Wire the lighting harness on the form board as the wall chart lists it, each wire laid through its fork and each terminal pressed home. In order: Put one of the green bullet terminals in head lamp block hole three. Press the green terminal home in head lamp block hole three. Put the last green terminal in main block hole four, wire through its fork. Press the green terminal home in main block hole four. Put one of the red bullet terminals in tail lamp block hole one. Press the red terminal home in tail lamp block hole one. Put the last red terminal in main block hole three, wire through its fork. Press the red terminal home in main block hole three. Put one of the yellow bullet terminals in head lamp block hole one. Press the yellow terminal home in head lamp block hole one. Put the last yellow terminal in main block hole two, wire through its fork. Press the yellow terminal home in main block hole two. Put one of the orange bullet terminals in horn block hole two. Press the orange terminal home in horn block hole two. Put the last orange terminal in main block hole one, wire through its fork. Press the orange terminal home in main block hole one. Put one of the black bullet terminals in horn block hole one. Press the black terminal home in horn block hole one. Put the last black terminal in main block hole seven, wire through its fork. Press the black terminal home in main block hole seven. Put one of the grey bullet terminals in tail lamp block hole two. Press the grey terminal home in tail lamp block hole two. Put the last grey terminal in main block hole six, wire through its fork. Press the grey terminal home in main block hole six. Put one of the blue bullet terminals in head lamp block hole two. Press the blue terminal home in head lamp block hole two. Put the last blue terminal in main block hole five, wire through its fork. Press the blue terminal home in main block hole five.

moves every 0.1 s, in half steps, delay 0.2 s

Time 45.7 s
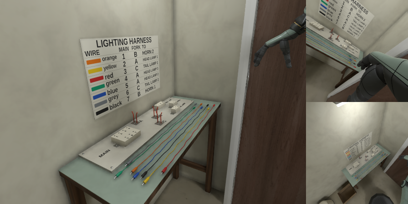C520 R649539474500600500426500567115t519487648i527625649m505626650r484626645e654531391

hold
Rm500498500
Ri497500500m500477498r500488501
Ri495500500m501448482r500451492
Ri493500499m502436455r502430465
Rm502455450r503441438
Rm502481465r503473446
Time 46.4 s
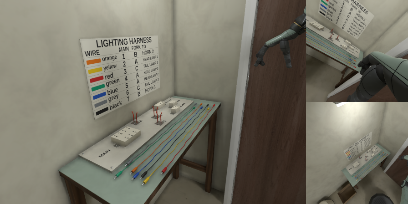C520 R649539474500600500426500567098t519487648i523624649m506584639r483591643e654531391

Rr501495471
Rm500498492r500500491
Ri500501500m500500494
R487504506t500503501i500497500m500500496r500500499
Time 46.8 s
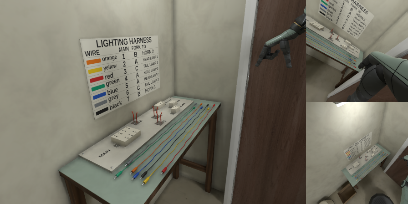C520 R649539474500600500426500567081t520487647i520621650m508553595r486548581e654531391

R465508520504498497500t500507501i500493500
R440514534505498495500t500510501i500491500
R420518543507496495500t500511500i500491500
R408520549507496495500t500510500i500490500
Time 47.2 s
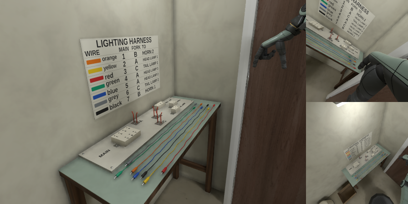C520 R645540477501600501425500566072t520492649i520615650m508552590r487548580e652531392

R409520551507496495500t500510500i500490498
R409520551509496495500t500510500i500489492
R409520551509496495500t500510495i501490486
R409520551509496495500t501511488i502491483
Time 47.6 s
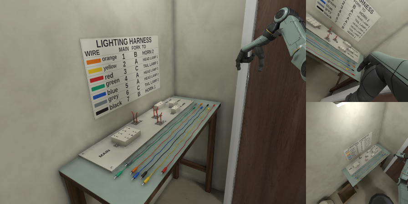C520 R625545488505600506423500564053t520505649i520601649m508552590r487548580e640530395

R409520551509496495500t501510484i502492489
R409520553511496494500t501507486i501491495
R409522553511496494500t501507491i501490499
R416518548510498496500t501508496i501489500
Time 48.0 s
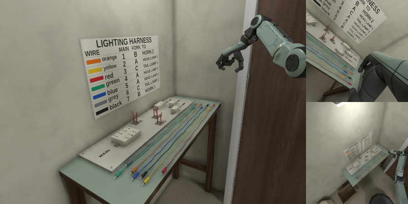C520 R605549500509599511421500561032t521520635i522588631m508552589r487548580e628525399

R426516542510498496500t501510498i501495500
R440512534508498497500i501495500
R457508523506498497500t500506500i500496500
R476504514t500507500i500497500
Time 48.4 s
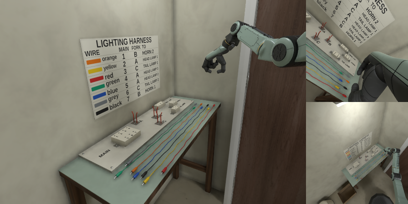C520 R588554510513598517420500560016t522530629i523578631m508552589r486548580e618516403

Rt500500499i500496498
R500498502502500502500t501509495i502487494m500500497r500501497
Rt500499500i500500501m500500501r500501500
Rt500501501i499504502m500500501r500500501
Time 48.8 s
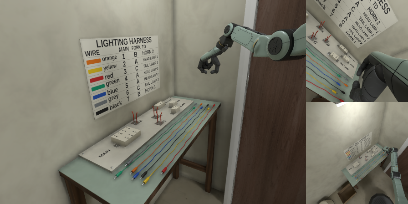C520 R583555513514597519419500559008t522535628i524573630m508552589r486548580e614511404

R498500498t500499503
R496500499t500501501 B500500499
R496500499 B500500497
B500500496
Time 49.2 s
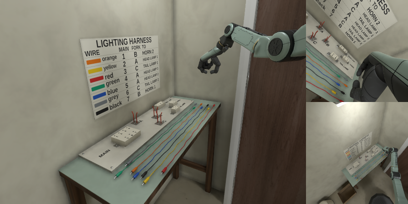C520 R583555513513597519419499559006t523538629i524574631m508552590r487548580e614512404

R494500499500498500500 B500500495
R490500498 B500500494
R485498496500498500500 B500500493
R483500493500498500500 B500500491
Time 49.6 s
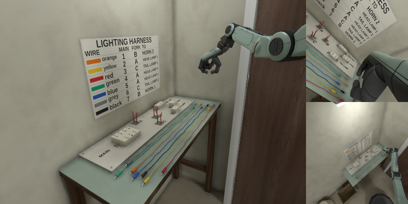C520 R585555514513597519420499559006t523538629i524574631m508552590r486548580e615512404

R479500493500496500500 B500500490
R477500494 B500500490
R472498492500496500500 B500500489
R468500491500496500500 B500500487
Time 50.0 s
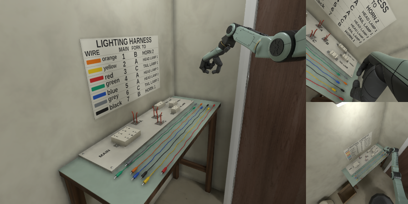C520 R586555514513597519420499560006t523538629i524574631m508552590r486548580e616512405

R466500491500496500500 B500500486
R464500489500496500500 B500500486
R462500488500494500500 B500500485
R458500488500494500500 B500500484
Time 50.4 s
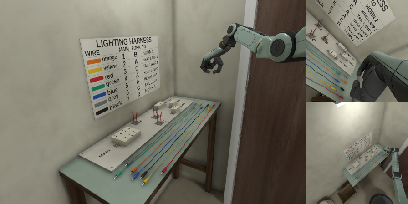C520 R588555514514597519421500561006t523538629i524574631m508552590r486548580e617513405

R454498489500494500500 B500500483
R451498487500494500500 B500500482
R449500486500494500500 B500500481
R449502486500492500500 B500500480
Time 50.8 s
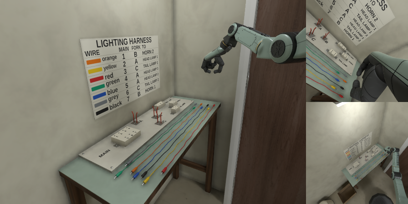C520 R589555515514597519421500561006t523538629i524574631m508552590r486548580e618514405

R445500484500492500500 B500500479
R443500485500492502500 B500500479
R439500483500492502500 B500500479
R437498484500492500500 B500500478
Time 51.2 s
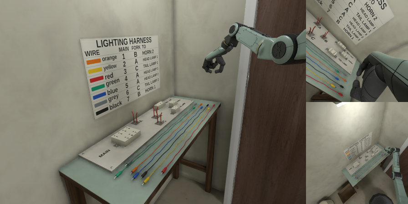C520 R591555515514597519421500562006t523538629i524574631m508552590r486548580e619515406

R434498482500492500500 B500500478
R434500482500492500500 B500500477
R432500482500490500500 B500500477
R435500484500490500500 B500500476
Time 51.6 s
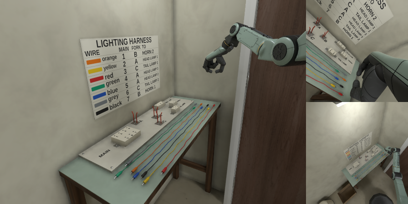C520 R592555515514597519422499562006t523538629i524574631m508552590r486548580e620516406

R432500482498492500500 B500500476
R430500481498492500500 B500500476
R428500481500490502500 B500500476
R428500481500490502500 B500500476
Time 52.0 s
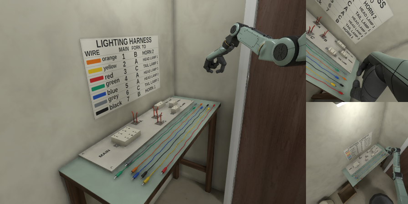C520 R593555515515597518422500563006t523538629i524574631m508552590r486548580e621516406

R428500481500490500500 B500500475
R426500481500490500500 B500500475
R428500481500490500500 B500500475
R428500481500490500500 B500500476
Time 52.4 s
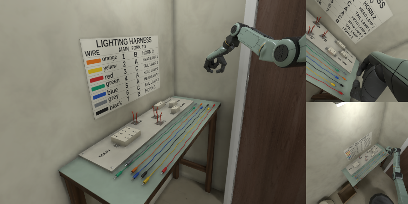C520 R593555515514597518422500563006t523538629i524574631m508552590r486548580e622517407

R426500481500490500500 B500500476
R426500481500490500500 B500500476
R428498483500490500500 B500500477
R428500483500492502500 B500500477
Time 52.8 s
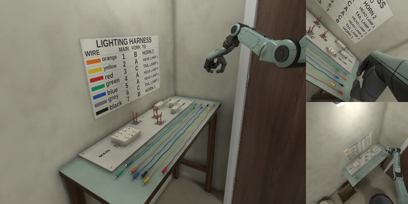C520 R593555516515597519422500562006t523538629i524574631m508552590r486548580e623518407

R428500483500492502500 B500500477
R432500482500490500500 B500500477
R432498482500490500500 B500500478
R432500482500492500500 B500500479
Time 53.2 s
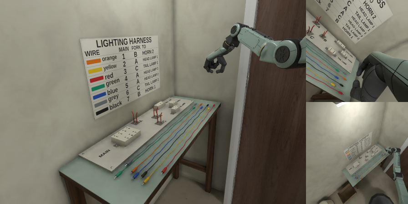C520 R593555516514597519422499563006t523538629i524574631m508552590r486548580e623519407

R434500482500492500500 B500500480
R437500484500490500500 B500500480
R439500485500492500500 B500500480
R441498485500492502500 B500500481
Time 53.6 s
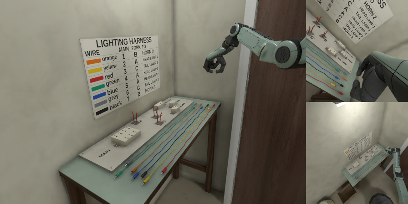C520 R592555515515597519422500562006t523538629i524574631m508552590r486548580e623519407

R443498485500492502500 B500500482
R443500485500492500500 B500500483
R445500486500492500500 B500500484
R447500486500494500500 B500500485
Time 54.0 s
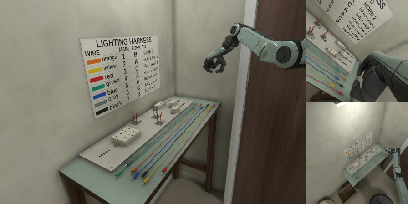C520 R592555515514597519422499562006t523538629i524574631m508552590r486548580e624519407

R451500487500494500500 B500500486
R456500489500494500500 B500500487
R458498488500494500500 B500500488
R460500490500494500500 B500500489
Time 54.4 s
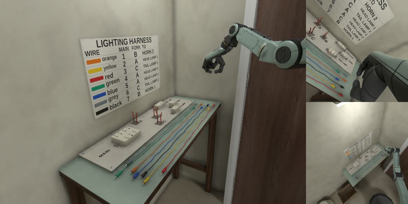C520 R591555515514597519421500562006t523538629i524574631m508552590r486548580e624519407

R464500491500496502500 B500500490
R466500491500496502500 B500500491
R470500491500496500500 B500500492
R474500492500496500500 B500500493
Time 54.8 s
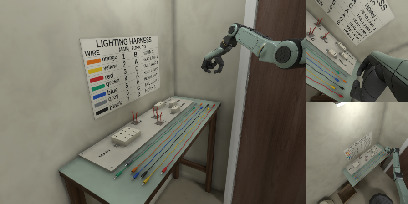C520 R589555515514597519421499561006t523538629i524574631m508552590r486548580e623519407

R477500494 B500500494
R479500495500498500500 B500500495
R483500497500498500500 B500500496
R485498496500498500500
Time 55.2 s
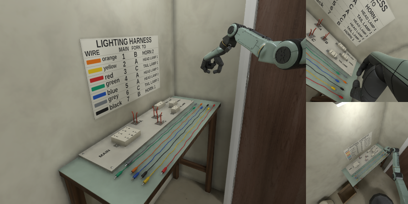C520 R588555514514597519421499561006t523538629i524574631m508552590r486548580e623519407

R485498496500498500500
R479500493500496500500
R478500491 B501500500
R489500492 B503500500
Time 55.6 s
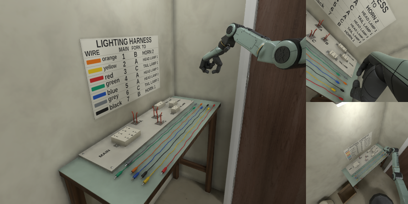C520 R586555514514597519420499560006t523538629i524574631m508552590r486548580e622519407

R501500492 B504500500
R503502491 B505500500
R502502488 B506500500
R502500486 B507500500
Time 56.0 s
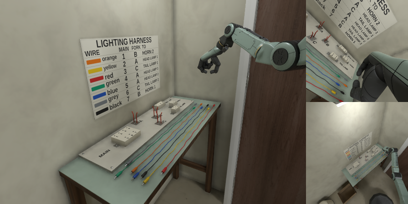C520 R583555513513597520419499559006t523538629i524574631m508552590r486548580e621520407

R501500484 B508500500
R501500482 B510500500
R501500482 B511500500
R501502480 B511500500
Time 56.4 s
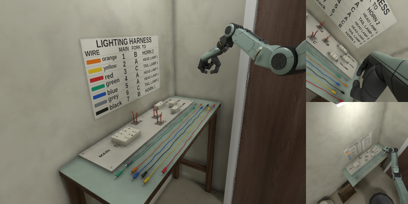C520 R583555513513597520419499559006t523538629i524574631m508552590r486548580e621524408

R500502476 B512500501
R502498473 B513500501
R502500473 B513500500
R502502473 B514500500
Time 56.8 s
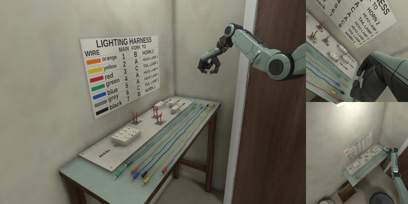C520 R583555513513597520419499559006t523538629i524574631m508552590r486548580e621530410

R502502471 B515500500
R502500471 B516500500
R501500469 B516500500
R501500467 B516500500
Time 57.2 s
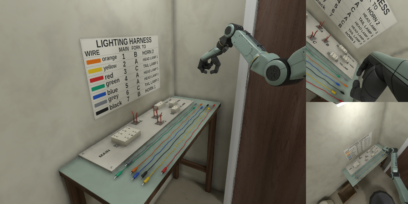C520 R583555513513597520419499559006t523538629i524574631m508552590r486548580e621535412

R501500467 B516500500
R501500467 B516500500
R501500469 B517500500
R503502469 B517500500
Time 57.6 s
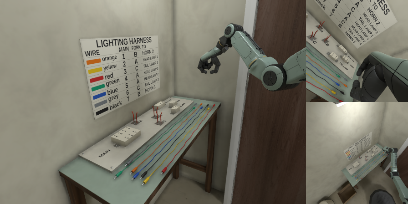C520 R583555513513597520419499559006t523538629i524574631m508552590r486548580e621541415

R503500469 B517500500
R503500467 B516500500
R501498469 B516500500
R501500469 B516500500
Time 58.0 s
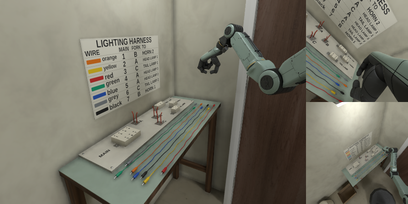C520 R583555514513597520419499559006t523538629i524574631m508552590r486548580e621545419

R502500471 B515500500
R502502471 B514500500
R502500471 B514500500
R502498473 B514500500
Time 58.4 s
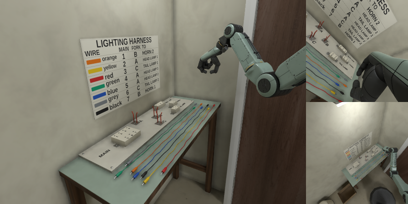C520 R583555514513597520419499559006t523538629i524574631m508552590r486548580e620549422

R502500475 B513500501
R501502478 B512500501
R501500478 B511500500
R501500480 B510500500
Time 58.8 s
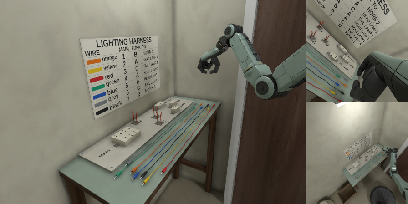C520 R583555514513597520419499559006t523538629i524574631m508552590r486548580e620552425

R501498482 B509500500
R501500484 B508500500
R502500488 B507500500
R500500490 B506500500
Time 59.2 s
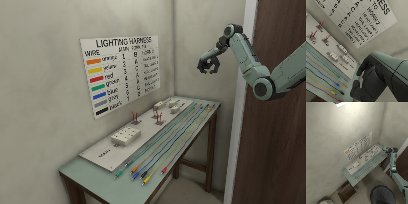C520 R583555514513597520419499559006t523538629i524574631m508552590r486548580e620555427

R500500490 B505500500
R501500492 B504500500
hold
R500498498 B501500500
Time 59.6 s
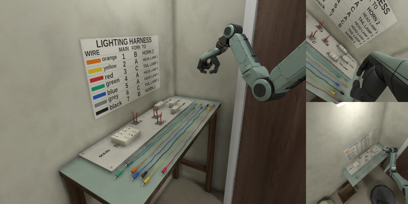C520 R583555514513597520419499559006t523538629i524574631m508552590r486548580e620556428

R507498491
R509500493 B501500502
R510500498500502500500 B500500506
R509500503 B500500509
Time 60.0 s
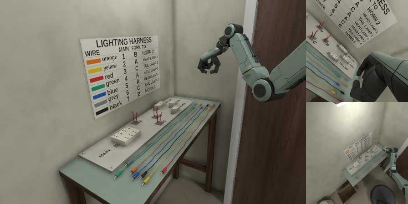C520 R584555513513597520419499559006t523538629i524574631m508552590r486548580e620556428

R511500504498502500500 B500500511
R517500505500504500500 B500500514
R524500508500504500500 B500500516
R528500510500504500500 B500500518
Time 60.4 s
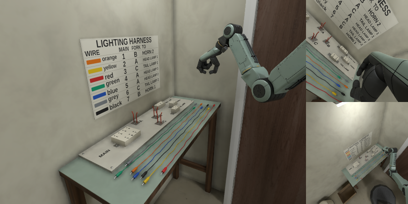C520 R581555513513597519419499558006t523538629i524574631m508552590r486548580e620556428

R534500513500506500500 B500500519
R539500514500506500500 B500500521
R543500516500508500500 B500500522
R545500515500508500500 B500500522
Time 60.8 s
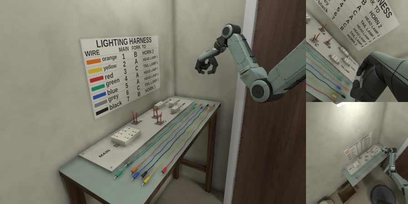C520 R579555512512597520418499557006t523538629i524574631m508552590r486548580e618557427

R547500517500508498500 B500500522
R547498517500508498500 B500500522
R549498519500508500500 B500500522
R547500517500508500500 B500500521
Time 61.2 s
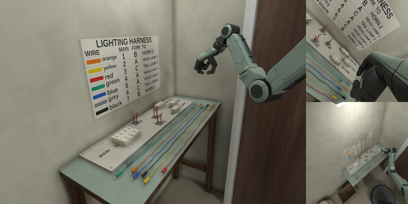C520 R578555511513597519417500556006t523538629i524574631m508552590r486548580e617557427

R547500517500510500500 B500500520
R547500517500510500500 B500500518
R543500516500508500500 B500500516
R541500516500506500500 B500500514
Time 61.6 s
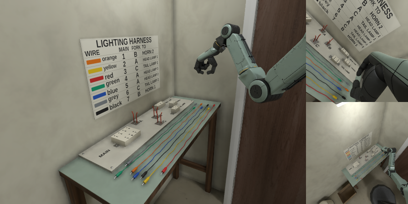C520 R578555511512597519417499556006t523538629i524574631m508552590r486548580e616557427

R536500513502506498500 B500500512
R532500511502506498500 B500500509
R526500508500504500500 B500500506
R522500509500504500500 B500500504
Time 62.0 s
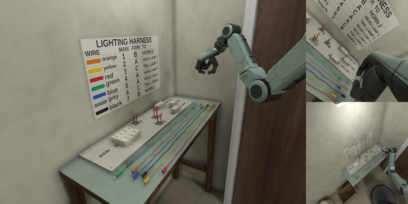C520 R580555512513597520418499557006t523538629i524574631m508552590r486548580e616557427

R515500508
R511500504500502500500
R509500503
R506500501
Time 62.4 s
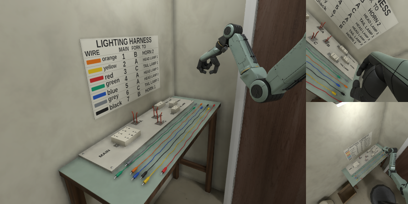C520 R582555513513597520419499558006t523538629i524574631m508552590r486548580e617557427

hold
R502500500500502500500
hold
hold
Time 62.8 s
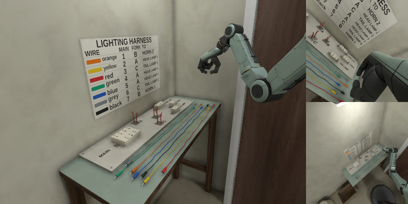C520 R583555513513597519419499559006t523538629i524574631m508552590r486548580e618557427

hold
R501500496 B501500500
R503500491 B504500500
R506500487 B508500500
R507502483 B510500500
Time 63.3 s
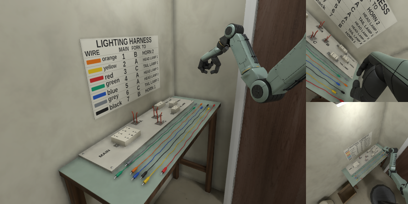C520 R584555513513597519420499559006t523538629i524574631m508552590r486548580e618557427

R507502479 B512500500
R506500477 B513500500
R508498474 B513500500
R508500476 B512500500
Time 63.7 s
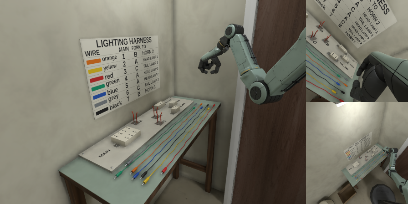C520 R584555513513597520420499559006t523538629i524574631m508552590r486548580e617559429

R507500481 B511500500
R506500485 B509500500
R502500490 B506500500
R501500496
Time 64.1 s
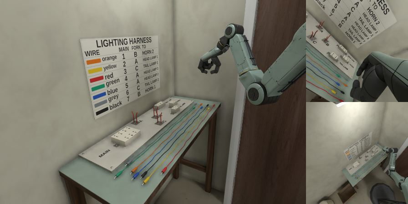C520 R584555513513597520420499559006t523538629i524574631m508552590r486548580e617561431

hold
hold
hold
hold
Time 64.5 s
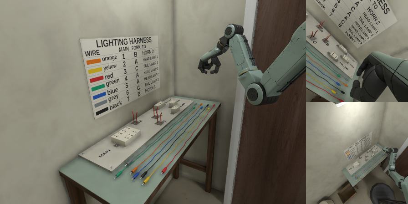C520 R584555513513597519420499559006t523538629i524574631m508552590r486548580e616561432

R485516519502500498500
R471532537504498497500
R458544553504496497500
R447554565506496497500
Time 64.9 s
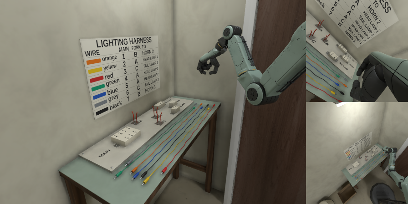C520 R582557516514597520419500559006t523538629i524574631m508552590r486548580e616561432

R447554563507496495500
R454548556
R466536542506498499500
R476522528506498499500
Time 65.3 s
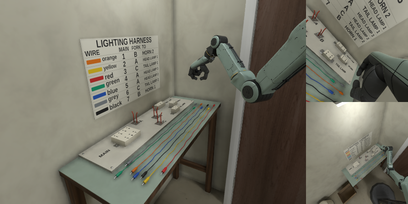C520 R571568529517596523418501557006t523538629i524574631m508552590r486548580e611559434

R488510514
hold
hold
hold
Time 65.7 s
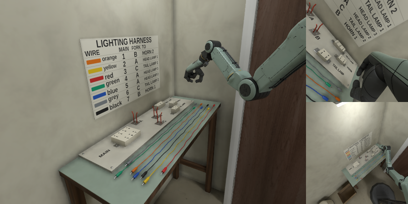C520 R567573535518595525417500556006t523538629i524574631m508552590r486548580e609557436

R500504500
R500514500e500512500
R500526500e500526500
R500536500e500538500
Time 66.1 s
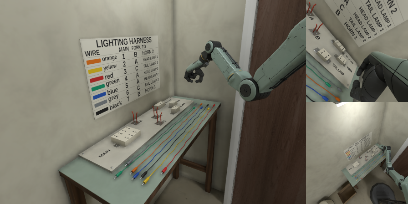C520 R567573535517595526417500556006t523538629i524574631m508552590r486548580e609557435

R500546500e500542498
R500550500e502544498
R500546500e500542498
R500540500e500540500
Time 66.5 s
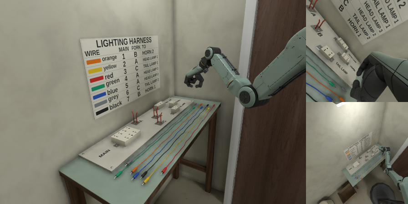C520 R567583535517595525417500556006t523538629i524574631m508552590r486548580e609565435

R500538500e500540500
R500538500e500540500
R500538500e500540500
R500538500e500540500
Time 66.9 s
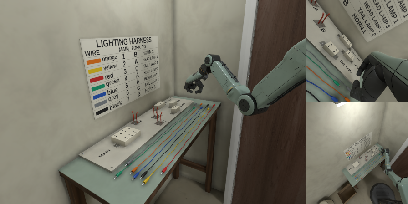C520 R567592535517595526417500556006t523538629i524574631m508552590r486548580e609574435

R500538500e500540500
R500538500e500540500
R500538500e500540500
R500538500e500540502
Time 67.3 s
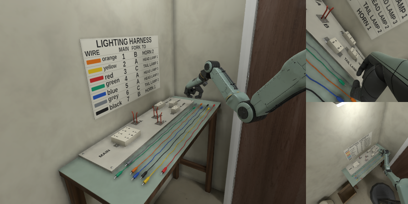C520 R567601535517595526417500556006t523538629i524574631m508552590r486548580e609583435

R500532500e499538504
R500520500e499528504
hold
hold
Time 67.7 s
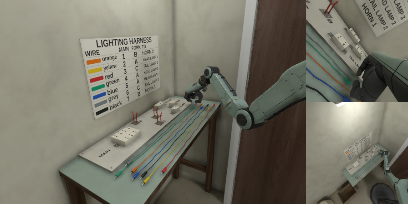C520 R567608535517595526417500556006t523538629i524574631m508552590r486548580e609592435

hold
hold
hold
R500522500
R500540500
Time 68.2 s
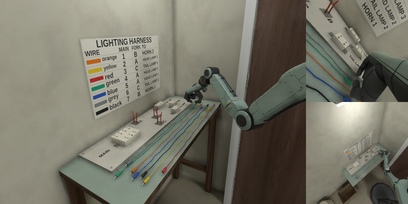C520 R567609535517595526417500556006t523538629i524574631m508552590r486548580e609593436

R502542500500498500500
R502536500
R500530500
R500522500
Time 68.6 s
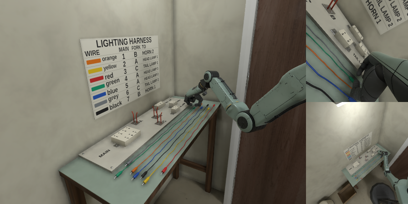C520 R567615535517595526417500556006t523538629i524574631m508552590r486548580e610595433

R500514500
R498512500
Ri500502501
hold
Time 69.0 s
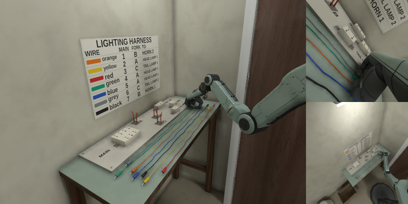C520 R567619535516595526417499556005t523539629i524573630m508552590r486548580e611596432

Rt500502500i500500501
Rt499505500i500497501
Rt500505500
Rt500504500i500496500
Rt500503500i500501500
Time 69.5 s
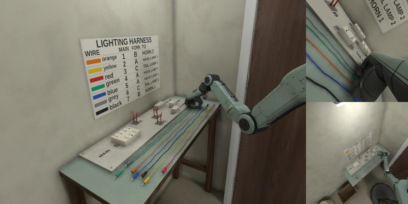C520 R567619535516595527417498556002t522541629i524572630m508552590r486548580e611596432

Rt500503500
Rt500503500
Rt501504500
hold
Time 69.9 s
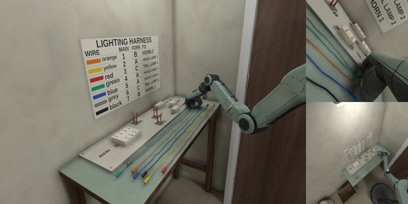C520 R567619535516595526417499556000t522544629i524571630m508552590r486548580e611596432

Rt501504500
Rt500501499i500499500m500500499r500500499
Rt501502498i501497499m500500496r500500496
hold
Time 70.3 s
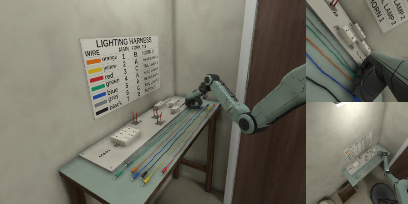C520 R567619535516595526417499556000t522546629i524572630m508552590r486548580e611596432

Rm500500496r500500496
Ri500498500m500500496r500500497
Rm500500496r500500497
Rm500500496r500501497
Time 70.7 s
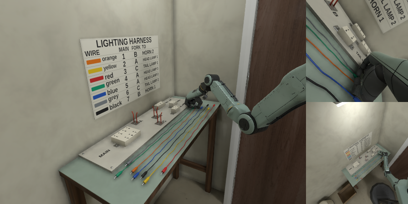C520 R567619535516595526417499556000t522546628i525571629m508553585r487548575e611596432

Rm500500496r500501497
R500508500
R500498500m500501498r500501498
R503484506
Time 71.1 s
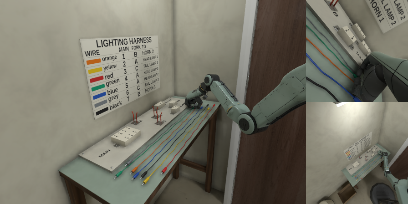C520 R567619535516595526417499555000t522546628i524571629m508553579r486549571e611596432

R514466526
R528456548498500500500t500501500i500499500
R538470573496500503500m500500502r500500501
R543488592496500503500m500499503r500500502
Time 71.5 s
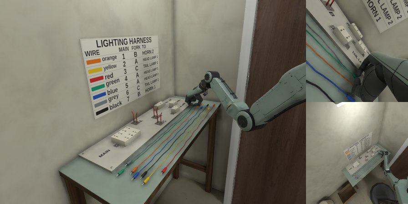C520 R569614539517595526417500555000t523546628i524571630m508554578r486550570e611594435

R535496592496500503500
R525498583496500503500t500502499i500498499
R511498573498502502500
R493500560500502502500t500503499i500497499m500501499r500500499
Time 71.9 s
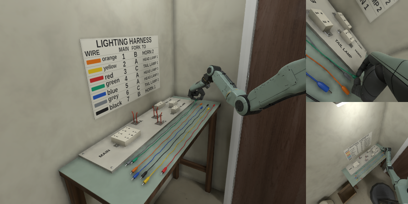C520 R577611558515596522417501555000t523546628i524571630m508553581r486550572e613582450

R477502550500500502500m500501498
R473502545r500500498
R471500537500500502500m500500498
R474502526i501497498
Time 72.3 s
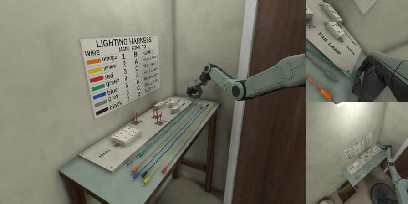C520 R576612571514597520417501556000t522546628i524571631m508553579r486550571e612567461

R484500515r500501499
hold
Ri500498499
R500500500t501502499i500499500m500500501r500499502
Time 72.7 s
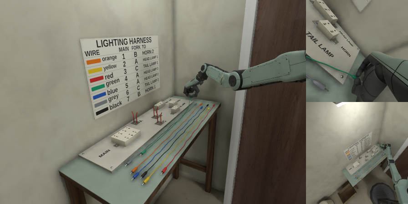C520 R572612575514597519417500556000t522546629i525570630m508553578r486551569e610555467

R500502500m500500503
R501508496r500499503
R501516492500502500500
R500518490
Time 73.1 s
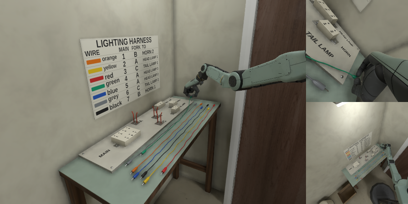C520 R572612575514597520417500556000t523546629i524571631m508553580r486550571e610555467

R499512492500502500500
R499508496
hold
Rt500502499i500498499m500499501r500500501
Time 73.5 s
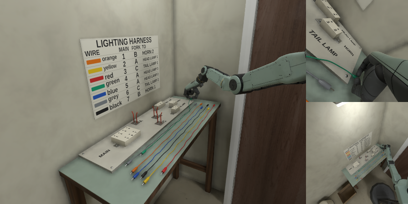C520 R572615574514597520418500557000t523546628i524571631m508553581r486550572e610559465

R500498500
Rt500501499i500499499m500500501
Rt500501500i500499500m500501500r500500499
Rt500499500i500501500m500501499
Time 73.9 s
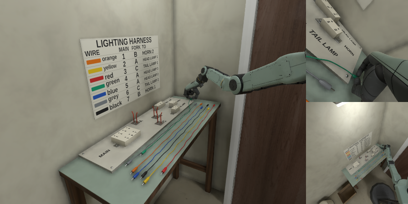C520 R572615574514597520418500557000t523546628i524571631m508552582r486550573e610560465

hold
Rt500498500i500502500
Rt500493500i500504500m500499504r500499503
Rm500499506r500499505
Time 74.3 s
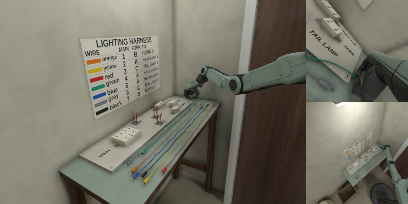C520 R572615574514597520418500557000t522546629i524572631m508553581r486550572e610560465

Ri500501500m500499506r500499506
Rm500500504
Rm500500503r500500502
R500498500r500500501
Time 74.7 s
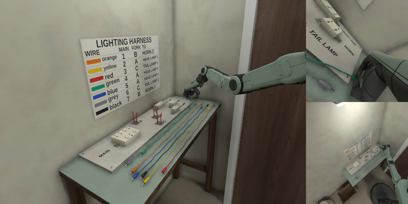C520 R572615574514597520418500557005t522539628i524575631m508552587r487549578e610560465

R500490500504496499500r500500501
R500482500508492499500
R501488504512490496500
R502496510512490496500
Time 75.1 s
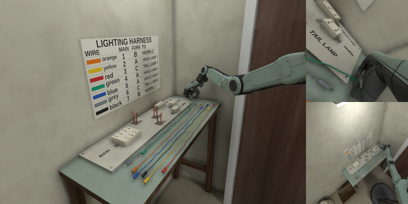C520 R572614574514597522417499556006t522539629i524574631m508552589r487549579e610560465

R500502510508492497500
R502502510506496499500
R501502504504498499500
hold
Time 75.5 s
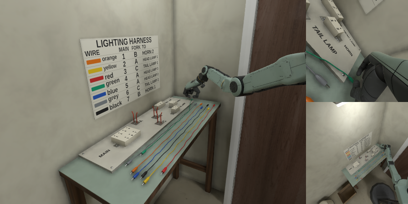C520 R572613576514594530413497550006t522539629i524574631m508552589r487549580e610562464

hold
hold
R500502500508500497500
R500502498515498494500
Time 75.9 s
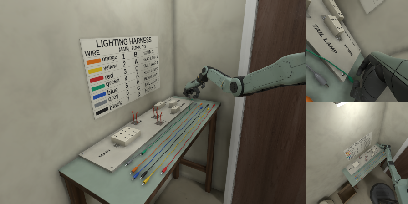C520 R572613576514594531413497549006t522539629i524574631m508552589r487549580e610562464

R497506494523498490500
R497506492529498489500
R497510492532498487500
R497510494532500487500
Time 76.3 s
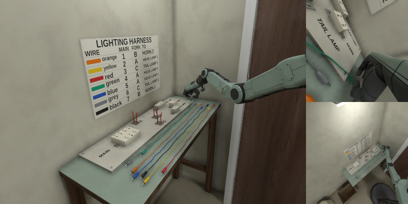C520 R572614576519588543412495548006t522539629i524574631m508552589r487549580e610570459

R497510494530500487500
R497508494528498487500
R499508496525498490500
R499508496519500493500
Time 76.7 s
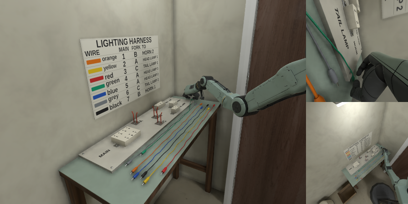C520 R572615576527573563411493546006t522539629i524574631m508552589r487549580e609582448

R500514498512500496500
R500516500506500497500
R500512500
R500504500
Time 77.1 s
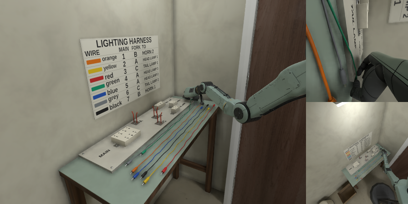C520 R572617576529564571411492544006t522539629i524574631m508552589r487549580e609588443

hold
hold
Rt501503501i500496500
Rt500504501i500495500
Ri500495500
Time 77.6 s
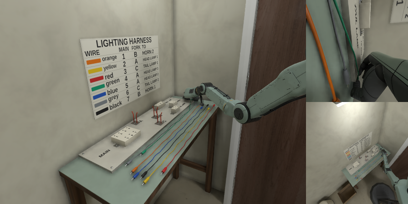C520 R572618576530563571411492544005t522539628i524574631m508552589r487549580e609588442

Rt501503500i501495500
Rt501499500i501495500
Rt501500499i500498499
Rt501503497i501496497m500500497r500500497
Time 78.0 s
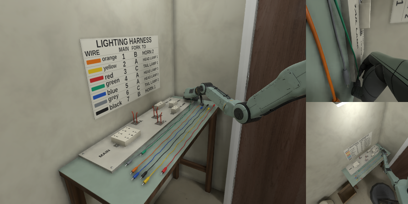C520 R572618576530563571411492544000t522542629i524569631m508552589r487549580e609588442

Rt501507496i501495496m500500496r500500496
hold
Rt501506498i501494497m500500496r500500497
Rm500500496r500500497
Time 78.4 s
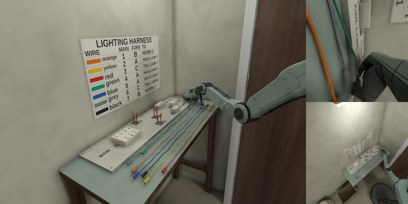C520 R572618576530563571411492544000t522543627i525568630m508552586r487549576e609588442

Rm500500496r500500497
Ri501493497m500500496r500501497
Rm500500496r500501497
R500496500
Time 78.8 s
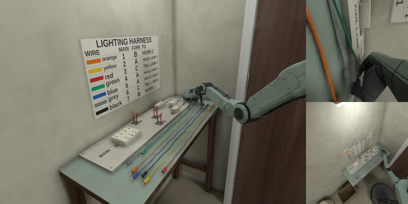C520 R572618576530563571411492544000t522543627i525568630m508552581r487549573e609588442

R500482500m500501497r500501497
R496458503497502505500t500505499i501494497
R492430503492508511500t500503500i501496498m500501498r500501498
R484420501487514518500t500502500i501497499m500501500
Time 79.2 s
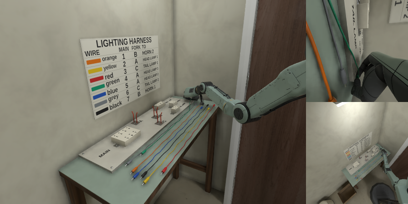C520 R572615576530564571411492545000t522543628i525568631m508553577r487550569e609588442

R473426496483518523500i501497498m500500501r500500501
R464440489480520525500m500500502
R457454484480520525500
R454464481482520525500r500500501
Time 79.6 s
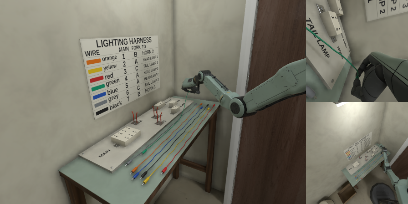C520 R567600575526575560418484556000t522543629i525568631m508554577r487551569e606583447

R454472477482518525500
R452476477480518525500
R452478477480520525500t500503499i500496498
R452476477482520525500
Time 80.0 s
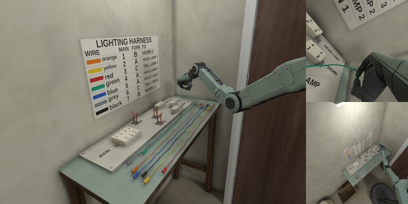C520 R556593569518588545432478570000t522543628i525568631m508554578r486551570e601577450

R452478477482518525500m500500499r500500499
R452478477480518527500t500504498i501495497r500501498
R454478477480520525500t501505498i501494497m500500498
R454480479480520525500t501506498
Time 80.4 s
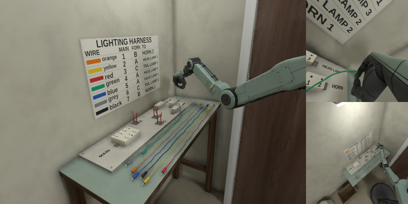C520 R545588564505595530447477582000t522543628i524568631m508554578r486551569e595573452

R452484477480518525500i502493496
R454492475482518525500t501506498
R456500477482520525500i501492496
R456516475480520527500
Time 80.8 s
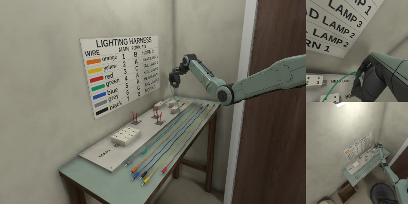C520 R534584558489598515465482592000t522543628i525568631m508554576r486552568e591568453

R457534472480518527500
R461550474481518523500
R466556475485516521500i501493496r500500499
R470552478489512518500t500503499i501496497
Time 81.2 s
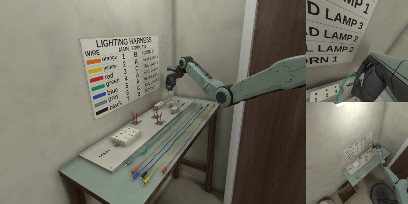C520 R523590552471596504482491598000t522543628i524568631m508554576r486552568e589569451

R479540485490510514500t500502499i501496498
R491522491493506509500m500500501r500500501
R497510496m500500502r500499502
R500500500
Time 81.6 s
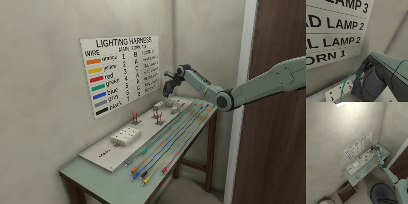C520 R517599548460591498492498600000t522543628i525568631m508554576r486552567e588573447

hold
hold
hold
R484500501t500503499m500500501r500500501
R469500499500500502500t500504499
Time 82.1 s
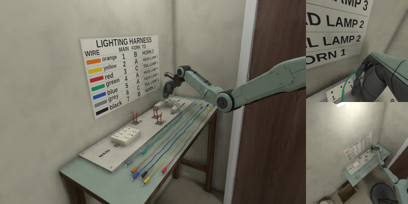C520 R517600547459591498492498600000t522543628i525568631m508554578r487551569e588574447

R471508496m500500499r500501500
R481516497
R492518499
R498514502
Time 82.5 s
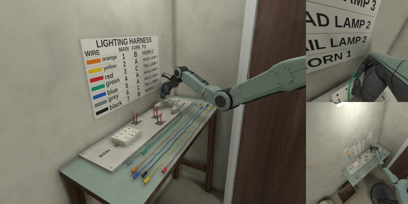C520 R511601547458591498492498600000t521543629i525568631m508554578r486551569e586572447

R500512500500502502500
R500510500
R500508500500500500500
R502504500
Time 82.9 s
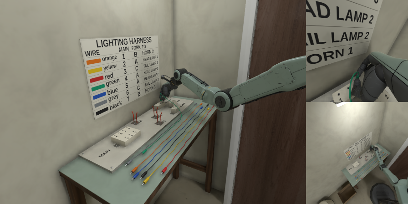C520 R511604547457590499493498600000t521543629i525568631m508554577r486552569e586572447

Rt501504499i501494497m500500499r500500499
Rt501505498i501494496
Rt501506498i501493496r500500499
Rt501507497i501492495r500500499
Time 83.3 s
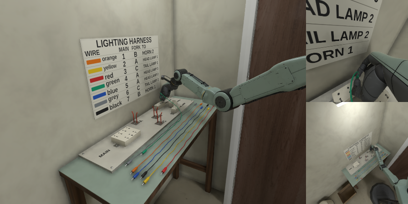C520 R511604547457590499493498600000t522543628i525567631m508554577r486552569e586573447

Rt501508497i502491495
hold
hold
hold
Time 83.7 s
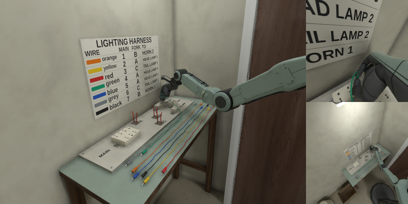C520 R511604547457590499493498600000t522543628i525567631m508554576r487552568e586573447

hold
hold
hold
hold
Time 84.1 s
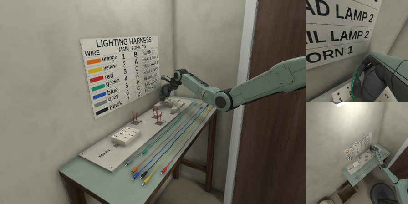C520 R511604547457590498493498600000t522543628i525568631m508554576r487552568e586573447

hold
hold
hold
hold
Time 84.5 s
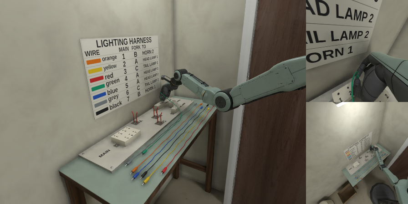C520 R511604547457590498493498600000t522543628i525568631m508554576r487552568e586573447

Rt502511495i502487492
Rt502512495
Rt502513494i503486491
hold
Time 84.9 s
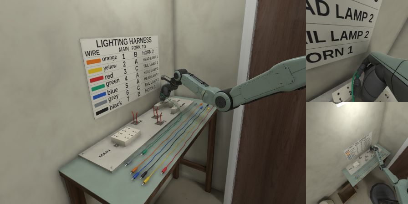C520 R511604547457590499493498600000t522543628i525567631m508554576r487552568e586573447

R500506500
R500510500
R500514500
R498516498
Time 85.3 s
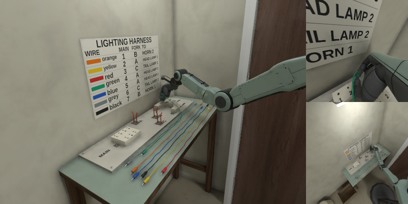C520 R511605547457590499493498600000t522543628i525567630m508554576r487552568e586573447

hold
hold
R500508500
hold
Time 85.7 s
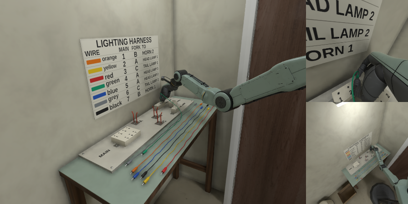C520 R511606547457590499493498600000t522543628i525567630m508554576r487552568e586573446

hold
hold
hold
hold
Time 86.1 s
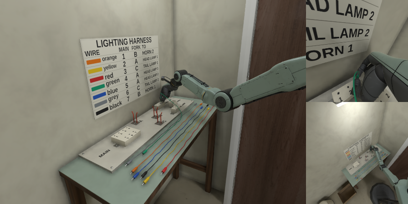C520 R511606547457590499493498600000t522543628i525567630m508554576r487552568e586573446

hold
hold
hold
hold
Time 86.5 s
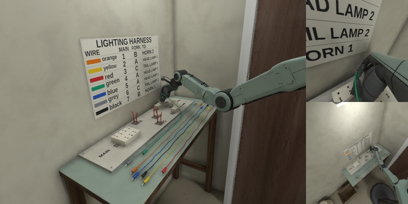C520 R511606547457590499493498600000t522543628i525567630m508554576r487552568e586573446

hold
hold
R500502500500500500500
hold
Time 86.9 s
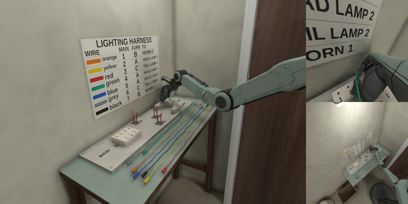C520 R511606547457590499493498600000t522543628i525567630m508554576r487552568e586573446

hold
hold
R500500500
hold
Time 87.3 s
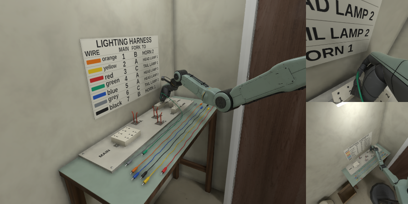C520 R511606547457590499493498600000t522543628i525567630m508554576r487552568e586573446

hold
hold
Rt501510496i502489494
Rt500503499i500496498
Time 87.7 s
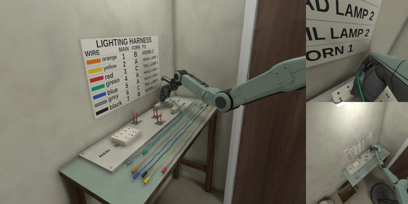C520 R511606547457590499493498600000t522543628i525567630m508554576r487552568e586573446

Rt500499500i500501500
hold
Rt500499500i500501500
Rt500499500i500501500
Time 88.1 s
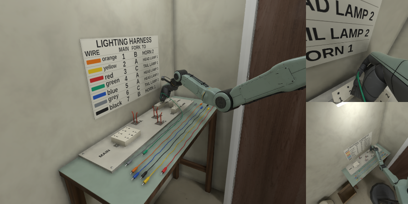C520 R511606547457590499493498600000t522542628i524568631m508554576r487552568e586573446

Rt500497500i500503500
Rt500495500i499504500
Rt500497500m500500501r500499501
Rt500499500i499502500m500499506r500498506
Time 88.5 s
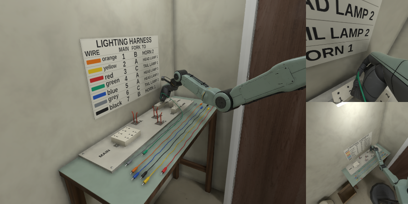C520 R511606547457590499493498600003t522540628i524571631m508554576r487552568e586573446

Ri500501500m500498509
Rm500499509r500499507
R500498500m500500507r500499506
R496494501499504494500r500499505
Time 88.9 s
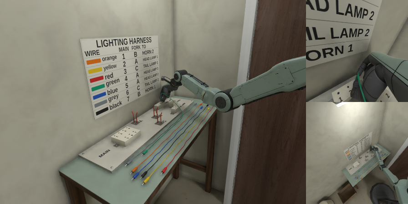C520 R511606547457590499493498600006t522538628i524574631m508552584r487550573e586573446

R494486501498506490500
R494476499498508488500r500500502
R494472499498510486500m500500501
R496476501500508488500
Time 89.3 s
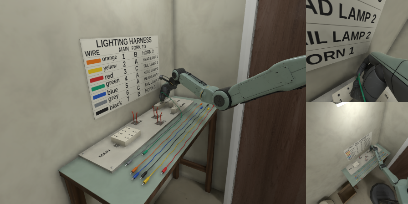C520 R510604548462592499496499600006t522538628i524574631m508552589r487548579e584571447

R500484500501504492500
R500494500499502496500
hold
hold
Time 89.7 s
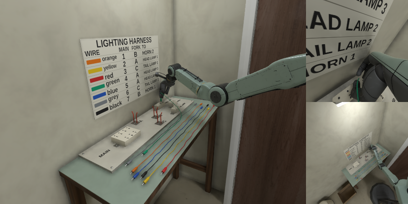C520 R510599548468595501501500600006t522538628i524574631m508552589r487549580e580566448

hold
Rt500501500i500498499
Rt501505500i501495500
hold
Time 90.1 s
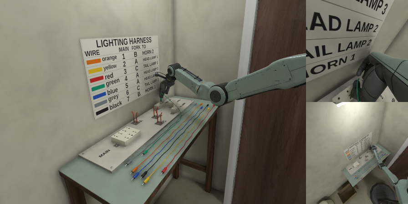C520 R510599548469595500501500600006t522538628i524574631m508552589r487549580e580566448

Rt500504500i500495500
Rt499503500i500495500
Rt500502500i501495500
Rt500503500i501495500
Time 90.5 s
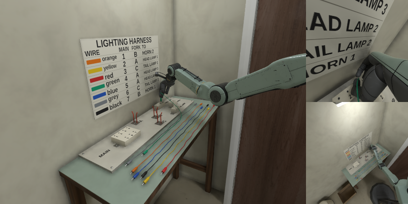C520 R510599548469595501501500600000t522543628i524568631m508552589r487549580e580566448

Rt500504500i500495499
Rt500504500i500495499
Rt500504500
Rt500505500
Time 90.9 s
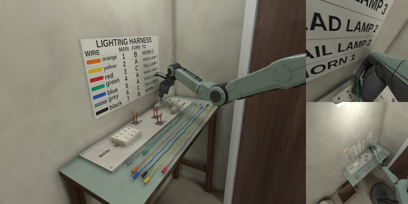C520 R510599548469595501501500600000t522546629i525562631m508552589r487549580e580566448

R500510500t501503499i501497498r500500499
R500518500t501507496i502492495m500500497r500500497
R500526498t501510494i502489493m500499496r500500496
R500532498t501511494i502489493
R500538498498500498500m500500496r500500497
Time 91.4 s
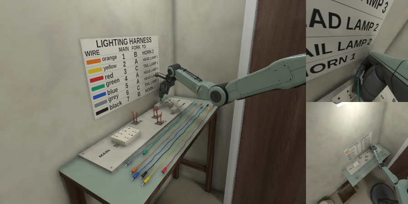C520 R510600548468595501501499600000t523548628i526561630m508552588r487549578e580566448

R500546500m500500496r500500497
R500552500i502490496m500500496r500500497
R502550500m500500496r500501497
R502552500m500500496r500501497
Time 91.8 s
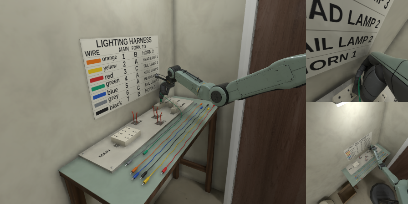C520 R510602548468595501501499600000t522548627i526560628m508552583r487549574e580566448

R500550500m500500496r500501497
R500536500m500501497r500501497
R500520500t502511497
R500506500m500502499r500501498
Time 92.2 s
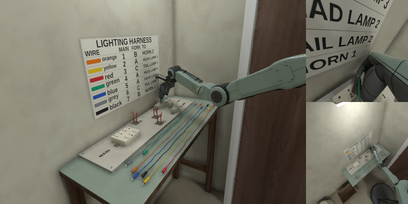C520 R510602548468595502501498600000t522548626i526560628m508552578r487550570e580566448

R502496500m500502499r500501499
R502496500
R500498500
Rt502510495i502492495
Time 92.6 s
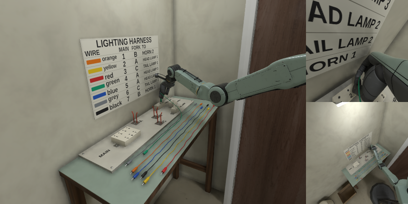C520 R510601548469595500501500600000t521548628i526560630m508554576r487551568e580566448

Rt502506497i501495497r500501499
Rt502505498i501496498
Rt501502499i500500499m500500502r500499502
Rt501496500i499508500m500499504r500497508
Rt501492500i498513500m499499509r500499509
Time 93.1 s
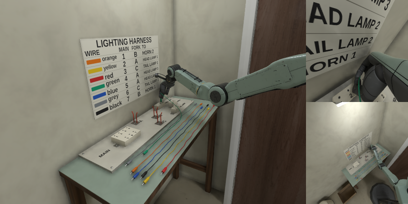C520 R510601548469595500501500600000t521547628i526560630m508554576r487552567e580566448

Rt501491500i499512500m499499511r500498509
Ri499507501r500499506
Rt500498500m500499504
Rm500500502
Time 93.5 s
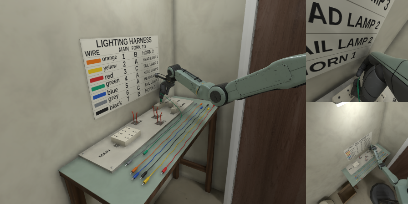C520 R510601548469595500501500600003t522541628i524572630m508553585r487550576e580566448

Ri500499500
hold
R504496499
R518482499
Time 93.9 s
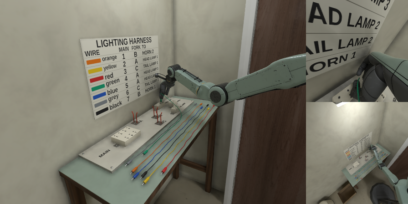C520 R510601548469595500501500600006t522539628i524575631m508553589r487549580e580566448

R534464499
R542438495
R543418487
R536412470500496500500
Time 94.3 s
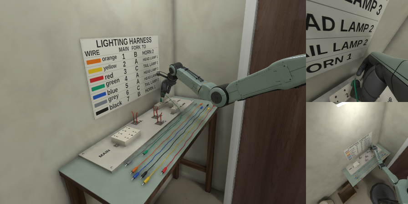C520 R514597547469595500501500600006t522539628i524574631m508553589r487549580e582568448

R525422452502492502500
R513448429505486503500
R502474411507482505500
R496490397507480505500
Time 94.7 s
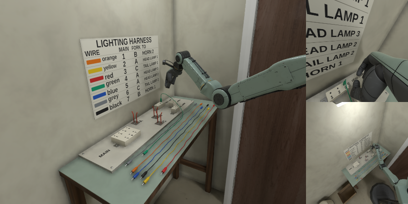C520 R521579541468595501499498600006t522539628i524574631m508553589r487549580e584570447

R493496390507478507500
R491498388509478507500
R491498388509478507500
R493498390507476507500
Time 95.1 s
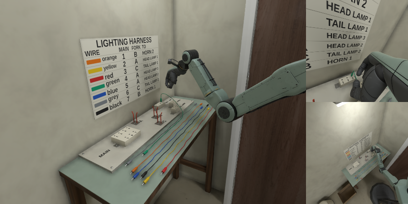C520 R521575520463593503485491598006t522539628i524574631m508553589r487549580e587584436

R493500390507476507500
R489502390507476505500
R485504389507476503500
R481510392504476501500
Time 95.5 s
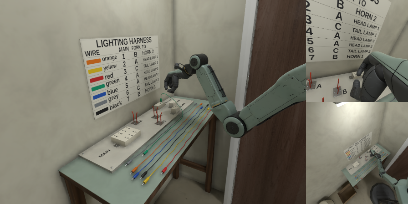C520 R519574495458591504470482593006t522539628i524574631m508553589r487549580e592595423

R477516392502474500500
R472524397501472496500
R466530402499472492500
R461538405496472488500
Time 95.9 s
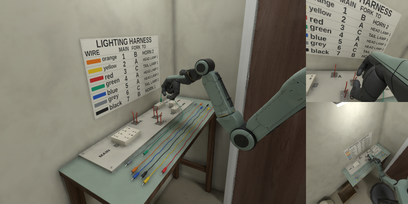C520 R515576471456590501454477585006t522539628i524574631m508553589r487549580e594602411

R457544408496472486500
R454548412496472485500
R452550416495472483500
R453554418496474485500
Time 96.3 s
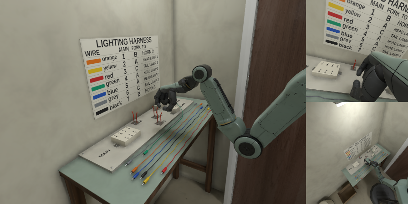C520 R507584450464593492435482574006t522539628i524574631m508553589r487549580e594605403

R455558422496480488500
R461560433497486492500
R467560444497492494500
R475550459498496498500
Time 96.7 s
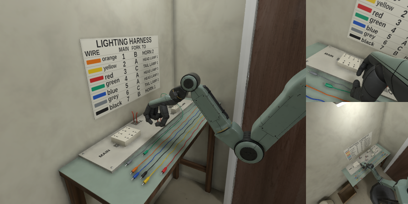C520 R497597431478596484421492561006t522539628i524574631m508553589r487549580e591605397

R484536474
R492520487
R497506494500500500500
hold
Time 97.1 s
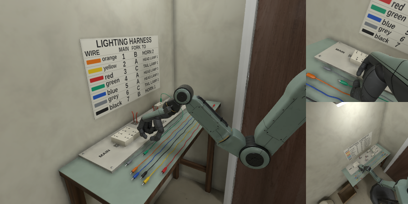C520 R491608422481596482418495558006t522539628i524574631m508553589r487549580e593607392

hold
hold
hold
hold
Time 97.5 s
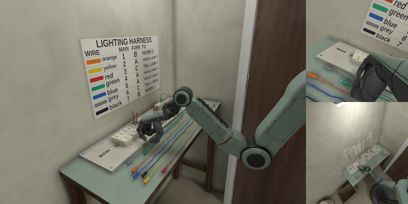C520 R491608421481597482418495558006t522539628i524574631m508553589r487549580e593607391

hold
hold
hold
hold
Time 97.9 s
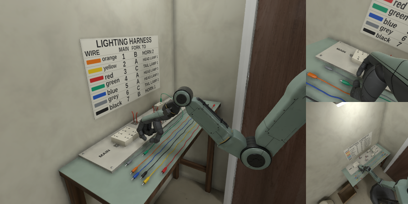C520 R491608421481596482418495558006t522539628i524574631m508553589r487549580e593607392

hold
R497512492494498503500
R492524485489498508500
R489532480485498510500
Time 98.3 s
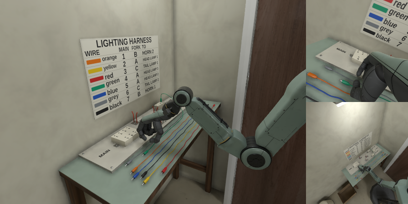C520 R491608421481596482418495558006t522539628i524574631m508553589r487549580e593607392

R488536478483496511500
R491534481485496508500
R494528489491498507500
R497524494
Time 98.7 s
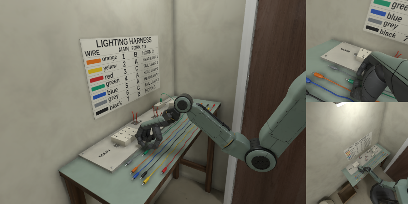C520 R488615416476593471417496556006t522539628i524574631m508553589r487549580e597609390

R500518498
R500518498498500498500i500501500
hold
hold
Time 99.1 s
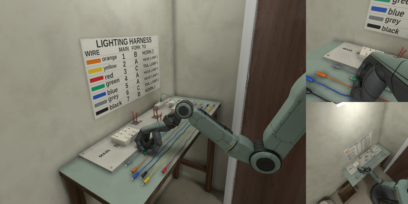C520 R487618415472590468417494556006t522539628i524574630m508553589r487549580e601610389

hold
Rt500503500i500499501
Rt500504500i500497501
Rt500504500
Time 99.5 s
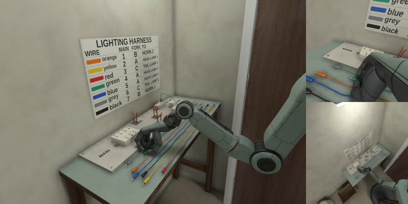C520 R487619415471590468417493556005t522539628i524573629m508553589r487549580e601610389

Rt500503500i500497501
Rt500502500i500497501
Rt500502501i500496501
Rt500498501i499500500
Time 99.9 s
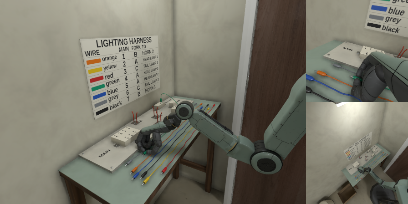C520 R487619415472590467417494556000t523543628i525569630m508553589r487549580e601610389

Rt499501500i500498499m500500499r500500499
R500508500t500504499i501495498m500500496r500500496
Rt500506498i501494497
Ri501495498m500500496r500500496
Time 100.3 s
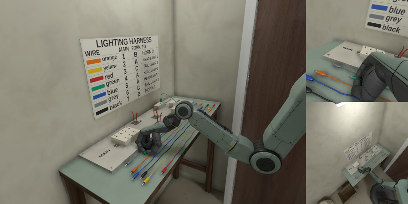C520 R487620415473590467417495556000t523543628i525568630m508553589r487549580e600610389

Rm500500496r500500497
Rm500500496r500500497
Rm500500496r500500497
Rm500500496r500501497
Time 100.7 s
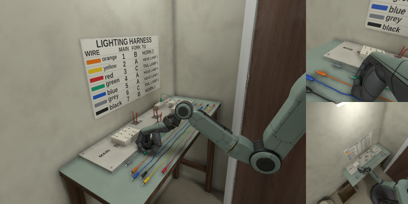C520 R487620415473590467417496555000t523544628i525567630m508553584r487549575e600610389

hold
R500504500m500500497r500501497
R500496500
R500486500m500501497r500501497
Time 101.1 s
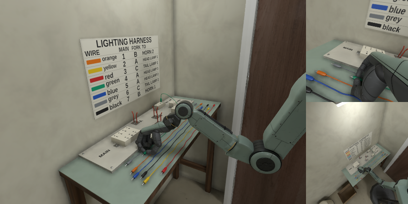C520 R487620415473590466417496555000t523544628i525567630m508553579r487550571e600610389

R500474500
R500468502t500503499i500497498m500501499r500501499
R500468502t500502500i500498499m500500502r500500502
R500476500t500502499m500499504r500500503
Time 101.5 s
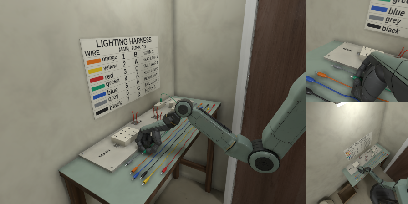C520 R487617414473590467417496556000t522544628i525567631m508554576r487551568e599609390

hold
R500498500r500499502
hold
hold
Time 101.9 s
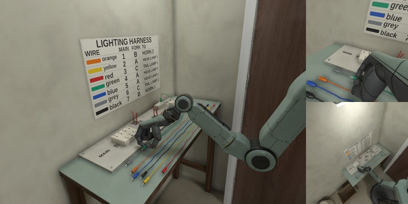C520 R487612415473590467417496556000t522544628i525567631m508553579r487551570e597608391

R495476493503500504500i501497499m500500501
R491448483505500505500t501503499
R488422476507500509500m500501500r500501499
R486408474508498511500m500500499
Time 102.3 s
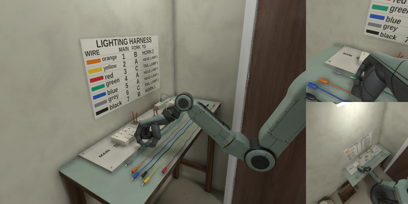C520 R487608414472590468417494556000t522544628i525567631m508553580r487550571e596608391

R488400476508498513500t500504498i500496498
R491396481510498515500i500497498m500500499r500500499
R494396487512496514500
R497396492513494516500
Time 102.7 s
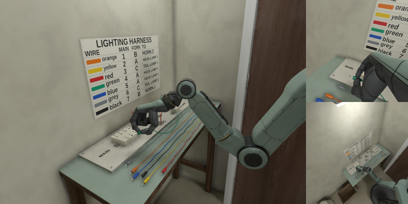C520 R484587409464589474418483554000t522544628i525567631m508553579r487551570e589605391

R500396498513494516500
R502396502513494516500
R505394505515492516500
R505396507515492516500
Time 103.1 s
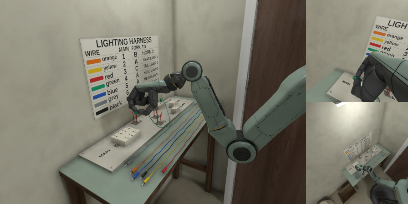C520 R483564408454587481419467548000t522544628i525567631m508553579r487551570e579600393

R505396507515492518500
R505396505515492518500
R507396505515494518500
R503398506515494518500
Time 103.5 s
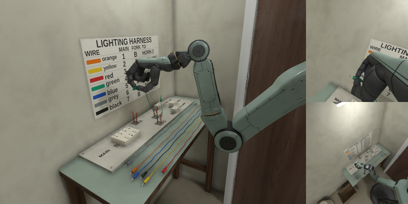C520 R483540409444582488422452539000t522544628i525567631m508553579r487551570e569592398

R493402509515494518500
R480410511515496516500
R452436514512502514500
R424464516510508513500
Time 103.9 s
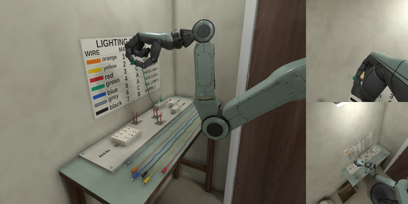C520 R482518411434575495427438529000t522544628i525567631m508553579r487551570e558581404

R405490517508512511500t501505498i501496498m500500499
R397508516504514510500i501495498m500500498r500501499
R396516518504514510500t501506497i501494497r500501498
R397518516504514510500t501507497
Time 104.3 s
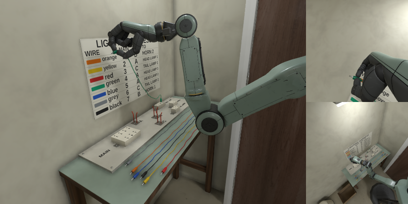C520 R465510415428570504434430528000t522544628i525567631m508553578r487551570e552574402

R399522514504514510500i501493496m500501499
R400528510504514510500
R405546499503512508500
R417564489503510508500
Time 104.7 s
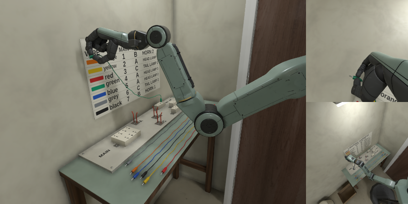C520 R442514420426566513441426533000t523544628i525567631m508554576r487552568e549572397

R437580473503506506500
R456590462
R467598459500502502500
R475598459t500506497i501494497
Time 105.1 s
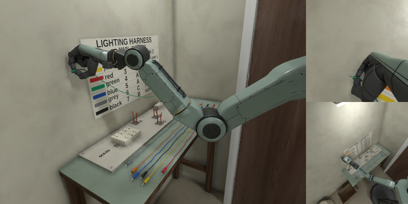C520 R425528416424563518445424535000t523544628i525567631m508554576r487552568e549574390

R478600463t500504498i501496498
R481600467t500503499i501497499m500499501
R484600472r500500501
R486598474m500499502r500499502
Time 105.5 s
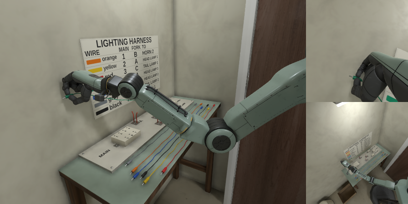C520 R419550408424562519446423535000t522544628i525567631m508554576r487552568e554581384

R486596478
R489592483
R492586489
R496584490
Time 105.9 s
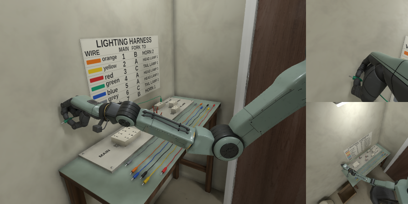C520 R416572403424562519446423535000t522544629i525567631m508553578r487551569e559586381

R497582492
R497578494
R497576496
R500572498
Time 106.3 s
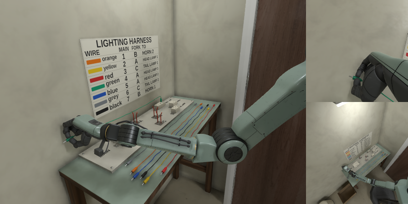C520 R415590401424562519446423535000t522544629i525567631m508553578r487551570e561589380

R500556498
R500538498
R500518498
R500506500
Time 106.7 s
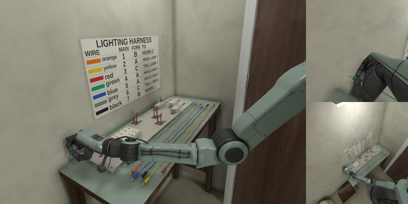C520 R415604400424562519446423535000t522544629i525567631m508553578r487551570e562589379

hold
hold
hold
hold
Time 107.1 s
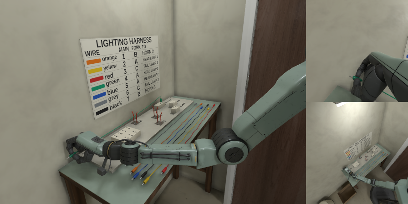C520 R415606400424562519446423535000t522544629i525567631m508553578r487551570e562589379

hold
hold
R500496502
R506476511
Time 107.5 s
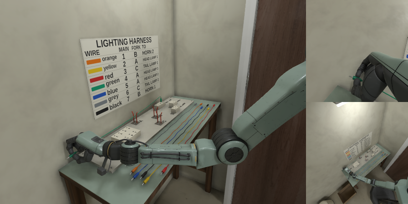C520 R415606400424562519446423535000t522544629i525567631m508553578r487551570e562589379

R512456522
R516442528
R517434530
R519428533
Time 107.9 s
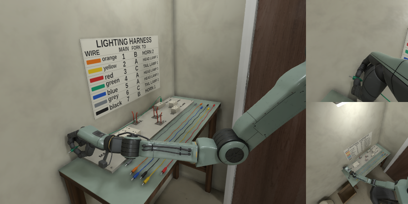C520 R416599404424562519446423535000t522544629i525567631m508553578r487551570e563590380

R523422541
R527414546
R530412552
R533416556
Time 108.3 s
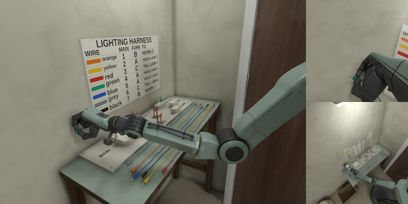C520 R421583412424562519446424535000t522544629i525567631m508553578r487551570e565592384

R536422561
R539428567
R541432570
R544434572
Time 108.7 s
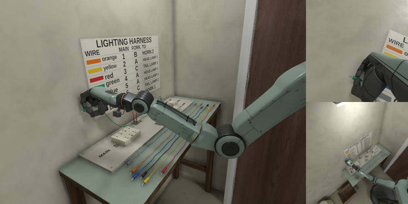C520 R429564424424562519446423535000t522544629i525567631m508553578r487551570e566591390

R544436572
R544436572
R544436572
R541444570502502498500
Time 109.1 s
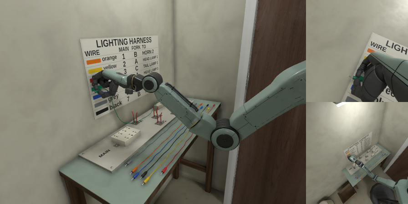C520 R438550440424562519446423535000t522544629i525567631m508553578r487551570e566589398

R538462565505502495500
R533492556509502491500t501504498
R522532539516504483500
R510566523521506479500
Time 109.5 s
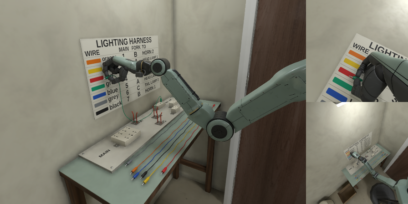C520 R448540455426564521444424533000t522544629i525567631m508553578r487551570e565586408

R502590510523506476500
R500594502525506476500
R502582500526506474500
R504566497526506474500
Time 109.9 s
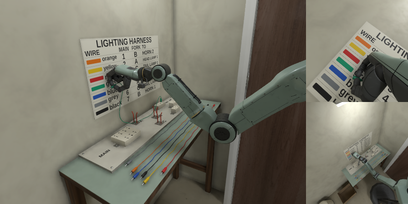C520 R450556460438571534433430524000t523544629i525567631m508553578r487551570e568588408

R505552495526508474500
R505546493524508474500
R507538495524506474500
R509534495524506474500
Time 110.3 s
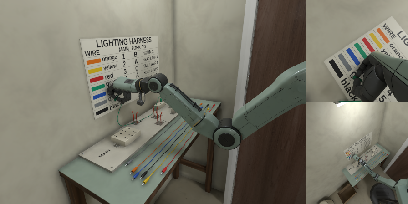C520 R452570460455573551421441515000t523544629i525567631m508553578r487551570e570591403

R509532495524506474500
R509530495526506474500
R509528495526506474500
R509528493524506474500
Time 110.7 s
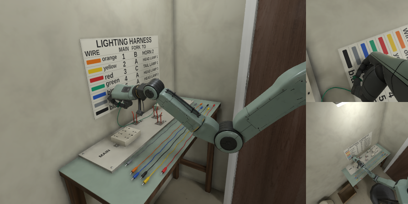C520 R455578460472569566411456509000t523544629i525567631m508553578r487551570e569592398

R511528494524508474500
R511526494524506474500
R509528495526506474500
R509528495525506476500
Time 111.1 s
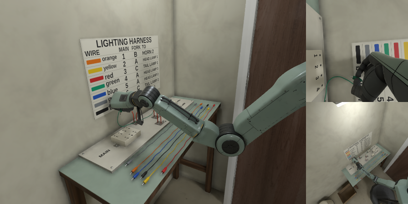C520 R458584459489559580404473506000t523544629i525567631m508553578r487551570e568593394

R509526495521506479500
R510522496519504481500
R506516499514504486500
R504510497509502491500
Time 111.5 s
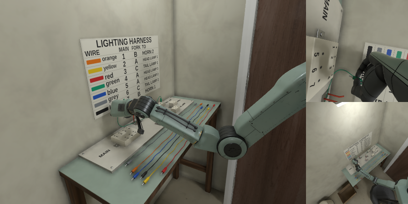C520 R460589459502545589401490507000t523544629i525567631m508553578r487551570e568593390

hold
hold
hold
R502518502500502498500
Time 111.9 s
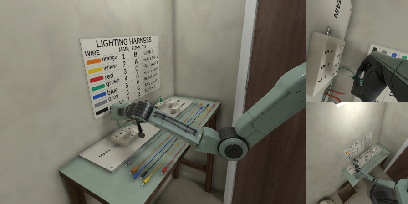C520 R461590458505539592400495508000t523544629i525567631m508553578r487551570e568593389

R502536502502502498500i500496498
R502544500504500497500r500500499
R502540498m500500499
R502530500
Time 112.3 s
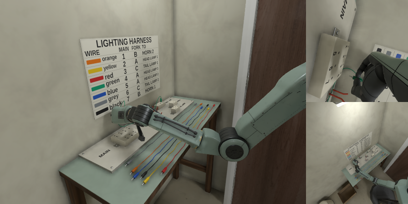C520 R461595459506538592400496509000t523544629i525567631m508553578r487551570e569594389

R502520500
R500514500
R500512500
hold
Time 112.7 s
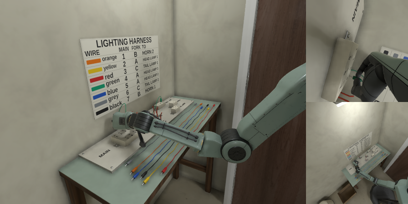C520 R462602459506538592400497508000t523544629i525567631m508553577r487551569e571595388

Rt501505498r500501499
Rt501506497i501495497m500501499
Ri501494497
Rt501507496
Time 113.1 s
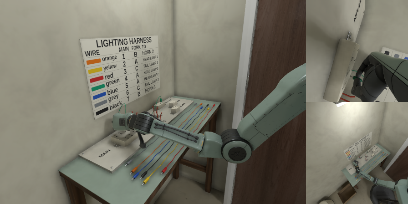C520 R462602458506538592400497508000t522544629i525567631m508553577r487551568e571596388

Rt502508496i502493496
Rt502511495i502490495
Rt502513493i502488493
R500504498t502514493i502487493
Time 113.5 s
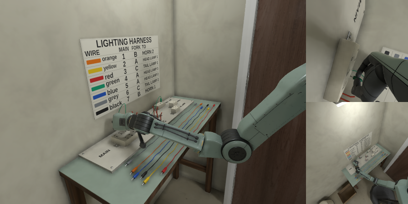C520 R462602458506538592400497508000t522544628i525567631m508554576r487551568e571596388

Ri503487492
Rm500500499
R500506500
R502510500i499485491
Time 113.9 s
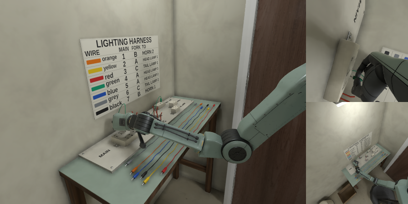C520 R462602458506538592400496508000t522545629i527567632m508554576r487551568e571596388

R504512499t503513492
R504514499
hold
Rt505513493
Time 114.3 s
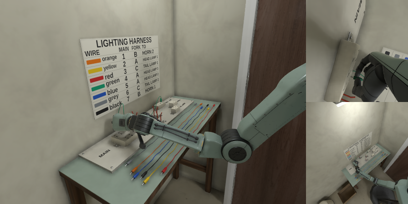C520 R462603458506538592400496508000t520545628i527567632m508554575r487551568e571596388

R502510500500500498500
hold
hold
hold
R503510504t506516491i501483489
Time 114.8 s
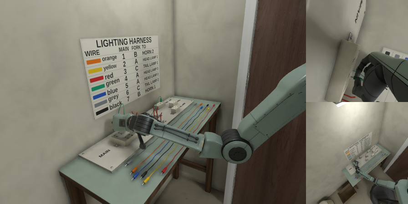C520 R462603458506537593400496508000t520545628i527567632m508554575r487551568e571596388

R503510506t507517490i501482488
hold
R498506502i503483489
R498508502
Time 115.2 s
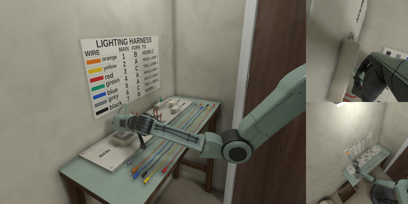C520 R462604459506538592400497508000t522545628i525567631m508554575r487551568e571596388

R498510502
hold
hold
hold
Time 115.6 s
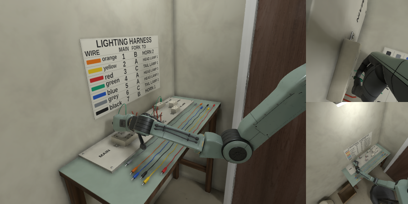C520 R462604459506538592400497508000t522545628i525567631m508554575r487551568e571596388

hold
R498502500
hold
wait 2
R500500500
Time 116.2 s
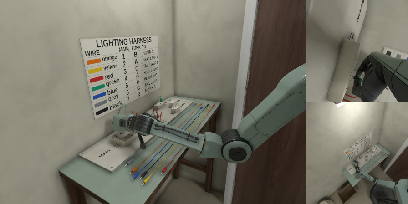C520 R462604459506538592400497508000t522545628i525566631m508554575r487551568e571596388

hold
hold
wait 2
Rt503509496i502491495
Rt500501500i500499500
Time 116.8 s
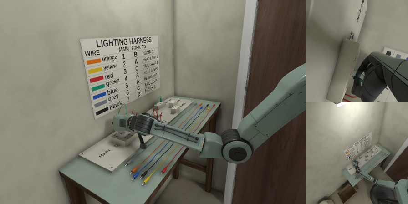C520 R462604459506538592400497508000t522545628i525566631m508554575r487551568e571596388

Rt500499500i500501500
hold
Rt500499500i499501500
Rt500499500
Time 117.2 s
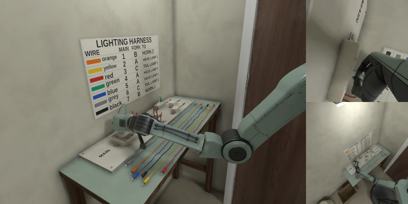C520 R462604458506538592400497508000t522544629i525567632m508554575r487551568e571596388

Rt500495500i499505500m500500501r500500501
Rt500492500i499508499m500499506r500498505
Rt500494500m500499507r500499506
Rt500499500i500502499m500500507r500499506
R500500500m500500507r500499506
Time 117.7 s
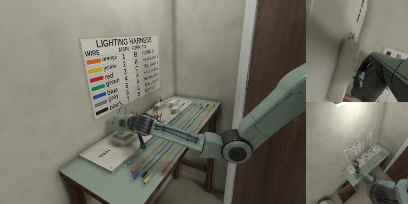C520 R462604459506538592400497508005t522539629i524573631m508554577r487551569e571596388

Rm500500506r500498505
R500500500496500501500i500499500m500499504r500499504
R498502502486500500500m500500502
R499500504476500502500
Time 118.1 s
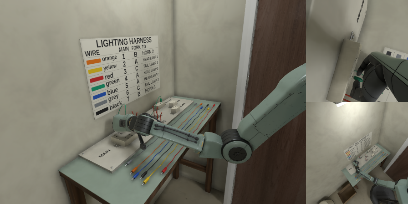C520 R462604459506538592400497508007t522538629i524575630m508553587r487549578e571596388

R501494504468498501500m500500501
R500488502464498502500
R499486504462500502500
R499488504462500502500
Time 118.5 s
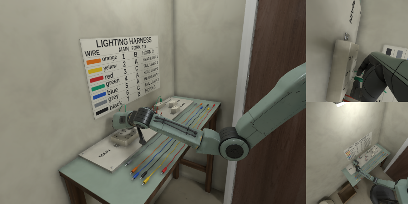C520 R462605459506552585400498508006t522538629i524574631m508553589r487549580e569594391

R499486504462500502500
R500488502462500502500
R501486504462500502500
R501488504460500500500
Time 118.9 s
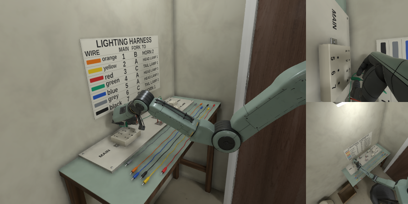C520 R461603459504574567400498508006t522538629i524574631m508552589r487549580e565589397

R500488502460498500500
R500488502464498502500
R501488504468500503500
R501492504474500502500
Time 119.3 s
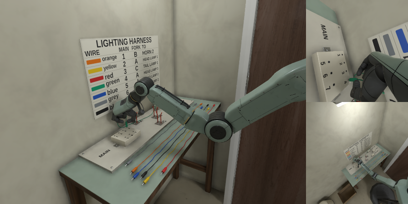C520 R461601458503591542400500508006t522538629i524574631m508552589r487549580e561583405

R500494502480500501500
R502498500488500500500
R500498500
hold
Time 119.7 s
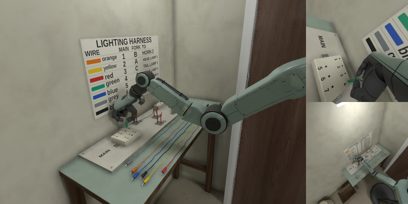C520 R461599458502597523400500508006t522538629i524574631m508552589r487549580e560579412

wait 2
Rt500503500i500497500
Rt500504500i500495500
Rt500504500
Rt500503500i500495500
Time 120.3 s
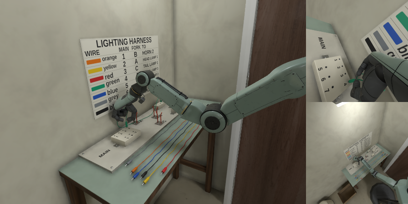C520 R461599458502598521400500508004t522540629i524573631m508552589r487549580e560578412

Rt500503500i500495500
Rt500503500i500495500
Rt500504500i500495500
Rt501504500i501495499
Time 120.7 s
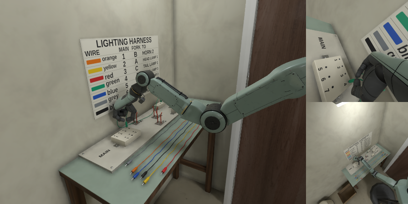C520 R461599458502598521400500508000t522544629i525567631m508552589r487549580e560578412

Rt500504500i501495499
Rt500504500i501495499
R500506500t500500499i500499499
R500516500t501505497i501495497m500500499r500500499
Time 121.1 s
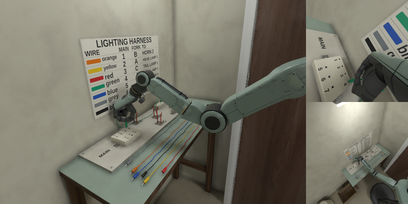C520 R461599458502598521400500508000t522547629i525563631m508552589r487549580e560578412

R500524500t502509495i502491494m500500496r500500496
R500530500t502512494i502489493
R502536500498500498500i501489494m500500496r500500496
R502542502m500500496r500500497
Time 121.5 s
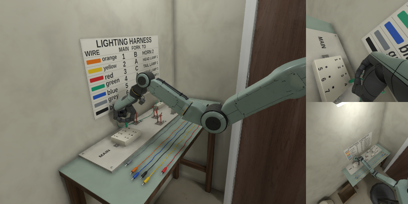C520 R461600458501598521400499508000t522548628i527561630m508553587r487549577e560579412

R502550502m500500496r500500497
R502550502t502511496m500500496r500501497
R502554502m500500496r500501497
Ri500491497m500500496r500501497
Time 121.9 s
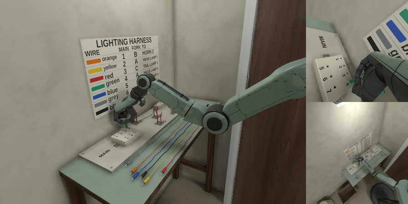C520 R461602457500598521400498508000t522548626i527561628m508553582r487549573e561580412

R501542504m500500497r500501497
R501526504m500501497
R499510506r500501498
R501498504r500501499
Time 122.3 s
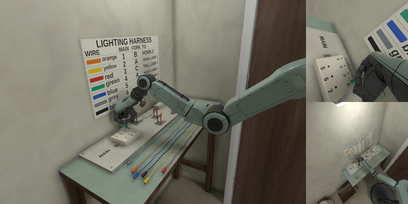C520 R461603457500598521400498508000t520548625i526560627m508553577r487550569e561580412

R501494504
hold
Ri501492495
hold
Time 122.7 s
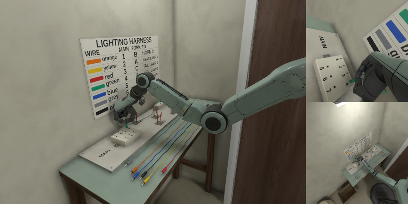C520 R461601457502598520400500508000t520548627i526559629m508554576r487551568e561579412

Ri501491495
hold
Rt503509496i500493495m500500501
Rt504502498i500502498m500499506r500498505
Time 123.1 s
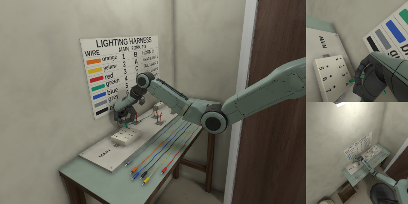C520 R461601457502598520400500508000t520548628i527560629m508554576r487551568e561579412

Rt503493500i498511500m500499510r500500508
Rt502490501i497514501m500501509r500498510
Ri497513502m500500507r500498507
Ri499506501m500499504
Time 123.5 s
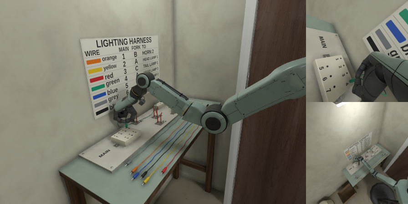C520 R461601458502598520400500508000t522545627i525566629m508552584r487550574e561579412

Ri500501501m500500502
Rm500500501r500500501
Ri500499500
hold
R500490490
R500476476
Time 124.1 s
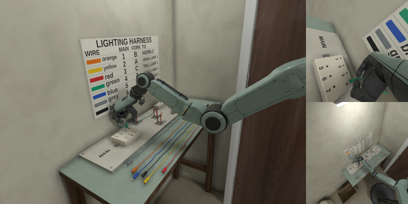C520 R461601458502598520400500508006t522538628i524575631m508553589r487548580e560579412

R503454465
R508430462
R520416471502502500500
R533414481
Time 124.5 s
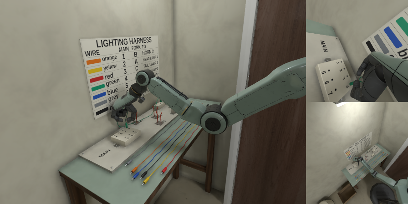C520 R461596453501598520400500508006t522538628i524574631m508552589r487548580e559579410

R554432498502506502500
R576456520505510505500
R591478536507512507500
R598490543507512507500
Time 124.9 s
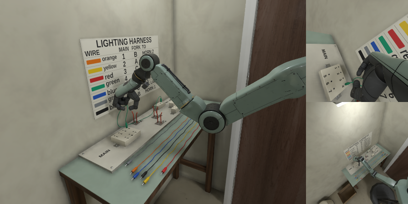C520 R469579449500597522401498510006t522538628i524574631m508552589r487548580e558578410

R598498545507512505500
R596498546509512505500
R596498546509514507500
R598498545509514507500
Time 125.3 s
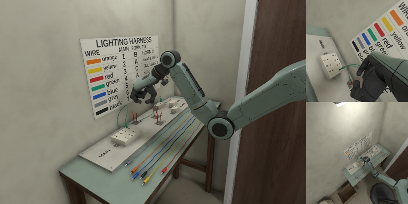C520 R489575458496596528402491519006t522538628i524574631m508552589r487548580e569587412

R596500546509512507500
R597500548507512505500
R595502550507514505500
R593504550507514503500
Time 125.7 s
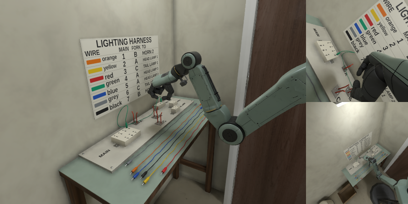C520 R510574467493593535405483527006t522538628i524574631m508552589r487548580e582595413

R591508553506512501500
R588510555504512499500
R584514558502512498500
R583518562501512496500
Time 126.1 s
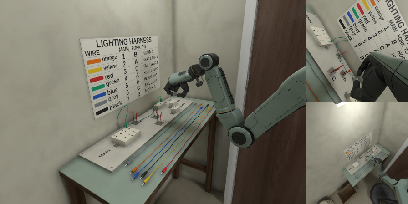C520 R531575479493591540409478535006t522538628i524574631m508552589r487548580e595600415

R581522562499510492500
R577526565498510490500
R575526565498510490500
R575526565496510490500
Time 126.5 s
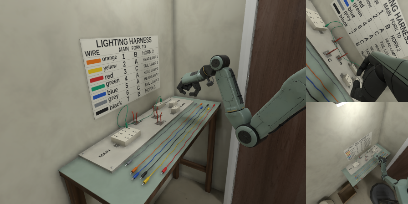C520 R550579492499591541411481542006t522538628i524574631m508552589r487548580e604602419

R573526565497510492500
R573528567499510492500
R575528567498510490500
R575526565498510490500
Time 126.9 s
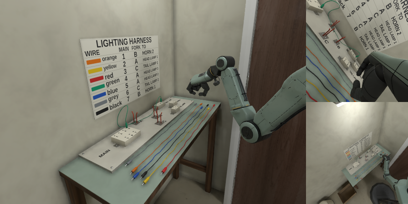C520 R567585506508592538414487549006t522538628i524574631m508552589r487548580e611601424

R573528564498510490500
R573528565498510490500
R569534566499508492500
R565544565499506494500
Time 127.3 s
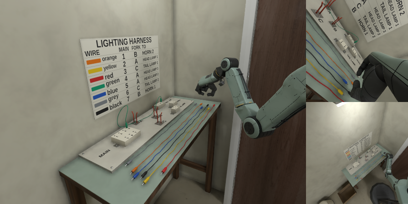C520 R584592521517592535417494555006t522538628i524574631m508552589r487548580e616599429

R556550560499506494500
R545550552
R531546540
R518536525
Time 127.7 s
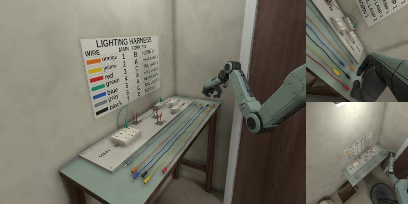C520 R599601535524592532420500560006t522538628i524574631m508552589r487548580e622597433

R508522515
hold
hold
hold
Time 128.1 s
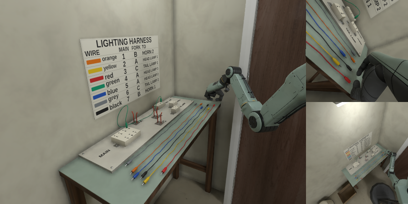C520 R604609542524592532420500560006t522538628i524574631m508552589r487548580e624597434

hold
R500520502
R501538504
R500542502
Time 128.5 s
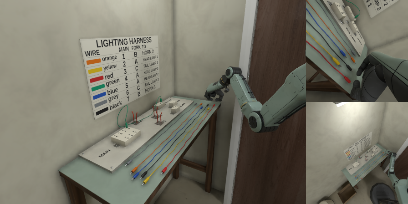C520 R604609542524591532420500560006t522538628i524574631m508552589r487548580e624597434

R500534502500498500500
R500528500
R500520500
R500512500
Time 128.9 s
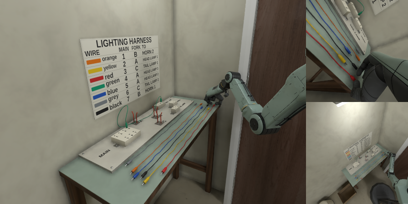C520 R604617542524592532420500560006t522538628i524574631m508552589r487548580e624598432

R500512498
hold
hold
hold
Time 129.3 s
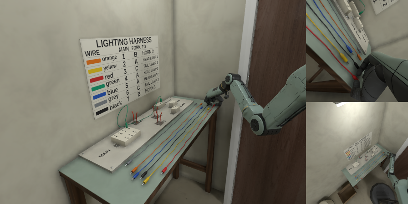C520 R604619543523591533420499560006t522538628i524574630m508552589r487548580e625599431

Rt500503500i500497500
Rt500504500i500496500
Rt500504500
Rt500503500i500495500
Rt500503500
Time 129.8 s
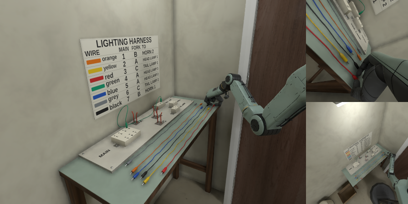C520 R604619543523591533420498560003t522541628i524573630m508552589r487548580e625599431

Ri500496501
Rt500503500i500496501
Rt500499500i500500501
Rt501501499i501498499m500500499r500500499
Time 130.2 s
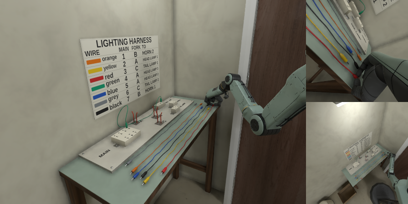C520 R604619543523591533420499560000t522544629i524570630m508552589r487548580e625599431

Rt501502498i501497498m500500496r500500496
hold
Rt500503499m500500496r500500496
Rm500500496r500500497
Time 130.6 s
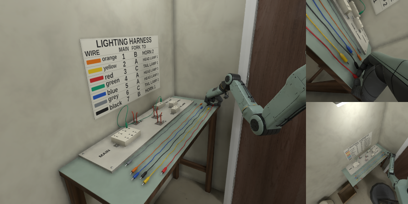C520 R604619543524591533420499560000t522544628i525569630m508553588r487548578e625599431

Rm500500496r500500497
Rm500500496r500500497
hold
R500504498m500501497r500501497
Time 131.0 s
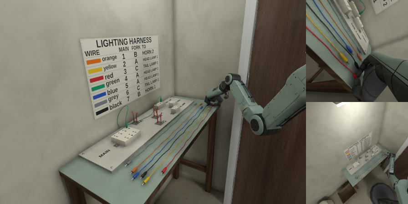C520 R604619543524591533420499560000t522545628i525569630m508553582r487548574e625599431

R500494498
R498476502
R494458513t500502499r500502499
R478460528498500500500t501501500i500498500m500500501r500501501
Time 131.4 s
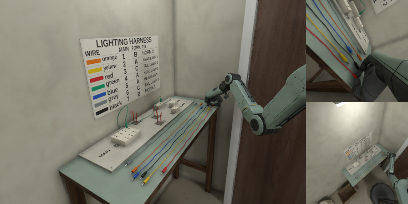C520 R604618542524592532420500560000t522545628i525569630m508554578r487549570e625599431

R459478547494498503500m500499502
R443494560493498505500m500499503r500500502
R434500567491498505500t500502499r500500502
R433500565493498507500
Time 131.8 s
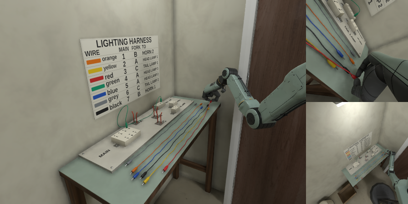C520 R599611548523592531419500559000t522544629i525568630m508553579r487550571e622593440

R439498560495498507500t500503499i500498499
R444500555495498507500t500504498i500497498r500500499
R449500550495498507500m500500499
R456500543497498505500m500501498r500500498
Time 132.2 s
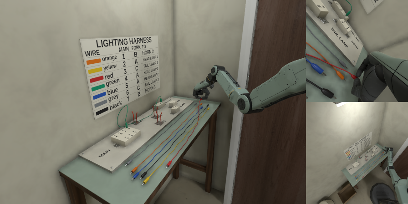C520 R585612563519595525418501558000t522544629i525568631m508553581r487550572e616579453

R460500539497498505500t501504498m500501497
R466500532497498505500r500501498
R477500524
R490500512
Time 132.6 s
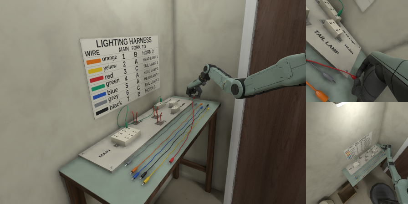C520 R575612572515597520418501557000t522544629i524568630m508553579r487550571e611562464

hold
Rt501503498i500498499
Rt501502499m500499502r500499502
R500502500
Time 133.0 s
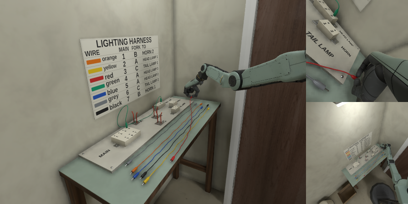C520 R572612575514597520417501556000t522544629i524568630m508554578r487551569e610555467

R502508498m500500503r500499503
R501514494500502500500m500500502
R501514494
R499510496
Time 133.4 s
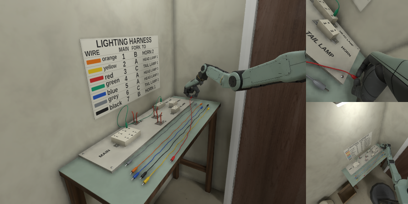C520 R572613575514597520417500556000t522544629i524569630m508553580r487550571e610556467

R500504498
hold
hold
hold
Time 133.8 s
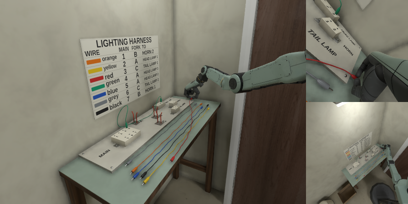C520 R572615574514597520418500557000t522544629i524569630m508553581r487550573e610558466

Rt500501500i500499500
Rt500499500i500501500
hold
Rt500498500i500502500
Rt500495500i499505500m500500503r500499503
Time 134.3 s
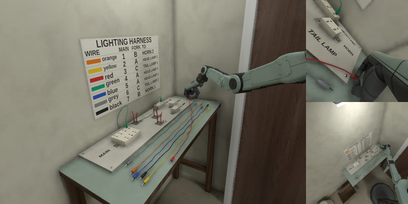C520 R572615574514597520418500557000t522544629i524569630m508553581r487550573e610558466

Rm500500506r500499505
Rm500500506r500499505
Rm500499504r500499504
Rm500500502
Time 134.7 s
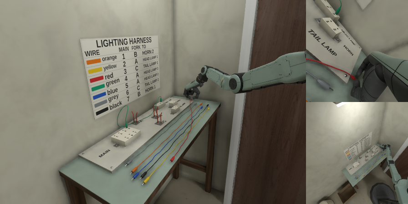C520 R572615574514597520418500557005t522539629i524574630m508552586r487549576e610558466

Rm500500502
hold
R500498500
R500490500504496499500
R500484502510494498500
R501490504512492496500
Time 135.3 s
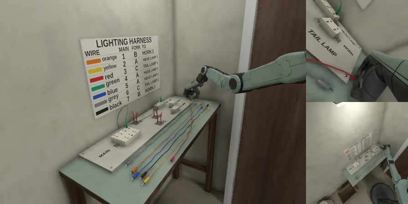C520 R572615574514597520418500557006t522539629i524574631m508552590r487548579e610558466

R501498506510490496500
R499502506508492499500
R501504504506494499500
hold
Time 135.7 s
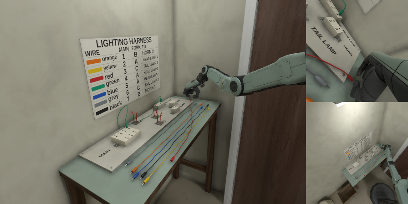C520 R572613576514595529414498551006t522539629i524574631m508552590r487548579e610561464

R500500502502500500500
hold
R500500500
R500500498502500500500
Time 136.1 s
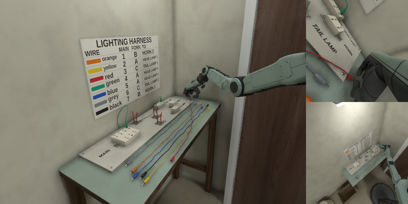C520 R572613576514594531413497550006t522539629i524574631m508552590r487548579e611562464

R499502496510500496500
R497504494517498493500
R495506495523498490500
R495508495528500487500
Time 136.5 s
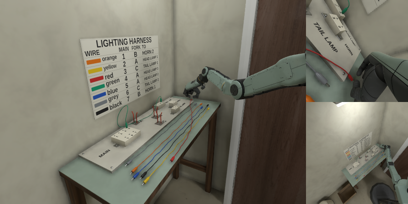C520 R572613576516592536413496549006t522539629i524574631m508552590r487548579e610565462

R495510493532500487500
R495508493532498487500
R495508493530498487500
R497508492528498487500
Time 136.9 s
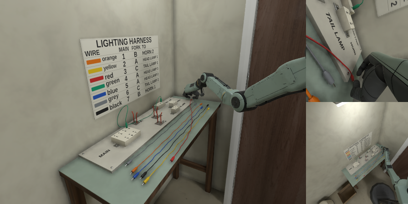C520 R571615576523580555412493547006t522539629i524574631m508552590r487548579e609578452

R497508494523500490500
R497510496517500493500
R500514498509500495500
R500518498504500497500
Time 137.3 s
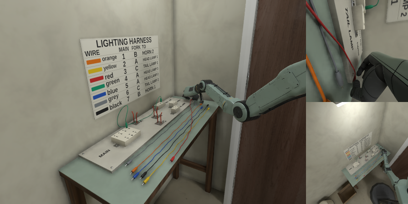C520 R571615575529566569411492545006t522539629i524574631m508552590r487548579e608586444

R500510500
hold
hold
Rt500502500i500498500
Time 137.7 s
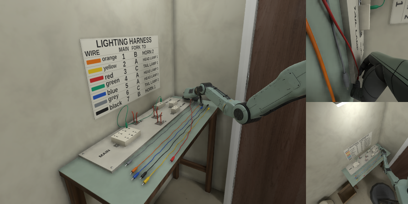C520 R571617575530563571411491545006t522539629i524574631m508552590r487548579e608588442

Rt501504500i501495500
hold
Rt501504500i501495500
Rt500503500i501495500
Rt500498500i500497500
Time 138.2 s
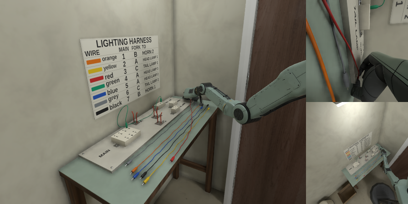C520 R571617575530563571411491545001t522542629i524571631m508552590r487548579e608588442

Rt500500499i500497498m500500499
Rt501503497i501495496m500500497r500501497
Rt501507497i501493496m500499496r500500496
Ri501494497m500500496
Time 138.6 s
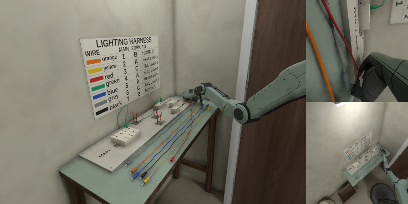C520 R571617575530563571411491545000t522542629i524569632m508552589r487548579e608588442

Rt501506498i501493497m500500496r500500497
Rm500500496r500500497
Rm500500496r500500497
Rt501506498m500500496r500501497
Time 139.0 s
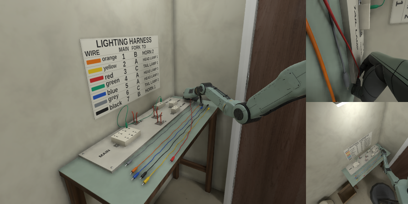C520 R571618575530563571411491545000t522544628i524569630m508552584r487548575e608588442

Rm500500496r500501497
hold
R500500498m500501497r500501497
R500488498
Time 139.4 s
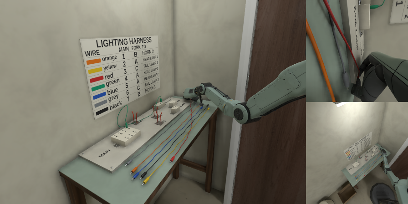C520 R571618575530563571411491545000t523544628i524568631m508552579r487549571e608588442

R498470500498500500500
R492442501493502505500m500501499r499502499
R488424500484504513500t500503499i501495498
R482420489476506518500
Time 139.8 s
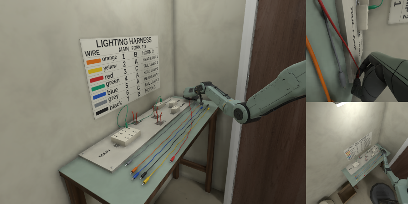C520 R571615575530564571411492545000t523544628i524568631m508553576r487550568e608588442

R478428475475508518500t500504498i501494497
R475444459473510518500t500505498
R472460448471510521500t501506497i502493496
R471468442471510523500
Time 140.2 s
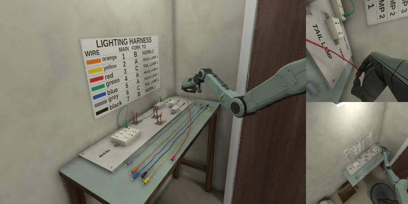C520 R567599572524577559414488550000t522544628i524568631m508554576r486552567e606582448

R472474440469508523500i501493496
R472478440469508521500
R472476440471510521500
R472476438471510521500
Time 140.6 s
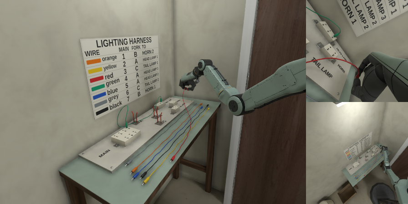C520 R560592558514591540420486559000t523544628i525568631m508554576r486552567e604580449

R472478438469508521500
R470478440469508523500
R470482440469508523500
R471494442469508521500
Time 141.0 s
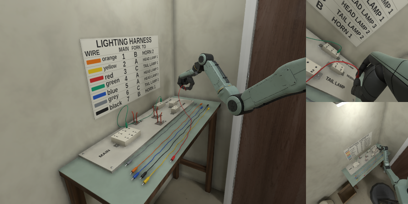C520 R553586544500598519427488567000t523544628i524568631m508554576r486552567e603580449

R467508446469508521500
R462528451471510521500
R461546458471510521500t501506498
R463558467475508520500t500503499i501495497
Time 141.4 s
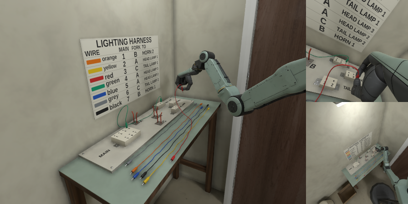C520 R546585530484599497433492574000t523544628i524568631m508554576r486552567e603581447

R468558477478506518500i501496498
R477546483484504513500t500502500m500500501r500499501
R484530488491502507500
R493514493m500500502
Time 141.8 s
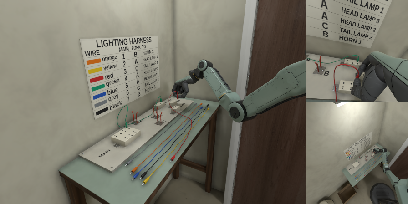C520 R537596522470593480439497579000t522543628i524568631m508554576r486552567e604586442

R498504498i500497498r501500501
hold
Rm500499501r500500501
hold
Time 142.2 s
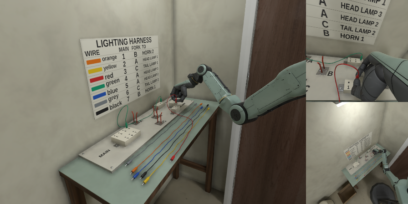C520 R534600520466591477440498580000t522543629i525568631m508554577r486551568e604588441

hold
hold
hold
hold
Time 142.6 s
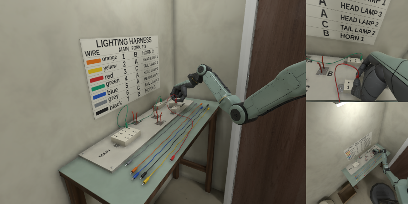C520 R534600521466591477440498580000t522543629i524568631m508553578r486551569e604588441

hold
hold
hold
hold
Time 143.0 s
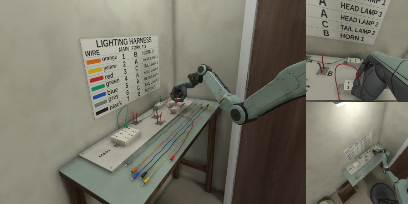C520 R535600521466591477440498580000t522543629i524568631m508553578r486551569e604588441

hold
hold
hold
hold
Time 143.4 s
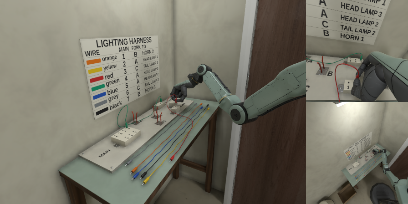C520 R535600521467591477440498580000t522543629i524568631m508553578r486551569e604588441

hold
hold
hold
hold
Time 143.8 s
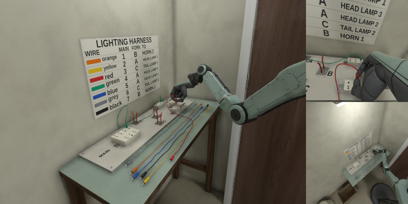C520 R535600521467591477440498580000t522543629i524568631m508553578r486551569e604588441

hold
R498500498
R488500490t501504498i501496498
R477502481m500501499
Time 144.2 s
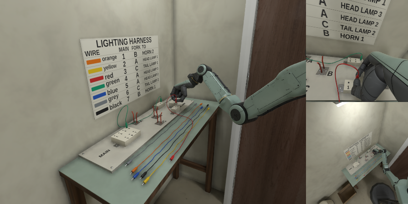C520 R535600521467591477440498580000t522543629i524568631m508553578r486551569e604588441

R477510481
R486516486500500502500r500500499
R493516493
R498514498
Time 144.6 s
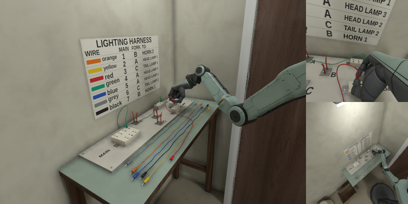C520 R531601518467591477440498580000t523543628i525568631m508554578r486551569e602589439

R500512500
R500512500
hold
hold
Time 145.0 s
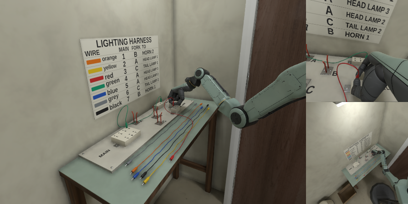C520 R530604517466591477440498580000t523543628i525568631m508554577r486551568e603590437

hold
hold
hold
hold
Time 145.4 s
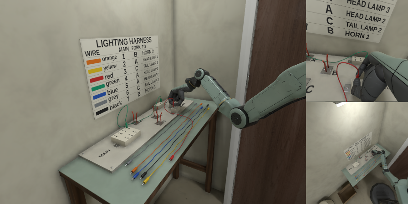C520 R530605517466591477440498580000t523544628i525568631m508554577r486551568e603591437

hold
hold
hold
hold
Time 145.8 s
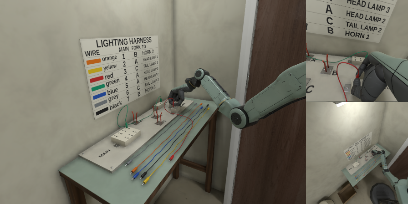C520 R530605517466591477440498580000t523544628i525568631m508554577r486551568e603591437

hold
hold
hold
hold
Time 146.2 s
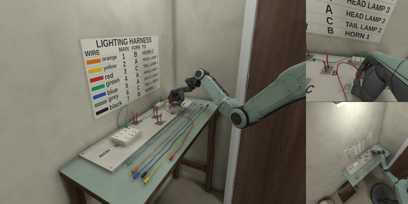C520 R530605517466591477440498580000t523544628i525568631m508554577r486551568e603591437

hold
Ri501495497
Rt501507498i501492496
Rm500500499
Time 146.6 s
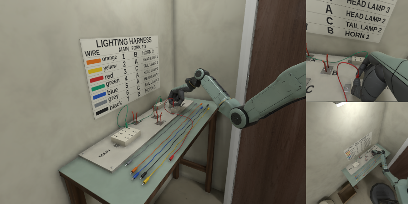C520 R530605517466591477440498580000t523544628i525568631m508554577r486551568e603591437

R500502500r500501499
R500506500t501507497m500500499
R500510500t501508497i502491495
R500514500t501509496i502489494m500500499
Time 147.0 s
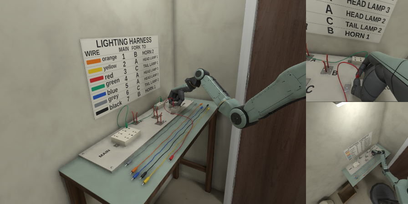C520 R530605517466591477440498580000t523544628i524568631m508554577r486551568e603591437

R500516500t501511495i502488493
Rt502513494i503486492
Rt501515493i503485491
Rt502516492i504483490
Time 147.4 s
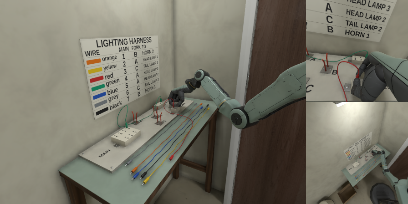C520 R530606517465591477440497580000t523544628i524568631m508554576r486552568e603591436

hold
hold
hold
hold
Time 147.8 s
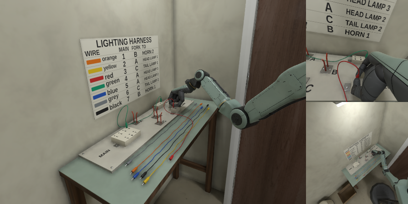C520 R530606517465591477440497580000t523544628i524568631m508554576r486552568e603591436

hold
hold
hold
hold
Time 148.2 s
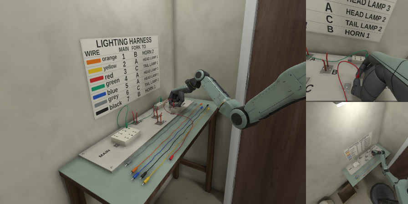C520 R530606517465591477440497580000t523544628i524568631m508554576r486552568e603591436

hold
hold
hold
R500500500500500500500
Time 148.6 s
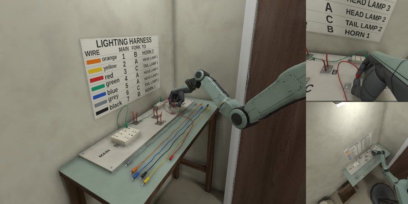C520 R530606517465591477440497580000t523544628i524568631m508554576r486552568e603591436

hold
hold
R500502500
Rt501515492i503485490
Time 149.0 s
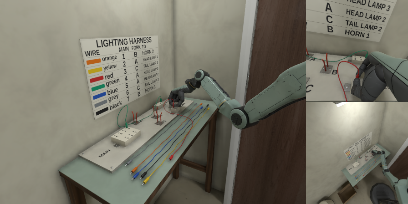C520 R530606517465591477440497580000t523544628i524568631m508554576r486552568e603591436

Rt501507497i502493496
Rt500499500i499500500
Ri498501500
Rt500499500i499501500
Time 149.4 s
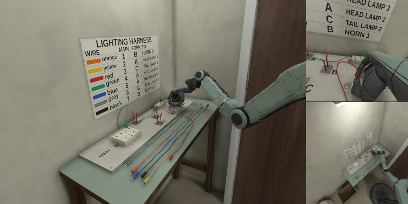C520 R530606517465591477440497580000t523544628i527568631m508554576r486552568e603591436

Rt500499500i500501500
Rt500498500i499502500
Rt500495500i499505500
hold
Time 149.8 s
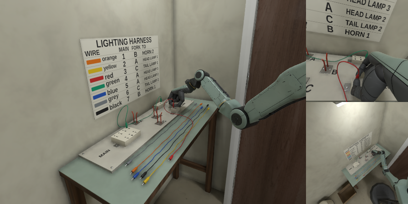C520 R530607517465591477440497580000t523542628i525570631m508554576r486552568e603591436

Rt500498500m500499505r500498504
Rm500498508r500499506
Rm500498509r500499506
Rm499500507r500499506
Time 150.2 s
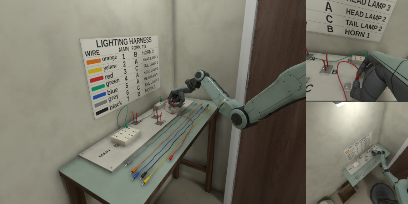C520 R530607517465591477440497580007t523538628i524574631m508553577r486551568e603591436

R498494500501500496500m499501505r500498505
R494486499504500489500m500500503r500498505
R493478497508502485500m500500502
R496472499511502482500m500500502
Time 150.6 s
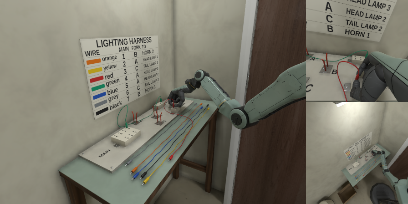C520 R530606517467592477440498580006t523538628i524575631m508552587r486549577e603591436

R496472499510500484500
R498480498506500489500
R500488500503500493500
hold
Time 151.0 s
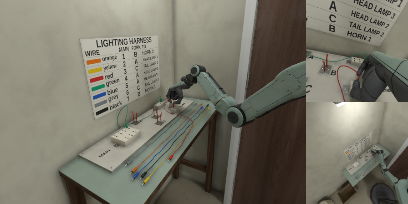C520 R529601517478596484440500580006t523538628i524575631m508552589r486548580e598588437

hold
Ri500498499
Rt500503500i501495499
Rt500504501i501494500
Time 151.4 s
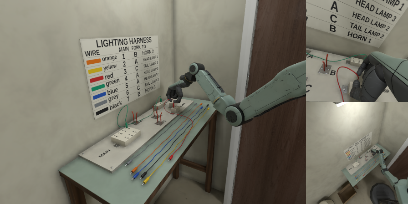C520 R529600517481597485440500580006t523538628i524575631m508552590r486548580e597588438

hold
Rt499503500i500495500
Rt499503500i500495500
Rt500504500i501495500
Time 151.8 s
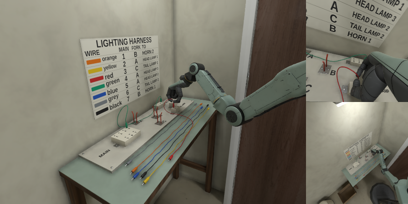C520 R529600517480597485440500580000t523542629i525569631m508552590r486548580e597588438

Rt500504500i500496500
Rt500504500i501495499
Rt500505499i501495498
Rt500505499
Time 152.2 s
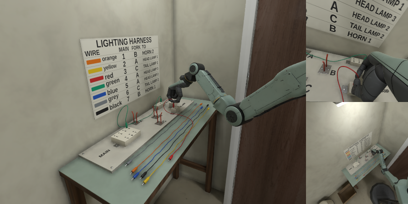C520 R529600517480597485440500580000t522545629i525564631m508552590r486548580e597588438

R498508500t500503498m500500499
R498516500t501507495i501492495m500500497r500501497
R500522500t501511493i502489493m500500496r501500496
R502528500m500500496
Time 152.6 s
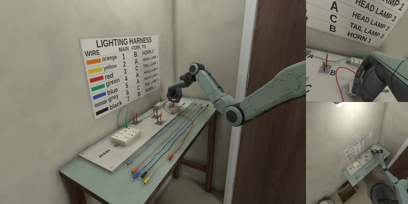C520 R529600517480597485440500580000t522547629i525563631m508552589r486548580e597588438

R500534500m500500496r500500497
R498536500t501510496m500500496r500500497
R500542500m500500496r500500497
R498548500m500500496r500501497
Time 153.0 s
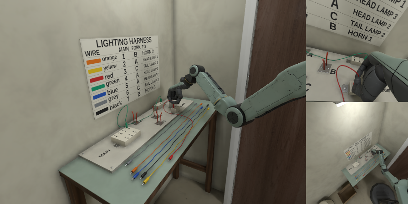C520 R529602517480597486440499580000t523548626i526561629m508552584r487548575e598589437

R498550500m500500496r500501497
Rm500500496r500501497
R498536500m500501497r500501497
R498520500
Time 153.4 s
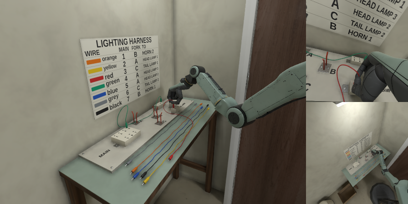C520 R529603517479597487440498580000t523548625i526561627m508552579r487549571e598589436

R498506500m500501499r500501498
R498496500m500501499r500502499
R500494500
R500496500
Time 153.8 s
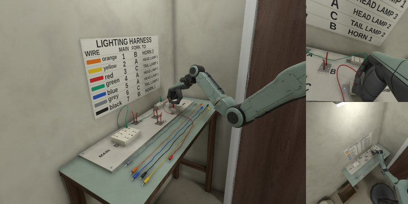C520 R529602517480597486440500580000t523548626i526561629m508553576r487550568e597589437

hold
Rt501506498i501493497
Rt501504499i501496498r500500499
Rt501502499i501498498m500500502r500499501
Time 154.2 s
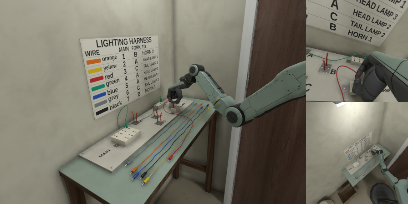C520 R529602517480597485440500580000t522548627i525561630m508554576r487552568e597588437

Rt500497500i499505499r500498505
Rt500492501i498511500m500500509r500497510
Rt500491501i498512500m500501509r500499508
Rt501492501m500499510r500499507
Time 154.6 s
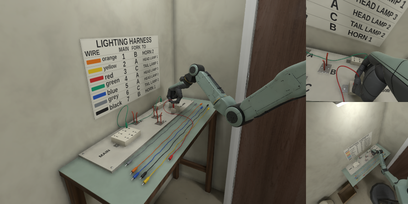C520 R529601517480597485440500580000t522548627i526562630m508554577r487551569e597588437

Rt500497500m500498505
Rm500498503
hold
Rm500500501
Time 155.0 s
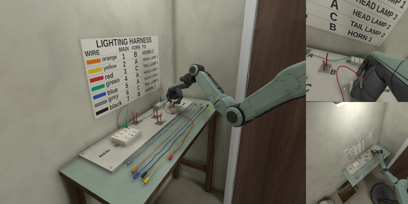C520 R529601517480597485440500580006t522538629i524574630m508553588r487549579e597588437

hold
R509488507
R523472517
R533446517
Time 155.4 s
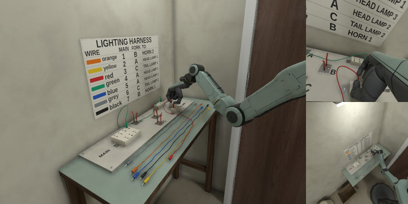C520 R529601517480597485440500580006t522538628i524574630m508552590r487549580e597588437

R536424509
R531416493502498500500
R522418474502496502500
R506436448503494506500
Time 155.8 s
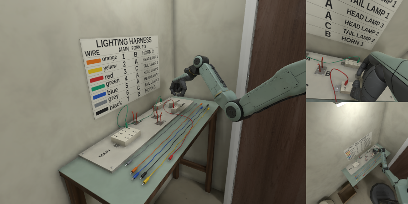C520 R536588520480597486440500580006t522538628i524574630m508552590r487549580e599584442

R490462421505490507500
R479482402507488509500
R474492397508486511500
R471498395506486511500
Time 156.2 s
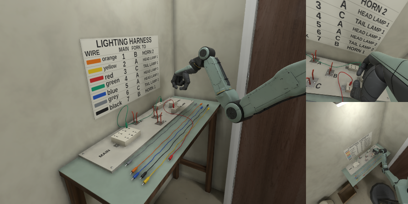C520 R536576506476597489436493577006t522538628i524574630m508552590r487549580e598585441

R471498395506486511500
R471502395506486511500
R473506395505486509500
R475512395503486506500
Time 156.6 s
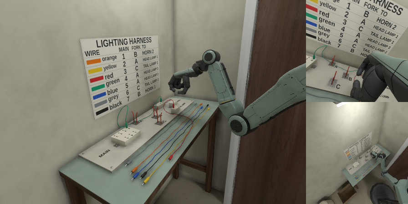C520 R530574484469595493430482569006t522538628i524574630m508552590r487549580e598595429

R476518397501486504500
R478526398500484500500
R481532402499486496500
R483538403497486494500
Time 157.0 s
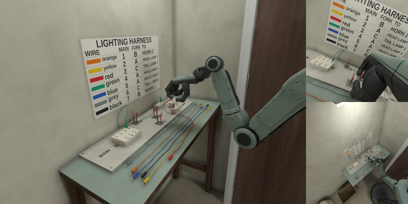C520 R524577461466594493424477561006t522538628i524574630m508552590r487549580e599602415

R485544405495486493500
R488548409495486491500
R488550411495488491500
R486556413492490489500
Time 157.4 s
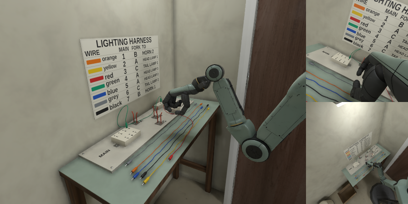C520 R521586440472595488417482554006t522538628i524574630m508552590r487549580e602607402

R487560417492490487500
R489560427492494487500
R490556439492496489500
R493544455493498491500
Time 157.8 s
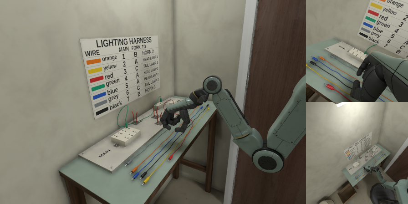C520 R518599420482597482412492548006t522538628i524574630m508552590r487549580e606611392

R497532470495500495500
R499518484497500496500
R499508494
hold
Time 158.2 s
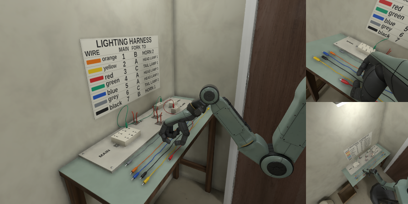C520 R517608411488597478412500547006t522538628i524574630m508552590r487549580e610612386

hold
R497510492495502505500
R491524483487502508500
R490532477483504509500
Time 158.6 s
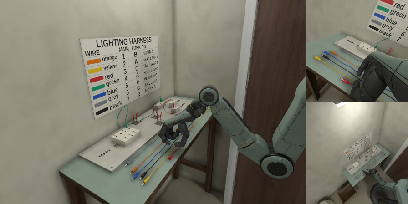C520 R517609411488596477412500547006t522538628i524574630m508552590r487549580e610612386

R488534478483504509500
R489534481487504508500
R494530489491504505500
R499524494
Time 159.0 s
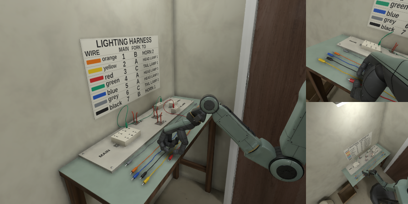C520 R514616406481592466413501549006t522538628i524574630m508552590r487549580e616614383

R500518498498500502500
R500510500
Ri500500501
Rt500500501
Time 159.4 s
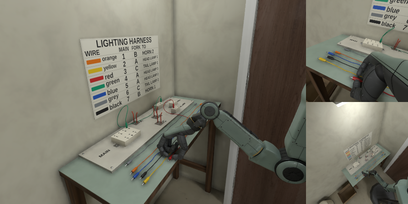C520 R514620404478590463414500550006t522538628i524574630m508552590r487549580e620614381

Ri500500502
Rt500501501
Rt500504501i500496501
R500510498
Rt499504500i499500500
Rt499503500i500501500
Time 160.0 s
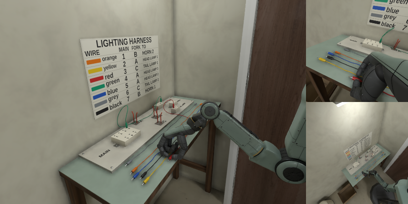C520 R514619404478590463414499550003t523540629i524573631m508552590r487549580e620614381

Rt499503500
Rt499503500
Rt499503500
Rt499503500
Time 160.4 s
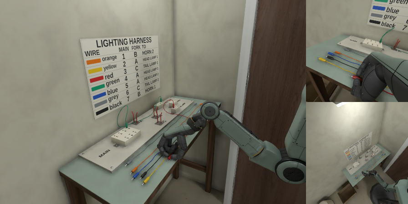C520 R514620404478590463414499550000t523543629i524574630m508552590r487549580e620614381

Ri500501501
Rt499503501
hold
Rt499503501i499501501
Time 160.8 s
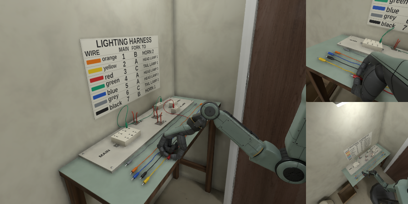C520 R514620404478590463414499550000t523546628i524574630m508552590r487549580e620614381

Rt499499499i499500500
Rt499501498i500497499m500500498r500500499
Rt500502498i501496499m500499496r500500496
Rt500503499
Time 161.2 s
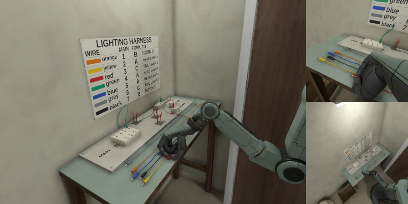C520 R514620404478590463414499550000t523547628i524574630m508552590r487549580e620614381

Rt500503499i501496499m500500496r500500496
Rt500503499i500496499m500500496r500500497
Rm500500496r500500497
Rm500500496r500500497
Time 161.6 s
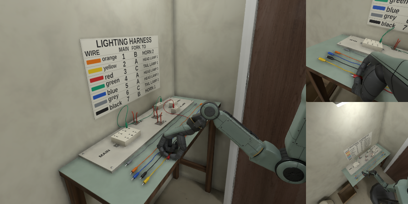C520 R513620404478590463414499550000t523548627i525572629m508552584r487549575e620614381

Rm500500496r500501497
R502506498m500500496r500501497
R502500498m500501497r500501497
R502490500m500501498
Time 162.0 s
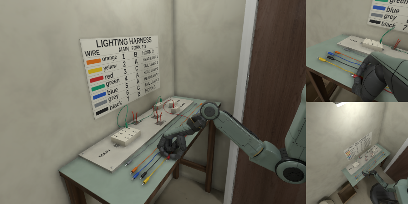C520 R513620404478590463414499550000t523548627i524572629m508552579r487549571e620614381

R502478500m500502498r500501498
R500470500t500502500i500498500r499502499
R500468500t499500500i500499500m500501501r500501500
R500472500m500499503r500500502
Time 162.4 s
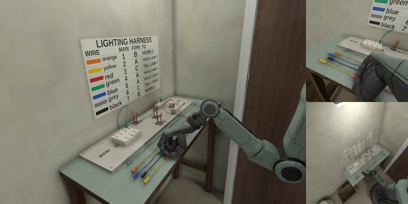C520 R514617404478590463414500550000t523548627i524572629m508554576r487551568e619614381

R500484500t500501500m500499503r500499503
Rm500499503
Rt501502499
R500500500
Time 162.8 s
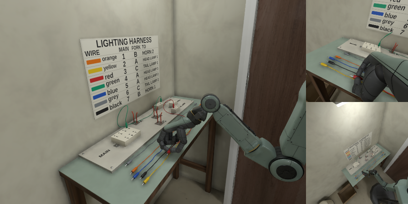C520 R514612404479590463414500550000t522548628i524572630m508553579r486551570e616614383

R498496498
R488476498502500502500i500498499
R477452496505500505500m500500499
R466428491505500509500
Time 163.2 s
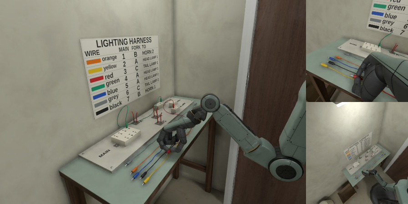C520 R513611404478590463414500550000t523548628i524572630m508553580r486551571e616614383

R459412486508500511500
R457404482510498513500r500500499
R456404477510496515500t500502499m500501499
R459404472511496517500
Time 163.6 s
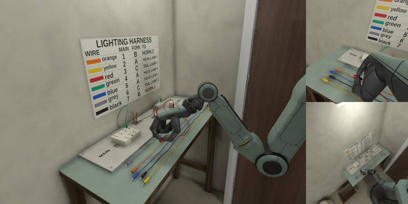C520 R505594402472591468414491550000t523548628i524572630m508553579r486551571e605611387

R463404469511496517500
R464404465513496518500
R466406463513496518500
R467408459513494518500
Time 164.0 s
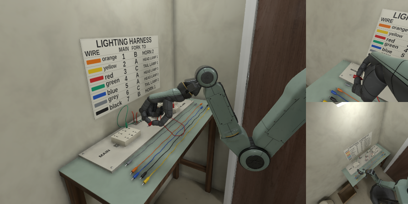C520 R496573396462589476415476546000t523548628i524572630m508554578r486550570e589606388

R467408459515494518500
R467406459515494520500
R467408459515494520500
R462410461515496520500
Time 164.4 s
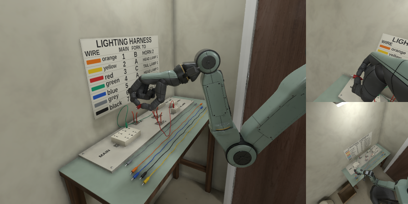C520 R487552387451586484417460539000t523548628i524572630m508554578r486550570e574598385

R452418465516498522500
R433440476516504522500
R413466487516512522500t500503499i500497499m500500499r500501499
R401496501514516522500i501496499
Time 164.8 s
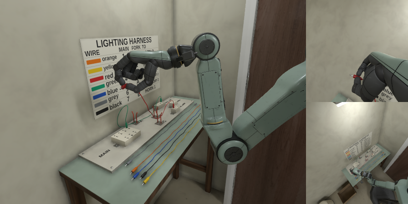C520 R477532380439579493424443531000t523548628i524572630m508554578r486550570e561589379

R398520510514520522500t501504498m500500498r500501498
R401536512511522520500t501505497i501495498
R408544506509520519500t501506497i501495497
R430552495506512513500
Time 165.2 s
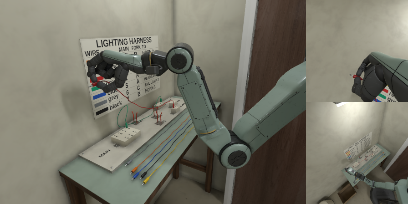C520 R455532381428569509437430533000t523548628i524571630m508554577r486552568e560588373

R453564481505506507500i501494497
R468582475503504506500
R477598471
R482604473t500505498i500495498
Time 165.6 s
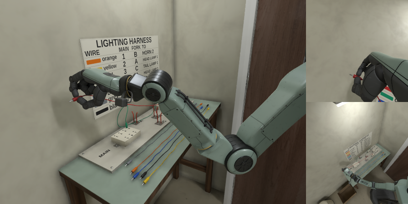C520 R440544379424563518445424535000t523548628i524571630m508554576r486552568e563590370

R484602474t500503499i500497499
R488598478t500502499i500498499
R491596483m500500501r500499501
R492592487m500500502r500499502
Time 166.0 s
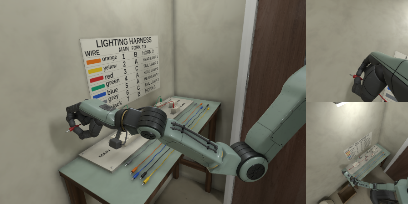C520 R436566373424562519446423535000t523548628i524571630m508554576r486552568e571596368

R495586491
R497584492
R497580494
R497576496
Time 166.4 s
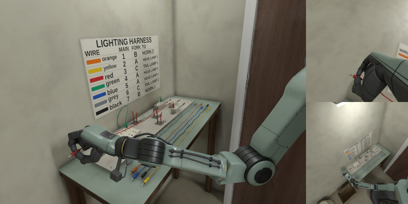C520 R435586371424562519446423535000t523548628i524571630m508554578r486551569e577600367

R498574498
R498558498
R500540498
R500520498
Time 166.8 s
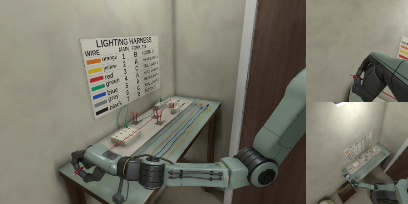C520 R434603370424562519446423535000t523548628i524571630m508554578r486551570e580601367

hold
hold
hold
hold
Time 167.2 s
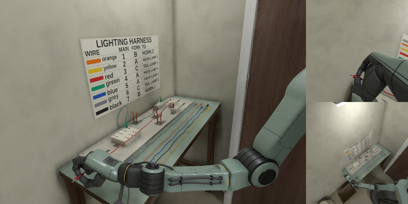C520 R434607369424562519446423535000t523548628i524571630m508554578r486551570e580602367

hold
hold
hold
hold
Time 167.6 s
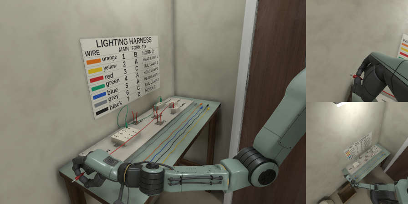C520 R434607369424562519446423535000t523548628i524571630m508554578r486551570e580602367

R503496504
R509480517
R517462534
R526444551
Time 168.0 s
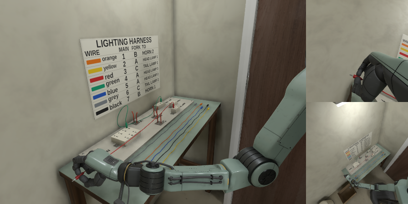C520 R434606370424562519446423535000t523548628i524571630m508554578r486551570e580602368

R532430562
R533422568
R533424568
R529424568t500503499
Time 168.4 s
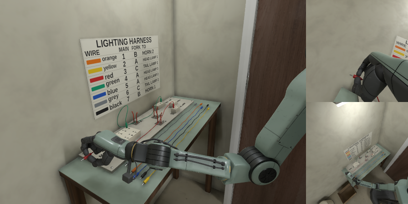C520 R440593382424562519446423535000t523548628i524571630m508554578r486551570e584604372

R527426571
R522430576
R519432580i500497499
R513434583
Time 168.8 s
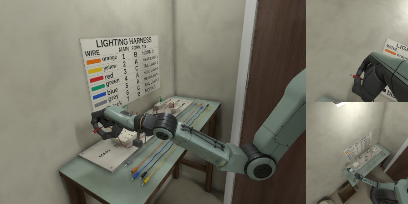C520 R447576397424562518446423535000t523549628i524572630m508554578r486551570e585605377

R509436586
R506438588500502500500t500502499
R504442590t501503498i501497498
R502442591t501504498i501496498m500500499r500500499
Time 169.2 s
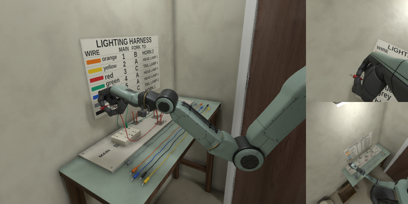C520 R450562416424562519446423535000t522549628i524571630m508554578r486551570e580602385

R502442591t501503498i501497498
R504442590t500502499i500498499
R504444588t500503499i500497499
R501454583502500498500t500504498i500496498m500500499r500501499
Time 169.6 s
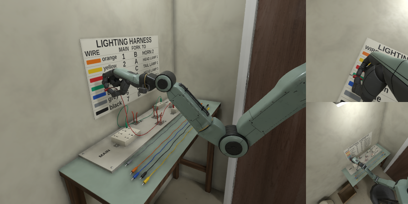C520 R450549436424562519446423535000t523549628i524571630m508554577r486551569e573595396

R500470575505502495500t500503499
R497504555511504490500t501504498
R493540533516504483500i501495498
R489574508521506479500t501505497
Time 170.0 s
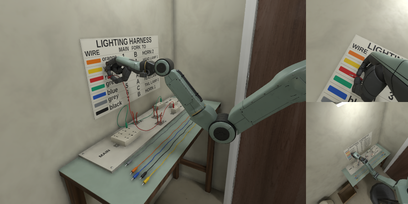C520 R451541454426564521444424533000t523549628i524571630m508554577r486552568e567588407

R487592492525506476500t500503499i500497499
R490592485526506474500t500504498i500496498
R494578487524506474500t500502499i500498499
R500564488524506474500m500500501r500499501
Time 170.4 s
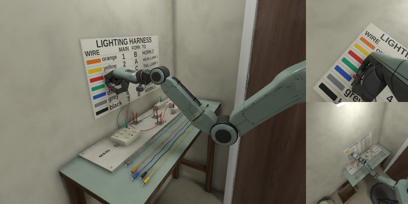C520 R449558456439571534432430524000t523548628i524571630m508554576r486552568e568589405

R504552489526506474500i500497499
R505544491524506472500m500500502
R507538491524506472500r500500501
R509534493524506474500t500503498
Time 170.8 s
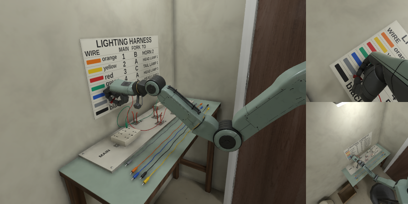C520 R449572454456574551420442515000t523548628i524571630m508554577r486551569e569592400

R509532493524506474500t500503499
R509528493526506474500
R509528493526506474500
R511528494524506472500
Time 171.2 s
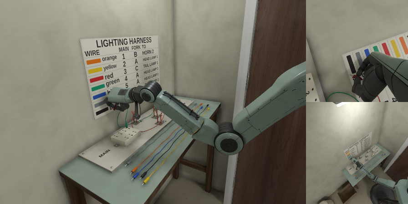C520 R452579453473570566410457509000t523548629i524571630m508554578r486551569e568592395

R511526494524506472500
R511526494524506474500
R511528494524506474500
R509526495523506476500
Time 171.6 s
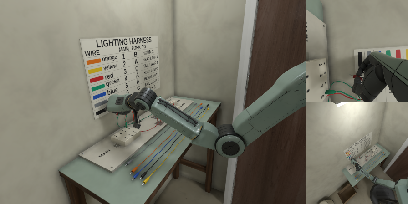C520 R455585453490560580403476506000t523548629i524571631m508554578r486551569e567592391

R508522497519504481500
R508516497514502484500
R506512497510502488500
hold
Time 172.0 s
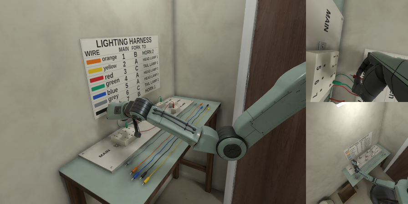C520 R458590452502547588401491507000t523548629i524571631m508554578r486551569e566592388

hold
hold
R502518500504500499500i501497498
R502536500510500496500i501496498m500500499
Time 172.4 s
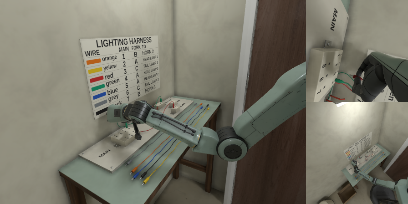C520 R458591452505544590400495508000t523548629i524571631m508554578r486551569e566592387

R502544498512500496500t501504498r500500499
R504542497510500496500
R504534497506500499500m500500499
R500520500
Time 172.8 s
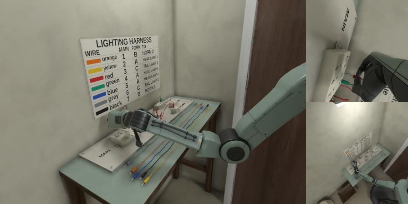C520 R459598452506538592400496508000t523549629i524571630m508554578r486551569e568594386

R500512500
R500510500
R500508500
R502504500500500498500
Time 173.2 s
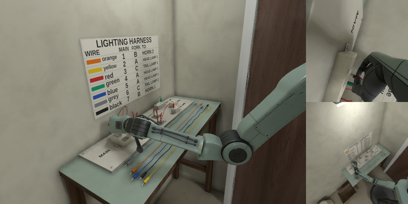C520 R459602452506536593400496508000t523549629i524571630m508554577r486551569e569595385

Rt501505498i501495498r500501499
R500504502t501506497i501494497m500500499
Ri501493497
Rt501507496i501492496
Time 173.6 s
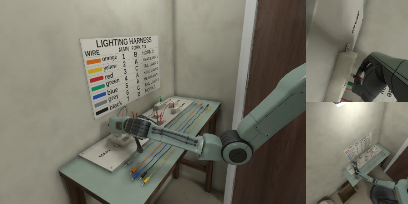C520 R459602452506536593400497508000t522549629i524571631m508554577r486551568e569595385

Rt501508496
Rt502510495i502490495
Rt502513493i502488493
Ri503487493
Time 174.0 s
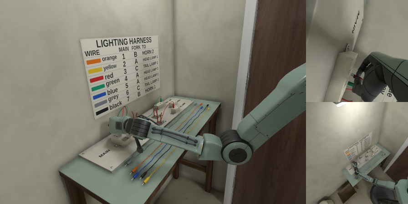C520 R459602452506536593400497508000t522549629i524571630m508554576r486552568e569595385

hold
R500504500
R500506500
R502510500
R502512500
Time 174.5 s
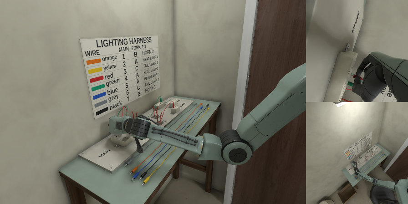C520 R459602452506536593400496508000t522549628i525572631m508554576r486552568e569595385

R500514500
hold
hold
hold
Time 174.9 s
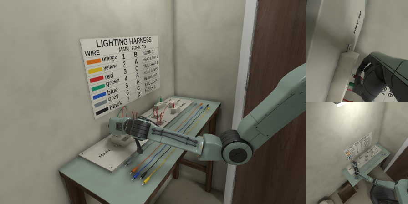C520 R459604452506536593400496508000t521550628i525572631m508554576r486552568e569595385

R500500500500500500500
Rt504512493
hold
hold
R500500500
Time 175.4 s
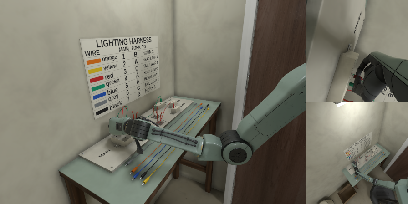C520 R459604452506536593400496508000t522550628i526572631m508554576r486552568e570595385

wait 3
Rt503509495i501490495
Rt501503499i500497499
Rt500499500i500501500
hold
Rt500499500i500501500
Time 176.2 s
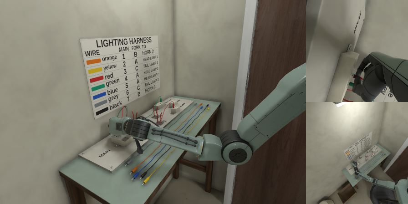C520 R459604452506536593400496508000t522549629i525572631m508554576r486552568e570595385

Rt500499500i500501500
Rt500496500i500504500
Rt500491500i499505500m500499504r500498504
Ri499503500m500500507r500497507
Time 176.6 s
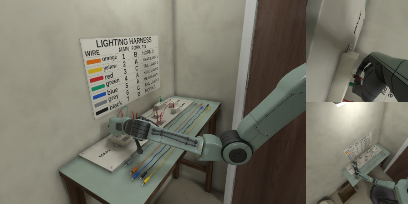C520 R459604452506536593400496508000t521548629i525573631m508554576r486552568e569595385

Rt501494500i499500500m500500507r500497508
Ri499498499m500500507r500499507
Ri499497499m500499506r500500505
R500500500498500500500m500499505
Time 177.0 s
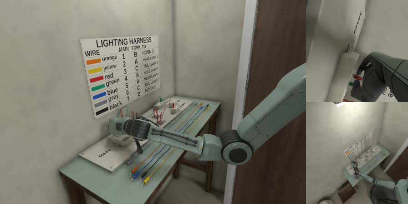C520 R459604452506536593400497508007t522539629i524577631m508553583r486548575e570595385

R500500500492500499500i500499500
R500500502484500501500
R499496504474500502500
R497492505468500501500
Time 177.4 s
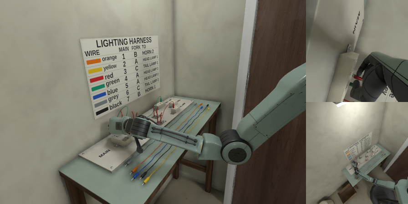C520 R459604452506540592400497508006t522538629i524575630m508552589r486549579e569595386

R497490507466500501500
R497492507466500501500
R497488507466500501500r500500501
R499490504466498501500
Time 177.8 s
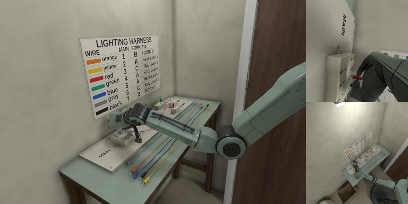C520 R458604452505560580400498508006t522538629i524575630m508552589r486549579e566592389

R499490504466498501500
R499490504464500502500
R499488504464500502500
R500490502466500501500
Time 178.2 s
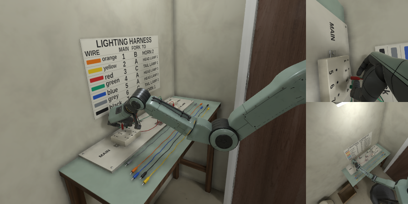C520 R457602452504579561400499508006t522538629i524575630m508552589r486549580e563588395

R500490502466500501500
R501490504466500501500
R501490504470500501500
R500492502476500502500
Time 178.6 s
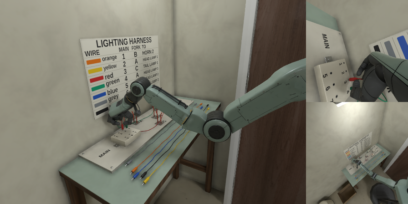C520 R457600452503592539400499508006t522538629i524575630m508552589r486549580e559582403

R500496500482500501500
R500496500486500500500
hold
hold
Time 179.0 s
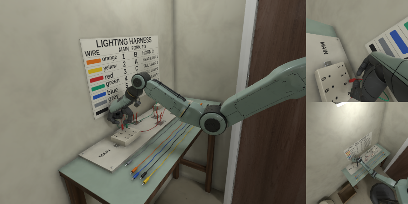C520 R457599451502597523400500508006t522538629i524575630m508552589r486549580e558578408

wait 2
Rt500503500i500496500
Rt500504500
Rt500504500i501495500
Rt500503500i501495500
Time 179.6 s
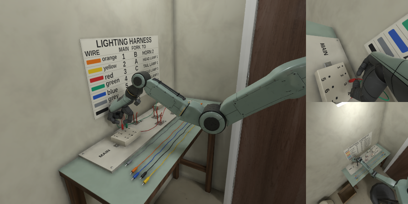C520 R457599451502598521400500508005t522539629i524574630m508552589r486549580e558578409

Rt500503500i501495500
Ri500495500
Rt500504500i500495500
Rt500504500i501495500
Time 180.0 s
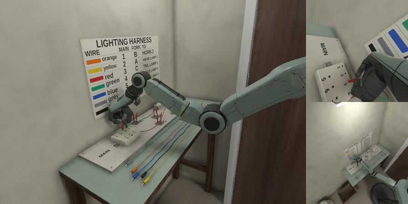C520 R457599451502598521400500508000t522543629i525567631m508552589r486549580e558578409

Rt500504500i501495499
Rt500505500
R500506500i500499499
R500516500t500503498i500496498r500500499
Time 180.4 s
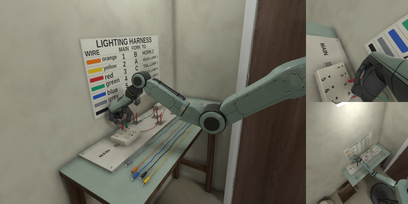C520 R457599451502598521400500508000t522546629i526563631m508552589r486549580e558578409

R502524500t501507495i502492495m500500497r500500496
R502532500t502511494i503488493m500500496
R502538500t502511494r500500496
R502546502m500500496r500500497
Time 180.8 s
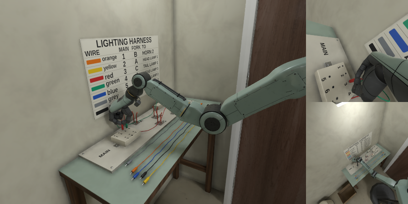C520 R457600451501598521400500508000t522548628i526563630m508552588r486549579e558578409

R500548502m500500496r500500497
R502552502m500500496r500501497
R502556502m500500496r500501497
Rm500500496r500501497
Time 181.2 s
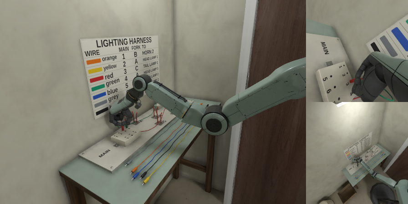C520 R457602451500598521400498508000t522547627i525562629m508552583r486549574e559579409

R502544502m500500496r500501497
R502528502
R502514502m500501498r500501498
R502502502m500502499r500501498
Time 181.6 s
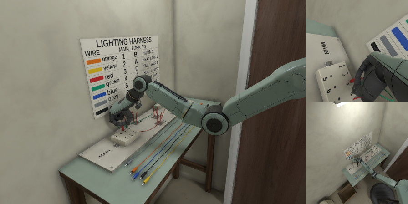C520 R457602451500598521400498508000t522547626i526562628m509552578r486550570e559579409

R502498502
hold
hold
hold
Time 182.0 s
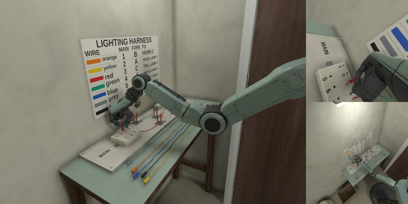C520 R457602451502598520400500508000t522547628i525562630m509554576r486551567e558578409

Rt502509496i502492495m500500501r500500501
Rt501501498i500501498m500498504r500498506
Rt500493500i498510500m499499510r500499506
Rt499491501i497512501m499501509r500497509
Rt500490502i498512502m500500504r500498508
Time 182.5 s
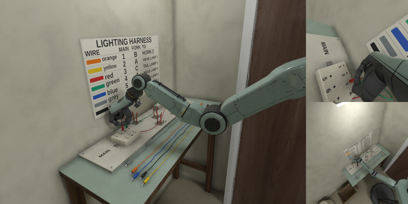C520 R457601451502598521400500508000t523548628i526562630m509554577r486551569e558578409

R500498500t500495501i499505501m500500503
Rt500499500i500501500m500500502
Rm500500503
Ri500499500
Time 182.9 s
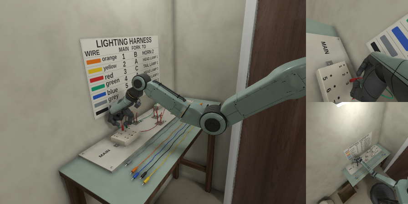C520 R457602451502598521400500508008t522538629i523576631m508553586r486548579e558579409

hold
R498490490m500500501
R498474474
R503450465
R511428464
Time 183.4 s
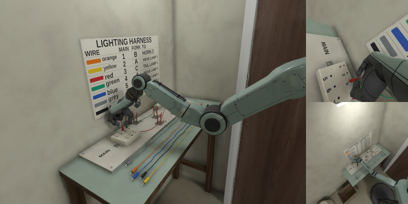C520 R457601451502598521400500508006t522538629i524575631m508553589r486548580e558578409

R522416470500500500500
R536418482500502502500
R554434506503504504500
R575458529505508503500
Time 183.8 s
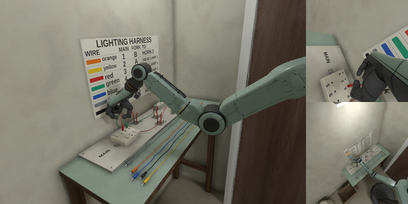C520 R459586443501598521400500508006t522538629i524575631m508553589r486548580e556577406

R588480543505510505500
R593492548505510507500
R593498552505510507500
R593498552505510505500
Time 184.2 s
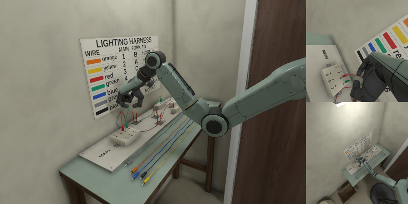C520 R474576448498597524401494513006t522538629i524575631m508553589r486548580e561582408

R593498552505510505500
R594498554505512507500
R595500554507512507500
R593500552507510505500
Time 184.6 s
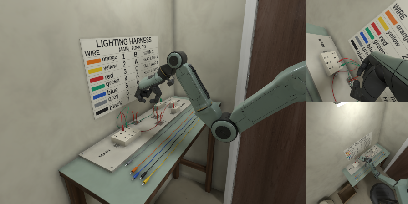C520 R494575459493596529403487520006t522538629i524575631m508553589r486548580e573590412

R593500552505510505500
R592502554505510505500
R590506555505512503500
R588510555502512500500
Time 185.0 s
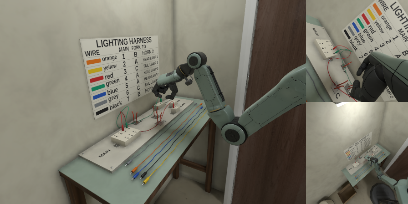C520 R515574470490594534406480527006t522538629i524575631m508553589r486548580e586597415

R586516555500510498500
R584520558499510496500
R582524560499512494500
R578528561497512492500
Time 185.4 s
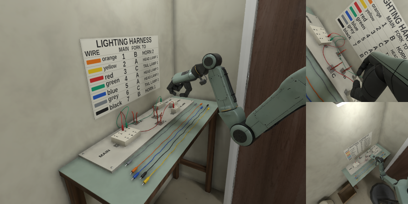C520 R535576482491593536409478534006t522538629i524575631m508553589r486548580e598600418

R576530561495510491500
R576532561494510489500
R574534561496510488500
R574534559496510488500
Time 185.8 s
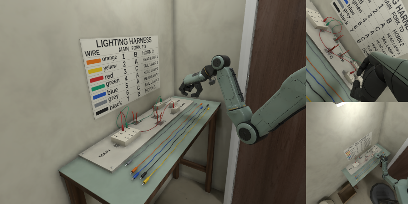C520 R553583496499594534411484542006t522538629i524575631m508553589r486548580e606601422

R574536559494512489500
R574536559494512489500
R570542560496508490500
R564548561499506492500
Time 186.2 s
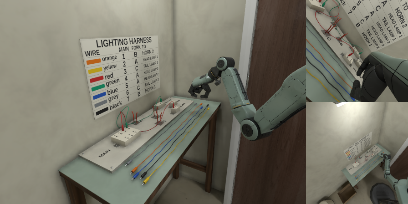C520 R570590509509595529413493549006t522538629i524575631m508553589r486548580e612600426

R555552556499506494500
R544554550499504496500
R528548538
R516536526
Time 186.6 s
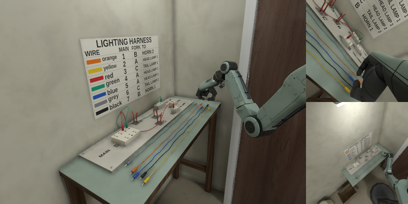C520 R585601522516595526416500554006t522538629i524575631m508553589r486548580e618599429

R508520513
hold
hold
hold
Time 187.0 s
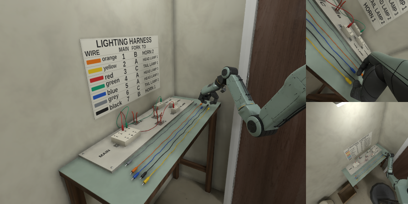C520 R590609528517595525416500554006t522538629i524575631m508553589r486548580e620599430

hold
R500518500
R500538500
R500542500
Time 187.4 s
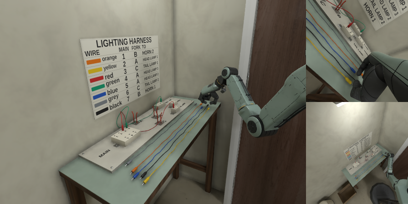C520 R590609528517595526416500554006t522538629i524575631m508553589r486548580e620599429

R500536500
R500528500
R500520500
R500512500
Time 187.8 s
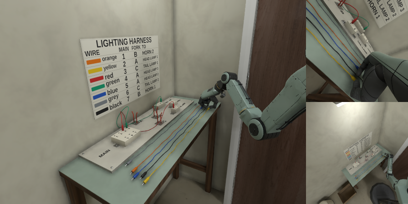C520 R590617528517595526416500554006t522538629i524575631m508553589r486548580e621601426

hold
R500510498
hold
Rt500501500i500499501
Rt500504500i500496501
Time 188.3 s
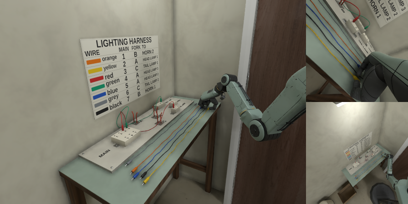C520 R590619528516595527416499555006t522538629i524574630m508553589r486548580e621602425

hold
Rt500504500i500501501
Rt500503500i500501500
Rt500503500
Rt500503500
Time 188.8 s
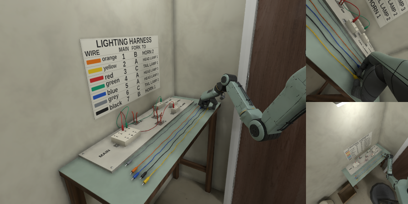C520 R590619528516595527416499555001t522543629i524573630m508553589r486548580e621602425

Rt500503500
Rt500504500i500501501
hold
Rt500503500
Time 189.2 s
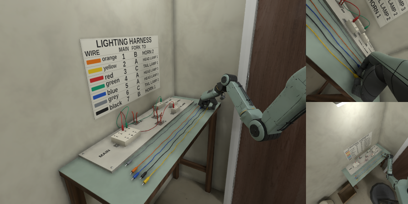C520 R590619528516595527416499555000t522546629i524574630m508553589r486548580e621602425

Rt500500499i500499500r500500499
Rt501502498i501496499m500500497r500500497
Rm500500496r500500496
Rr500500496
Rm500500496r500500496
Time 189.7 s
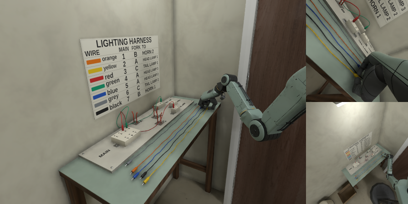C520 R590619528516595527416499555000t522548628i524574629m508553589r486548579e621602425

Rm500500496r500500497
Rm500500496r500501497
Rm500500496r500501497
Rm500500496
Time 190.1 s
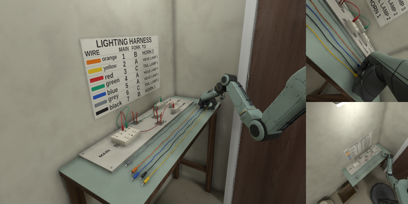C520 R590619528516595527416499555000t522548628i524573629m508553583r486548574e621602425

Rr500501498
R502498498
R502486500r500502499
R508472515r500501499
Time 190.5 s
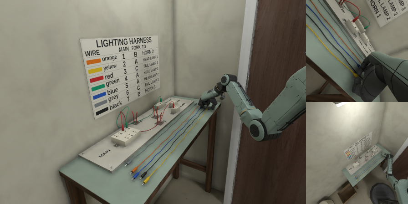C520 R590619528516595527416499555000t522548628i524573629m508553578r486549571e621602425

R513460534t500501500i500499500m500500501
R519468558496500501500m500500502r500499502
R523482579494502503500m500500503
R517492593496502503500r500499503
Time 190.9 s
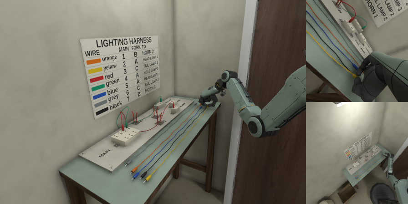C520 R591614532517595526416500554000t523548628i524573630m508553578r486551569e621599430

R503496595496502503500m500500502
R475498589498502502500t500501499i500498499
R452500578500500502500t500502499
R438502566500500502500i500497499m500500499r500501499
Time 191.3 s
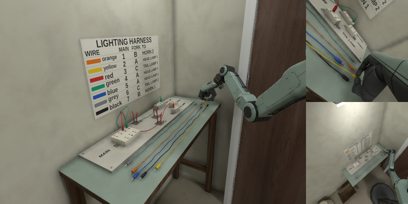C520 R595611551515597521417501556000t522548628i524573630m508553581r486550572e622586447

R432500559m500500498r500501498
R437500550m500500497
R446500543502500502500t501503498r500500498
R457502535
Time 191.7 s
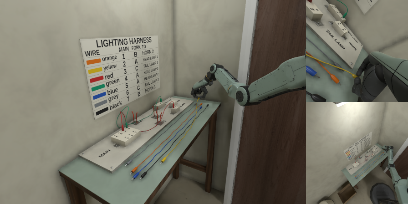C520 R583612566514597519417501556000t522548628i524572630m508553581r486550572e616571459

R468500525
R478500516
hold
Rt500502499i500498499
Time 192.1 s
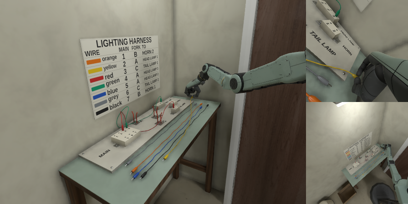C520 R573612574514597519417501556000t523548628i524572630m508553579r486550570e611557466

Rt500501499m500500501r500500501
Rm500500502r500500502
R500504498m500500503
R501512496r500499502
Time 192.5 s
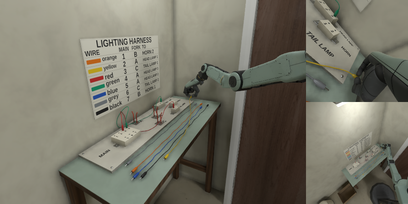C520 R572612575514597520417500556000t523548628i524572630m508553579r486550570e610556467

R503516493
R503514491
R501510494
hold
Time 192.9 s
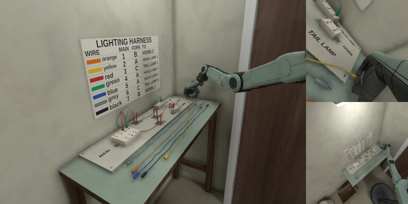C520 R572614574514597520417500556000t522548628i524572630m508553581r486549572e610558466

hold
hold
Rt500501500i500499500
Rt500501500i500499500
Rt500499500i500501500
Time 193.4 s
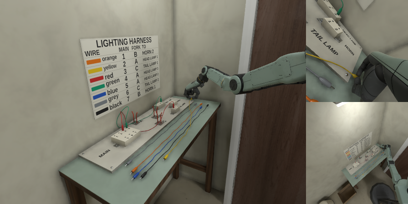C520 R572615574514597520417500556000t522548628i524572630m508553582r486549573e610559465

hold
Rt500498500i500502500
Rt500493500i500504500m500500504r500499503
Rt500493500i500502500m500500506r500499505
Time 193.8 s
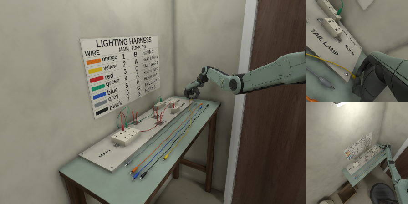C520 R572615574514597520417500556000t522547628i524573630m508553582r486549573e610559465

Rt500494500m500500506r500499505
Ri500498500r500500504
Rm500500502
Ri500499500
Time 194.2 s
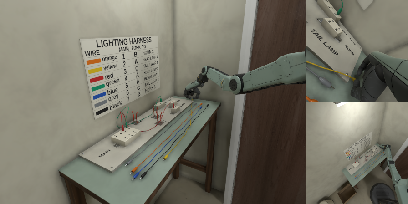C520 R572615574514597520417500556005t522540628i524575630m508553588r486548578e610559465

hold
R500496500502498500500
R500486500506496499500
R500484502508494499500
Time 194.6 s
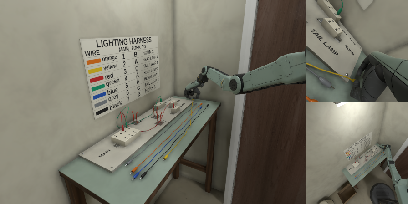C520 R572615574514597520417500556006t522539628i524574630m508553589r486548579e610559465

R499492508510492496500
R498500510512494496500
R497502509510494498500
R499502504
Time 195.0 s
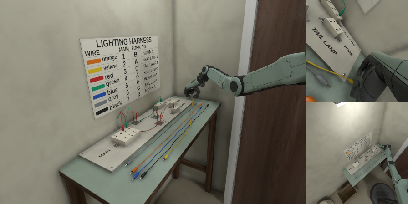C520 R572613575514595527414498551006t522539628i524574630m508553589r486548579e611561464

hold
hold
R502502498508498497500
R501504496517494493500
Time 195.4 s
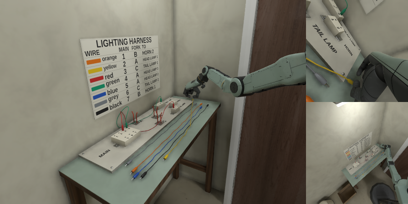C520 R572613576514594531413497550006t522539628i524574630m508553589r486548579e611562464

R501506494525492492500
R501506494529492491500
R501510492531490489500
R501510492533490489500
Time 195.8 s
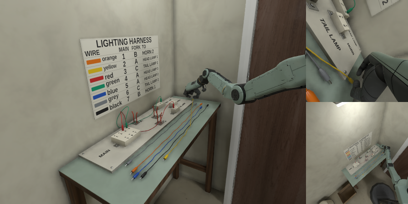C520 R573614576517588545411494545006t522539628i524574630m508553589r486548579e611570459

R501510492531490489500
R503508493529490489500
R503506495525492492500
R503510495519494495500
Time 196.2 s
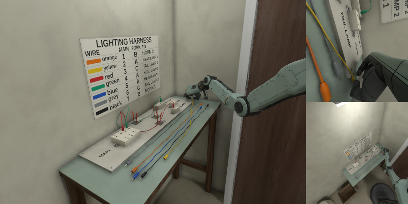C520 R573615575519573565407492536006t522539628i524574630m508553589r486548579e612583449

R502514498512498496500
R500518498506500497500
R500510500
R500506500
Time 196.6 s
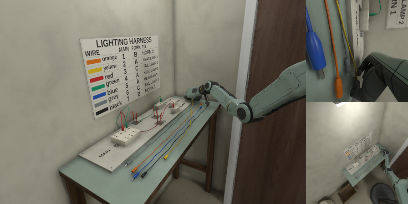C520 R573617575520564574406492532006t522539628i524574630m508553589r486548579e613588443

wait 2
Rt500502500i500497500
Rt500504500i500495500
hold
Ri501495500
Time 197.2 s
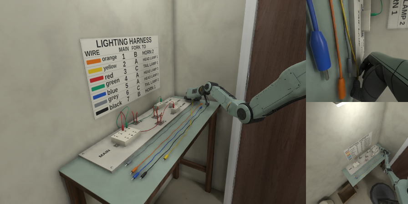C520 R573618575520563575406492532005t522539628i524574630m508553589r486548579e613589442

Rt501502501i501495500
Rt500498501i500498500
Rt500501499i500498498
Rt501504497i501496496m500500497r500500497
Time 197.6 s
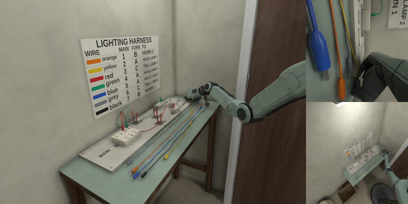C520 R573618575520563575406492532000t522542629i524569631m508553589r486548579e613589442

Rt501506497i501494496m500500496r500500496
hold
Rt501505498i501493497m500500496r500500497
Rm500500496r500500497
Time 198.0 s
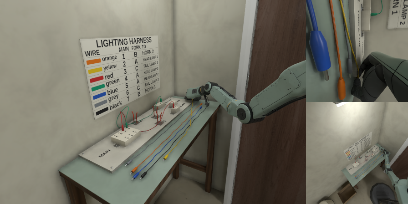C520 R573618575520563575406492532000t522543627i525568630m508553586r486548577e613589442

Rm500500496r500501497
Ri501493497m500500496r500501497
hold
Rt500506498m500500497r500501497
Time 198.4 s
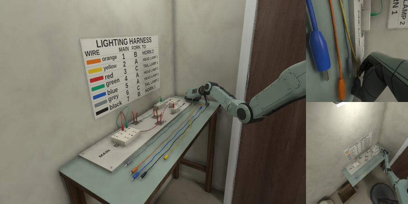C520 R573618575520563575406492532000t523543627i525568630m508553582r486549573e613589442

R500496498m500501497r500501497
R500484500
R496462501497502505500m500501498r500501498
R492434501492508511500t501503499i501495498
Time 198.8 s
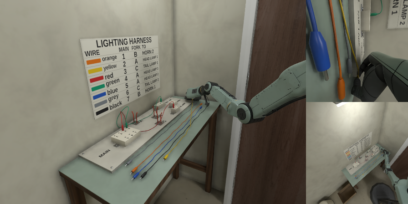C520 R573617575520564575406492532000t522544628i524568630m508553578r486550569e613589442

R484422501486514516500t500501500i500497499
R473424494483518519500t501502499m500500501r500500501
R463438486481520521500t500502499m500499502
R454454477479520523500r500500502
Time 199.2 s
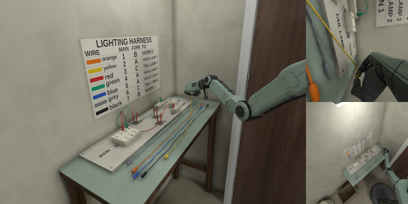C520 R572605575519569570409487538000t522543628i524568631m508554576r486551567e611586445

R449466472479520523500m500500502
R446476468481522521500m500500501
R444478466481522521500t501503499i501496498
R444478466481520523500t501504499m500500499r500500499
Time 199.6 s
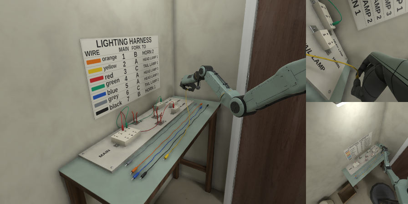C520 R562595569515582555419479554000t522543628i524568631m508553578r486551569e606582448

R444478466479520523500t501505498i501495497m500500498
R444480466479520521500
R446480468481520521500t500506498i501494497r500501499
R446480466481520523500m500501499
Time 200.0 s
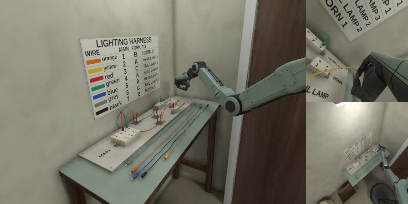C520 R549591561508591540433475570000t522543628i525568631m508553577r486551569e599579448

R446480466479520523500t500507497i501493496
R446480466479520523500t501507497
R446482466481520523500
R448488466481520521500
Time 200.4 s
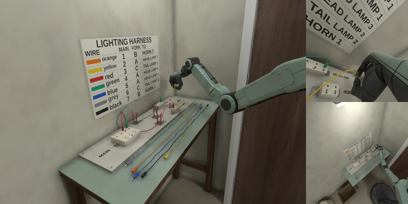C520 R536587553497597526450476583000t522544628i524568631m508554576r486552568e593576447

R448496468481520521500
R451508469479520523500
R453524469479518523500
R459540470481520523500
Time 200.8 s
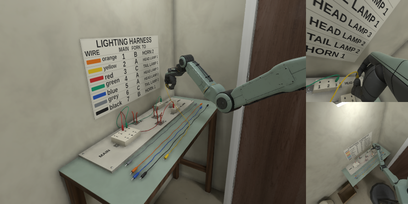C520 R524584545483598513467482593000t522544628i524568631m508554576r486552568e587574446

R463550471483520521500
R468554477485516519500
R475548482486512516500t501505498i501493497
R482536487490510512500t501503499i501496498
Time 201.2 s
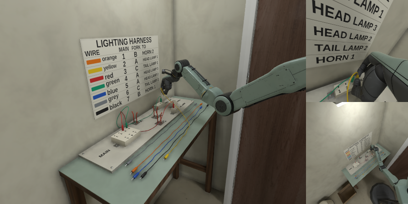C520 R514592538467595503484492598000t522544628i524568631m508554576r486552568e585577442

R489520492495506507500m500499501r500499500
Rm500499502r500499501
Rt500503499
Rm500500502r500499502
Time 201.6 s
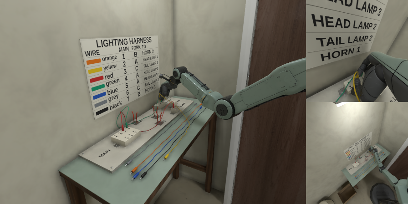C520 R509600535459591499493498600000t522543628i525568631m508554576r486552568e585579440

hold
hold
hold
hold
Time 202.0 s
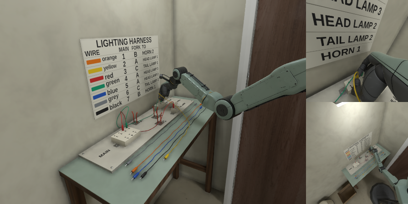C520 R509600535459591499492498600000t522543628i525568631m508554578r486550570e585580440

hold
hold
hold
hold
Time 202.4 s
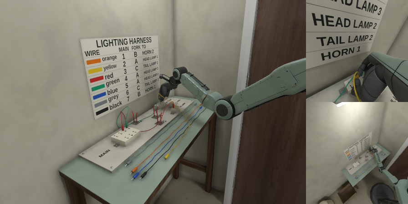C520 R509600535459591499492498600000t522543628i525568631m508554579r486550570e585580440

hold
hold
hold
hold
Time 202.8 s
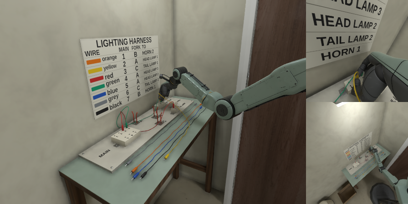C520 R509600535459591499492498600000t522543628i525568631m508554579r486550570e585580440

hold
hold
hold
hold
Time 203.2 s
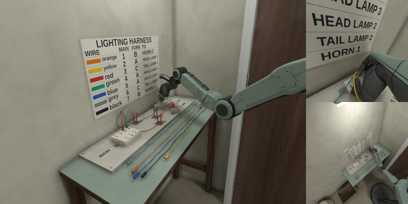C520 R509600535459591499492498600000t522543628i525568631m508554579r486550570e585580440

hold
hold
R484500499498500502500
R469502497499500506500
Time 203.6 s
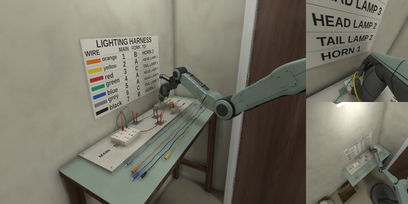C520 R509600535459591499492498600000t522543628i525568631m508554579r486550570e585580440

R469508499i501495498m500500499r500501499
R480516499501500504500
R490516500
R498516498
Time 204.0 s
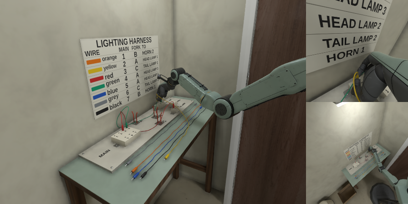C520 R504601535456590498492498600000t522543628i525568631m508554578r486551570e583578440

R500514500
R500512500
R500508500
Rt501505498i501495497m500500499r500500499
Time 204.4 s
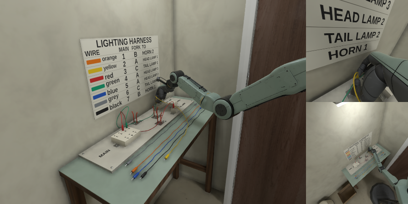C520 R502604535455589498492498600000t522543628i525567631m508554578r486551569e583579439

Rt501506498i501494497
Rt501507497i501493496
Rt501508497i501492496m500501499r500500499
Ri501491495
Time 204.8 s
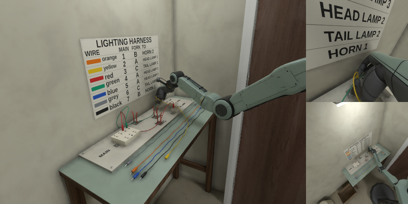C520 R502604535455589499492498600000t522543628i525567631m508554577r486551568e583579439

Rt501509496
hold
hold
hold
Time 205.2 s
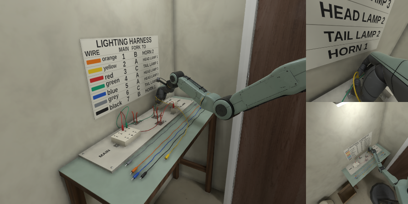C520 R502604535455589499492498600000t522543628i524567631m508554576r486551567e583579439

hold
hold
R502504500
Rt502513494i503487493
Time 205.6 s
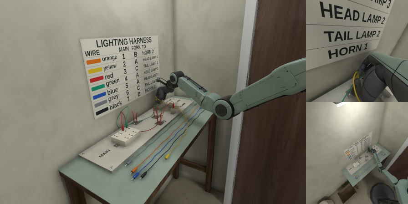C520 R502604535455589499492498600000t522543628i524567631m508554576r486551567e583579439

Ri503486492
Rt502514494
R500506500
R500510502
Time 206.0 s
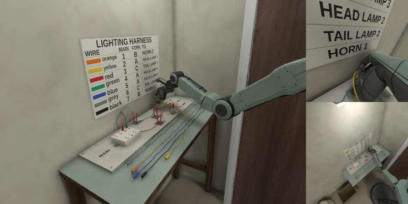C520 R502605535455589498492498600000t523543628i528567631m508554576r486551567e583579439

R500514502
R500516502
Rt502514493
hold
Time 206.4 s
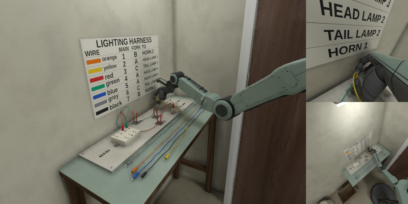C520 R502605534455589499492498600000t522544628i530566631m508554576r486551567e584579439

hold
R498502502
hold
hold
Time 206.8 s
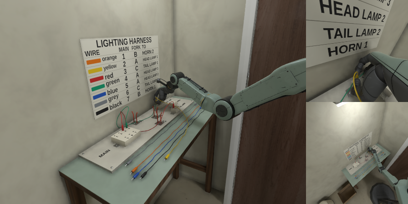C520 R503606534455589499492498600000t522544628i530566631m508554576r486551567e584580438

hold
R500500500
hold
hold
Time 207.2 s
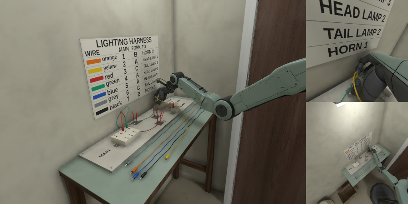C520 R502606534455589498492498600000t522544628i530566631m508554576r486551567e584579439

hold
hold
Rt502512494i497488493m500499501r500500501
Rt501506497i496496496m500498505r500498505
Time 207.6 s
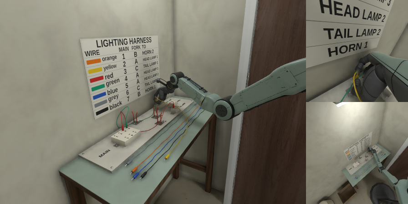C520 R503606534455589498493498600000t522544628i530566631m508554576r486551567e584580439

Rt501498500i497504499m500501508r500500508
Rt501495500i499507499m500499511r500498510
R500502500t501494501i499507500m499500510r500498508
Rm499499507
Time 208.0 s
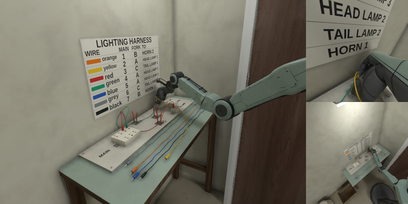C520 R502606535455589498492498600000t522543628i524568630m508553581r486550572e583579439

Rt500499500i500501500m500500505
hold
Ri500499500
hold
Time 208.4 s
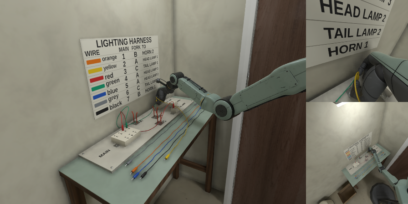C520 R502606534455589498493498600007t522538629i524575630m508552591r486548580e583579439

R500496502499502496500
R496490503499506492500m500501500
R494482503498508488500
R494474501499508484500m499501499
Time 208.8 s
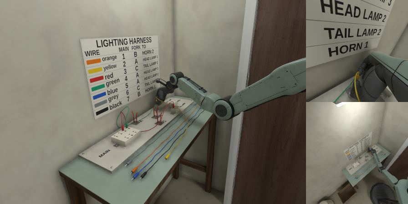C520 R502606534456590499493498600006t522538628i524574630m508552592r486548580e583579439

R496472501499508484500m499501498
R498478498498506488500
R500488500499504492500m500500499
R500496500
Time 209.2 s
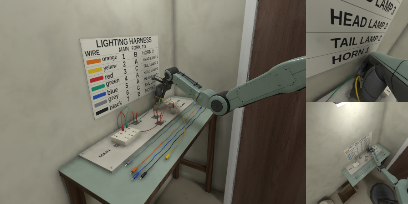C520 R502601535466594500499500600006t522539628i524574630m507553591r486548580e578573440

hold
hold
hold
Rm500499500
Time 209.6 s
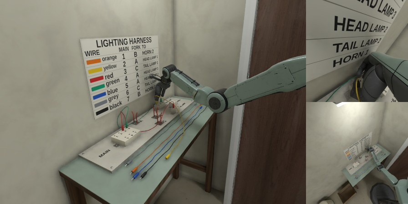C520 R502599535469595500501500600006t522539628i524574630m507553590r486548580e576571441

hold
hold
Rt500501500i500499500
Rt500504500i501495500
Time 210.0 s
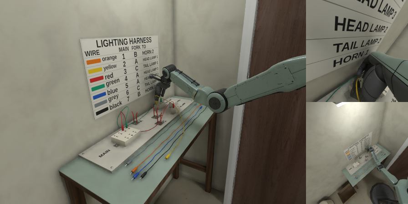C520 R502599535469595500501500600006t522539628i524574630m508552590r486548580e576571441

hold
Rt500504500i500495500
Ri500495500
Rt500502500i500495500
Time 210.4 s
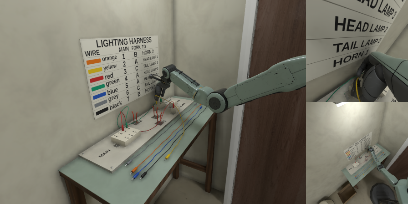C520 R502599535469595500501500600001t522542628i525570631m508552590r486548580e576571441

Rt500503500i501495500
Rt500504501i501495500
Rt500504500i501495499
Rt500504500i501495499
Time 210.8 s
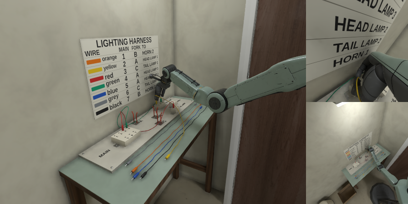C520 R502599535469595500501500600000t522544628i525565631m508552590r486548580e576571441

R500502500t500500499i500498499
R500510500t500504498i500495497m500500498r500501498
R500520500t501509495i501491494m500499496r500500496
R500526500t501512494i502489493
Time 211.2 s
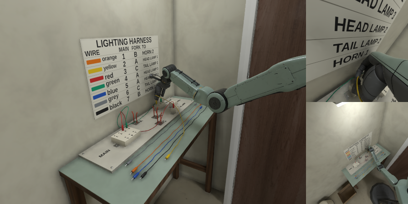C520 R502599535469595500501500600000t522547629i526563631m508552590r486548580e576571441

R500530500i502490494m500500496r500500496
R502538500t501509497m500500496r500500497
R502546500t501509497m501500496r500500497
R500552500m501500496r500501497
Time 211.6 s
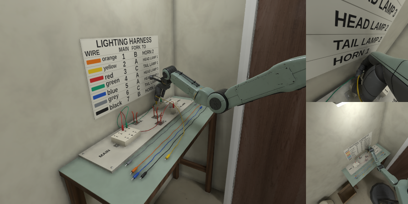C520 R502601535468595501501499600000t523549626i527561629m508551586r486548576e576572441

R500550500m500500496r500501497
R500552500m500500496r500501497
R500548500m500501497r500501497
R500534500m500501498r500501497
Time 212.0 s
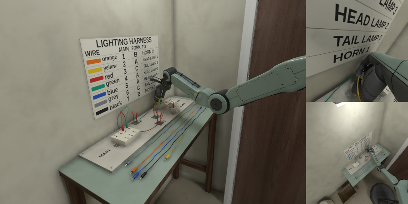C520 R502602535468595502501498600000t523548626i527561628m508552580r486549572e577572440

R500518500m500502498r500501498
R498504500r500502499
R500494500
R500494500
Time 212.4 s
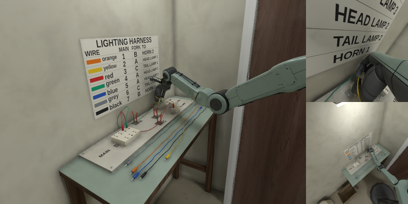C520 R502602535469595501501499600000t523548626i527561629m508553577r486550568e576572440

hold
Rt501506497i500493496r500500499
Rt501503499i500496498
hold
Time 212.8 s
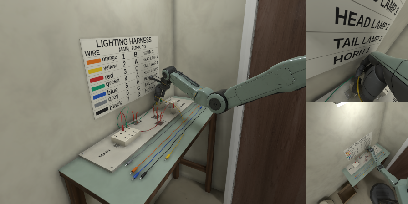C520 R502602535469595500501500600000t522549627i527561630m508554576r486552568e576572441

Rt501501500i500500499m500500502r500499503
Rt501495501i499507500m500499507r500497508
Rt500491501i498512500m500497510r500499509
Rt500491501i498511500m500499506r500497508
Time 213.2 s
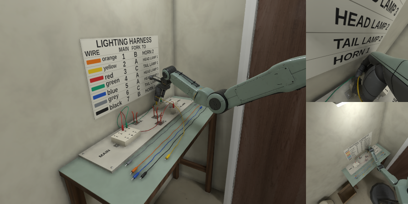C520 R502601535469595500501500600000t522548628i526561631m508554576r486552568e576572441

Rm500500503r500499506
R500500500t500498500i500502500m500500503
Rm500500503
Rm500500503
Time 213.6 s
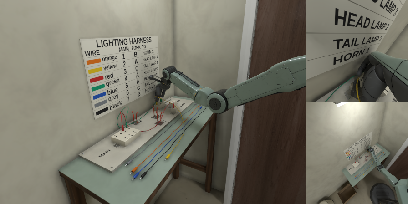C520 R502601535469595500501500600005t522539629i524574631m508552585r486548578e576572441

Rm500501502
R502498500
R516484499
R532466499
R540442496
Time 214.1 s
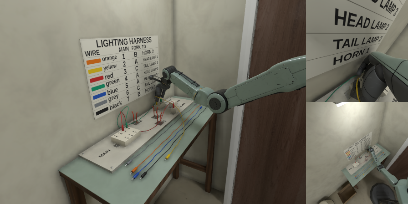C520 R502601535469595500501500600006t522539629i524574631m508552589r486549580e576572441

R541424490
R537416476500496500500
R532422461502492502500
R525444437505486503500
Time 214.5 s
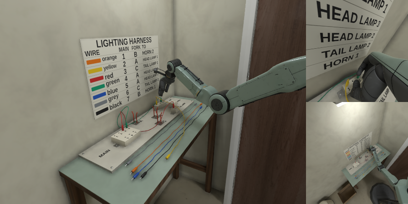C520 R510589534469595501501500600006t522539629i524574631m508552589r486549580e579573441

R517466416507480505500
R513484403507476505500
R508494396507474507500
R506498394509474507500
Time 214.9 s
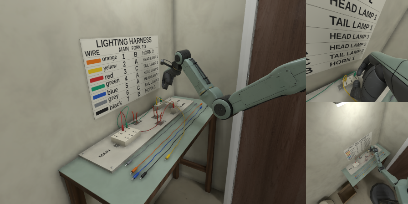C520 R515576521466594502492495600006t522539629i524574631m508552589r486549580e582580437

R508498396509474507500
R508498394507472507500
R506500394507472505500
R506506396507474503500
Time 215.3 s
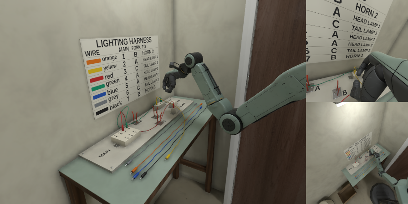C520 R517575498461592503474486595006t522539629i524574631m508552589r486549580e588592425

R504510396505472503500
R502516396504472501500
R500522399504472497500
R497528401501470494500
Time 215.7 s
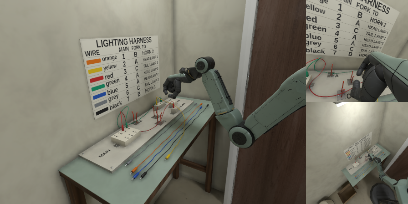C520 R518575475457590500456479587006t522539629i524574631m508552589r486549580e594601414

R495534402499470492500
R495542404498472490500
R493546406498472488500
R492546408498472488500
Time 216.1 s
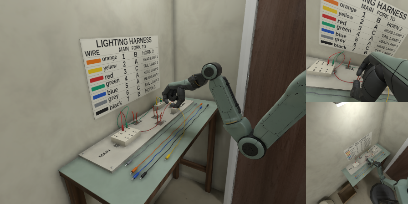C520 R518581453461592494438479575006t522539629i524574631m508552589r486549580e599606403

R492548410498474486500
R493554414496478486500
R491560418494482487500
R491558429492488487500
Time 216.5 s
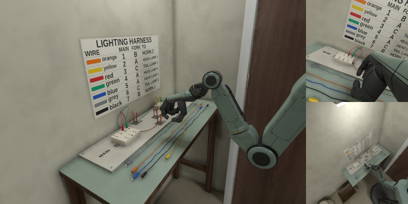C520 R517592432472595487422486561006t522539629i524574631m508552589r486549580e603610394

R493554440492494487500
R493542459495496491500
R496530474495498495500
R498516486
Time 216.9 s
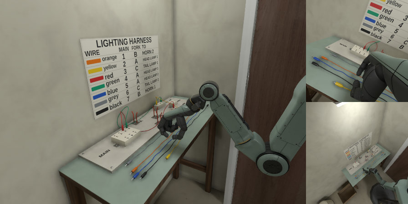C520 R515604415483597480416497554006t522539629i524574631m508552589r486549580e607612387

hold
hold
hold
R497510492494500503500
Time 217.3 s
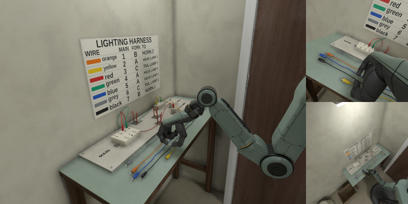C520 R515609412486597478415500553006t522539629i524574631m508552589r486549580e609612386

R492524485489500506500
R489532480485500508500
R486534478483500511500
R489534481485500510500
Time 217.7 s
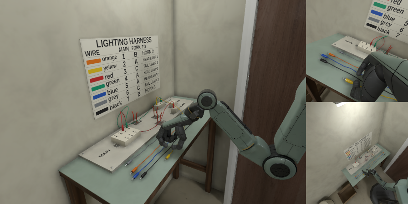C520 R513612409483595473415500553006t522539629i524574631m508552589r486549580e611613385

R492530489491500507500
R497524494
R500518498
R500510500
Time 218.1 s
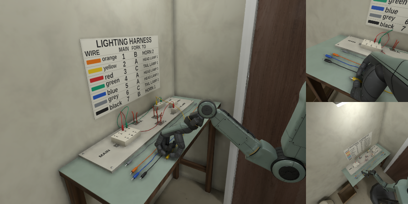C520 R511619405478591464415500553006t522539629i524574631m508552589r486549580e617614382

hold
hold
R500508500t499502501i500497500
Rt499503501i500495500
hold
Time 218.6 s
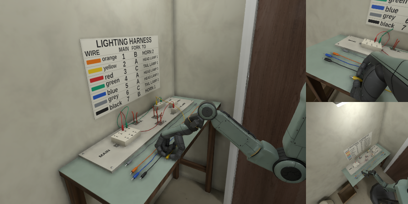C520 R511620405477591465415500553006t523539628i524574630m508552589r486549580e618614382

Rt499503501i500495500
Ri500495500
Rt499503500i500495500
Rt499503500i500498500
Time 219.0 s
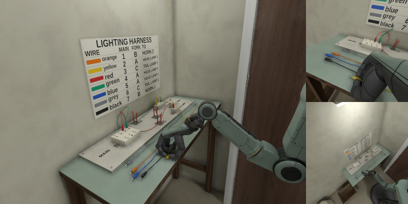C520 R511620405477591465415500553001t523541628i524568631m508552589r486549580e618614382

Rt499501500i500498499
Rt500503499i501496498m500500498r500500498
Rt500505498i501494497m500500496r500500496
hold
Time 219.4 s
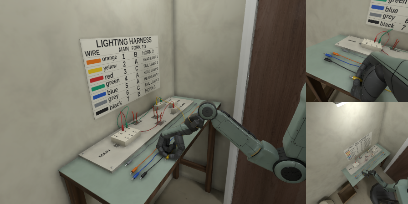C520 R511620405477591465415499553000t523542628i525566631m508552589r486549580e618614382

Rm500500496r500500496
Rt500505499m500500496r500500497
Rm500500496r500500497
Rm500500496r500501497
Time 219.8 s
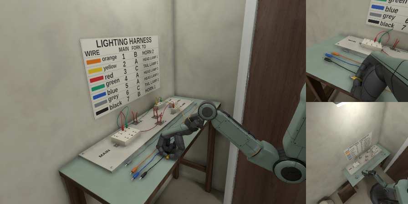C520 R511620405477591465415500553000t523542628i525565630m508553584r486549575e618614381

hold
R498504500m500500496r500501497
R498496500
R500486500t500506498i501495498m500501497r500501497
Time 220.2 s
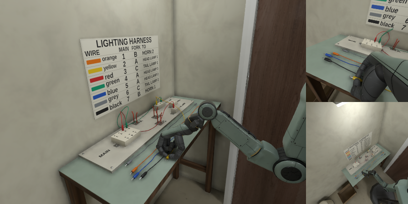C520 R511620405477591465415500553000t523542628i525565630m509553580r486550572e618614382

R500474500t500505498
R500468500t500503499i501497499r500501498
R500468500t500502499m500500502r500500501
R500476500498500500500m500500503r500500502
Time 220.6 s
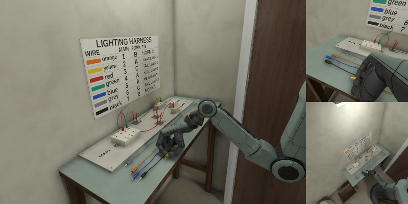C520 R511616405477591465415500553000t523542628i525565631m509554576r486551568e617614382

R500490500m500499503r500499503
Rt500503499m500499502
hold
hold
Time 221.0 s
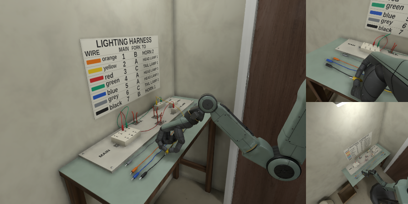C520 R511612405477590464415500553000t522542629i525565631m509553579r486550570e614613384

R490478498502500502500
R477452494505500505500t501504498
R466428491505498509500
R460412490506498511500m500501499r500501499
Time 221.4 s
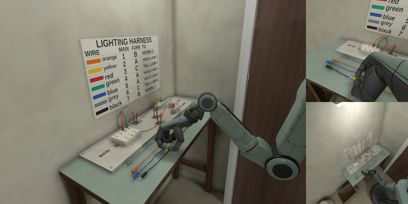C520 R509608405476591465415498553000t522542629i525565631m509553580r486550571e613613384

R460404490508500513500
R462402492510498515500
R467402493512496514500
R471400494513496516500
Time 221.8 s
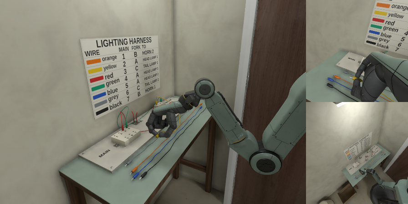C520 R500589403468590470416488552000t523542628i525565631m508553579r486551570e600610388

R473398494513496518500
R477400497513496518500
R480398499515494518500
R481398497515494518500
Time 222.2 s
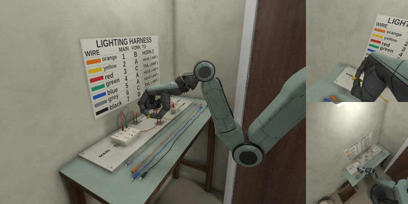C520 R493567402458588478417472548000t523542628i525565631m508554579r486551570e584603391

R481398497515494518500
R482398499515494518500
R482398499515494520500
R480400499515494520500
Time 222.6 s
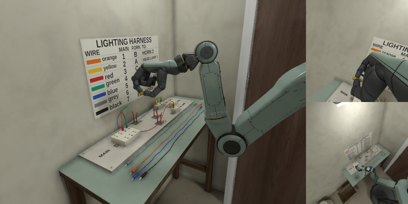C520 R489543402447584486420456540000t523542628i525565631m508554579r486551570e570594395

R478402499515494518500
R470404501515496518500
R448420502513500518500
R426444504511504517500i500496498
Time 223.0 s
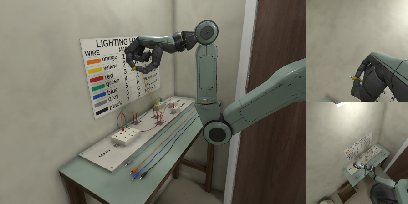C520 R483521403437577493425441530000t523542628i525565631m508554579r486551570e558582398

R408474506508508515500t500505498m500500499r500500499
R398498510506510511500t501506498i501495498m500500498r500500498
R396510510504512510500i501494497r500501498
R396514510504514510500t501507497m500500498
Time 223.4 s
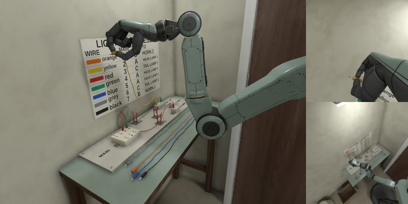C520 R465510404429570501433431527000t523542628i525565631m509554578r486551569e550574395

R396516510503514508500t500508497i501493496
R396518508503514508500
R398526506504514510500
R401534499504512510500
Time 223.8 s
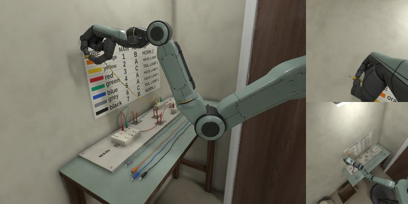C520 R442512407426567510438428532000t523543629i525565631m509554576r486552568e547572390

R413552487503510508500
R427570475503508506500
R446586466
R463594459
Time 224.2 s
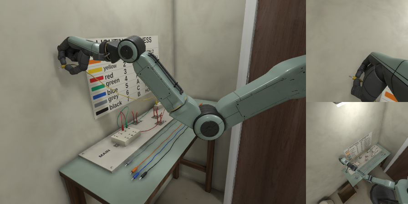C520 R421521406424563517445424535000t523543629i525565631m509554576r486552568e544568385

R471600460
R476600461t500505498i501494497r500500499
R480602465t500503499i501496498
R483600468m500500501r500499501
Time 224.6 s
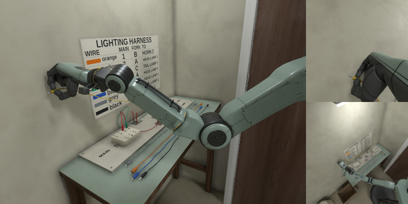C520 R413541398424562519446424535000t523543629i525565631m509554576r486552568e547573379

R484598474m500500502r500499502
R486596476t500503498
R489594480
R489590483
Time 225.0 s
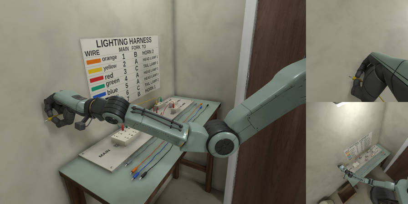C520 R409563392424562519446423535000t522543629i525565631m509554577r486551569e551579376

R492586487
R494582489
R496578490
R497576492
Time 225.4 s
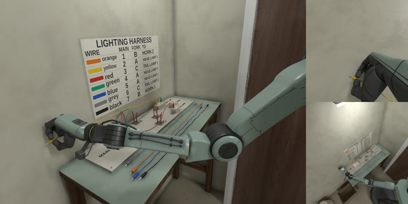C520 R407583388424562519446423535000t522542629i525565631m509554578r486551569e554581374

R495572493
R495566495
R497554494
R497540494
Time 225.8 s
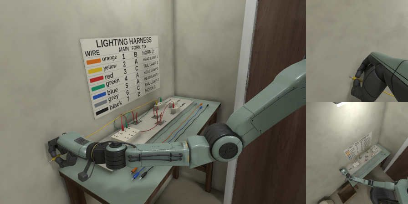C520 R406600386424562519446423535000t522542629i525565631m509554578r486551569e553581373

R497520496
R500506500
R500502500
hold
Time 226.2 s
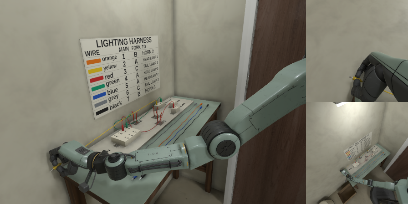C520 R405607386424562519446423535000t522542629i525565631m509554578r486551569e551578373

hold
R502478502
R503454506
R503442506
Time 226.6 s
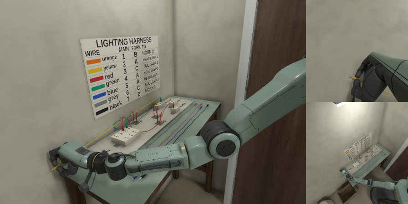C520 R405607386424562519446423535000t522542629i525565631m509554578r486551569e551578373

R505438505
R505438507
R505440507
R505438509
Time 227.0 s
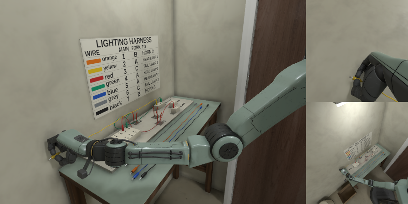C520 R406594387424562518446423535000t522542629i525565631m509554578r486551569e553581373

R508438511
R508438515
R511438517
R514436522
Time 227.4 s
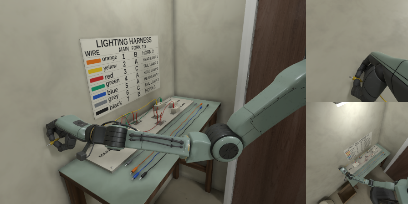C520 R407581389424562518446424535000t522542629i525565631m509554578r486551569e554582374

R516434528
R522430537
R527426544
R533424554
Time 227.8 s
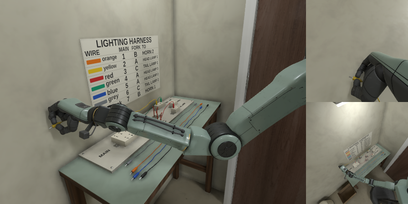C520 R411566394424562518446423535000t522542629i525565631m509554578r486551569e554582376

R538424561
R543430568
R546436574
R549442577
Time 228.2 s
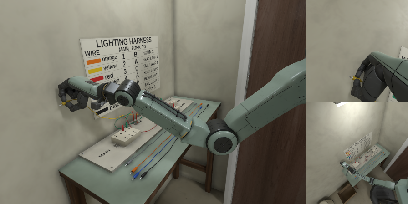C520 R419549407424562518446423535000t522542629i525565631m509554578r486551569e554581382

R549448581
R550460587
R553472591
R553484593t502504499m500500501r500500501
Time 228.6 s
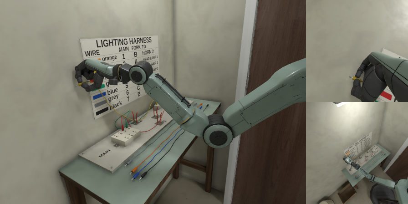C520 R430537424424562518446423535000t522542629i525565631m509554578r486551569e555581391

R551492593
R550502589502502498500
R546512584503502495500t501504498
R530536560509502491500
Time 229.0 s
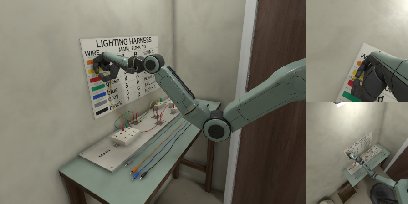C520 R441534445424562519446423535000t523542629i525565631m509554579r486551570e559582403

R513562530514504484500
R494582499519506479500m500500499r500500499
R482594476523504476500
R479594469524504474500
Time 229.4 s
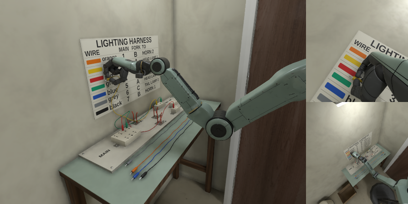C520 R447544456430567525440426530000t523542629i525565631m509554579r486551570e565585408

R483586470524506474500
R490570475524506472500m500500501r500500501
R497556482524506472500
R502544486524506472500t500504498
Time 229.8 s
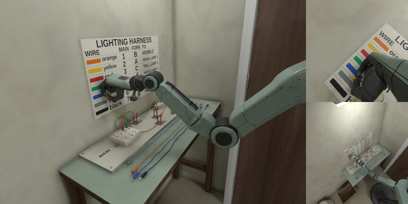C520 R444565450446574541427435520000t523542629i525565631m509554578r486551569e566589401

R504540487524506472500
R507536491524504474500
R509534493524504472500
R509532493526506472500
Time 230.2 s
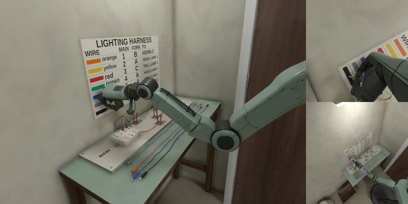C520 R445575448464574557415449512000t523542629i525565631m509554579r486551570e564589396

R509528493526506472500
R511530492524506472500
R511528494524506474500
R511528494524504472500
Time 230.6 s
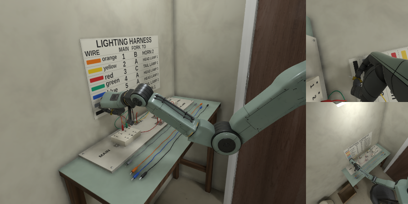C520 R448581447482568571406467507000t523542629i525565631m509554579r486551570e563589391

R511528494524504472500
R509526495523506476500
R509524495519506479500
R505518495514502484500
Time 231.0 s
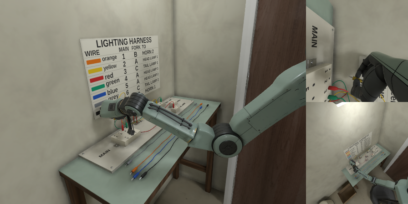C520 R451588446498555583401486507000t523542629i525565631m509554579r486551570e562588387

R504512499510502488500
hold
hold
hold
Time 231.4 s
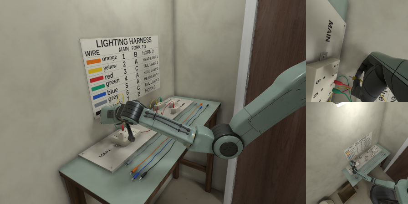C520 R453591446506546588400497508000t523542629i525565631m509554579r486551570e561588385

hold
R502518498506500499500
R502536498512500498500m500500499r500500499
R501544496516498498500i501495497
R501542496514500498500m500500498
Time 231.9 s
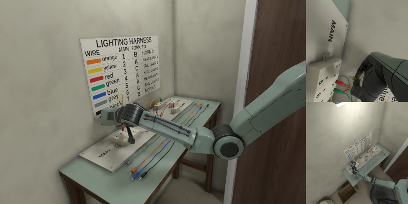C520 R453593446506544590400497508000t523542629i525565631m509554579r486551570e561588385

R502532498510500498500r500500499
R500518500t500505498
R502514502t500504498i500496497
R502512500
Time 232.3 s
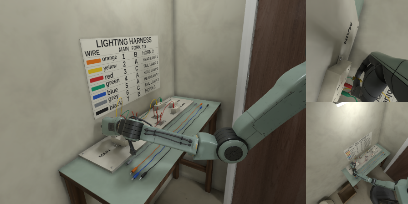C520 R453601446506535593400498508000t523542629i525565631m509554577r486551569e564591383

R500508500
hold
hold
hold
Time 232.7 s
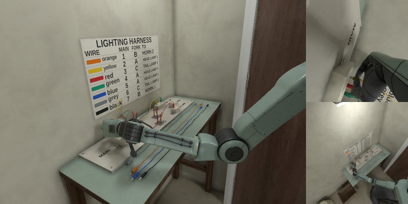C520 R453602446506535593400497507000t522542629i525565631m509554577r486551568e564591383

Rt501505498i501495497
Rt501506498i501494497r500501499
Rt502508497i502492496
Rt502512494i502488493
R500502502t502514493i503487492
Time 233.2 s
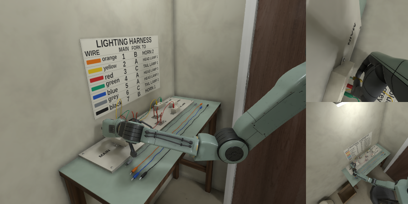C520 R453602446506536593400497507000t522542629i525565631m509554577r486551568e564591383

Rm500500499
hold
R498504502
R500508502
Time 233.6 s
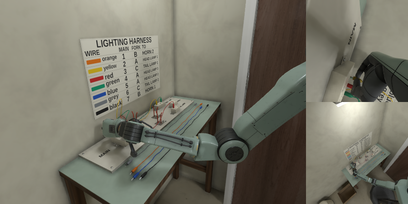C520 R453603446506536593400498507000t522543629i525565631m509554576r486552568e564591383

R500510502
R500510500
R498506500
hold
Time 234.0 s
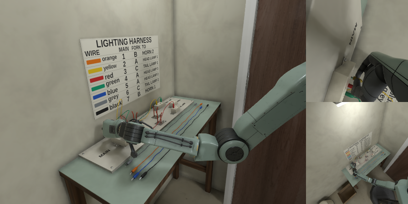C520 R453604446506536593400498507000t522543628i525565631m509554576r486552568e565591383

hold
hold
R498502500
hold
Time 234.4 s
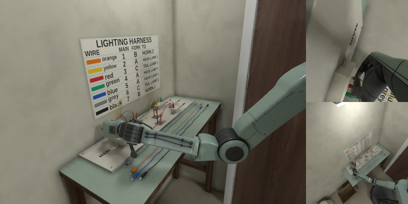C520 R453604446506536593400498507000t522543628i525565631m509554576r486552568e565591383

hold
hold
Rt502512495i502488493
Rt501505498i501495497
Rt500499500i500501500
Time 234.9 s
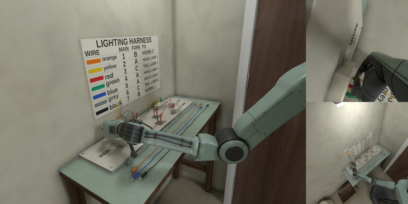C520 R453604446506536593400498507000t522543629i525565631m509554576r486552568e564591383

hold
Rt500499500i500501500
Rt501499500i500501500
Rt501498500i500503500
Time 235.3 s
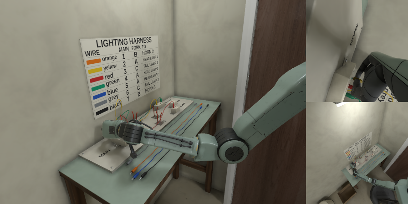C520 R453604446506536593400498507000t522542629i525566631m509554576r486552568e564591383

Rt500493500i499507500m500499503r500499502
Rt500494500i499507500m500499507r500498506
Rt500497500m500498509r500499506
Rt500501500m499500507r500499507
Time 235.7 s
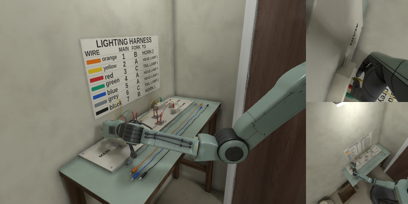C520 R453604446506536593400498507006t522537629i524571631m509553578r486551569e564591383

Rt500503500m499500506r500499506
Rm500501504r500498505
R502498500494500499500r500499503
R502498502486500500500m500501502
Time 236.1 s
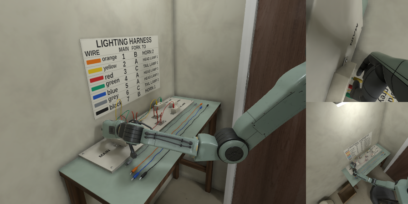C520 R453604446506536593400498507007t522537629i524574631m508552587r486549578e564591383

R501494504476500502500
R501492506470500501500
R501490504466500501500
R501490504466500501500
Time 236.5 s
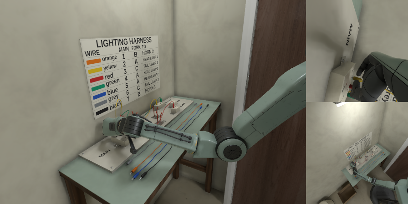C520 R453604446506548588400498508006t522538629i524574631m508553589r486548580e564591384

R501490504466500501500
R501490504464500502500
R501490504464500502500
R501490504466500503500
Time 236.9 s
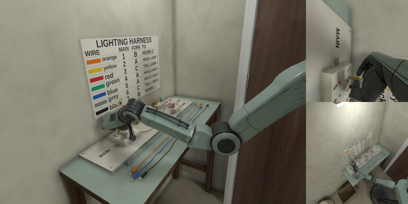C520 R453603446505569572400499508006t522538629i524574631m508553590r486548580e561588389

R501488504466500503500
R501490504466500501500
R500490502466500501500
R500492502466500501500
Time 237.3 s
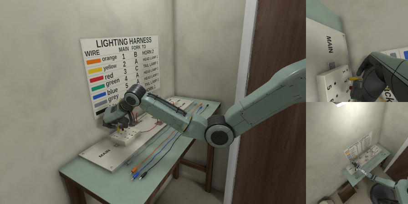C520 R453601446503585552400499508006t522538629i524574631m508553590r486548580e558584395

R501492504468500501500
R500492502472500502500
R500494502480500501500
R500496502486500500500
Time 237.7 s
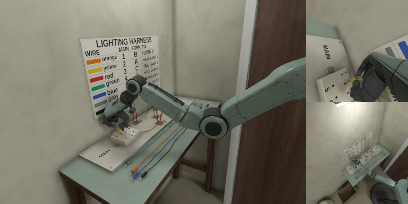C520 R453600445502595530400500508006t522538629i524574631m508553590r486548580e556579403

R500498500492500501500
R500500500496500501500
hold
hold
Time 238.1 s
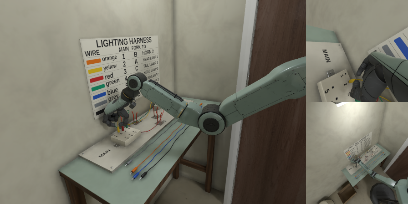C520 R453599445502598521400500508006t522538629i524574631m508553590r486548580e556577406

Ri500498499
Rt500504500i501495500
Ri501495500
Rt500504500i501495500
Rt500503500i500494500
Rt500503500i500495500
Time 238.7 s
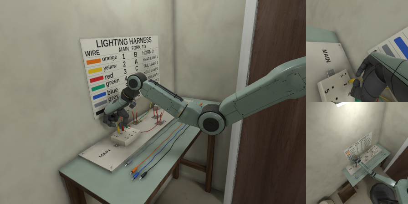C520 R453599445502598520400500508002t522541629i525570631m508553590r486548580e556577406

Rt500504500i501495500
Rt500504500i501495499
Rt500504500i501495499
Rt500505500
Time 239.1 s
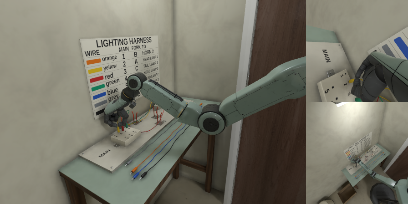C520 R453599445502598520400500508000t522545629i525564631m508553590r486548580e556577406

Rt500505499
R500508500t500504497i500496497m500500499
R500518500t501508495i501491494m500500496r500500497
R502524500t501512493i502488492r500500496
R502530500m500500496
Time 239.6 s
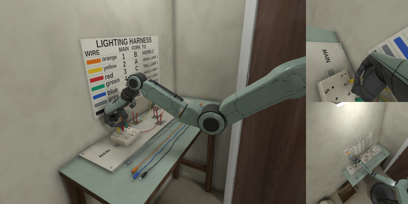C520 R453600445502598520400500508000t522547630i525562632m508553590r486548580e556577406

R502536500t501512494m500500496r500500497
R500538500m500500496r500500497
R500546500m500500496r500500497
R500552502m500500496r500501497
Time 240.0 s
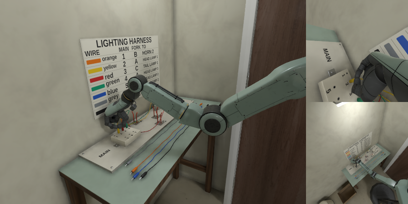C520 R453602445501598521400499508000t523547628i527562630m508553584r486548575e556578406

R500554502m500500496r500501497
R500552502m500500497r500501497
R500538502m500501497r500501497
R500522502
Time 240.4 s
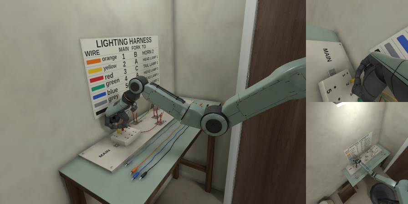C520 R453602445499598521400498508000t522547626i527561628m508553579r486549571e557578406

R500508502
R500498502r500502499
R500496502
Rr500501499
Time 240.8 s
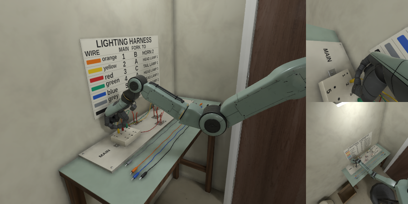C520 R453602445501598520400500508000t522547628i527561629m508554576r486550568e556578406

hold
R500500500
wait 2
Rt501508496i500493495m500499502r500499502
Rt501500498i499502498m500499507r500497507
Rt500492500i498511500m500499512r500498507
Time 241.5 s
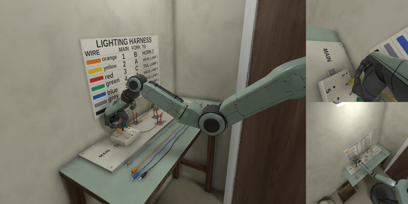C520 R453601445502598520400500508000t522548628i527561630m508554576r486552567e556577406

Rt501491501i498513501r500497509
Rt500491501i498511501m500500506r500499507
Rt500496500i499504500
Rt500499500
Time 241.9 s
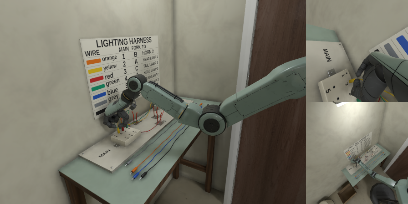C520 R453601445502598520400500508003t522540629i524572631m508553588r486548577e556577406

Rt500501500m500500501
hold
hold
R500486486
R499470470
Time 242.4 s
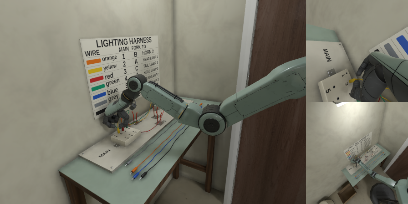C520 R453601445502598520400500508006t522538628i524575630m508553590r486548580e556577406

R504444463
R513422464
R525412476500502500500
R539418490502502502500
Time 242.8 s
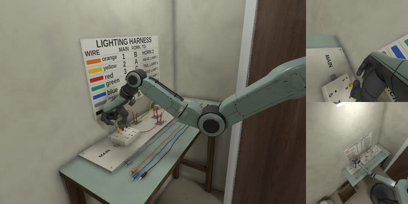C520 R454592439501598521400500508006t522539628i524575630m508553590r486548580e555577404

R559440515503506504500
R579466538503510504500
R590484555505510505500
R592494560505510507500
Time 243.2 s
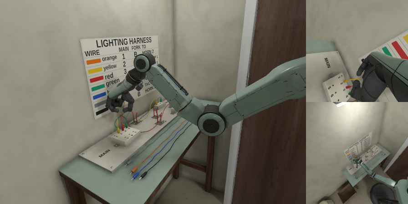C520 R464577439499597522401497511006t522539628i524575630m508553590r486548580e554576404

R590498561505512507500
R590498561505512505500
R590500561507512505500
R591500563507512505500
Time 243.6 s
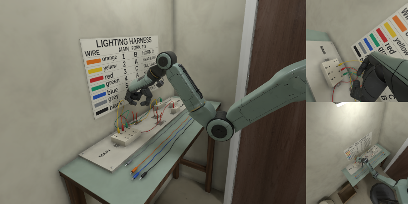C520 R483575451495596527402489519006t522539628i524575630m508553590r486548580e565586408

R591498563505512505500
R590498561505512507500
R590500561505512507500
R589500563505512505500
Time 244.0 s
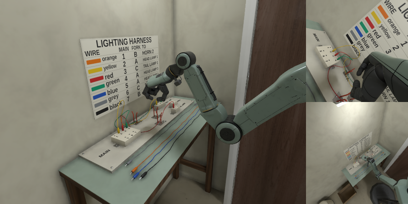C520 R503574465492595531405483527006t522539628i524575630m508553590r486548580e577593413

R585504566505512503500
R581508566504512501500
R580512569502512500500
R576514573500510498500
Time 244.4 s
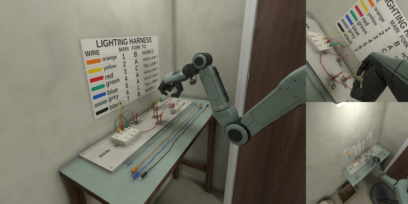C520 R523575479491593536409478534006t522539628i524575630m508553590r486548580e589597417

R573520576499510494500
R567524577497512492500
R563528577497512492500
R563528579497510492500
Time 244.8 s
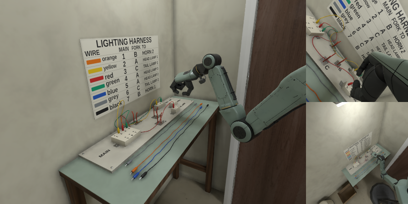C520 R540579495495593536411480541006t522539628i524575630m508553590r486548580e599599422

R563528581496510490500
R561530581496510490500
R561532580496510490500
R561530580496512490500
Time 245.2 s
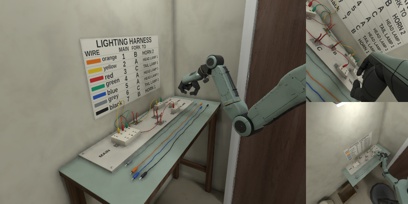C520 R554585513504595532414487549006t522539628i524575630m508553590r486548580e604596429

R561530580496512490500
R559530580496510490500
R557540578497508492500
R554548575497508494500
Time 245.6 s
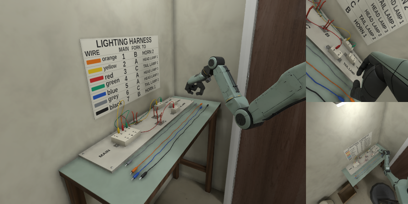C520 R569592530513595527417495556006t522539628i524575630m508553590r486548580e609592437

R547552566499506496500
R537552553
R526544538502502498500
R514534524
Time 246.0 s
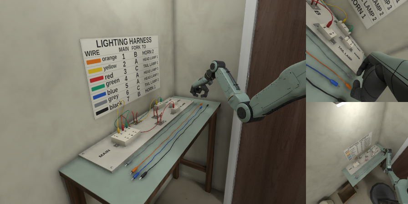C520 R580603546518595524420500560006t522539628i524575630m508553590r486548580e613588443

R506518511
R501506504
hold
hold
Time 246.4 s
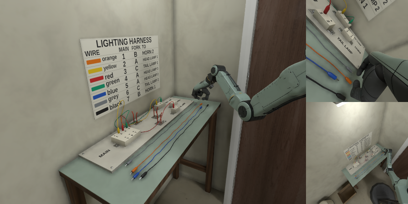C520 R583609550519595524421500561006t522539628i524575630m508553590r486548580e615587445

R500516500500506500500
R500534500500514500500
R500540500500516500500
R498536500502512500500
R498530498502506500500
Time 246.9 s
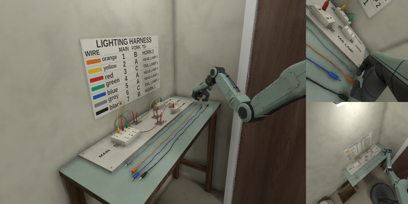C520 R584613550520595523424501565006t522539628i524575630m508553590r486548580e615588443

R500524498500502500500
R500512500
Ri500500501
hold
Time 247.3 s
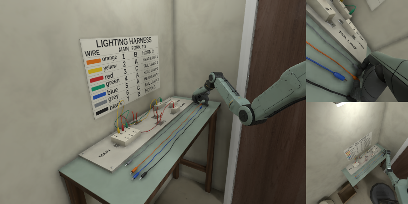C520 R583619551521595523428500569006t522539628i524574630m508553590r486548580e615590441

hold
Rt500502500i500498501
Rt500504500i500496501
Rt500504500
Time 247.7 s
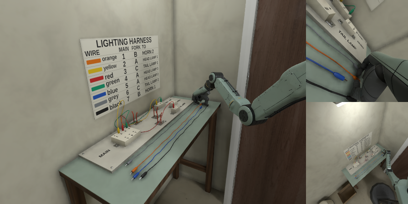C520 R583619551521595523428499569005t522539628i524574630m508553590r486548580e615591441

Rt500504500i500496500
Rt500503500i500495500
Rt500503500
Rt500499500i500500501
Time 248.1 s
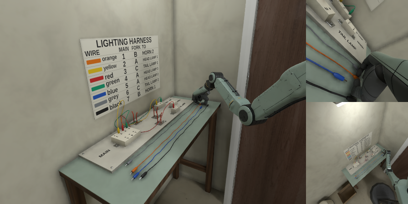C520 R583619551521595523428499569000t522543629i524571630m508553590r486548580e615590441

Rt500501498i500499499m500500499r500500499
Rt501502498i501498499m500499496r500500496
hold
Ri500497500m500500496r500500496
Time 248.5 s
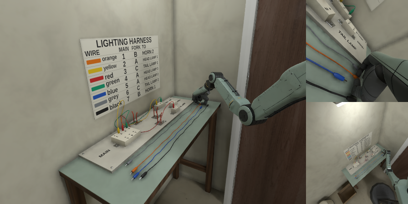C520 R583619551521595523428499569000t522543628i524570630m508553589r486548580e615590441

Rm500500496r500500497
Rm500500496r500500497
Rm500500496r500501497
Rm500500496r500501497
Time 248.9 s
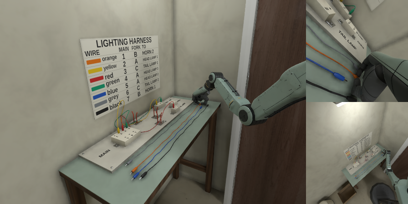C520 R583619551521595523428499569000t523544628i524569630m508552584r486548575e615590441

Rm500501497r500501497
R502502498m500501498r500501498
R502490498r500501498
R499474506t500502500r500501499
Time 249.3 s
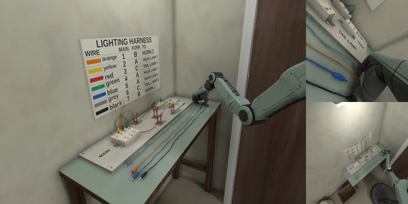C520 R583619551521595523428499569000t523544628i524569630m508552579r486549571e615590441

R493456519500498500500r500501500
R485460535498494500500m500500502r500500502
R476482552496490503500r500499503
R471496563497488505500m500500503
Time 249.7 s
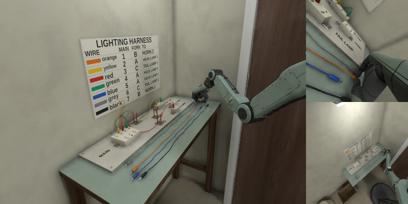C520 R583614552521595522427500569000t523544628i524569630m508553578r486551569e614588444

R473500561497488505500
R476500552496488503500i501497499
R477500548498490502500t500503499m500500499
R480500542501492504500i501496498r500501499
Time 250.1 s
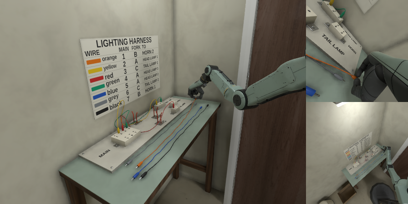C520 R577612565517596520422501563000t523544628i524569630m508553581r486550572e612574456

R484500537501492504500t500504499m500500498r500501498
R490500524m500500498
R495500509500498502500t500504498r500500498
Rt500503499i500497499r500500499
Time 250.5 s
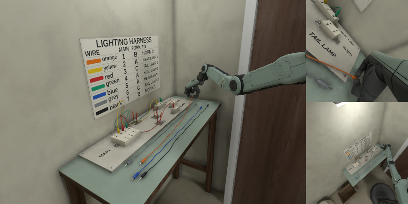C520 R572612574515597520418501557000t522544629i525568630m508553580r486551571e610558466

Rt500502499i500498499m500500501r500500501
Rm500500502r500499502
R502504498r500499503
R501510496500502500500m500500502
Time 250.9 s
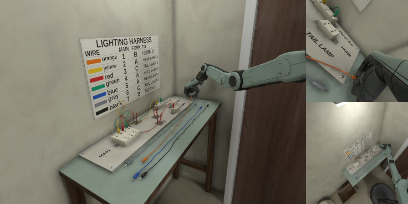C520 R572612575514597520417500556000t522544629i525568631m508553579r486551570e610555467

R499514494
R497514494500502500500
hold
R500502498
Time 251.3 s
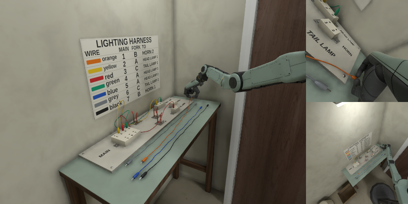C520 R572614575514597520418500557000t522544629i525568631m508553581r486550573e610557466

hold
R500502500
hold
R500500500
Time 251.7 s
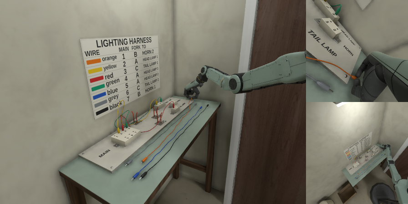C520 R572615574514597520418500557000t522544629i525568631m508553581r486550573e610559465

Rt500501499i500499499
Rt500499500i500501500
hold
Rt500499500i500501500
Rt500496500i499504500m500500503r500499503
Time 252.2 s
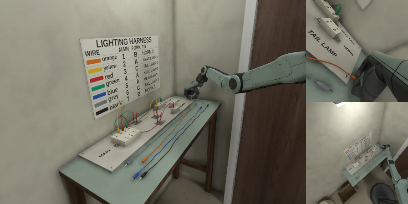C520 R572615574514597520418500557000t522544629i524568630m508553581r486550573e610558466

Rt500495500i499505500r500499505
Rm500501504r500499505
Rm500500503r500500504
hold
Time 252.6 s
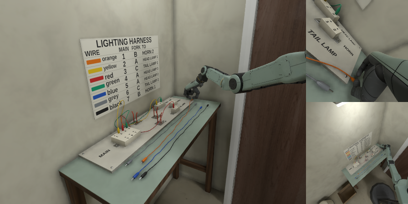C520 R572615574514597520418500557003t522540629i524572630m508553584r486549575e610558466

Rm500500502
Rm500500502
hold
R500494500504498499500m500500502
R500484500508494499500
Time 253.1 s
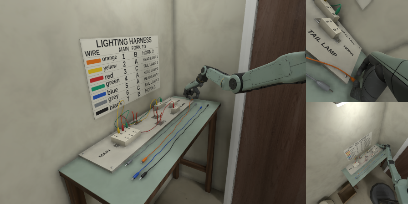C520 R572615574514597520418500557006t522538629i524574631m508553588r486549579e610558466

R500486502510492496500
R503494506512490496500
R501502508510490496500
R501504508508494499500
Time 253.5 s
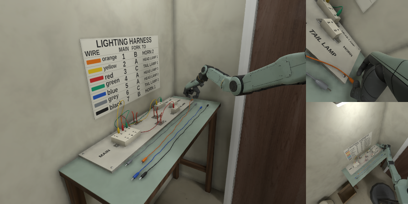C520 R572613575514596525416498554006t522538629i524574631m508553589r486549579e610561464

R501502504504496499500
hold
hold
hold
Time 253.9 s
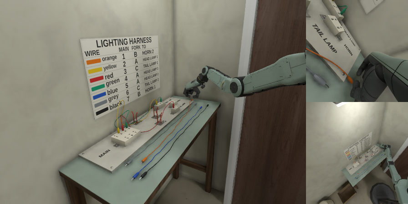C520 R572613576514594531413497549006t522538629i524574631m508553589r486549579e611562464

R500500498508500497500
R499502496517500493500
R499508494523500490500
R497508492529498489500
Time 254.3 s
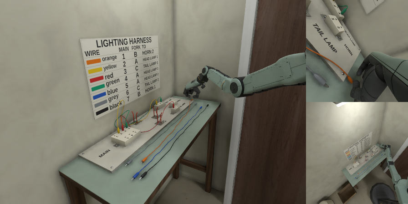C520 R572613576515593533413497549006t522538629i524574631m508553589r486549579e610564463

R497508492532498487500
R499510492532498487500
R499510492530498487500
R499508494528500487500
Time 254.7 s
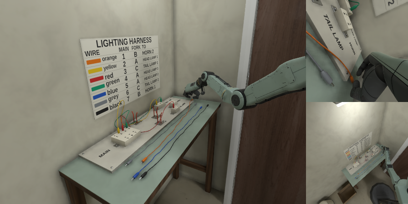C520 R572614576522583552412494547006t522538629i524574631m508553589r486549579e610577453

R499506496525500490500
R499508496519498491500
R499514496513500494500
R500520498
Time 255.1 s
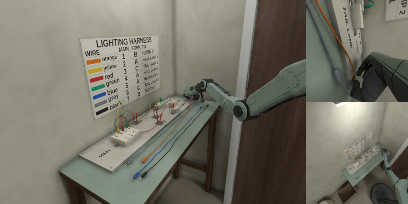C520 R572615575528568568411492545006t522538629i524574631m508553589r486549579e609587444

R500512500502500500500
hold
Rt501500500
hold
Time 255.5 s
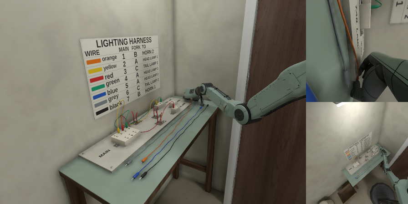C520 R572617575530562572411492545006t522538629i524574631m508553589r486549579e609589441

R500504500t501501500i500498500
Rt501504500i501495500
hold
Rt501504500i501495500
Rt500503500i500495500
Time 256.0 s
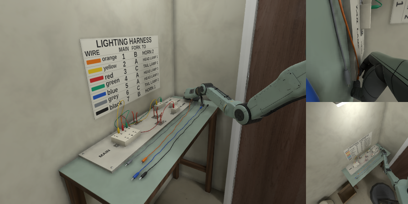C520 R572618575530562572411492544002t522541629i524571631m508553589r486549579e609589441

Rt501498500i500499500
Rt501501498i501498498m500500499
Rt501504497i501496497m500499496r500500496
Rt501507497i501494496
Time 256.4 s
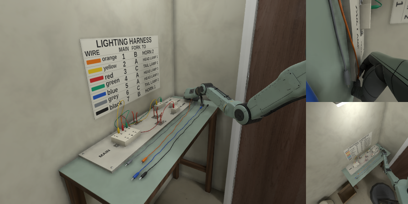C520 R572618575530562572411491545000t522541629i524569631m508553589r486549579e609589441

Ri501494497m500500496
Ri501493497m500500496r500500497
Rm500500496r500500497
Rm500500496r500500497
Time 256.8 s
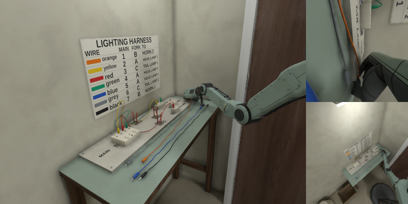C520 R572618575530563572411491545000t522543627i525568630m508552585r486549575e609589441

Rt501506498m500500496r500501497
R502502500
R500490500m500500497r500501497
R500474500498500500500
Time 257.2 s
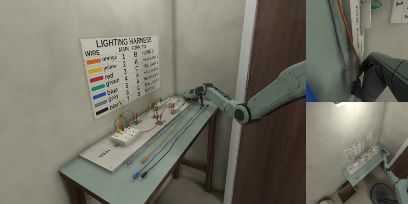C520 R572618575530563572411491545000t522543628i525568630m508553579r486549571e609589441

R494446503493502505500t500505498i501494497m500501498r500501497
R490426504485504510500t500502499i500496498m500501498
R484422501480506515500m500501500r500501499
R479430495475508518500r500500501
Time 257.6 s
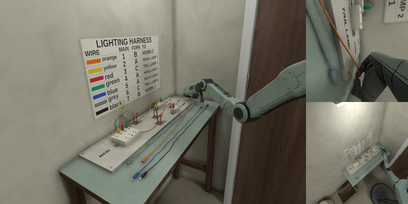C520 R571610575529566569412491546000t522543628i525568630m508553577r486551568e609587443

R476442492471508521500t501502500i501497499
R474454490471510523500t501503499
R474464488471510523500m500500501r500500501
R474470486471508521500t500503499
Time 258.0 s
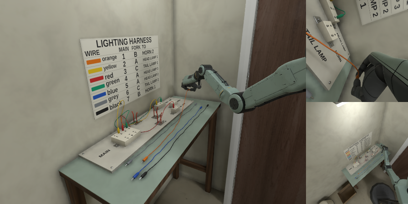C520 R566596573522582553416488553000t522542628i525568630m508554577r486551569e606578451

R475474486471508521500
R475474486471508521500
R476474488471508523500m500500501
R475476486471510523500
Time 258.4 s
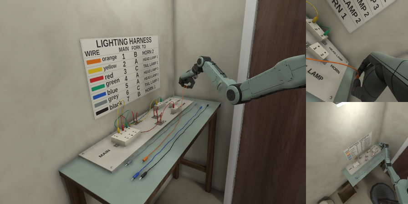C520 R560590569510594533422487562000t522543628i525568631m508554578r486551569e604570457

R473482484471510521500
R471486484473508520500
R471494484473508522500
R471502482471510523500r500500501
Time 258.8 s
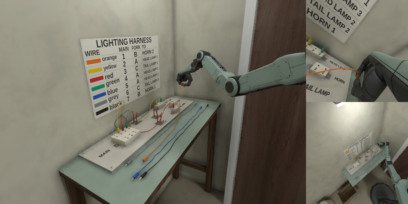C520 R553586565496599511429489570000t522543628i525568631m508554579r486551569e604561463

R468518479471508521500
R466532479473508520500
R464550477475508520500
R466558477478508518500
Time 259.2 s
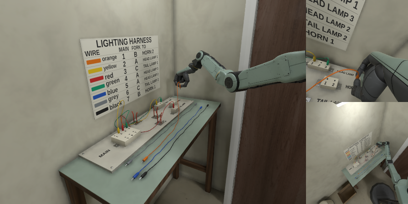C520 R546588560479597490435494576000t522543628i525568631m508554579r486551570e604556465

R475550482484506513500t501503499
R482534489491504509500
R491516493497502505500
hold
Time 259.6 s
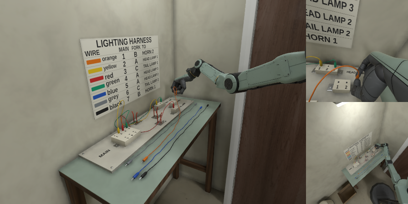C520 R539599555467592477440498580000t522543628i525568631m508554579r486551570e603558464

Rt501502499
hold
R498500498t501503499
R486500490r500500499
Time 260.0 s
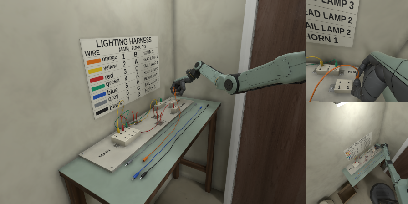C520 R538600554466591477440498580000t522542628i525568631m508554579r486551570e603558464

R477502481i500496498m500500499
R477508481500500502500
R484514486
R493516493
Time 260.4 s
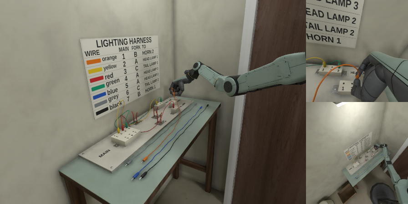C520 R534600552466591477440498580000t522542628i525567631m508554578r486551569e602561462

R498514498
R500512500
R500510500
R500506500
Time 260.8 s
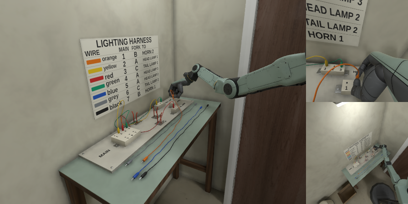C520 R533604550465591477440498580000t522542628i525567631m508554578r486551569e601563461

hold
hold
Rt500506498i501494497m500500499r500501499
hold
Rm500500498r500501499
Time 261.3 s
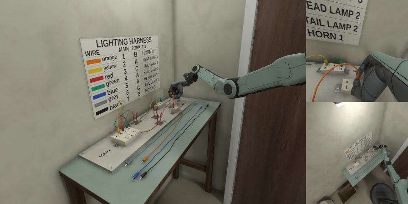C520 R533605550465591477440497580000t522542628i525567630m508554578r486551569e601563461

R502502500t501507497i501492496r500500499
R502506500t501508497i502491495
R500508500t501510496i502490494
R500512498t502511495i503488493
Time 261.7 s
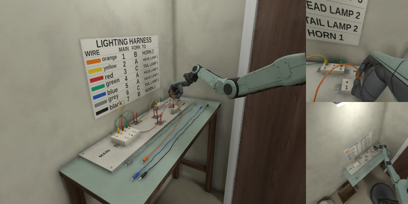C520 R533605550465591477440497580000t522543628i525567631m508554576r486552568e601563461

R500514498t502512495i503487493
Rt502513494i502487492
Ri499487492
hold
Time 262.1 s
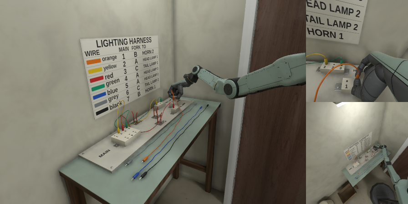C520 R533606550465591477440497580000t522544628i528567630m508554576r486552568e601563461

hold
hold
hold
hold
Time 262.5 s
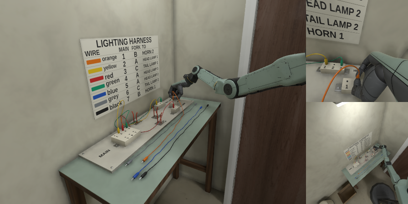C520 R533606550465591477440497580000t522543628i525568631m508554576r486552568e601563461

hold
hold
hold
hold
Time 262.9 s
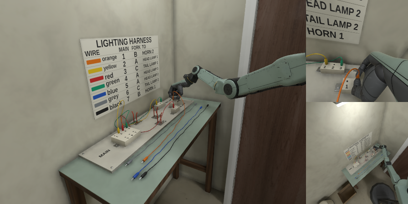C520 R533606550465591477440497580000t522543628i525568631m508554576r486552568e601563461

hold
hold
R500500500500500500500
hold
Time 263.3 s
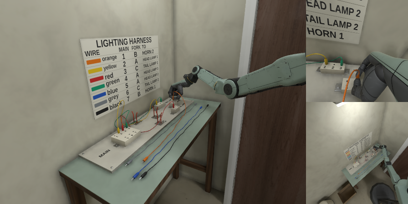C520 R533606550465591477440497580000t522543628i525568631m508554576r486552568e601563461

hold
hold
hold
Rt501507497i501492496
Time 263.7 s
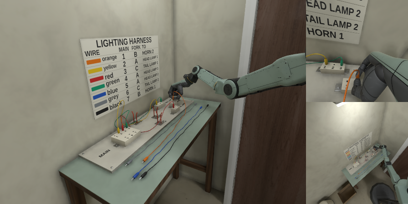C520 R533606550465591477440497580000t522543628i525568631m508554576r486552568e601563461

Rt500501500i500499500
Rt500499500i500501500
hold
Rt500499500i500501500
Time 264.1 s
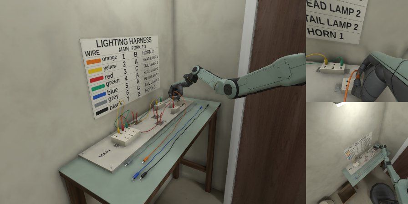C520 R533606550465591477440497580000t522543628i524568631m508554576r486552568e601563461

Rt500499500i500501500
Rt500495500i500504500
Ri500504500
Rt500497500i499504500m500499503r500499502
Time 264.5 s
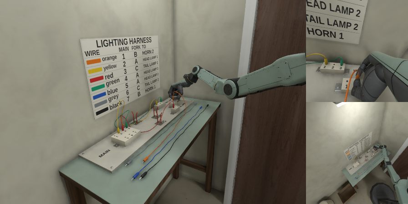C520 R533606550465591477440497580001t522542628i524569631m508554576r486552568e601563461

Rt501500500m500499507r500498506
Rm500500507r500499506
Rm499500507r500499507
R498496500502500498500m499500507r500499506
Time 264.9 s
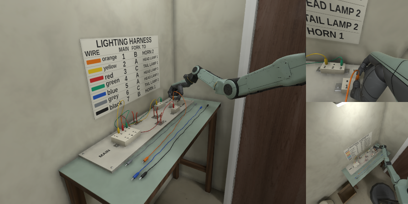C520 R533606550465591477440497580007t522538628i524574631m508553579r486550570e601563461

R496490499505500491500
R496480499508500485500r500499503
R496472499509500482500m500500502
R496472499510500484500
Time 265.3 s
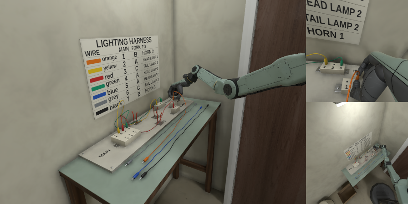C520 R533605550468592479440498580006t523538628i524575631m508552588r486549578e600563460

R498480500506500487500
R500488500503500491500
hold
hold
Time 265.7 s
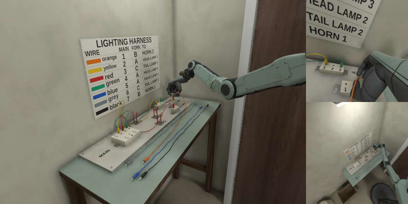C520 R532600550479597484440500580006t523538628i524575631m508552589r486548580e597563459

hold
hold
hold
hold
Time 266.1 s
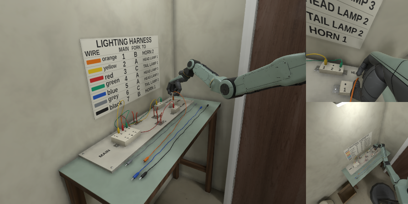C520 R532600551480597485440500580006t523538628i524575631m508552589r486548580e596562459

hold
Ri501498499
Rt500504500i501494499
hold
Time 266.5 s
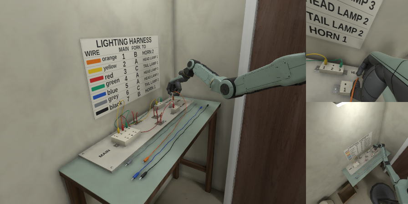C520 R532600551480597485440500580006t523538628i524575631m508552589r486548580e596562459

Ri500495500
Rt499503500i500496500
Ri500495500
Rt500503500i501495500
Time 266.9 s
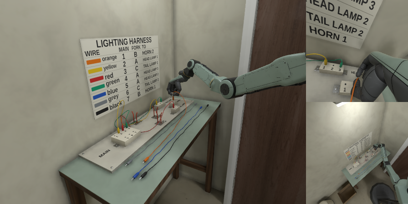C520 R532600551480597485440500580000t523542628i525569630m508552590r486548580e596562459

Rt500504500i500495500
Rt500504500i500495499
Rt500504500i501495499
Rt500504500
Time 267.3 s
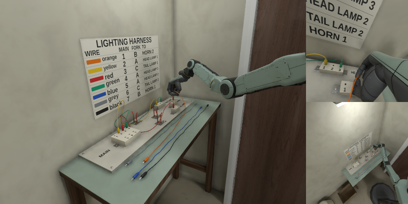C520 R532600551480597485440500580000t522545629i525564631m508552590r486548580e596562459

R500508500t500502499i500498499
R500518500t501506497i501493496m500500497r500500497
R500524500t501510494i502490493m500500496r500500496
R500530500t501510495i502489493
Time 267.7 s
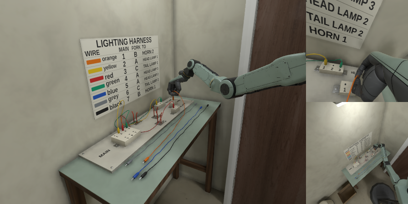C520 R532600551480597485440500580000t522547629i525562631m508552590r486548580e596562459

R500536498m500500496r500500497
R500542498m500500496r500500497
R500542500500500498500i500490495m500500496r500500497
R500548500m500500496r500501497
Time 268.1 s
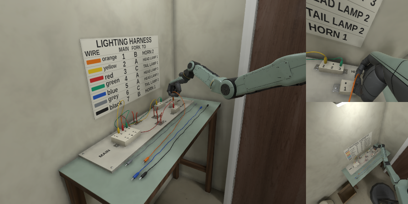C520 R532602551480597486440499580000t523548626i527561629m508552585r486548575e597563459

R500550498m500500496r500501497
R500548498i500491496m500500496r500501497
R500534498r500501497
R500518498m500501498
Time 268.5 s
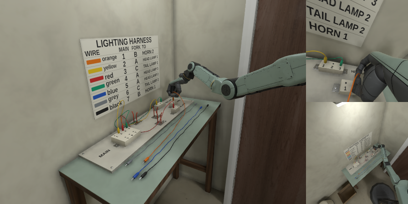C520 R532603551479597488440498580000t523548625i527561628m508553580r486549571e597563459

R500504500r500501498
R500494500m500501499r500502499
R500492500
hold
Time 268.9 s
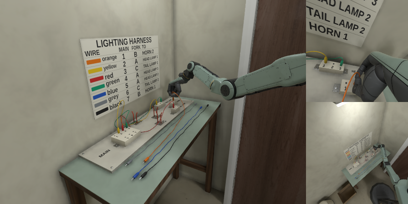C520 R532602551480597486440500580000t521548626i526561629m508553576r486550568e596564459

Rt502507498i501493496
Rt502504500i501495498m500500499r500500499
hold
Rt502501500i501499498m500500502r500499502
Rt501496501i499506499m500499508r500498506
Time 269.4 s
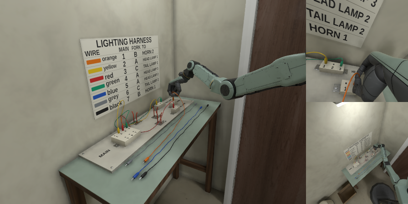C520 R532601550481597486440500580000t521548627i525561631m508554576r486552567e596563459

Rt501491501i498512499m500499512r500496509
Rt501491501i498512500m500499510r500499507
Rt500493500m500500506r500499507
Rt500498500i500502500
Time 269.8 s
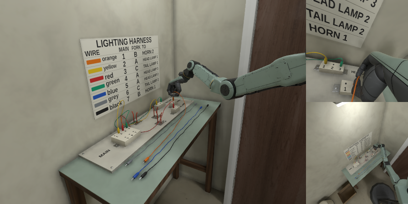C520 R532601551481597486440500580000t522542628i524570630m508552585r487549574e596563459

hold
Rm500500501
hold
R502498502
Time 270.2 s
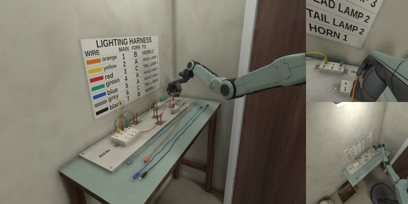C520 R532601551481597486440500580006t522538628i524574630m508552589r487548580e596563459

R514484510
R527466518
R535440515
R537418504
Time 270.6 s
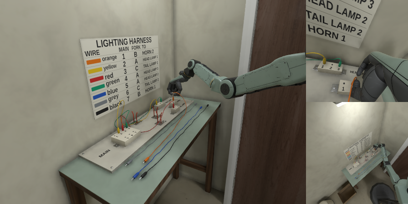C520 R534599552481597486440500580006t522539628i524574630m508552590r487548580e597562460

R528412485500498502500
R519422465500496502500
R503450443500496502500
R489474427503494504500
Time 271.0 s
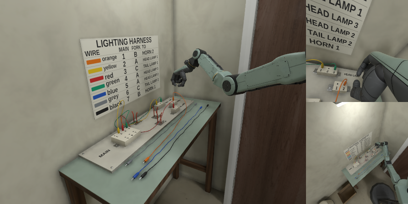C520 R541581551479597486440498580006t522539628i524574630m508552590r487548580e600559462

R480490412503492506500
R476496400503492508500
R473498393503492508500
R471500391503492508500
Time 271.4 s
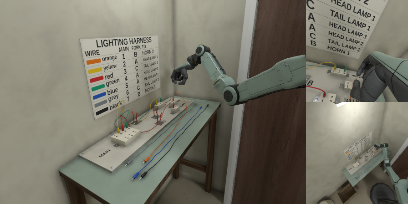C520 R539575535476597489437493577006t522539628i524574630m508552590r487548580e600570456

R469500392503490508500
R471500393503490508500
R473500393503490508500
R473500391503490508500
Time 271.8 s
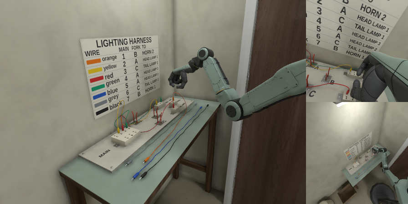C520 R532575511471595492433486573006t522539628i524574630m508552590r487548580e599584443

R471500391503492508500
R469502392503492506500
R469506393501490504500
R467510394500490502500
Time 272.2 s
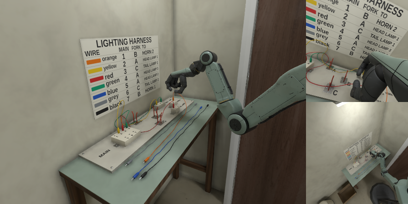C520 R526574488466594495430479568006t522539628i524574630m508552590r487548580e598594430

R465516396498490500500
R462522399497488496500
R460526401495488495500
R460532403495490493500
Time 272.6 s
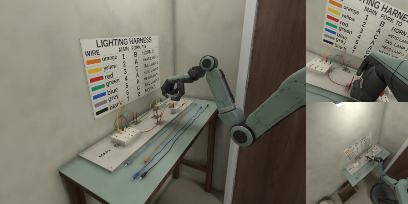C520 R518577465466594493425478563006t522539628i524574630m508552590r487548580e596600417

R459536407493490491500
R457538409492490489500
R458540411492490487500
R458544411492490487500
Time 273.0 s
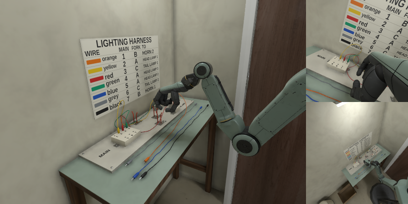C520 R509584443473595487420485558006t522539628i524574630m508552590r487548580e593603406

R458548413492490487500
R458552415494492489500
R460556425495494493500
R466558437
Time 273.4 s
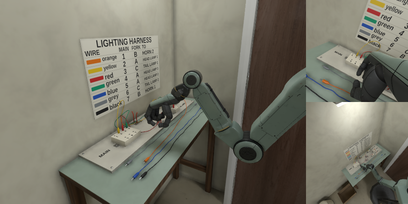C520 R500594424484597480415497552006t522539628i524574630m508552590r487548580e590604398

R474552451498498498500
R481538469
R489524483
R497512492
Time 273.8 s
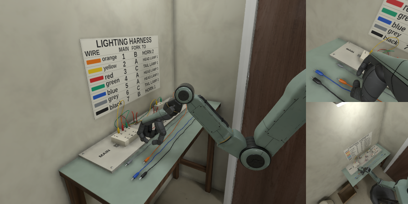C520 R493606411488597477413501550006t522539629i524574630m508552590r487548580e591606390

R500502500
hold
hold
hold
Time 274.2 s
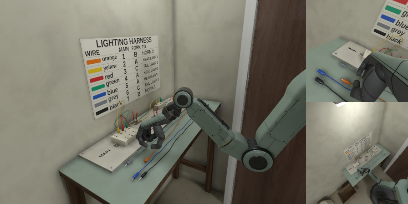C520 R492609409487597477413500550006t522539628i524574630m508552590r487548580e592607389

R497510492495500505500
R492524485489502508500
R491534479485502508500
R490536477483502509500
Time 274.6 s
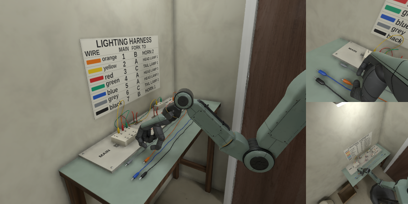C520 R492610408485596475413500550006t522539629i524574630m508552590r487548580e593607389

R491534483485502508500
R494528489491502507500
R499522494
R502520498498500500500
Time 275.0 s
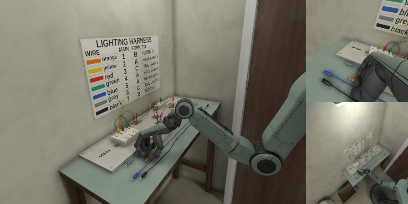C520 R489617403479591465414500551006t522539628i524574630m508552590r487548580e599610387

R500512500
hold
R498508498t499499502
hold
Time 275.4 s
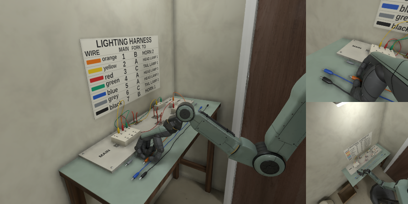C520 R489620403478590463414500551005t523539627i524574630m508552590r487548580e601610386

Ri500499501
Rt499503501i500495500
hold
Rt499499501i500495500
Ri501495500
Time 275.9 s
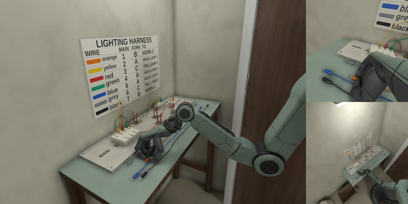C520 R489620403478591463414500551003t523540628i524571631m508552590r487548580e601610386

Ri501495500
Ri501495500
Ri500495499
Rt500501501i500499499
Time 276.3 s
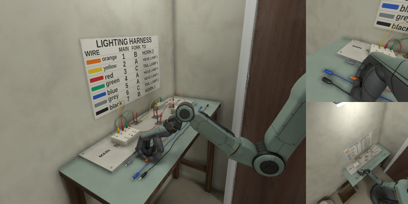C520 R489620403478591463414500551001t523539627i525566631m508552590r487548580e601610386

Rt500505500i500497498m500500498r500500498
Rt500507499i501495497m500499496r500500496
hold
Rt500505499i501496498m500500496r500500496
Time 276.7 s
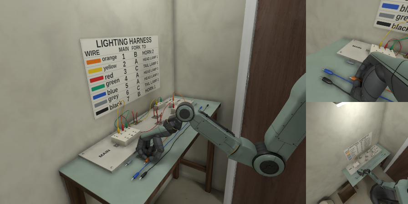C520 R489620403478591463414500551000t523540628i525564630m508552589r487548579e601610386

Rt500506499i501495498m500500496r500500497
Rm500500496r500500497
Rt500507498m500500496r500501497
hold
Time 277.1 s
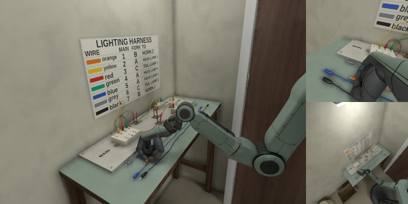C520 R489620403478591463414500551000t523540628i525563630m508552583r487548574e601610386

Ri501495497m500500496r500501497
hold
R498502500m500501497r500501497
R498494500
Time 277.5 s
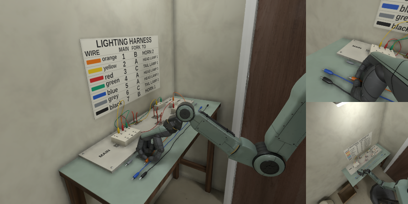C520 R489620403478591463414500551000t523540628i525563630m508552579r487550570e601610386

R496482501
R498470500m500501499r500501499
R502466500t500504499i500496498m500501500r500501500
R502472500t500503499i500497498m500500502r500500501
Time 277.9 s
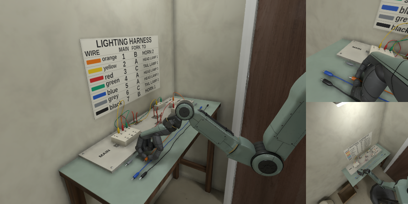C520 R489617403478591463414500552000t522541628i525564631m508553576r486550568e600610387

R500484500m500500503r500499503
Rm500499503
hold
hold
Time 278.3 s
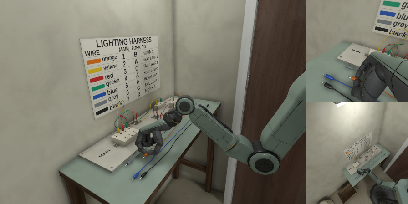C520 R489612403478591464414500551000t522541628i525564631m508553578r487550570e597609388

R495474491503500504500i501496498m500500501r500500501
R489446483505500507500t501504499
R488420478505500509500m500501500r500501500
R486402474508500513500r500500499
R487394480510498515500m500500499
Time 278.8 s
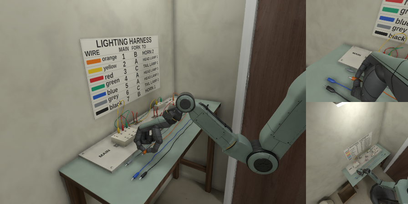C520 R488606401476591465414497551000t522541629i525564631m508553580r487550571e595608387

R490392489511498517500m500500499r500500499
R492392499513498518500
R495392507515496518500
R501394516515494518500
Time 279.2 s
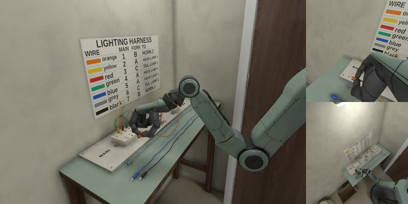C520 R485583397466590472415483550000t522541629i525564631m508553579r487550570e586604388

R503396522515494520500
R502396526516496522500
R502396526516496522500t500504498
R504396526517494520500
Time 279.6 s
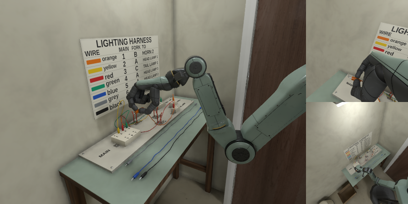C520 R484559401454587481417465544000t522541629i525564631m508553579r486551570e575598391

R504396526517494520500
R502396526516496522500
R502396526516496522500
R500398524518496522500
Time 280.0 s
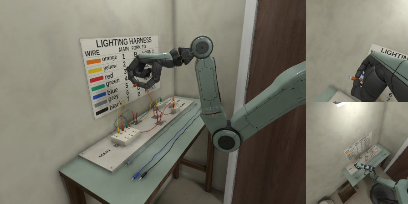C520 R484536407441580490422448535000t522541629i525564631m508553579r486551570e565589398

R492402526516498522500
R468420525513502518500t501505498i501495498m500500499r500500499
R441444523510508515500i501494497m500500498
R415478515506514511500t501506497r500501498
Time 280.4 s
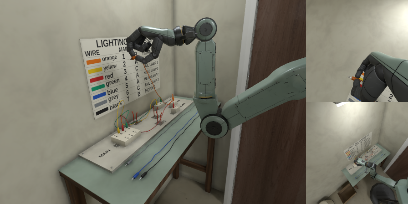C520 R483512413429571498431432526000t522541629i525564631m508553579r486551570e557578406

R398508508504518510500t501507497i501493496m500501498
R393526503501520508500t501508496
R398540498501520506500i501492496
R411558486501516504500
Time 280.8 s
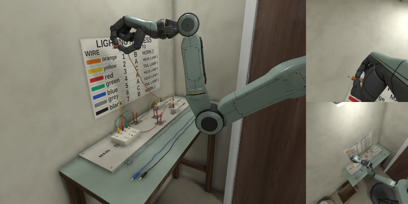C520 R465506418424565508439425527000t523541629i525564631m508554577r486552568e552574401

R423576474501512504500
R442590465501508504500
R461598458500504502500
R471602458
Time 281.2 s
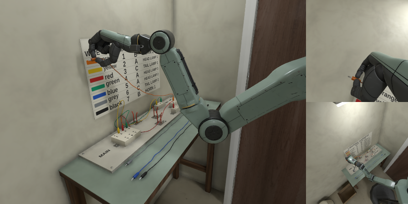C520 R445517416424563517445424534000t522541629i525564631m508554576r486552568e552578391

R475602459t500506498i501495497
R478604463t500504499i501496498
R479604467m500499501r500500501
R481604469m500499502r500499501
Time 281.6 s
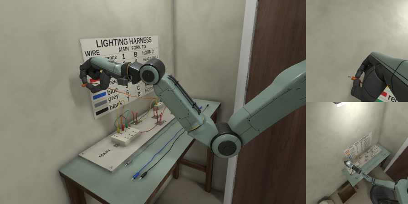C520 R438539407424562519446423535000t522541629i525564631m508554576r486552568e560587384

R486602474t500504498r500499502
R489598480
R489594483
R492590489
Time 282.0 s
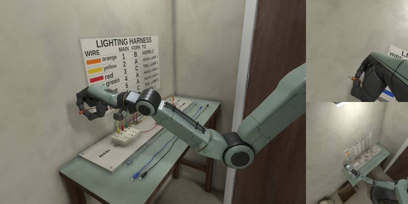C520 R433562400424562519446423535000t522541629i525564632m508553577r486551569e569595379

R495586491
R497582492
R499582494
R499580496
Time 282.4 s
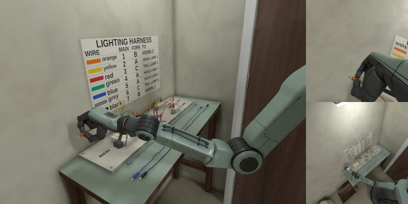C520 R431582397424562519446423535000t522541629i525564632m508553578r486551570e574599378

R497574496
R498558498
R500542498
R500522500
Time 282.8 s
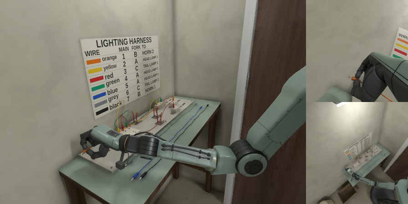C520 R431600396424562519446423535000t522541629i525564632m508553578r486551570e578601377

hold
R500498500
hold
hold
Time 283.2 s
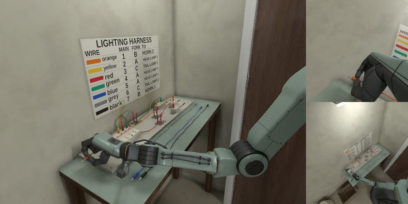C520 R431605396424562519446423535000t522541629i525564632m508553578r486551570e578601377

hold
R504474510
R507446521
R511422531
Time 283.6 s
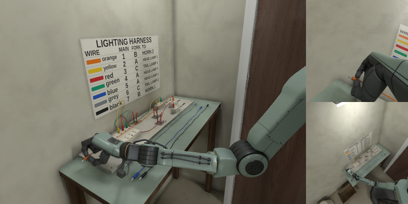C520 R431605396424562519446423535000t522541629i525564632m508553578r486551570e578601377

R512408537
R515402544
R516406548
R517408556
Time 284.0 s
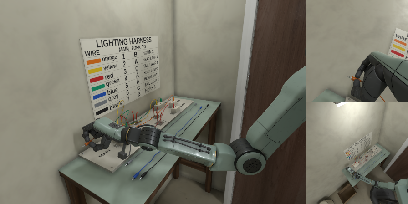C520 R433589402424562519446423535000t522541629i525564632m508553578r486551570e577600380

R520412562
R521420570
R522426576
R523432579
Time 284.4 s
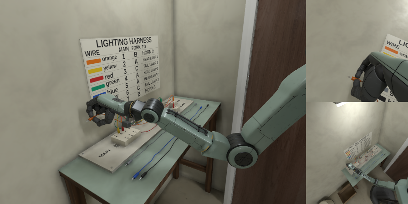C520 R437569414424562518446423535000t522541629i525564632m508553578r486551570e574598385

R525434583
R525436585
R525436585
R523440581500502500500i501496497m500500501
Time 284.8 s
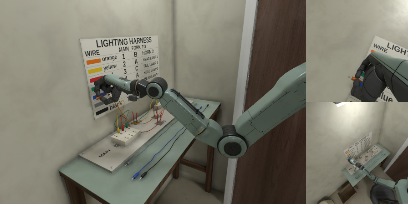C520 R442554432424562518446424535000t522541629i525564632m508553578r486551570e570593395

R520448574
R514466561505502495500
R505488542509502491500
R492526511514504486500t501505497m500500499r500500499
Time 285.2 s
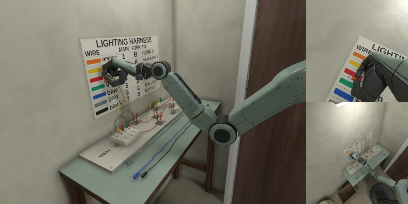C520 R447541449424562519446424535000t522541629i525564631m508553578r486551570e566587406

R479560483519506481500t501504498
R468584461523506478500t501505498
R466588453525506478500t500504499i500496498
R473582458525506476500
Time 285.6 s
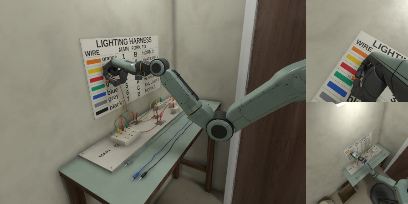C520 R446546454432568527439427529000t522541629i526564631m508553578r486551569e565586406

R480572465524506474500m500500501r500500501
R489558471524506474500t501504498
R497548478526506474500
R501540484526506474500
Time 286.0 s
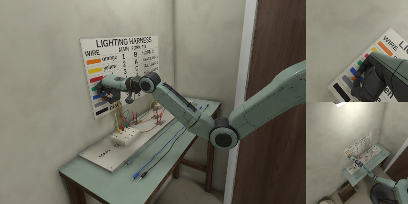C520 R441564445447573543426435519000t522541629i525564631m508553578r486551569e564588397

R504536487524508474500
R504534489524508474500
R507530491526506474500
R509528491526506474500
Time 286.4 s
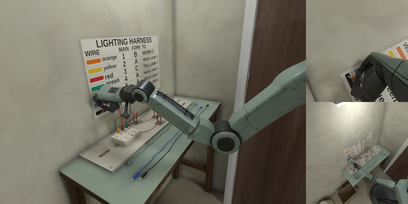C520 R441574442464572560415448511000t522541629i525564631m508553578r486551570e562588392

R509528493526506474500
R509528495526506474500
R509528495526506474500
R509530493524506474500
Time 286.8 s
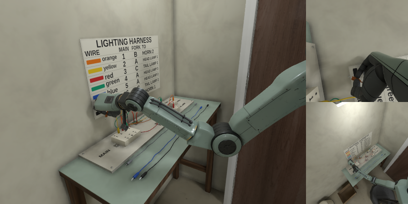C520 R444580441481564575407465507000t522541629i525564631m508553578r486551570e561588387

R509530493524508474500
R509526495523506476500
R510522496521504480500
R508518497516504485500
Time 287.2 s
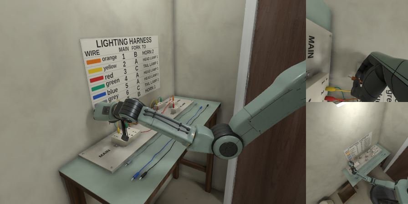C520 R446586440497550586402483506000t522541629i525564631m508553578r486551570e559587383

R504512497510504488500
hold
hold
R502500500
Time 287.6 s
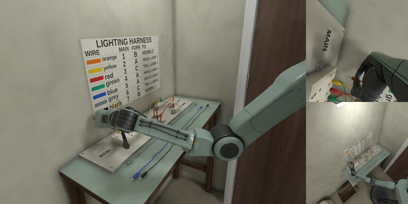C520 R448590440505539592400495508000t522541629i525564631m508553578r486551570e559586381

hold
hold
hold
R500518500502500500500t500504498i501495497
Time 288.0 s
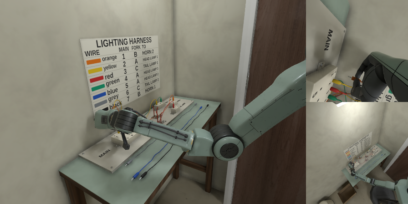C520 R448590440506539592400495508000t522541629i525564631m508553578r486551570e559586381

R502536500504500497500m500500499r500500499
R502544498506500497500
R502540498506498499500
R502530498
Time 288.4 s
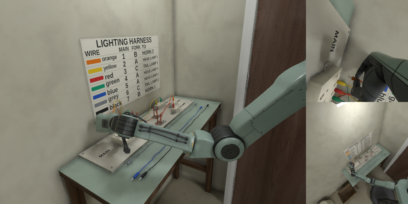C520 R449595440506537593400496508000t522541629i525564631m508553578r486551569e559587381

R500520500
R500514500
R500512500
R500506500
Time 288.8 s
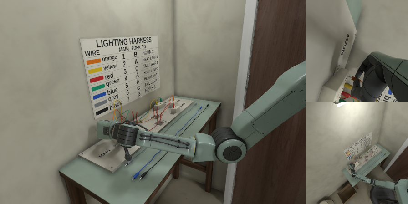C520 R449601439506535594400496507000t522541629i525564631m508553578r486551569e561588380

hold
Rt501505498m500501499r500501499
Rt501506497i501494496
Rt501507497i502493496
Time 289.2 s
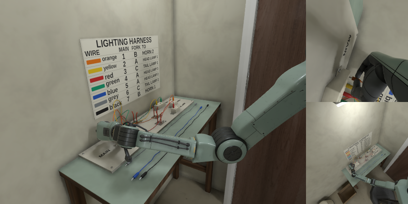C520 R449602439506535594400496507000t522541629i525564631m508553578r486551569e561589380

Rt501508496i502492495m500500499
Rt501510495i502490494
Rt502514493i502486491
hold
Rt502515493
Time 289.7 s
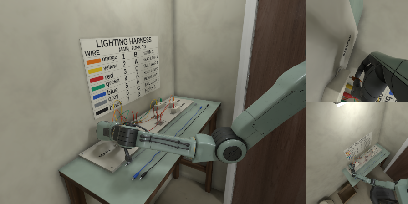C520 R448602439506535594400496507000t522541628i526564631m508554576r486552568e561589380

R500502502i503485491
R500504502r500500499
R500506500
R500510500
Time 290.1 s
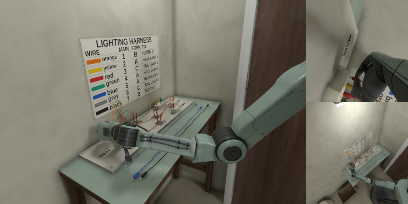C520 R449602439506535594400496507000t522542629i525564631m508554576r486552568e561589380

R500512502
hold
hold
hold
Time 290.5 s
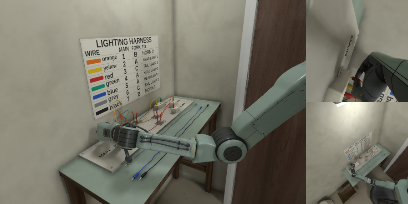C520 R449603439506535594400496507000t521542629i525564632m508554576r486552567e561589380

R500500500
hold
hold
hold
Rt502509496i502491495
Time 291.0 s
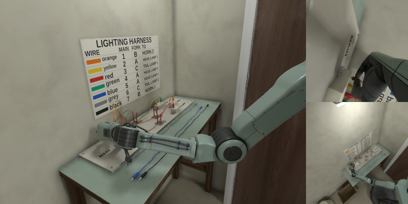C520 R449603439506535594400496507000t522542629i525564632m508554576r486552567e561589380

Rt500501499i500498499
Rt500499500i500501500
hold
Rt500499500i500501500
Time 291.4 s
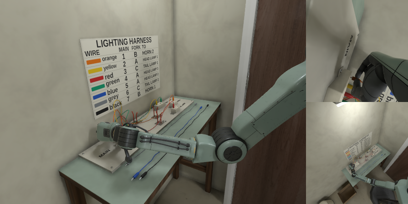C520 R449603439506535594400496507000t522541629i525564632m508554576r486552567e561589380

Rt500498500i500501500
Rt500495500i499505500
Rt500494500i498511499m500499505r500498505
Rt501497500i499509499m500498509r500497508
R500500500t501500500i500504499m500498509r500497508
Rt500502500m500500507r500499507
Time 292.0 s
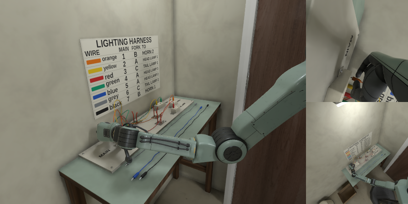C520 R449603439506535594400496507007t521536629i524570632m508554577r487551568e561589380

Rt500503500m500501505
R500500500498500500500r500500503
R500500502490500500500
R501498504480500499500r500500501
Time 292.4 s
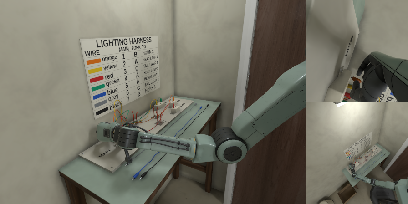C520 R449603439506535594400496507007t522537629i524575631m508552588r487548578e561589380

R503494506472500500500
R503492506468500501500
R503490506466500501500
R501490504466500501500
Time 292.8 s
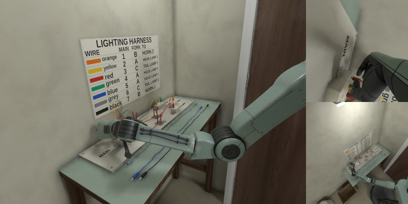C520 R449603440505547588400497508006t522539629i524575631m508553589r487548579e561588382

R501492506466500501500
R501492504466500501500
R501490504464500502500
R501490504464500502500
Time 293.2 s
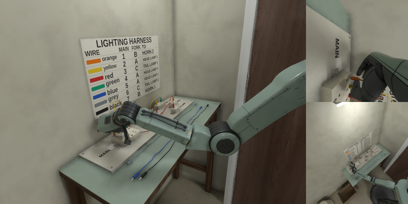C520 R449603440505568573400498508006t522539629i524575631m508553589r487548579e558585387

R501490504466500501500
R501490504466500501500
R500490502464500502500
R500490502466500501500
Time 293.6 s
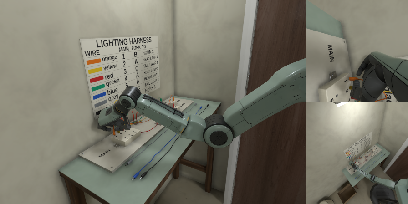C520 R449601440504585552400499508006t522539629i524575631m508553589r487548579e556581393

R501494504470500501500
R500494502476500502500
R502496502482500503500
R500496500488500502500
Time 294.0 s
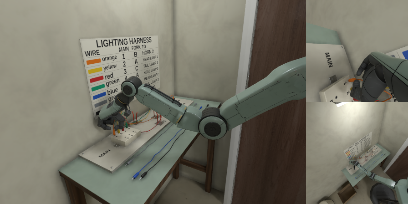C520 R449600439503596529400500508006t522539629i524575631m508553589r487548579e554577400

R500498502
hold
hold
hold
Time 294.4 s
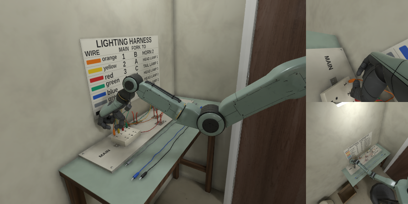C520 R449599439501598521400500508006t522539629i524575631m508553589r487548579e553576403

Rt500502500i500497500
Rt500504500i500495500
Ri500495500
Rt500504500i501495500
Rt500503500i501495500
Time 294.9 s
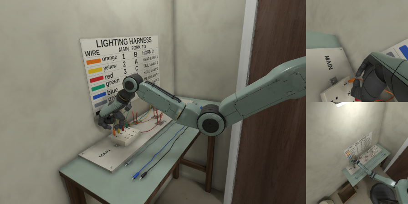C520 R449599439501598521400500508002t522541629i524571631m508553589r487548579e554576403

Rt500503500i501495500
Rt500503500i500495500
Rt500504500i500495500
Rt500504500i501495499
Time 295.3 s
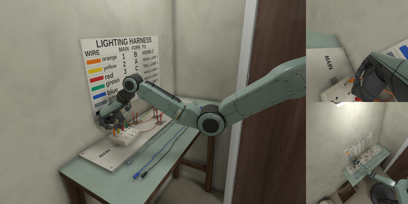C520 R449599439501598521400500508000t522545629i525565631m508553589r487548579e554576403

Rt500505499
R500504500t500502499i500498499
R500514500t501506496i501494496m500500498r500500498
R502522500t501510494i502490494m500500496r500500496
R502528500t501512493i502489493
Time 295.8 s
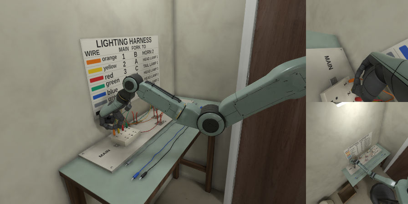C520 R449599439501598521400500508000t522547630i525563632m508553589r487548579e554576403

R500534500t501512494m500500496r500500496
R500536500m500500496r500500497
R500540500m500500496r500500497
R500550500m500500496r500501497
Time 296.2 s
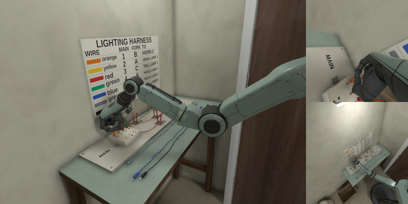C520 R449602439501598521400499508000t522548627i528561629m508553585r487548575e554577403

R500554502t502511496m500500496r500501497
Rr500501497
R500546500m500501497r500501497
R502530500
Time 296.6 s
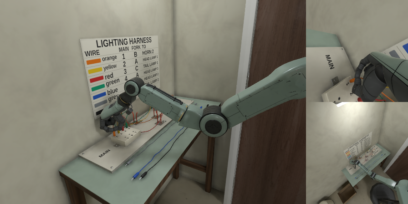C520 R449602439499598521400497508000t522547626i528561628m508553579r487549571e555577403

R502514500m500501498r500502498
R500502502
R500496502
R500496500
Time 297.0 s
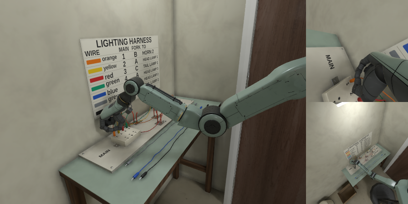C520 R449602439500598520400499508000t522548627i528561629m508554576r486551568e554577403

hold
R500500500
hold
Rt502510495m500500501r500500501
Rt501503497i499497497m500499505r500498504
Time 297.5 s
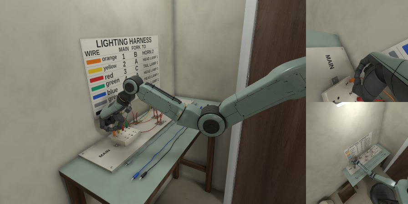C520 R449601439501598521400500508000t522548628i528561630m508554576r486552567e554576403

Rt501495500i498507500m500499507r500497509
Rt501491501i498512501m500498510r500500508
Rt501490501i497514501m499500507r500499507
Ri497508501m499500506r500499505
Rt500498500
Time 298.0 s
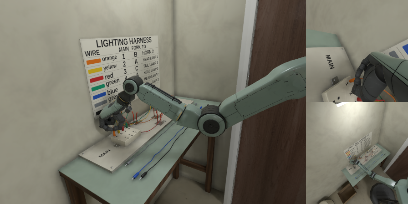C520 R449601439501598521400500508000t522544628i526567630m508553583r487549575e554577403

Ri500499500m500500502
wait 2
R499494494
R499480478
R501458465
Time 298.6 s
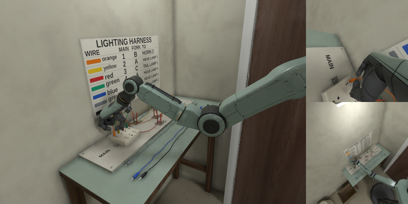C520 R449601439501598521400500508006t522538628i524574631m508553589r487548580e554576403

R509432464
R519418469
R531418481
R549428500502502500500
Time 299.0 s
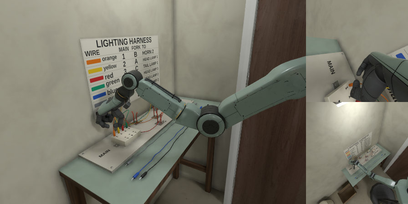C520 R450592433501598521400499508006t522538629i524574631m508553589r487548580e552575400

R569452526503506504500
R584476544503508506500
R592490554505508505500
R592496558505508505500
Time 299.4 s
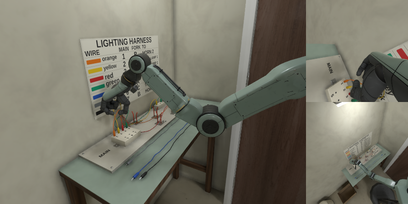C520 R460577432499597522401497510006t522538629i524574631m508553589r487548580e553576401

R590500559505508505500
R590500559507508503500
R592500558507508503500
R592500558505508505500
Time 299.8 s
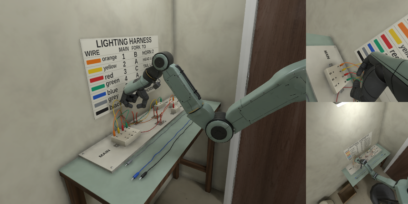C520 R479575444495596526402490516006t522538629i524574631m508553589r487548580e565586406

R592500558505508505500
R592500558505508505500
R592500556505508505500
R590500557505508505500
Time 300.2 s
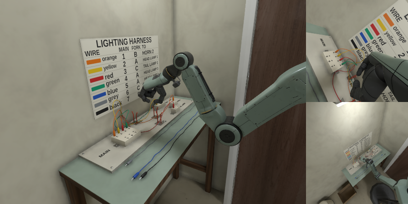C520 R499575457492595531403485521006t522538629i524574631m508553589r487548580e577593410

R588500559505508505500
R587502561505508503500
R585506564504510501500
R583512564502510500500
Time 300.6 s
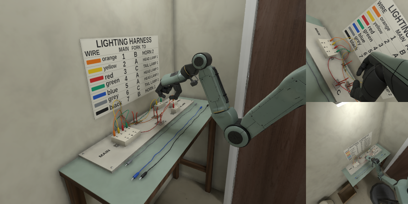C520 R519574469489593535406479525006t522538629i524574631m508553589r487548580e589598414

R579516567500508498500
R578518569499508496500
R574522569497508494500
R570526572497508492500
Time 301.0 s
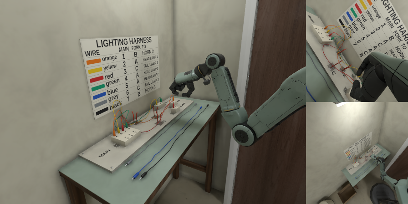C520 R538576484490592537408478531006t522538629i524574631m508553589r487548580e600601419

R568528574496508490500
R566528573496508490500
R566530573496508490500
R566530575496508490500
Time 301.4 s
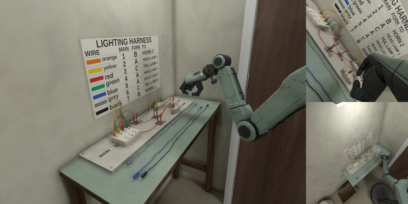C520 R554582500497594535409483537006t522538629i524574631m508553589r487548580e607600425

R566530575496508490500
R566530573496508490500
R566530573496508490500
R564534573496508490500
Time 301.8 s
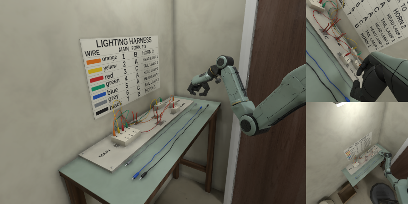C520 R570589516505595531410491543006t522538629i524574631m508553589r487548580e613597432

R562544571497508492500
R555550566499506494500
R543552556
R531548544502502498500
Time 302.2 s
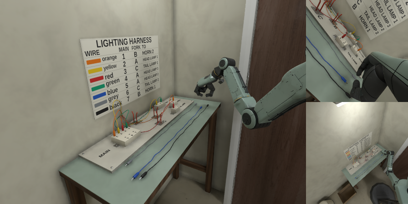C520 R585597532513595527412498548006t522538629i524574631m508553589r487548580e618593438

R519538531
R509526519
hold
R500502500
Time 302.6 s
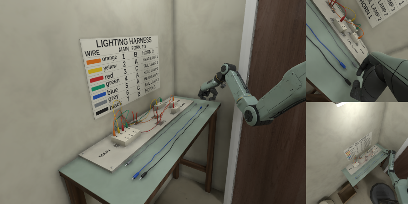C520 R593608542515595526413500550006t522538629i524574631m508553589r487548580e622591441

hold
hold
R500518500
R500538500500502500500
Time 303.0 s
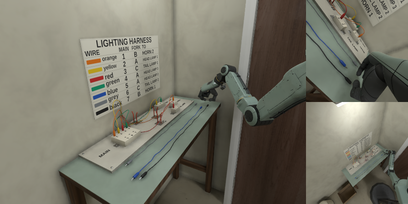C520 R593609543515595527413500550006t522538629i524574631m508553589r487548580e622592441

R500542500
R500534500
R500528500
R500520500
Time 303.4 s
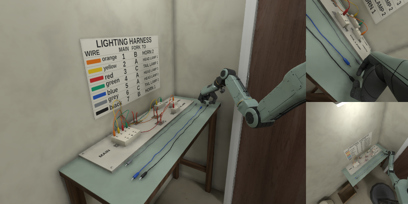C520 R593616543516595526414500550006t522538629i524574631m508553589r487548580e622593438

R500510500
R502510498
hold
hold
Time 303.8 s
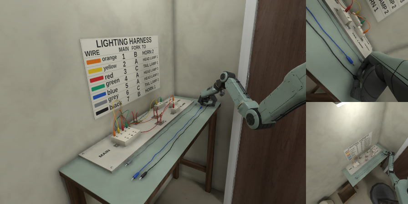C520 R593619543515595527414500550006t522538628i524574630m508553589r487548580e622594437

Rt500503500i500498501
Rt500504500i500496501
hold
Rt500503500i500496501
Rt500503500i500496501
hold
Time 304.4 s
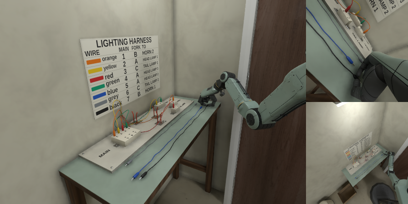C520 R593619543515595527414499550001t522542628i524572630m508553589r487548580e622594437

Rt500503500i500496501
Rt500500499i500499500r500500499
Rt500502498i500498499m500500497r500500497
Rm500500496r500500496
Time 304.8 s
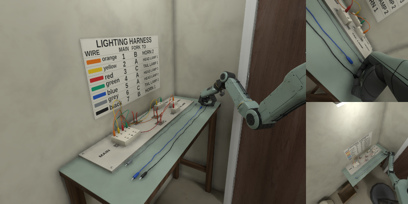C520 R593619543515595527414499550000t522544629i524569630m508553589r487548580e622594437

Rt501503499r500500496
Ri500497500m500500496r500500496
Rm500500496r500500497
Rm500500496r500500497
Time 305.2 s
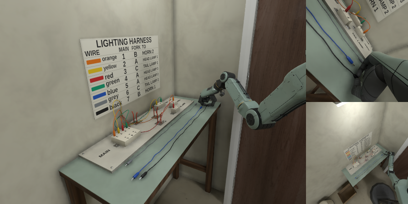C520 R593619543515595527414499550000t522544628i525569629m508553586r487548576e622594437

Rm500500496r500501497
Rm500500496r500501497
R502502500
R502490500m500501499r500501498
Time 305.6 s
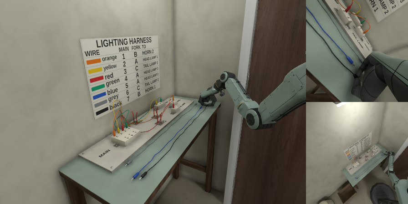C520 R593619543515595527414499550000t522544628i525569629m508553581r487549572e622594437

R499472506
R493456517t500501500i500498500r500501500
R479460536498502500500m500499502r500500502
R463480558496504503500m500499503r500500503
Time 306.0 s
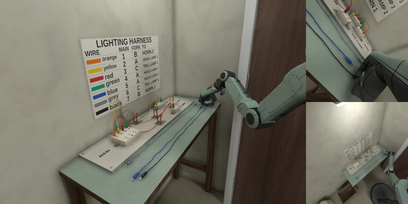C520 R593617544516595527414500550000t523544628i524569630m508554578r487550569e622593438

R451496573496504503500t500502499
R451502573496504503500m500500502
R456500566498504502500t500503499i500498499
R459498559498504502500i500497498m501500500
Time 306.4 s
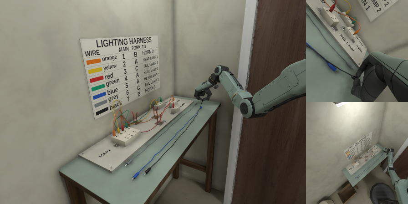C520 R586612555515596524415500552000t522544629i524568631m508553581r487550572e618583450

R464500554500504502500i501497498m500500499r500500499
R467502550500504502500t501504498i501496498m500501498r500500498
R472502539m500501498
R478498530500502502500t500504498m500501498
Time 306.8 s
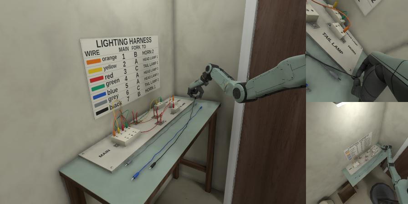C520 R577612569515597520416501555000t522544629i524568630m508553581r487550572e613567461

R489500518r500500499
hold
Ri500497499
Rt500502499i500498499m500499501r500500501
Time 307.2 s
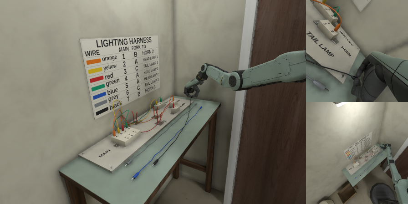C520 R572612575514597519417501556000t522544629i525568630m508554579r487550570e610555467

Rm500499502r500500502
R497506496
R497512492m500500502r500499502
R497516492500502500500
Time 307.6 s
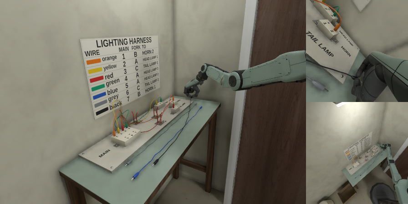C520 R572612576514597520417500556000t522544629i524568631m508553579r487550570e610555467

R499514494
R499506496
hold
hold
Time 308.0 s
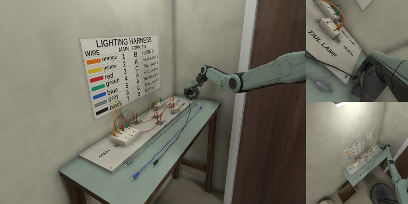C520 R572615574514597520418500557000t522544629i524568631m508553581r487549572e610558466

Rt500501499i500499499
Rt499500500i500499500
Rt500499500i500501500
hold
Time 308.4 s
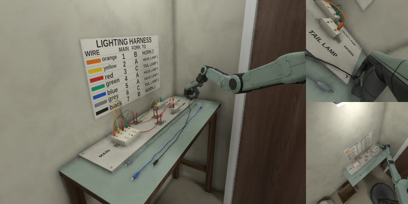C520 R571615574514597520418500557000t522544629i524568630m508553581r487549572e610559465

Rt501498500i500502500
Rt500495500i499505500m500500503r500499504
Rt500496500i499505500r500499505
Rr500499505
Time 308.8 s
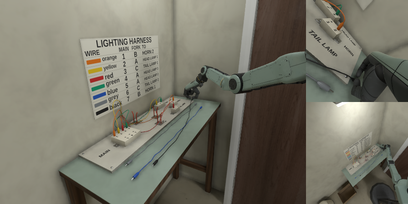C520 R571615574514597520418500557000t522542629i524570630m508553581r487549573e610559465

Rm500500503r500500503
Rr500500502
Rm500500503
Rm500500503r500500501
R500496500502498500500
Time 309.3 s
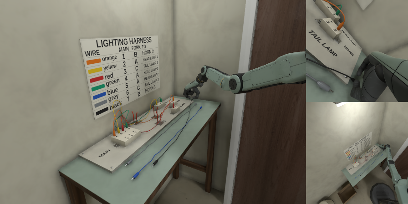C520 R571615574514597520418500557006t522539629i524574631m508553586r487548579e610559465

R500486500506496499500m500500502
R500486502510492498500
R503492506512490496500
R504500510510492496500
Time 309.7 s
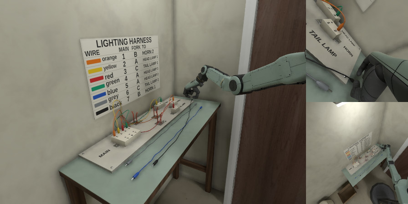C520 R571613574514596523417499555006t522539629i524574631m508553589r487548579e610560465

R503504508508494499500
R503502506506496499500
hold
hold
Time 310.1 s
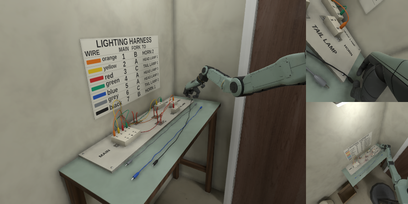C520 R572613576514594531413497550006t522539629i524574631m508553589r487548580e610562464

hold
R500502498508500497500
R499504496515500494500
R497508494523498490500
R497508492529498489500
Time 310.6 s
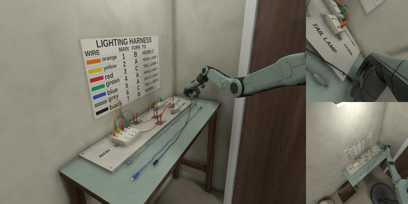C520 R572613576515593533413497549006t522539629i524574631m508553589r487548580e611564462

R498510490530498487500
R499508492532498487500
R497508494530498487500
R499510494528500487500
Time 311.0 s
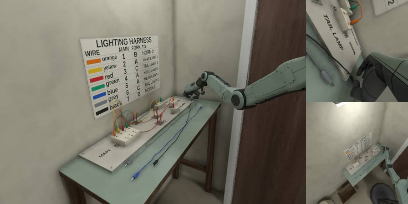C520 R572614576522583551412494547006t522539629i524574631m508553589r487548580e610577453

R499508494525500490500
R499508494519498493500
R500512498511498494500
R500520500506500497500
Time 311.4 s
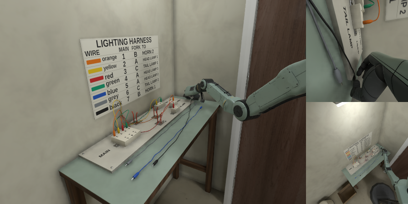C520 R572616575528568567411492545006t522539629i524574631m508553589r487548580e609587444

hold
hold
R500504500
hold
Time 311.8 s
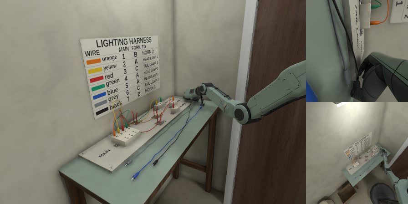C520 R572618575530563572411492544006t521539628i524574631m508553589r487548580e609589442

Rt501501500i500498500
Rt501504500i500495500
Ri501495500
Ri501495500
Rt501503500i501495500
Rt501498500i501494500
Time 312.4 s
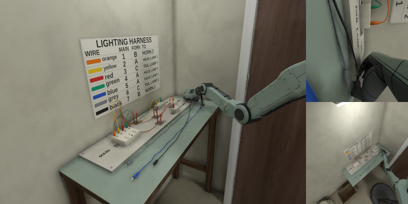C520 R572618575530563572411492544001t521542628i524571631m508553589r487548580e609589442

Rt500500499i500498498m500500499
Rt501504498i501496497m500500496r500500497
Rt501508497i501495496r500500496
Rm500500496
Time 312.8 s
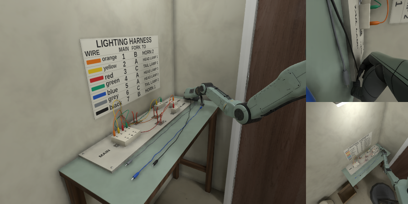C520 R572617575529563572411491544000t522541629i525568632m508553589r487548580e609589442

Ri501493497m500500496r500500497
Rm500500496r500500497
Rm500500496r500500497
Rm500500496r500501497
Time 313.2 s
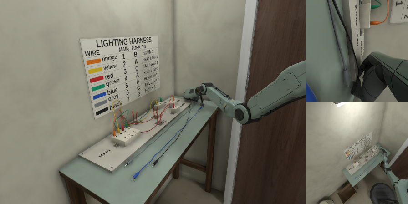C520 R572618575530563572411491544000t522544628i524568631m508553584r487548575e609589442

R502502500i501492496m500500496r500501497
R502492500
R500474500498500500500t500506498m500501497r500501497
R494446503493502505500t500504499i501495498
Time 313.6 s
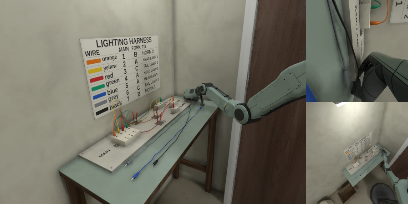C520 R572618575530563572411491544000t522544628i524568631m508553579r487549571e609589442

R490426502485504510500t500502499i501497498m500501499r500501498
R484422499480506515500i501496498m500500501r500501500
R477428494475508518500
R472442486471510521500
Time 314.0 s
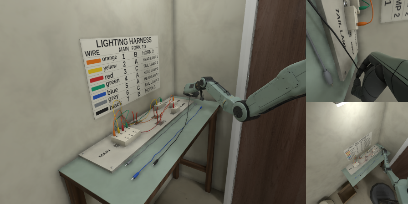C520 R571608575528568567412491546000t522543628i525568631m508554576r487550568e608585445

R471454482471510523500m500500501r500500501
R470466478471510521500i500497498
R468472477471508521500t500503499i500496498
R468474477471508521500i500497498
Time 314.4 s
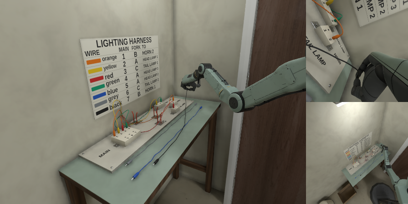C520 R565595572520584550417487554000t522543628i525568631m508554577r487551569e605577452

R468474479471508521500i501496498
R468474479471510523500i501497498
R470476476471510523500
R470478476473508520500
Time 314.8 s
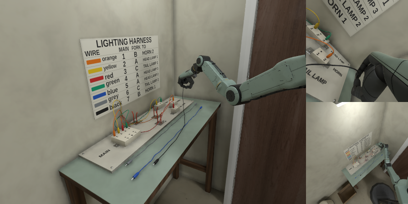C520 R557590566508595529423487562000t522543628i524568631m508554578r487551569e603569457

R468484477473508520500m500500501
R466492477471508523500
R466504475471508523500
R463518473471510523500
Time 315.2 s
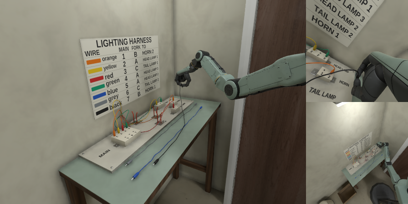C520 R550585559493599509430489570000t522543628i525568631m508554578r487551569e602563461

R461536472473510520500
R463552473475508518500
R466558477478506518500
R473550484484504513500t501503499i500496498
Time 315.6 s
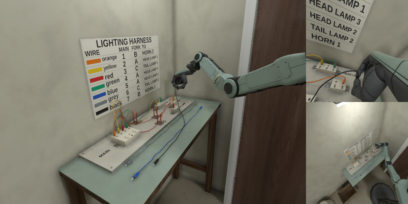C520 R541589553477597488437494577000t522543628i525568631m508554579r487551569e602562461

R482534489491504509500
R493516493497502505500
R499506496
hold
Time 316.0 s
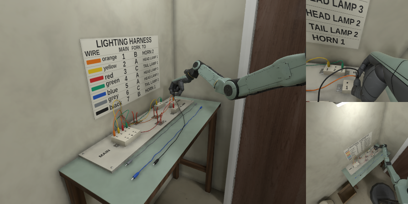C520 R534599548467591477440498580000t522543628i524568631m508554579r487551569e602565460

hold
hold
hold
R486502490498500502500
R475504482
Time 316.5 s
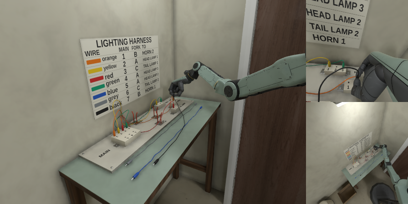C520 R534600548466591477440498580000t522543628i525568631m508554579r487551569e602565459

R475510482500500502500m500500499
R484514486r500500499
R493516493
R498514498
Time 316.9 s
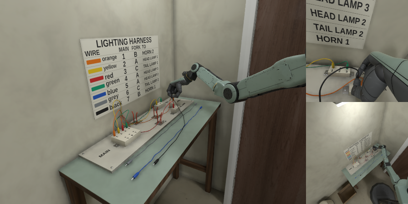C520 R529601545465591477440498580000t522543628i524568631m508554578r487551569e600567457

R500514500
R500512500
R500506500
Rt501504499i501495498m500500499
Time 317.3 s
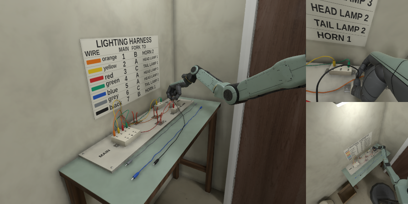C520 R529605544465591477440497580000t522543628i524568631m508554578r487551569e600569456

Rt501505498r500501499
Rt501506498i501494497m500500499
Ri501493496
Rt501507497i502492496
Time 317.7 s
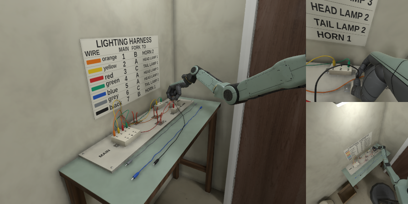C520 R529605544465591477440497580000t522543628i525568631m508554577r487551568e600569456

Rt501510496i502490495
Rt501513494i502487493
hold
Rt502513494i503486492
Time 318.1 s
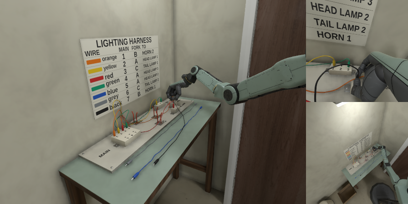C520 R529605544465591477440497580000t522544628i525568631m508554576r487552568e600569456

hold
R500506500
R500510500
R500512498
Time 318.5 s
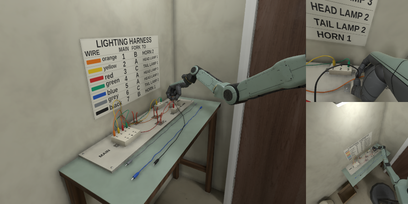C520 R529605544465591477440497580000t523544628i526568631m508554576r487552568e600569456

R500514498
hold
hold
hold
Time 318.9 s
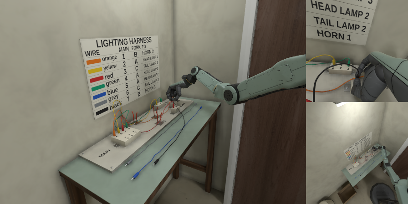C520 R529606544465591477440497580000t523544628i526568631m508554576r487552568e600569456

R500502500500500500500
hold
hold
R500502500
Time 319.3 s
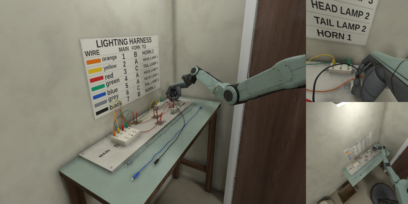C520 R529606544465591477440497580000t523544628i526568631m508554576r487552568e600569456

R500500500500500500500
hold
hold
hold
hold
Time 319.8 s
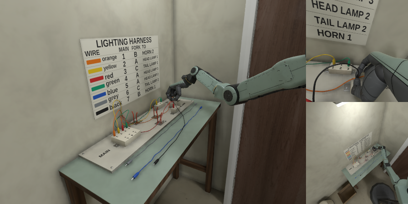C520 R529606544466591478440497580000t523544628i526568631m508554576r487552568e600570456

Rt501508496i501491494m500499504r500499503
Rt500500499i499500498m500498509r500497508
Rt500495500i499506499m499500510r500498508
Rt500494501i499507500m499500510r500499507
Rt500495501i498506500m499501510r500499505
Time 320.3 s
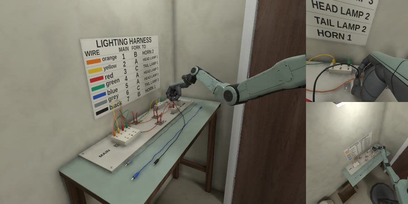C520 R529606544465591478440497580000t522543628i526569631m508552581r487549573e600570456

Rt500498500i499502500m500501509
Ri499500500
Rm500503506
hold
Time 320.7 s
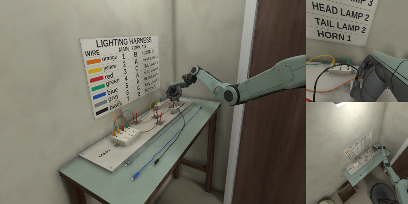C520 R529605544465591478440496580006t522538629i524575630m508551589r487548579e600570456

R496508501
R494502499501500494500m500503504
R490494500502500488500
R490484500505500483500
R492474499509500480500m500501501
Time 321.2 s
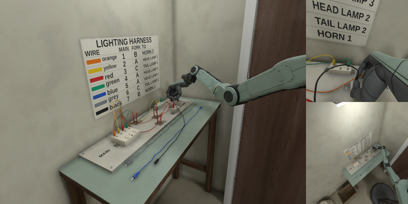C520 R529604544468592480441497580007t522538628i524575631m508553591r487548579e600570455

R496474499508498485500m500501500
R498480500504498489500m500500498
Rm500499498
R500498500502500498500
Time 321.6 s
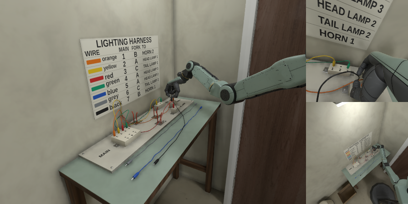C520 R528600544479597485440500580008t522538628i524575631m508554593r487548579e595568455

Rm500499498
Rm500499498
Rt500501500i500498500
Rt500504500i501495500
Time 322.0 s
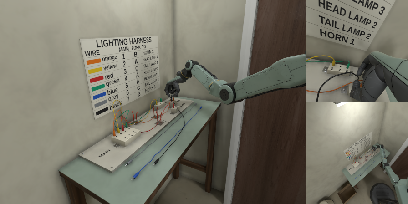C520 R528599544481597486440500580007t522538628i524575631m508553590r487548579e595567455

hold
Rt500504500i501495500
Ri500495500
Rt500502500i500495500
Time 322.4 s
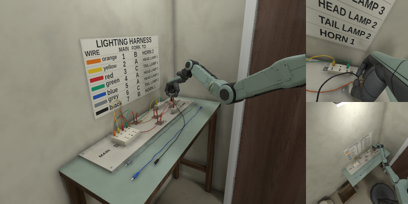C520 R528599544481597485440500580001t522541628i525570631m508553589r487548579e595567455

Rt500503500i501495500
Rt500504500i501495499
Rt500504500i501495499
Rt500504500i500495499
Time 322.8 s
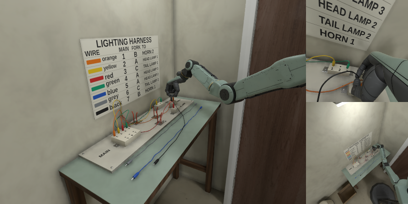C520 R528599544481597486440500580000t522544628i525564631m508553589r487548579e595567455

R500502500t499504500
R500510500t500503498i500497498
R500520500t501508496i502493495m500500497r500501497
R500528500t501511494i502489493m500500496r500500496
R500532498t501511495
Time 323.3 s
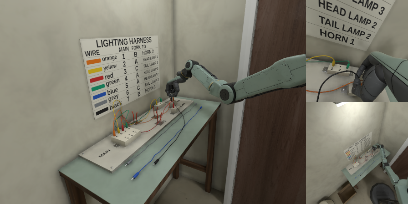C520 R528600544481597486440500580000t522546629i525563631m508553589r487548579e595568455

R500536498m500500496r500500497
R500540500m500500496r500500497
R500544500m500500496r500500497
R500550500m500500496r500501497
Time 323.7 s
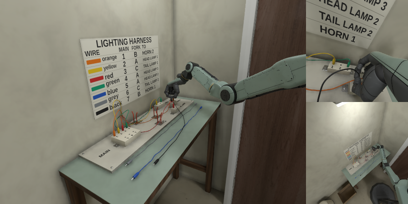C520 R528602544480597486440499580000t523548626i529560629m508553585r487548575e595568455

R500550500m500500496r500501497
R498546500r500501497
R498532500m500501497r500501497
R500516500
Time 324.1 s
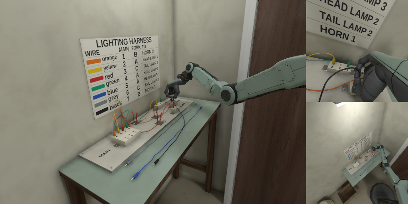C520 R528603544480597488440498580000t523548625i529560628m508553579r487549571e595569455

R500504500m500501498r500501498
R500494500r500502499
R500494500
hold
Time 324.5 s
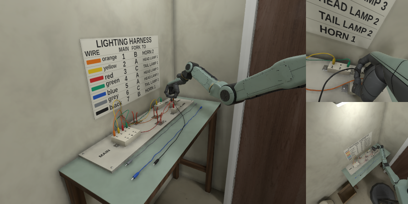C520 R528602544481597486440500580000t523548627i529559629m508554576r487550568e595568455

hold
Rt501506497i497494496
Rt501502499i497498498m500499503r500498503
Rt501495500i498506499m500498509r500499506
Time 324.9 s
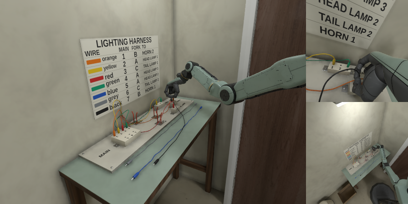C520 R528602544481597486440500580000t522548627i529560630m508554576r487552567e595568455

Rt501491501i498513500m500499512r500497509
R500498500t501490502i498514501r500499507
Rt500494501m500500503r500499506
Rt500498500i500503500m500500502r500499504
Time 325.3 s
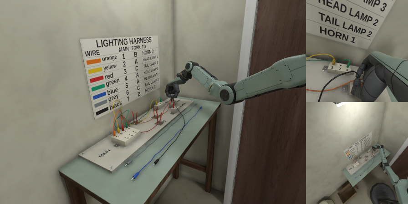C520 R528601544481597486440500580000t522542628i525569630m508552586r487549575e595568455

Rr500499502
Ri500499500
hold
R504498501
R516484510
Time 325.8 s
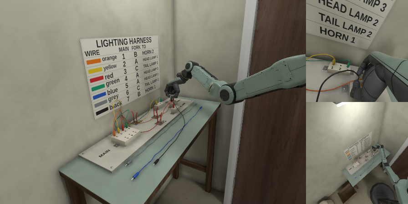C520 R528601544481597486440500580006t522538628i524575630m508552589r487548580e595568455

R527462518
R533436515
R535418505
R530414485500498502500
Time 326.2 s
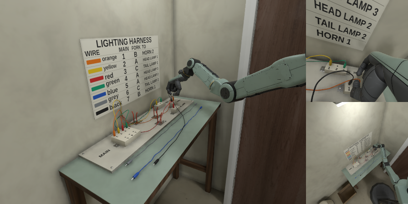C520 R532596547481597486440500580006t522538628i524574631m508552589r487548580e596566457

R521426464
R507452440503496504500
R494474422503494506500
R487488407503492506500
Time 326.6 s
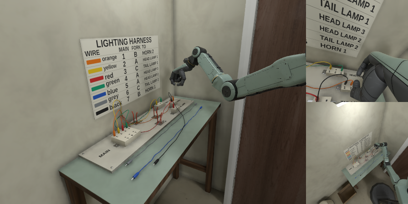C520 R538578542479597487440498580006t522538628i524574631m508552589r487548580e598565458

R484494397503490508500
R481498394503490508500
R481500394503490508500
R481500394503490508500
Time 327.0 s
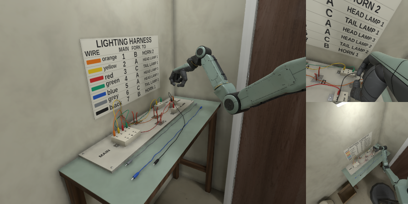C520 R535575521475596490435491576006t522538628i524574631m508552589r487548580e599578449

R483500393503492508500
R481498394503492508500
R481500392503490508500
R481502394503490508500
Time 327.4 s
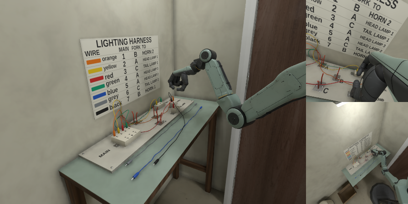C520 R531574498469595493432483571006t522538628i524574631m508552589r487548580e599590436

R479504394503490506500
R477508394503490504500
R476514397500490502500
R476520398500490500500
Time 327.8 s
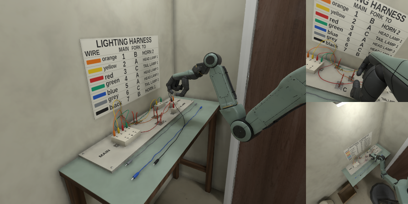C520 R526574475465594495428477566006t522538628i524574631m508552589r487548580e599598423

R474524401498490498500
R472528401497488496500
R471534403497488494500
R471538407495490493500
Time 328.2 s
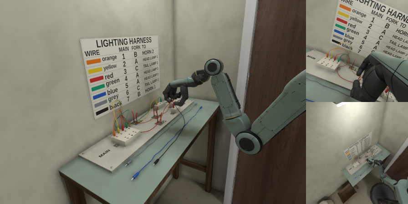C520 R521579453466594492424477561006t522538628i524574631m508552589r487548580e599604410

R470540410495490493500
R470542412495490493500
R470544412495490491500
R468548414495492491500
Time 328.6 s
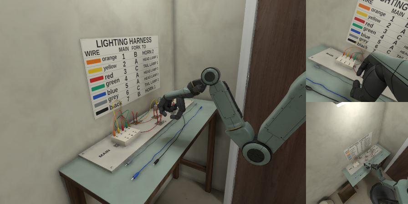C520 R514588432472595487418483555006t522538628i524574631m508552589r487548580e600608398

R465554420494492489500
R467556432492494489500
R471556446492498489500
R478546461493498491500
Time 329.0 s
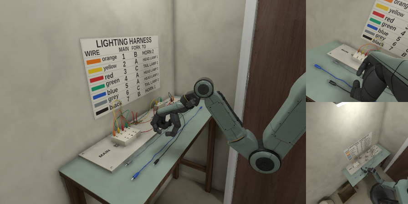C520 R507599413481597482414492550006t522538628i524574631m508552589r487548580e600610390

R484532476495498495500
R492518489
hold
hold
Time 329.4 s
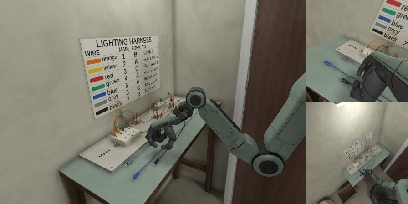C520 R503608405487597478413500549006t522538628i524574631m508552589r487548580e600610386

R500498500
hold
R498504498498502500500
R495514491492502503500
R491526483487502508500
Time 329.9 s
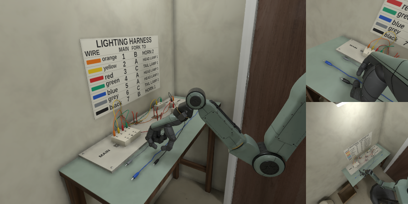C520 R503609405487597478413500550006t522538628i524574631m508552589r487548580e601610386

R488534478483504511500
R488536478483504509500
R491532483487502508500
R495526491493502505500
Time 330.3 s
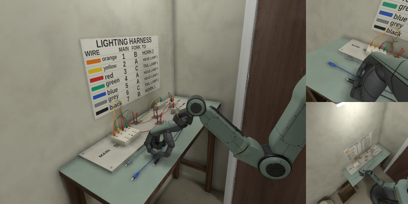C520 R500615401481593468414500552006t522538628i524574631m508552589r487548580e605612385

R497522496
R500516498
R502510500
hold
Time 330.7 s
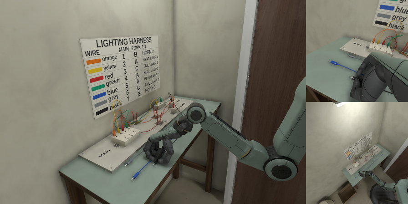C520 R499620399478591464415500553006t522538628i524574630m508552589r487548580e610613383

R500508500t500498501
Rt499501500i500498499m500500499r500500499
Rt500504499i501495498m500500496r500500496
Rt500506499i501494498
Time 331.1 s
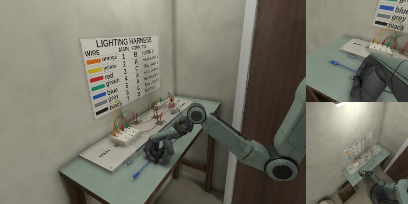C520 R499620399477591464415500553006t523538628i524574630m508552589r487548580e610613383

Rt500505499m500500496r500500496
Rt499504500m500500496r500500497
Ri500498500m500500496r500500497
R500504500500500500500m500500496r500501497
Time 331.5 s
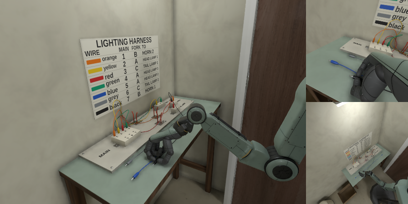C520 R499620399478591464415500553000t524543626i525569628m508552584r487548575e610613383

Rt499503500i500497500m500500496r500501497
R500500500m500500496r500501497
Rt500504499i501496499m500501497r500501497
Rm500501498
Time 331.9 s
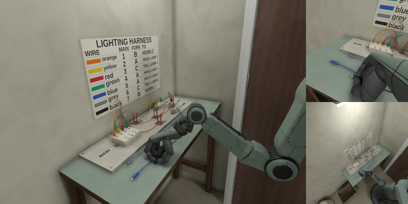C520 R499620399477591464415500553000t523544627i525568629m508552579r487549571e610613383

R500502500t500504499m500501499r500501498
Ri500496499m500501499r500502499
hold
Rt500504499
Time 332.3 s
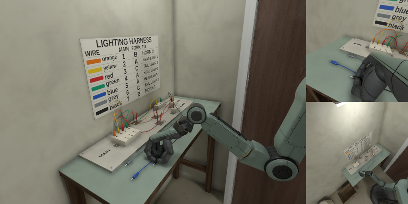C520 R499620399478591464415500553000t523544627i525568629m508554576r487551568e610613383

R500500500
R500490500
R498476502
R498464502t500503499
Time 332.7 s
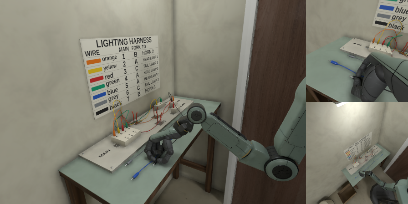C520 R499619399478591464415500553000t522544628i525568630m508554576r487552568e610613383

R500460500t500501499i500498499m500500501r500499501
R500474500m500499503r500499502
Rm500499504r500499503
Rr500499502
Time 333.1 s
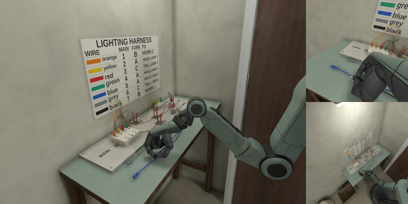C520 R499612399477591464415500553000t522544628i525568630m508554576r487551568e606612384

hold
R500496498t500502500m500500501
R497476492502500502500t500503500
R492452485503500506500i500497499
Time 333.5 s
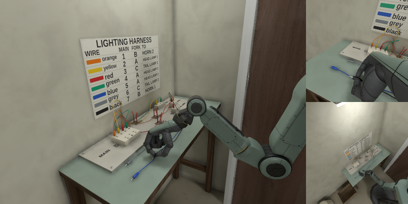C520 R499612399478591464415500553000t522544628i525568630m508553580r487550571e606612384

R486426478505500509500m500500499
R484408474508500511500
R485400480510498513500t501503498i501496498r500500499
R484398486510496515500t501504498m500500498r500501498
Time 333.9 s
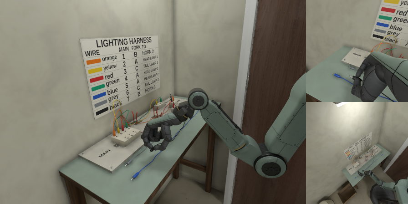C520 R496599396473591468415494553000t522544629i524568631m508553580r487550571e601610385

R483396495510496515500m500501498
R485396504511496517500t500503499
R486398512513496516500
R487400518513496516500m500499501r500500501
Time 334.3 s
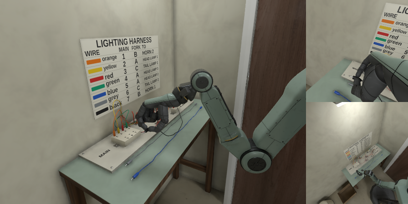C520 R492576394464590474416480550000t523545628i525568631m508554578r487551569e588605386

R487400522513494516500
R487400522515494516500
R487400522515496518500
R487400522513496518500
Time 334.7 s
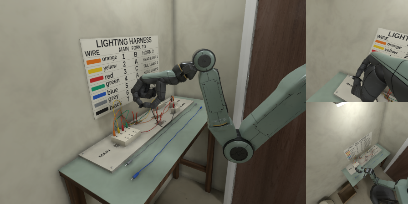C520 R489553398453587482417465544000t522544629i525567631m508553578r487551570e574597391

R487400522513494518500
R487400522513494516500
R488400524513494516500
R483402523515496518500
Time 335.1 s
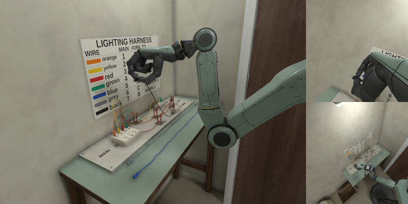C520 R485531403443581489421450536000t522544629i525567631m508553578r487551570e562586397

R471412523515500518500
R452424520513502518500t501504498m500501499r500500499
R428454515511508519500t501505498i501495498
R408484510509514517500t501506497i501494497m500501498r500500498
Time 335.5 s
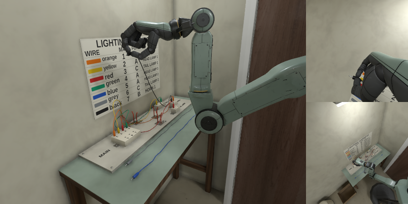C520 R480510409433575497428437528000t522544629i525567631m508553578r487551570e552574403

R399510504508518513500t501507497
R398524498506520511500t501507496i501493496
R403540491504520512500
R413554485504516510500
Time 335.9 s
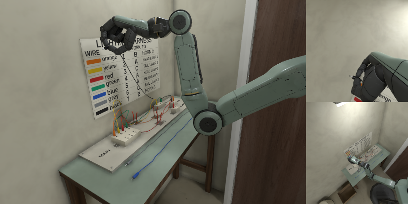C520 R459507412427568508437428530000t523545629i525567631m508554576r487551568e548571397

R425572475503512508500
R442582467503508506500
R457592460503504504500
R469596456
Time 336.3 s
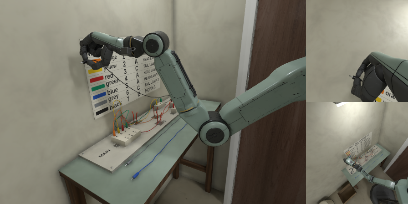C520 R441519408425564517444425535000t523545628i525567631m508554576r487551568e550576387

R475598459t501506497i501494497
R478600463t500504498i500496498
R481600467t500503499i500497499
R483600470m500499501r500500501
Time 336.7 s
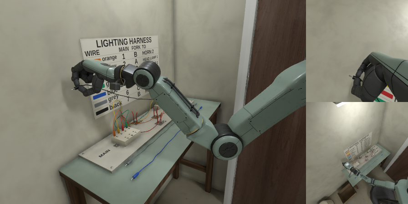C520 R434540400424563519446424535000t523545628i525567631m508554576r487551568e557585380

R484598472i501497498m500499502
R486596478r500500502
R489594481
R492590485
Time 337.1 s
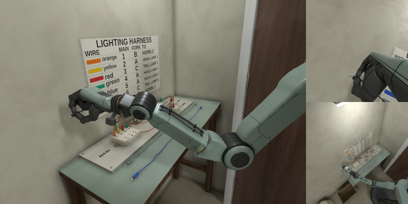C520 R430562393424562519446424535000t522544629i525567631m508553578r487551569e565592376

R494586489
R497582492
R497578494
R497576496
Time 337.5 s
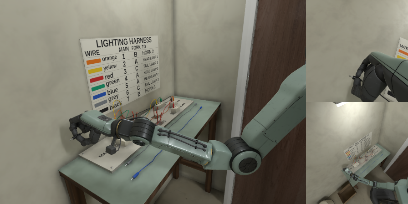C520 R428582390424562519446424535000t522544629i525567631m508553578r487551570e571596375

R497576496
R497570496
R500556498
R500538498
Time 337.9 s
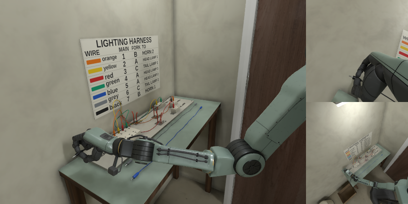C520 R427599389424562519446423535000t522544629i525567631m508553578r487551570e574598375

R500520498
hold
hold
hold
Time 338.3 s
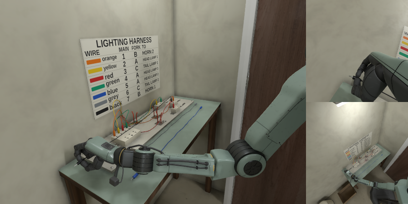C520 R427606389424562519446423535000t522544629i525567631m508553578r487551570e574599375

hold
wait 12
R506478513
R512454526
R518432540
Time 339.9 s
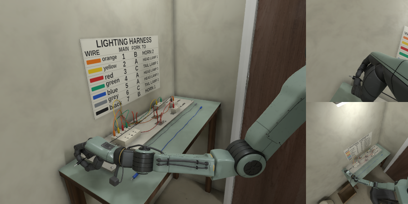C520 R427606389424562519446424535000t522544629i525567631m508553578r487551570e574599375

R522418549
R522410551
R523412555
R527416558
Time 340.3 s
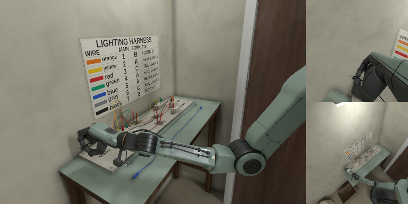C520 R431592397424562519446424535000t522544629i525567631m508553578r487551570e576600378

R534422561
R541430566
R543434570
R548442573
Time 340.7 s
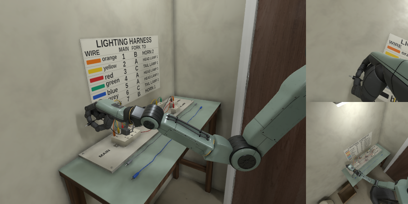C520 R437573410424562519446424535000t522544629i525567631m508553578r487551570e575599383

R550448575
R553450577
R553450577
R553452577
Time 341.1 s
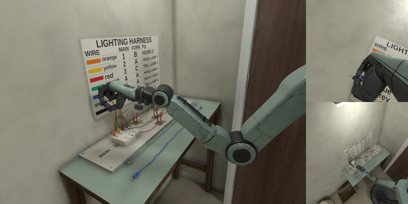C520 R448560426424562519446424535000t522544629i525567631m508553578r487551570e577599391

R553452577
R552452575
R550458571
R542478560505502495500
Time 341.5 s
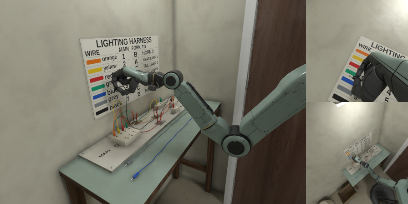C520 R460549443424562519446424535000t522544629i525567631m508553578r487551570e577597400

R531500546511504490500t501504498
R514532522516506483500
R498560502523506476500i500497499
R488576488524506474500
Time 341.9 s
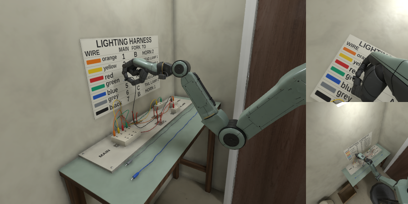C520 R469544456427564522443424532000t522544629i525567631m508553578r487551570e579595408

R485580482525506476500
R487570482527506476500t501503498
R491556483526508474500
R496546485524508474500t501504498
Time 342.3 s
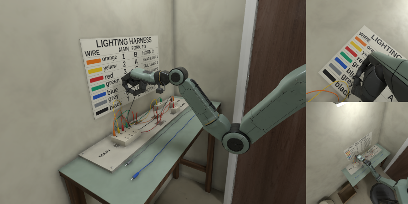C520 R468560456440571537431431522000t523545628i524568631m508553578r487551570e581598402

R496542485524506474500t501503498
R498538486526506474500
R500532488527506476500
R500530488525506476500m500500501
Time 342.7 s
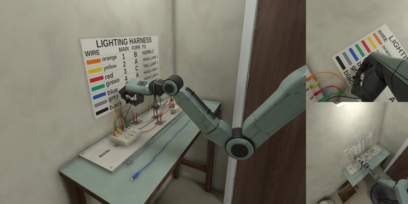C520 R468571453457573554419442514000t523544628i524567631m508553578r487551570e580600397

R500530490524506474500
R502528490524506474500
R502526490524508474500
R502528490524508474500
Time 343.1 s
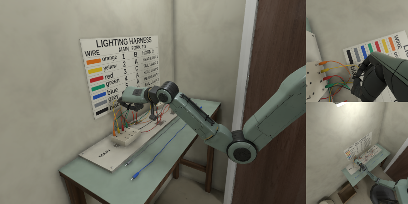C520 R468578451474567569410457508000t523544628i525567631m508553579r487551570e579600392

R502528490526506474500
R502528490527506476500
R502526490525506476500
R503524491521506477500
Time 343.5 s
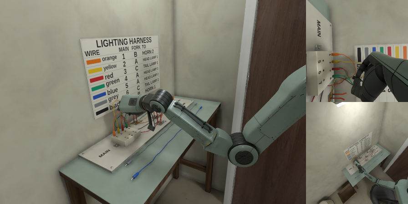C520 R470584449491556582403475506000t523544628i525567631m508553579r487551570e577600388

R503522491519504481500
R503516495514504486500
R502512498509502491500
R500504498505500495500
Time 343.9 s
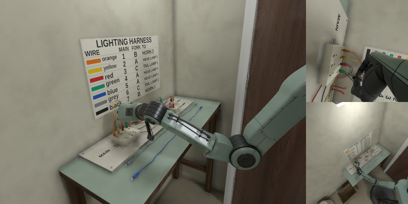C520 R471589448503542591401491507000t523544628i525567631m508553579r487551570e577600384

hold
hold
hold
R502518502502502498500t500504499i501497498m500500499
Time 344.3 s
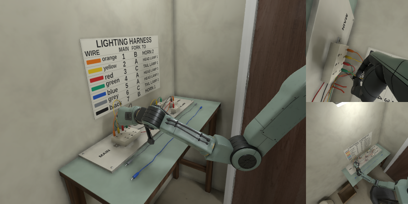C520 R471590447505537593400495508000t523544628i525567631m508553579r487551570e577600383

R502536500r500500499
R502544498504500497500
R502540498503498495500t500504498m500501499
R502530500
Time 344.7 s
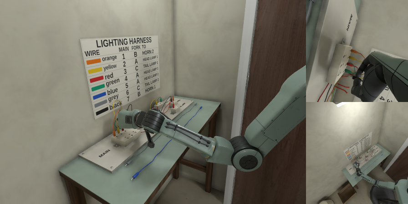C520 R471595447507536593400496509000t523545629i525567631m508553578r487551569e578600383

R500518500
R500514500
R500512500
hold
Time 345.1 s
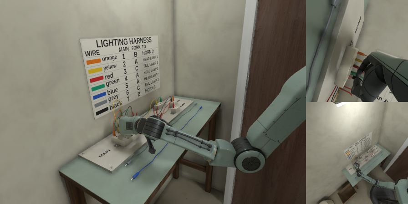C520 R471601447506535593400498508000t523545629i525568631m508554577r487551569e580602383

hold
hold
R500502500
hold
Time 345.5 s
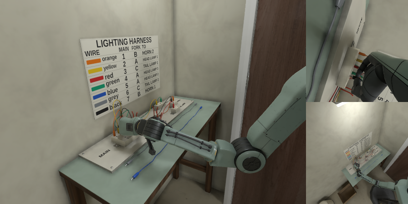C520 R471602447506535593400498508000t522545628i525568631m508554577r487551569e580602383

Rt501506497i501494497r500500499
Rt501508496i501492496m500500499
Rt501509495i501490495
Rt502511495i502489494
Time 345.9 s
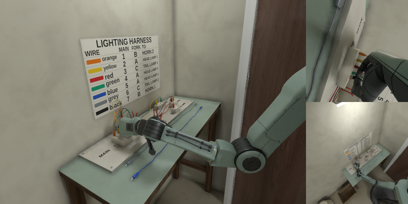C520 R471602447506535593400498508000t522545628i525568631m508554577r487551568e580602383

R500502500t502512494i502488493m500500499
R500506500t502511495i502489494r500501499
R500510500t502512494i502488493
R500510502t502513493i503487492
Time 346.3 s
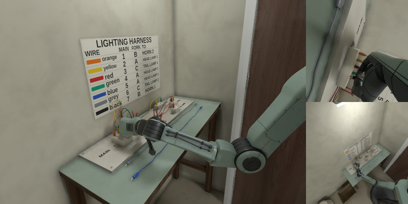C520 R471602447506535593400498508000t522545629i524568631m508554576r487551568e580602383

R500508502
Rt502514493i503486492
hold
hold
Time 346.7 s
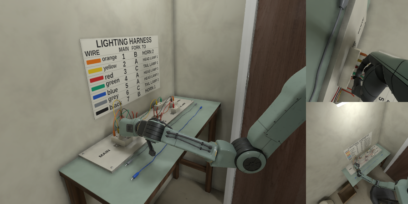C520 R471603447506535593400498508000t522545628i527568631m508554576r487552567e580602383

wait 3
R500500500500500500500
hold
Rt504513493i499485490
hold
Rt503508496i500490494
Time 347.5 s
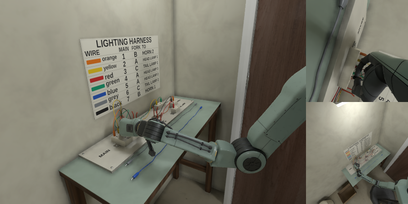C520 R471603448506535593400497508000t522546629i529568632m508554576r487552567e580602383

Rt501502499i503498499
Rt500499500i504501501
Ri502502501
Rt500499500i501502500
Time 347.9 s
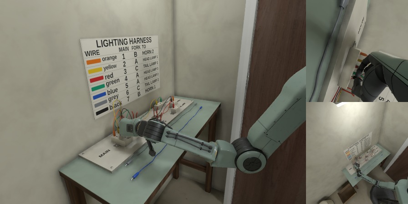C520 R471603448506535594400497508000t522545629i527567632m508554576r487552567e580602383

Rt500499500i500502500
Rt500495500i500505500m500500501r500500501
Rt500493499i498506499m500499506r500498505
Rt500495500i497504499m500499507r500496508
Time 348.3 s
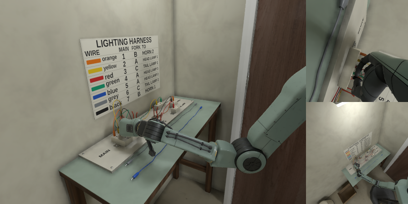C520 R471603447506535593400497508000t522544629i529570632m508554576r487552567e580602383

Rt500498500m500500507r500497508
Ri498500499m499500507r500499506
Rt500501500i498499499m499499506r500500504
R500500500498500500500r500500503
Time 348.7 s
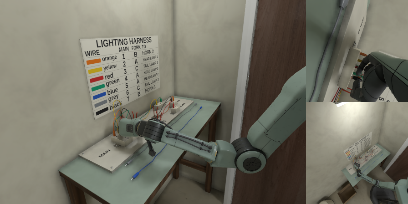C520 R471603448506535593400497508007t522538629i526575631m508553584r487548576e580602383

R500500500490500500500m500500502
R500498502480500499500
R501494504472500500500
R499492506468500503500
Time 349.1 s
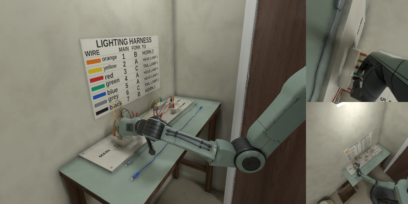C520 R471604447506540591400498508006t522539629i524574630m508552589r487548579e580602383

R499490506466500503500
R499492506466500501500
R499490504466500501500
R501490504464500502500
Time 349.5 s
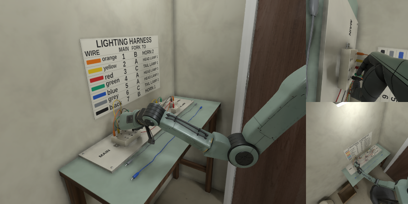C520 R471603448505561579400498508006t522539629i524574630m508553589r487548579e576599387

R499488504464500502500
R501490504466500501500
R501490504466500501500
R500492502464500502500
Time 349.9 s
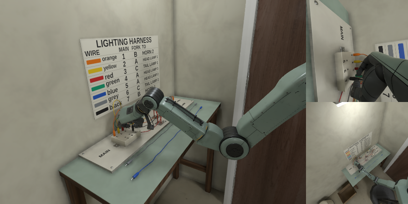C520 R471602448504580560400499508006t522539629i524574630m508553589r487548579e572595393

R500492502464500502500
R501490504468500503500
R501490504472500502500
R500494502476500502500
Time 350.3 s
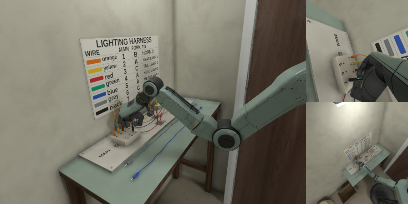C520 R471600447503593537400500508006t522539629i524574630m508553589r487548579e568591400

R500496502482500501500
R500498502488500500500
R500498500
hold
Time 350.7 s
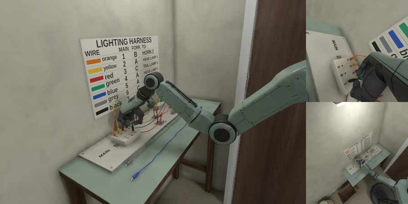C520 R471599447502597522400500508006t522539629i524574630m508553589r487548579e567588405

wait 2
Rt500504500i500496500
Ri500495500
Rt500504500i500495500
Rt500503500i500495500
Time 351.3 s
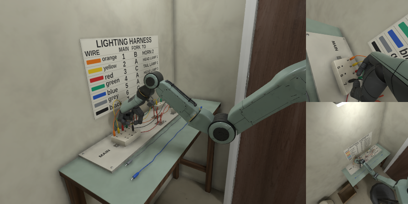C520 R471599447502598521400500508004t522540629i524573630m508553589r487548579e566587406

Rt500503500i500495500
Rt500503500i501495500
Rt500504500i501495500
Rt500504500i501495499
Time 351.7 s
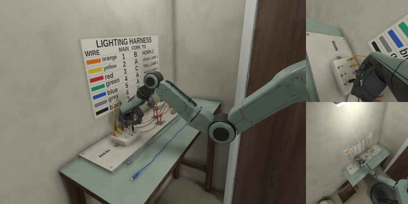C520 R471599447502598521400500508000t522544629i525567631m508553589r487548579e566587406

Rt500504500i500495499
R500502500t500505499
R500508500t501503498i501496498
R500518500t501508495i501492495m500500497r500500497
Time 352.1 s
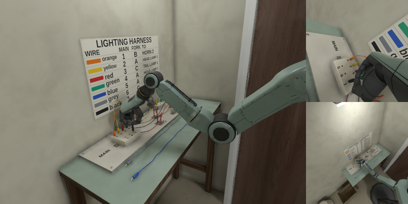C520 R471599447502598521400500508000t522547630i525563632m508553589r487548579e566587406

R500524500t502512493i503489493m500500496r500500496
R500530500
R500536500m500500496r500500497
R500536500m500500496r500500497
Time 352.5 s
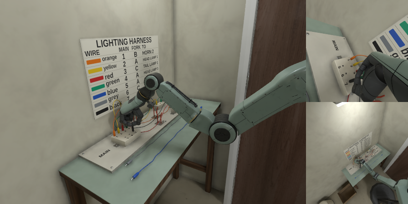C520 R471601447502598521400500508000t522548628i525562630m508553586r487548576e567588406

R500544500m500500496r500500497
R500552502m500500496r500501497
R500552500m500500496r500501497
Rr500501497
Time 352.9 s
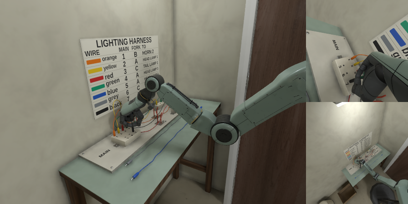C520 R471602447500598521400498508000t523547626i526562628m508553581r487549573e568589405

R500538500m500501497r500501497
R500520502
R500508502
R500496502m500500499r500502499
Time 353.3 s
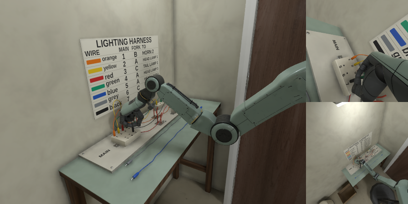C520 R471602447500598521400499508000t523547626i526562628m508554577r487550569e568589406

R500494502
R500498500
hold
hold
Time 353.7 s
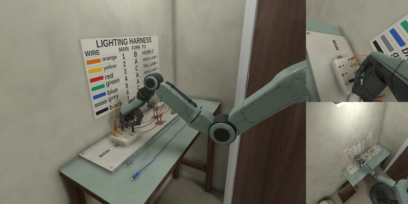C520 R471601447502598521400500508000t522547629i525562630m508554576r487552567e567588406

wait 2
Rt501508495i501493495m500500502r500499502
Rt500500498i500502498m500500505r500497507
Rt500493500i499510500m500500508r500499508
Rt500491501i499511501m500499511r500497509
R500500500t500491501i499510501r500499506
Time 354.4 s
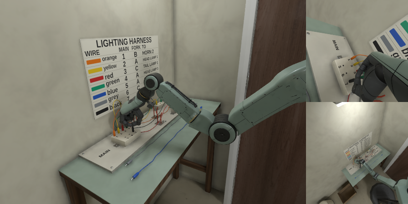C520 R471601447502598521400500508000t522547628i525564630m508553579r487550572e567588406

Ri499504500m500499505
Rt500499500m500500502
Ri500499500
hold
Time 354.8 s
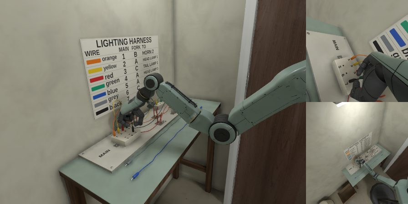C520 R471601447502598521400500508007t522538629i524575630m508552589r487549579e567588406

hold
R500486486
R499468470
R504442463
R513420464
R525414478500502502500
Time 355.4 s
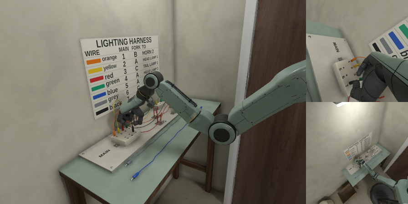C520 R471598444502598521400500508006t522538629i524574631m508552590r487549579e566587405

R538420496503502504500
R557442526503506506500
R571466554505510509500
R580486570508510511500
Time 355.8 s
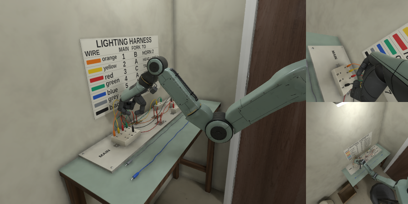C520 R476580439500598522400498509006t522538629i524574631m508552590r487549580e562584405

R583494576508510511500
R581498576508512511500
R579498575508512511500
R579498575508512511500
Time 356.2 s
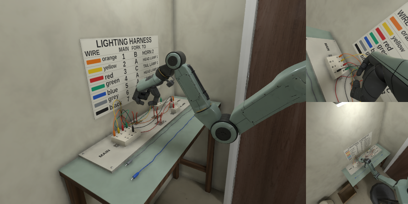C520 R492575453493596528402488516006t522538629i524574631m508552590r487549580e572590410

R581498576510512511500
R579500577508512511500
R575504577505512509500
R573508578505512505500
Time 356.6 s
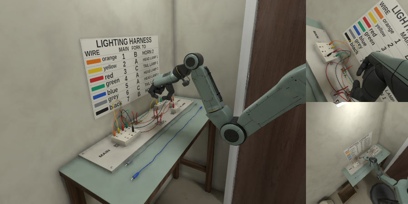C520 R510574470487593534405478523006t522538629i524574631m508552590r487549580e585596415

R571512580505510503500
R567518581502510500500
R566522583500510498500
R562524583499510496500
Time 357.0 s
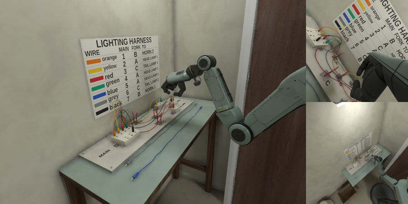C520 R526576487485591539409472530006t522538629i524574631m508552590r487549580e596599419

R560530584499510494500
R558532584497510492500
R558532584497510492500
R558530584497508492500
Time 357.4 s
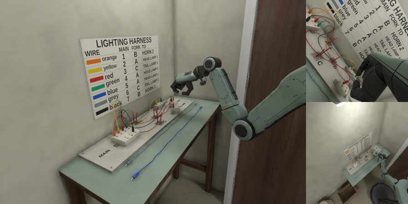C520 R541582506490592539411475537006t522538629i524574631m508552590r487549580e603598425

R558532584497508492500
R558532584497510492500
R558534584497510492500
R555540580497508492500
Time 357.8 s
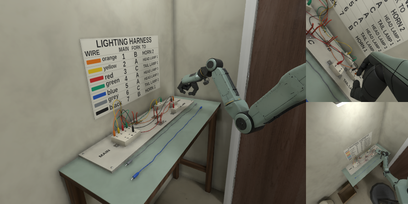C520 R554589524498593536412481544006t522538629i524574631m508552590r487549580e608595433

R553548577497506494500
R545552568499504496500
R537554557502504498500
R525548541
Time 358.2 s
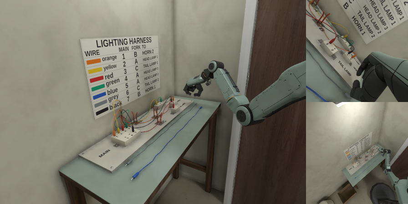C520 R567598542505595532414488549006t522538629i524574631m508552590r487549580e612590441

R514534526
R506516513
R503504504
hold
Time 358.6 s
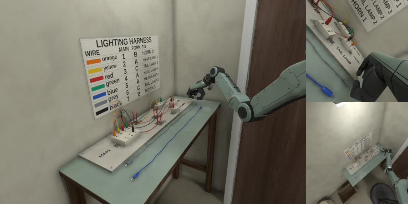C520 R573608552506595532415488551006t522538629i524574631m508552590r487549580e615588444

hold
R500520498502500502500
R502538498503502504500
R504542497503502506500
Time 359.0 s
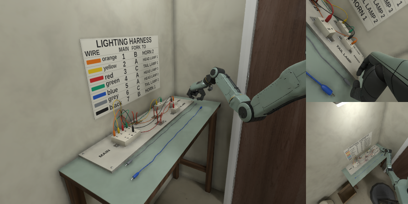C520 R574609552506594532415488551006t522538629i524574631m508552590r487549580e615588444

R502534498
R500526498
R500520498
R500514498
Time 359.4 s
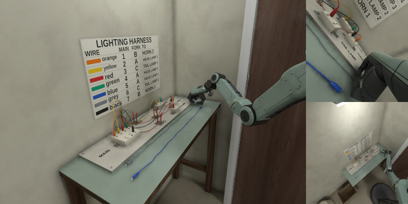C520 R574617552504594534416485551006t522538629i524574631m508552590r487549580e617591440

hold
R500512500
hold
Rt500501500i500499501
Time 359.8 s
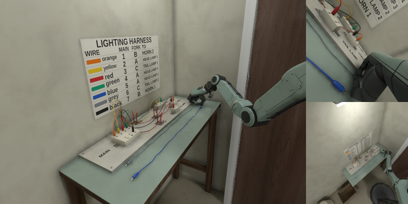C520 R574618552503594535416483551006t522538629i524574630m508552590r487549580e617592440

Rt500504500i500496501
hold
Rt500504500i501495500
Rt500503500i501495500
Rt500503500i501495500
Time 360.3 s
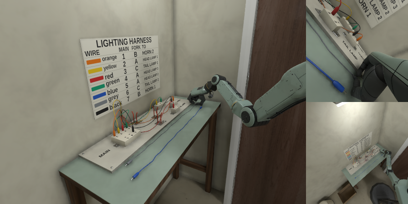C520 R574618552503594535416483551001t522542629i524572631m508552590r487549580e617592440

Rt500503500i500495500
Rt500503500i500495500
Rt500500499i500499499
Rt501502498i501497497m500500498r500500498
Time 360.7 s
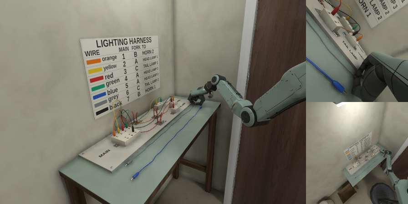C520 R574618552503594535416483551000t522544629i524569631m508552590r487549580e617592440

Rt501503498i501496497m500499496r500500496
hold
Rm500500496r500500497
Rm500500496r500500497
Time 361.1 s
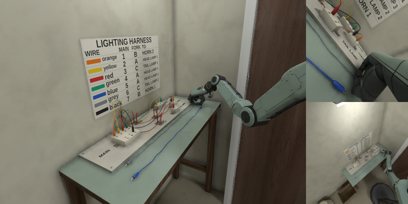C520 R574618552503594535416483551000t522544628i524569630m508552587r487549577e617592440

Rm500500496r500500497
Rm500500496r500500497
R500510498m500500497r500501497
R500500498
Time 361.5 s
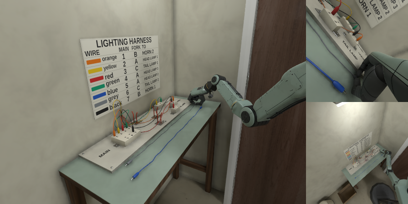C520 R574618552503594535416483551000t522544628i524569630m508552582r487549573e617592440

R500488500m500501498r500501498
R498470510
R496456523498500498500t500502499i500497499
R495468543493502495500i500498500m500500502r500500501
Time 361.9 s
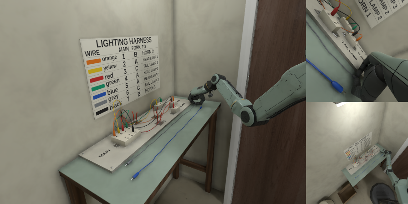C520 R574617552503594534416484551000t522544629i525568630m508553579r487550570e617591440

R493488560489504494500r500500502
R492498562489504492500i500498499m500500503r500500503
R495500556491504493500
R496498549493502495500i501497499
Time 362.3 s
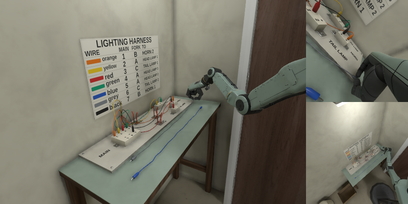C520 R573612562507596528416491554000t522544629i524568631m508553580r487550571e614581451

R495500545493502495500t501504498i501496498r500500499
R496500539493502495500m500500499
R496500529495502497500m500500498r500500498
R498500514500502498500m500500497
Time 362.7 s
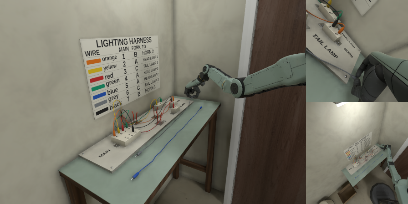C520 R572612573512597521417499555000t522544629i525568631m508553581r487550572e611564463

Rr500501498
Rt500503499i500497499
Rm500500501r500500501
Rm500500502r500499502
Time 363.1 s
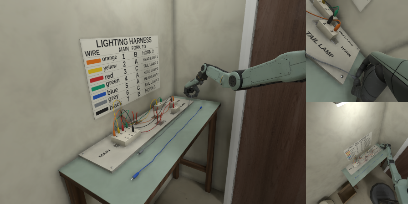C520 R572612576514597520417500556000t522544629i525568631m508553579r487551570e610555467

R500502500m500500503r500499502
R499508496r500499502
R499514494500502500500
R499516494
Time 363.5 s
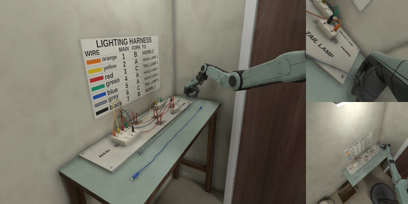C520 R572612576514597520417500556000t522544629i524568631m508553581r487550572e610555467

R499512496500502500500
hold
hold
Ri501498499
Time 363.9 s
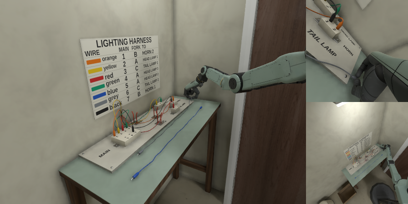C520 R572615574514597520418500558000t522544629i524568631m508553581r487549573e610558466

Rt500501499i500499499
Rt500499500i499500500
Ri500501500
Rt500499500
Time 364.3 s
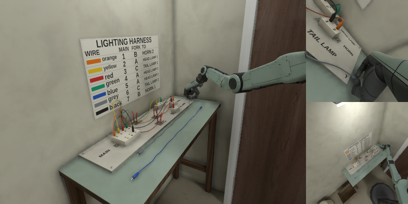C520 R572615574514597520418500558000t522544629i524568631m508553581r487549573e610558466

Rt500496500i499504500m500500503r500499503
Rt500495500i499506500m500500505r500499505
Rm500500503r500499505
Rm500500503
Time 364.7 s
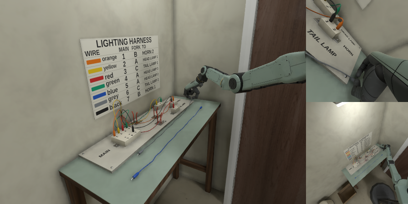C520 R572615574514597520418500558002t522541629i524570631m508553583r487549575e610558466

Ri500501499m500500503r500500502
Ri500500499
Rm500500502
Rt501501500
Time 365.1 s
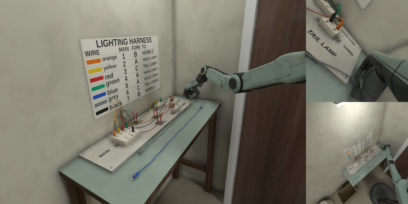C520 R572615574514597520418500558007t522538629i524574631m508553588r487548579e610558466

R500494500502498500500
R500486500506494499500
R502486502510492496500
R503494506512490496500
R501500508512490498500
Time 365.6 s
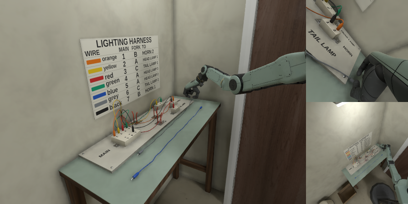C520 R572613575514596523417499555006t522539629i524574630m508553589r487548579e610559465

R501502506508494499500
R500502502504496499500
R500500502502498500500
hold
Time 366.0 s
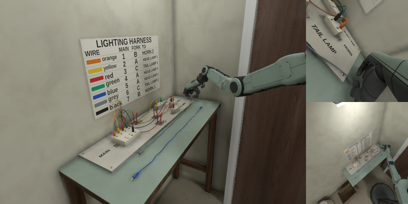C520 R572613576514594531413497550006t522539629i524574630m508553589r487548579e610562464

R500500500
hold
R500502498506500497500
R499502496513500494500
R497506494521500491500
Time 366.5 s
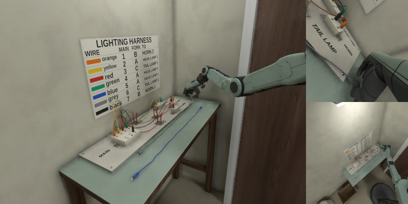C520 R572613576514594531413497549006t522539629i524574630m508553589r487548579e611562464

R497508494527498490500
R499510492530498487500
R499508492532498487500
R497508492530498487500
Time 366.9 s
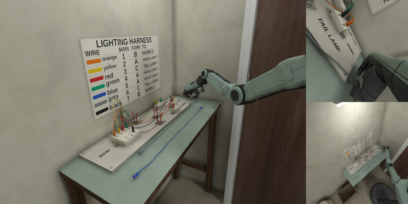C520 R572614576520587545413495548006t522539629i524574630m508553589r487548579e610573457

R497508494528498487500
R499508496525500490500
R499508496521500491500
R499512496515500494500
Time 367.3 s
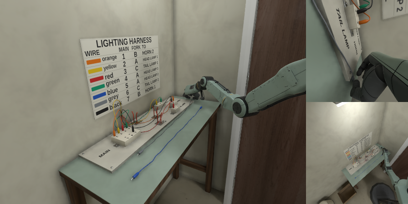C520 R572615576527572564411493546006t522539629i524574630m508553589r487548579e609584447

R500518498
R500516500502500500500
hold
hold
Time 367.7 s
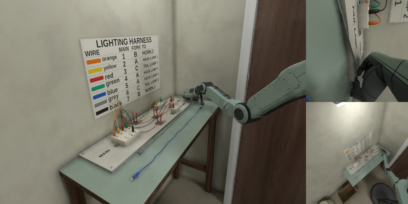C520 R572617575530564571411492545006t522539629i524574630m508553589r487548579e609588442

Rt500499500
Rt500503500i500496500
Ri501495500
Rt501504500i501495500
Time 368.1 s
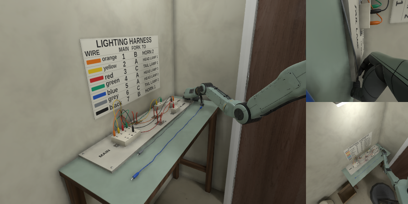C520 R572618575530563572411492545005t522539628i524574630m508553589r487548579e609588442

Rt501503500i501495500
Rt501503500i501495500
Rt501499500i500499499
R502504500t501502498i501497497m500500499r500500499
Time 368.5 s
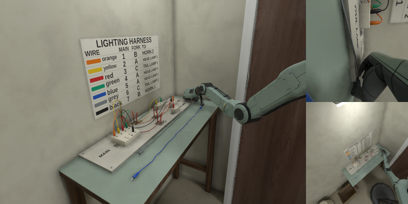C520 R572618575530563571411491545000t522542628i524570631m508553589r487548579e609588442

Rt501504497i501494496m500500496r500500496
Rt501505498
Rt501506498i501493497m500500496r500500496
Rm500500496r500500497
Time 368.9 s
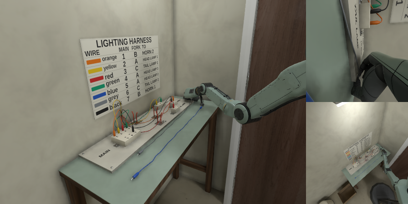C520 R572618575530563571411491545000t522543627i525569630m508553588r487548578e609588442

Rt500505498m500500496r500500497
Ri501493497m500500496r500501497
Rm500500496r500501497
hold
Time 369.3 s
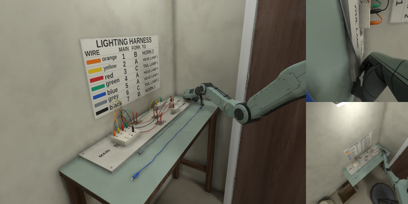C520 R572618575530563571411491545000t522544627i525568630m508553582r487548573e609588442

Rm500500497r500501497
R502494500
R500480500m500501498r500501498
R496454503494500503500t500504499i501494497r500502499
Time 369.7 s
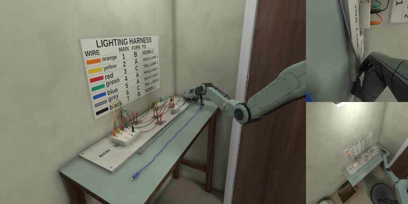C520 R572618575530563571411491545000t522544627i524568630m508553578r487550570e609588442

R490430504487504508500t500502500i501497498
R487420496482506515500i501496498m500500501
R481424485476508518500i500497499r500500501
R479436471473508520500i500496498r500499501
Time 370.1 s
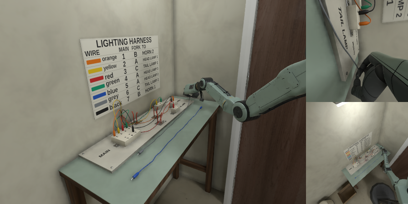C520 R571609575529567568412491546000t522543628i524568631m508554576r487552568e608585445

R475452459471508521500t501504499
R474466453471510521500t500504498i501495497
R476470449471510521500t500505498i501494497m500500499r499501499
R476474447469508521500i501493496
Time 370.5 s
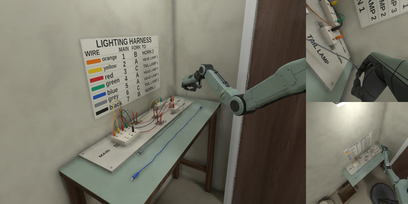C520 R566595569521583552416487553000t522543628i524568631m508554577r487551569e606580449

R476476447469508521500t501506497
R474476447471510523500
R474476447471510523500i502492496
R476478447469508521500t501506498
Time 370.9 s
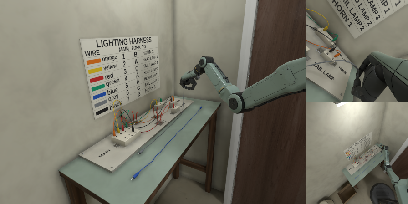C520 R560590556509594532422487562000t522544628i524568631m508554576r486552568e605578451

R476480447469508521500
R474488449471510521500
R470498450471510521500
R467516455469508523500i500493496
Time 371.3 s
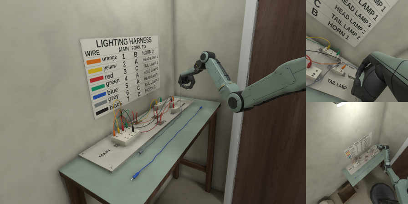C520 R554585544494599510429489570000t522543628i525568631m508554576r486552568e605577451

R465536459471508523500t500505498i500494497
R464552465473508520500
R465560471476506518500t500502499i501497498
R471554480482504513500m500500501r501499501
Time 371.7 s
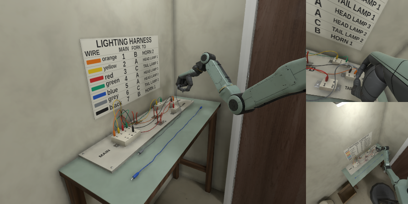C520 R546588533478597490436493577000t522543628i524568631m508554576r486552568e605580449

R480540487487504510500m500500502
R491520493
R497506496498502502500r500500501
Rm500500501
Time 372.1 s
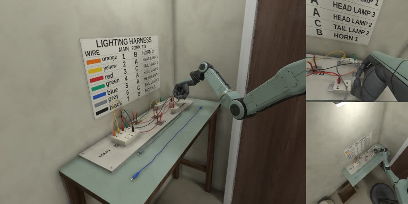C520 R539599527467592477440498580000t522543628i525568631m508554577r487551568e605584445

R500500500
Rt500503499i500496498
R491502493
R479502483m500500499
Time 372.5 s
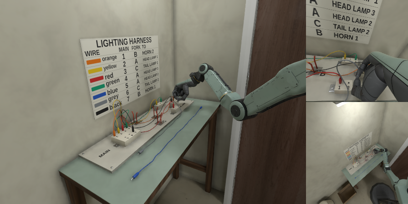C520 R538600527466591477440498580000t522543628i525568631m508554578r487551569e605585444

R477506479502500500500
R481514483r500500499
R489518492
R496516499
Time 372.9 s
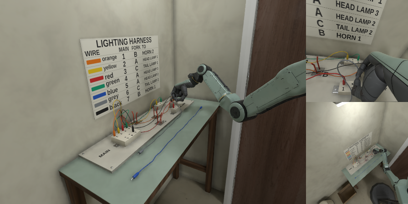C520 R535601524466591477440498580000t522543628i524568631m508554578r487551569e604586442

R500514500
R500512498
R500508498
R500504500t501504499m500500499
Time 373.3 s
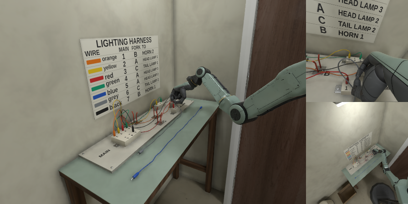C520 R534604523466591477440498580000t522543628i524568631m508554578r487551568e604588441

Ri501495497
Rt500505499i501494497
Rt500506498i501493496m500500499r500500499
Rt501507497i502492496
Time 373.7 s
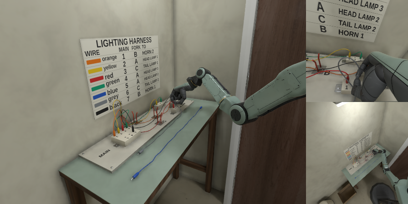C520 R534605523466591478440498580000t522543628i525568630m508554577r487551568e604588440

Rt501508497i502491495
Rt502512495i503487493
Rt501513494
Ri501487492
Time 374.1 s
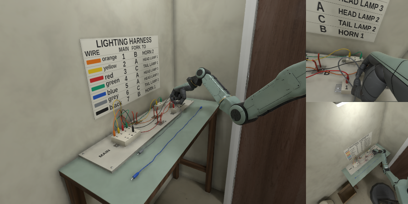C520 R534605523466591478440498580000t522543628i525568630m508554576r487551567e604588440

hold
R498504500t502513494
R500508500
R502512500
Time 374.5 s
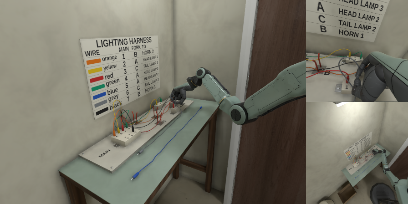C520 R533605523466591478440498580000t521544628i524568631m508554576r487551567e604588440

R500514500
R500510500
hold
hold
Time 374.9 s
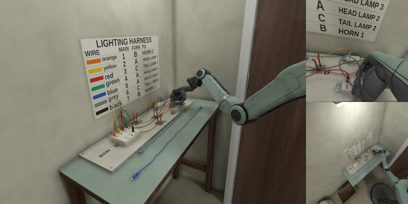C520 R534606523466591478440497580000t522544628i524568631m508554576r487551567e604588440

R500502502
hold
hold
R500502500
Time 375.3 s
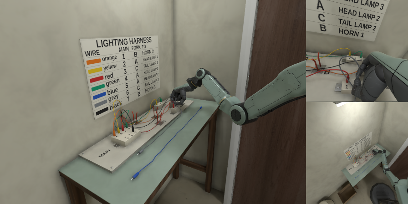C520 R534606523466591477440498580000t522544628i525568631m508554576r487551567e604588440

R500500500
hold
hold
hold
Rt502511495i502488493
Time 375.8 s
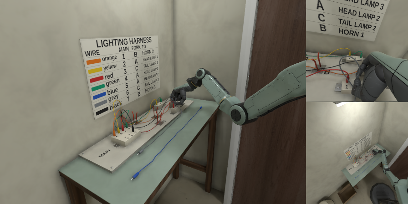C520 R534606523466591477440498580000t522544628i525568631m508554576r487551567e604588440

Rt501505498i501495497
Rt500499500i501500500
Ri500501500
Rt500499500i500501500
Rt500499500i500501500
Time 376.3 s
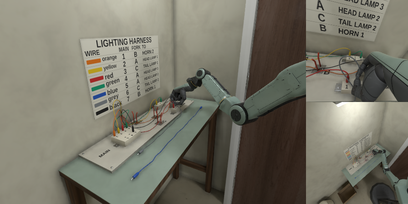C520 R534606523466591477440498580000t522543628i525568631m508554576r487551567e604588440

Rt500498500i500502500
Rt500495500i499505500
Rt500496500i499503500
Rt500498500i499503500m500499505r500498504
Rm500498508r500497507
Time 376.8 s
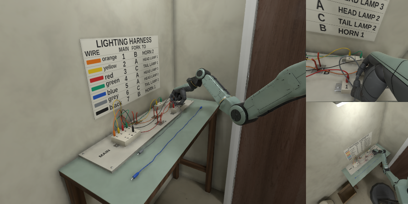C520 R534606523466591477440498580005t522539628i524573631m508554576r487551567e604588440

Rm500498509r500497508
Rm499500507r500499507
R498494500503500495500m499501505r500500505
R494488499506500489500m500500503
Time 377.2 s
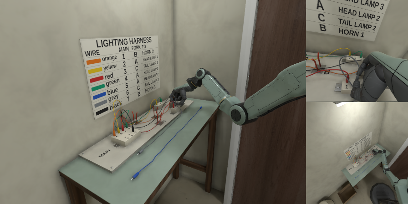C520 R534606523466591477440498580006t522538628i524574631m508551585r487548575e604588440

R493478497508500485500m500501502
R496472499509500482500r500500501
R496474501508500487500
R498482500505500491500
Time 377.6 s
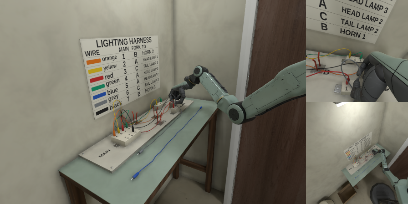C520 R533603523474595482440499580006t522538628i524575631m508552589r487548579e601587441

R500490500503500493500
hold
hold
Ri500498500
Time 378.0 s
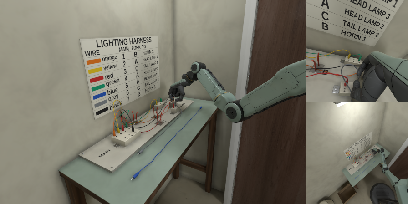C520 R533599523481597486440500580007t522538628i524575631m508553589r487548580e598585441

Rt501504501i501495500
Ri501494500
Rt501504500i501494499
Rt500503500i500494500
Rt500503500i501495500
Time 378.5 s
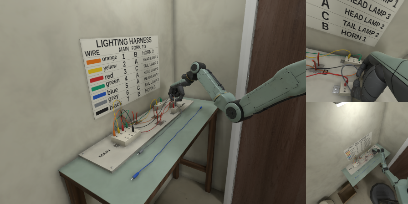C520 R533600523481597486440500580002t522541629i524570631m508553589r487548580e598585441

Rt500503500i501495500
Rt500504500i501495499
Rt500504500i500495499
Rt500505500
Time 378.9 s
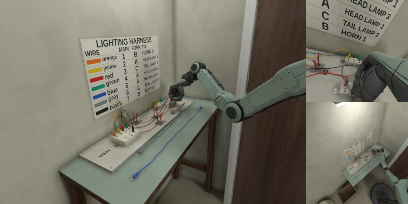C520 R533600523481597485440500580000t522544629i525564631m508553589r487548580e598585441

Rt500501499i500499499
R500508500t500506496i501494496m500500498r500501498
R500518500t501510494i502490493m500500496r500500496
R500524500t501512494i502489493
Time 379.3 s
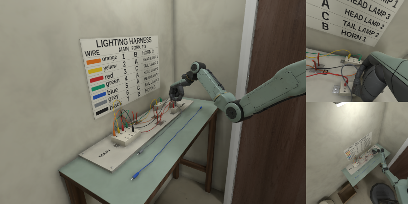C520 R533599523481597486440500580000t522546629i525562631m508553589r487548579e598585441

R500528500m500500496r500500496
R500534498m500500496r500500497
R498538500m500500496r500500497
R498542500t502510496i500491496m500500496r500501497
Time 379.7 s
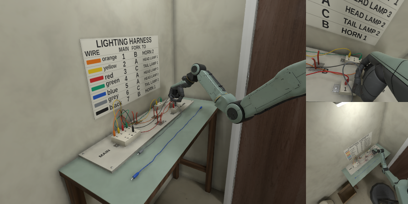C520 R533602523480597486440499580000t522548627i527560628m508553584r487548574e599586441

R498550500m500500496r500501497
R498550502t502510497r500501497
Rm500501497r500501497
R500536502
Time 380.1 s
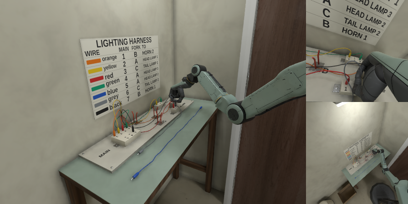C520 R533603523480597488440498580000t521547625i526560627m508553579r487549571e599586440

R500520502m500501498r500501498
R500506502r500502499
R500496500
R500494500
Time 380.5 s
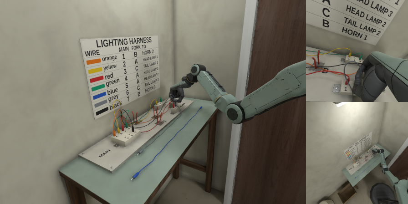C520 R533602523481597486440499580000t521547626i526559628m508554576r487551568e599586440

hold
R500498502t503510496
Rt502506498i501495498
Rt502505499i501497499
Rt502505498i501496498
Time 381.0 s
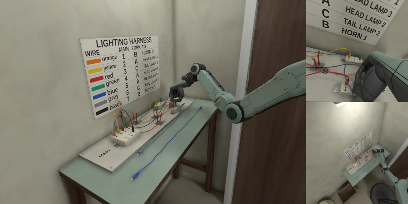C520 R533601523481597485440500580000t521547628i526560629m508554576r487552567e599586441

R500500500
hold
Ri500497498
Rt501500499i499503499m500499504r500498504
Rt501494500i498510500m500498509r500499506
Rt501492501i498513501r500496509
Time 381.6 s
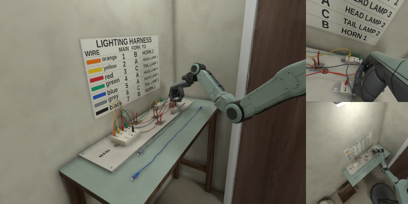C520 R533601523481597486440500580000t521547628i526560630m508554576r487552567e599586441

Rr500498508
Rt500496500m500500503r500499506
Rm500500503
hold
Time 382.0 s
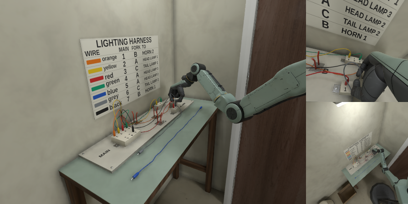C520 R533601523481597486440500580003t522540629i524573631m508552585r487548577e599586441

Rm500500503
hold
R505494503
R518478513m500501501
R531454517
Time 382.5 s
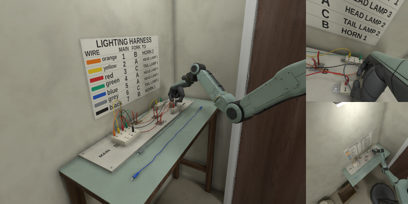C520 R533601523481597485440500580006t522538628i524574631m508552589r487549580e599586441

R536428513
R532414499
R521416479502498502500
R503430455505494505500
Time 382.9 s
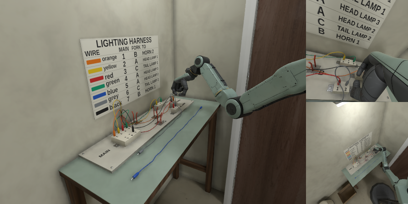C520 R539589526480597486440500580006t522538628i524574631m508553590r487549580e600582445

R479456428508492511500
R461478409508490513500
R452492400508490515500
R448496401510490515500
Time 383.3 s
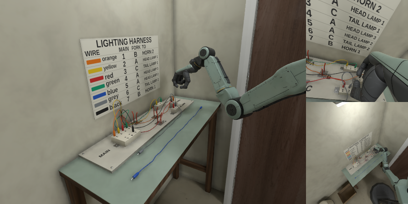C520 R538576514475596490437492578006t522538628i524574631m508553590r487549580e600583444

R448498399510488515500
R450500401508488515500
R450504401508490513500
R448508403508490511500
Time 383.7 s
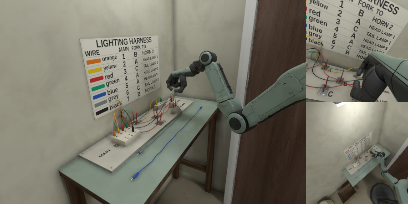C520 R526574493465594496433478571006t522538628i524574631m508553590r487549580e598593431

R449514405505488507500
R449520407503488504500
R447526407500488500500
R448532411497488496500
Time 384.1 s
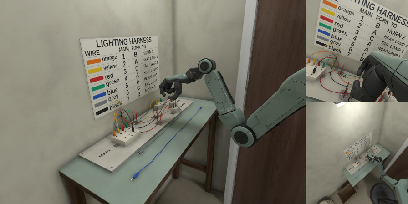C520 R514577471459591499430469564006t522538628i524574631m508553590r487549580e597601417

R448538413497488494500
R448546415495490493500
R449548417495490491500
R449550421494490489500
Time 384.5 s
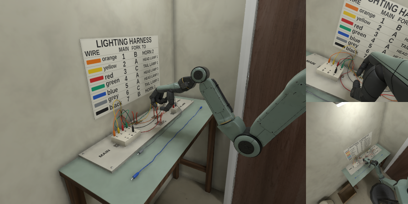C520 R503584451463593494423473558006t522538628i524574631m508553590r487549580e595604406

R449556423495492491500
R454562428497494494500
R462562437497494496500
R470554452
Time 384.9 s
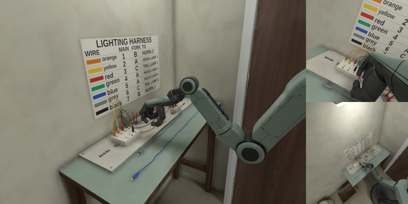C520 R492597434470595489418481554006t522538628i524574631m508553590r487549580e592605398

R481542469
R489528481500500500500
R495512491
hold
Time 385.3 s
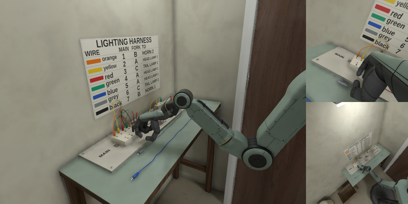C520 R486608424472595487417483552006t522538628i524574631m508553590r487549580e594607392

hold
hold
hold
R497512492495500507500
R491526483490498514500
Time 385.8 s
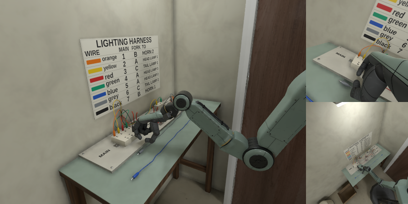C520 R485608423472595487417483552006t522538628i524574631m508553590r487549580e595608391

R490534475489498518500
R490534475489498520500
R493532481492500515500
R496528490495500507500
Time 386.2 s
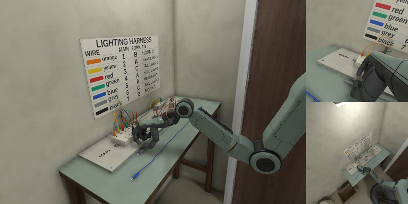C520 R483614419463591481418478553006t522538628i524574631m508553590r487549580e600610389

R503522493494500501500
R507514495495500495500
R509516493495500491500
R509516493495500491500
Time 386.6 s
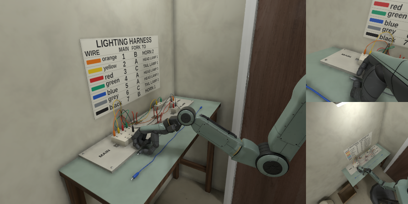C520 R482618417458588477419476554006t522538628i524575630m508553590r487549580e605611387

R507516495
hold
R502512498
Rt499497501
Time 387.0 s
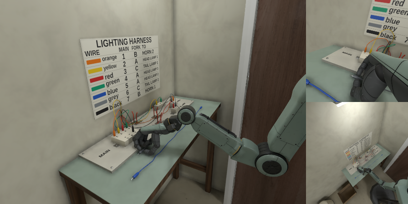C520 R484619416461589475418480554004t523540628i524574630m508553590r487549580e605611387

hold
Rt499499501i500498500
Rt499504501i500495500
hold
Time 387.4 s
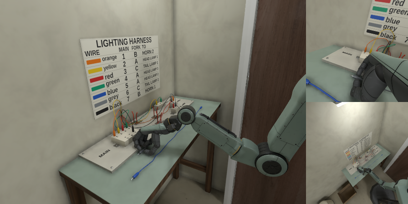C520 R484619416462589475418480554005t523540628i524574630m508553590r487549580e604611387

Ri501495500
Rt499503500i500495500
Rt499503500i500495500
Rt499503500i500495500
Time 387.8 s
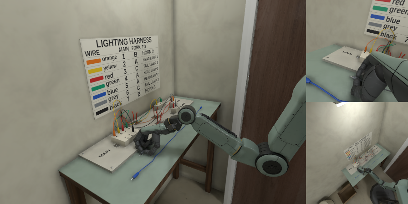C520 R484619415462589474418481554000t523543629i524569631m508553590r487549580e604611387

Rt499501499i500499499
Rt500503498i501497497m500500497r500500498
Rt500505497i501495496m500499496r500500496
hold
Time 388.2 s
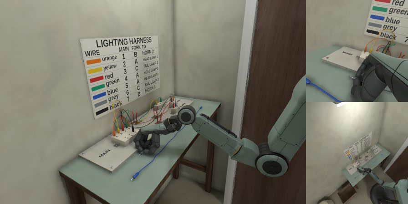C520 R484619416462589474418480554000t523544629i524567631m508553590r487549580e605611387

Rm500500496r500500496
Rm500500496r500500497
Ri501494498m500500496r500500497
Rm500500496r500501497
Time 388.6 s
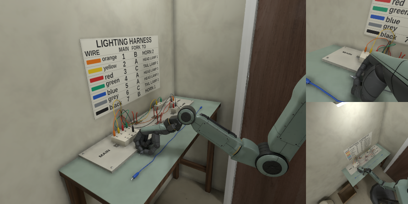C520 R484619416462589474418480554000t523544628i525567630m508552584r487549575e605611387

hold
Rm500500496r500501497
R500502498
R500494498m500501497r500501497
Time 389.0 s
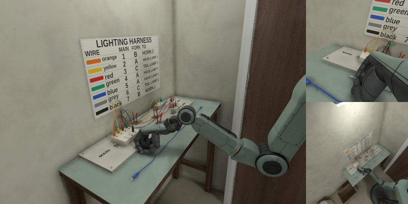C520 R484619416462589475418480554000t523544628i525567631m508552580r487550571e605611387

R500482500
R500470500t500503499i501496498m500502499r500501498
R500466500t500502499i501498498m500501501r500501500
R500472500m500500502r500500502
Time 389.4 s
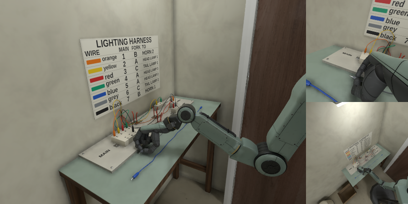C520 R484616415462589474418481554000t523544628i525567631m508553576r487551568e604611387

R500484500m500499503r500499503
Rm500499503r500499503
hold
hold
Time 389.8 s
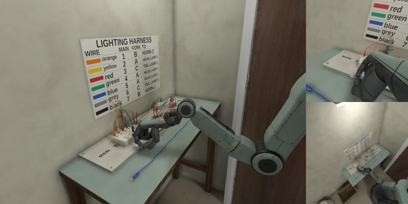C520 R484611415462589474418481554000t523544628i525567630m508553579r487551570e601610388

R495476493502500502500i500497499
R492450485503500506500
R488426478505500509500m500500499r500500499
R485412470508498511500
R481402469510498513500
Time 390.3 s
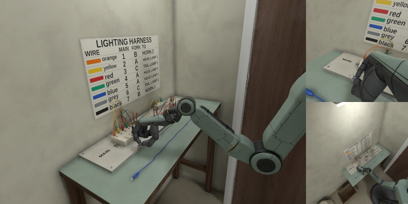C520 R483606414460589475419479554000t523544628i525567631m508553580r487550571e600610388

R481404469510496513500
R483402468510496513500
R483402470512494514500
R481402471512494514500
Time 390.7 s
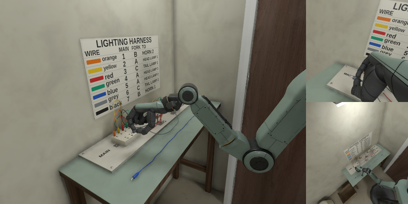C520 R479585407453586481420468551000t523544628i525567631m508553579r487550570e591607388

R481402471514494514500
R483404468514492514500
R483404470514492514500
R481404471514492514500
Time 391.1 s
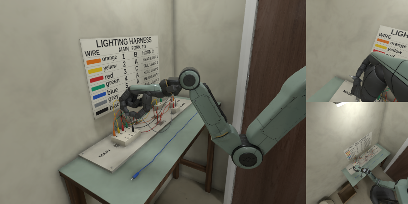C520 R474563401445582488422454544000t523544628i525567631m508553579r487550570e580601388

R481404471515492516500
R475408471515494516500
R465418473515500516500
R448448478515508518500
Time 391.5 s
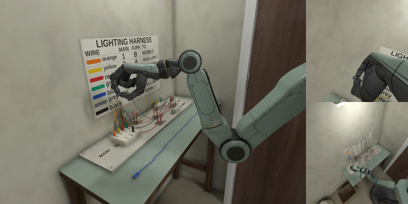C520 R470541395437577493426442533000t523544628i525567631m508553579r487550570e567593387

R433484484513518518500t501503499i501496498m500500499
R421520488511524517500t501504499m500501498r500501498
R421546486509526517500t501505498i501495497m500501498
R438568477506520513500t501506497m500501498
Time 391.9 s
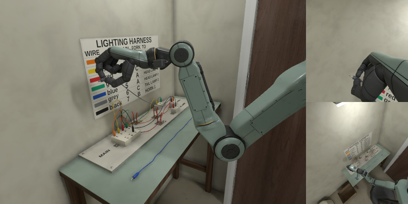C520 R458529391428569505435430530000t523544628i525567631m508553579r487550570e560588380

R459582468t501507497i501494497r500500499
R473592468
R481598471500502502500t501506497m500500499
R484600472t500503499i500496498
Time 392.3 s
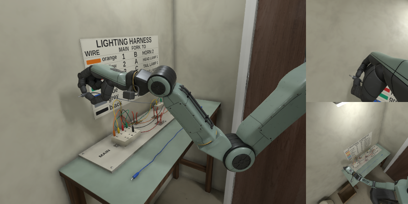C520 R444542386424563518445424535000t523544628i525567631m508554576r487551568e565592373

R484600476t500502499i500497498m500499501
R489596480r500500501
R492590485m500499502
R494586489r500500502
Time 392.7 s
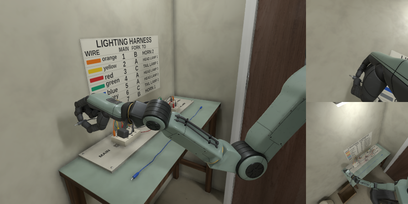C520 R440564380424562519446423535000t523544629i525567631m508554576r487551568e574598370

R495582493
R497580494
R497576494
R497574496
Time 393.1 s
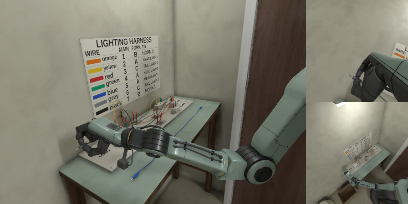C520 R438583378424562519446423535000t523544629i525567631m508553578r487551570e580602370

R497570496
R500556498
R500538498
R500520498
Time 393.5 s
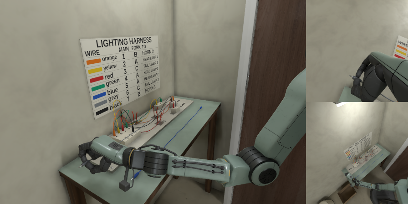C520 R437600377424562519446423535000t523544629i525567631m508553578r487551570e583603370

hold
hold
hold
hold
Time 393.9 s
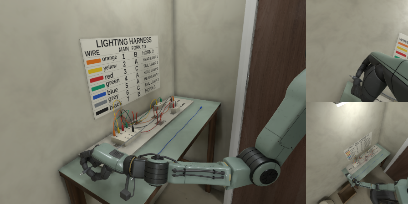C520 R437605376424562519446423535000t523544629i525567631m508553578r487551570e584604370

hold
hold
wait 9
R508480515
R515456530
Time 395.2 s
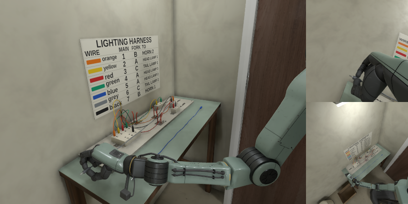C520 R437605376424562519446423535000t523544629i525567631m508553578r487551570e584604370

R521434545
R525420555
R527416558
R528418560m500500501
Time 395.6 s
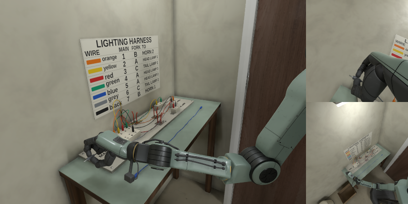C520 R441594384424562519446423535000t523544629i525567631m508553578r487551570e585605372

R528420564
R529424570
R532430574t501503498
R532434578
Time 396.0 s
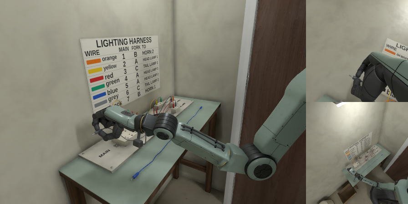C520 R447576397424562519446423535000t523544629i525567631m508553579r487551570e585605377

R533440582
R536446586
R536450587m500500499
R534450588t501504498i501496498m500501499r500500499
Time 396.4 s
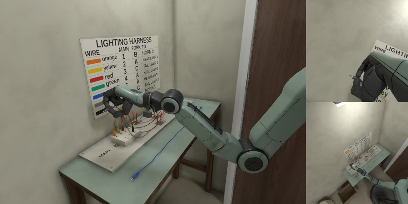C520 R455562415424562519446423535000t523544628i525567630m508553579r487551570e583603384

R534452588i501497499m500501498r500500498
R536452587i501496498
R536452586t500504499
R533456584
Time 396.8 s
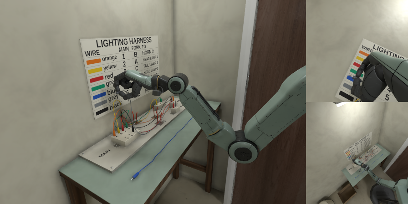C520 R463551434424562519446423535000t524544628i525567631m508554577r487551568e581601394

R528466575504502497500t500505498
R519484558507504493500t501506497i501495497m500500499
R503514534514504486500i501494497
R489540508519504481500t501507497
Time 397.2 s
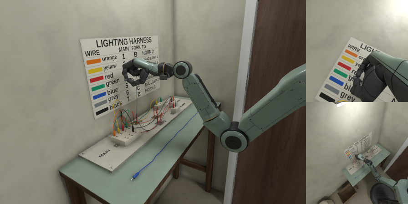C520 R470543452425563520445424534000t523544629i525567631m508554577r487551568e579597405

R477564485523506478500i501493497
R471576472525508476500t500505498i500495498r500501499
R473574468527508476500t500503499i500497498
R479566471527506476500m500500501r500500501
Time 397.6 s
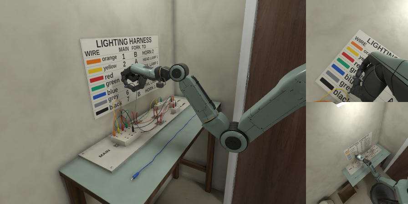C520 R467554453436570533435428525000t523544629i525567631m508554576r487551568e578597404

R486554476526506474500m500500502
R491546479526506474500i501496498r500499502
R493540483526506474500i501497498
R496534485527506476500m500500501
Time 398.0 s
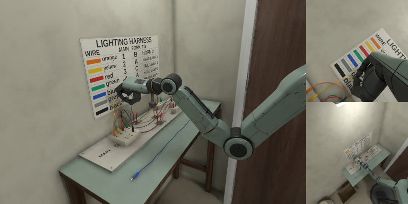C520 R464567448452572550423438515000t523544629i525567631m508554577r487551568e578599396

R498530486525506476500
R500530488524508474500
R500528490526508474500
R500526490527506476500
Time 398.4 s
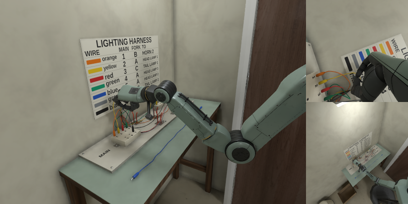C520 R464575446469568566412452508000t523544629i525567631m508554578r487551569e577599391

R502526490527506476500
R502526490526506474500
R502526490524506474500
R502526490525506476500
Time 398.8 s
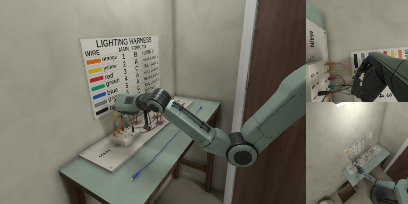C520 R465581444485558580405469505000t523544629i525567631m508554578r487551569e575599387

R503526491527506476500
R503528493527506476500
R503524491523506478500
R503520493519506481500
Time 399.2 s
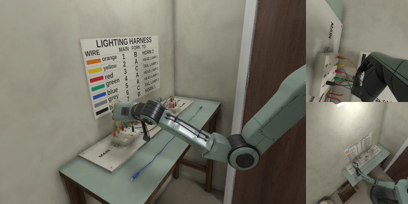C520 R466586442499542591401487505000t523544629i525567631m508554578r487551569e574598383

R501516494514504486500
R501512496509502491500
R500506500505502495500
R500500500502500498500
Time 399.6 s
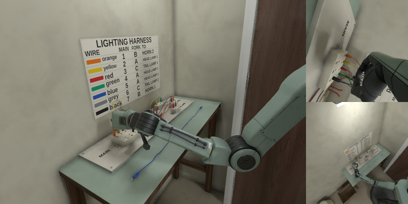C520 R467590441507529595400500508000t523544629i525567631m508554578r487551569e573598380

hold
hold
hold
hold
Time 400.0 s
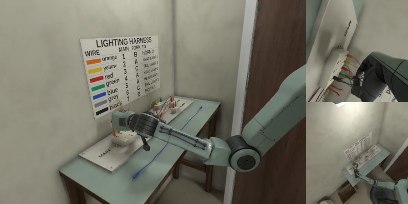C520 R467590441508528596400501508000t523544629i525567631m508554578r487551569e573598380

R502518502i500496498
R502536500502500502500t501504498
R502544500m500500499
R504540497502500500500r500500499
R504530499
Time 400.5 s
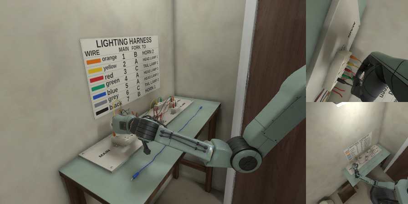C520 R467595441508527596400501508000t523544629i525567631m508554578r487551569e575599380

R500520500
R500514500
R500512500
hold
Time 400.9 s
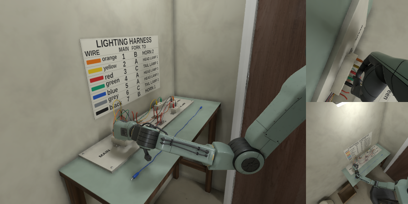C520 R467601441508526596400501508000t523544629i525567631m508554577r487551568e577600380

hold
Rt501505498i501495498m500500499
Rt501506497i501494497
Rt501507497i501493497r500501499
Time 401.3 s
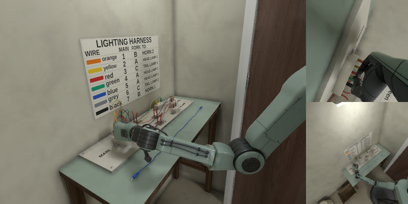C520 R467602441508527596400501508000t523544629i525567631m508554577r487551568e577600380

Rt501508496i501493496
Rt501510495i502490495
Rt502513493i503487493
R500502500i503487492
Rt502514493i502486492
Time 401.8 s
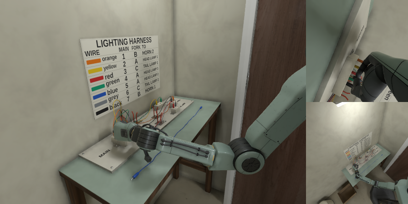C520 R467602441508527596400501508000t523544629i525567631m508554576r487552568e577600380

Ri498485490m500500499
R506508497i495484488
R506510497
R500508500t505509495i502489494
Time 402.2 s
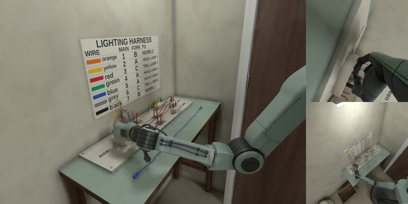C520 R467602441508527596400500508000t521546628i528567632m508554576r487552567e576600380

R500510502t505508496i502491495
Rt505509495i502490494
R500506500t504511494i502489493
Rt503512494i502488493
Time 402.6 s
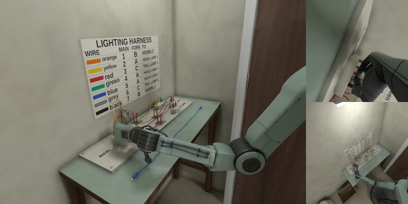C520 R467603441508526596400500508000t522545629i525567631m508554575r487552567e577600379

Rt504514493i503486492
hold
hold
R501504504t504516491i504484490
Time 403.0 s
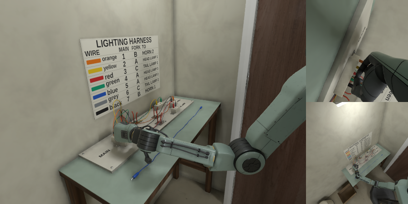C520 R467603441508527596400501508000t523545629i525566631m508554575r487552567e577600379

Rt504517490i504484489
hold
hold
R500508502
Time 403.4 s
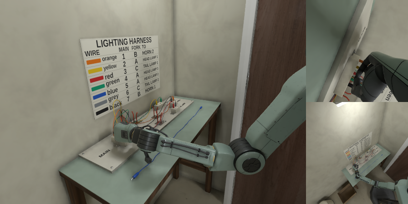C520 R467603441508527596400501508000t523545629i525566631m508554575r487552567e577600380

R500510502
hold
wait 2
R501510504t504520489i504481487
hold
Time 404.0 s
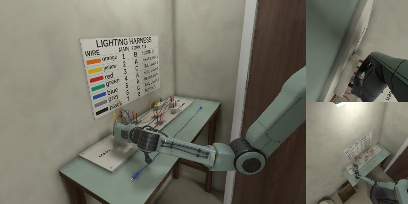C520 R467604441508527596400500508000t523545628i525566631m508554575r487552567e577600380

Rt505520488
Ri504480486
R500508502
R500510502
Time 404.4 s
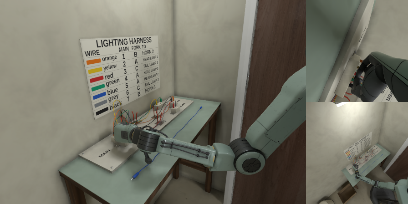C520 R467604441508527596400500508000t523545629i525566631m508554575r487552567e577600380

R500510502
hold
hold
R498502500500500500500
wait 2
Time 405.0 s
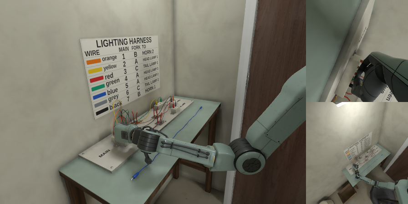C520 R467604441508527596400500508000t523545629i525566631m508554575r487552567e577600380

hold
R500500500
hold
hold
hold
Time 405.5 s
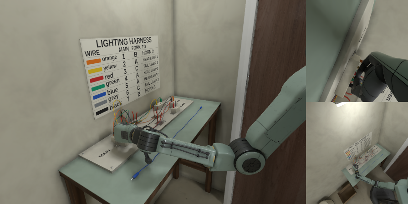C520 R467604441508527596400500508000t523545629i525566631m508554575r487552567e577600380

Rt503515492i503486491
Rt501504498i501495498
Rt500499500i501500500
Ri500501500
Rt500499500i500501500
Ri500501500
Rt501496500i500503500
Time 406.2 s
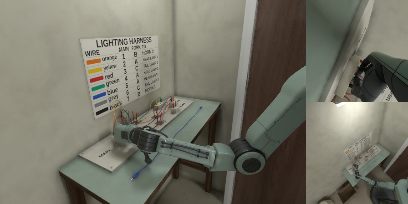C520 R467604441508527596400500508000t523543629i525567632m508554575r487552567e577600380

Rt500493500i499508499m500499505r500498504
Ri499507499m500498508r500497507
Rt499498500i499503499m500499510r500497508
Rt499501500m500500508r500499507
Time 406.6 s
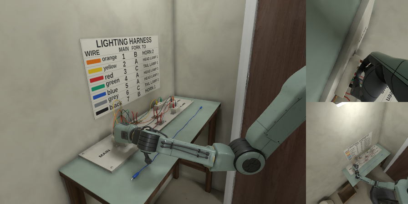C520 R467604441508527596400500508004t523540629i525571631m508553577r487551568e577600380

Rm500501505r500500505
R500500500498500500500m500500503r500500503
R500502502490500500500
R501502504482500501500r500500501
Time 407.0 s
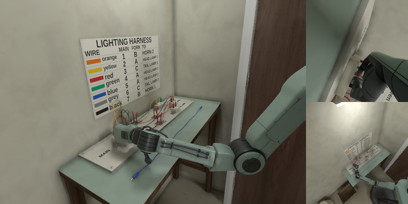C520 R467604441508527596400500508007t522538629i524575630m508552588r487549578e577600380

R499496506472500502500
R499490506466500503500
R499486504464500504500
R499488504462500502500
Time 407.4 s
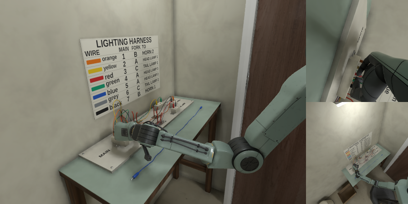C520 R467605442507539592400501508006t522538629i524575630m508552589r487549580e576600381

R499488504462500502500
R499488504462500504500
R501488504462502504500
R501486504462502502500
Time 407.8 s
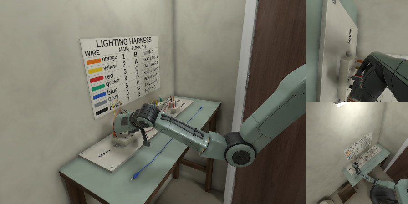C520 R467603442506563577400501507006t522538629i524574630m508552589r487549580e572597386

R501488504462500502500
R501488504464500504500
R501488504464500504500
R500488502464500502500
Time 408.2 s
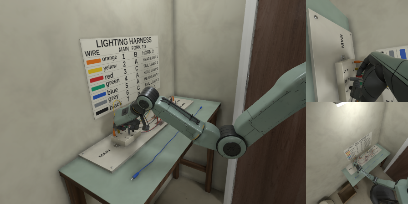C520 R467602441505583556400500508006t522538629i524574630m508552589r487549580e568592392

R500490502466500501500
R500492502470500503500
R500496502478500501500
R502496502486500502500
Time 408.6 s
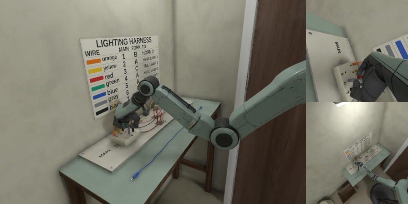C520 R467600441503595532400500508006t522538629i524574630m508552589r487549580e565588400

hold
hold
hold
Rt500501500i500498500
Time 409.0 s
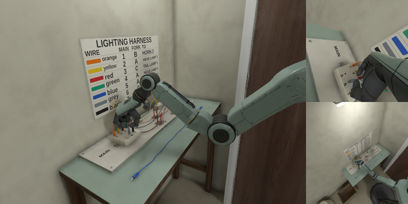C520 R467599441501598521400500507006t522538629i524574630m508552589r487549580e564587403

R500500502t500504500i501495500
hold
Rt500504500i501495500
Rt500503500i500495500
Rt500503500i500495500
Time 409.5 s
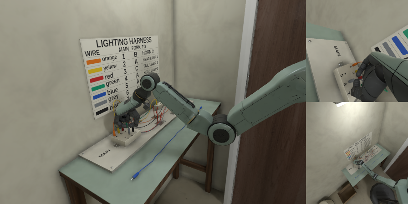C520 R467599441501598521400500508000t522542629i525570630m508552589r487549580e564587403

Rt500503500i500495500
Rt500504500i501495500
Rt500504500i501495500
Rt500505500i501495499
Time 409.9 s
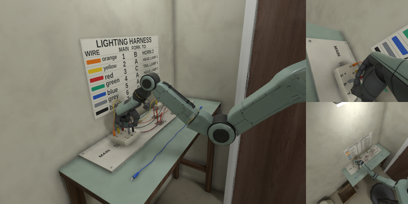C520 R467599441501598521400500508000t522545629i525564631m508552589r487549580e564587403

R500502500t500501499i500499499
R500512500t501506496i501495496m500500499r500500499
R500522500t501510494i502491494m500500496r500500496
R500526500t501513493i502488493
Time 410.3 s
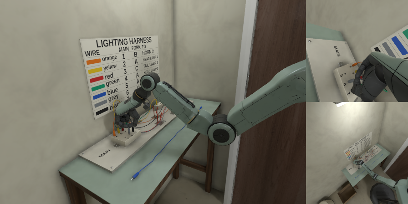C520 R467599441501598521400500508000t522546630i525563631m508552589r487549580e564587403

R500532500m500500496r500500496
R502540500t500511495m500500496r500500497
R502548502i501489495m500500496r500500497
R500554502m500500496r500500497
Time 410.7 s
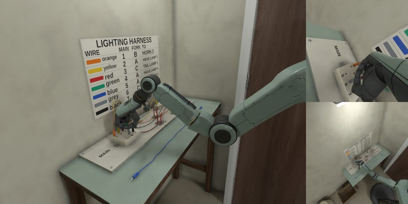C520 R466601440500598521400498508000t523547627i527562629m508552584r487549575e565587403

R500552502m500500496r500501497
R500552502499500494500m500500496r500501497
R500548502t501512497m500501497r500501497
R500534502m500501498
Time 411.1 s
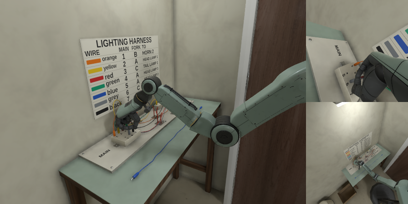C520 R467602440499598521400497508000t523547626i526562628m508552579r487549571e566588402

R500518502m500501498r500501498
R500506502
R500496502r500502499
hold
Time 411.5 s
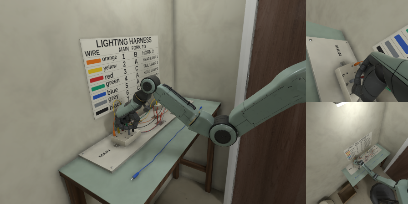C520 R467602440501598521400499508000t523547628i525562629m508554576r487550568e565588403

R500500500
hold
R500502500
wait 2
Rt501509495i502492495m500500502r500499501
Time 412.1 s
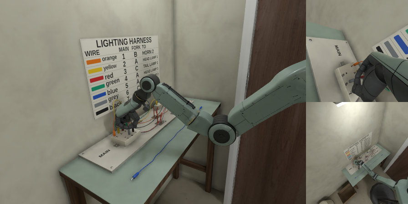C520 R467601441502598521400500508000t522547629i525562631m508554575r487552567e565587403

Rt500502497i500501497m500499507r500498505
Rt500494499i499510499r500497509
Rt499491500i497512500m499498510r500500508
Rt500491501i498511501m499500508r500499507
Ri499504501
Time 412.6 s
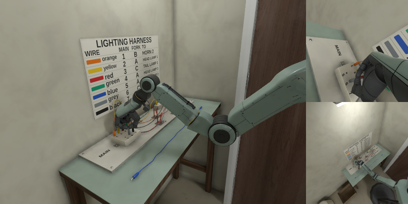C520 R467601441502598521400500508000t522545627i525568629m508552582r487549574e565587403

Rt500499501
Rm500500501
Rt500501500
hold
R500490490
R500474474
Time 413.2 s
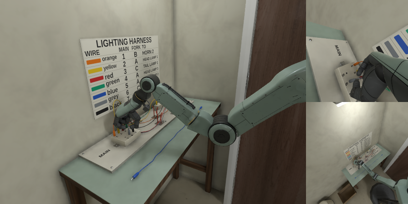C520 R467601441502598521400500508006t522538629i524575631m508552589r487549579e565587403

R502448463
R510422462
R522412474500502500500
R535416490500504502500
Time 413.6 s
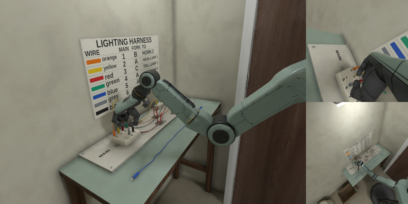C520 R467593435501598521400500507006t522539629i524575631m508552589r487549579e563586401

R553438516503504504500
R572462543505508505500
R583482562505510507500
R584492570505510507500
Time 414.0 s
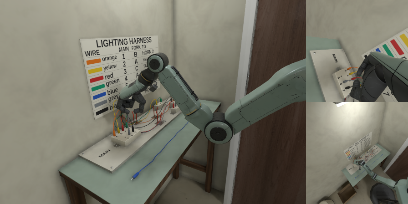C520 R476577435499597523401497510006t522539629i524575631m508552589r487549579e561584402

R584496572505510507500
R584498572507510507500
R584498570507512507500
R584498570507512507500
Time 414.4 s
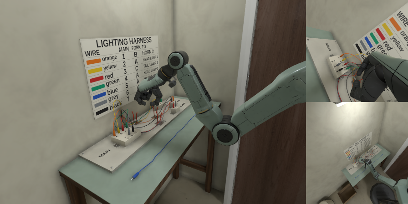C520 R495575450494596528402489518006t522539629i524575631m508552589r487549579e571590408

R584498570507510507500
R582500570507510507500
R582502570505510505500
R580506572505512503500
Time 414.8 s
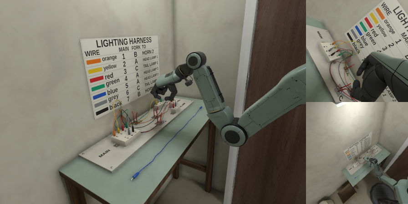C520 R513574465490594533405482525006t522539629i524575631m508552589r487549579e583596413

R578510573502512502500
R576516573500510498500
R575522575499510496500
R570526574499512494500
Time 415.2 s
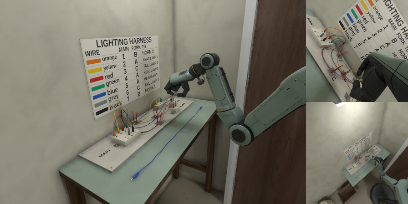C520 R531576481491593536408478532006t522539629i524575631m508552589r487549579e595599418

R568530574499512492500
R566534575496510490500
R566536575494510489500
R564536575494512487500
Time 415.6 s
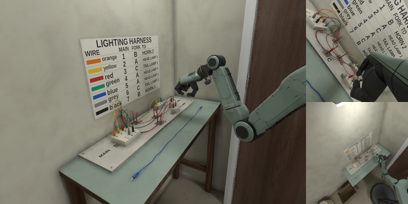C520 R547582498498594535410483540006t522539629i524575631m508552589r487549579e603600423

R564538575496512488500
R564538575496510488500
R562542573496508488500
R560550572496508490500
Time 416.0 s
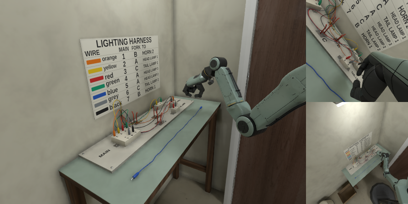C520 R562591515509595530412493547006t522539629i524575631m508552589r487549579e608597429

R551556565497506494500
R541556554499504496500
R529548540
R518536527
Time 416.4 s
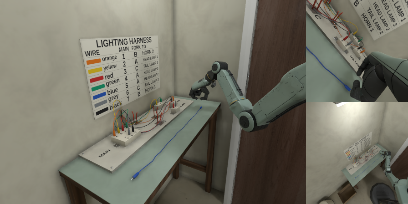C520 R575602529516595526414500552006t522539629i524575631m508552589r487549579e613595435

R508522515
hold
hold
hold
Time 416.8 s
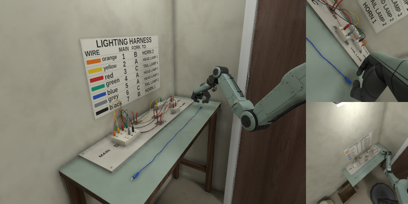C520 R579609535516595526415500552006t522539629i524575631m508552589r487549579e615595435

hold
R500520500
R500538502
R500542502
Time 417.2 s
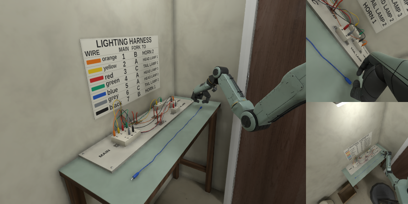C520 R579609535516595527415500552006t522539629i524575631m508552589r487549579e615595435

R500534500
R500528500
R500522500
hold
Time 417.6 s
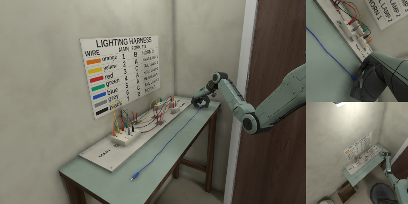C520 R579618535516595526415500552006t522539629i524575631m508552589r487549579e616597432

R500508498
Rt500501499i500499500
Rt501504498i501496499m500500497r500500497
Rt501507497i501494498m500500496
Rt501505498i501495499m500500496r500500496
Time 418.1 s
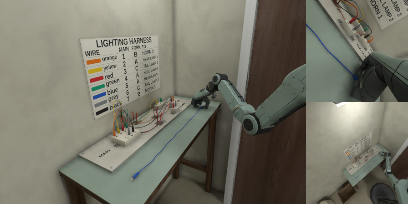C520 R579619535516595527415500552005t522539628i524574629m508552589r487549579e616597432

R502506498t500502500i500498500m500500496r500500497
Rt500499501i500500501m500500496r500500497
Rm500500496r500500497
R500500500500500500500t500500501i500499501m500500496r500501497
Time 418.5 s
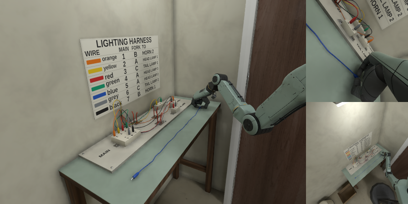C520 R579619535516595527415500552000t523544626i525570628m508552584r487549575e616598431

Rt500501500r500501497
Ri500498501m500501498r500501497
Rt500502500r500501498
hold
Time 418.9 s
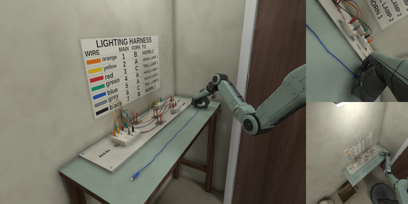C520 R579619535516595527415499552000t523543627i525570629m508552579r487550571e616598431

Ri500498500
R504494501
R507484503t500502499
R513470518498500498500t500502500
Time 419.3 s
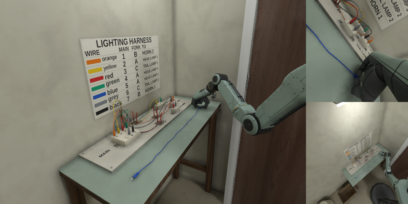C520 R579619535516595527415499552000t523544628i524569630m508553578r487551569e616598431

R522460537t500501500m500500501r500500501
R530468560498502500500m500500502r500499502
R534484578496504503500m500500503r500499503
R524494585495504505500t500502499
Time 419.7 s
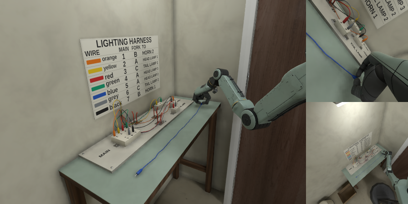C520 R583612541517595526415501552000t523544628i524569630m508553579r487551570e617594437

R509496586497504505500m500500502
R488498577498504502500i500498499m500500501
R466500566m500500499r500500499
R452502556500502502500t500503499i500497499r500501499
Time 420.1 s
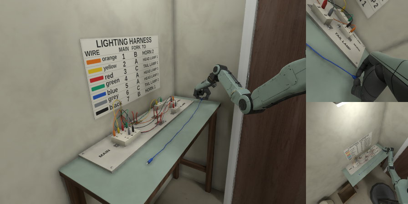C520 R587611559515597521416501555000t523544628i524569630m508553581r487550572e618581451

R449502548m500500498r500501498
R452500542m500500498
R463500532500500502500r500500498
R471500523
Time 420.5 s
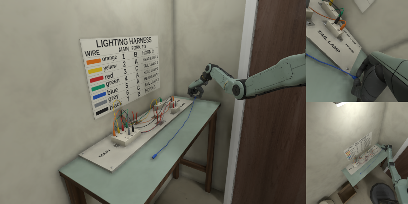C520 R577612571514597519417501556000t522544628i524568630m508553580r487551571e613566462

R484500513m500501499
hold
hold
Rt500502499i500498499m500499502r500500502
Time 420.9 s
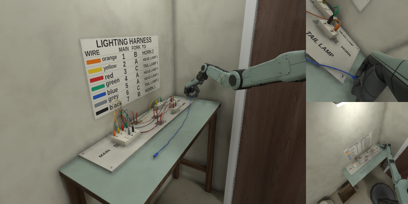C520 R572612576514597519417501556000t522544628i524568630m508553578r487550569e610554468

Rm500499503
R497506496r500499503
R495514493500502500500m500500502
R496516490
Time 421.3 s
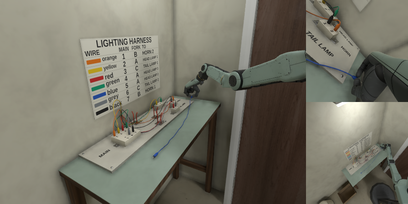C520 R572612576514597520417500556000t522544628i524568630m508553580r487550571e610555467

R497514492
R497508496
hold
hold
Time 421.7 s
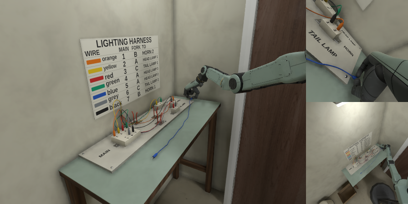C520 R571615574514597520418500557000t522544628i524568630m508553581r487549572e610558466

hold
Rt500501500i500499500
Rt500501500i500499500
Rt500499500i500501500
hold
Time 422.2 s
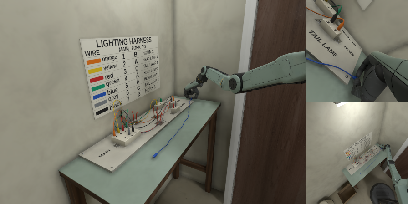C520 R571615574514597519418500557000t522544629i524568630m508553581r487549572e610558466

Rt500498500i500502500
Rt500495500i499505500m500500503r500499503
Rr500499505
Rr500499505
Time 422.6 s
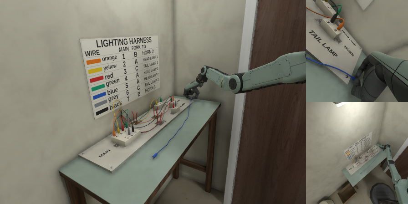C520 R571615574514597519418500557000t522543629i524570630m508553582r487549573e610558466

Rm500500503r500500504
hold
Rm500500503
Rm500500503
R500496500502498500500
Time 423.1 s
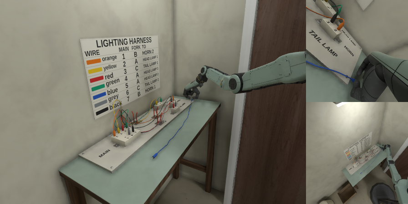C520 R571615574514597519418500557006t522538629i524574630m508553586r487548579e610558466

R500486500506496499500m500500502
R502484502510494496500
R503492506512492496500
R504498510510492496500
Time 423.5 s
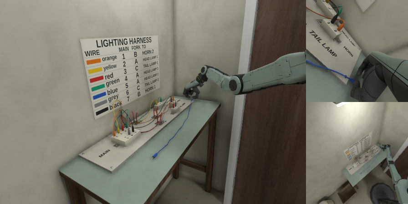C520 R571613574514596523417499555006t522538629i524574630m508552589r487548579e610560465

R505502509508494499500
R503502508506496499500
hold
hold
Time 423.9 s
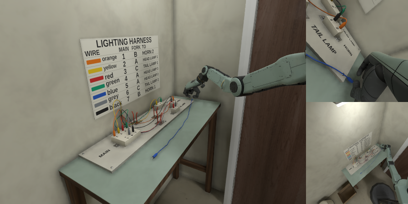C520 R572613576514594530414497550006t522538629i524574630m508552590r487548579e610562464

R500500500
hold
R500500500504498499500
R499502496512498496500
R499506494519498493500
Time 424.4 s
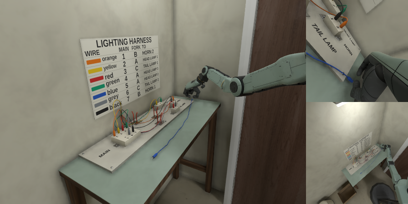C520 R572613577515594531413497550006t522538629i524574630m508552590r487548579e611562464

R497508494525496490500
R499508492528496487500
R499508492530496487500
R499508492533496489500
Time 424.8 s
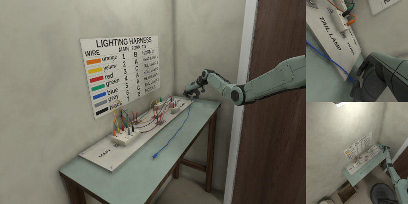C520 R572614576519587546412495547006t522538629i524574630m508552590r487548579e610571458

R499510492531498489500
R499510494527498490500
R499508496523498490500
R499510496517498493500
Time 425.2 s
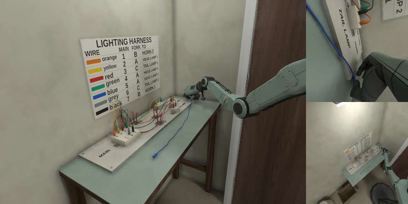C520 R572615575525572565410492543006t522538629i524574630m508552590r487548579e610584447

R500516498
R500516500
R500508500502500500500
hold
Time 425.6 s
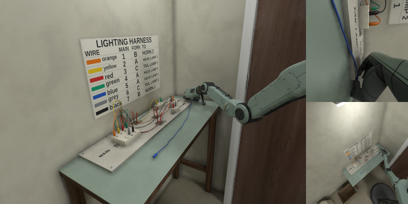C520 R572618575527564572409492542006t522538628i524574630m508552590r487548579e610588442

hold
Rt501502500i500497500
Rt501504500i501495500
hold
Ri501495500
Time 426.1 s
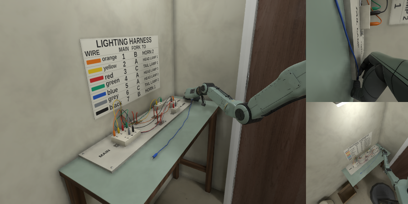C520 R572618575527563573409491541005t521539628i524574631m508552590r487548579e610589442

Rt500503501i500495500
Rt500498501i500498500
Rt501500499i501498498m500500499
Rt501503497i501496496m500500496r500500497
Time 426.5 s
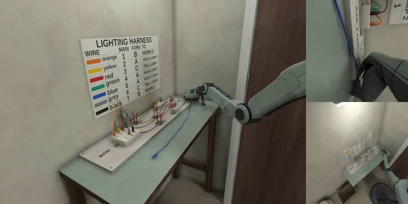C520 R572618575527563573409491541000t522542629i524569631m508552590r487548579e610589442

Rt501507496i501494496r500500496
Rm500500496
Rt501505499i501494498m500500496r500500497
Rm500500496r500500497
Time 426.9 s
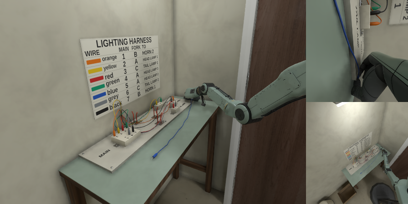C520 R572618575527563572409491542000t522543627i525568630m508552586r487549577e610589442

Rm500500496r500500497
Rt501506498i501493497m500500496r500501497
Rm500500496r500501497
hold
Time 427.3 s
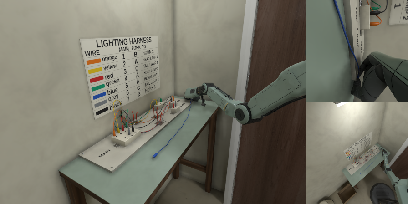C520 R572618575527563572409491542000t522543627i525568630m508553582r487549573e610589442

R500498500m500501497r500501497
R500484500
R496460503496502503500t500505498i501494497r499501498
R490432504491508509500t501503499i501496498m500501499r499502499
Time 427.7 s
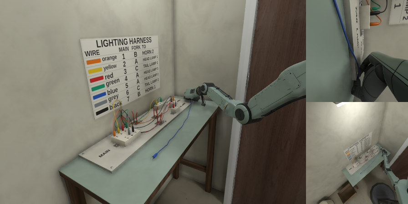C520 R572618575527564572409491542000t522543628i524568631m508553577r487550569e610589442

R482420501487514518500t500502500i500497499m500500501r500501500
R473424494481518523500r500500501
R464436487480520525500t500502499m500499502r500499502
R456452481480520525500i501497498m500500502
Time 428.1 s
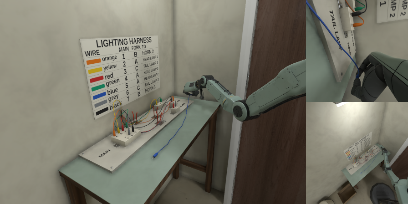C520 R570605575526570567413487547000t522543628i524568631m508554576r486552568e608585445

R449468474479520523500
R447472472481520523500t501503499i501496498
R447476470482520525500i500497498
R447476472480520525500i500496498
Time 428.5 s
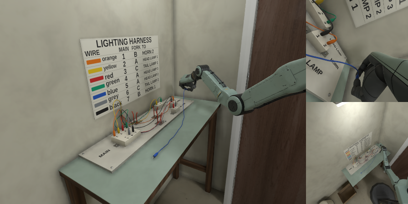C520 R560595570520583551424480562000t522543628i525568631m508554578r486551569e603579449

R447478472480520525500t501504499m500500499r500500499
R447478470480520525500t500505498i501495497m500500498r500501499
R447478470480520525500t500506498i501494497
R449478472480520525500r500501499
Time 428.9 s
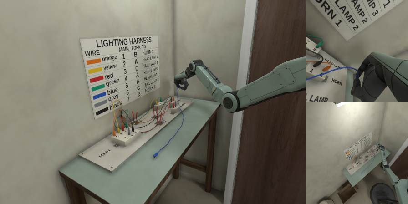C520 R548590563510593536440477576000t522543628i524568631m508554578r486551569e597576450

R449480470480520525500t501506497i501493496m500500499
R449482470480520525500t501507497
R449490470480520525500
R451500471480520525500
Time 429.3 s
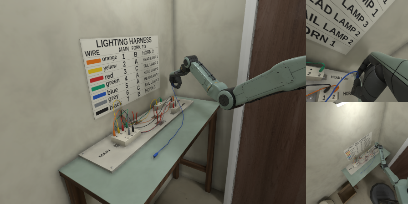C520 R536585556495598521457479588000t522543628i524568631m508554576r486552568e591572450

R453514471482520525500
R455532471482520525500
R459548472482518525500
R463556473483516523500
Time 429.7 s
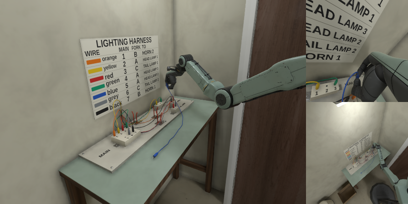C520 R524585549478597508475486596000t522544628i524568631m508554576r486552568e587571449

R470554478485514519500
R479540485490510514500t501504498i501494497
R488526490495506507500t501502499i501496498
R495512495m500500501r500499501
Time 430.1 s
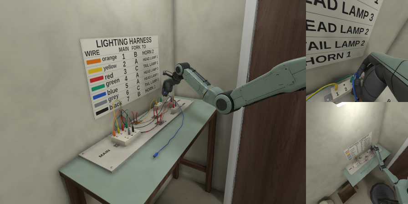C520 R515597543462593500490496599000t522544628i524568631m508554576r486552568e587575445

Rm500500502
R500498500500500500500r500499502
hold
hold
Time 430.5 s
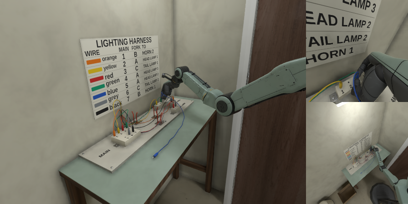C520 R513600541459591499493498600000t522543628i525568631m508554577r486551569e587577443

hold
hold
hold
hold
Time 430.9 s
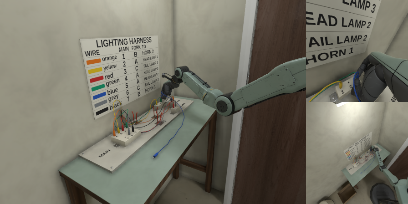C520 R513600541459591499493498600000t522543628i525568631m508554578r486551570e587577443

hold
hold
hold
hold
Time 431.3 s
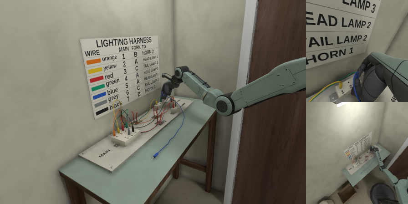C520 R513600541459591499493498600000t522543628i525568631m508554578r486551570e587577443

hold
hold
hold
hold
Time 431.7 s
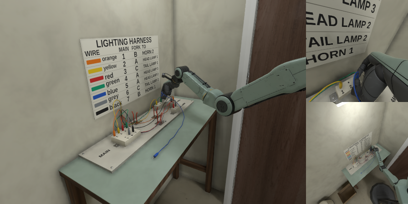C520 R513600541459591499493498600000t522543628i525568631m508554578r486551570e587577443

hold
hold
hold
R484500499500500502500
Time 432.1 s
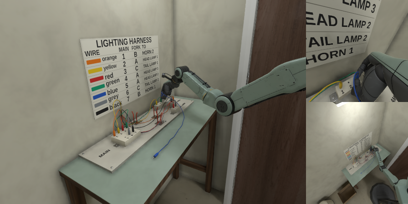C520 R513600541459591499493498600000t522543628i525568631m508554578r486551570e587577443

R469502499t500504499
R471508498500500502500r500500499
R482516499
R492518499m500500499
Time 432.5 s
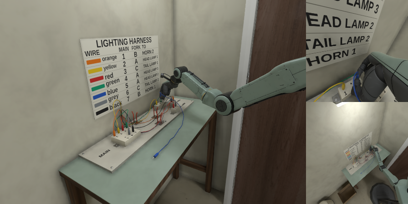C520 R510600541459591499492498600000t522543628i525568631m508554578r486551570e585575444

R500514498
R500514498
R500514500
Rt501504498i501495497r500501499
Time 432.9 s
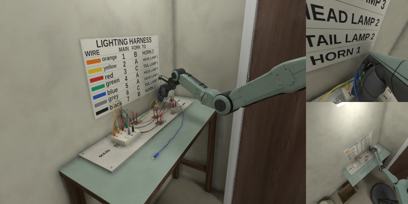C520 R507603541458591499493498600000t522543628i525568631m508554577r486551569e584575443

Rt501505498i501494497m500500499
Rt501506498i501493497
Rt501507497r500500499
Rt501506498
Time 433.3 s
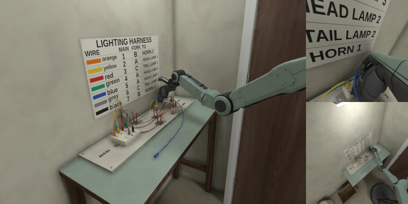C520 R507605541458591499493498600000t522543628i525568630m508554577r486552568e584576443

Rt501507497i501492496
Rt501508497
Rt501509496i502491495
hold
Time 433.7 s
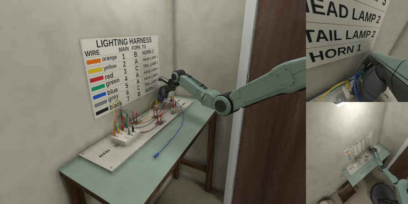C520 R507605541458591499493498600000t522543628i525567631m508554576r486552567e584576443

hold
Rt501507497i501493496
Rt500504499i500495498
hold
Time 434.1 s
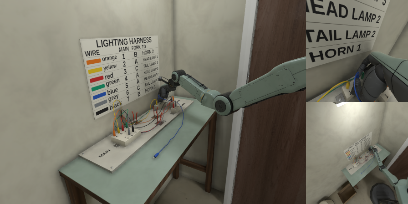C520 R507605541458591499493498600000t522543628i525567631m508554576r486552567e584576443

Rr500500501
Rt501505498
R500494500t501504499
R500486500m500500501
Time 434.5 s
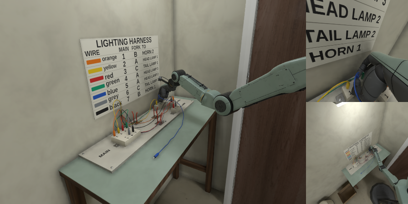C520 R507605541458591499493498600000t522543629i524567631m508554576r486552567e584576443

R500484500
Rt501504498m500500502r500499501
hold
hold
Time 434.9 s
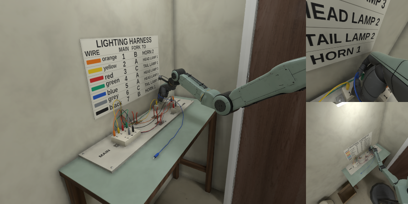C520 R507603541458591499493498600000t522543629i524567631m508554577r486552568e584575443

Ri501496498
hold
Rr500500501
hold
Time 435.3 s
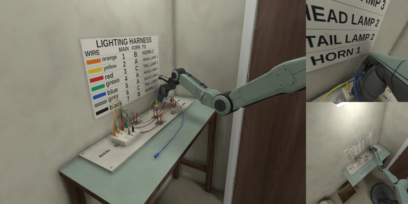C520 R507602541458591499493498600000t522543629i524567631m508554578r486551569e584575443

hold
hold
hold
hold
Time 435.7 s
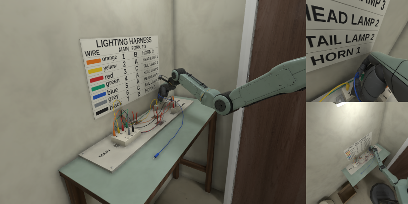C520 R507602541458591499493498600000t522543629i525567631m508554578r486551570e584575443

R500504500
R498510502502500502500i501495497
R498512500r500500499
R500512500t501505498m500500499
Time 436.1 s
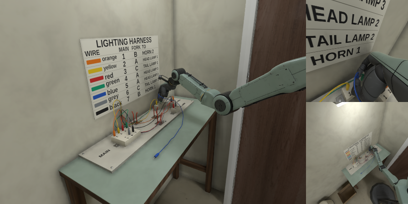C520 R507603541458591499493498600000t522543629i525567631m508554578r486551570e584575443

R500506500
hold
hold
hold
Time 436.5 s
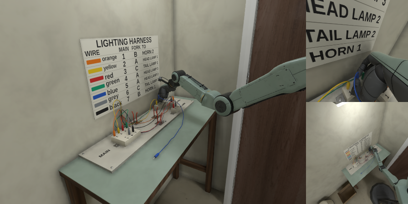C520 R507605541457590500493497600000t522543628i525567631m508554577r486551569e584576442

hold
hold
hold
hold
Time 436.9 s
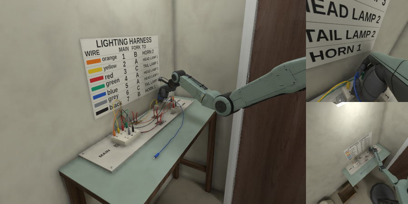C520 R507605541457590500493497600000t522543628i525567631m508554577r486551569e584576442

hold
hold
hold
hold
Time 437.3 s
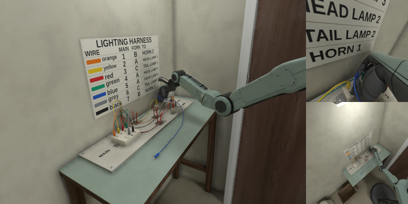C520 R507605541457590500493497600000t522543628i525567631m508554577r486551569e584576442

hold
hold
hold
Rt501507497i501493496
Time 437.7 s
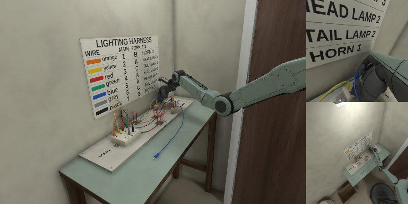C520 R507605541457590500493497600000t522543628i525567631m508554577r486551569e584576442

Rt501510496i501490495
R500502500i502490495r500501499
R500508500m500500499
R500514500r500501499
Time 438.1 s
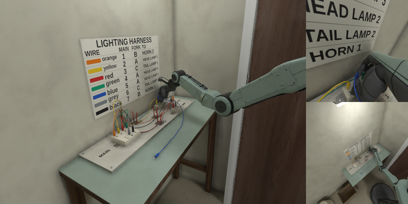C520 R507605541457590500493497600000t522543628i525567631m508554577r486551569e584576442

R498516500t502512494i502488493
R498518500t502514493i502486492
R498516500t502516491i502485490
R498516500t502519490i502483489
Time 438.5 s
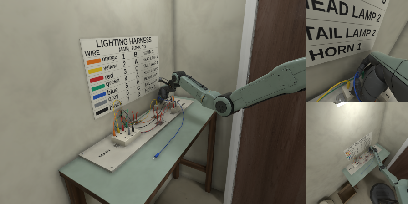C520 R507606541457590500493497600000t522543628i526567631m508554576r486552568e585577442

Rt502521489i504481488
Rt503522488i505480487
Ri504480487r500500499
hold
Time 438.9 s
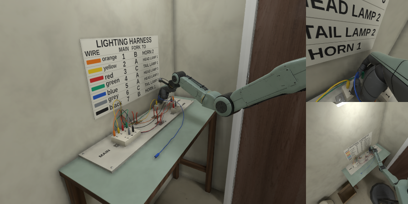C520 R507606541457590500493496600000t522543628i525567631m508554576r486552568e585577442

R498502502500500500500
hold
hold
hold
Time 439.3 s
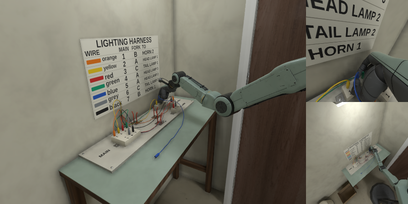C520 R507606541457590500493496600000t522543629i525567631m508554576r486552567e585577442

R500500500
hold
hold
hold
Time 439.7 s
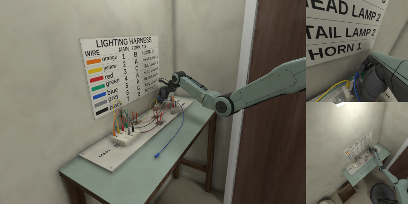C520 R507606541457590500493496600000t522543629i525567631m508554576r486552567e585577442

hold
Rt503519489i504483488m500500501r500499501
Rt502510495i502493494m500500502r500498506
Rt501499499i500504498m500499507r500497509
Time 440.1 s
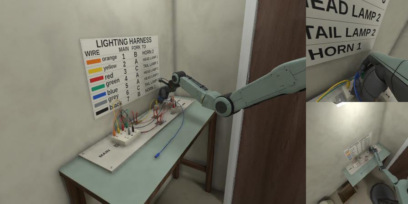C520 R507606541457590500493496600000t522543629i525567631m508554576r486552567e585577442

Rt500496500i499508499m500499512r500500508
Rt500495500i499508500m499499512r500499507
Rt500495501i499506501m499500509
Rt500498500i499504500m499501506
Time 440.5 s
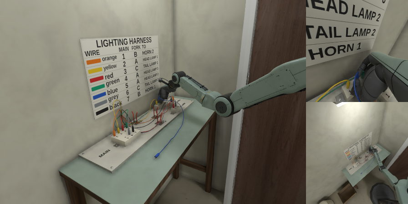C520 R507606541457590500493496600001t523541628i525570630m508552583r486549575e585577442

R498504502i499503500
Rt500501500m500502503
Ri499500500
R496502501497502496500
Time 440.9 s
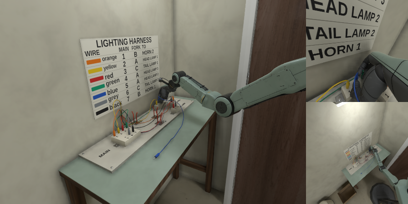C520 R507606541457590501493496600007t522538629i524576630m507552591r486548580e585577442

R492498501496504490500i500499500m500501501
R490486502496506486500i500498500m500501501
R492474499496508486500m500501500
R496470501496508488500i500498500
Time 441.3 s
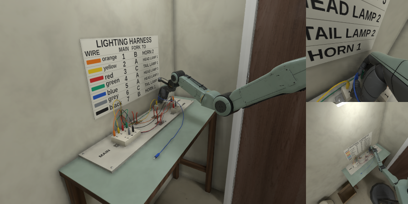C520 R507605542460592501495497600007t522538629i523577631m508553591r486548580e583576442

R500478500496506490500m500500499
R500486500m500499498
hold
R500498500500500498500
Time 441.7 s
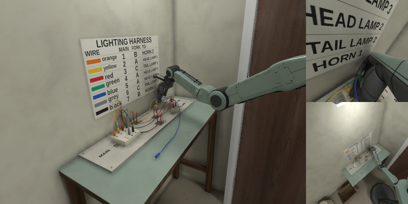C520 R506600542468595500500500600006t522539629i524575631m508553591r486548580e579569445

R500498500
hold
hold
hold
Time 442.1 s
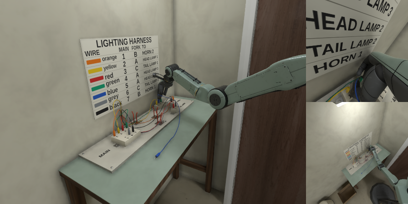C520 R506600541469595500501501600006t522539629i524574631m508552590r486548580e578568445

hold
R500500500t500501500i501498500
Rt500504500i501495500
Ri501495500
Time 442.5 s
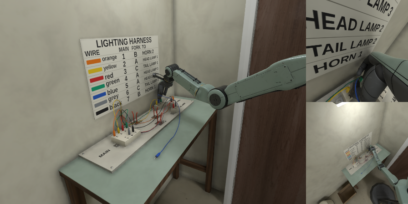C520 R506600542469595500501501600006t522539629i524574631m508552590r486548580e578568445

Rt500504500i500495500
Rt500503500i500495500
Rt500503500i501495500
Rt500504500i501495500
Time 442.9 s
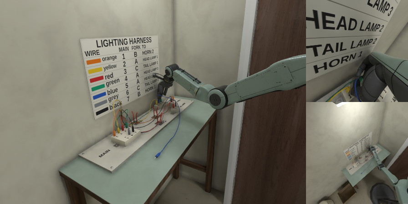C520 R506600542469595500501501600000t523542629i525569631m508552590r486548580e578568445

Rt500504500i501495499
Rt500505500i500495499
Ri500495498
R500502500t500503498i500497498
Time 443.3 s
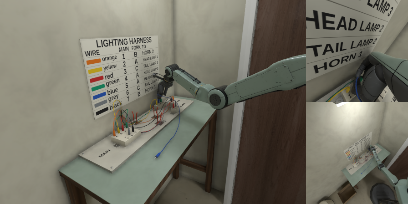C520 R506600541469595500501500600000t523546629i525564631m508552589r486548580e578568445

R500510500t501507495i502492495m500500497r500500497
R500520500t501511493i502489493m500500496
R500524500t501511494i502489493m500500496r500500496
R500530500m500500496r500500497
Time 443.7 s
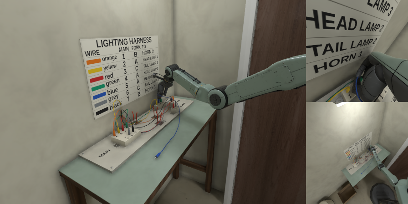C520 R506600542469595500501500600000t523547629i525562631m508552589r486548579e578569445

R500538500i498491495m500500496r500500497
R500542502m500500496r500501497
R502544502i500491495m500500496r500501497
R500550500m500500496r500501497
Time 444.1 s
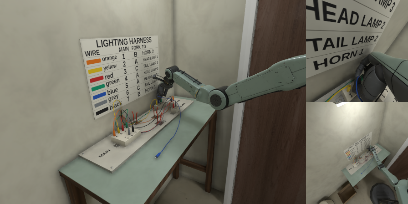C520 R506602541468595501501500600000t522549626i528560629m508552583r486548574e578569444

R500552502m500500497r500501497
R502546502m500501497r500501497
R502532502r500501497
R502516502m500501498r500501498
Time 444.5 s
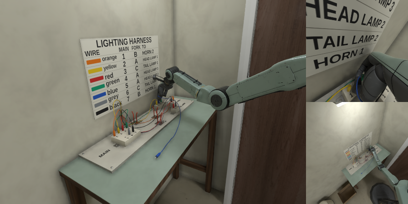C520 R506603541468595502501499600000t522548625i526560628m508552578r486550570e578569444

R502502502r500501499
R502494502
R502494502
hold
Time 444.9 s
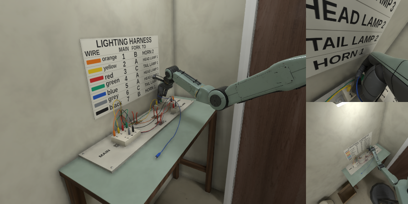C520 R506602541469595500501500600000t522548626i526561629m508554576r486551567e578569444

R502496502
hold
hold
Rt502504498i501497497m500500502r500499503
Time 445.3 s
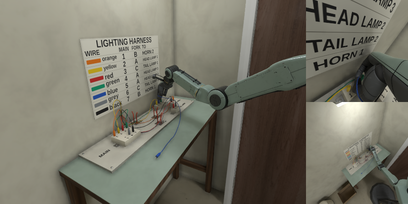C520 R506602541469595500501501600000t521548627i525561630m508554576r486551567e578569444

Rt501496500i499506499m500499505r501497508
Rt501491501i499513500m500499512r500499509
Rt500490502i498513501m500499507r500499507
Rt500492502r500499505
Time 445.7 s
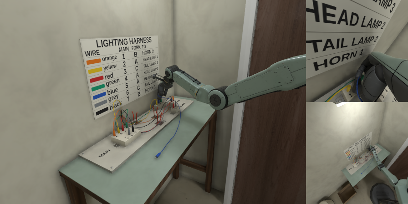C520 R506602541469595500501501600000t522548627i525562630m508553578r486550571e578569444

Rt500497501i499502501m500500503
hold
Rt500501500
Rm500500502
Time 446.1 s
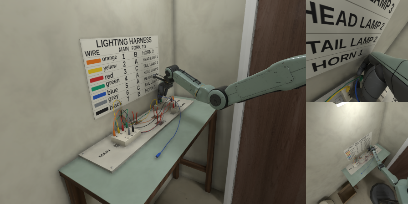C520 R506601542469595500501500600007t522538629i524575631m508552586r487548579e578569445

R504496499
R518482499
R532464499
R540438494
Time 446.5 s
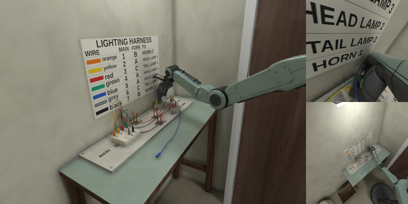C520 R507601542469595500501501600006t522539629i524575631m508552589r487548579e578569445

R540418486
R536414472502496502500
R529424455502492502500
R519450430505486503500
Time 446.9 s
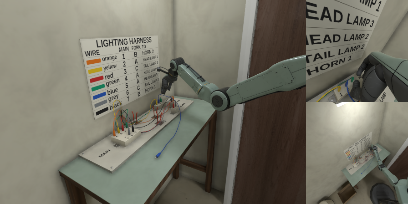C520 R515588540469595500501500600006t522539629i524574631m508552589r487548579e581571445

R508472412507480505500
R503488400507478505500
R502494394507476505500
R501498391507476505500
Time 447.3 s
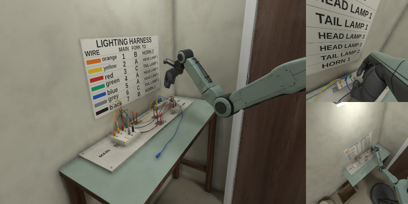C520 R519576526466594502491495599006t522539629i524574631m508552589r487548579e584579440

R499500391507476507500
R499500391507474507500
R499500391507474505500
R499502391507474505500
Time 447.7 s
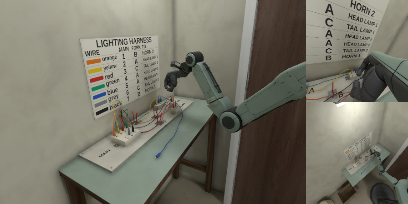C520 R519575503461592503475487596006t522539629i524574631m508552589r487548579e589591428

R495506391505474503500
R493514394504472501500
R491520394504472497500
R488526397501472496500
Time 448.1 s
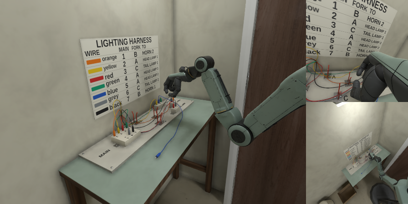C520 R519575479457590501459479589006t522539629i524574631m508552589r487548579e594600415

R484532399501472494500
R483540402498470490500
R481544404498470488500
R479548406498472488500
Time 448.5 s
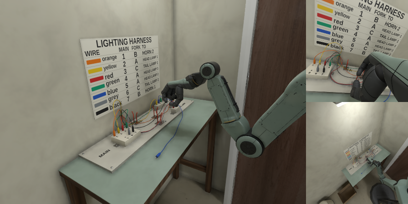C520 R516580456460592495441478578006t522539629i524574631m508552589r487548579e598606404

R480550408498474486500
R476554413496476486500
R473560419494480487500
R473562431492486487500
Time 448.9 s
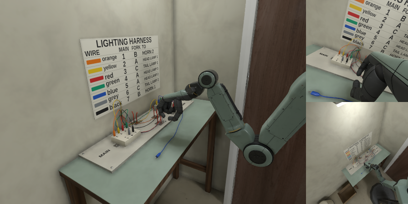C520 R513591434471595488424485563006t522539629i524574631m508552589r487548579e600608396

R473558445492492487500
R478546463495496491500
R484532476495498495500
R494516487497500496500
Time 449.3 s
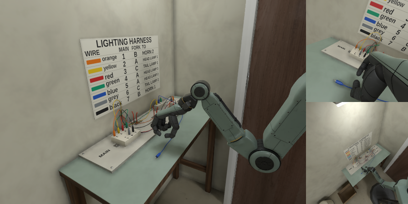C520 R507604419483597480416496555006t522539629i524574631m508552589r487548579e601610390

hold
R500500500
hold
R500502500498500500500
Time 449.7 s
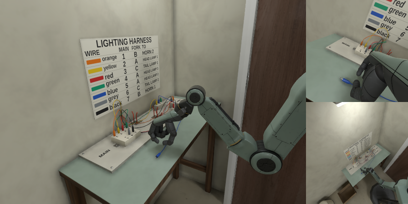C520 R505608415486597479416500554006t522539629i524574631m508552589r487548579e601610389

R495510495494500503500
R490520487489500508500
R489530481485502510500
R486536478483502511500
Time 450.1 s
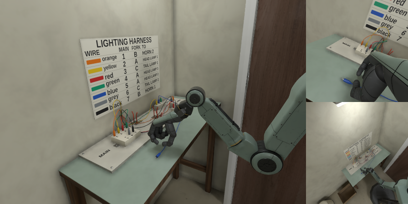C520 R504610414485596476416500554006t522539629i524574631m508552589r487548579e601610389

R489534481487502510500
R492530489491500507500
R497524494
R500518498
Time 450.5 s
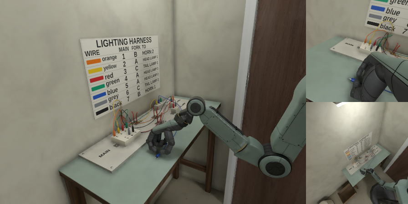C520 R501617410478591466417500555006t522539629i524574631m508552589r487548579e608612386

R500512500
hold
hold
hold
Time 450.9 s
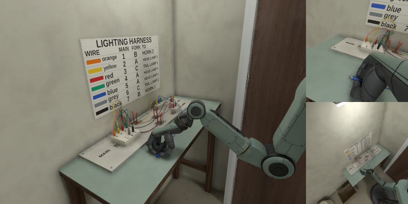C520 R501620409477591465416500555005t523539628i524574631m508552589r487548579e610612385

Ri500500499
hold
Ri500498500
Rt499503501i500496501
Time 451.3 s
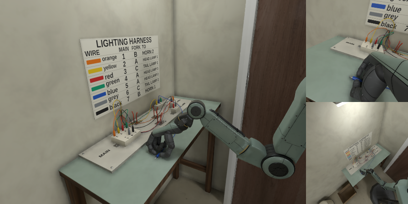C520 R501620409477591465416500555005t523539628i524574630m508552589r487548579e610612385

hold
Ri500495500
Rt499503500i501495500
Rt499503500i501495500
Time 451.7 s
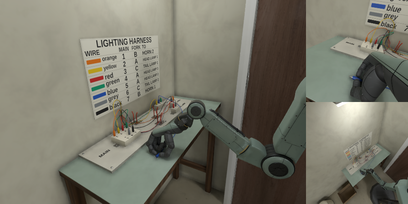C520 R501620409477591465416500555002t523541628i524571631m508552589r487548579e610612385

Ri501495500
Rt499500500i500499499
Rt499502499i500498498m500500498r500501498
Rt500504498i501496497m500500496r500500496
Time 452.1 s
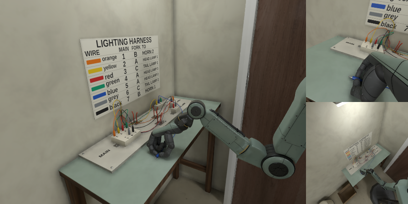C520 R501620409477591465416500555000t523542628i525566631m508552589r487548579e610612385

hold
Rt500505499i501495498m500500496r500500497
Rm500500496r500500497
Rm500500496r500500497
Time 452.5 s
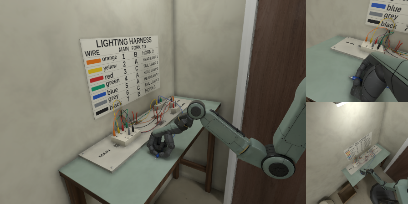C520 R501620409477591465416500555000t523542627i525566630m508552586r487548576e610612385

Rm500500496r500501497
Rm500500496r500501497
hold
R500500498t500505499m500501497r500501497
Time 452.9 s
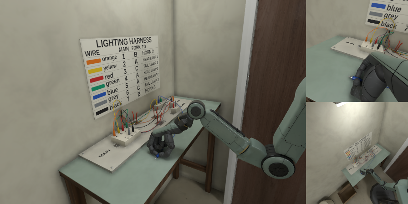C520 R501620409477591465416500555000t523542627i525565630m508552580r487549572e610612385

R500490498
R498478500
R500470500t500503499i500497499m500501499r500502498
R502468500t500502499i500498499m500501500r500501500
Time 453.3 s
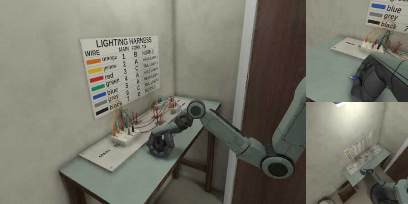C520 R501618409477591465416500555000t523543628i525566630m508553577r487550569e609612385

R500472500m500500502r500500502
R498484502m500499503r500499503
Rm500499503
hold
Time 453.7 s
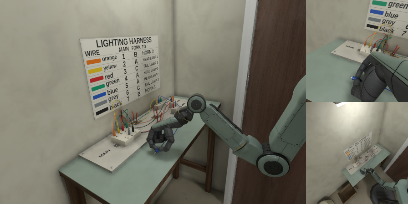C520 R501612409477591465416500555000t523542628i525566630m508554578r487551569e606612387

hold
R496474490501500504500r500500501
R491446483503500506500t500504499i500497499
R486422478507500509500r500500499
R484406474508500513500m500500499r500500499
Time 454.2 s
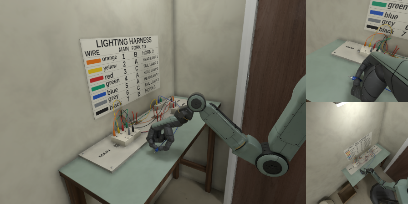C520 R500610408476591465416499555000t523542628i525566630m508553580r487551571e605611387

R482398476508498513500
R481396483510496515500t501504498i501496498r500500499
R483394493513496516500i501495498m500501498
R484394499513496516500t501503498i501497498
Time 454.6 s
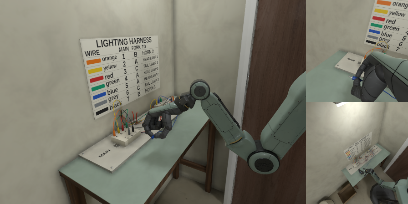C520 R497590404468590471417488554000t523543629i525566631m508553579r487551570e596608388

R483396505515494516500
R483396511515492518500m500500501
R484396513515492520500
R484396515515494520500
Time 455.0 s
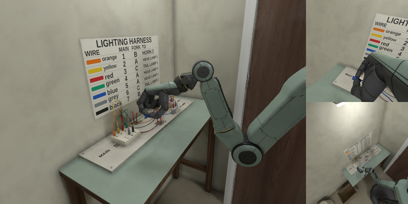C520 R492566403458588479418473549000t523543628i525566631m508554577r487550569e582602392

R484396515515494518500
R484398515517492518500
R484398515517492520500
R482398513515494520500
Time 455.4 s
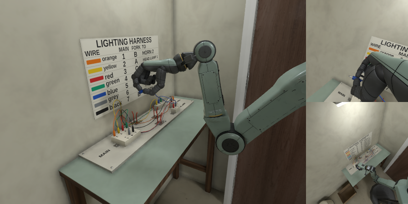C520 R488543407447584487420456541000t523543628i525566631m508554578r487550569e569592398

R472400515515496520500t500503499i500497499
R460410514515496518500
R435436512513502516500t500504498i500496498m500500499
R410466510508508515500t501505498i501495498m500500498r500501499
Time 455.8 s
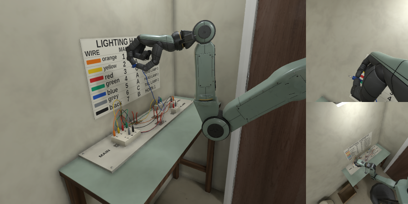C520 R483520410436577494426440530000t523543628i525566631m508554578r487550569e557580404

R398492508506512513500t501506497i501495497
R394508507506514511500t501507497i501494497r500501498
R393516505504514510500i501493496m500500499
R393518505504514510500
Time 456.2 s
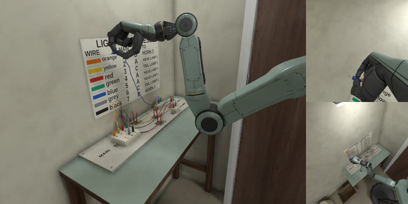C520 R465510414429570502433431528000t523543628i525566631m508554577r487551569e551574401

R395522502504516510500
R396530496504514510500
R405546487503512508500
R418564478503510506500
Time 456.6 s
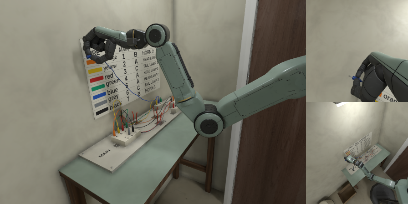C520 R441513415426566512440427533000t523543628i525566631m508554576r487552567e547571394

R438582467503506506500
R457594458
R469600456500502502500
R473600460t501505498i501495498
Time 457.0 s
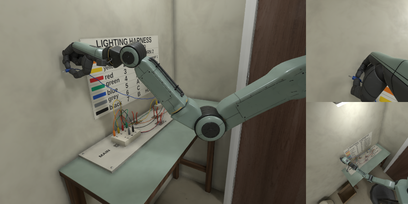C520 R423526411424563518445424535000t523543628i525566631m508554576r487552567e547572387

R478602463t500503499i500497499
R481602467m500500501r500499501
R483604470m500500502r500499502
R486600474
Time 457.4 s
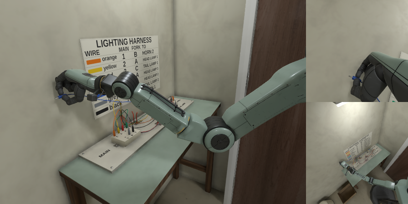C520 R416548403424562519446424535000t523543629i525565631m508554576r487552567e552579381

R486596478
R489594481
R492588485
R494584489
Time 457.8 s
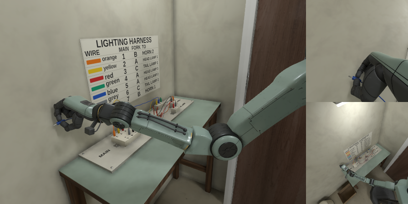C520 R413570397424562519446424535000t523543629i525565631m508554578r487551569e556584378

R497580492
R497578492
R495576493
R495572493
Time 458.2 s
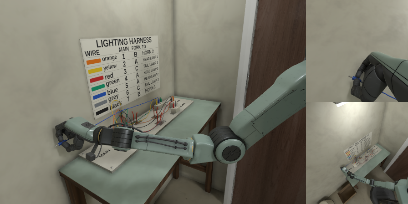C520 R411589394424562519446423535000t523543629i525565631m508554578r487551569e558586377

R497556492
R497540494
R497520496
R500506498
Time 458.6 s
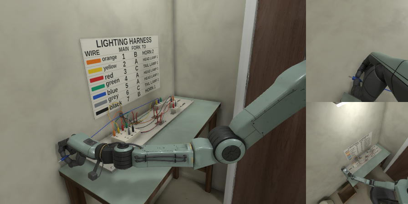C520 R410605393424562519446423535000t523543629i525566631m508554578r487551569e557585376

Rt502504498i501496498
Ri501497498
Ri501496498
Rt501505497i501495497m500500499r500501499
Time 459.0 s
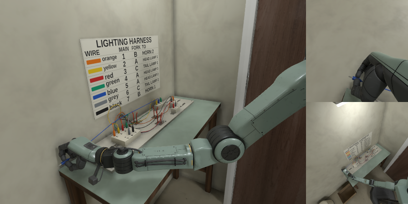C520 R410607392424562519446423535000t523543629i525566631m508554578r487551569e557584376

R500496500t501506497i501494497
R500476502t500504498i500497498
R503456504
R505444505m500500501r500499501
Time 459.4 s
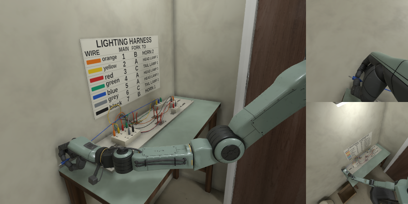C520 R410607392424562519446423535000t523543628i525566631m508554577r487552568e557584376

R505440507t501503499
R503438508
R503438508
R505438509
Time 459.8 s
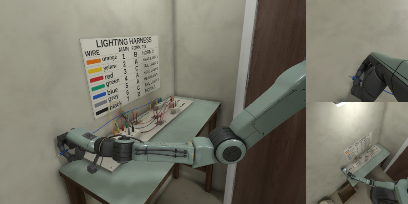C520 R411596393424562519446424535000t523543628i525566631m508554577r487551569e558586376

R508438511
R510438515
R511438519
R514436524
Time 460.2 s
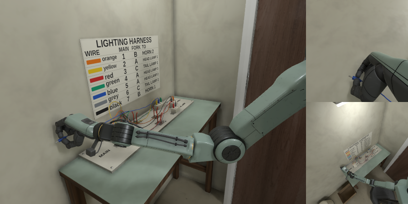C520 R412582395424562519446424535000t524543629i525566631m508554578r487551569e558586377

R516432528
R522428535
R529426546
R535426555
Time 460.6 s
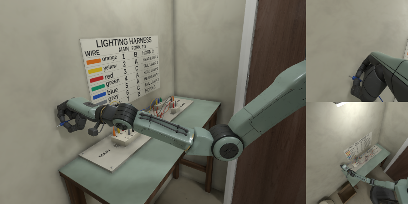C520 R415568400424562519446424535000t524543629i525566631m508554578r487551569e557585379

R538424563
R543428570
R546436576
R549444579
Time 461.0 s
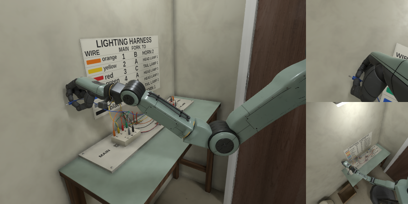C520 R422551412424562519446424535000t524543629i525566631m508554578r487551569e557584385

R551452581
R554466587
R555482591
R555496593
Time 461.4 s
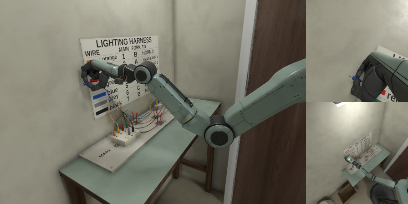C520 R433538429424562519446424535000t524543629i525566631m508554578r487551569e558583395

R557506590t500504498m500500501r500500501
R556516584502500498500
R552526571505502495500
R542544536510504488500
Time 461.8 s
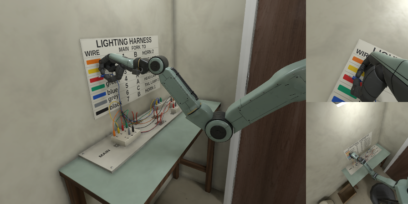C520 R446537449424562519446424535000t524543629i525566631m508554578r487551569e564585406

R530562497516504483500r500500499
R516576461521504479500m500500499
R509584440524506474500
R504580437524508474500
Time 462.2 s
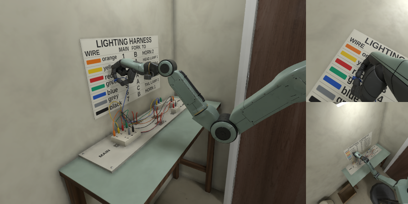C520 R456546458429566525441425530000t523543629i525566631m508554578r487551570e571590409

R503572443524506474500t501505498i501496498m500500499r500501499
R503560455524506472500t501506497i501495497
R503548467526506472500i501494497m500500499
R502542475526506472500t500507497r500500499
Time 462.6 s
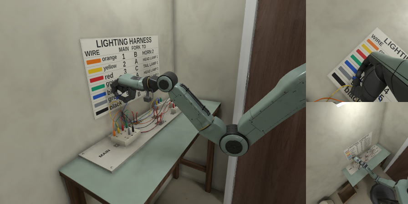C520 R458564446444572541428434520000t523543629i525566631m508554577r487551569e575597397

R503536479524506472500t500505498i501496498m500500499
R501532482524506474500t500504498
R502532486526506474500i500497498m500500501r500500501
R502530488526506474500t500503498
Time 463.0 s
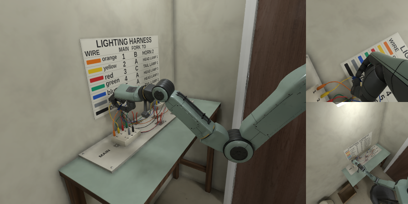C520 R459574441463573557416447512000t523543629i525566631m508554576r487552568e575598391

R502528488524506472500m500500502r500499502
R502528488526506472500
R504528489526506474500
R504530489524506474500
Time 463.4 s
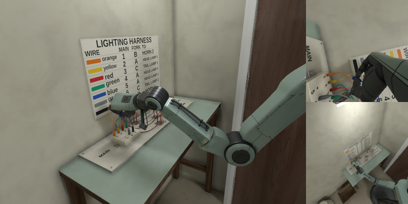C520 R460580438480566572407464507000t523543628i525566631m508554577r487551569e573597386

R502530490524506474500
R502526490523506476500
R503522491519504479500
R501516494516504483500
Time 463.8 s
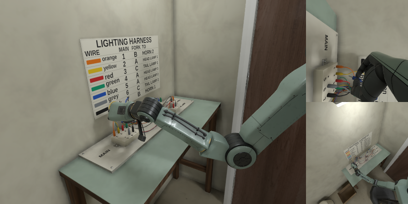C520 R462587437496553585402482507000t523543628i525566631m508554578r487551570e571596382

R501512496511502490500
R502506498505500495500
hold
hold
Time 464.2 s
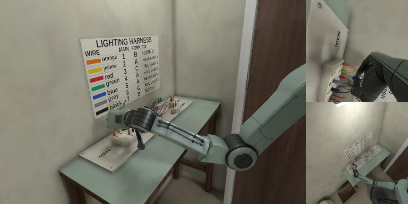C520 R463590435505542591400494508000t523543628i525566631m508554578r487551570e570596379

R500518500502500498500
R500538500508500497500
R500544498509500495500r500500499
R502540498509500495500t501504498m500500499
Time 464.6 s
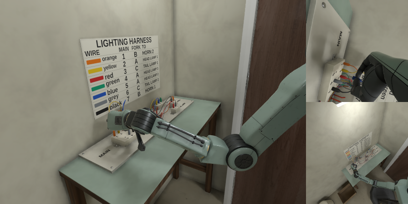C520 R463592435505541591400496508000t523543628i525566631m508554578r487551570e570596379

R502530498
R502520500
R500514500500500500500
R500512500
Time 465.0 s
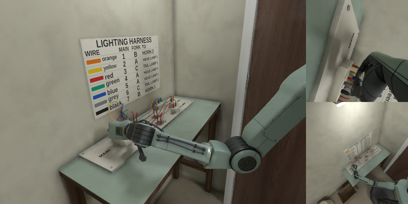C520 R463600435507535593400498508000t524543628i525566631m508554577r487551569e573598378

R500506500
Rt500504498i501496498r500501499
Rt500505498i501495498m500500499
Rt501506497i501494497
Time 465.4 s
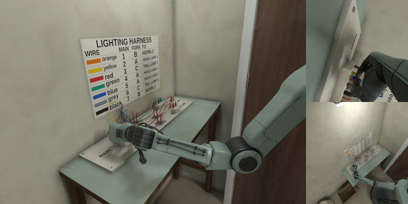C520 R463602435507535594400498508000t523543628i525566631m508554577r487551569e573598378

Rt501507497
Rt501508496i501493496
Rt502510495i502490495
R500502500t502516492i503485491
Rt502517491i503484490
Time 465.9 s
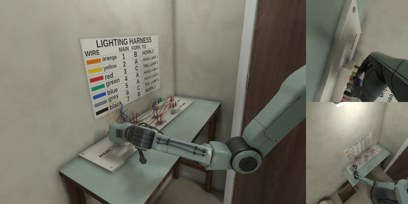C520 R463602435507535593400498508000t523543628i525566631m508554576r487552568e573598378

Rt502518491i503483490
R500504498i503483489
R500506498
R500510500
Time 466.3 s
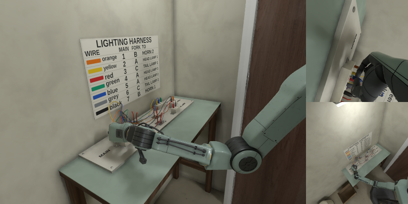C520 R463602435507535593400498508000t523544628i526566631m508554576r487552568e573598378

R500514500
R500516500
hold
hold
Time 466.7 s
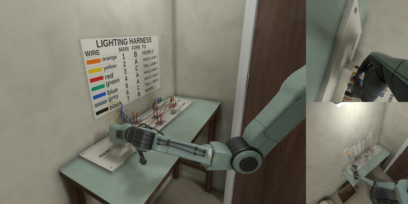C520 R463603435507535593400498508000t522544629i525566631m508554576r487552568e573598378

hold
R498502500
hold
hold
hold
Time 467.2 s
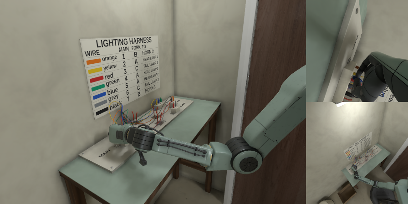C520 R463604435507535593400498508000t522544629i525566631m508554576r487552568e573598378

R500500500
hold
hold
hold
Rt503512494i503488493
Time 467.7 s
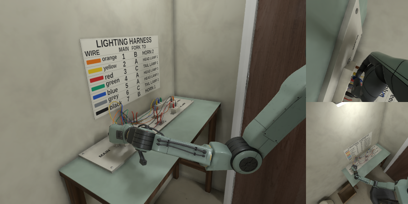C520 R463604435507535593400499508000t522544629i525566631m508554576r487552568e573598378

Rt501504498i501496498
Rt499499500i498500500
hold
Rt500499500i499501500
Rt500498500i500501500
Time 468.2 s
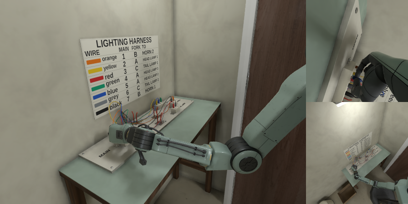C520 R463604435507535593400498508000t522544629i526566632m508554576r487552568e573598378

Rt500496500i499504499
Rt500493500i499509499m500499504r500498504
Rt500496500i499507499m500500507r500499506
Rt500499500i500503500m500500507r500499506
Rm499500507r500499507
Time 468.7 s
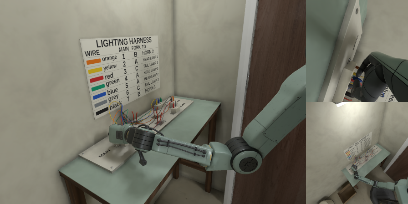C520 R463604435507535593400498508004t522539629i524571631m508553577r487551569e573598378

Rt500501500i500499500m499499506
R500500500498500500500m500499505r500499504
R500502502492500501500m500500502
R501502504484500501500m500500501
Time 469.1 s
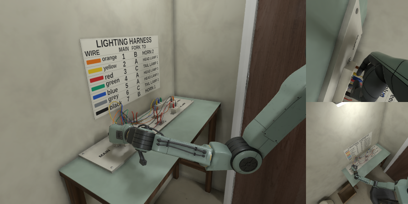C520 R463604435507535593400498508007t522538629i524575631m508552587r487549577e573598378

R501498504474500502500r500500501
R501492506468500501500
R501490506466500501500
R501490506466500501500
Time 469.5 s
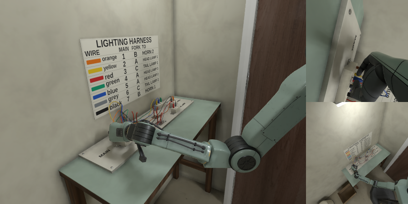C520 R463604435506546589400498508006t522538629i524574631m508552589r487549579e572597379

R501490506464500502500
R501490506464500502500
R501490504466500503500
R501488504466500503500
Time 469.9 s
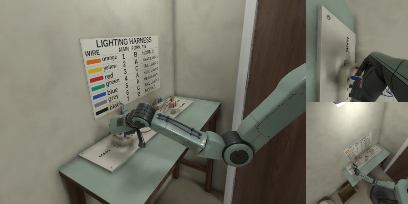C520 R463603436505568574400499508006t522538629i524574631m508552589r487549580e569595384

R501490504464500502500
R501490504464500502500
R501490504466500501500
R500490502466500501500
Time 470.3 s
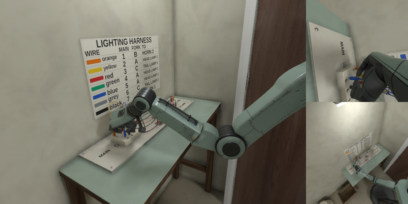C520 R463602435504585553400499508006t522538629i524574631m508552589r487549580e565591390

R500490502470500501500
R500492502476500502500
R500496502482500501500
R502498502486500500500
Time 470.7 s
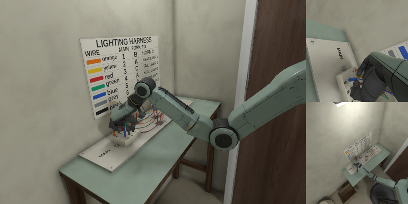C520 R463600435503595531400500508006t522538629i524574631m508552589r487549580e563587397

hold
hold
R500500498i500499500
Rt500503500i500495500
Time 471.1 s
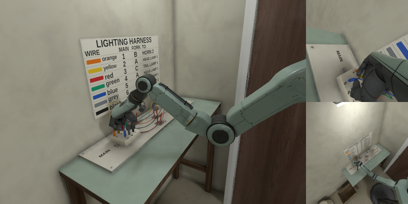C520 R463599435502598521400500508006t522538629i524574631m508552589r487549580e562586400

Rt500504500i501494500
Rt500504500i501494500
Rt500503500i501494500
Rt500503500i500494500
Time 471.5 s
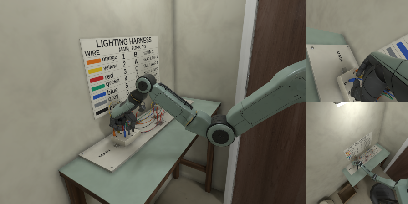C520 R463600435502598521400500508002t522541629i524571631m508552589r487549580e562586400

Rt500504500i500494499
Rt500504500i501494499
Rt500504500i501495498
Rt500505499
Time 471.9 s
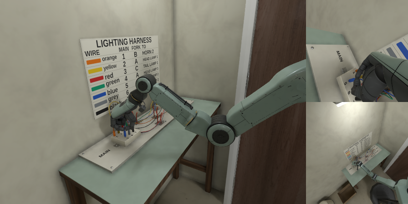C520 R463600435502598521400500508000t522544629i525564631m508552589r487549580e562586400

Rt500501499i500498498
Rt501505497i501494496m500500499r500500498
Rt501509495i502490494m500500496r500500496
Rt502512493i503488492
Rm500500496r500500496
Rt501511494m500500496r500500497
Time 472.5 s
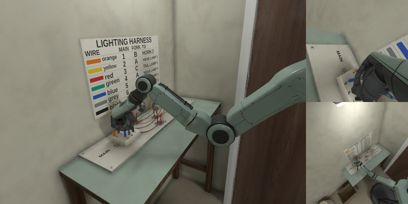C520 R463600435502598521400500508000t522546629i525562631m508552587r487549578e562586400

Rm500500496r500500497
R500504500m500500496r500501497
R500514500m500500496r500501497
R500522500m500500496r500501497
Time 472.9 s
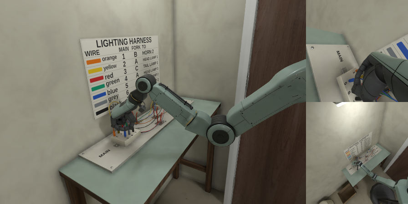C520 R463600435502598521400500508000t523546629i525562631m508552582r487549573e562586400

R502530500m500501497r500501497
R502538502i502489494m500501498r500501497
R502544502m500502498
R502544502m500501499r500501499
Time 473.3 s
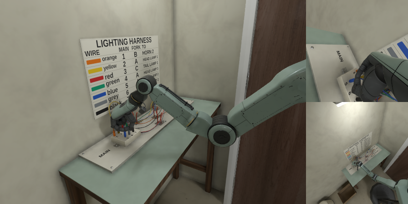C520 R463601434501598521400499508000t523547628i525562630m508552577r487550570e563586400

R504552499
R504556499
hold
R504544499
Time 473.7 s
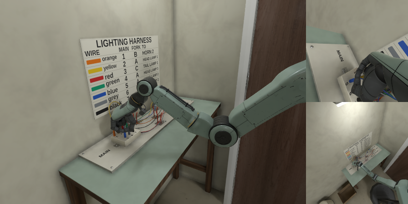C520 R462602435499598521400498508000t523546626i527562628m508554576r487551567e564587400

R504526499
R504512499
R504502499
R504498499
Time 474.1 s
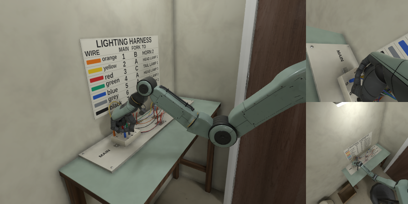C520 R463602435500598521400499508000t523546627i527562629m508554576r487551567e563587400

hold
hold
hold
Rt500507497i500493496m500500501r500500501
Rt498492505i497510504m500499506r500498506
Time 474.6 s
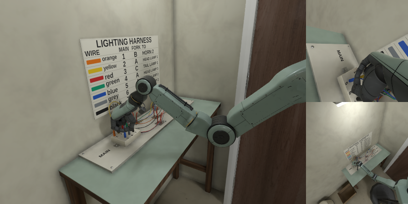C520 R463601435502598521400500508000t523547629i527562631m508554576r487551567e563586400

Rt496475510i495527509m500498510r500499506
Rt497474509i495533509m500499507r500497509
Rt498477505i496524505m500500507r500499507
Rt499490501i498510501m500500505r500499505
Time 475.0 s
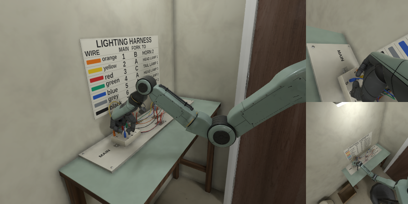C520 R463601434502598521400500508015t520532636i522580638m508552583r487550573e563587400

R500488490
R498472474
R502450463t501500500
R511426464
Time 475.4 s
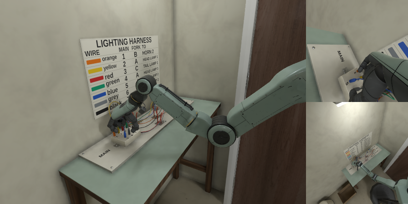C520 R463600433502598521400500508038t519516639i520596640m508552589r487548579e563586400

R522412472500502502500
R534408487501504504500
R550416510501510508500
R566434534502514512500
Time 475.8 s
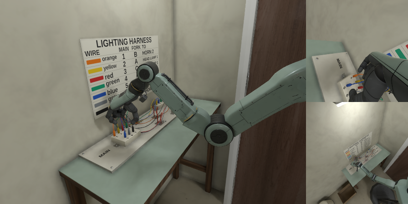C520 R466583426501598521400499509038t520517639i520596640m508552589r487548579e559584397

R579450550500518514500
R582458560502520516500
R583462562503520518500
R582462560503518518500
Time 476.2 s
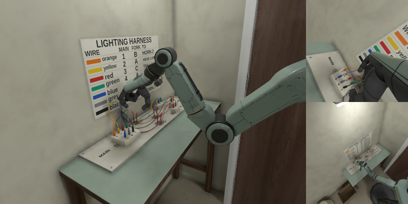C520 R481569434492597523403488520038t520517638i520596640m508552589r487548579e562585401

R582464560504518515500
R583464562504520515500
R578466557502520516500
R569470550502516514500
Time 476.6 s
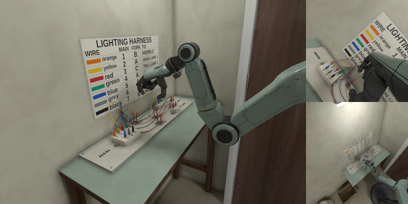C520 R498561447482594528409474532038t520517638i520596640m508552589r487548579e570590407

R553476540502512510500
R537482529501510508500
R521490517503506504500
R509498507
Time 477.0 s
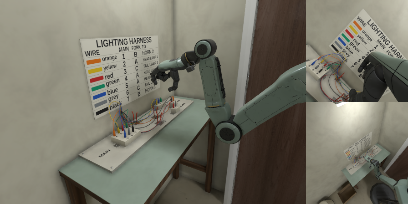C520 R512554457476592531416464541038t520517638i520596640m508552589r487548579e577592413

hold
R500500500
hold
hold
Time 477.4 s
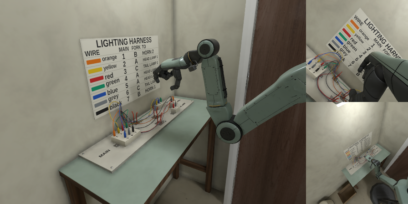C520 R514554458475591533417463542038t520517638i520596640m508552589r487548579e578593414

hold
hold
hold
hold
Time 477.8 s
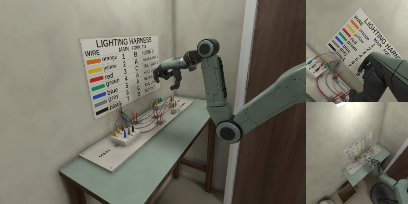C520 R514554458476591533417463542038t520517638i520596640m508552589r487548579e578593414

hold
hold
hold
hold
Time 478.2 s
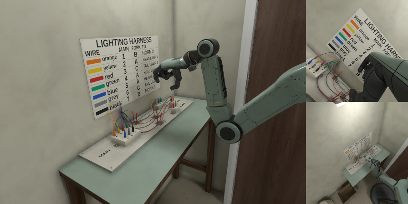C520 R514554458476591533417463542038t520517638i520596640m508552589r487548579e578593414

done
